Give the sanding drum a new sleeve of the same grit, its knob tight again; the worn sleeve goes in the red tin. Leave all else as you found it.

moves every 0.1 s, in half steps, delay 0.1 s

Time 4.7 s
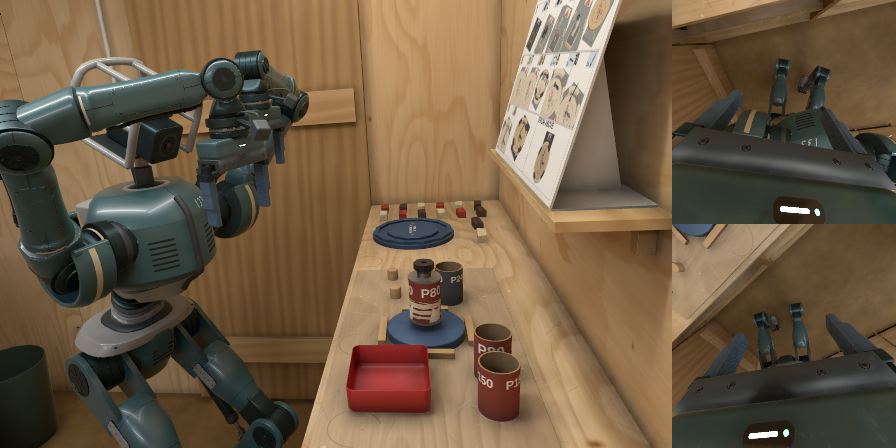C517 R456554449500600501449501414110e385513427 L454549525500600500448500415110e466518594

hold
B505498506
B517494520
B533489536
B543486547
B544486549
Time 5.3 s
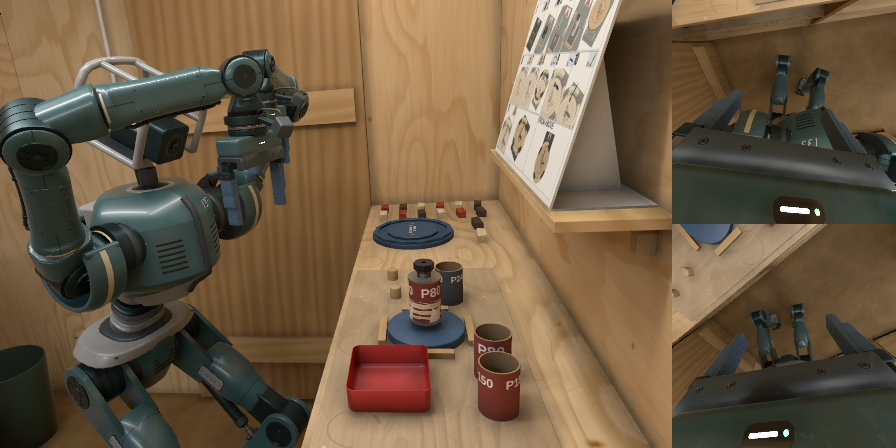C517 R467553447500600500455501411110e394513422 L460549523500600500454500411110e466518593

B536489540
B520494523
hold
B499500500
B500500500
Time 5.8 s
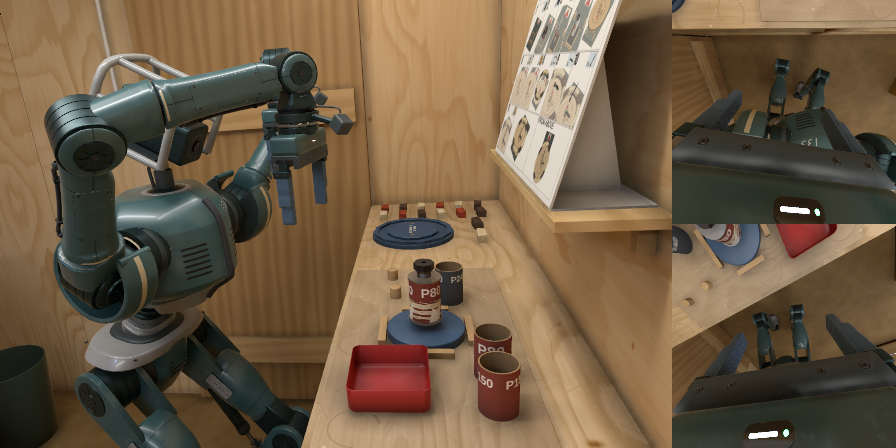C517 R483554446500600501464500407110e417513413 L469549520500600500463500407110e468518591

B502499503
B504499504
B505498505
B506498506
B506498507
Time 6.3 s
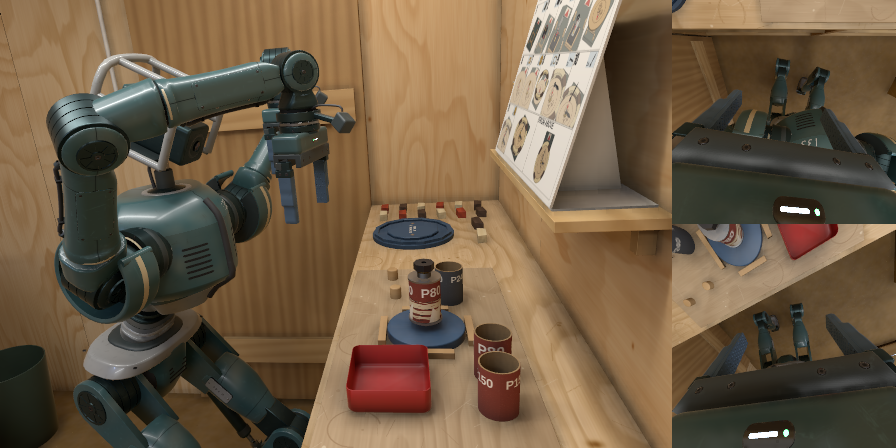C517 R484553446500600501465501406110e418513412 L469549520500600500464500407110e469518591

B507498508
B507497509
B508497509
B509497510
B509497510
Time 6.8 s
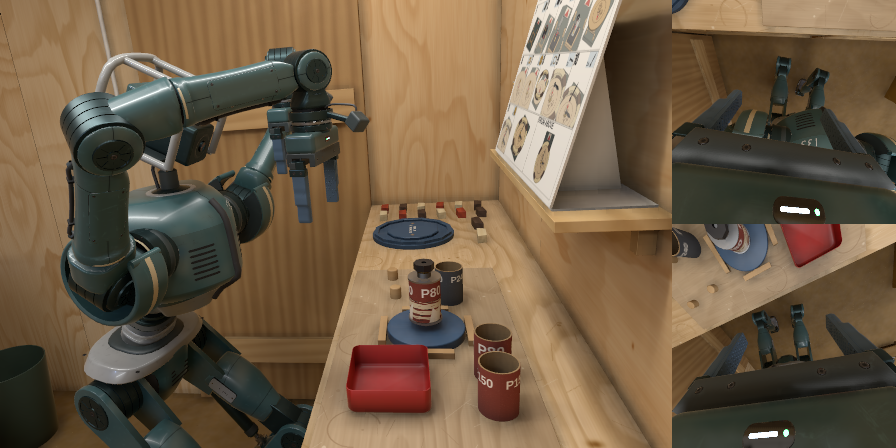C517 R489553446500600501468501405110e424513410 L472549520500600500467501406110e469518590

B510496511
B510496511
B510496512
B510497512
B511497512
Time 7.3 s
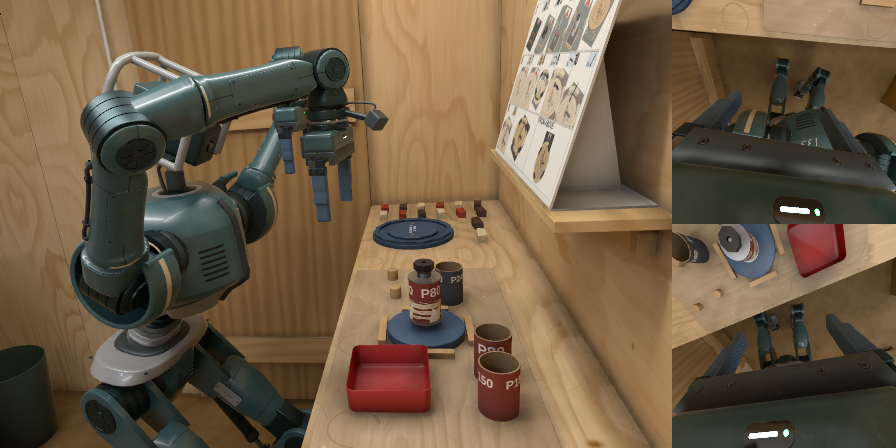C517 R496554446500600501472501404110e432513408 L476549519500600500471500404110e470518589

B511496512
B510496512
B510496512
B510497511
B510497511
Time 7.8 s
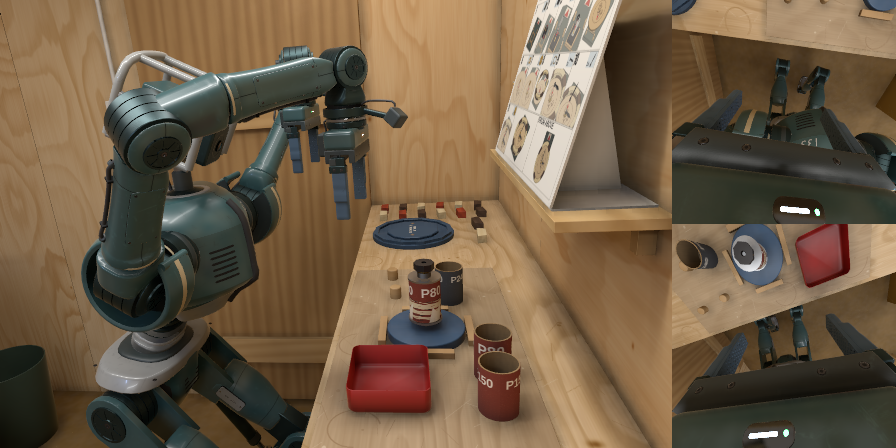C517 R503553447500600501476501403110e441513405 L480549519500600500475500403110e470518589

B509497511
B509496510
B509497509
B508497509
B507498509
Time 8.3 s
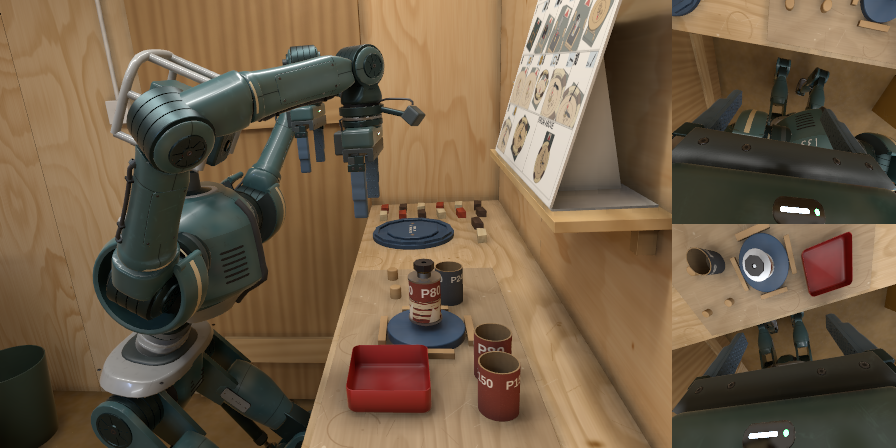C517 R509554447500600501479501402110e448513404 L483549518500600501479501402110e471518588

B506498508
B506498506
B505498505
B504498505
B503499504
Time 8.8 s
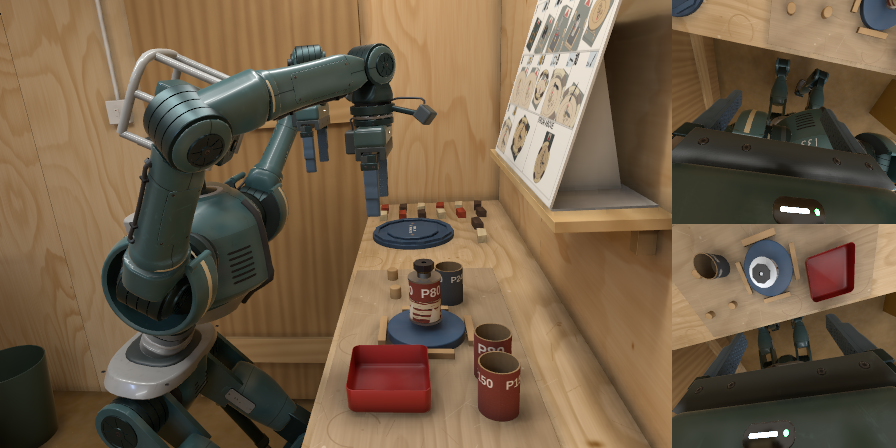C517 R513554448500600501482501402110e454513403 L485549518500600501481501402110e472518588

B503499503
hold
hold
hold
hold
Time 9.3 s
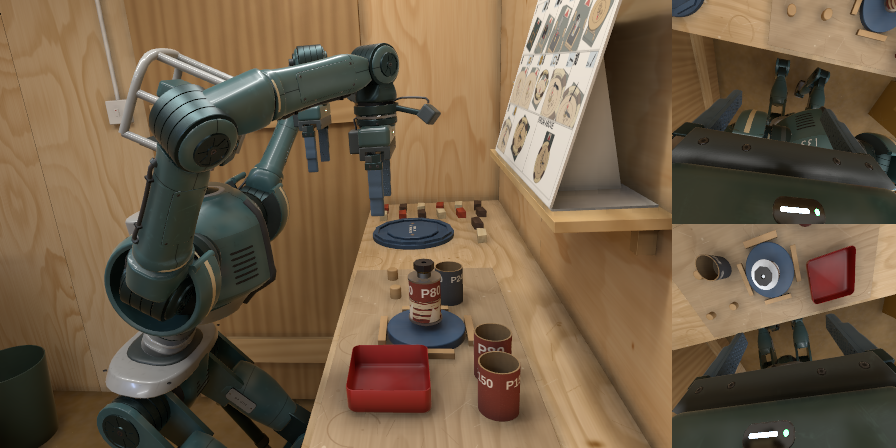C517 R514554448500600501483501402110e456513403 L486549518500600501482501402110e472518588

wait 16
E498501
E481509
E453522
E426534
E416539
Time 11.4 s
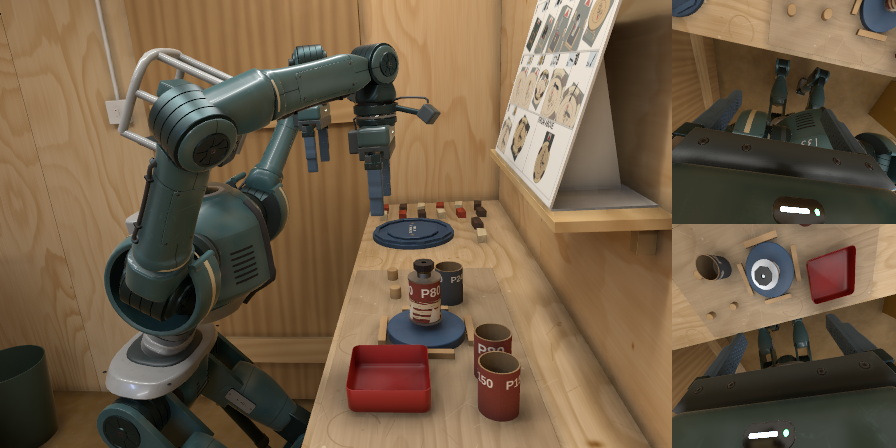C517 R514553448500600501483501402110e456513403 L486549518500600500482500402110e472518588

E430533
hold
hold
hold
hold
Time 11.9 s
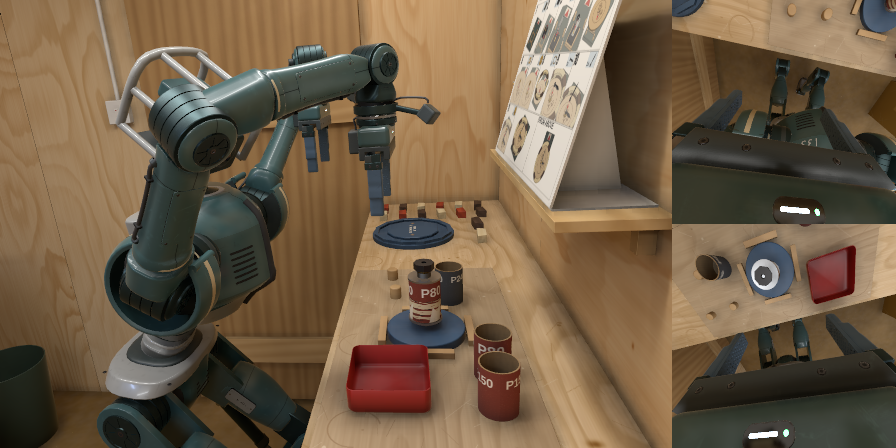C517 R514553448500600501483501402110e456513403 L486549518500600500482500402110e472518588

hold
hold
hold
R498500483500500500460 L509504487500502500460e518502491
R498500463500500500460 L519510471498504501460e536504478
R497500435500500500460 L535518449500508500460
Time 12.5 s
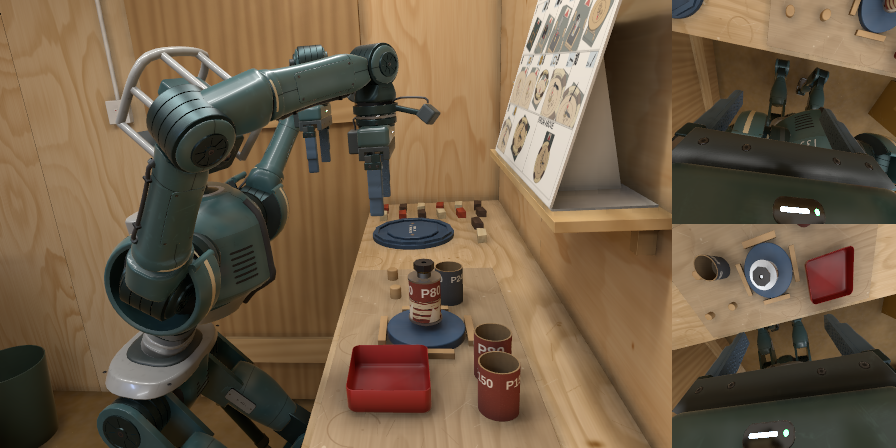C517 R514553446500600500483500402101e455513402 L487549517500600500481500402103e473518587

R495500416500500500460 L545524433500510500460
R491500400500500500460e470520443 L553528421500512500460
R491502391500500500461e467522445 L556532415500512500465
R492500388 L560534413499512498500e535490421
R493500390e481540443 L560534413499512498500e531494418
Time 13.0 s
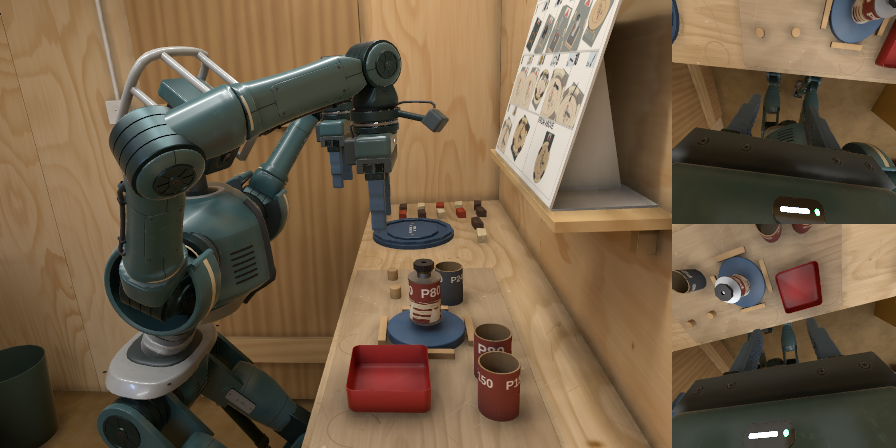C517 R512554422500600501483501402056e449517389 L500556498500600501471500404058e485517572

R493500399 L558532414499512498500e535504416
R494502410 L560534413500514500500e539514415
R495500431 L561534415497514499500e536520414
R496500455 L559536416497512499500e532524411
R498500479 L561536415499512498500
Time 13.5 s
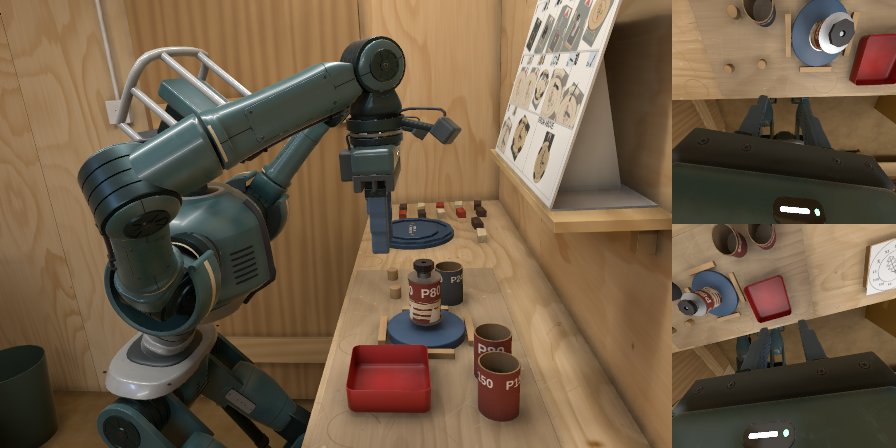C517 R511554399500600501483501402040e444525378 L515565475500600500460500408046e494519549

L559538416499512498500
L554538423499512498500
L545534433499510498500
R500500500 L533526453499508498500
L520520472499506498500
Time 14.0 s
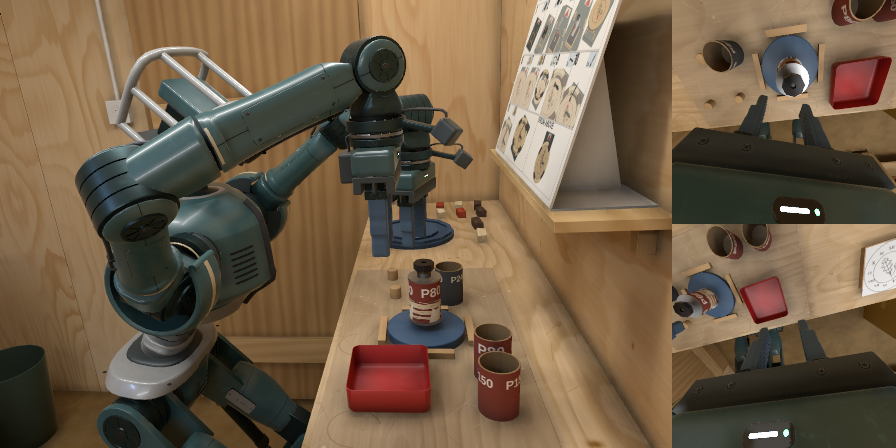C517 R511554397500600501483501402040e443526377 L529574455500600500451500413046e501529525

L512512488
L505506493
hold
hold
hold
L501512497
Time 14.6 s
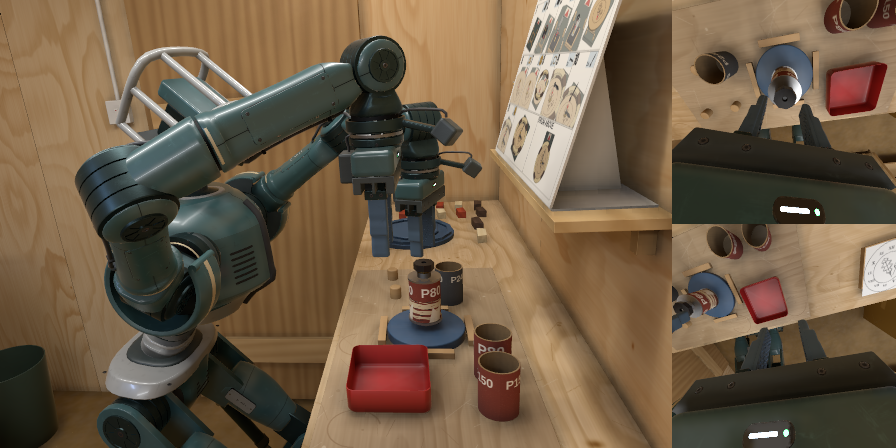C517 R511554397500600501483501402040e443526377 L531577452500600500449500414046e501532521

L502526495
L500536496
L499536498
L500534500e505506502
L500528500e503502501
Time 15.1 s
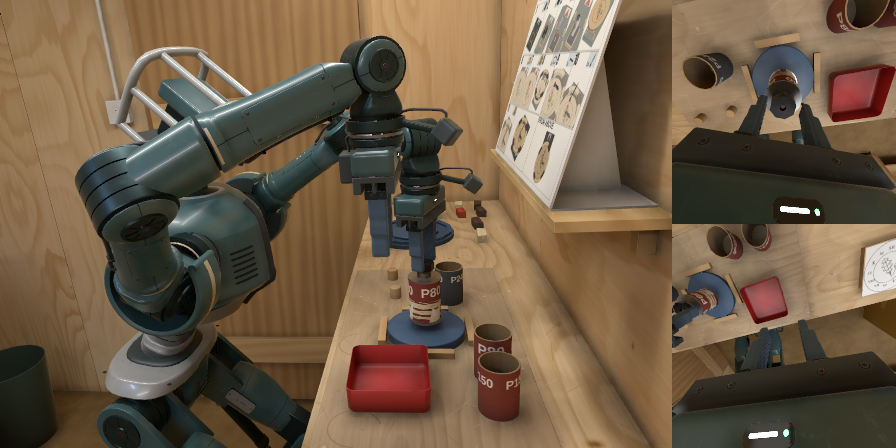C517 R511554397500600501483501402040e443526377 L531584452500600500449500414046e503534521

L500516500
hold
hold
L500500500501502502460
L500500500501502502460
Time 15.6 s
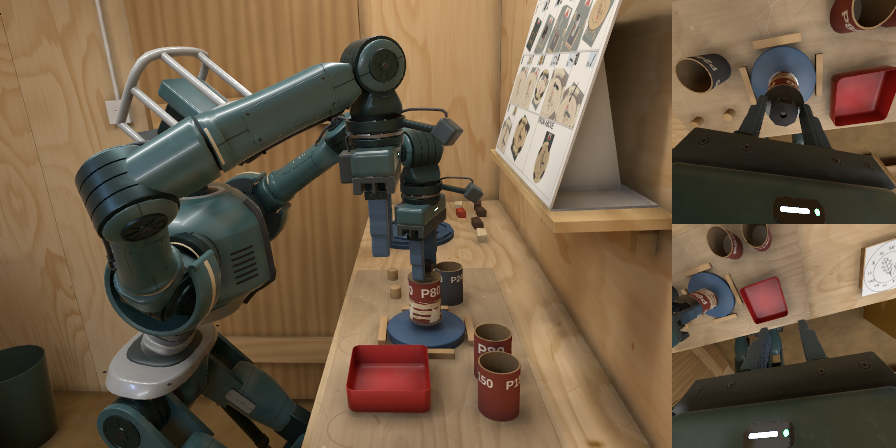C517 R511554397500600501483501402040e443526377 L531587452500600500449500414045e503534521

L499500498500500500460
hold
hold
hold
L499500498500456500500
L499500498500414500500
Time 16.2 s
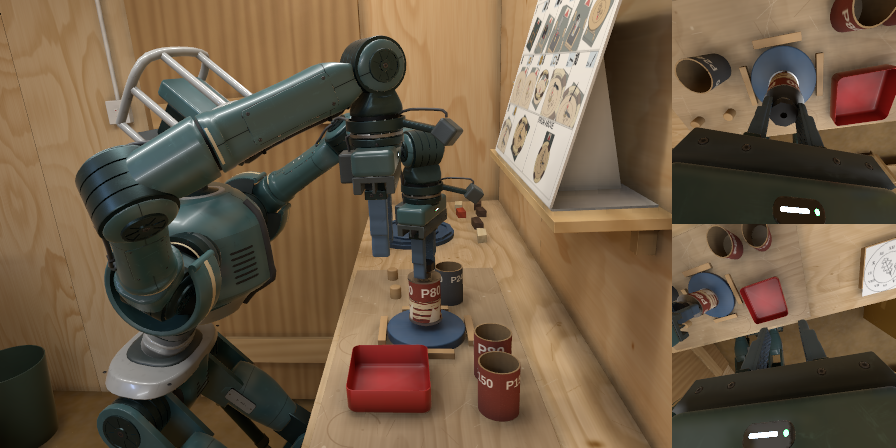C517 R511554397500600501483501402040e443526377 L531587452500600500451500413033e503535521

L499498498500394500500
L499498498500392500500e481478494
L499498498500392500500
L499498498500392500500
L500498496498392501500e480482490
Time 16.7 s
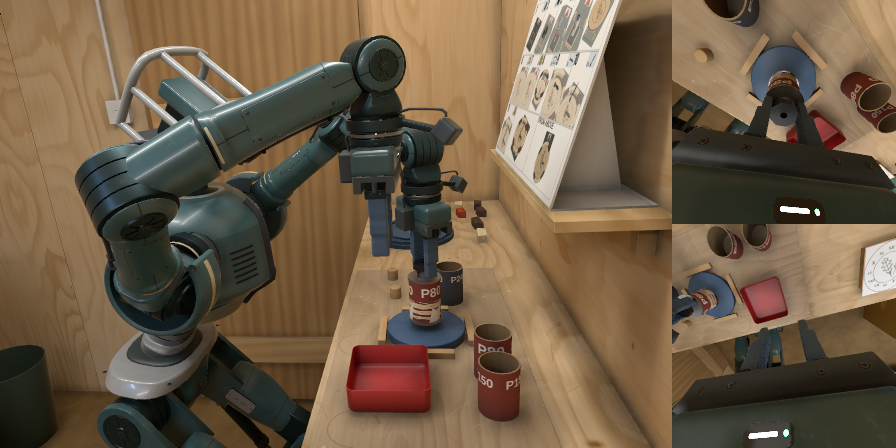C517 R511553397500600501483501402040e443526377 L531587452500600500542500409033e500531520

L500498496498390501500
L500498496498392501500e490492494
L500498496498392501500
L502498495498390501500e499502498
L502498495498392501500e504506500
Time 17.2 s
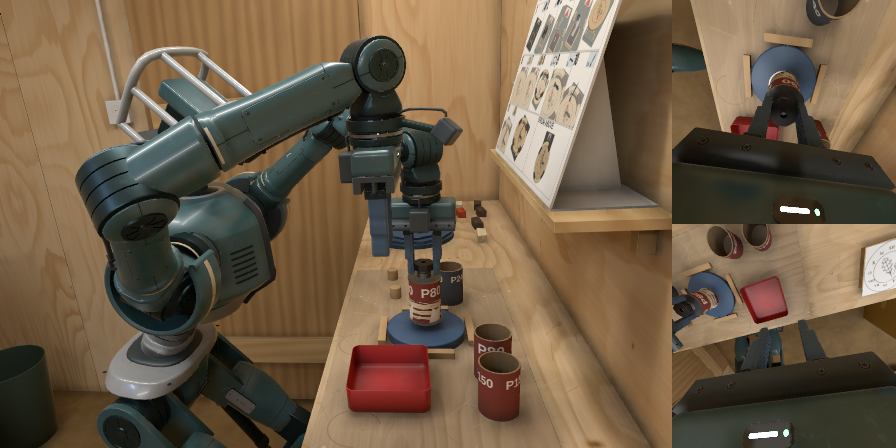C517 R511553397500600501483501402040e443526377 L531587452500600501599500484033e496527518

L502498495498392501500
L502498495498390501500e501500497
L504498494498390501500
L505498496498392501500e504504500
L505498496498392501500
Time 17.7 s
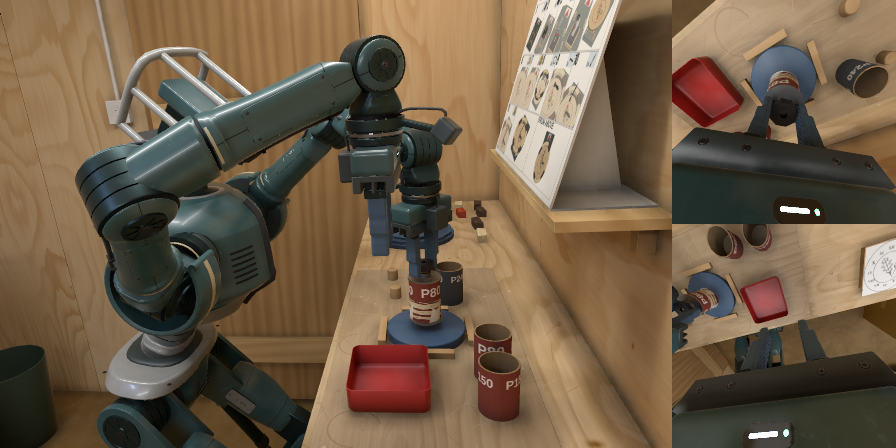C517 R511553398500600500483501402040e443526377 L531587452500600501569500572033e496527518

L505498496498390501500e504502503
L505498496497390499500e506504504
L505498497497390499500
L505498497497390499500e500500500
L505498497497392499500
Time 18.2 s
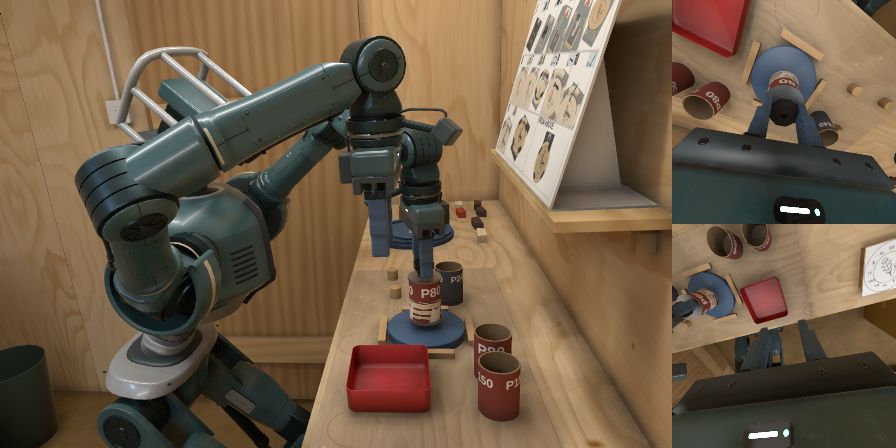C517 R511554397500600501482501402040e443526377 L531587452500600501479499598033e496527518

L506498499497392499500e504502503
L506498499497390499500
L504498500497390499500e504500505
L504498500497390499500
L504498500499392498500
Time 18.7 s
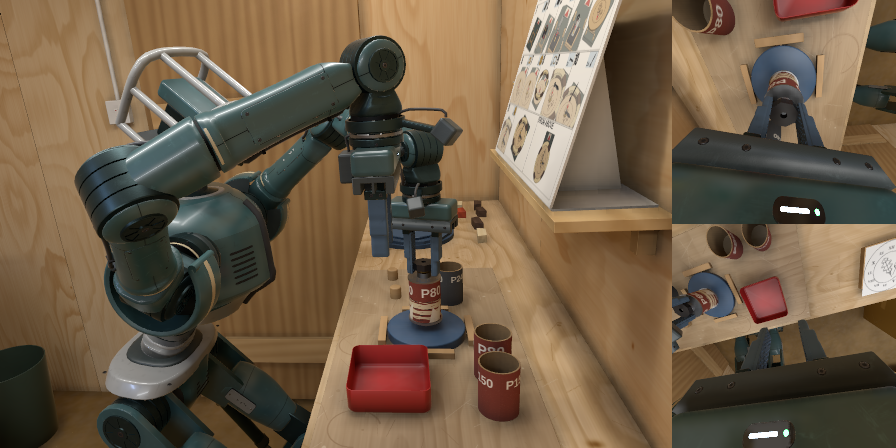C517 R511553397500600501483501402040e443526377 L531587452499600501407499538033e496527517

L504498500499400498500
L503498501499436498500
L503498501499474498500
hold
hold
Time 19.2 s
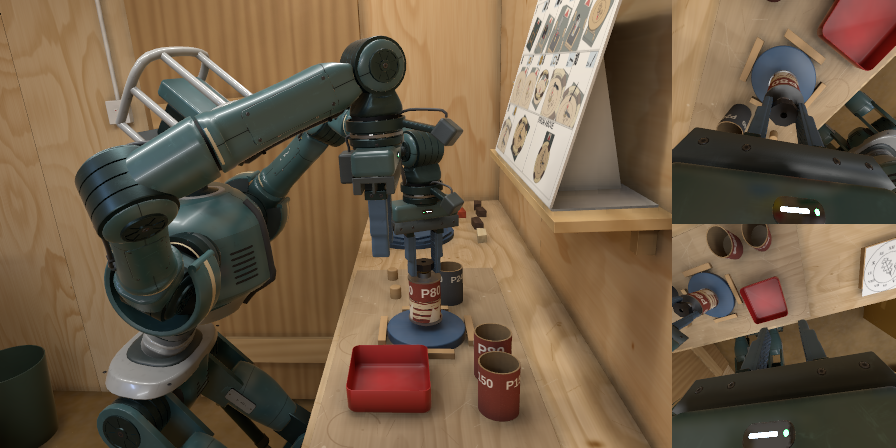C517 R511554397500600501483501402040e443526377 L531587452499600500402499480033e494526516

L503498501499500498511
hold
hold
hold
L500502500500508500500
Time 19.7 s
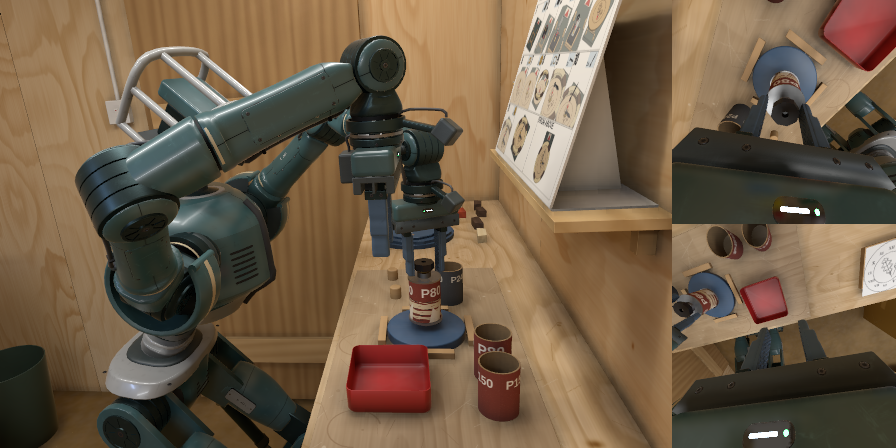C517 R511554397500600501483501402040e443526377 L531587452500600500402500480044e494525516

L500502500500544500500
L498500501500584500500
L497500499500604500500
L500500500500608500500
L500502500502608499500
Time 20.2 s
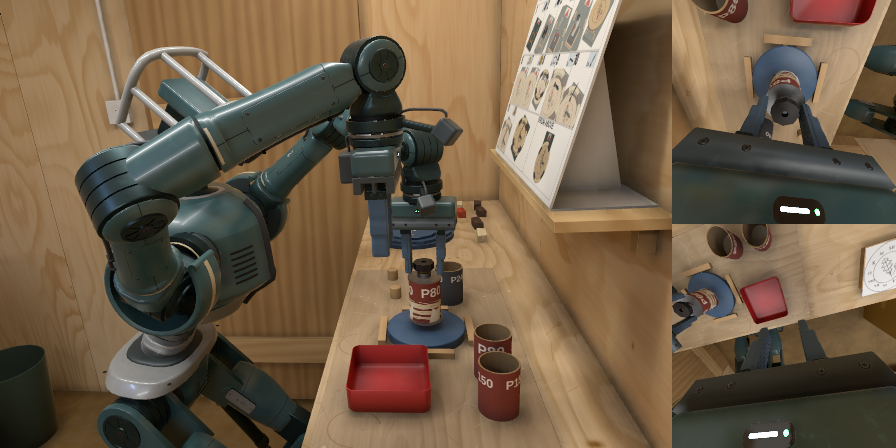C517 R511554397500600501483501402040e443526377 L531587452500600500408500539044e497527518

L500500500500608500500
L500500500500608500500
L500500500499608498500
L500500500499608498500e512512505
L500500500500608500500
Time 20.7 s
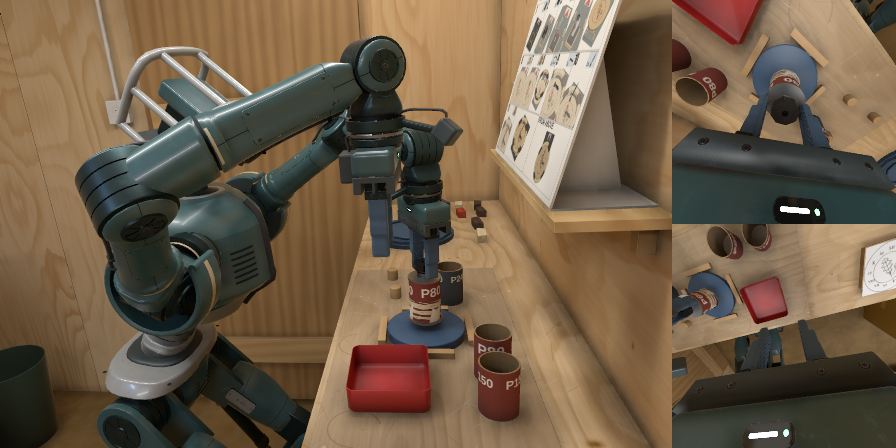C517 R511554397500600501483501402040e443526377 L531587452500600500472500596044e502532521

L500500500500608500500
L500500500500610500500
L500500500499610498500
L500502500499608498500
L499500498500608500500
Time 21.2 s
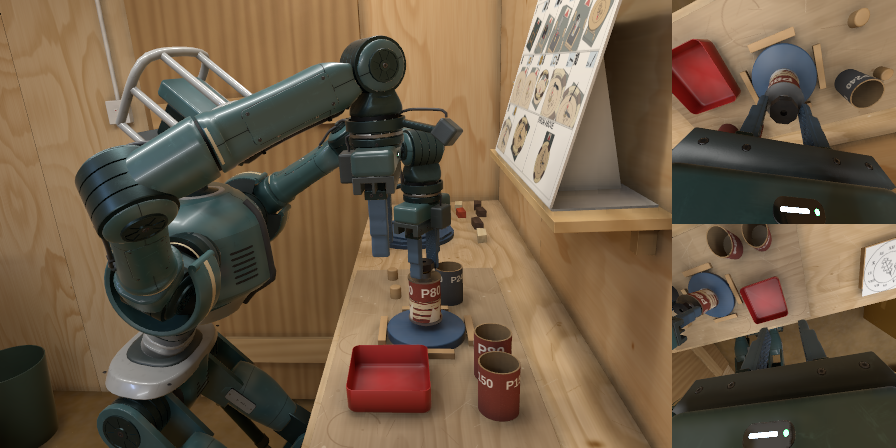C517 R511554397500600501483501402040e443526377 L531587452500600500571500570044e505537522

L500500500502608499500
L500500500500608500500e505510502
L498500501500608500500
L500500500500608500500
L500500500499608498500
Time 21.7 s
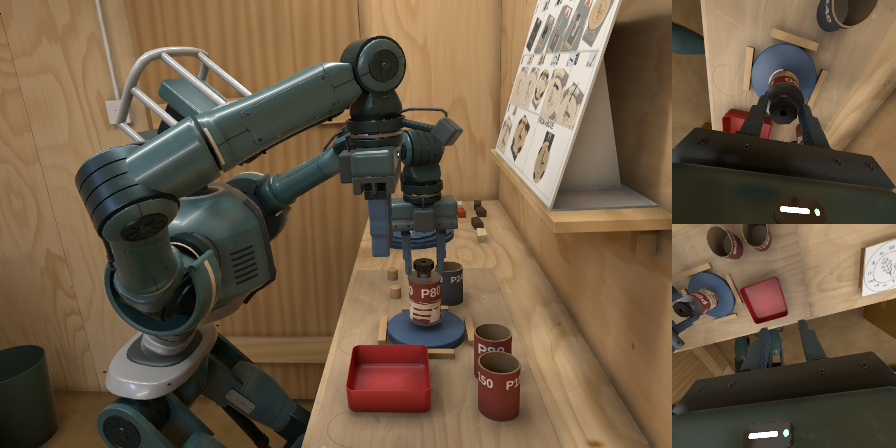C517 R511553397500600501483501402040e443526377 L531587452500600500598500480044e507541522

L500500500499608498500
L500500500500608500500
L499502498500610500500
L500502500500610500500
L500500500500608500500
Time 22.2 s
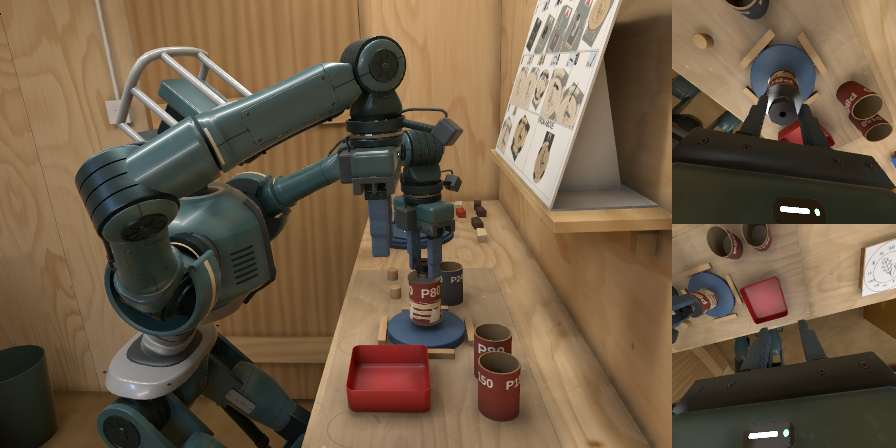C517 R511554397500600501483501402040e443526377 L531587452500600500547500411044e509545522

L500500500500608500500
L500500500499608498500e503504501
L500500500499602498500
L500500500501564497500
L499500498502524499500
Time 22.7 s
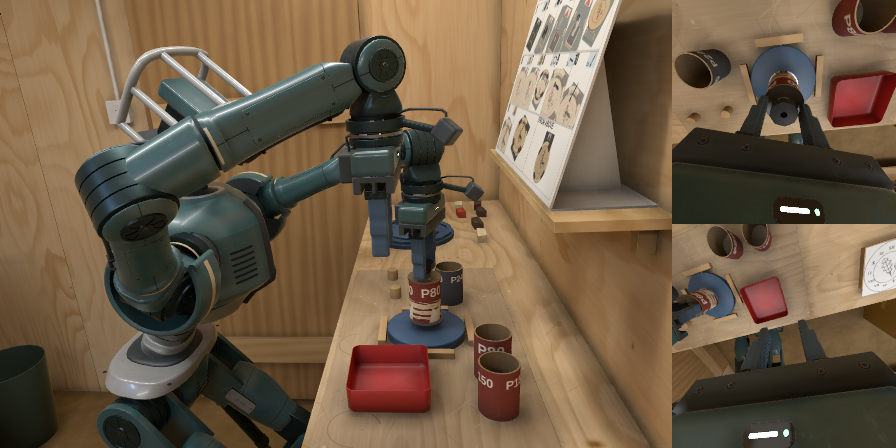C517 R511553397500600501483501402040e443526377 L531587452500600500448500414044e511547522

L499500498500504500500
L500500500500500500460
L501500502500500500460
L500500500500500500461
hold
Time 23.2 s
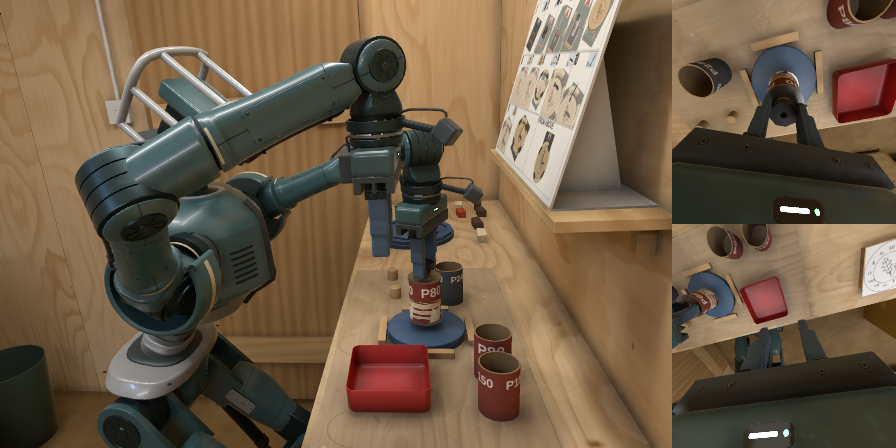C517 R511554397500600501483501402040e443526377 L531587452500600500444500417033e511548522

L500500500500492500500
L500500500500456500500
L500498500499416503500
L499498498499396503500
L499500498498392501500
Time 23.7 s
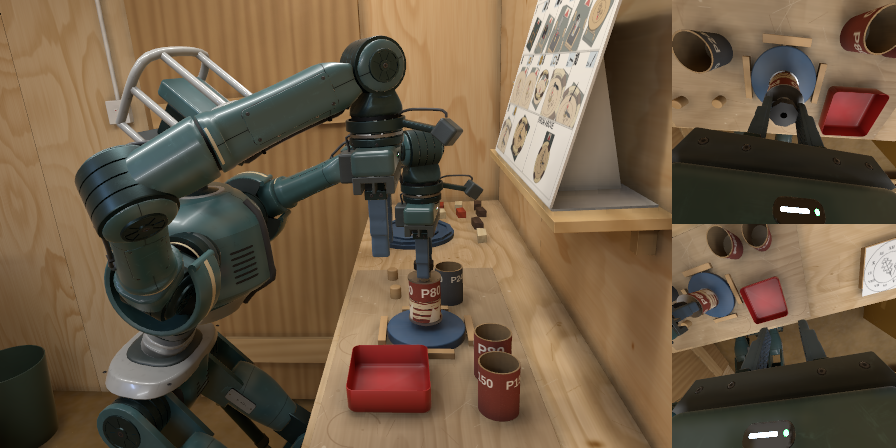C517 R511554397500600501483501402040e443526377 L531587452500600500481500402033e510547522

L499498498498392501500
L499498498499392503500
L498500496498392501500e491482500
L498500496498392501500
L498500496498392501500
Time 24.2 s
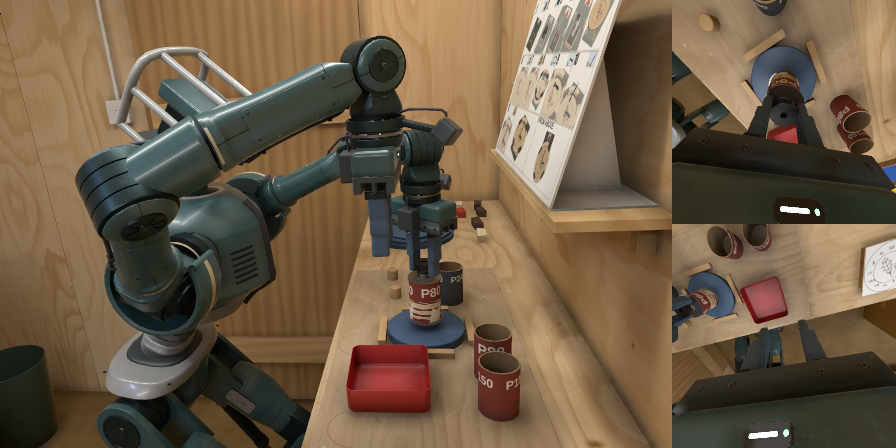C517 R511553397500600501483501402040e443526377 L531587452500600501571500430033e509544522

L500498496498392501500
L500500496498392501500
L500500496498392501500
L502500495498390501500
L502498495498392501500e488480497
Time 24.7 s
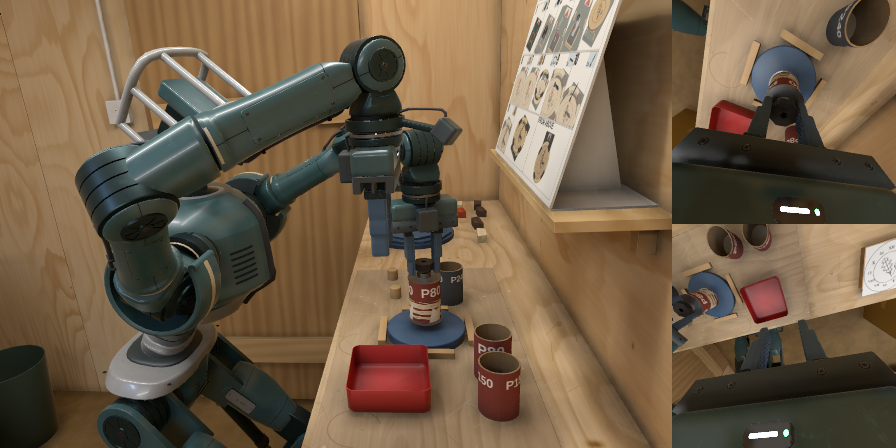C517 R511553397500600501483501402040e443526377 L531587452500600501598500519033e507540522

L502498495498390501500
L502498495497392499500
L503498496497390499500
L505498496498390501500
L505498496497390499500
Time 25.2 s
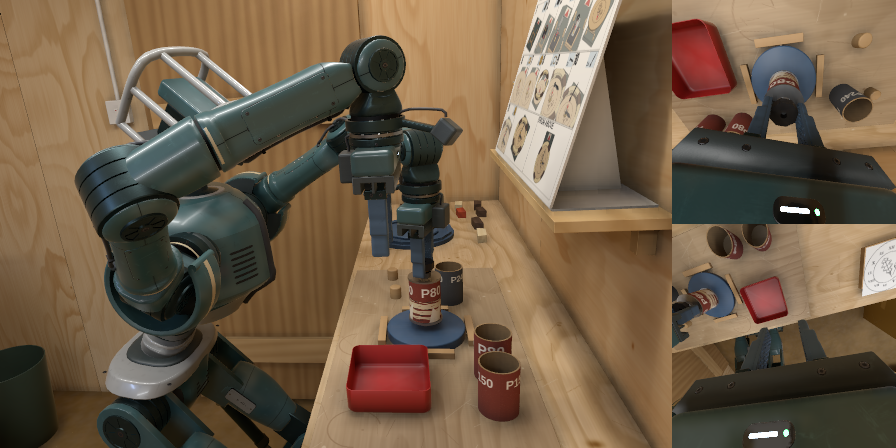C517 R511553397500600501483501402040e443526377 L531587452500600501538499592033e504536522

L505498496497392499500
L505498497497392499500e481478494
L504498498499392498500
L504498498499390498500
L504498498499390498500
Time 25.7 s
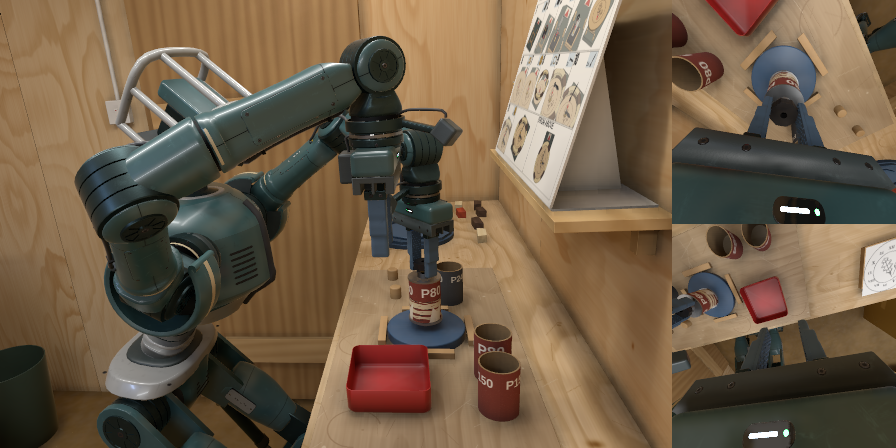C517 R511554397500600501483501402040e443526377 L531587452499600501445499583033e500531520

L504498498500390500500
L504498500500392500500
L503498501499392498500
L503498501499398498500
L503498501500436500500
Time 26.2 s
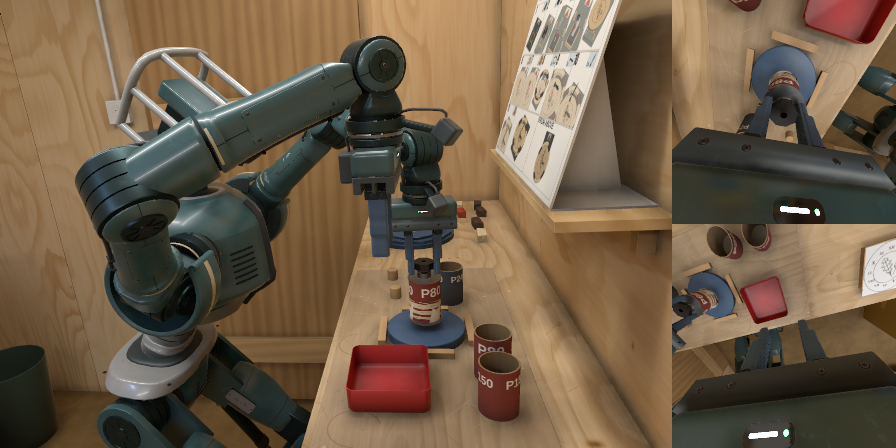C517 R511554397500600501483501402040e443526377 L531587452500600500400500500033e496527517

L502498499500474500500
hold
hold
L500500500499500498511
hold
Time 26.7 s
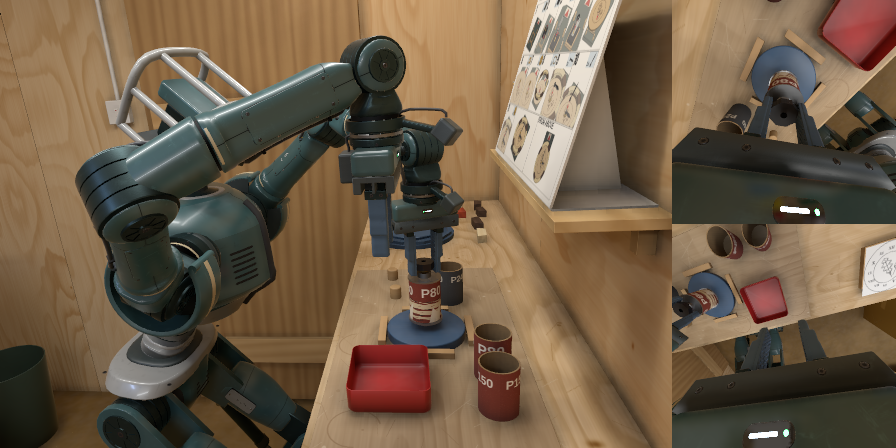C517 R511553397500600501483501402040e443526377 L531587452500600500402500480033e494526516

L500500500500502500500
hold
L500500500500508500500
L500500500500544500500
L500500500500584500500e512508507
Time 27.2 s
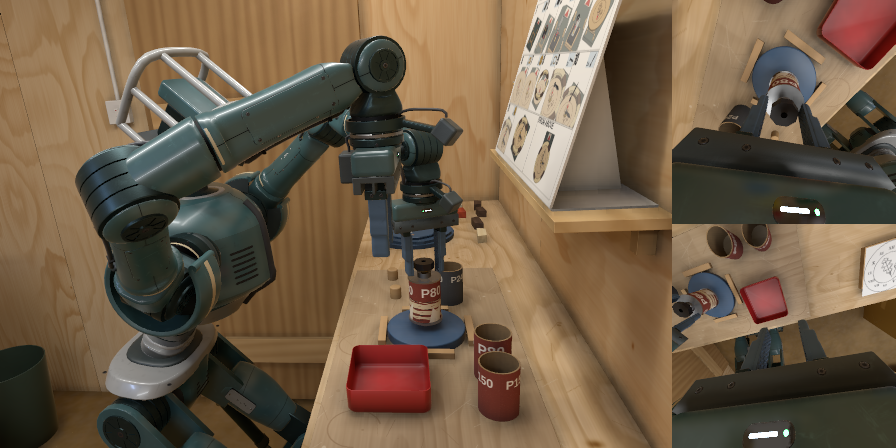C517 R511554397500600501483501402040e443526377 L531587452500600500402500482044e494526517

L500502500500604500500
L500500500502606499500
L501500502502608499500
L500500500500608500500
L498500501500608500500
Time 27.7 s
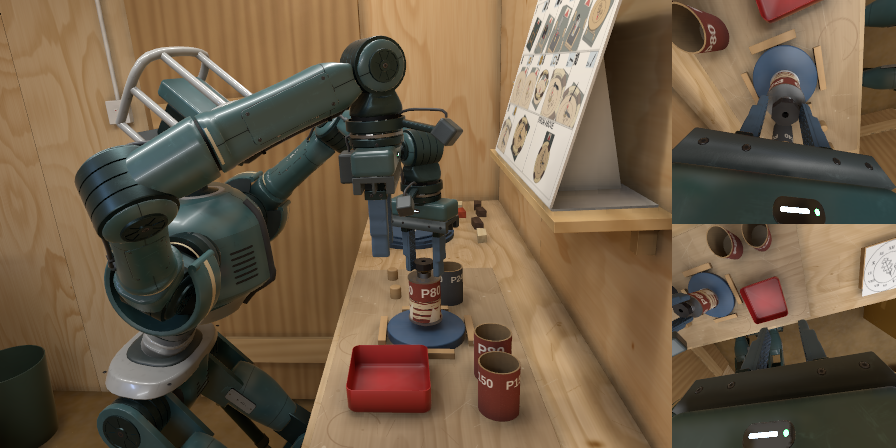C517 R511554397500600501483501402040e443526377 L531587452500600500430500571044e499529519

L500500500500608500500
L500500500500608500500
L500500500499608498500
L500500500499608498500
L500500500500608500500e510512502
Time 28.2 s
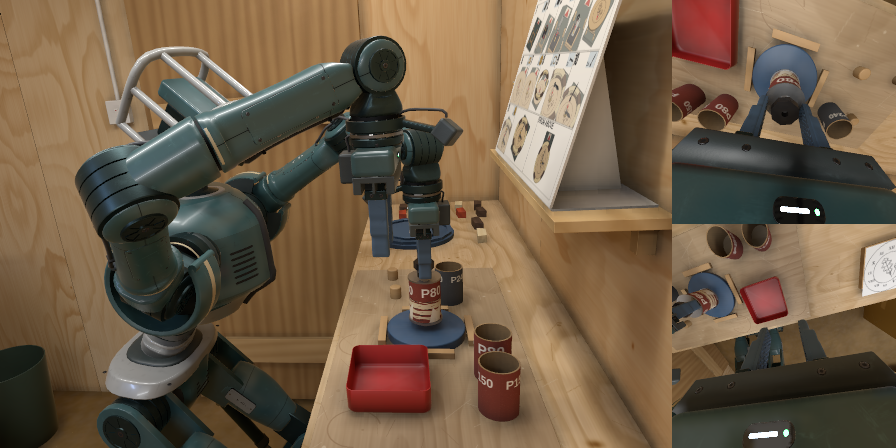C517 R511554397500600501483501402040e443526377 L531587452500600500510500599044e503534521

L500502500500608500500
L500500500500608500500
L500500500500610500500
L500500500500610500500
L500500500499608498500
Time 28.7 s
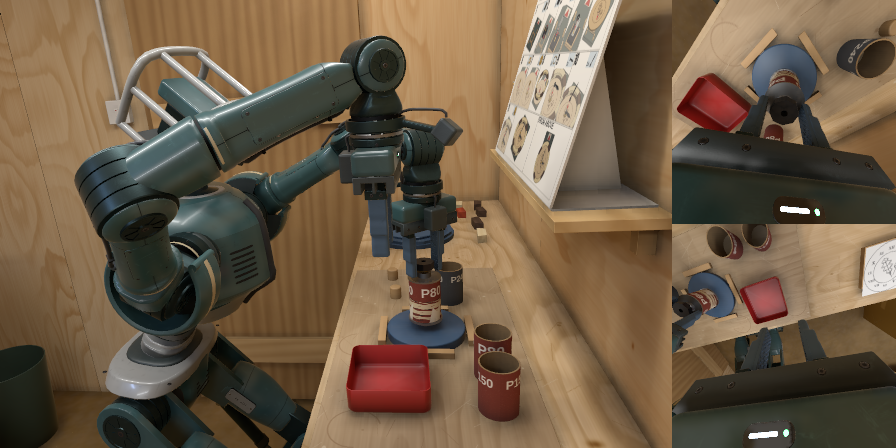C517 R511554397500600501483501402040e443526377 L531587452500600500588500547044e506538522

L500500500499608498500
L500500500500608500500
L500500500500608500500
L500500500500608500500e503508501
L500500500500608500500
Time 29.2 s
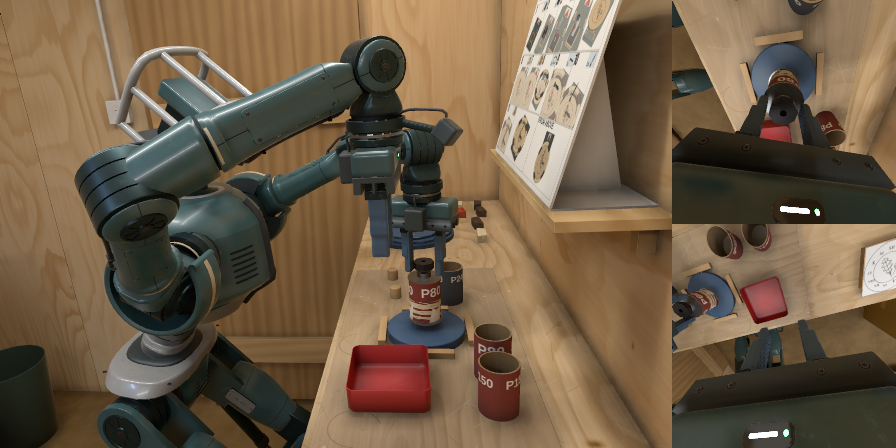C517 R511554397500600501483501402040e443526377 L531587452500600500588500452044e509543522

L500500500499608498500
L500500500499608498500
L500500500500608500500
L500502500502610499500
L500500500502608499500
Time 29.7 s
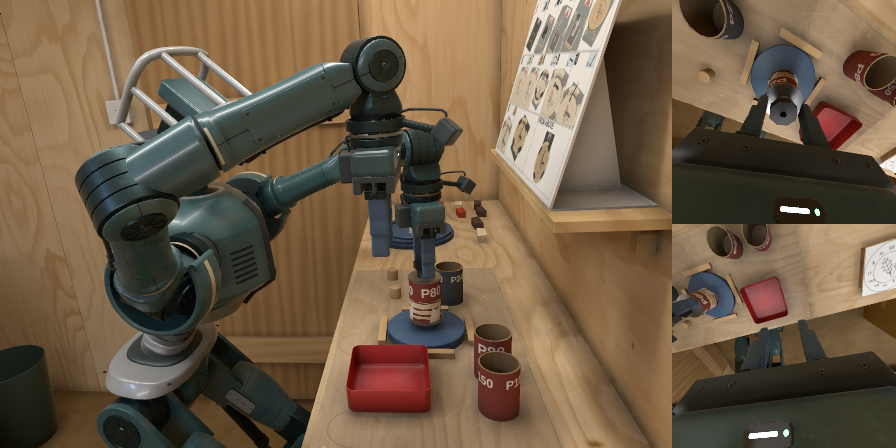C517 R511554397500600501483501402040e443526377 L531587452500600500499500400044e510546522

L500500500500600500500
L500500500500564500500
L500500500500526500500
hold
L500500500500500500460
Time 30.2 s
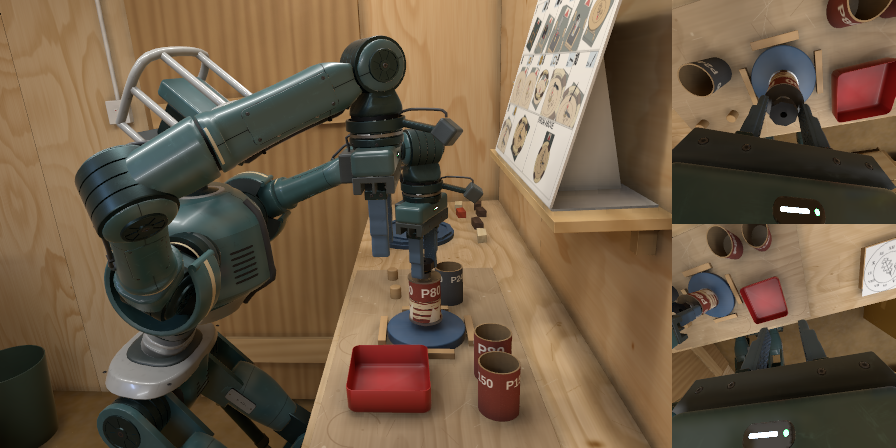C517 R511554397500600501483501402040e443526377 L531587452500600500444500417044e511548522

L500500500500500500460
L500500500500500500460
L500500500500500500467
L500500500500492500500
L500500500500456500500
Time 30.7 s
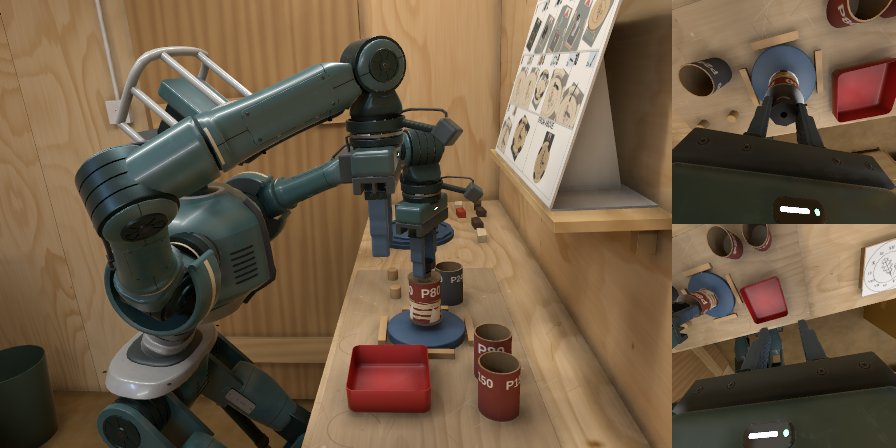C517 R511554397500600501483501402040e443526377 L531587452500600500444500417033e511548522

L500500500500416500500
L499500498500396500500e493484503
L499500498500392500500
L499500498500392500500
L499500498500392500500
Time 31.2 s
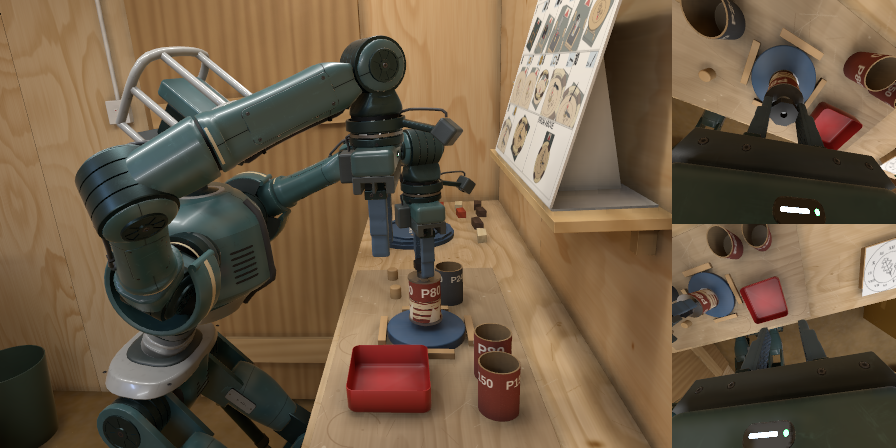C517 R511553397500600501483501402040e443526377 L531587452500600500520500402033e510546522

L499500498498390501500
L499500498498392501500
L498500496500392500500
L500500496498392501500e490482498
L500500496498392501500
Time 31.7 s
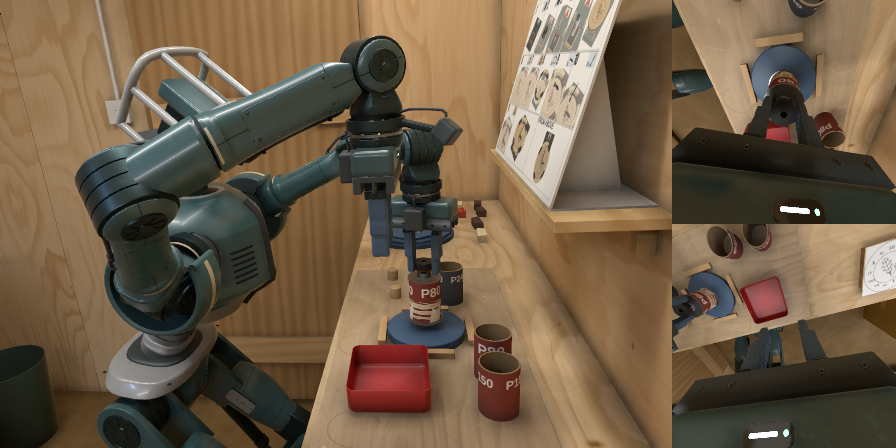C517 R511553397500600501483501402040e443526377 L531587452500600500593500462033e508543522

L500500496498392501500
L500500496498390501500
L500500496498390501500
L502500495498392501500
L503500496498392501500e488482495
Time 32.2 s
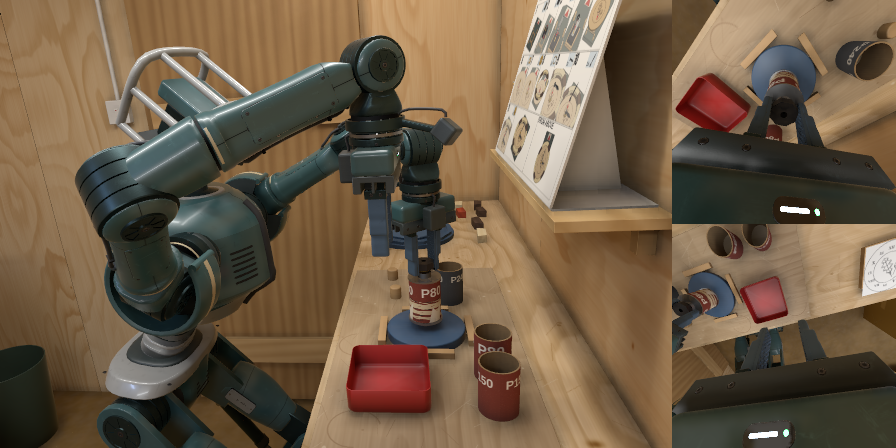C517 R511553397500600501483501402040e443526377 L531586452500600501583500556033e506538522

L503500496498392501500
L503500496498392501500
L503500496498390501500
L503500496498392501500
L503500496498392501500
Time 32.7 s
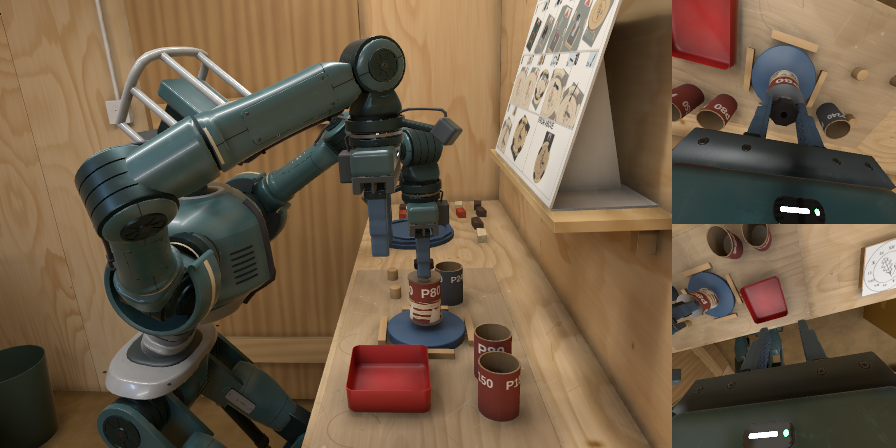C517 R511553397500600501483501402040e443526377 L531586452500600501500499600033e503534521

L503500496498392501500e481480494
L504500498497390499500
L504500498497390499500
L502500499497390499500
L502500499497392499500
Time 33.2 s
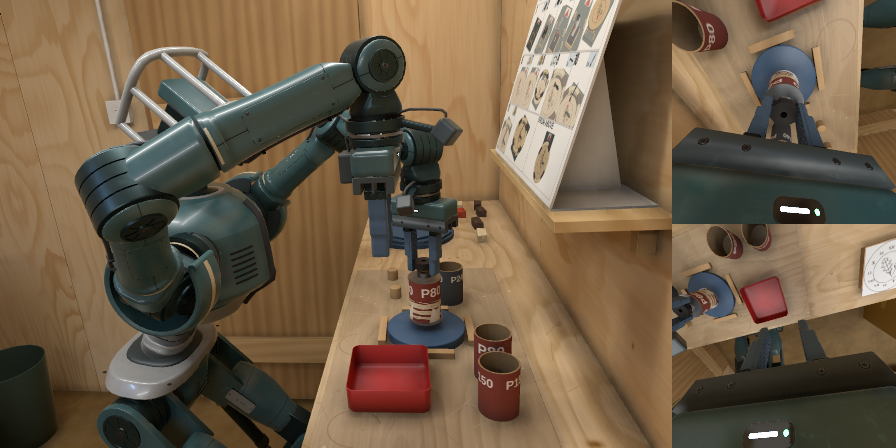C517 R511553397500600501483501402040e443526377 L531586452500600501416499555033e499530519

L502500499499392498500
L502500499499400498500
L502500499499436498500
L502500499499474498500
hold
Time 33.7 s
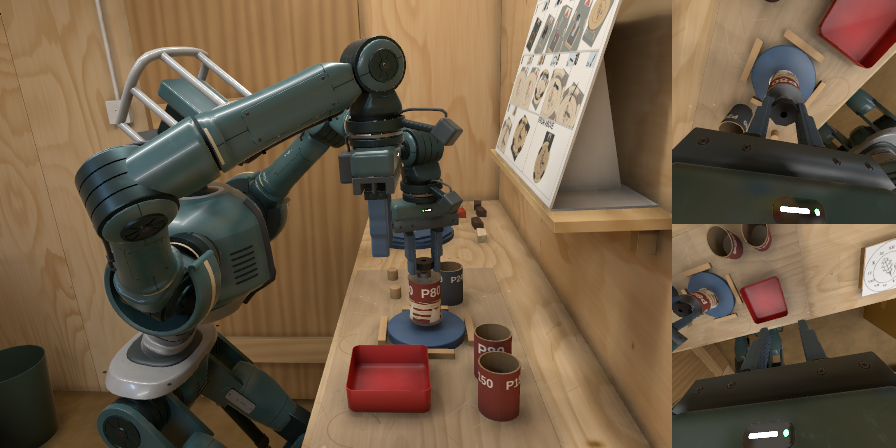C517 R511554397500600501483501402040e443526377 L531586452499600500402500481033e495526517

hold
L500500500499500498511
hold
hold
hold
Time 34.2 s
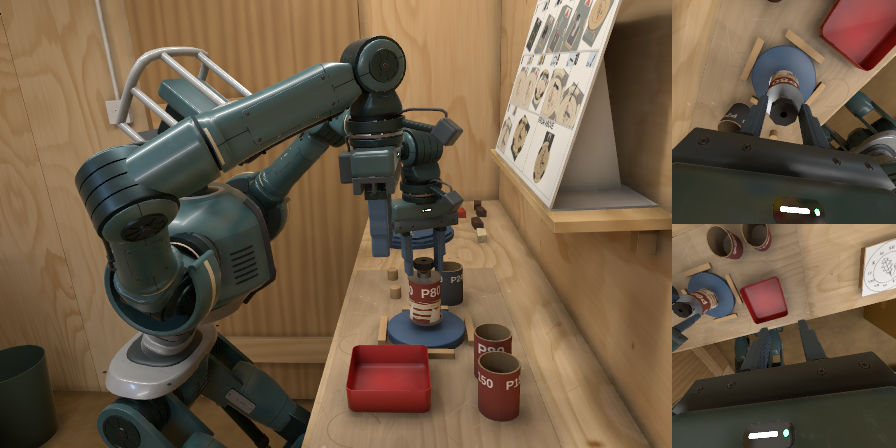C517 R511554397500600501483501402040e443526377 L531586452500600500402500480044e494526517

L502500499500508500500
L500502500500544500500
L500502500500584500500
L500500500500604500500
L500500500500608500500e515514508
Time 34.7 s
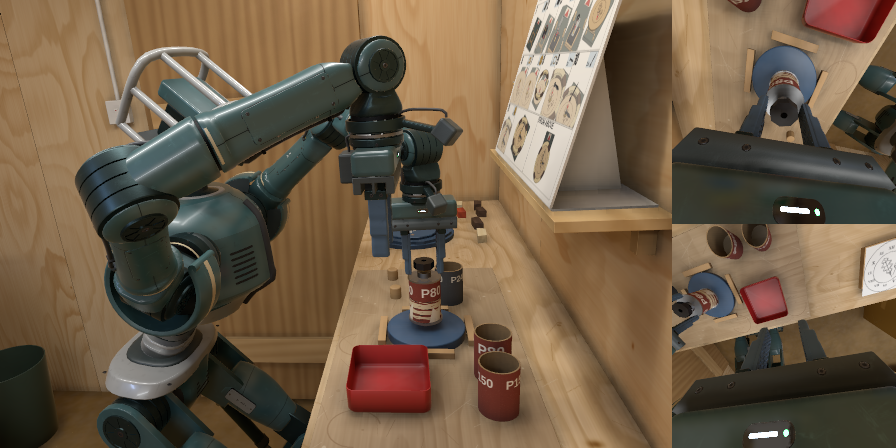C517 R511554397500600501483501402040e443526377 L531587452500600500402500520044e496527518

L500500500500608500500
L500500500500608500500
L500500500500608500500
L500500500499608498500
L500500500499608498500
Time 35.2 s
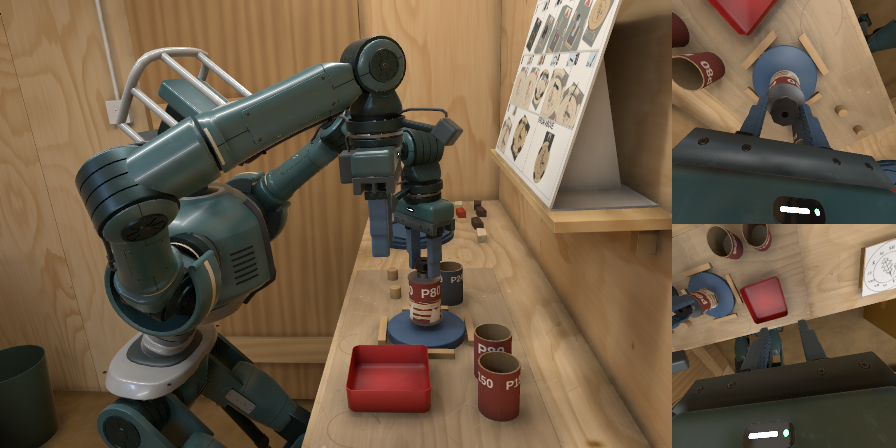C517 R511554397500600501483501402040e443526377 L531587452500600500462500593044e501532520

L500500500500608500500
L500500500502608499500
L500500500499608498500
L500500500500608500500e507510505
L500500500500608500500
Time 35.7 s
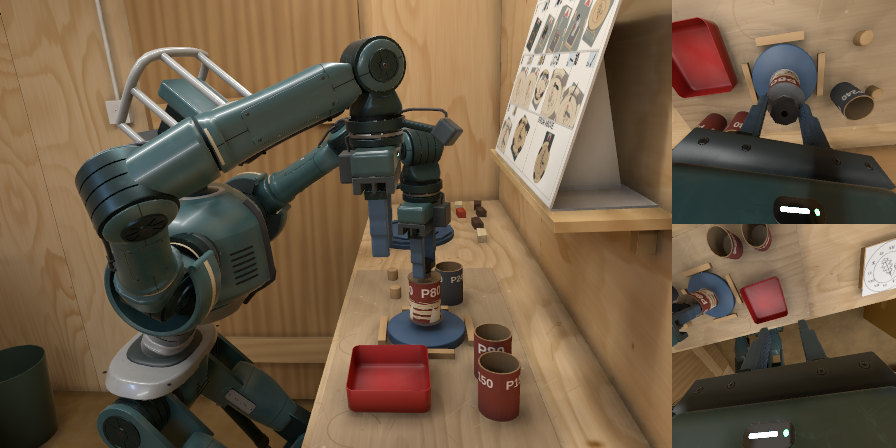C517 R511554397500600501483501402040e443526377 L531586452500600500556500583044e505537522

L500500500500608500500
L500500500500608500500
L500500500499608498500
L500500500499608498500
L500500500500608500500
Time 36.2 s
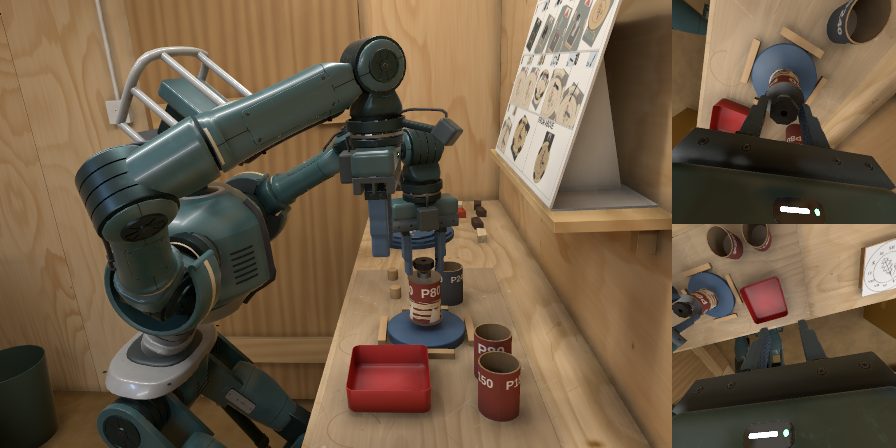C517 R511554397500600501483501402040e443526377 L531586452500600500600500499044e507540522

L500500500500608500500
L500500500500608500500
L500500500499608498500
L500500500499610498500
L500500500500608500500e502506499
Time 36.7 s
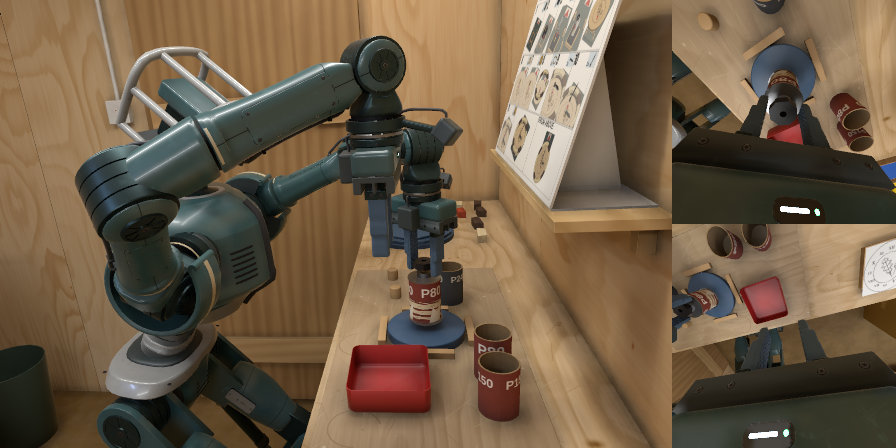C517 R511554397500600501483501402040e443526377 L531586452500600499555500417044e509545522

L500502500502608499500
L500500500502610499500
L500500500500608500500
L500500500500602500500
L500500500500564500500
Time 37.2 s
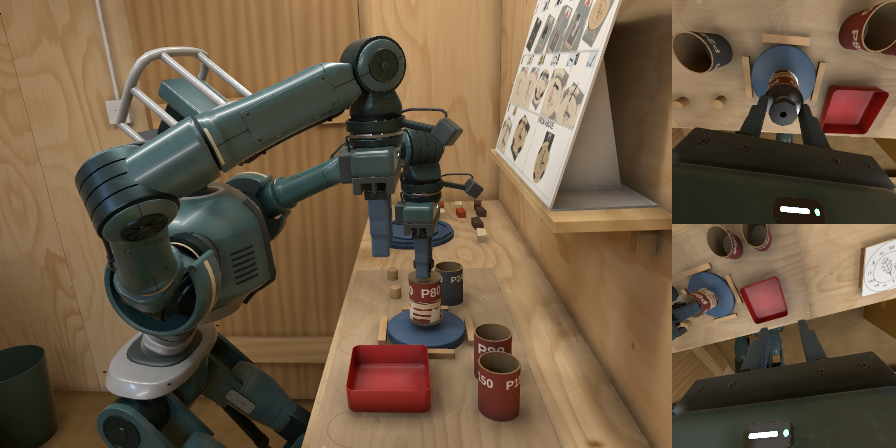C517 R511554397500600501483501402040e443526377 L531586452500600500462500408044e510547522

L499500498500524500500
L500500500500504500500
L500500500500500500460
L500500500500500500460
L500500500500500500460
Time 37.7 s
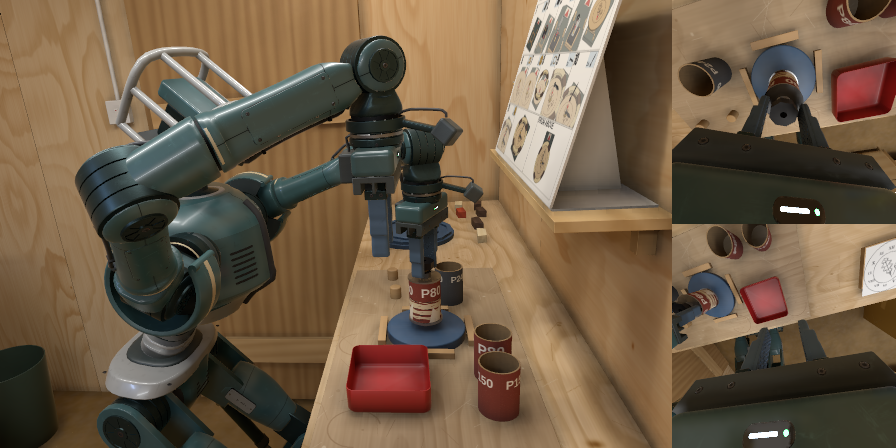C517 R511554397500600501483501402040e443526377 L531586452500600500444500417037e511548522

hold
L500500500500492500500
L500500500500456500500
L500500500500416500500
L500500500500396500500
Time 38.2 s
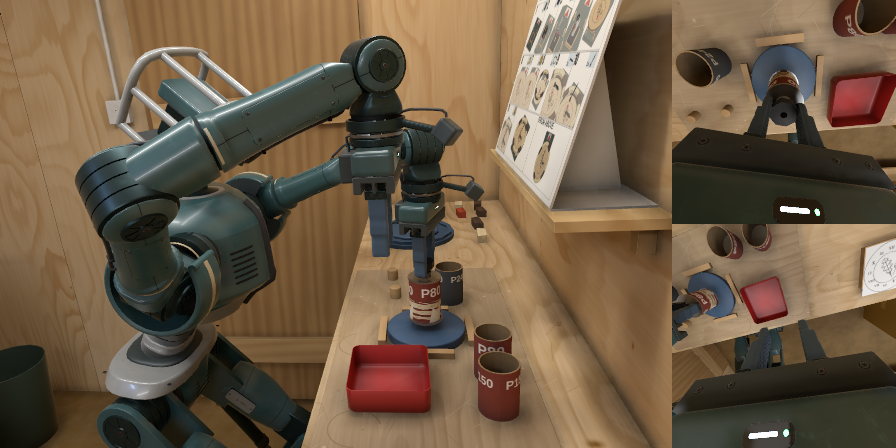C517 R511554397500600501483501402040e443526377 L531586452500600500463500407033e511548522

L499500498500392500500
L499500498500392500500e493482499
L499500498500392500500
L499500498500392500500
L499500498500390500500
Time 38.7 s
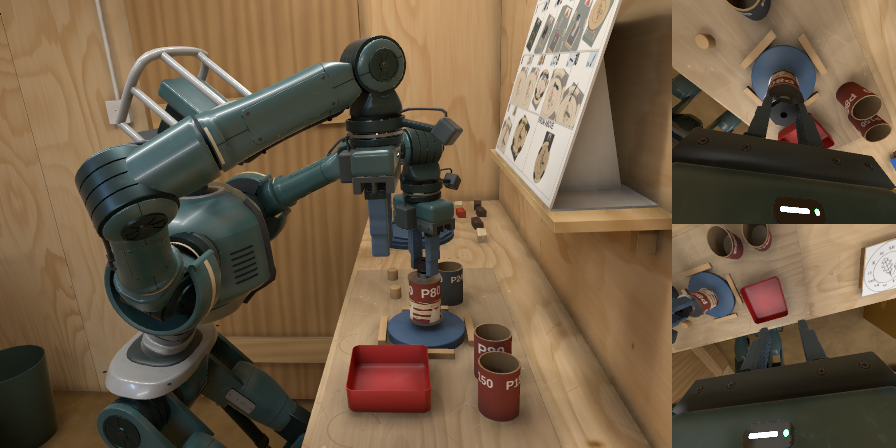C517 R511553397500600501483501402040e443526377 L531586452500600500555500417033e509544522

L499500498498390501500
L498500496498392501500
L500500496499392503500
L500500496498392501500e489482496
L500500496498392501500
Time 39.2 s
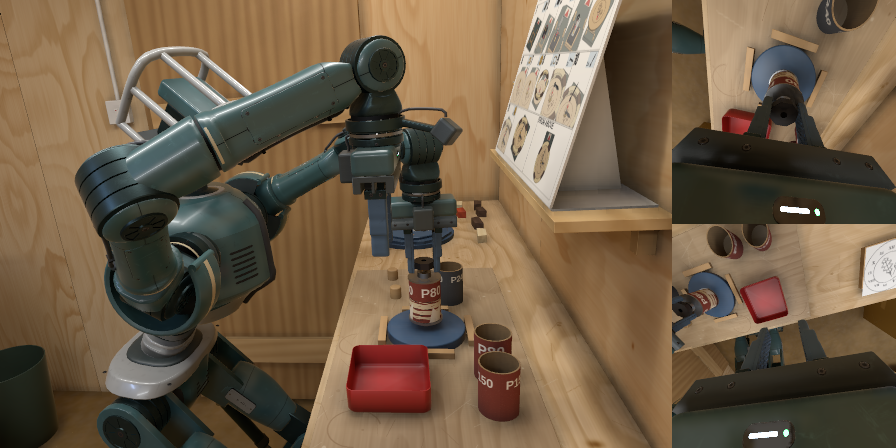C517 R511553397500600501483501402040e443526377 L531586452500600500600500501033e508541522

L501500497498392501500
L501500497498392501500
L503500496498392501500
L503500496498392501500
L503500496498392501500e487480495
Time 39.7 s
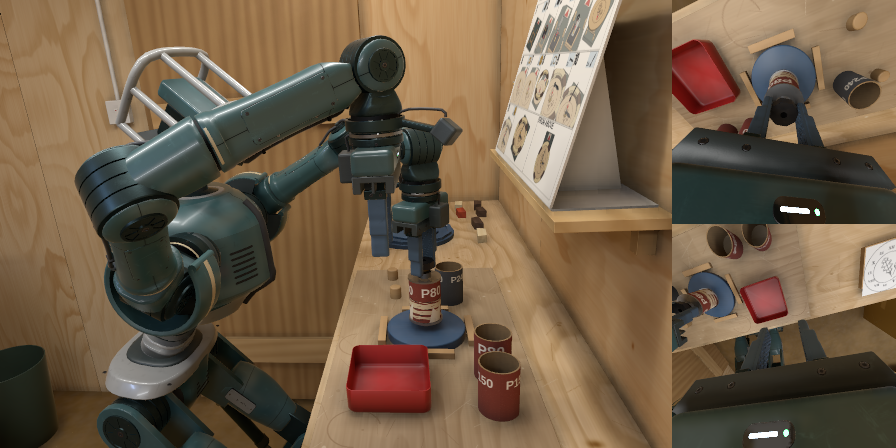C517 R511553397500600501483501402040e443526377 L531586452500600501555499583033e505537522

L503500496498392501500
L503500496498392501500
L504500498498390501500
L504500498498390501500
L504500498497390499500
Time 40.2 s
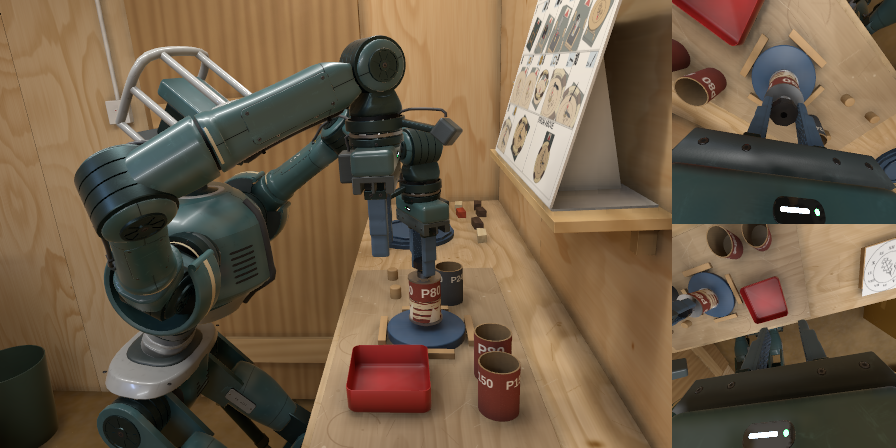C517 R511553397500600501483501402040e443526377 L531586452500600501462499592033e502532520

L502500499497392499500
L502500499497392499500e479480493
L502500499497392499500
L503500501497390499500
L503500501499398498500
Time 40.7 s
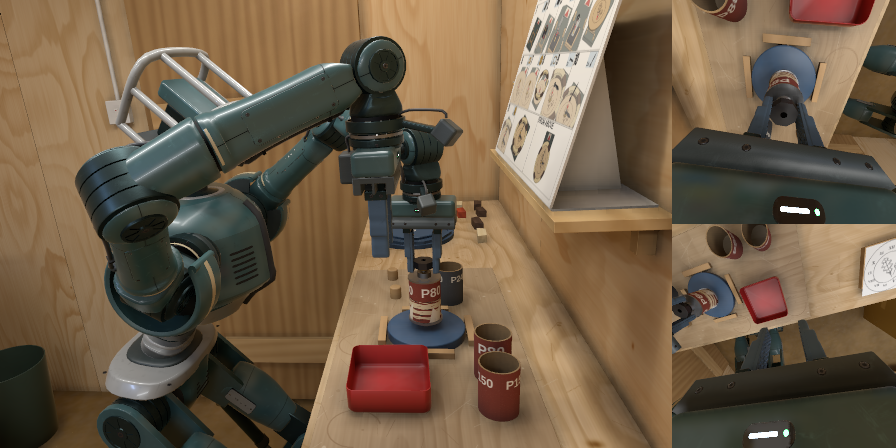C517 R511554397500600501483501402040e443526377 L531586452499600501404499529033e497528518

L501500502499436498500
L500500500499474498500
hold
hold
L501500502499502498511
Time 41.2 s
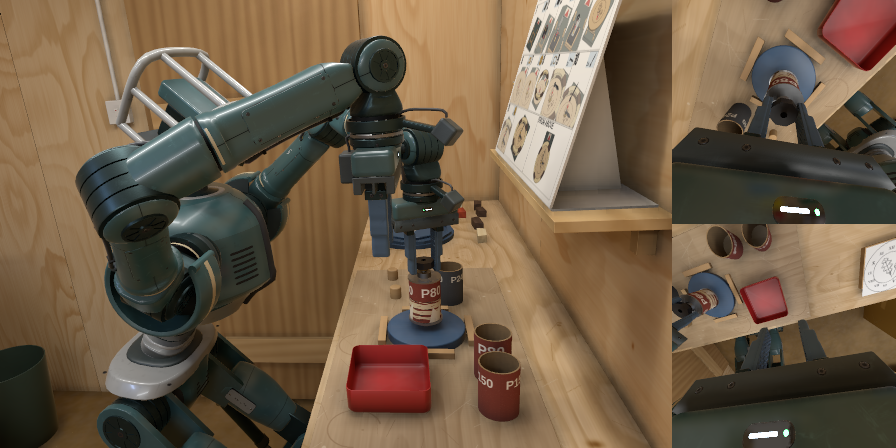C517 R511554397500600501483501402040e443526377 L531586452499600500402500480033e494526517

hold
hold
hold
L499500498500508500500
L499500498500544500500
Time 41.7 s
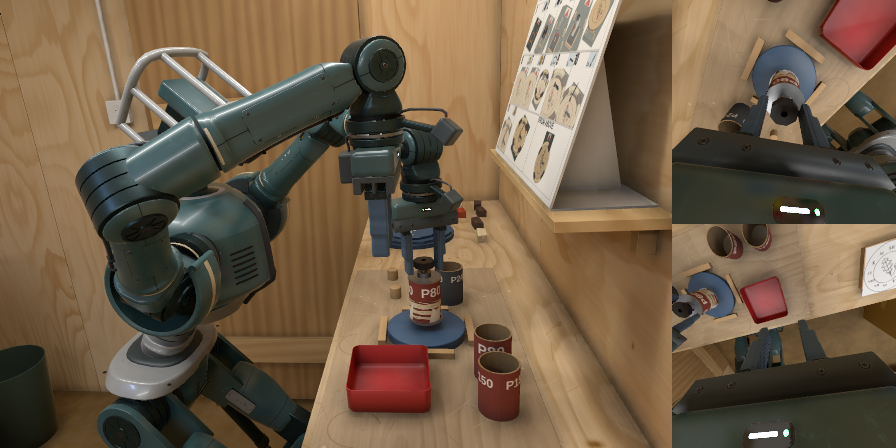C517 R511554397500600501483501402040e443526377 L531586452500600500402500481044e494526517

L500500500500582500500
L501500502500602500500
L502500499500608500500
L500500500500608500500
L500500500499608498500
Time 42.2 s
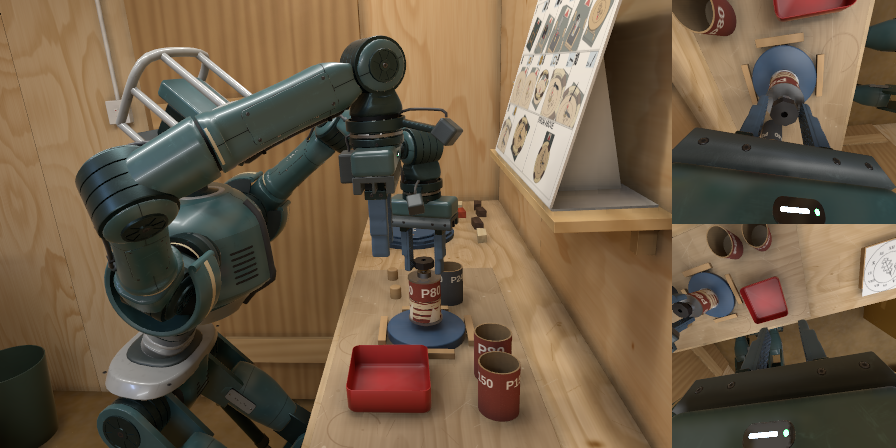C517 R511554397500600501483501402040e443526377 L531586452500600500417500556044e498529519

L500500500499610498500e512510507
L500500500502608499500
L500500500502608499500
L500502500500608500500
L500500500500608500500
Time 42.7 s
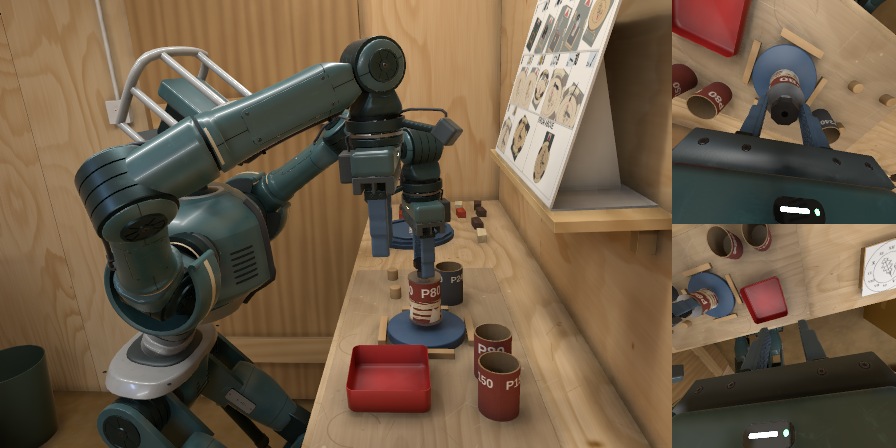C517 R511554397500600501483501402040e443526377 L531586452500600500501500600044e502533521

L500500500500608500500
L500500500500608500500
L500500500500608500500
L500500500500608500500
L500500500499608498500
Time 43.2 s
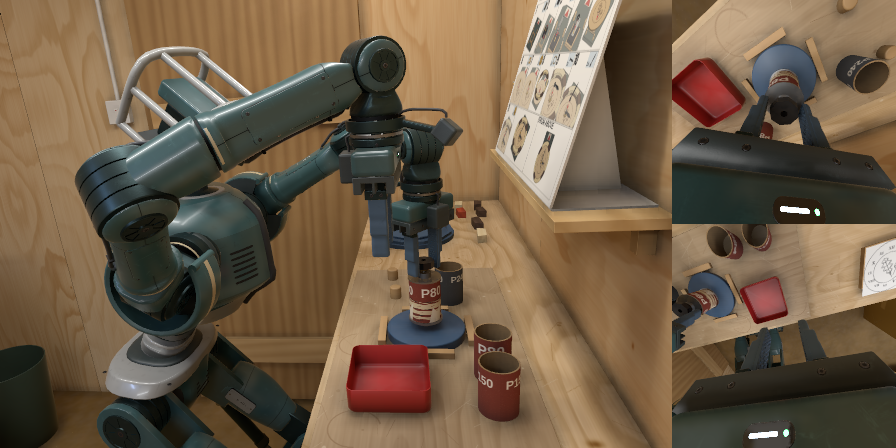C517 R511554397500600501483501402040e443526377 L531586452500600500584500555044e506538522

L500500500499608498500e506510504
L500500500500608500500
L499500498500608500500
L500502500500608500500
L500500500500608500500
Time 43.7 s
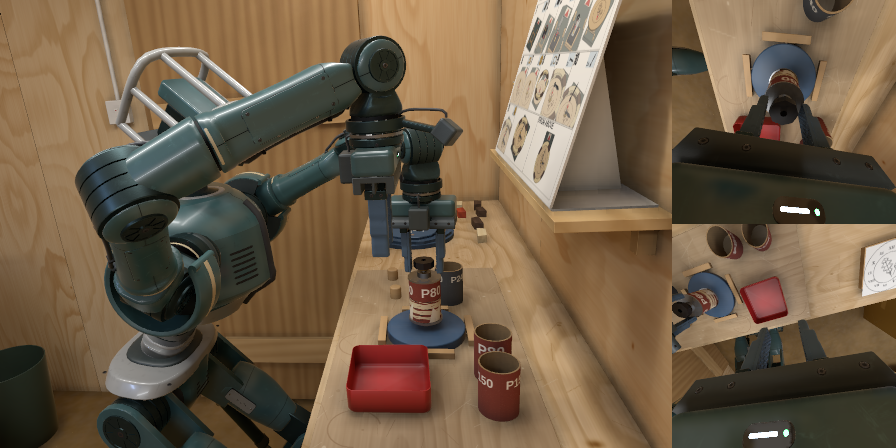C517 R511554397500600501483501402040e443526377 L531586452500600500596500471044e508542522

L500500500500608500500
L500500500500608500500
L500500500500602500500
L500500500500566500500
hold
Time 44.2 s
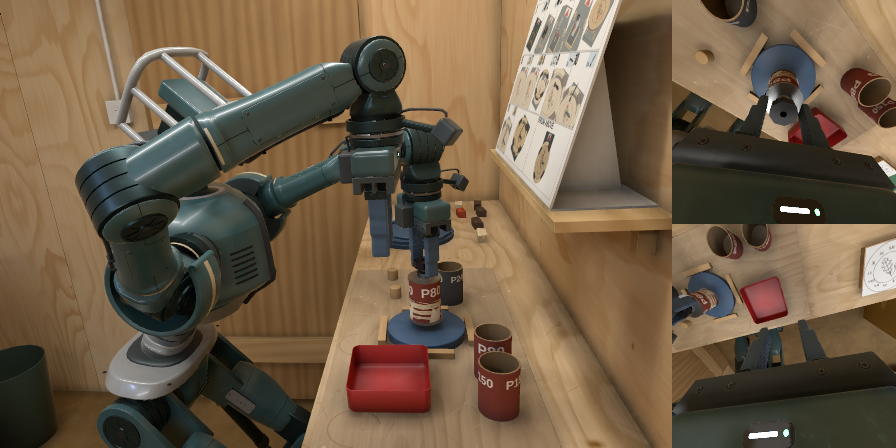C517 R511554397500600501483501402040e443526377 L531586452499600500524500403044e510546522

hold
L500500500500500500460
L500500500500500500460
L500500500500500500460
L499500498500500500466
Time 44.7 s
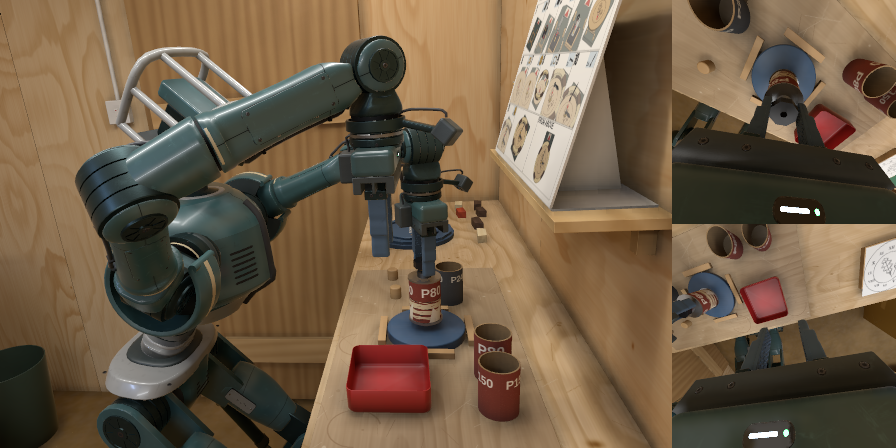C517 R511554397500600501483501402040e443526377 L531586452500600500519500402034e510546522

L501500497500492500500
L501500497500456500500e495490503
L501500497500416500500
L501500497500394500500
L501500497500390500500
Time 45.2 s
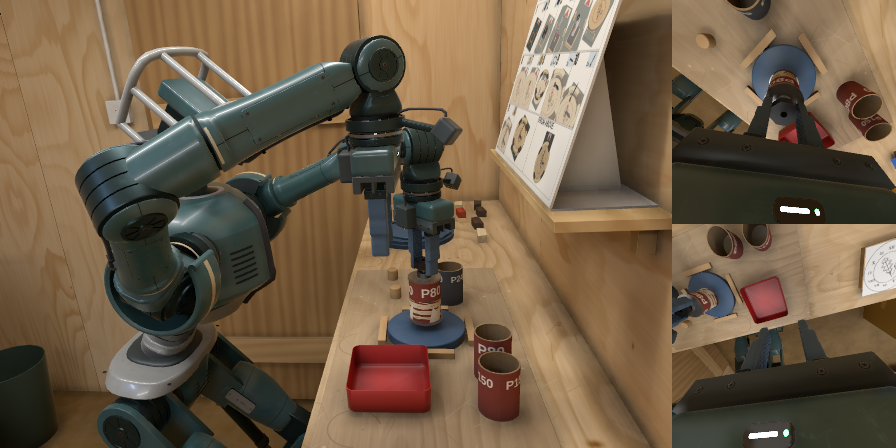C517 R511553397500600501483501402040e443526377 L531586452500600500555500417033e509545522

L501500497500390500500
L501500497500390500500
L501500497500390500500e490480498
L501500497500390500500
L501500497500390500500
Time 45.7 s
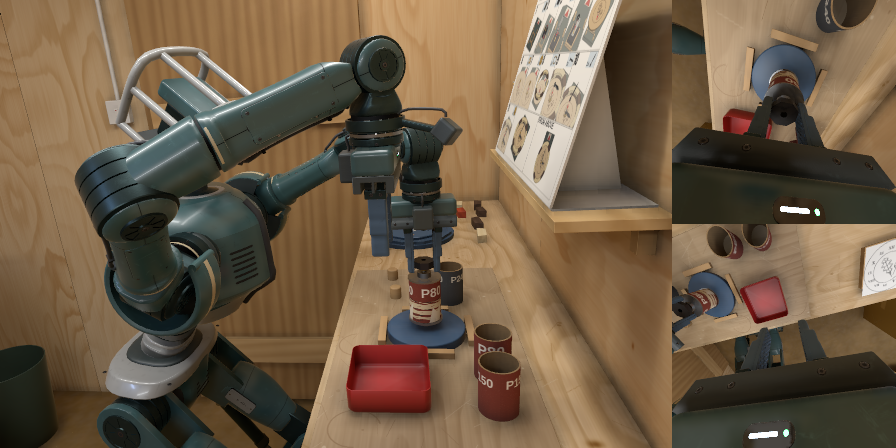C517 R511553397500600501483501402040e443526377 L531586452500600500600500499033e508541522

L501500497498390501500
L501500497498390501500
L501500497499390503500
L501500497498390501500e488482493
L501500497498390501500
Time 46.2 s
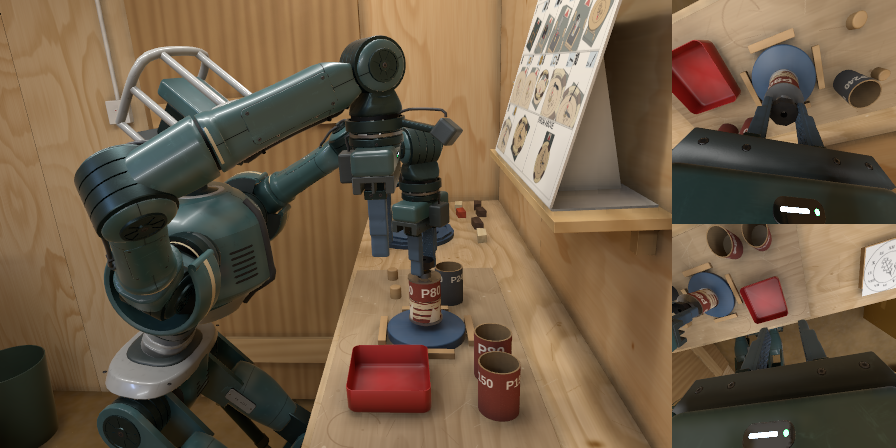C517 R511553397500600501483501402040e443526377 L531586452500600500556499583033e505537522

L501500497498390501500
L501500497498390501500
L502500499498390501500
L502500499498390501500e484480494
L502500499498390501500
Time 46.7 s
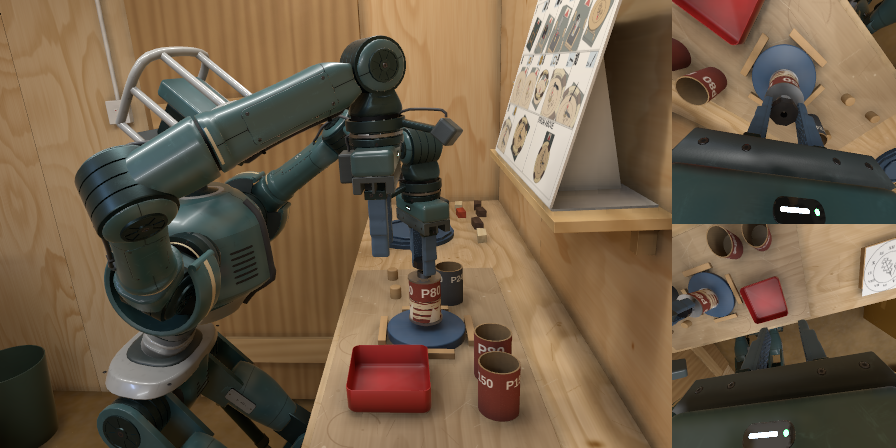C517 R511553397500600501483501402040e443526377 L531586452500600501462500592033e502533521

L502500499500392500500
L502500499500392500500
L502498499500392500500
L502496499500392500500
L500496500500400500500e477480489
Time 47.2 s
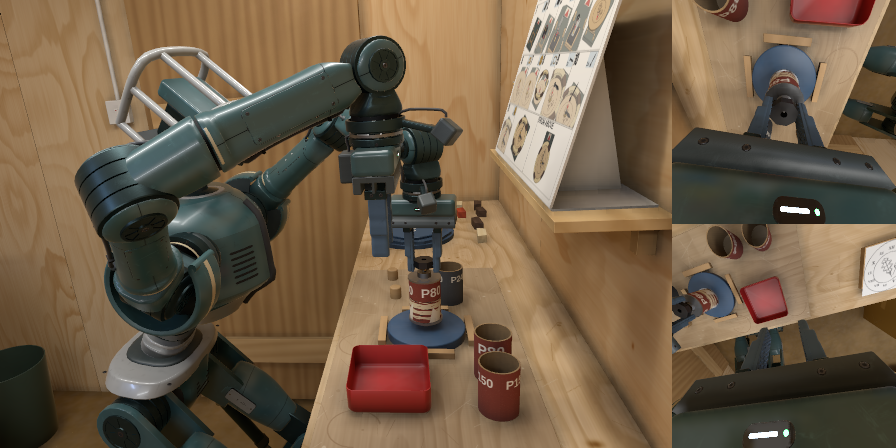C517 R511553397500600501483501402040e443526377 L531586452500600500402500519033e498528518

L500496500499436498500
L500498500500474500500
hold
hold
L500494500
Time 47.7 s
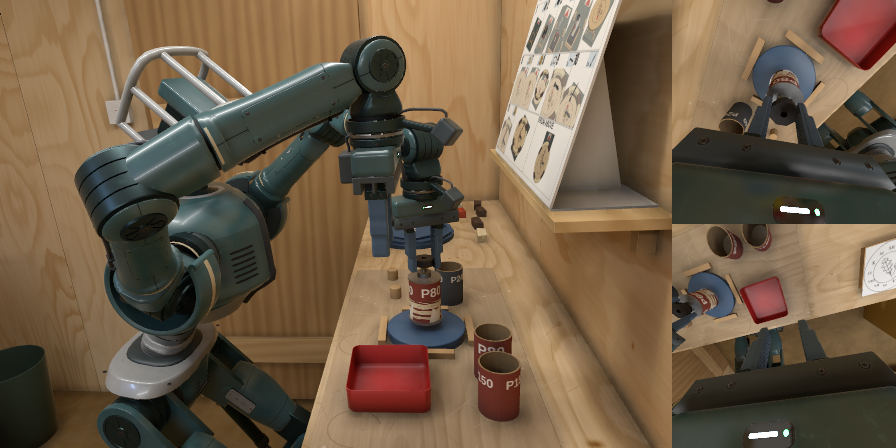C517 R511554397500600501483501402040e443526377 L531585452500600500402500480033e494526517

R501500502500500500497 L500484500
R505506515500500500497 L500468500
R511512532 L499458507
R521522557 L498462541
R528528575 L496474578
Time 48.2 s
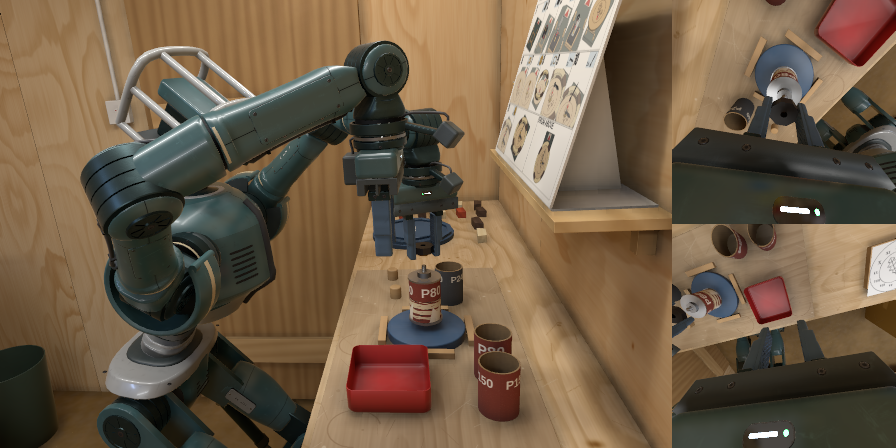C517 R512555402500600501482501402037e444525377 L531578453500600500402500481033e493525517

R533534591 L494486603
R536538596e548486543 L493494608
R538540597500500500500e549486552 L491496609
R536540598e552490552 L490496612
R536542598e553496554 L492496613
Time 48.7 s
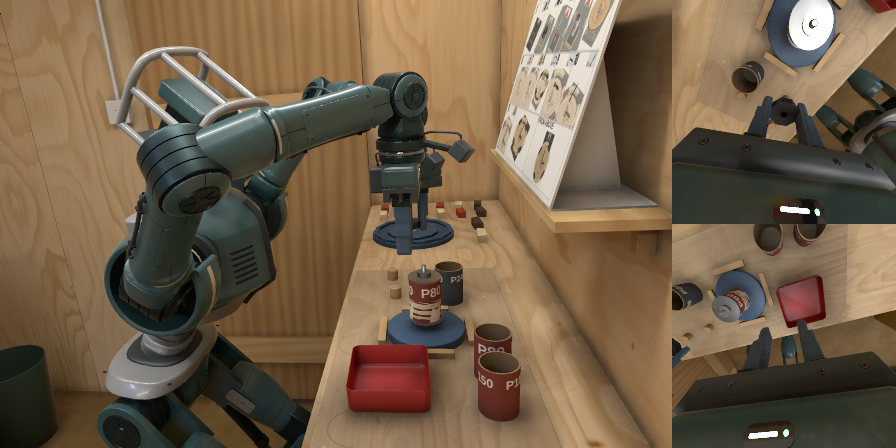C517 R522565426500600500483500402037e456522387 L529575480500600500402500481033e491516541

R537542595e552500557 L493496610
R534542588e549504556 L493496604
R528540575e544506550 L493496590
R521532552 L495498567e492518566
R512524530 L497500544e501518548
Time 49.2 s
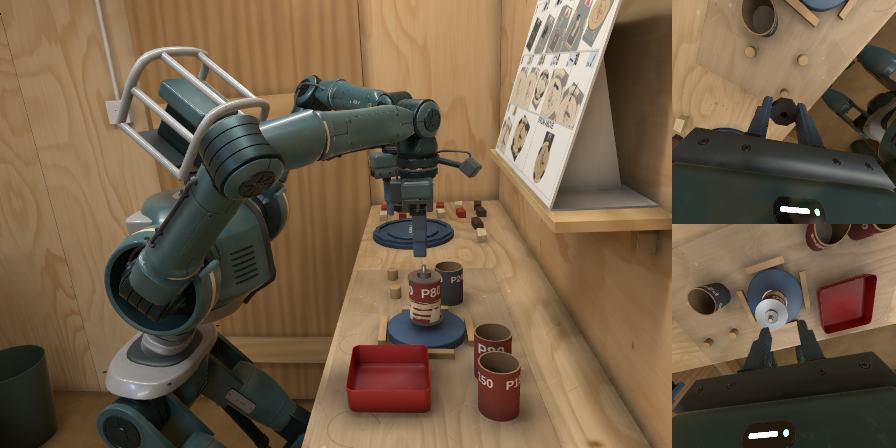C517 R530576449500600500483500402037e469523402 L527575506500600500402500481033e485514566

R506514513 L500500522e501510524
R503508505
hold
hold
hold
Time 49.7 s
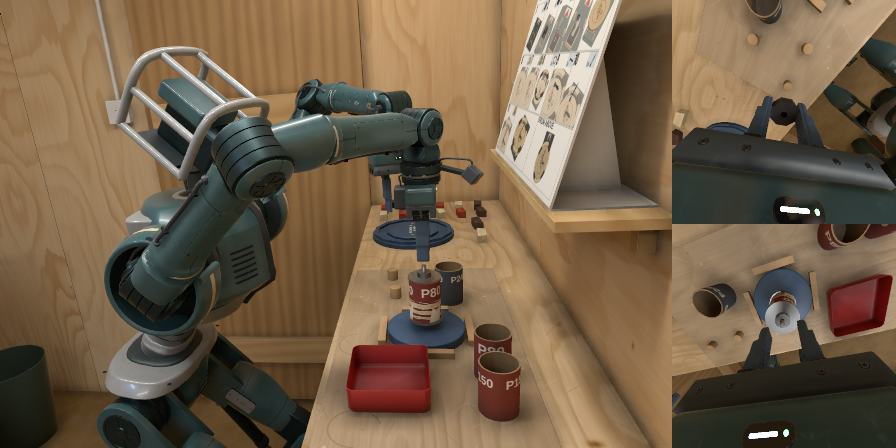C517 R531579452500600500482500402037e472524405 L527575510500600500402500481033e485517572

R501512502
R501526506
R501538506
R501540502
R500532500
R500524500
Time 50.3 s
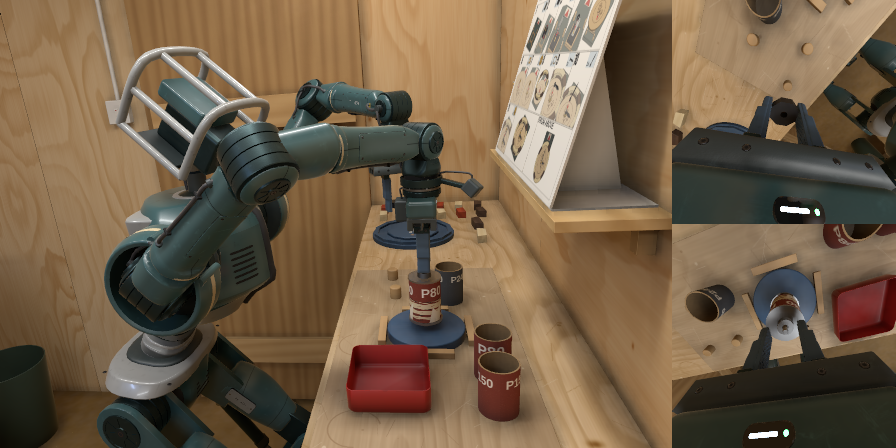C517 R532585453500600500482500402037e474526404 L527575510500600500402500481033e485517572

hold
R500504500
R500500500499500498463
hold
hold
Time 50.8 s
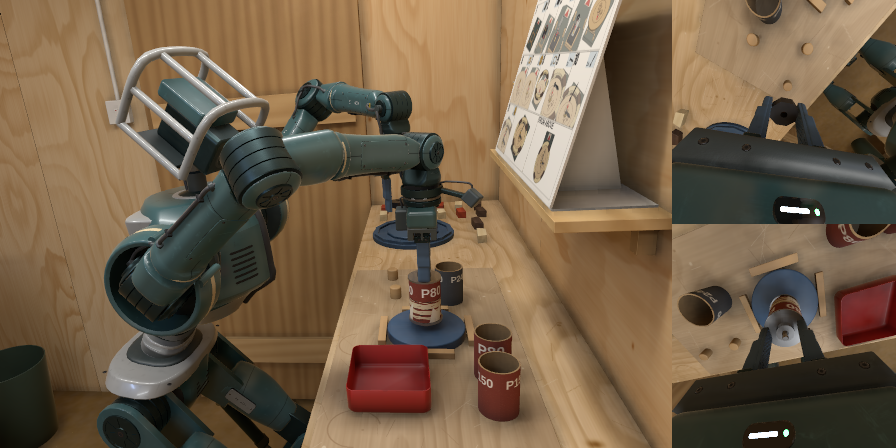C517 R532588453500600500482500402035e474527403 L527575510500600500402500481033e485517572

hold
hold
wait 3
R500490500
R500478500
R500468500
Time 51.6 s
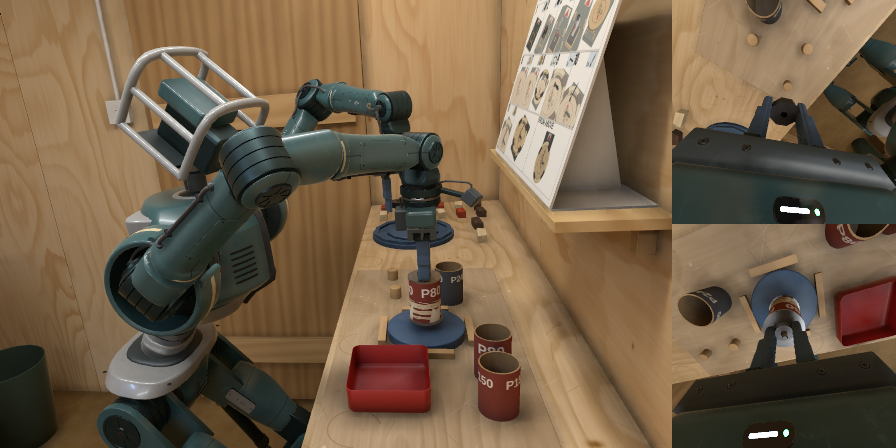C517 R532588452501600500482500402023e474526403 L527575510500600500402500481033e485517572

R500468500
R500470500e494488510
R500474500
R500484500
hold
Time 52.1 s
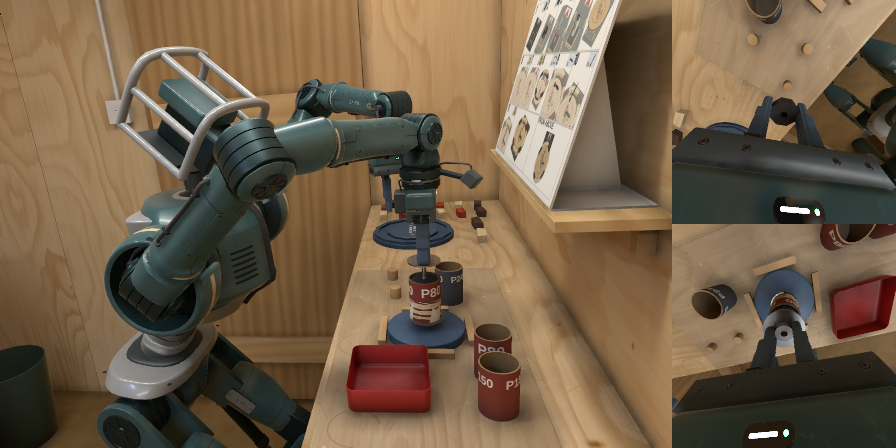C517 R532580452501600500482500402023e472524405 L527575510500600500402500481033e485517572

R500500500
hold
R498500501
R486498503
R467496505
R444504507
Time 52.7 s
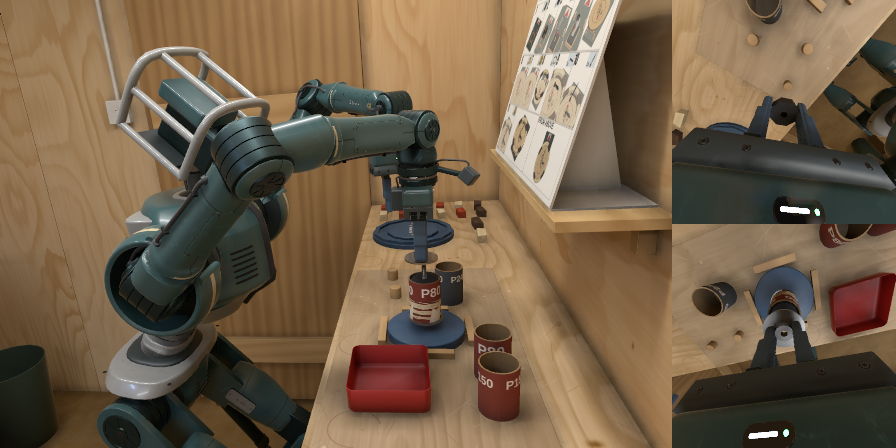C517 R530579453501600500482500402023e472524405 L527575510500600500402500481033e485517572

R425516510e463482474
R412536512e462484472
R412550512501500502500e469490473
R423568511e483500479
R437582508e497506488
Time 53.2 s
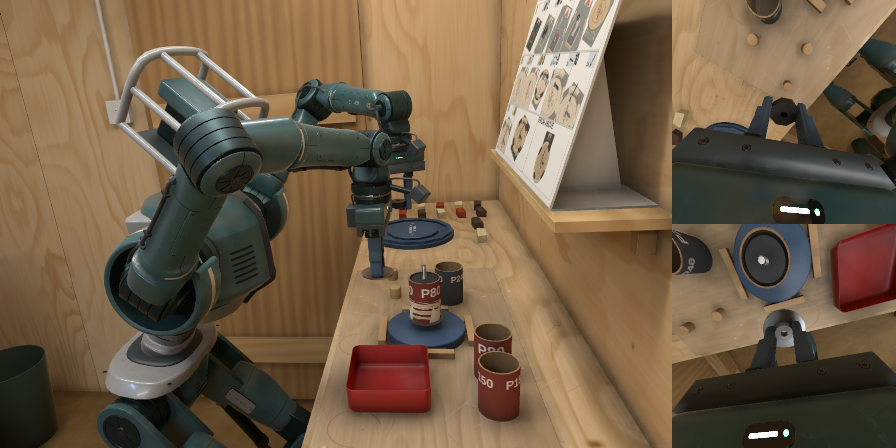C517 R509588455501600500482500402023e463520398 L527575510500600500402500481033e485517572

R454590507e509512496
R469588504e519514502
R483572502e523514507
R492554502e521512507
R496538502e514510506
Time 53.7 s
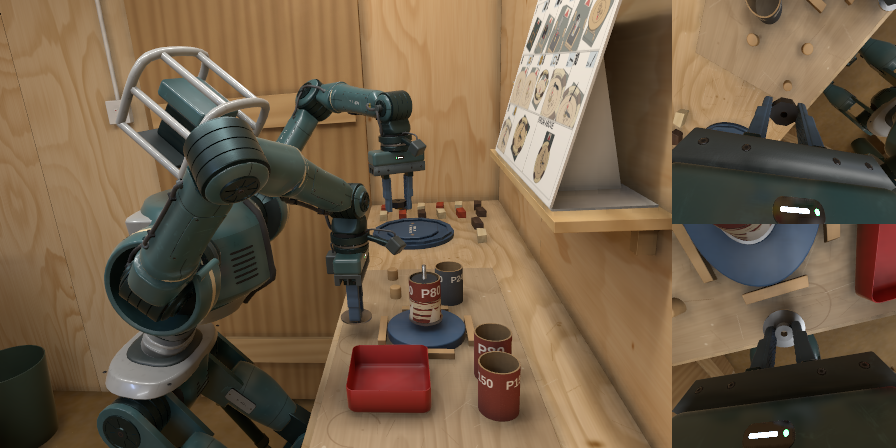C517 R500609457500600500482500402023e466522397 L527575510500600500402500481033e485517572

R500528500e512508505
R500520500e509506505
R500518500500498500513e509504505
R500512500
R500504500500500500500
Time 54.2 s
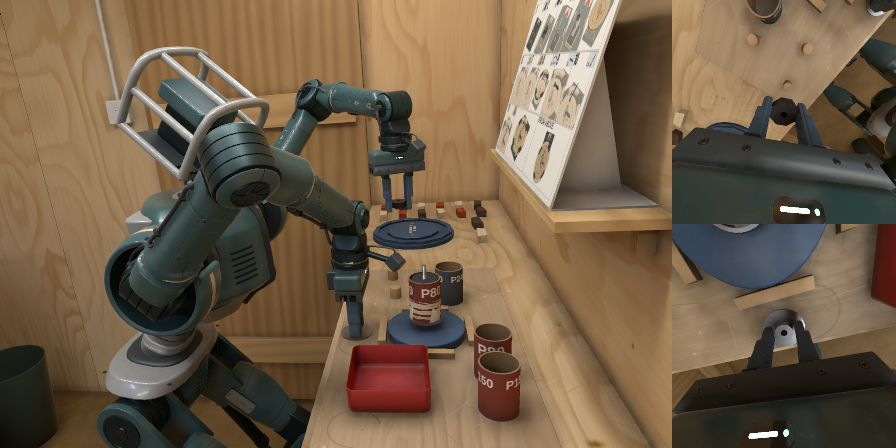C517 R500616457500600500483500402029e469524398 L527575510500600500402500481033e485517572

hold
hold
hold
R502484499500500500536
R506466499
R522446496
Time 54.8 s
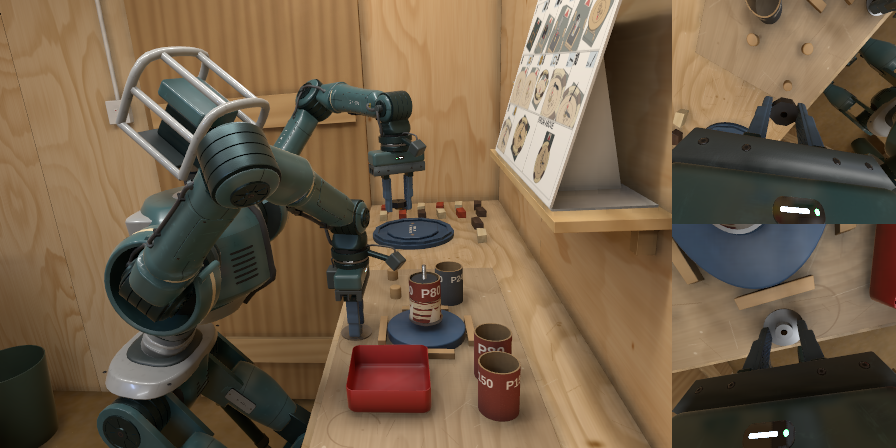C517 R500614457500600500483500402041e469524398 L527575510500600500402500481033e485517572

R544436494
R565428491e497496504
R575428490e507496514
R582432489e516500519
R585438488e523506524
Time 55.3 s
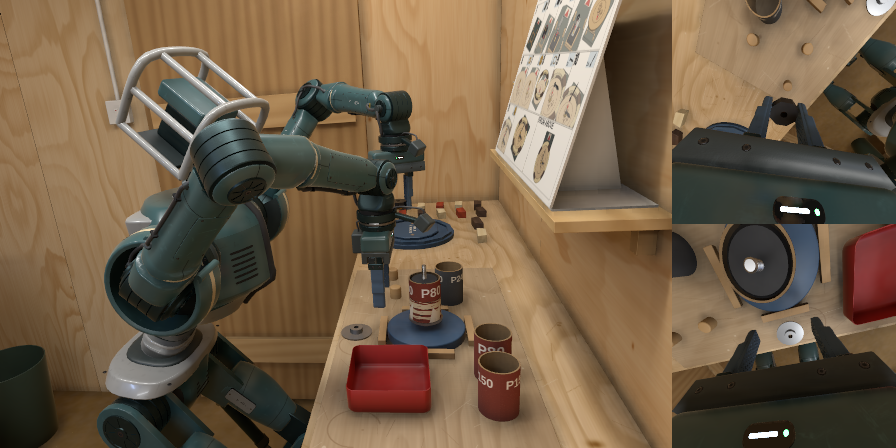C517 R515596455500600500483500401072e467523398 L527575510500600500402500481033e485517572

R583452488
R573470489
R546504493
R517536498
R502546499
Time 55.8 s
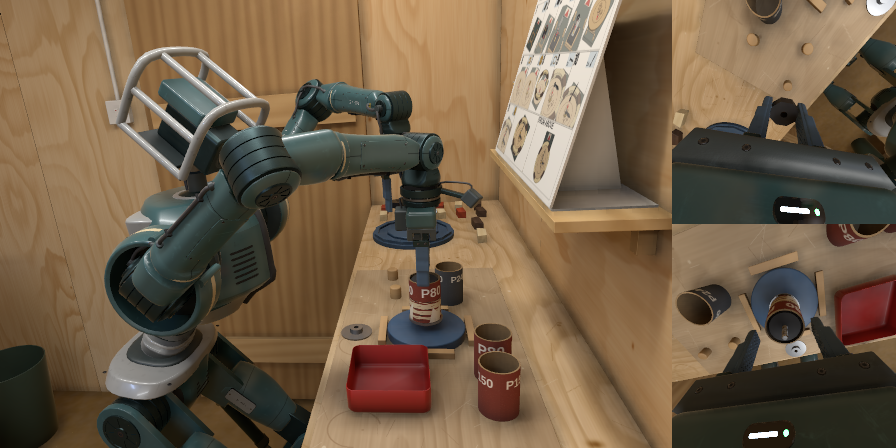C517 R531590453500600500483500401072e474526404 L527575510500600500402500481033e485517572

R500538500
R500520500
R500506500
hold
R500500500500500500474
hold
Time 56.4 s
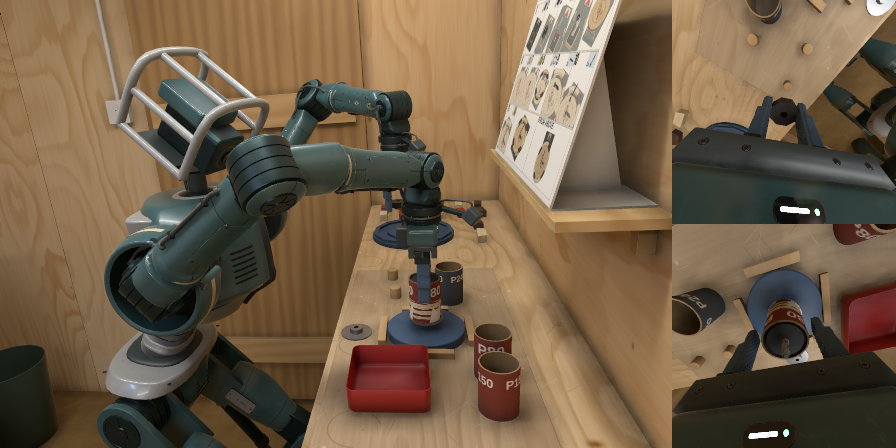C517 R532596452500600500483500401072e476529403 L527575510500600500402500481033e485517572

hold
hold
hold
hold
hold
hold
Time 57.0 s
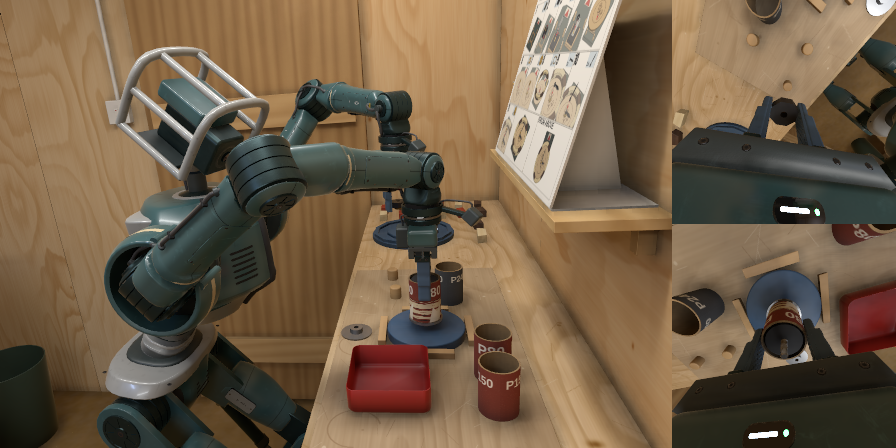C517 R531596452500600500483500402052e476529403 L527575510500600500402500481033e485517572

R501488502500500500490e495490507
R501474502
R501458502
R501446502
R501444502
R501436502 L498500501
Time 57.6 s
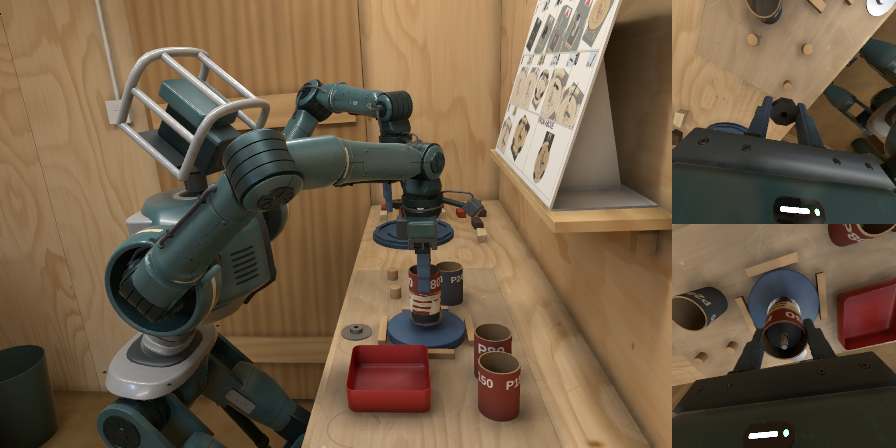C517 R532591452499600500483500401053e475527404 L527575510500600500402500481033e485517572

R501438502
R501442502
R501446502
R501448502e489484510
R500448500e490482512
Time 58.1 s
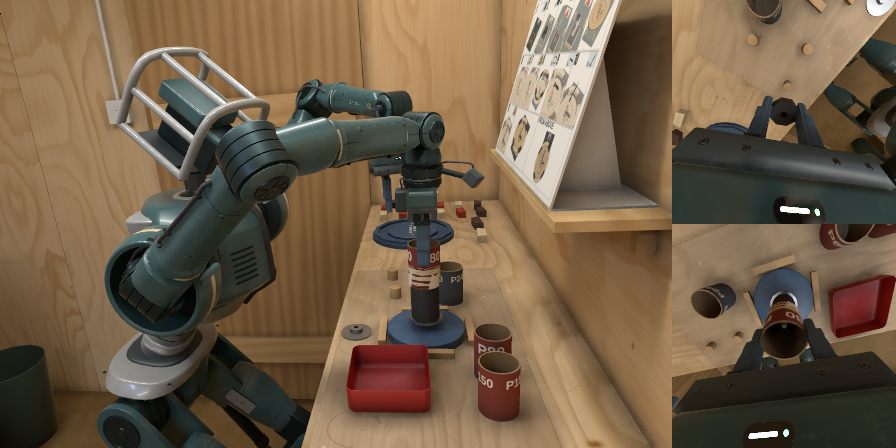C517 R532579452499600500483500401054e473524405 L527575510500600500402500481033e485517572

R497460499e494488510
R499468498e495494509
R500474500e497496508
R500484500e498498505
Re498498501
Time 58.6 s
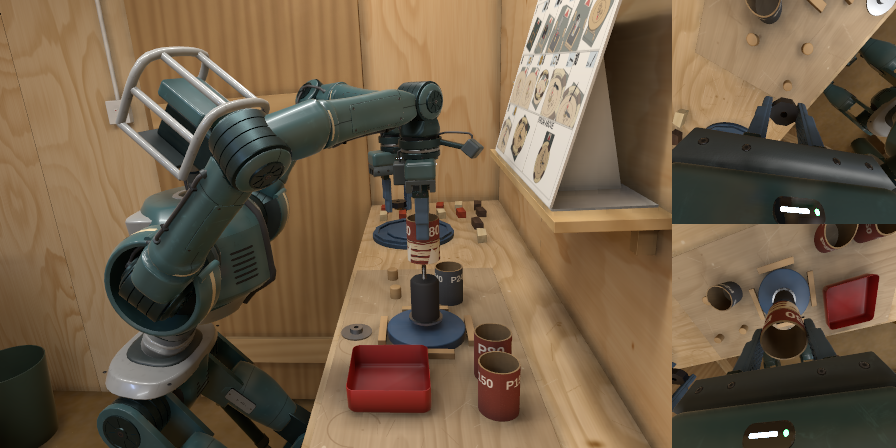C517 R531568452500600500483500401054e471521408 L527575510500600500402500481033e485517572

hold
hold
R494496487
R485494469
R472504447
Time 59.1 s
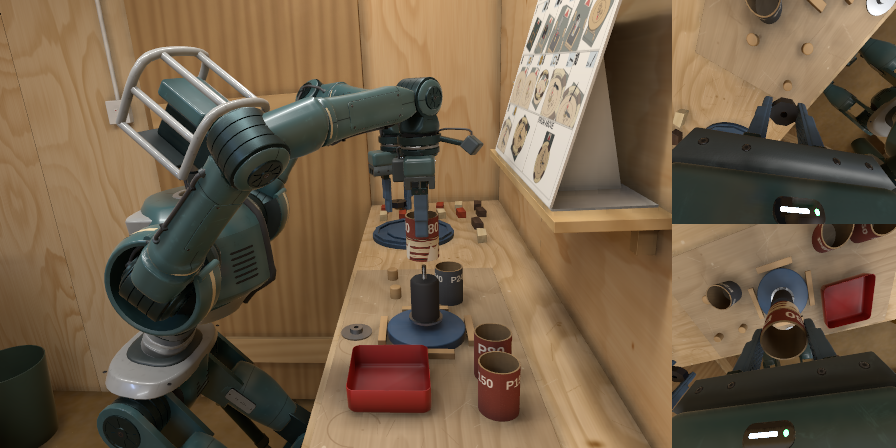C517 R531567451500600500483500401054e471521407 L527575510500600500402500481033e485517572

R463522429e458506432
R457538416e451512422
R454548411e447520419
R455554413e448528421
R457558416e452536423
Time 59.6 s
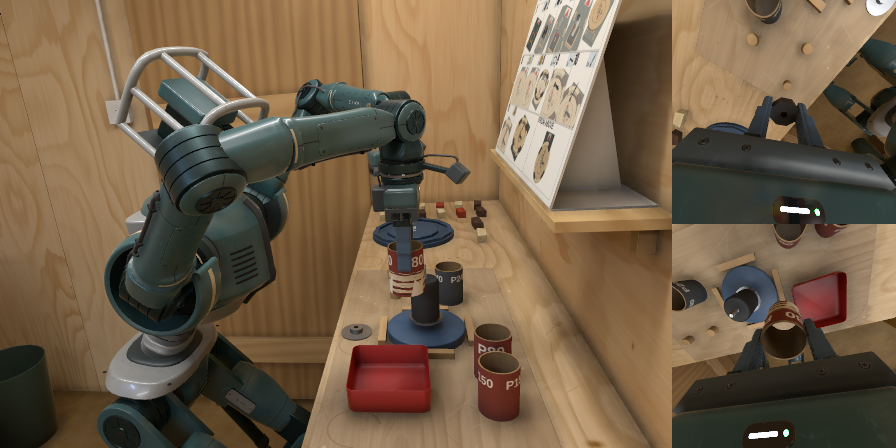C517 R520575430500600500483500401054e460523390 L527575510500600500402500481033e485517572

R461558425e461550428
R467558436
R476548456
R486534476
R496518491
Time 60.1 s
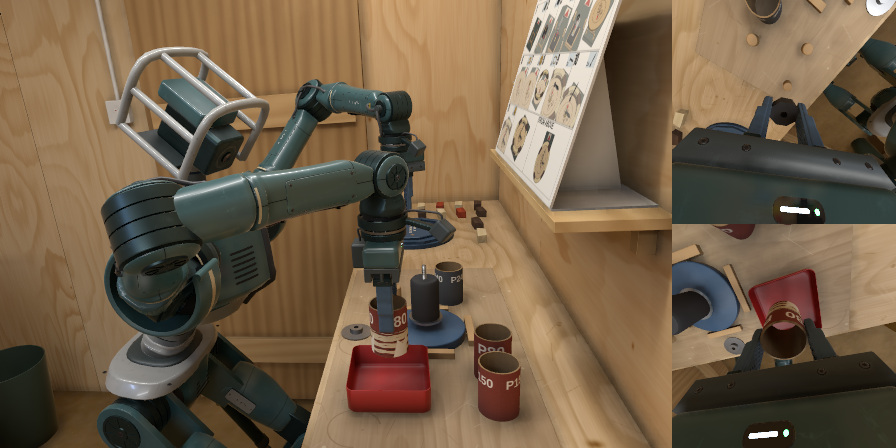C517 R512589414500600500483500402054e450534373 L527575510500600500402500481033e485517572

hold
hold
hold
R500512500
R500526500
R500540500
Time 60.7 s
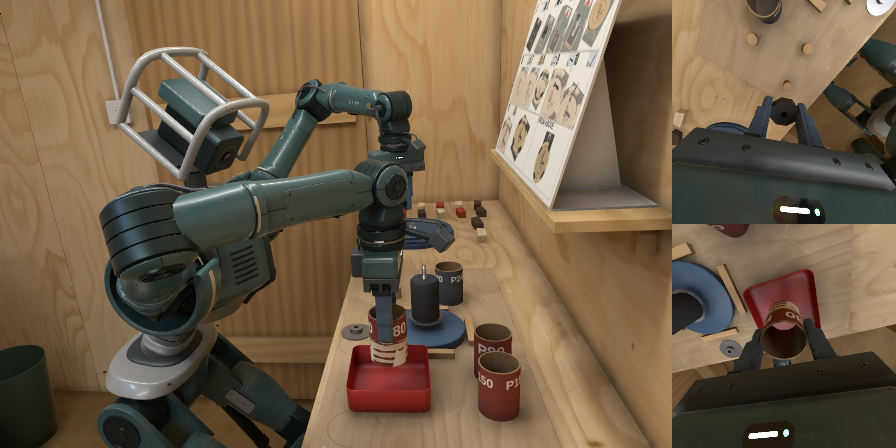C517 R512592413500600500483500402054e449536372 L527575510500600500402500481033e485517572

R500546500e510534484
R500542500e510534484
R500534500e506520490
R500524500e503508496
R498528501500500500518e502504499
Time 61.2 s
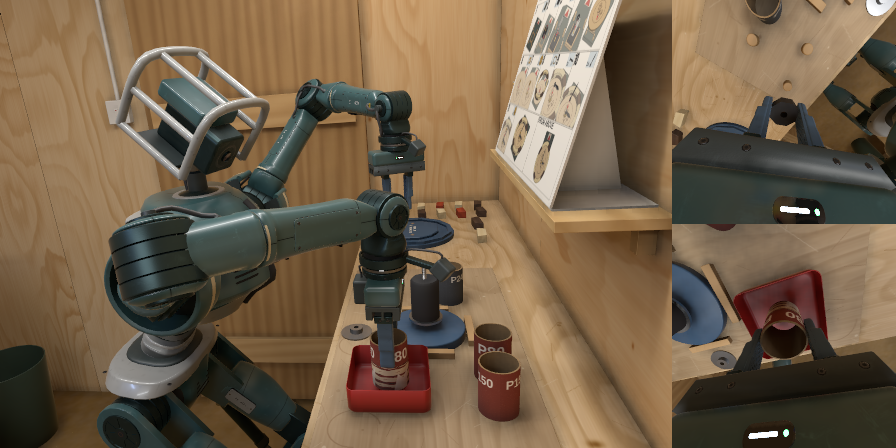C517 R512603413500600500483500402054e451542369 L527575510500600500402500481033e485517572

R500520500
hold
hold
hold
hold
R500482500
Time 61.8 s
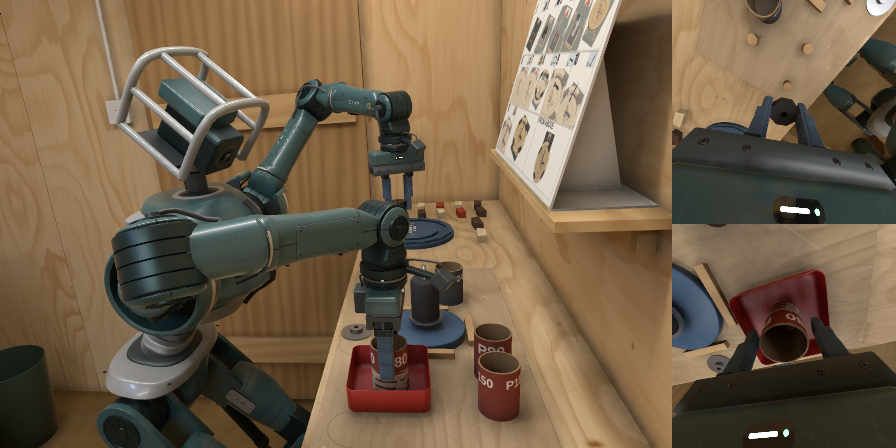C517 R512606413500600500483500402072e452542369 L527575510500600500402500481033e485517572

R500466500
R503454501499502498500
R510452502499506498500
R530460503497516495500
R551470504496526491500
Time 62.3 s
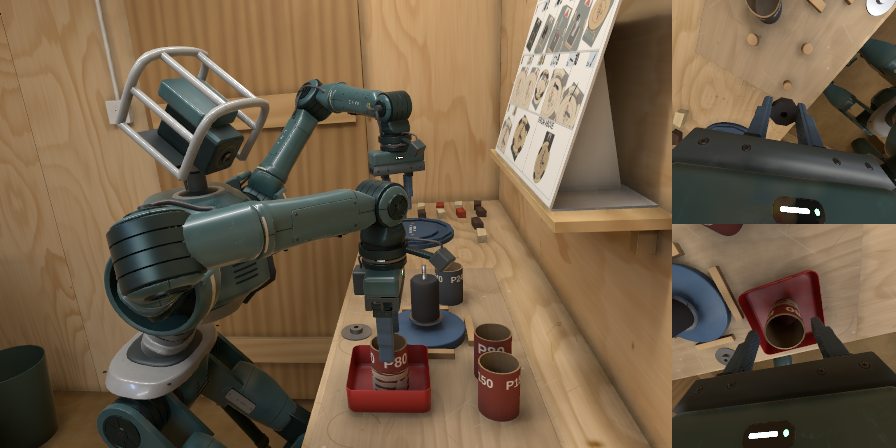C517 R513597414501600500481500402072e451540370 L527575510500600500402500481033e485517572

R566480508492534488500e536472538
R573484509492536488500e542472544
R575486508492536488500e542478546
R576490505494536487500e545484547
R574492506493536486500
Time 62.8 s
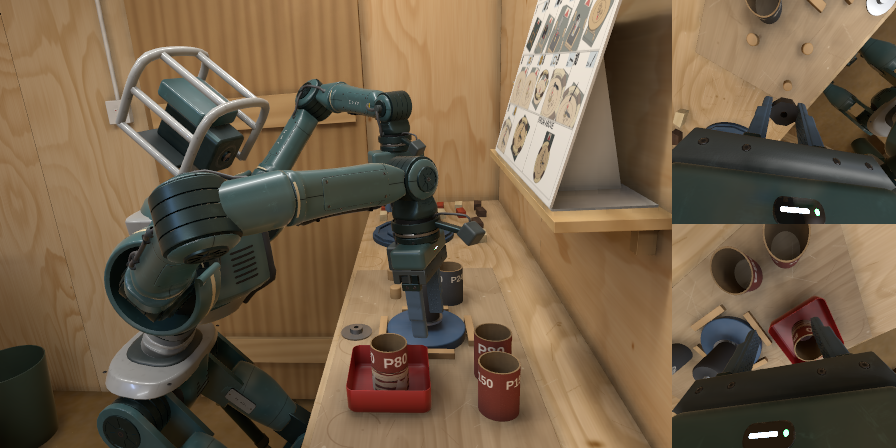C517 R529591416509599492453497412072e461534380 L527575510500600500402500481033e485517572

R575494508493536486500
R571498508494534487500
R563502505493530490500
R544504503494522492500
R523504502497514493500
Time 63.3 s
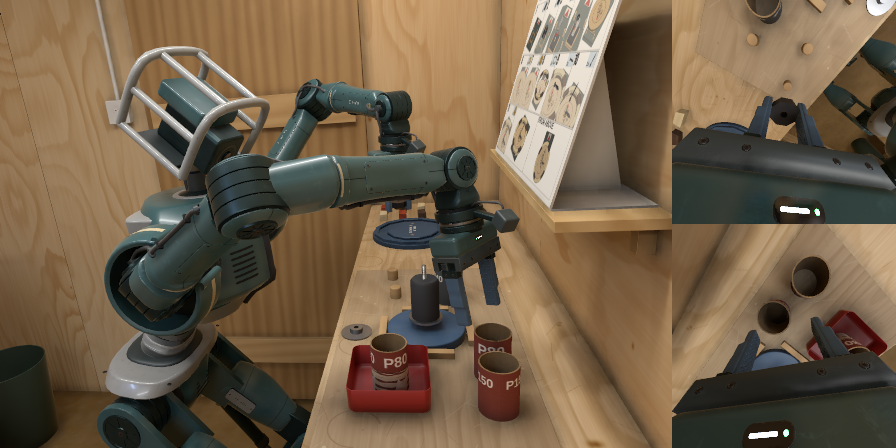C517 R548590417515597483428499431072e473533392 L527575510500600500402500481033e485517572

R512504501
R507504501499502498500
R504504500500500500500
hold
hold
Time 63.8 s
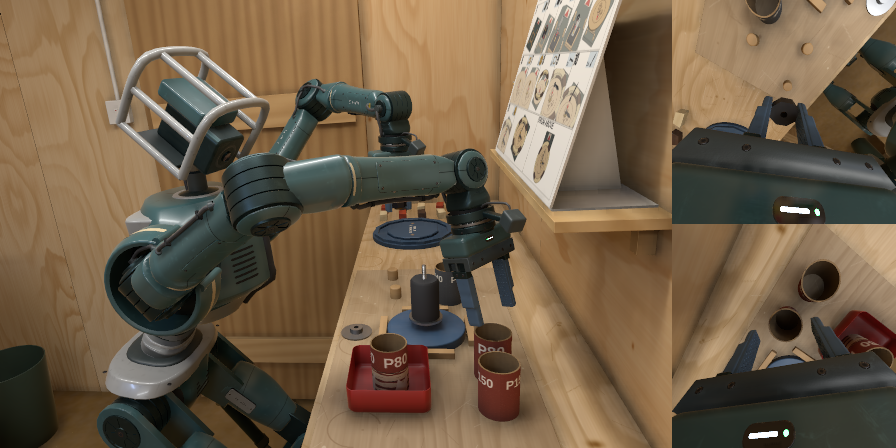C517 R552591418517596480423500436072e475533395 L527575510500600500402500481033e485517572

hold
R500516500
R501532497
R501548497
R502552499e511530486
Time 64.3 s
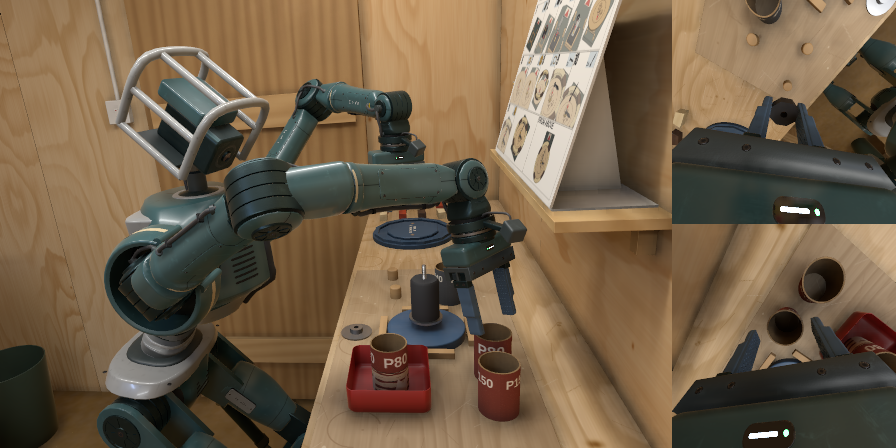C517 R552596417517597480424500435072e476535395 L527575510500600500402500481033e485517572

R500548500
R500538500
R500520500
hold
hold
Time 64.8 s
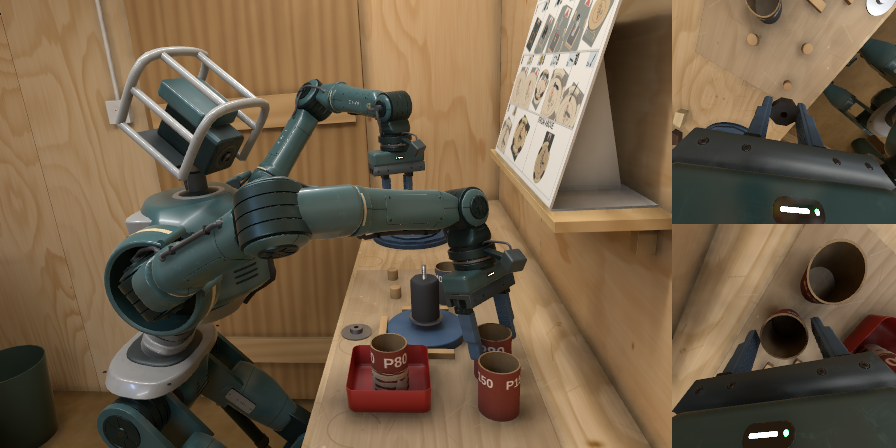C517 R552605417517597480424500436072e478540392 L527575510500600500402500481033e485517572

R500500500500500500476
hold
hold
hold
hold
hold
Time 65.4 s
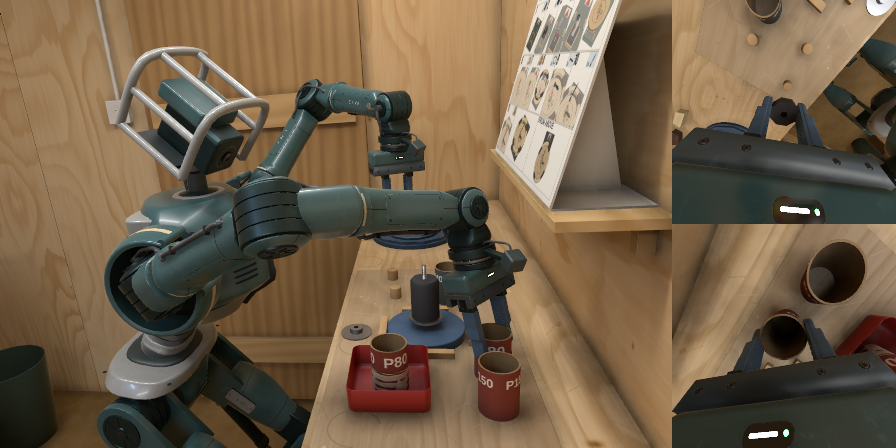C517 R552605417517597480423500436053e478540392 L527575510500600500402500481033e485517572

hold
R500500500500500500494
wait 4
R500482500
R498464501
R494446510
R487436524
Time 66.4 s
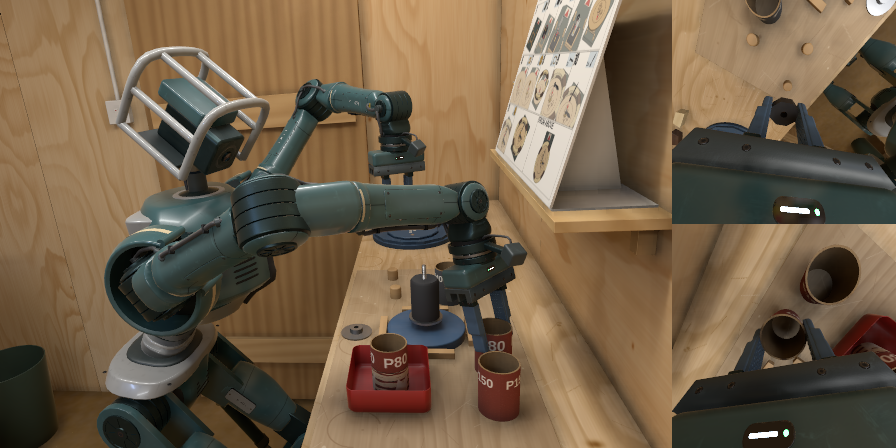C517 R552602417517597480423500436052e477539392 L527575510500600500402500481033e485517572

R478424542
R467418556
R463418565
R461422570e483454537
R458426574
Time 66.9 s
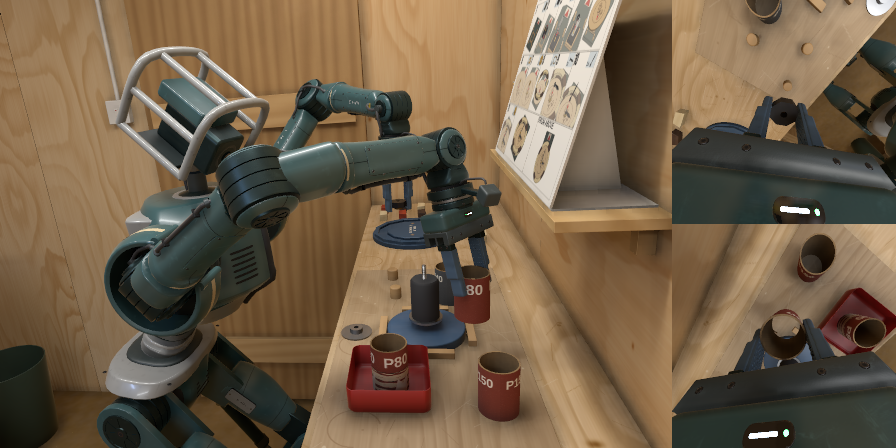C517 R545582429517597480424500435052e474530397 L527575510500600500402500481033e485517572

R455432577
R457446576
R461464570
R471494550
R484516528
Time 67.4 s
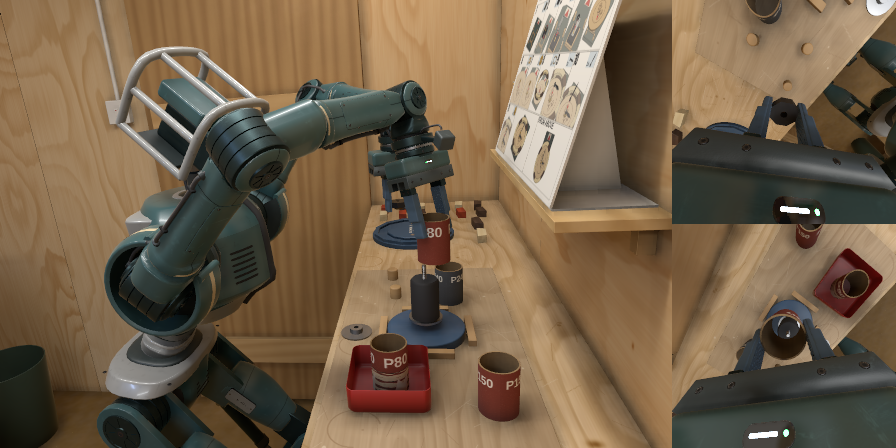C517 R534567448517596480424500435052e470521408 L527575510500600500402500481033e485517572

R496518511
R499508503
hold
hold
R500514500
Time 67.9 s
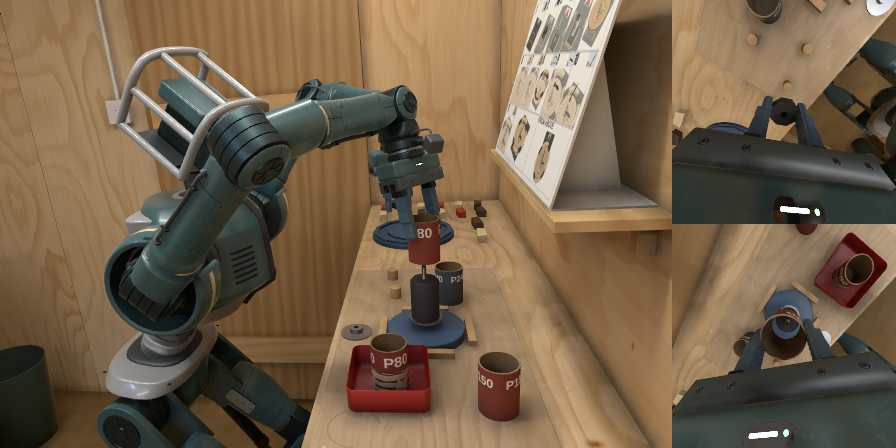C517 R532569452517597480424500435052e471521409 L527575510500600500402500481033e485517572

R500528500
R500534500
R499532498e503504496
R500528500
R500522500500500500490
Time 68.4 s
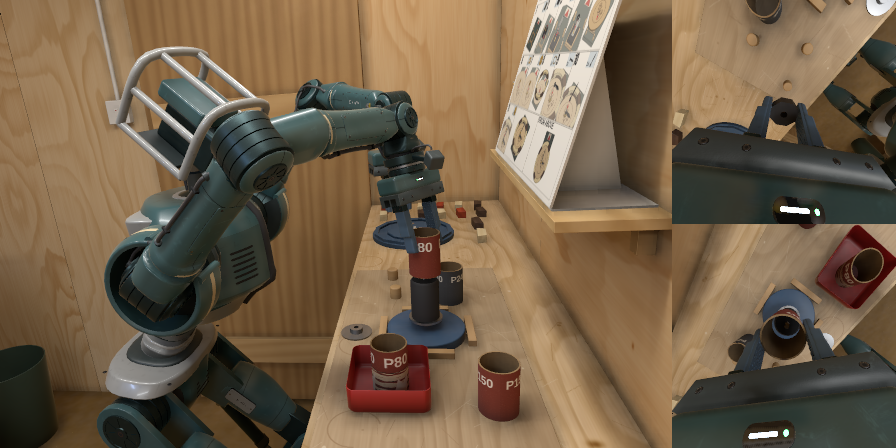C517 R532576452517597480424500435052e472522407 L527575510500600500402500481033e485517572

R500522500
R500526500
R501534502
R503550501
R503566501
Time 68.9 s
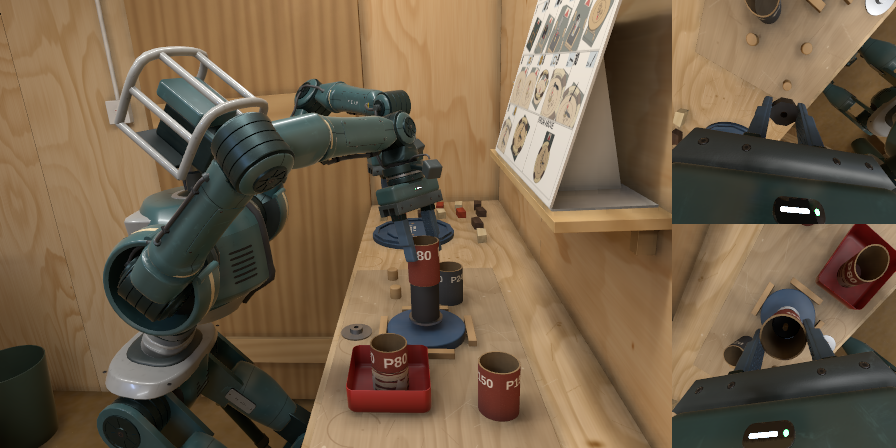C517 R532580452518596479424500435052e472523407 L526574510500600500402500481033e485517572

R504566500503500501491
R504566500
R504568500e514516497
R503560501
R503552501
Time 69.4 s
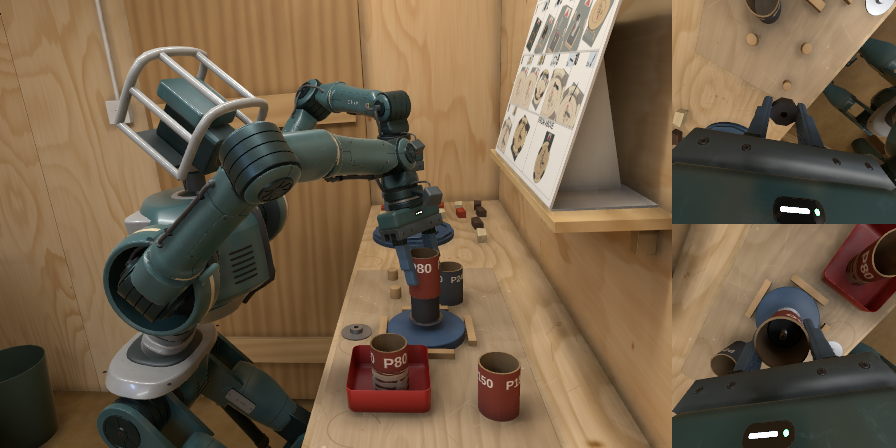C517 R532591452518596479424500435053e475526406 L526574510500600500402500481033e485517572

R503544501
R502528504503500501500
hold
R503512501
hold
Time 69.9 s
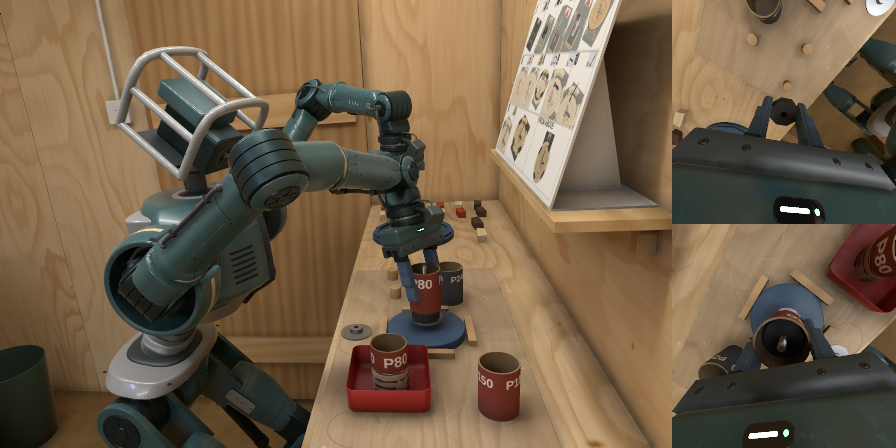C517 R532598452517596480423500436053e477528406 L527575510500600500402500481033e485517572

hold
R501506502500500500511
hold
hold
hold
R500496500
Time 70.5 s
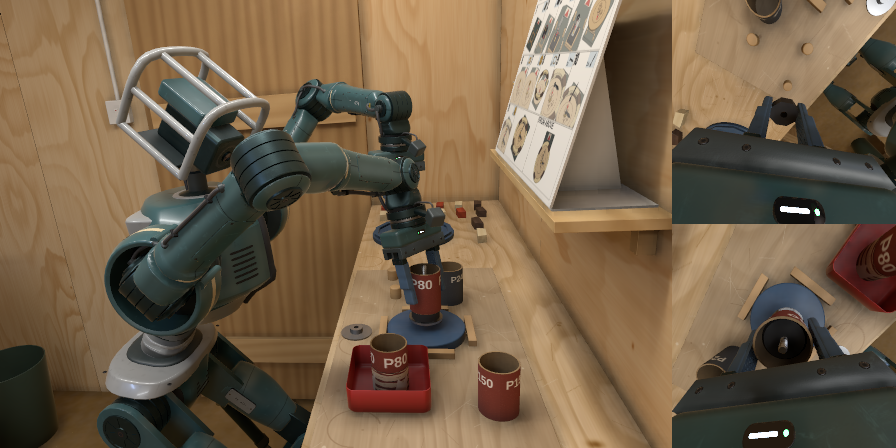C517 R532599452517596480424500436064e477528406 L527575510500600500402500481033e485517572

R502486499
R502474499
R500468500
R500472500
R500484500
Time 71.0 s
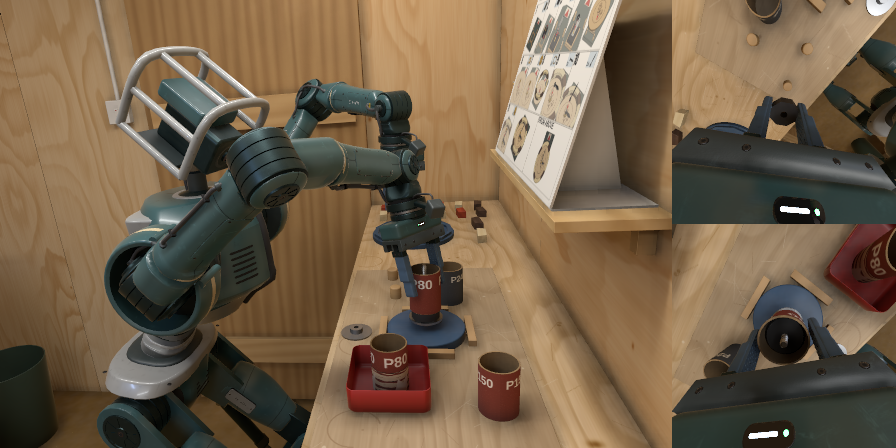C517 R532594452517597480424500436064e476527406 L527575510500600500402500481033e485517572

hold
hold
R500500500500500500478
hold
hold
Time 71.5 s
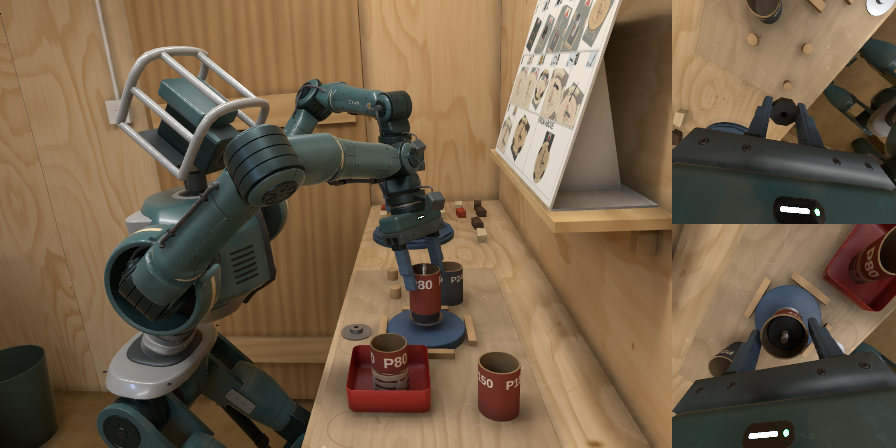C517 R532592452517597480424500436064e475526406 L527575510500600500402500481033e485517572

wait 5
R502502504
R502510504
R502518504
R502528504
R504536503
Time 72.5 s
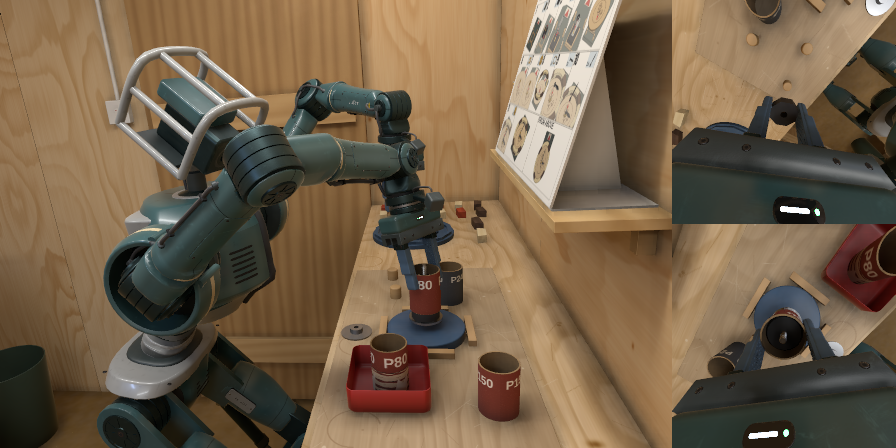C517 R532592452517596480424500435052e475527405 L526574510500600500402500481033e485517572

R504542503
R503542501e508510503
R503538501
hold
hold
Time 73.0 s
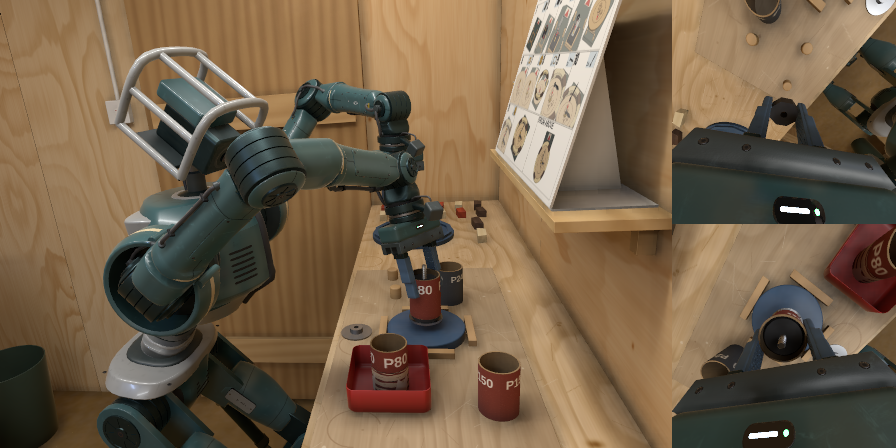C517 R532596452518596479424500435052e476527406 L526575510500600500402500481033e485517572

hold
R504526503
R504530503
R504530503
hold
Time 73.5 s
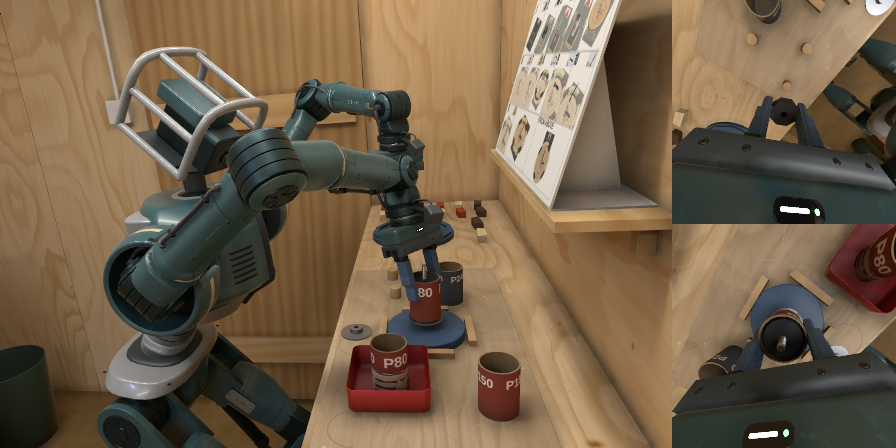C517 R532597452517596479424500436052e476528406 L526574510500600500402500481033e485517572

hold
R503514501
R503506501501500502520
R503504501
hold
hold
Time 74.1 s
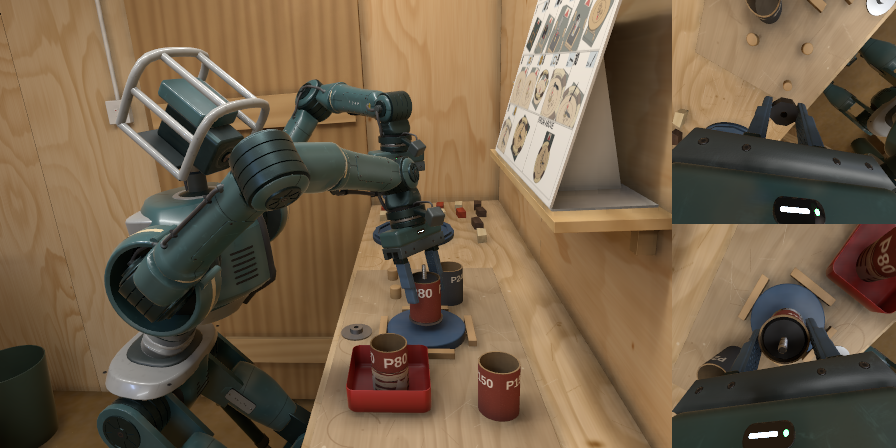C517 R532599452517596480424500435064e477528406 L527575510500600500402500481033e485517572

R498496501
R500484500
R500466500502500499487
R500454500503498501500
R496448502501494502500
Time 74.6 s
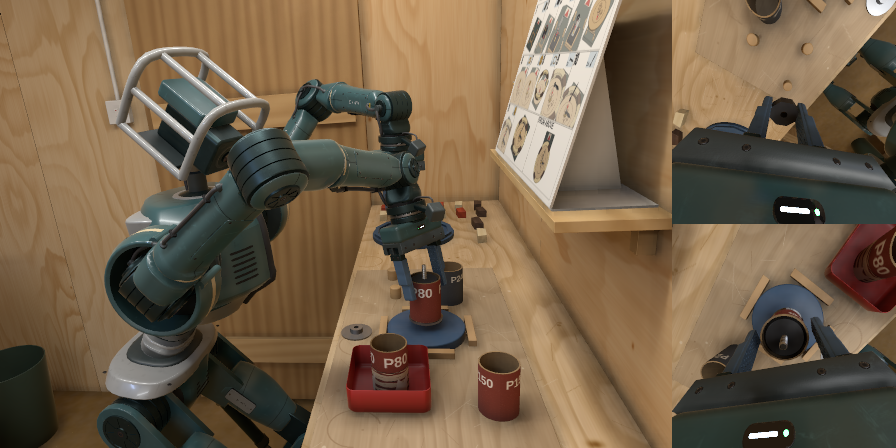C517 R532595452517597480424500435072e476527405 L527575510500600500402500481033e485517572

R482446504503484505500
R466450508504474509500
R443480510506468513500e475492472
R427516511506464513500e478500464
R423540511506464513500e484512459
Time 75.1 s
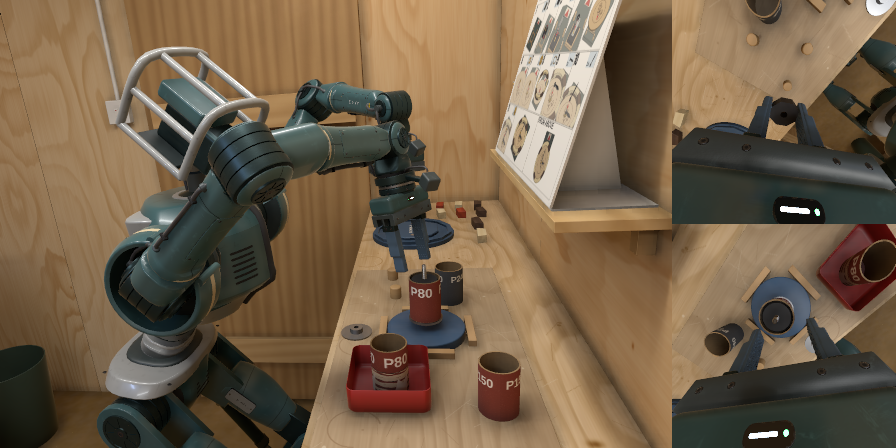C517 R525584453514598486436498423059e471525401 L527575510500600500402500481033e485517572

R427554511507464514500e494522461
R434562510509464514500e501528466
R438564510508464512500e505530469
R446564508506466513500e509530478
R456560506505470511500
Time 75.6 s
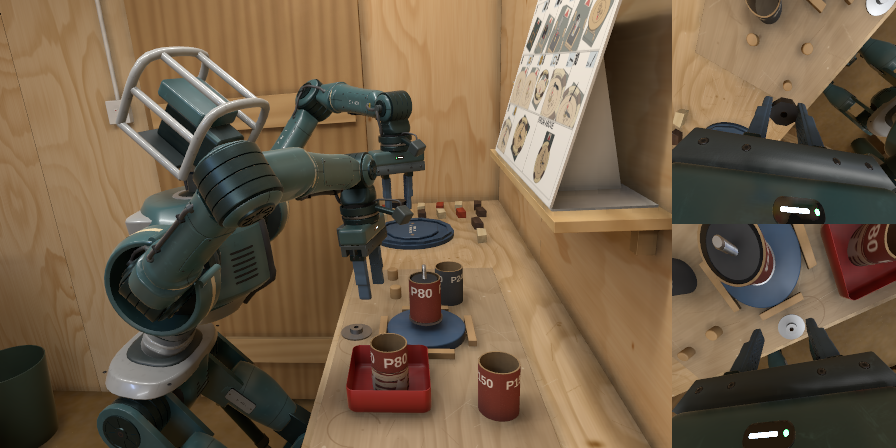C517 R507597456506600496465499406059e469530392 L527575510500600500402500481033e485517572

R471544505504478509500
R484528503503486505500
R494516501502492504500
R497510499
R500504500
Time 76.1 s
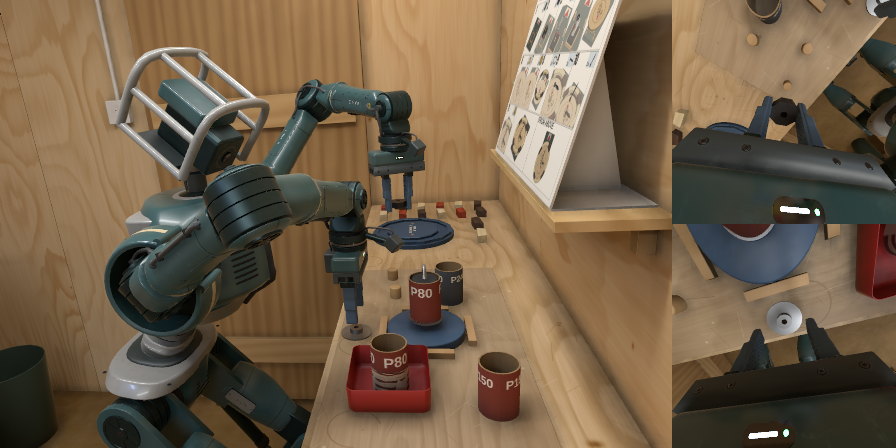C517 R500608457500600500483500402059e472535389 L527575510500600500402500481033e485517572

hold
hold
R500512500500500500481
R499524498
R497532499
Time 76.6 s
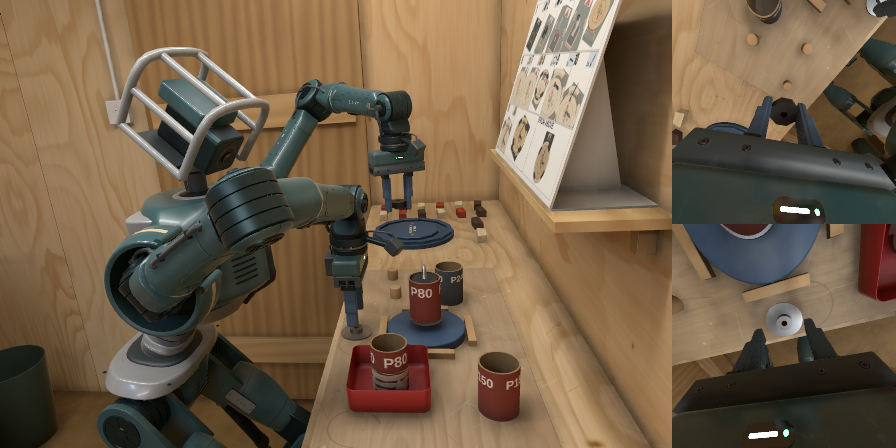C517 R500610457500600500483500401050e472536389 L527575510500600500402500481033e485517572

R500532500
R500528500
R500520500
R500510500
hold
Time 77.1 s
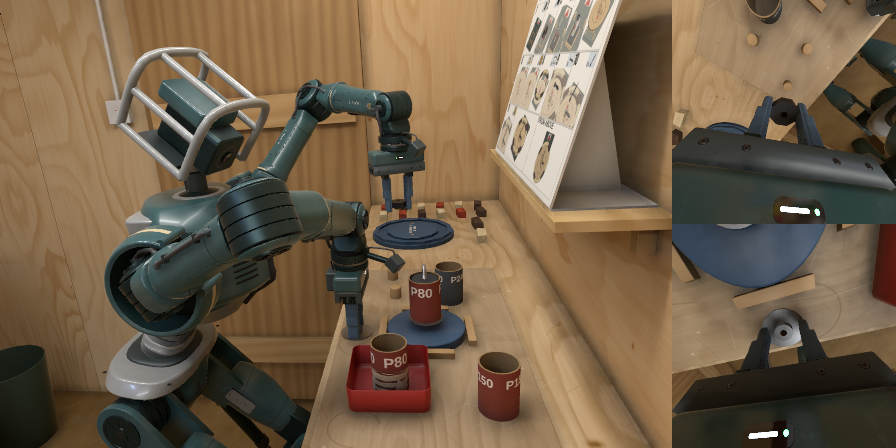C517 R500616457500600500483500401040e475539389 L527575510500600500402500481033e485517572

R500504500500500500460
hold
hold
hold
hold
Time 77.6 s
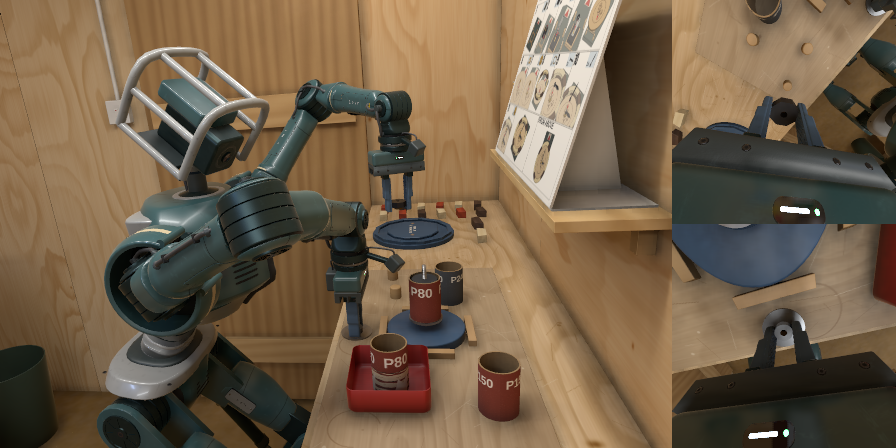C517 R500616457500600500483500401023e475539389 L527575510500600500402500481033e485517572

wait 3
R500488500e495488503
R502470499
R506444499
R510426497
R521412497
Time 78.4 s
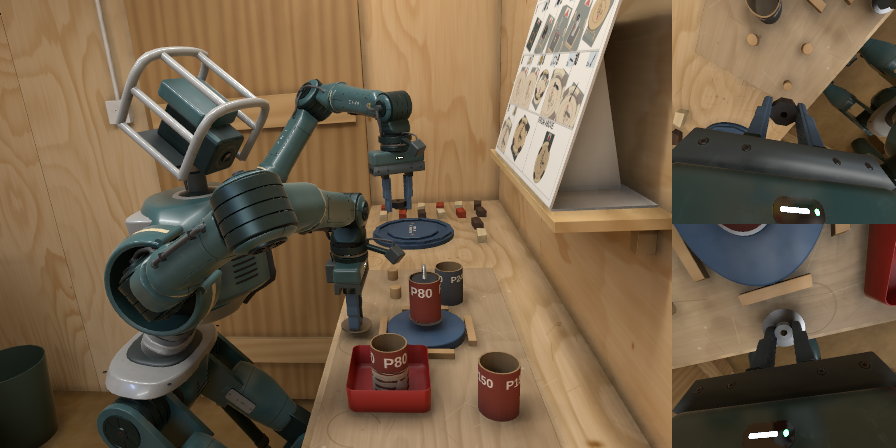C517 R500610457500600500483500401023e473537389 L527575510500600500402500481033e485517572

R533408495e484472508
R548412494e493474517
R561420493e502482523
R575434490
R583444488499502498500
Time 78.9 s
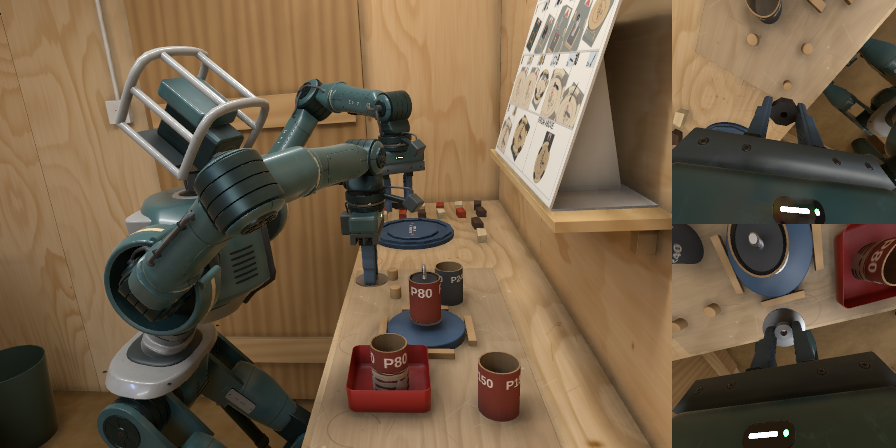C517 R510588455500600500483500401023e470531391 L527575510500600500402500481033e485517572

R583462488
R574480488
R554496492
R531506496
R515506499
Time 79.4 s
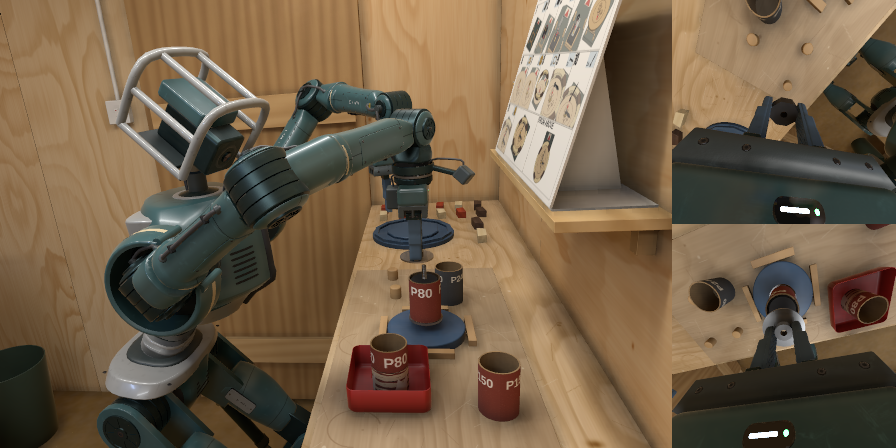C517 R529579453500600500482500402023e477532399 L527575510500600500402500481033e485517572

R508504498e501496506
hold
R502500499
R500500500
hold
hold
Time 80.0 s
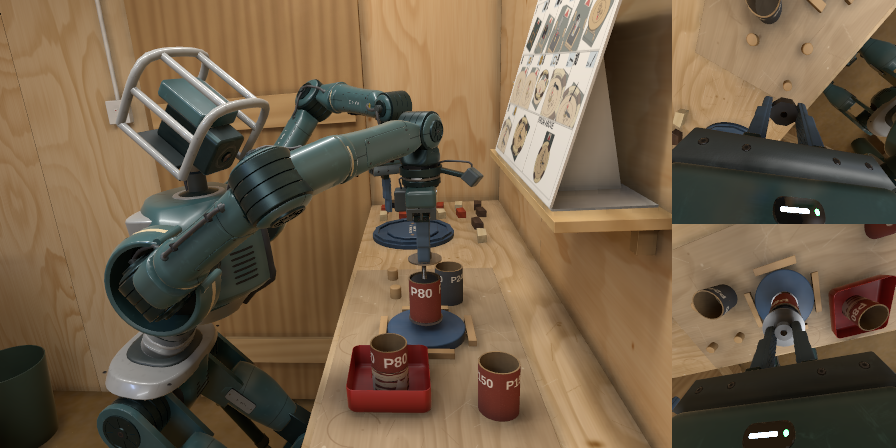C517 R532580452500600500482500402023e477532400 L527575510500600500402500481033e485517572

R498506501
R497514499
R499518498
R500516500
R500520500
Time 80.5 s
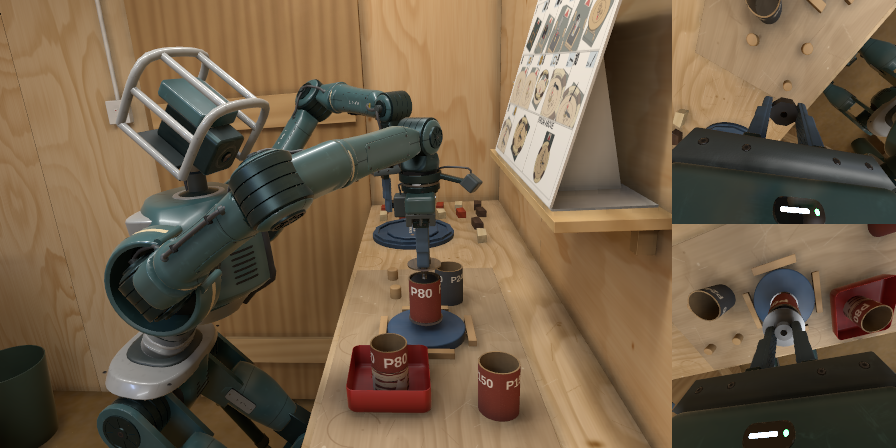C517 R531582452500600500482500402023e477533399 L527575510500600500402500481033e485517572

R500524500
R500526500
R500522500
R500514500
hold
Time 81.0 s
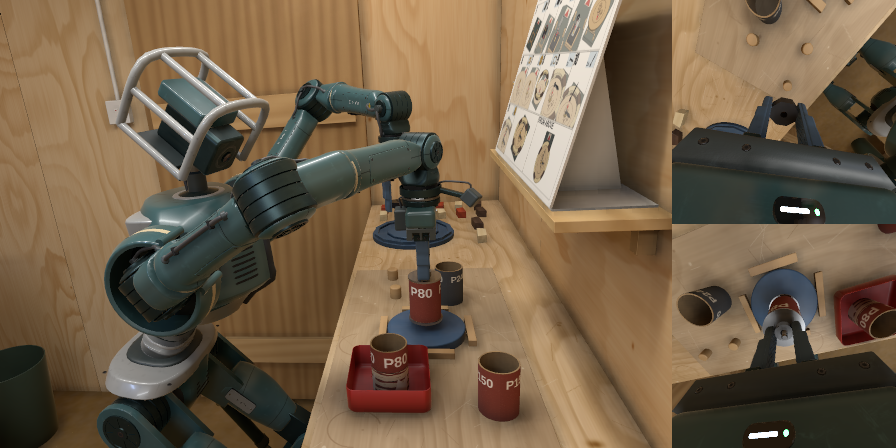C517 R531588452500600500482500402023e478535398 L527575510500600500402500481033e485517572

R501504502
hold
R500504500500500500513
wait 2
R501504502
R501502502
R501488502
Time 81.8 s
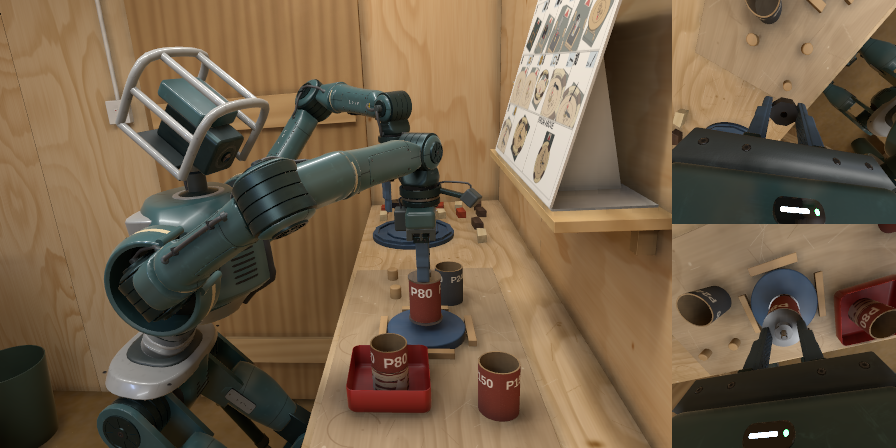C517 R531589452500600500482500402036e478536398 L527575510500600500402500481033e485517572

R500470500 L501500497
R498442496 L501500484
R496428487500500500540e483472506 L501500466500502500500
R484442454500500500540e470478479 L504500440
R470468421500500500540e456492446 L505502420499504498500
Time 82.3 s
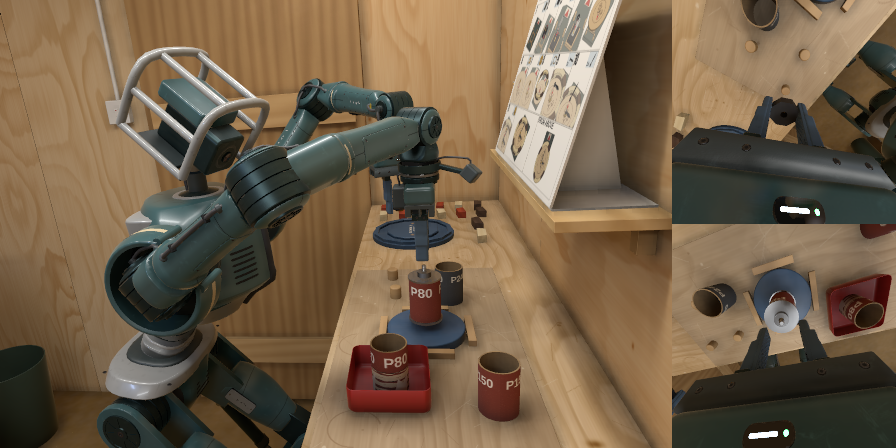C517 R531577451500600500482500402046e477532399 L527575506500600500402500481033e486517569

R463490400500500500540e449506427 L507504401
R463498400500500500540e446514426 L507504395500504500500
R463502400498500501540e446518431 L508506394498504501500
R464500398498500501533e444522436 L507508392497506499500
R464500399e443524441 L508510394
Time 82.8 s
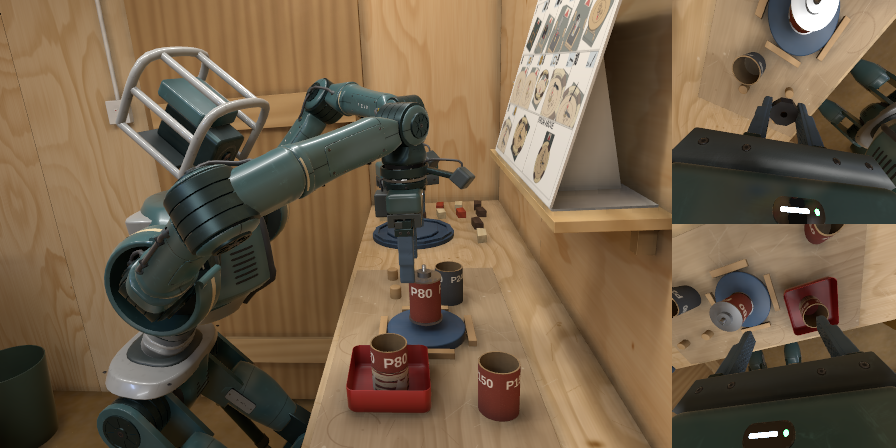C517 R521574425501600500482500402091e463533382 L529576480500600500401500485033e492516547

R465500401e442526446 L507512395500504500500
R466500407e447526455 L506516403500504500500
R470502419e456524464 L506520417499504498500
R477500440 L504522445
R486498462 L503518470500502500500
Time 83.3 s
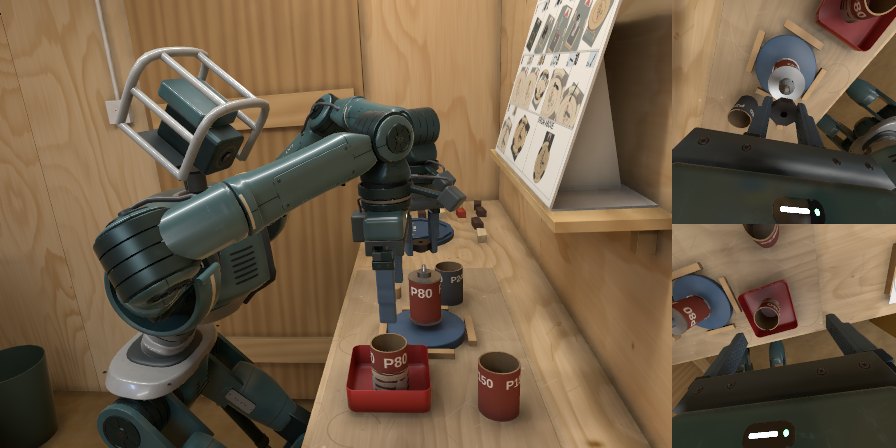C517 R513574401501600500482500402110e449540369 L531580455500600500401500488033e495524522

R494500483 L503512488
R497500495 L502506495
L501502497
hold
hold
hold
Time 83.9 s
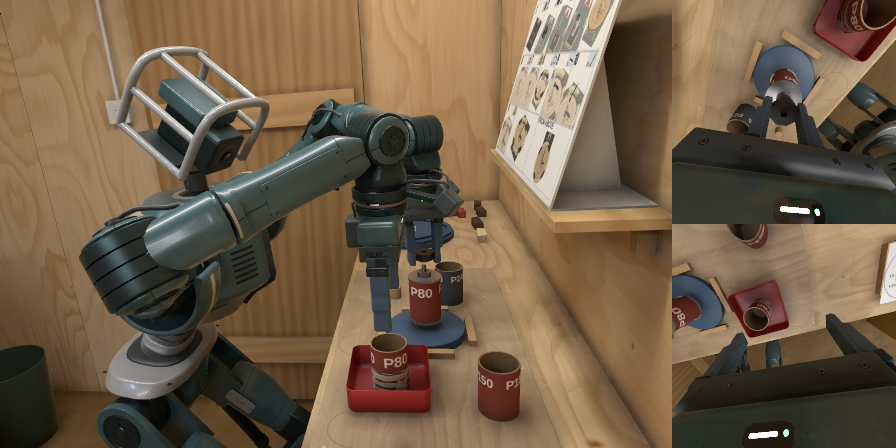C517 R511574397500600500482500402110e446542367 L531582452500600500401500489033e496527517

L500506500
L500512500
L501516502
L500514500
L500514500
L500512500
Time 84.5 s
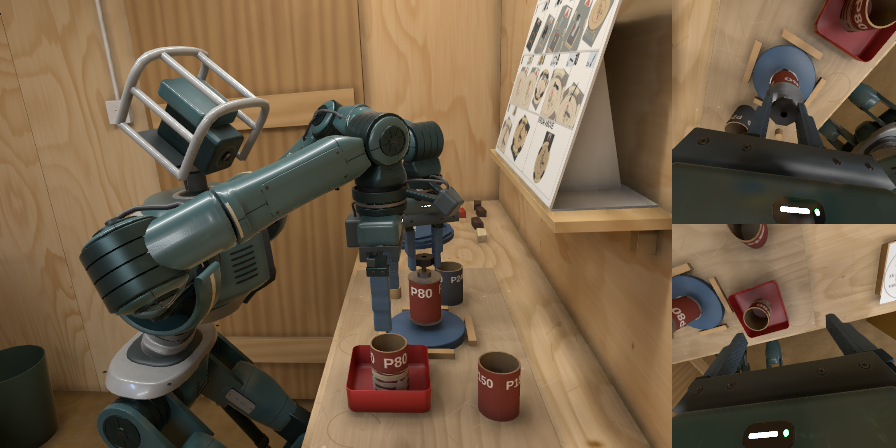C517 R511574397500600500482500402110e446542367 L531585452500600500401500489033e496527518

L500508500
hold
hold
L500506500499544498500
L500506500499586498500
L500506500499606498500
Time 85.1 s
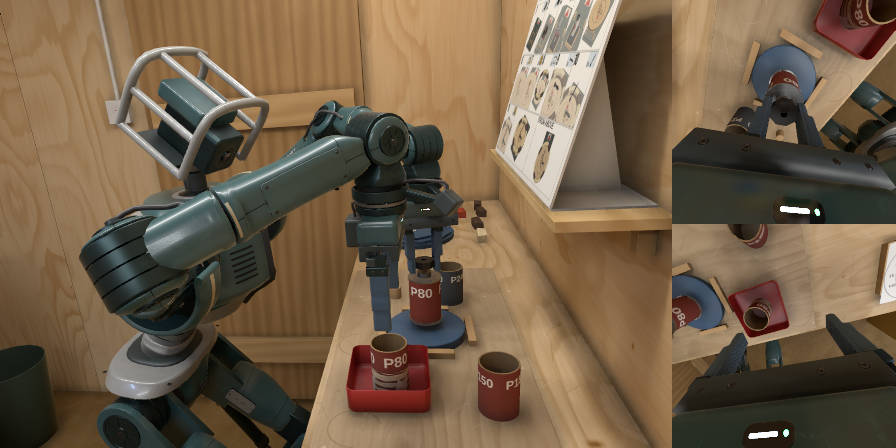C517 R511574397500600500482500402110e446542367 L531586452500600500400500500033e497528518

L502506499499608498500
L502506499499610498500
L502506499499608498500
L502506499499608498500
L502506499499608498500
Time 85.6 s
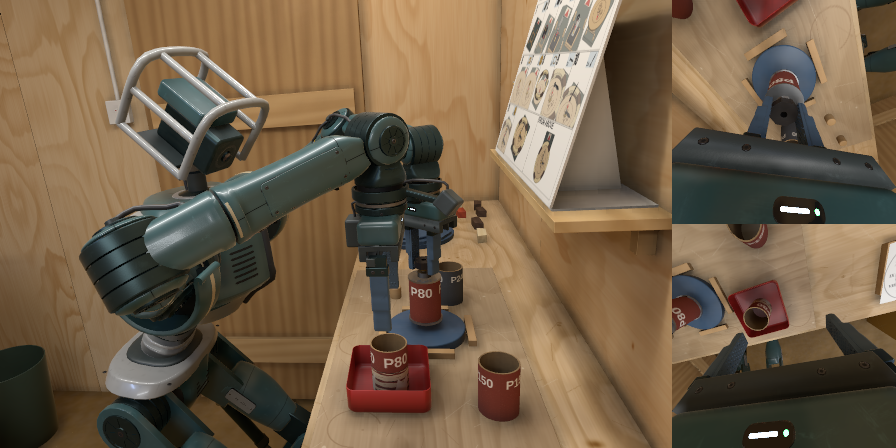C517 R511574398500600500482500402110e446542367 L531586452500600500443500582033e502533521

L502506499499610498500
L502506499499610498500
L502506499499608498500e511514504
L501506497499608498500
L501506497497608499500
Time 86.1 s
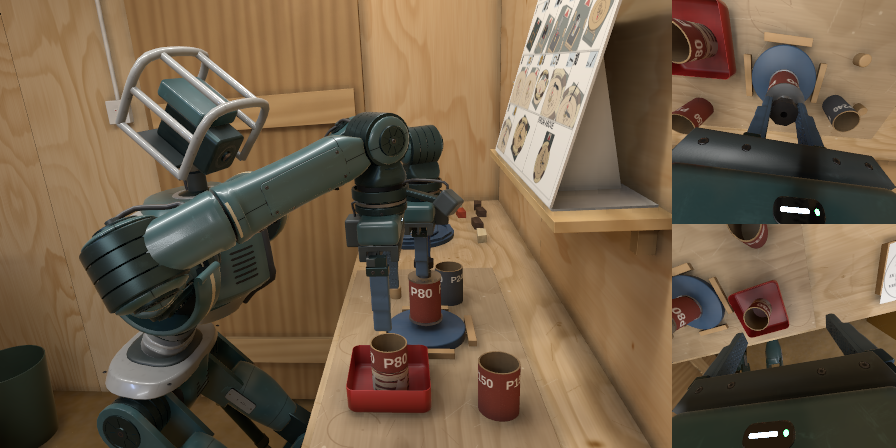C517 R511574398500600500482500402110e446542367 L531586452500600500535500594033e505537522

L501506497497610499500
L501506497499610498500
L501506497499610498500
L501506497497610499500
L501506497499610498500
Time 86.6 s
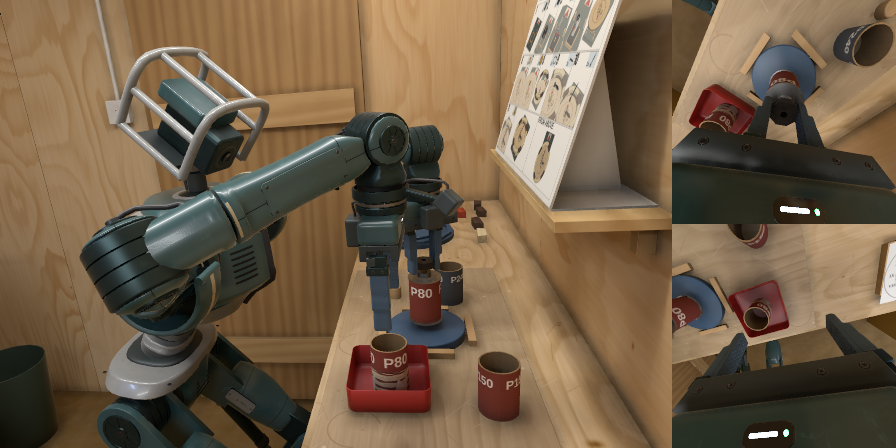C517 R511574398500600499482500402110e446542367 L531586452500600500597500524033e508541522

L501506497499608498500e505510502
L501506497499608498500
L501506497499610498500
L501506497499610498500
L501506497499608498500
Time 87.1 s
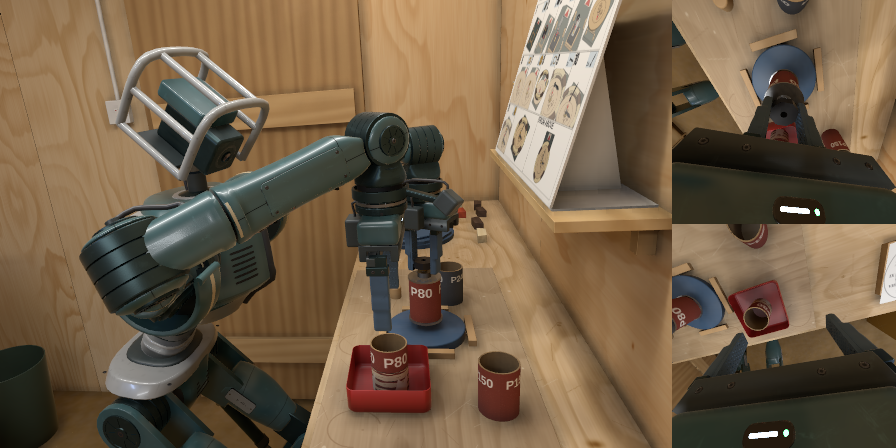C517 R511574398500600499482500402110e446542367 L531586452500600500574500433033e509545522

L499506498499608498500
L499506498499610498500
L499506498497610499500
L499506498497610499500
L499506498499610498500
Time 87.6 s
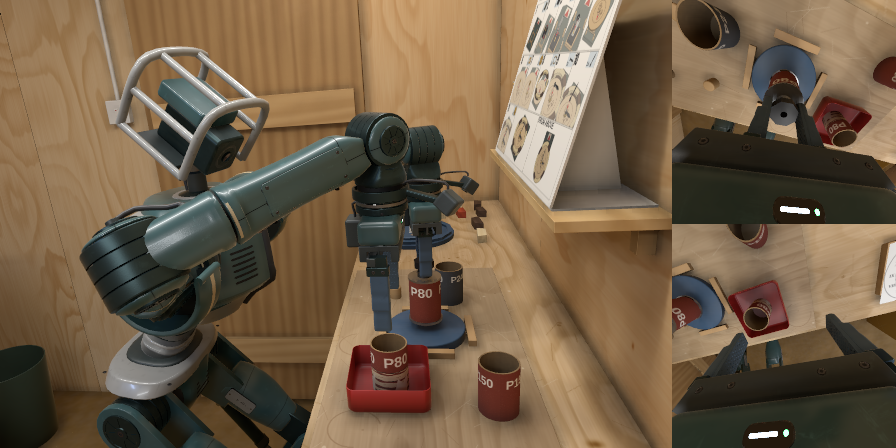C517 R511574397500600500482500402110e446542367 L531586452500600500487500401033e511548522

L499506498500608500500
L499506498500602500500
L499506498500566500500
L500506500498528501500
hold
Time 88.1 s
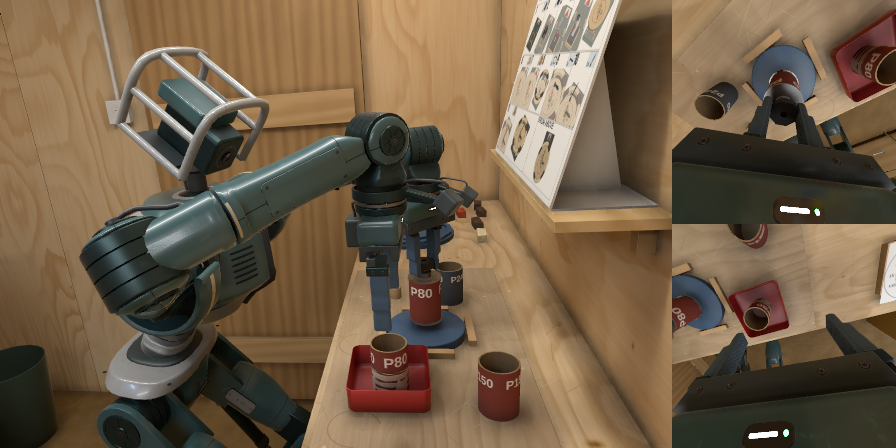C517 R511574398500600500482500402110e446542367 L531586452500600500417500445033e511550521

hold
L500506500500500500511
hold
hold
hold
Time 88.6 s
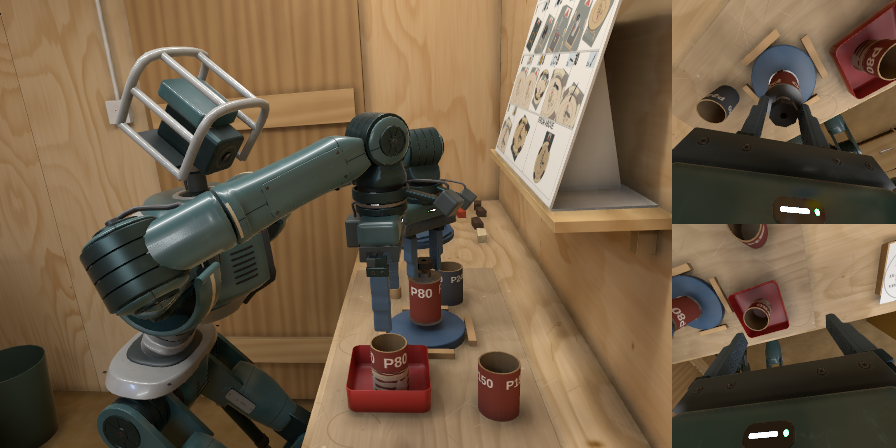C517 R511574397500600500482500402110e446542367 L531587452500600501415500447042e512551521

L500498500498492501500
L500500500498456501500
L500500500500418500500e496486502
L499500498500398500500
L499498498500392500500
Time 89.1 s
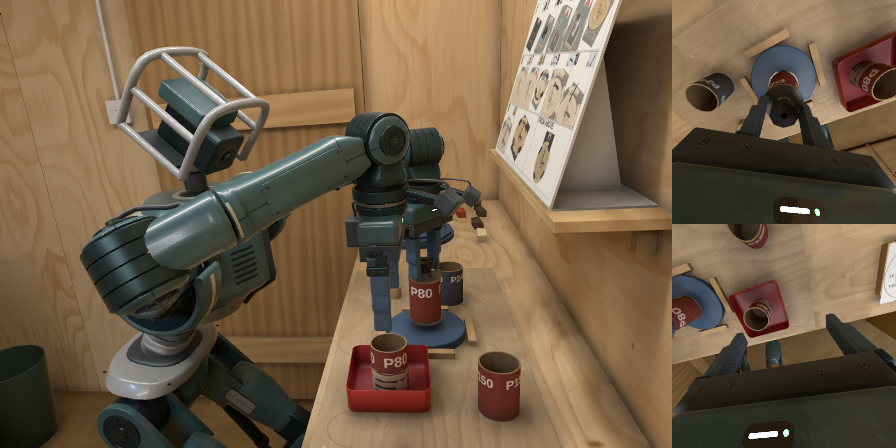C517 R511574398500600500482500402110e446542367 L531587452500600500435500424044e511550522

L500500500501392502500
L500500500501392502500
L500500500500390500500
L500498500500392500500
L500500500498392501500
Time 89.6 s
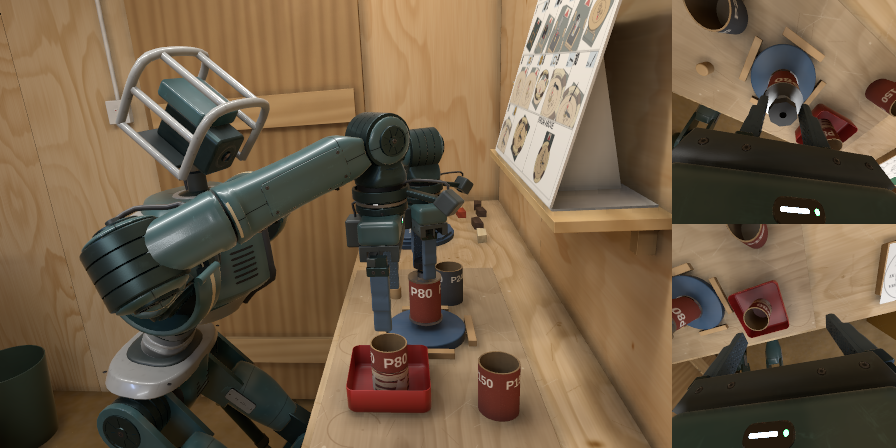C517 R511574397500600500482500402110e446542367 L531587452500600500517500401044e510547522

L500500500498392501500e493482503
L501500502500390500500
R500500500 L500498500500392500500
L499500498501392502500
L500500500499392503500
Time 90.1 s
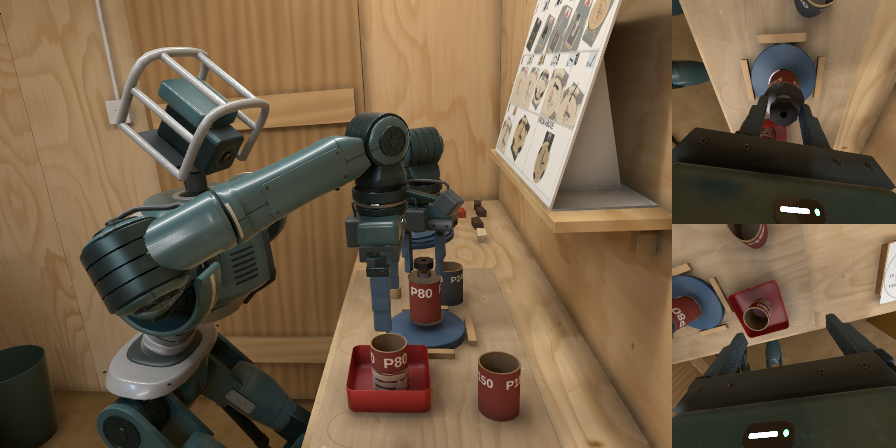C517 R511574397500600500482500402110e446542367 L531587452500600500595500469044e509543523

L500500500500392500500
L501498502500392500500
L499498498500392500500
L500500500500392500500
L500500500500392500500e488478497
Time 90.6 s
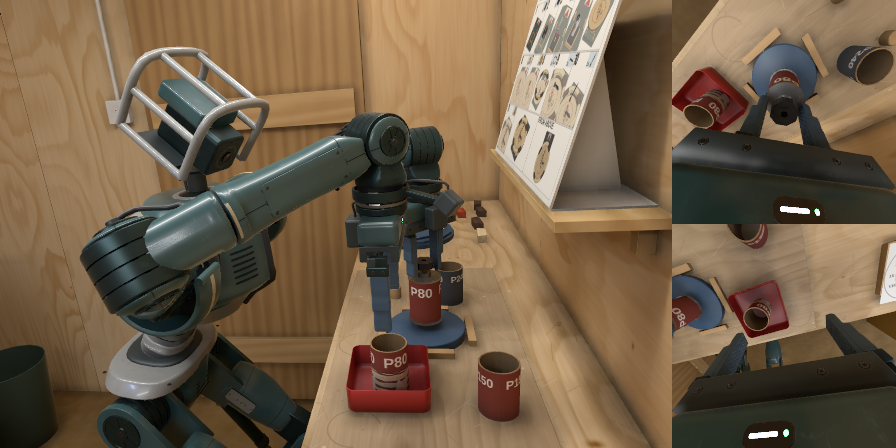C517 R511574397500600500482500402110e446542367 L531586452500600500579500561044e507540522

L500500500498392501500
L500500500498392501500
L500500500501390502500
L500498500501390502500
L500500500500392500500
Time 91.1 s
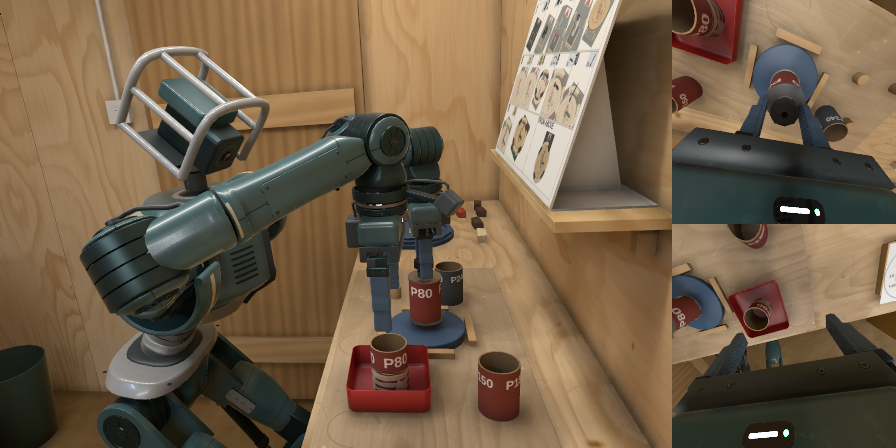C517 R511574398500600499482500402110e446542367 L531587452500600500493500600044e504535522

L500500500500392500500
L500500500500392500500
L500500500500392500500e480478492
L500500500498400501500
L500498500498436501500
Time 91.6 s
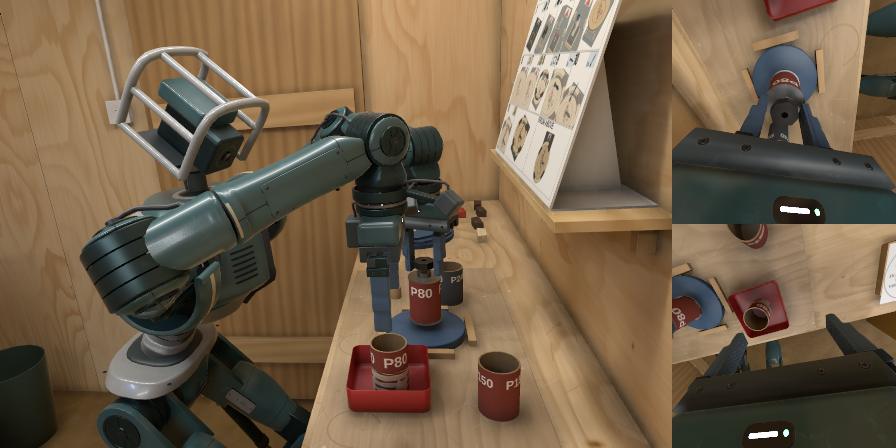C517 R511574397500600500482500402110e446542367 L531587452501600500413500549044e500531520

L500500500501476502500
hold
L500500500500500500460
L500500500499500498460
L500500500500500500460
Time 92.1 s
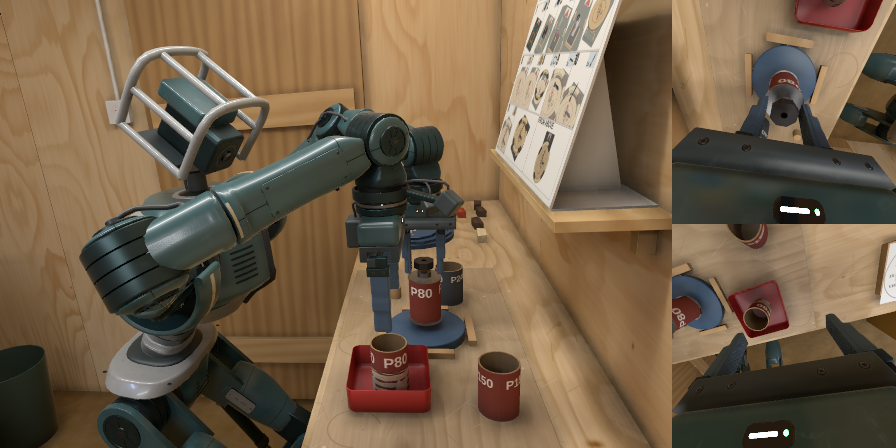C517 R511574397500600500482500402110e446542367 L531586452500600500403500522044e499529519

L500500500500500500465
hold
hold
L500500500500508500500
L500500500500544500500
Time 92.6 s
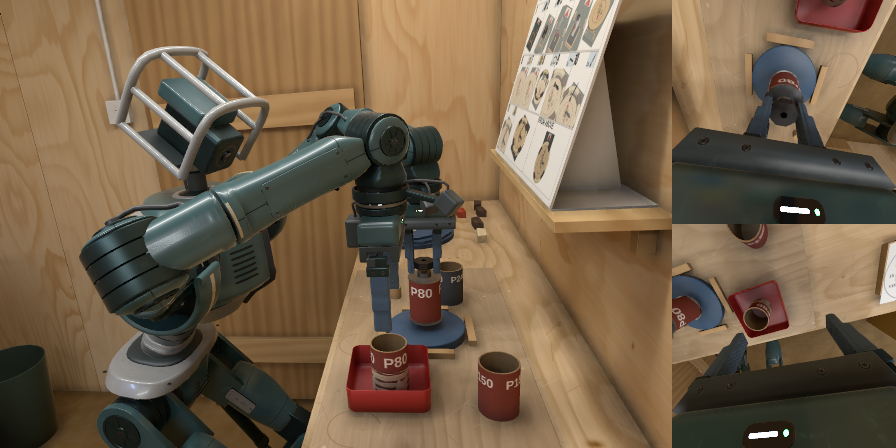C517 R511574397500600500482500402110e446542367 L531586452500600500403500522033e499529519

L500500500500584500500
L502500499500604500500
L502500499500608500500
L502500499499608498500
L502500499499608498500
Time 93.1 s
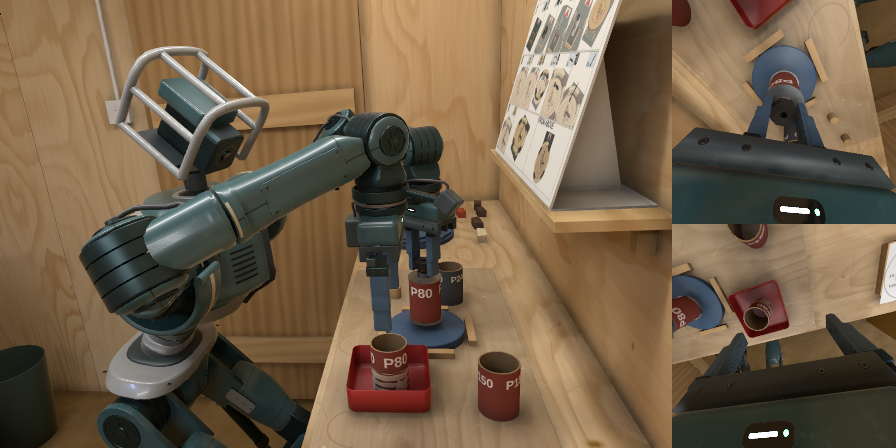C517 R511574398500600499482500402110e446542367 L531586452500600500447500585033e502533521

L502500499499608498500
L502500499499608498500
L502500499499608498500
L502500499499608498500e505510502
L504500498499610498500
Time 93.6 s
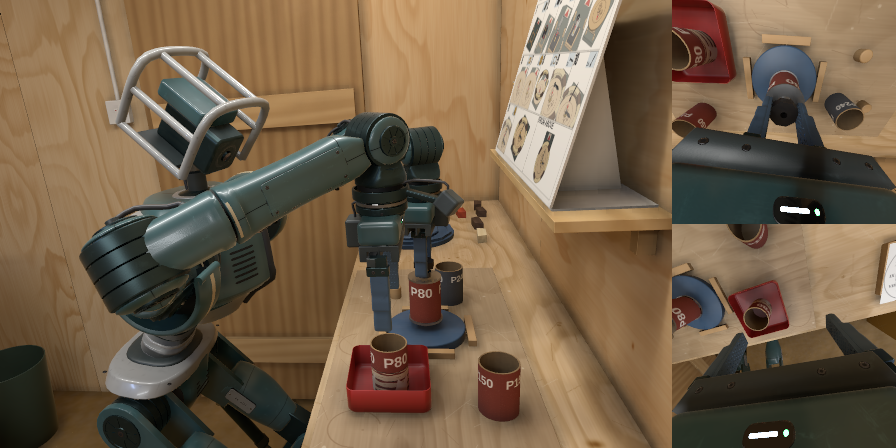C517 R511574398500600500482500402110e446542367 L531586452499600500541500591033e506538522

L503500496499610498500
L501500497499608498500
L501500497497608499500
L501500497497610499500
L501500497497608499500
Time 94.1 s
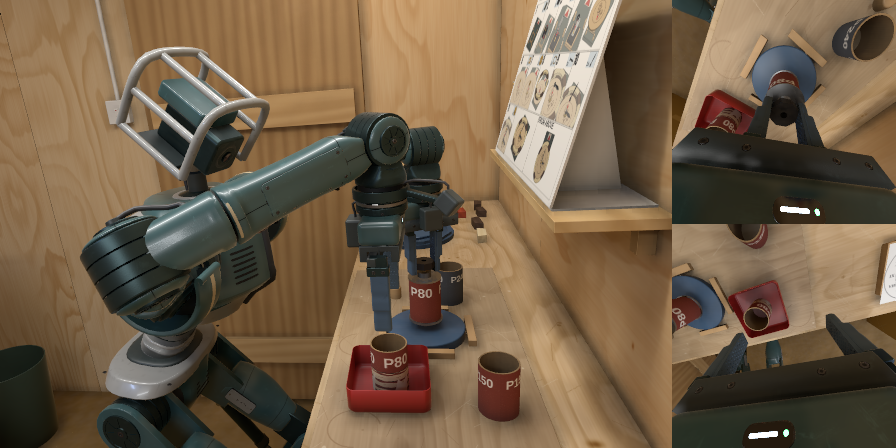C517 R511574398500600500482500402110e446542367 L531587452499600501597501526033e508542522

L501500497497608499500
L500500496497608499500
L500500496497610499500
L498500496497610499500
L498500496497610499500
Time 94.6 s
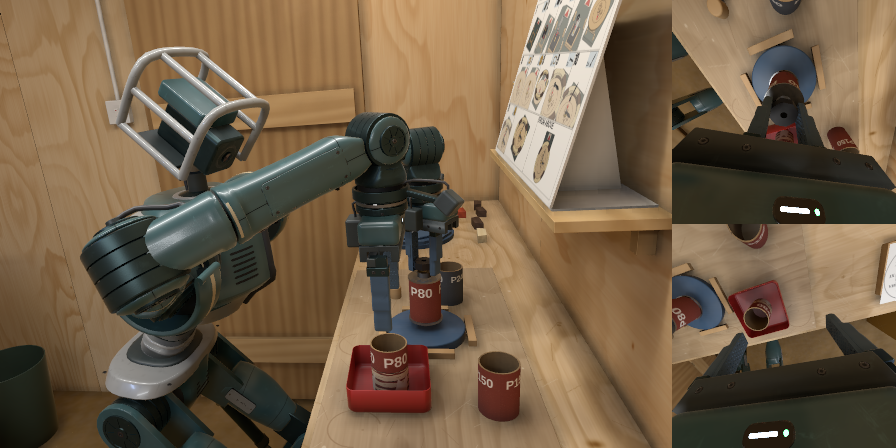C517 R511574398500600499482500402110e446542367 L531587452500600501569501427033e510546522

L499500498497610499500e504506505
L499500498497608499500
L499500498498608501500
L497500499498608501500
L497500499498608501500
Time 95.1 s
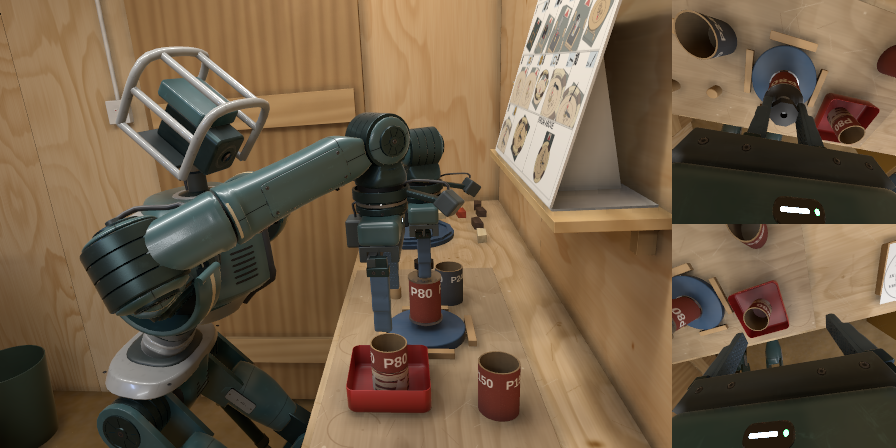C517 R511574397500600500482500402110e446542367 L531587452500600501477501403033e511548522

L497500499498608501500
L498500501498602501500
L498500501498566501500
L498500501498526501500
hold
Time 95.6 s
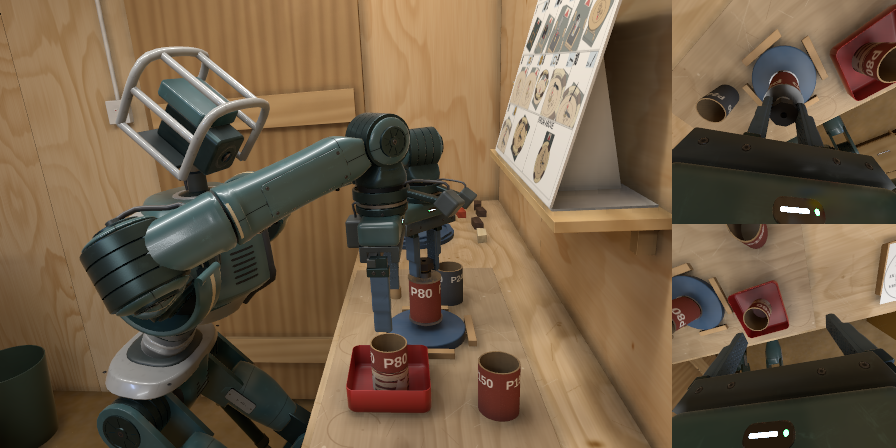C517 R511574397500600500482500402110e446542367 L531587452501600500416501446033e512550522

hold
L498500501499500503511
hold
hold
hold
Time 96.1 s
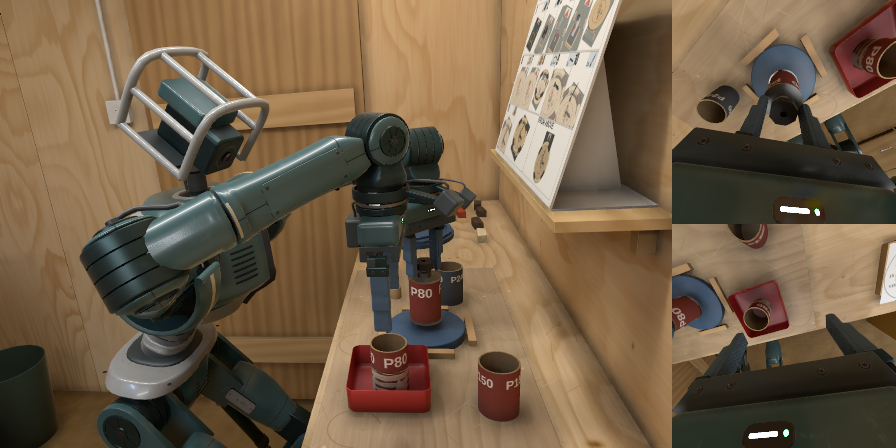C517 R511574397500600500482500402110e446542367 L531587452500600500415500447044e512551522

L500500500500492500500
L500500500500456500500
L500500500500416500500
L500500500500396500500
L500498500500392500500e495484503
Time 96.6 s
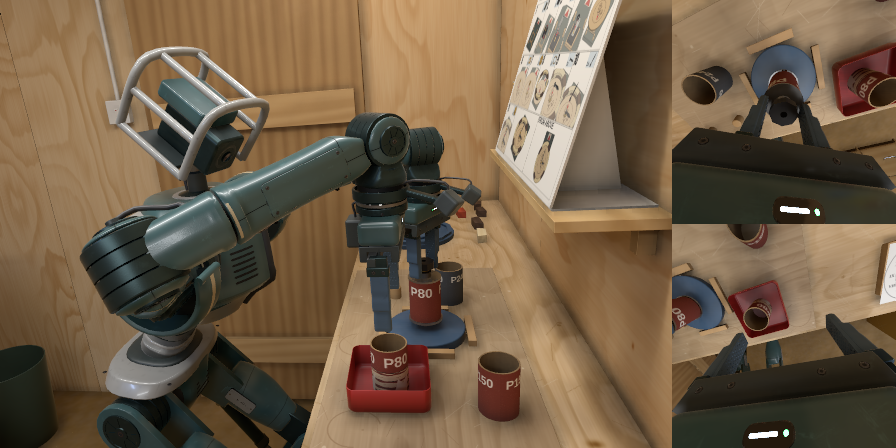C517 R511574397500600500482500402110e446542367 L531587452500600500442500418044e512550522

L500500500500390500500
L500500500498390501500
L500500500499392503500
L500498500501392502500
L499500498500392500500
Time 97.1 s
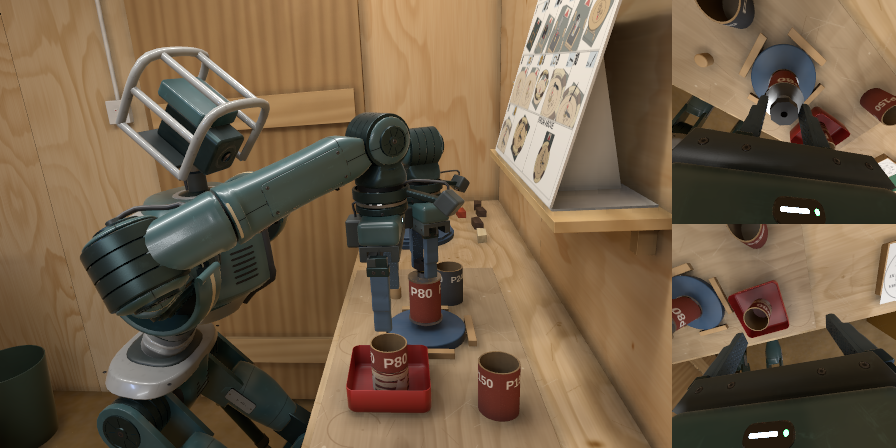C517 R511574397500600500482500402110e446542367 L531586452500600500536500407044e511547523

L499500498500392500500
L501500502500392500500
L500500500500392500500e491482500
L500500500500392500500
L500500500499390503500
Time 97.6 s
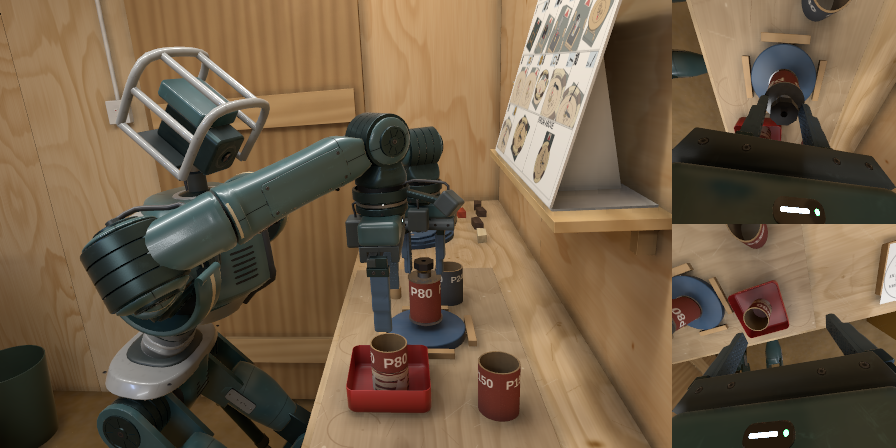C517 R511574397500600500482500402110e446542367 L531587452500600500598500478044e509544523

L500500500498392501500
L502500499500392500500
L500500500500392500500
L500500500500392500500
L500500500500392500500e488478497
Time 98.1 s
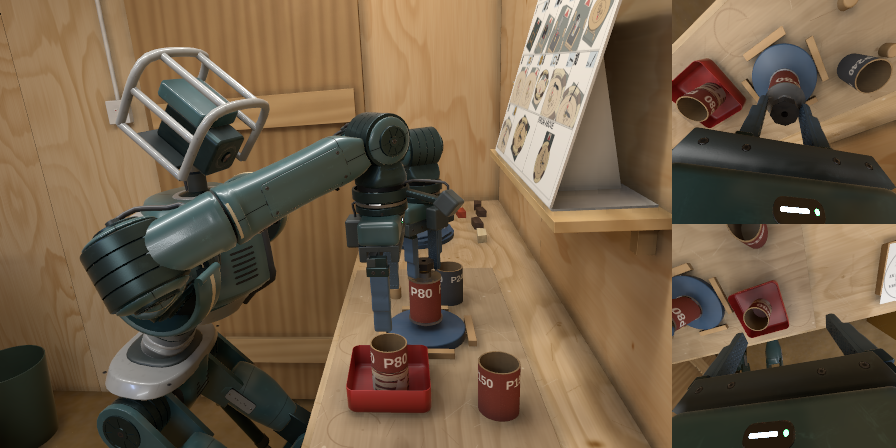C517 R511574397500600500482500402110e446542367 L531587452500600500572500569044e507540522

L500500500499392503500
L500500500498392501500
L500500500500390500500
L500500500501390502500
L500498500501392502500
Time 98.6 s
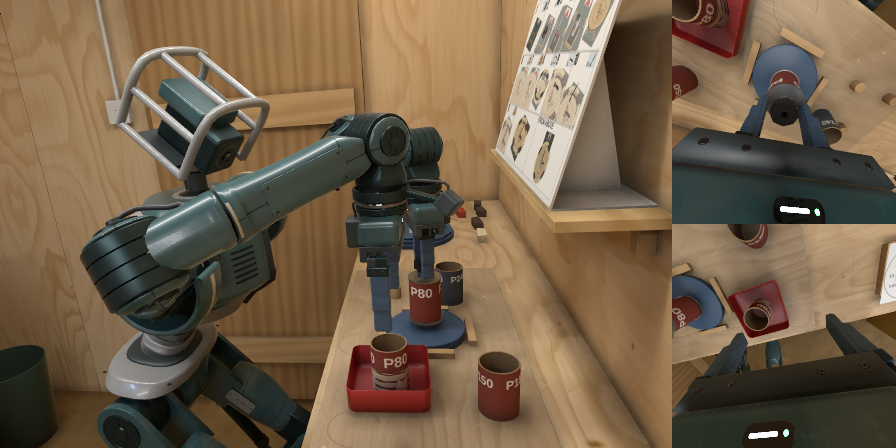C517 R511574397500600499482500402110e446542367 L531587452500600500482500598044e504536522

L500500500500394500500
L499500498500392500500
L500500500498392501500e481478494
L502500499498398501500
L500500500500436500500
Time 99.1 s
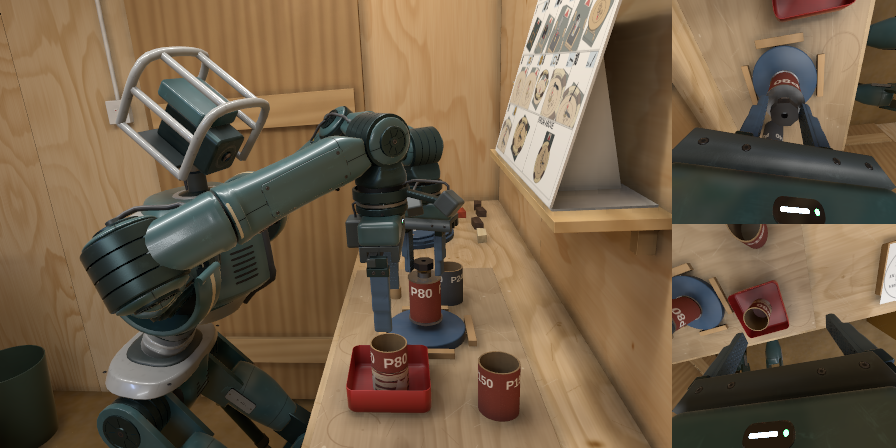C517 R511574397500600500482500402110e446542367 L531587452500600500409500541044e501531520

L500500500500476500500
hold
L501500502500500500460
L500500500500500500460
L500500500500500500462
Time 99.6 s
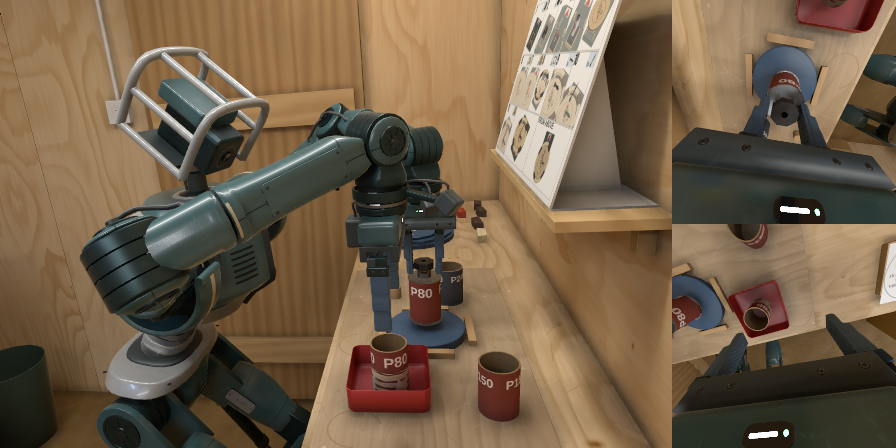C517 R511574397500600500482500402110e446542367 L531587452500600500402500522034e499530520

hold
L500500500500508500500
L500500500500544500500
L500500500502584499500
L502500499502604499500
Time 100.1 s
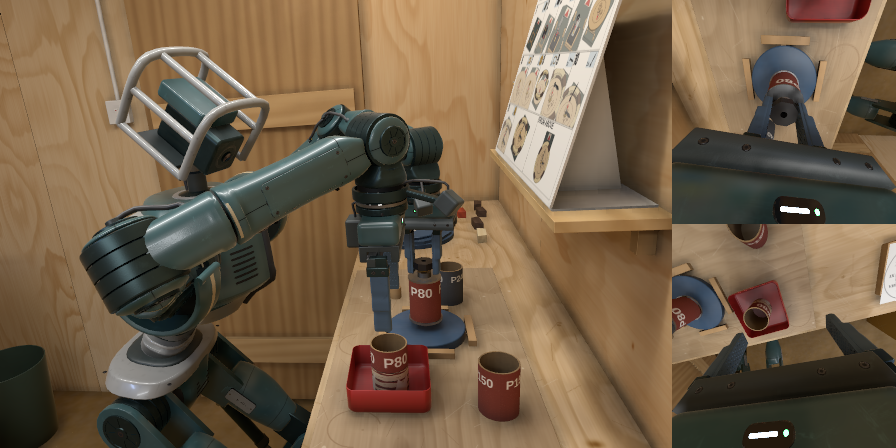C517 R511574397500600500482500402110e446542367 L531587452500600500409500542033e500530520

L502500499502608499500
L502500499499608498500
L502500499499608498500
L502500499501610497500
L502500499499608498500
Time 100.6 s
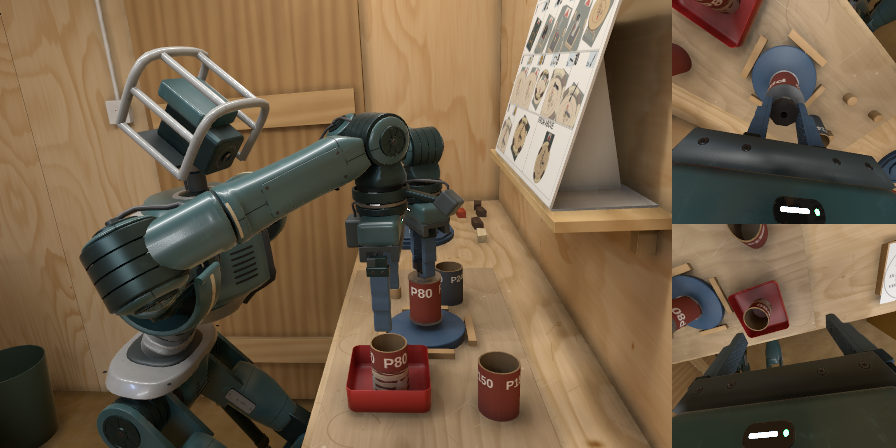C517 R511574397500600500482500402110e446542367 L531587452499600500483500599033e504535522

L502500499499608498500
L502500499499608498500
L501500497499610498500e506510504
L501500497499610498500
L501500497498610496500
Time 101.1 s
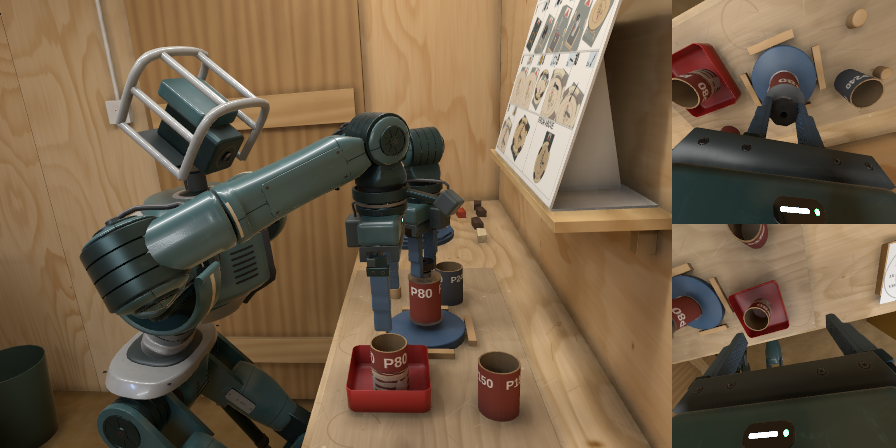C517 R511574398500600499482500402110e446542367 L531587452499600501573500568033e507540522

L501500497496608497500
L501500497497608499500
L501500497497608499500
L501500497497610499500
L501500497497610499500
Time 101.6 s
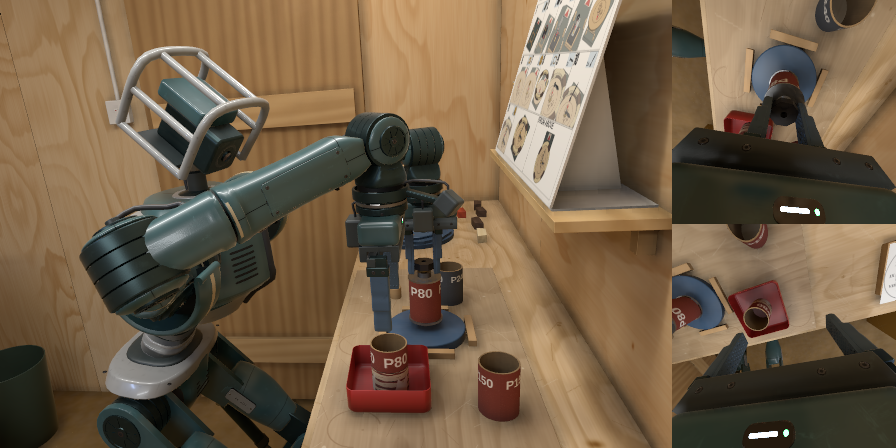C517 R511574397500600500482500402110e446542367 L531587452500600501597500477033e509543522

L501500497497608499500
L499500498497608499500
L499500498497610499500
L499500498497608499500
L499500498497608499500e503506501
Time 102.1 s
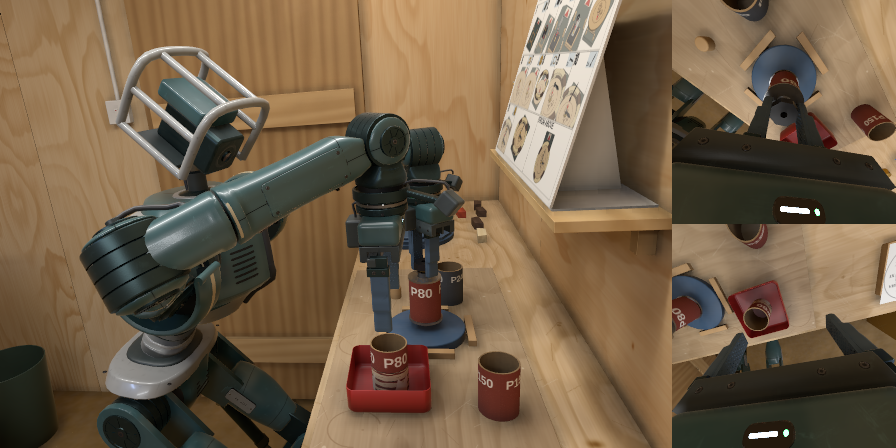C517 R511574397500600500482500402110e446542367 L531587452500600501535501406033e511547522

L499500498497610499500
L499500498497610499500
L499500498497608499500
L499500498498608501500
L499500498498602501500
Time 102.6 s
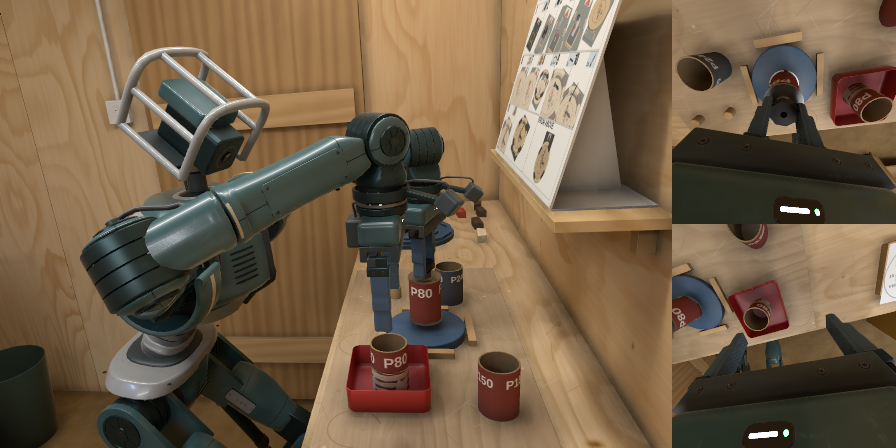C517 R511574397500600500482500402110e446542367 L531587452500600501450501413033e511549522

L500500500498566501500
hold
hold
L500500500498500501500
L500500500498500501511
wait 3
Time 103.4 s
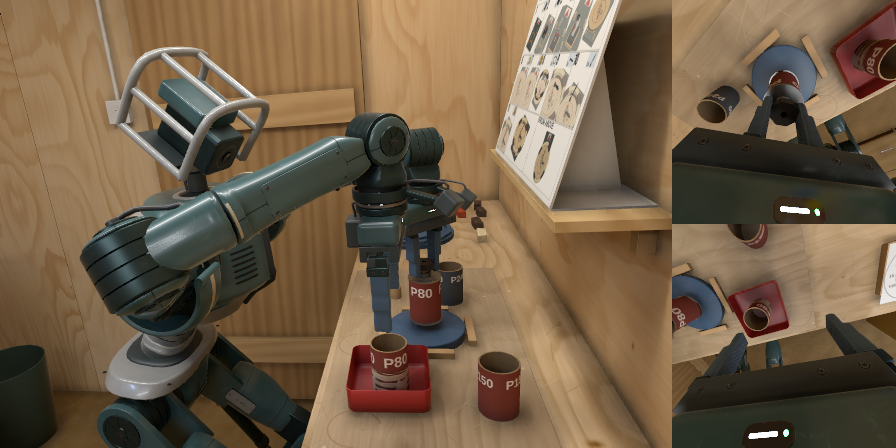C517 R511574397500600500482500402110e446542367 L531587452500600501415501447033e512551521

hold
hold
L500500500500492500500
L500500500500456500500
L499500498500418500500
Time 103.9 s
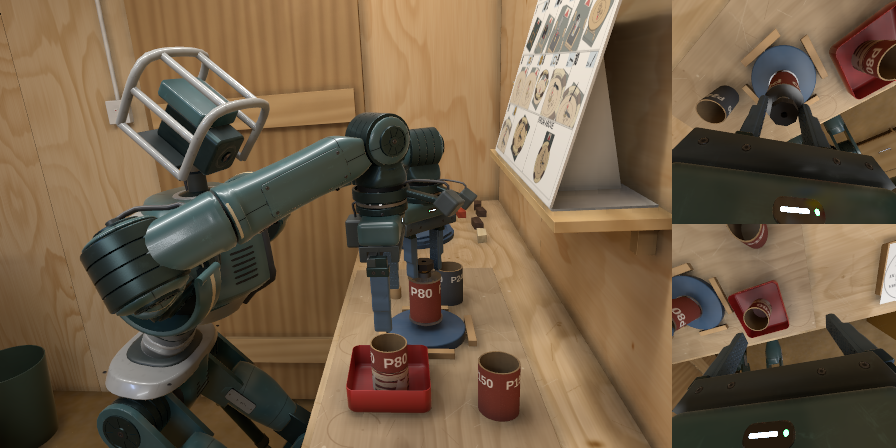C517 R511574397500600500482500402110e446542367 L531587452500600500416500445044e512551522

L499500498500396500500
L500500500500392500500
L501500502498390501500e497484504
L500500500498392501500
L500498500501392502500
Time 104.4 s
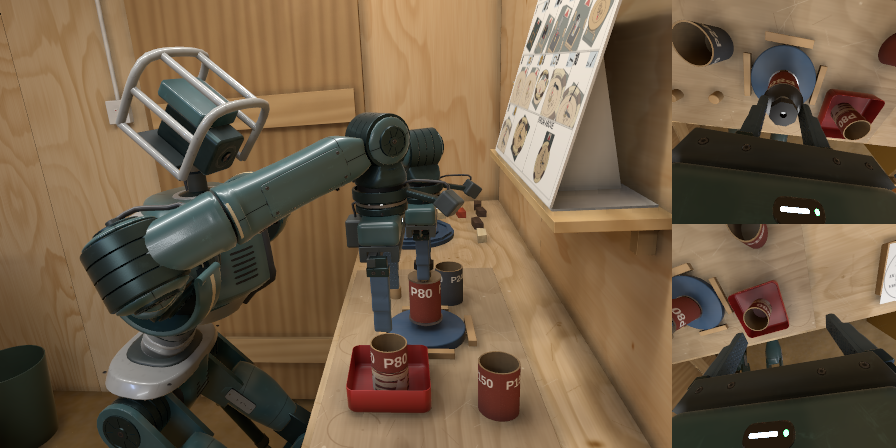C517 R511574397500600500482500402110e446542367 L531587452500600500488500401044e511549522

L499500498501392502500
L500500500500392500500
L498500501498392501500
L501500502500392500500
L500500500500392500500
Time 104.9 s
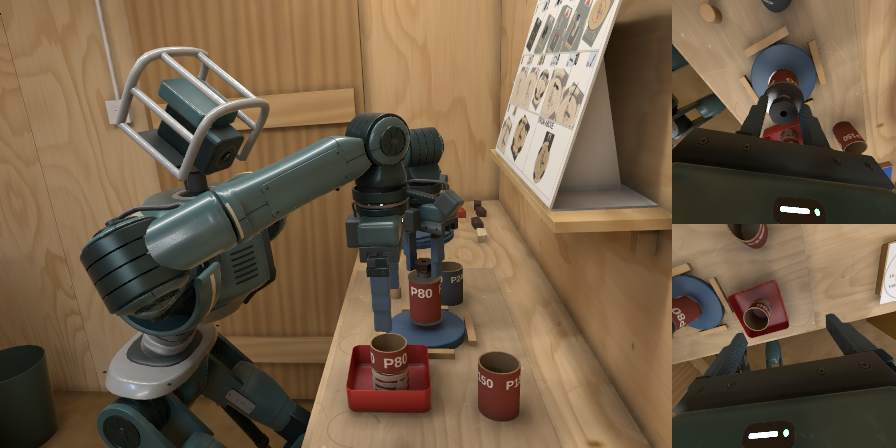C517 R511574397500600500482500402110e446542367 L531587452500600500576500435044e510546523

L499500498500392500500e491482500
L500500500498390501500
L500500500500392500500
L500500500501392502500
L499500498501392502500
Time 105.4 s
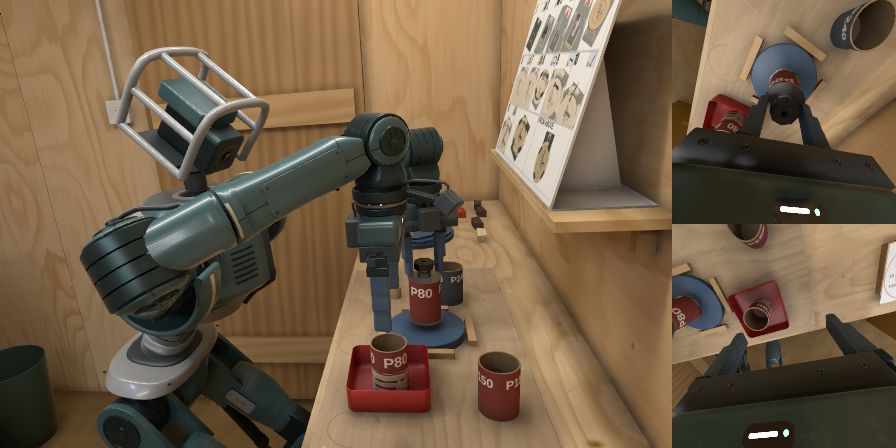C517 R511574397500600500482500402110e446542367 L531587452500600500596500527044e508542523

L500500500500392500500
L500500500498390501500
L501498502498390501500e488478499
L501500502500392500500
L500500500500392500500
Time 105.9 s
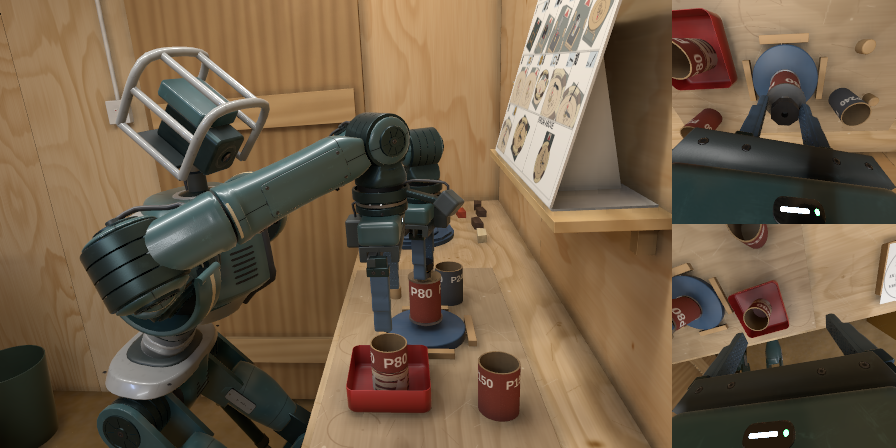C517 R511574397500600500482500402110e446542367 L531587452500600499531501595044e506538522

L500500500500392500500
L500500500501392502500
L499500498501392502500
L499500498500392500500
L500500500500392500500
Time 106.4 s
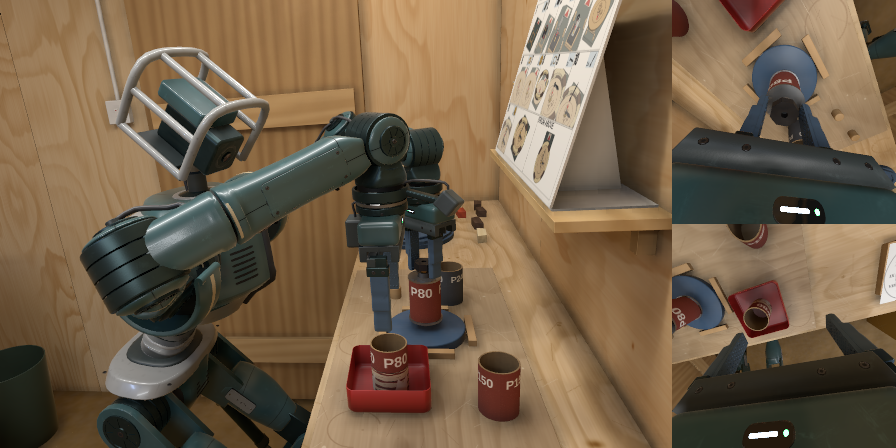C517 R511574397500600500482500402110e446542367 L531587452500600500438500579044e502534521

L501500502498398501500
L500500500498434501500
L500498500
hold
L500500500500500500460
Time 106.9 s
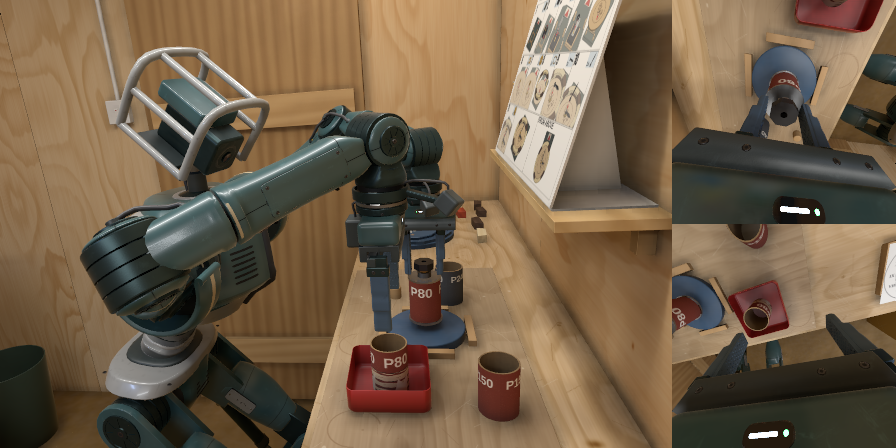C517 R511574397500600500482500402110e446542367 L531587452500600500402500522044e500531520

L500502500500500500460
L500500500500500500461
hold
L500500500500508500500
L500500500500544500500e502502499
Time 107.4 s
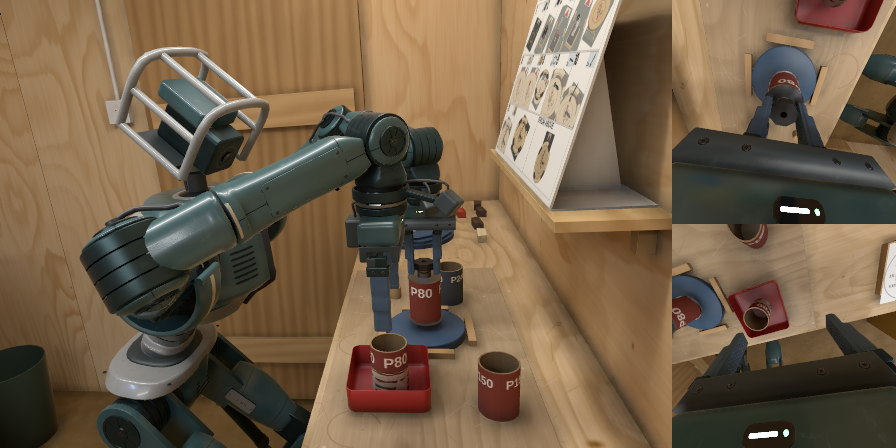C517 R511574397500600500482500402110e446542367 L531587452500600500402500522033e500531520

L500500500502584499500
L500500500502604499500
L502500499501608497500
L502500499499608498500
L502500499499608498500
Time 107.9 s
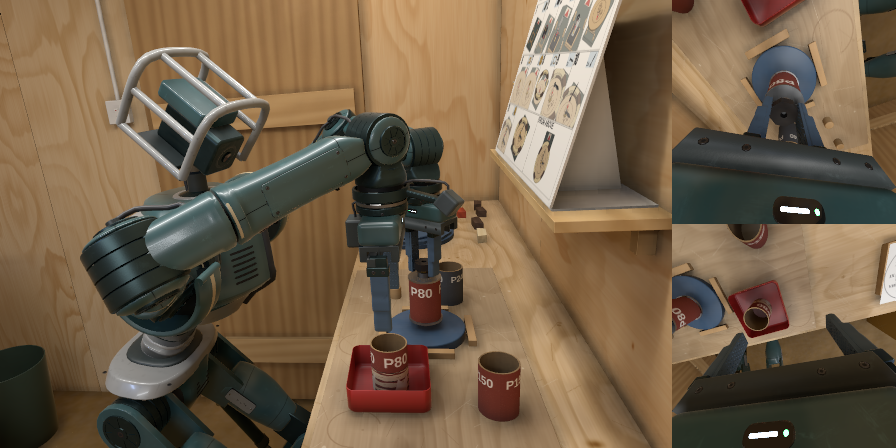C517 R511574398500600500482500402110e446542367 L531587452500600500439500579033e502533521

L502500499499608498500
L502500499499610498500
L502500499499608498500
L502500499499608498500
L501500497498608496500
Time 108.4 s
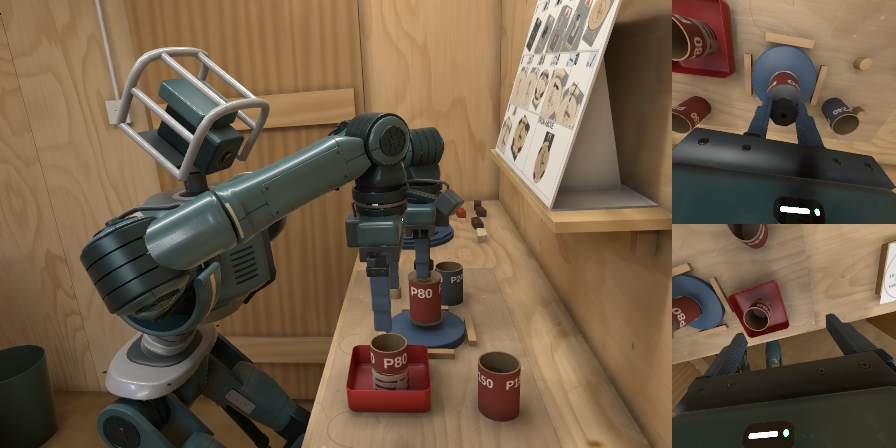C517 R511574398500600500482500402110e446542367 L531587452499600500532500595033e506538522

L501500497498610496500
L501500497497608499500e506510504
L501500497497608499500
L501500497497610499500
L501500497497610499500
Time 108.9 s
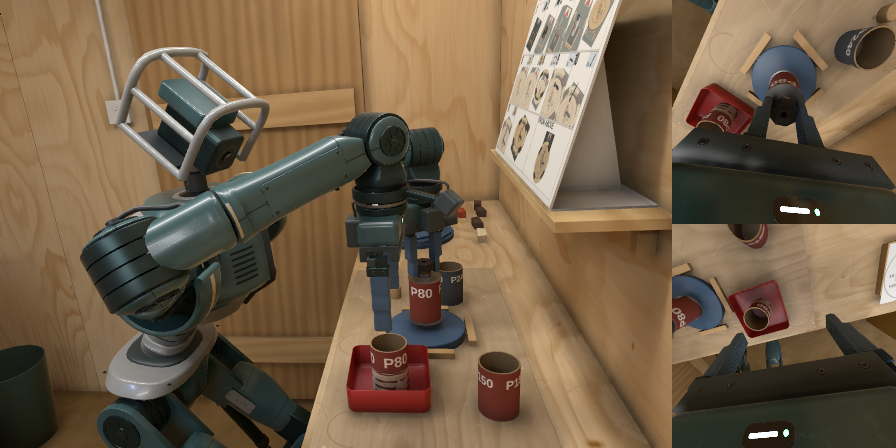C517 R511574398500600499482500402110e446542367 L531587452500600501593500536033e508542522

L500500496497610499500
L500500496497608499500
L498500496497608499500
L498500496497608499500
L498500496497610499500
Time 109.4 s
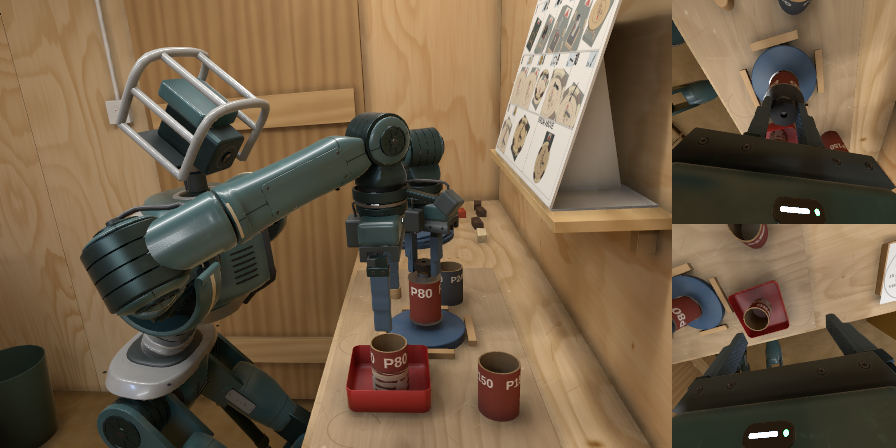C517 R511574398500600500482500402110e446542367 L531587452500600501576501435033e510546522

L499500498497610499500
L499500498498608501500
L499500498498608501500
L497500499498608501500e503504501
L497500499498610501500
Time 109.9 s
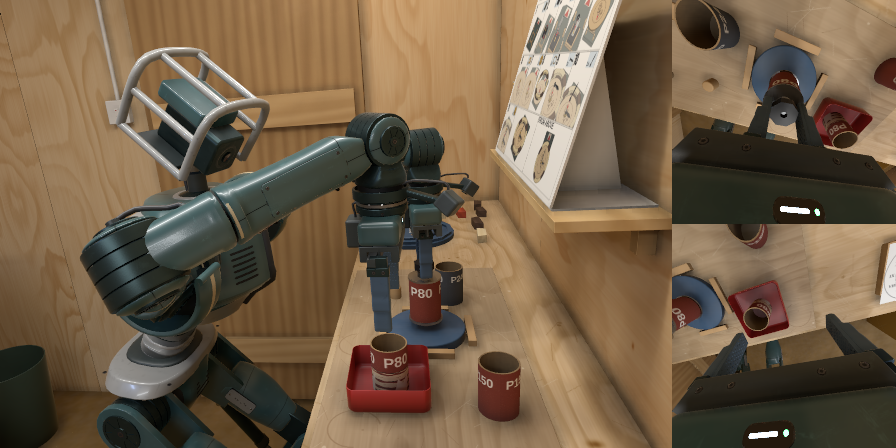C517 R511574397500600500482500402110e446542367 L531587452500600501487501401033e511549522

L497500499498610501500
L497500499498602501500
L498500501498564501500
L498500501498524501500
hold
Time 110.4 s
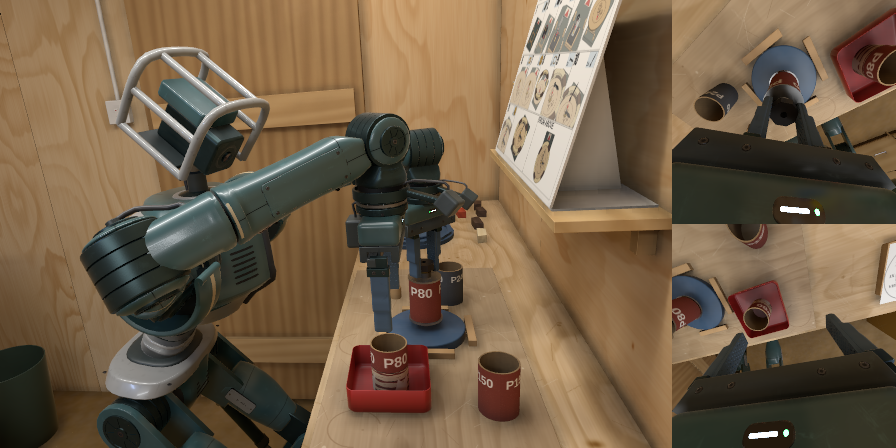C517 R511574397500600500482500402110e446542367 L531587452500600501416501445033e512551522

hold
L498500501498500501511
hold
hold
hold
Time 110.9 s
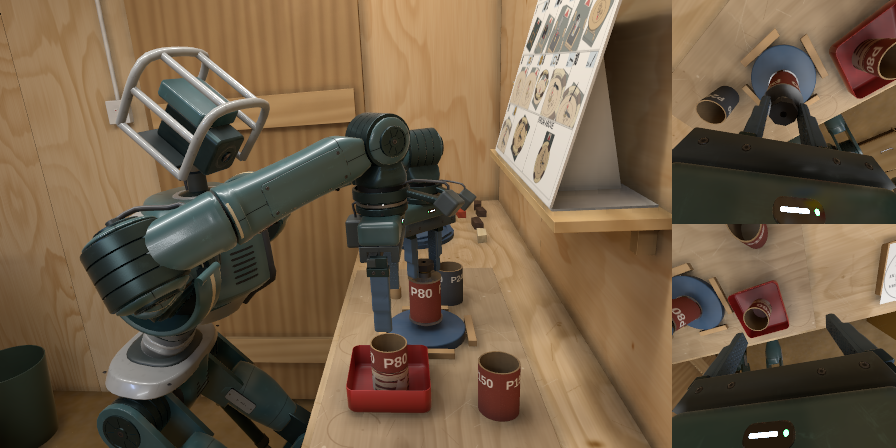C517 R511574397500600500482500402110e446542367 L531587452500600500415500447043e512551522

L502500499500492500500
L500500500500456500500
L500500500500416500500
L500500500500396500500
L500500500501392502500
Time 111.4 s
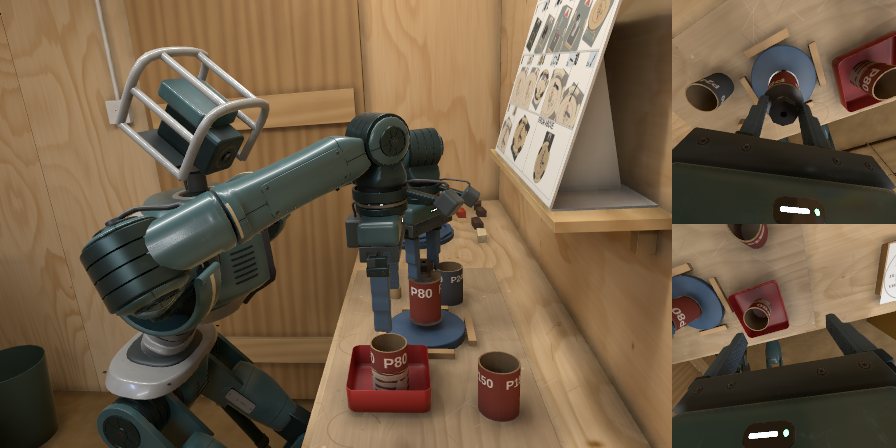C517 R511574397500600500482500402110e446542367 L531587452500600500435500424044e512550522

L500500500501392502500
L500500500498392501500
L499500498498392501500e495484504
L500500500500392500500
L500500500500392500500
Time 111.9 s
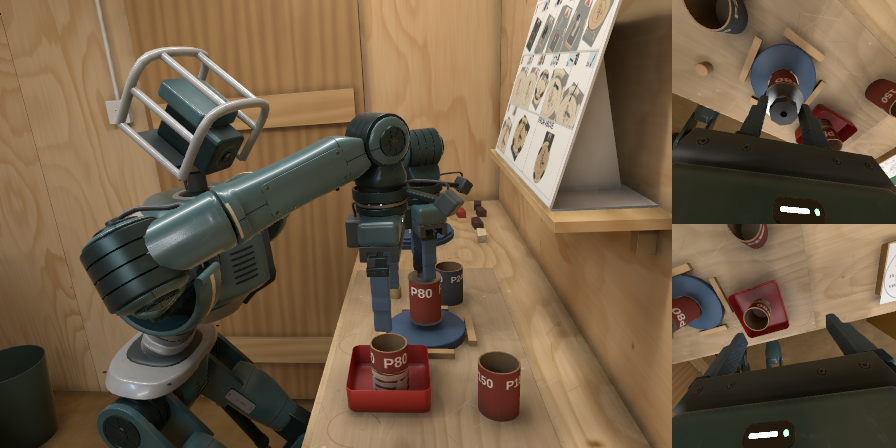C517 R511574397500600500482500402110e446542367 L531587452500600500527500404044e511548523

L500500500500392500500
L500500500501392502500
L499500498499392503500
L500500500500392500500
L501500502500392500500
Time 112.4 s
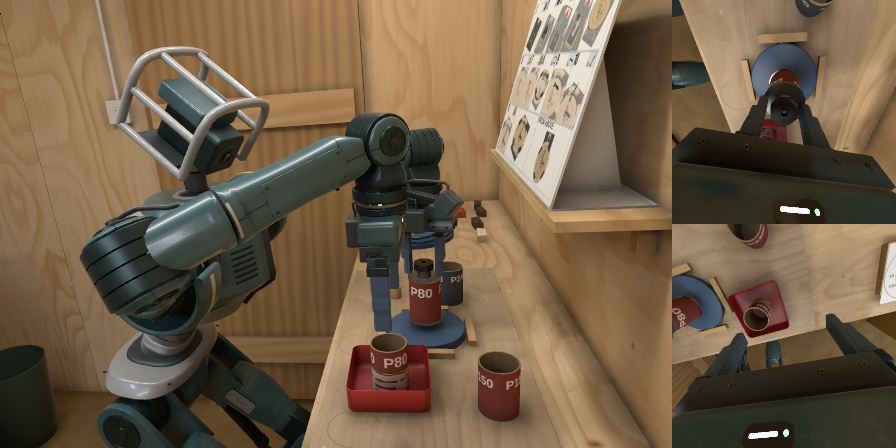C517 R511574397500600500482500402110e446542367 L531587452500600500595500469044e509545522

L500500500500392500500
L500500500500392500500e489480501
L500500500500392500500
L500498500498392501500
L500500500498390501500
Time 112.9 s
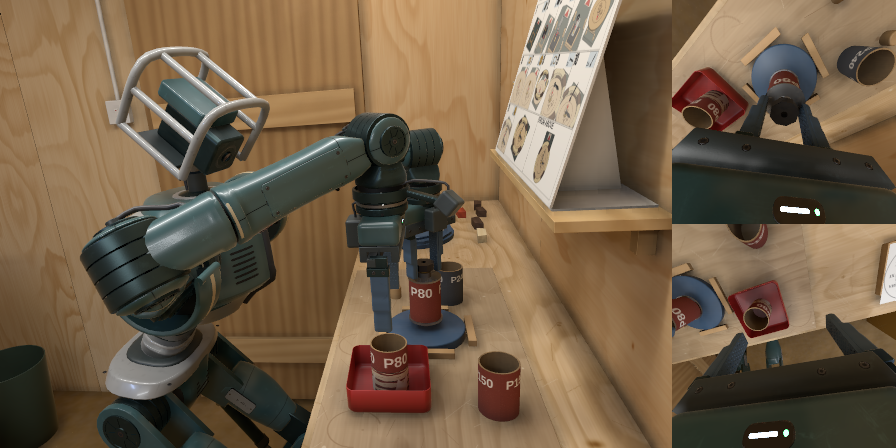C517 R511574397500600500482500402110e446542367 L531587452500600500579500561044e507540523

L500500500501392502500
L499500498501392502500
L500500500500392500500
L501500502500392500500
L500500500500398500500e484480494
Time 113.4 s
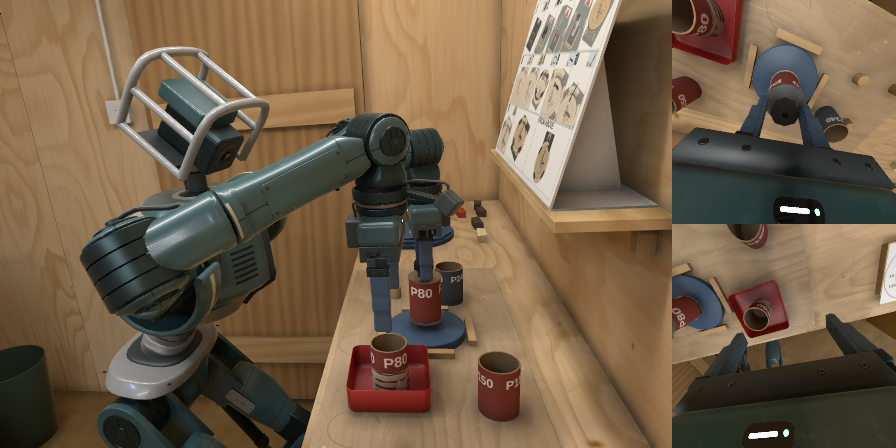C517 R511574397500600500482500402110e446542367 L531587452500600500502500600044e505537522

L499498498500434500500
hold
hold
L503502501500500500460
L501502502500500500460
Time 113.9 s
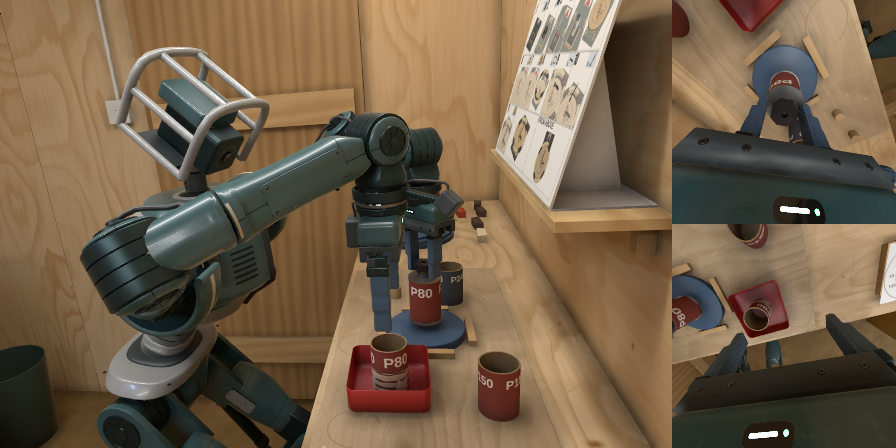C517 R511574397500600500482500402110e446542367 L531587452500600500447500585044e503534521

L500500500500500500460
L502500499498500501466
L501500497498508501500
L501500497500546500500
L501500497500586500500
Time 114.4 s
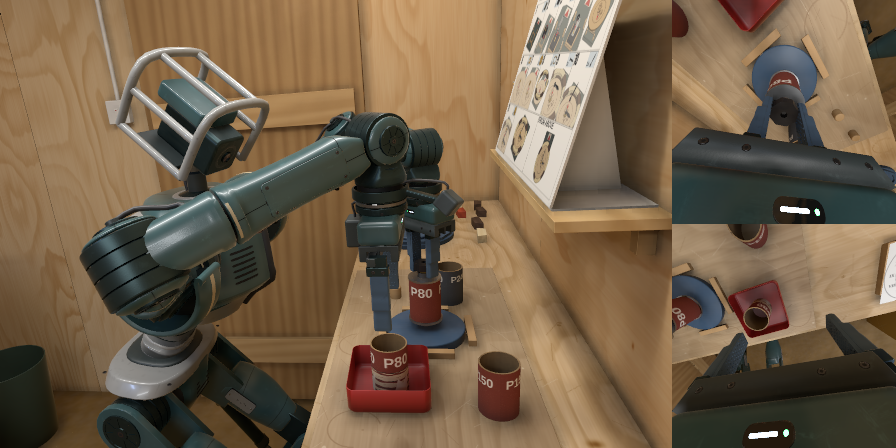C517 R511574398500600500482500402110e446542367 L531587452500600500448500585033e503534521

L501500497500608500500
L502500499499614498500
L502500499499614498500
L501500497499614498500
L501500497499614498500
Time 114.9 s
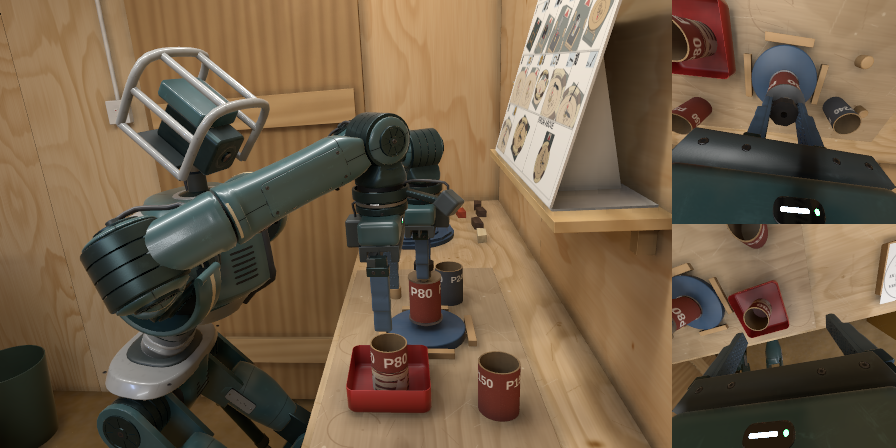C517 R511574397500600500482500402110e446542367 L531587452500600500534500594033e506539522

L501500497499612498500
L501500497499612498500
L501500497499612498500e505508502
L501500497499612498500
L501500497497612499500
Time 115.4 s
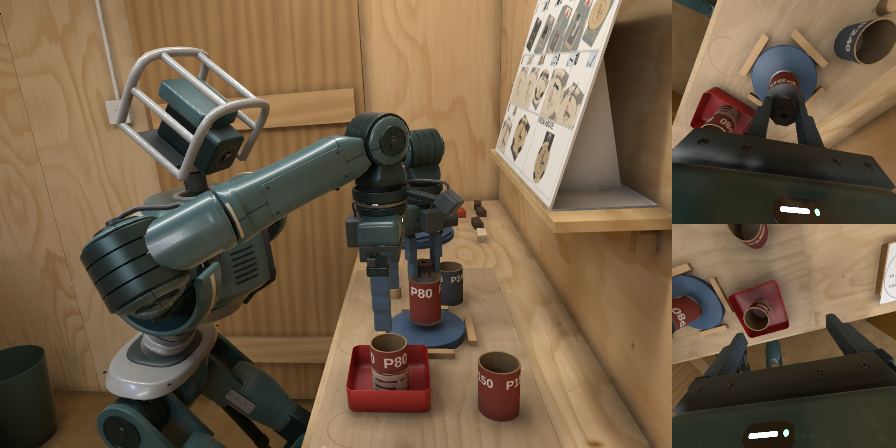C517 R511574398500600499482500402110e446542367 L531587452499600501598500521033e509543522

L501500497497614499500
L501500497497614499500
L499500498497612499500
L499500498497612499500
L499500498497612499500
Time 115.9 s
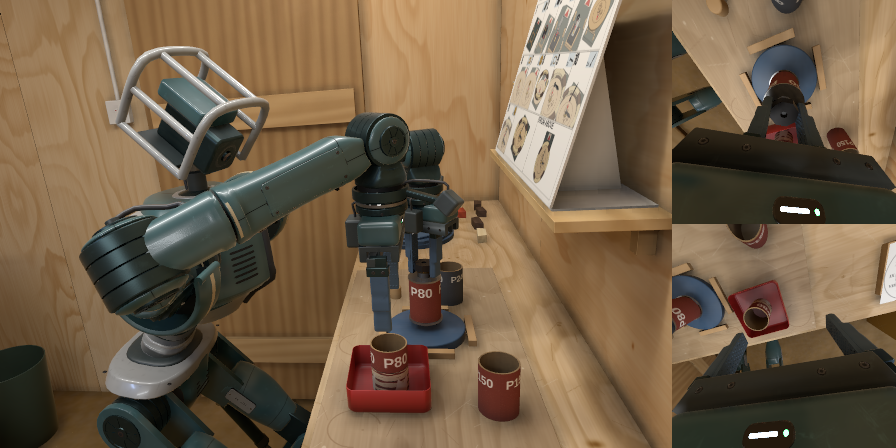C517 R511574397500600499482500402110e446542367 L531587452500600501576501435033e510546522

L499500498497612499500
L499500498497614499500
L499500498497612499500
L499500498497600499500
L499500498497586499500
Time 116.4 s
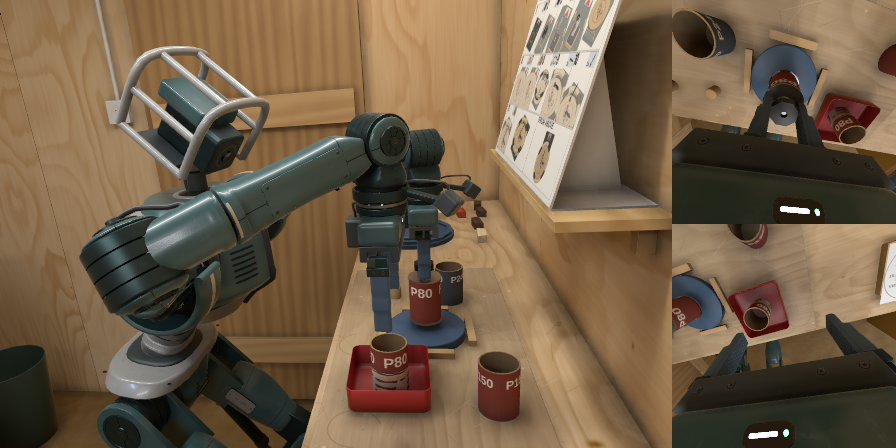C517 R511574397500600500482500402110e446542367 L531587452500600500477500403033e511550522

L499500498499570498500
L500500500500554500500
L500500500500540500500
L500500500500528500500
L500500500500518500500
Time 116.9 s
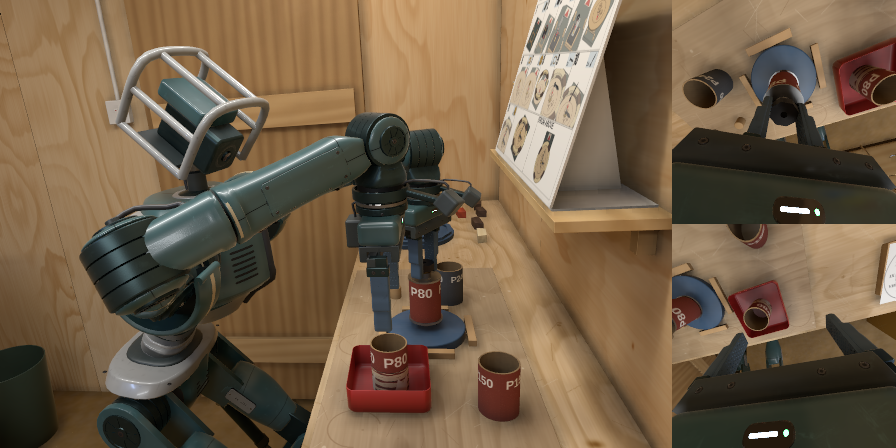C517 R511574397500600500482500402110e446542367 L531587452500600500430500428033e512551522

hold
hold
L500500500500506500517
hold
hold
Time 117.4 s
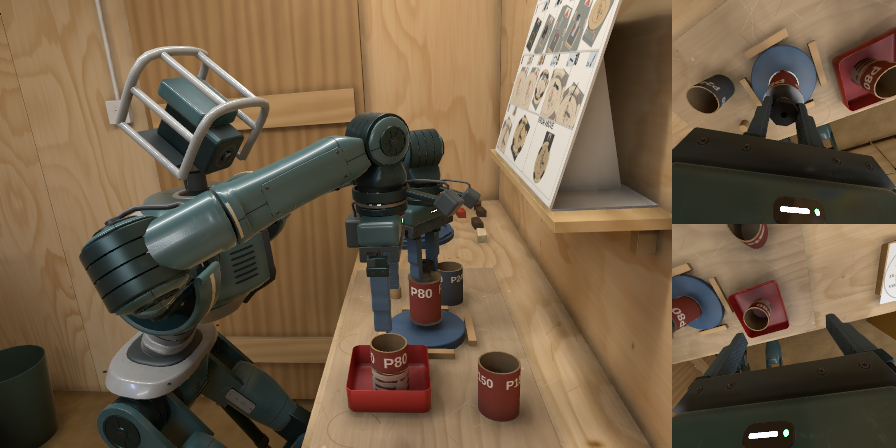C517 R511574397500600500482500402110e446542367 L531587452500600500426500433034e512551522

hold
L500498500500502500540
L500486500500500500540
L498468501500500500540
L496448506500500500540
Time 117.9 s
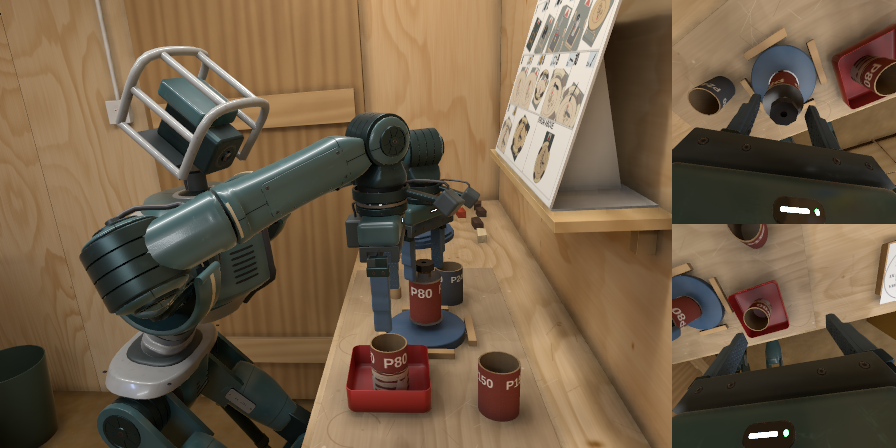C517 R511574397500600500482500402110e446542367 L531586452500600500425500434067e512551521

L490436516500500500534
L473446540500498500500e492456544
L456462566500496500500e499456580
L445478580500494500500e499458598
L444484581500494500500e494464597
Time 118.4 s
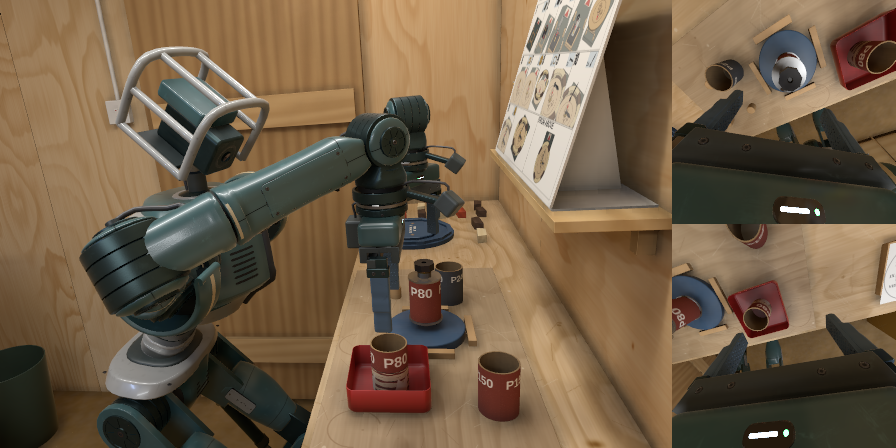C517 R511574397500600500482500402110e446542367 L527574458500600500425500434108e510542529

L447486575e493476586
L456488566501496502500e494488570
L468492549e495494549
L477496531501498502500
L489498514
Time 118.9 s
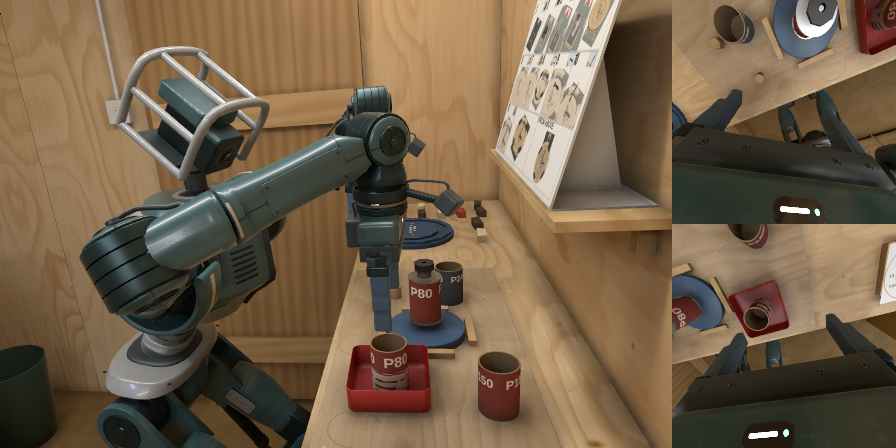C517 R511574398500600500482500402110e446542367 L514570478501600500428500430110e508536550

hold
hold
hold
hold
hold
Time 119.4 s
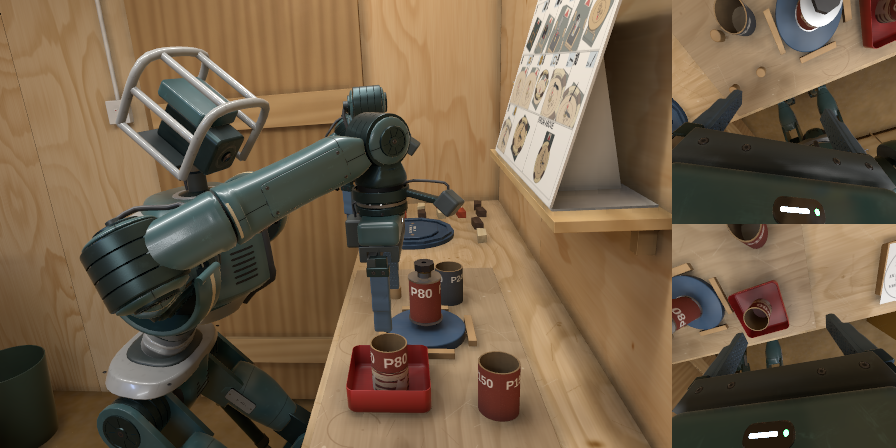C517 R511574397500600500482500402110e446542367 L512570479500600500428500430110e508536551

hold
hold
hold
hold
hold
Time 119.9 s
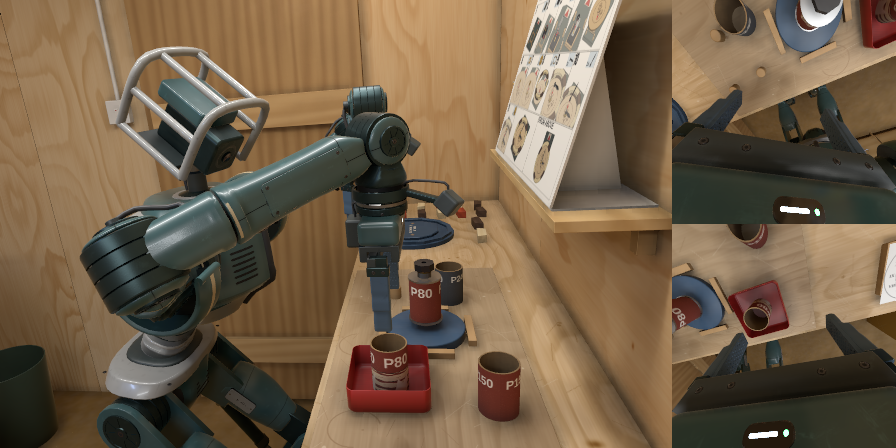C517 R511574397500600500482500402110e446542367 L512570479500600500428500430110e508536551

done
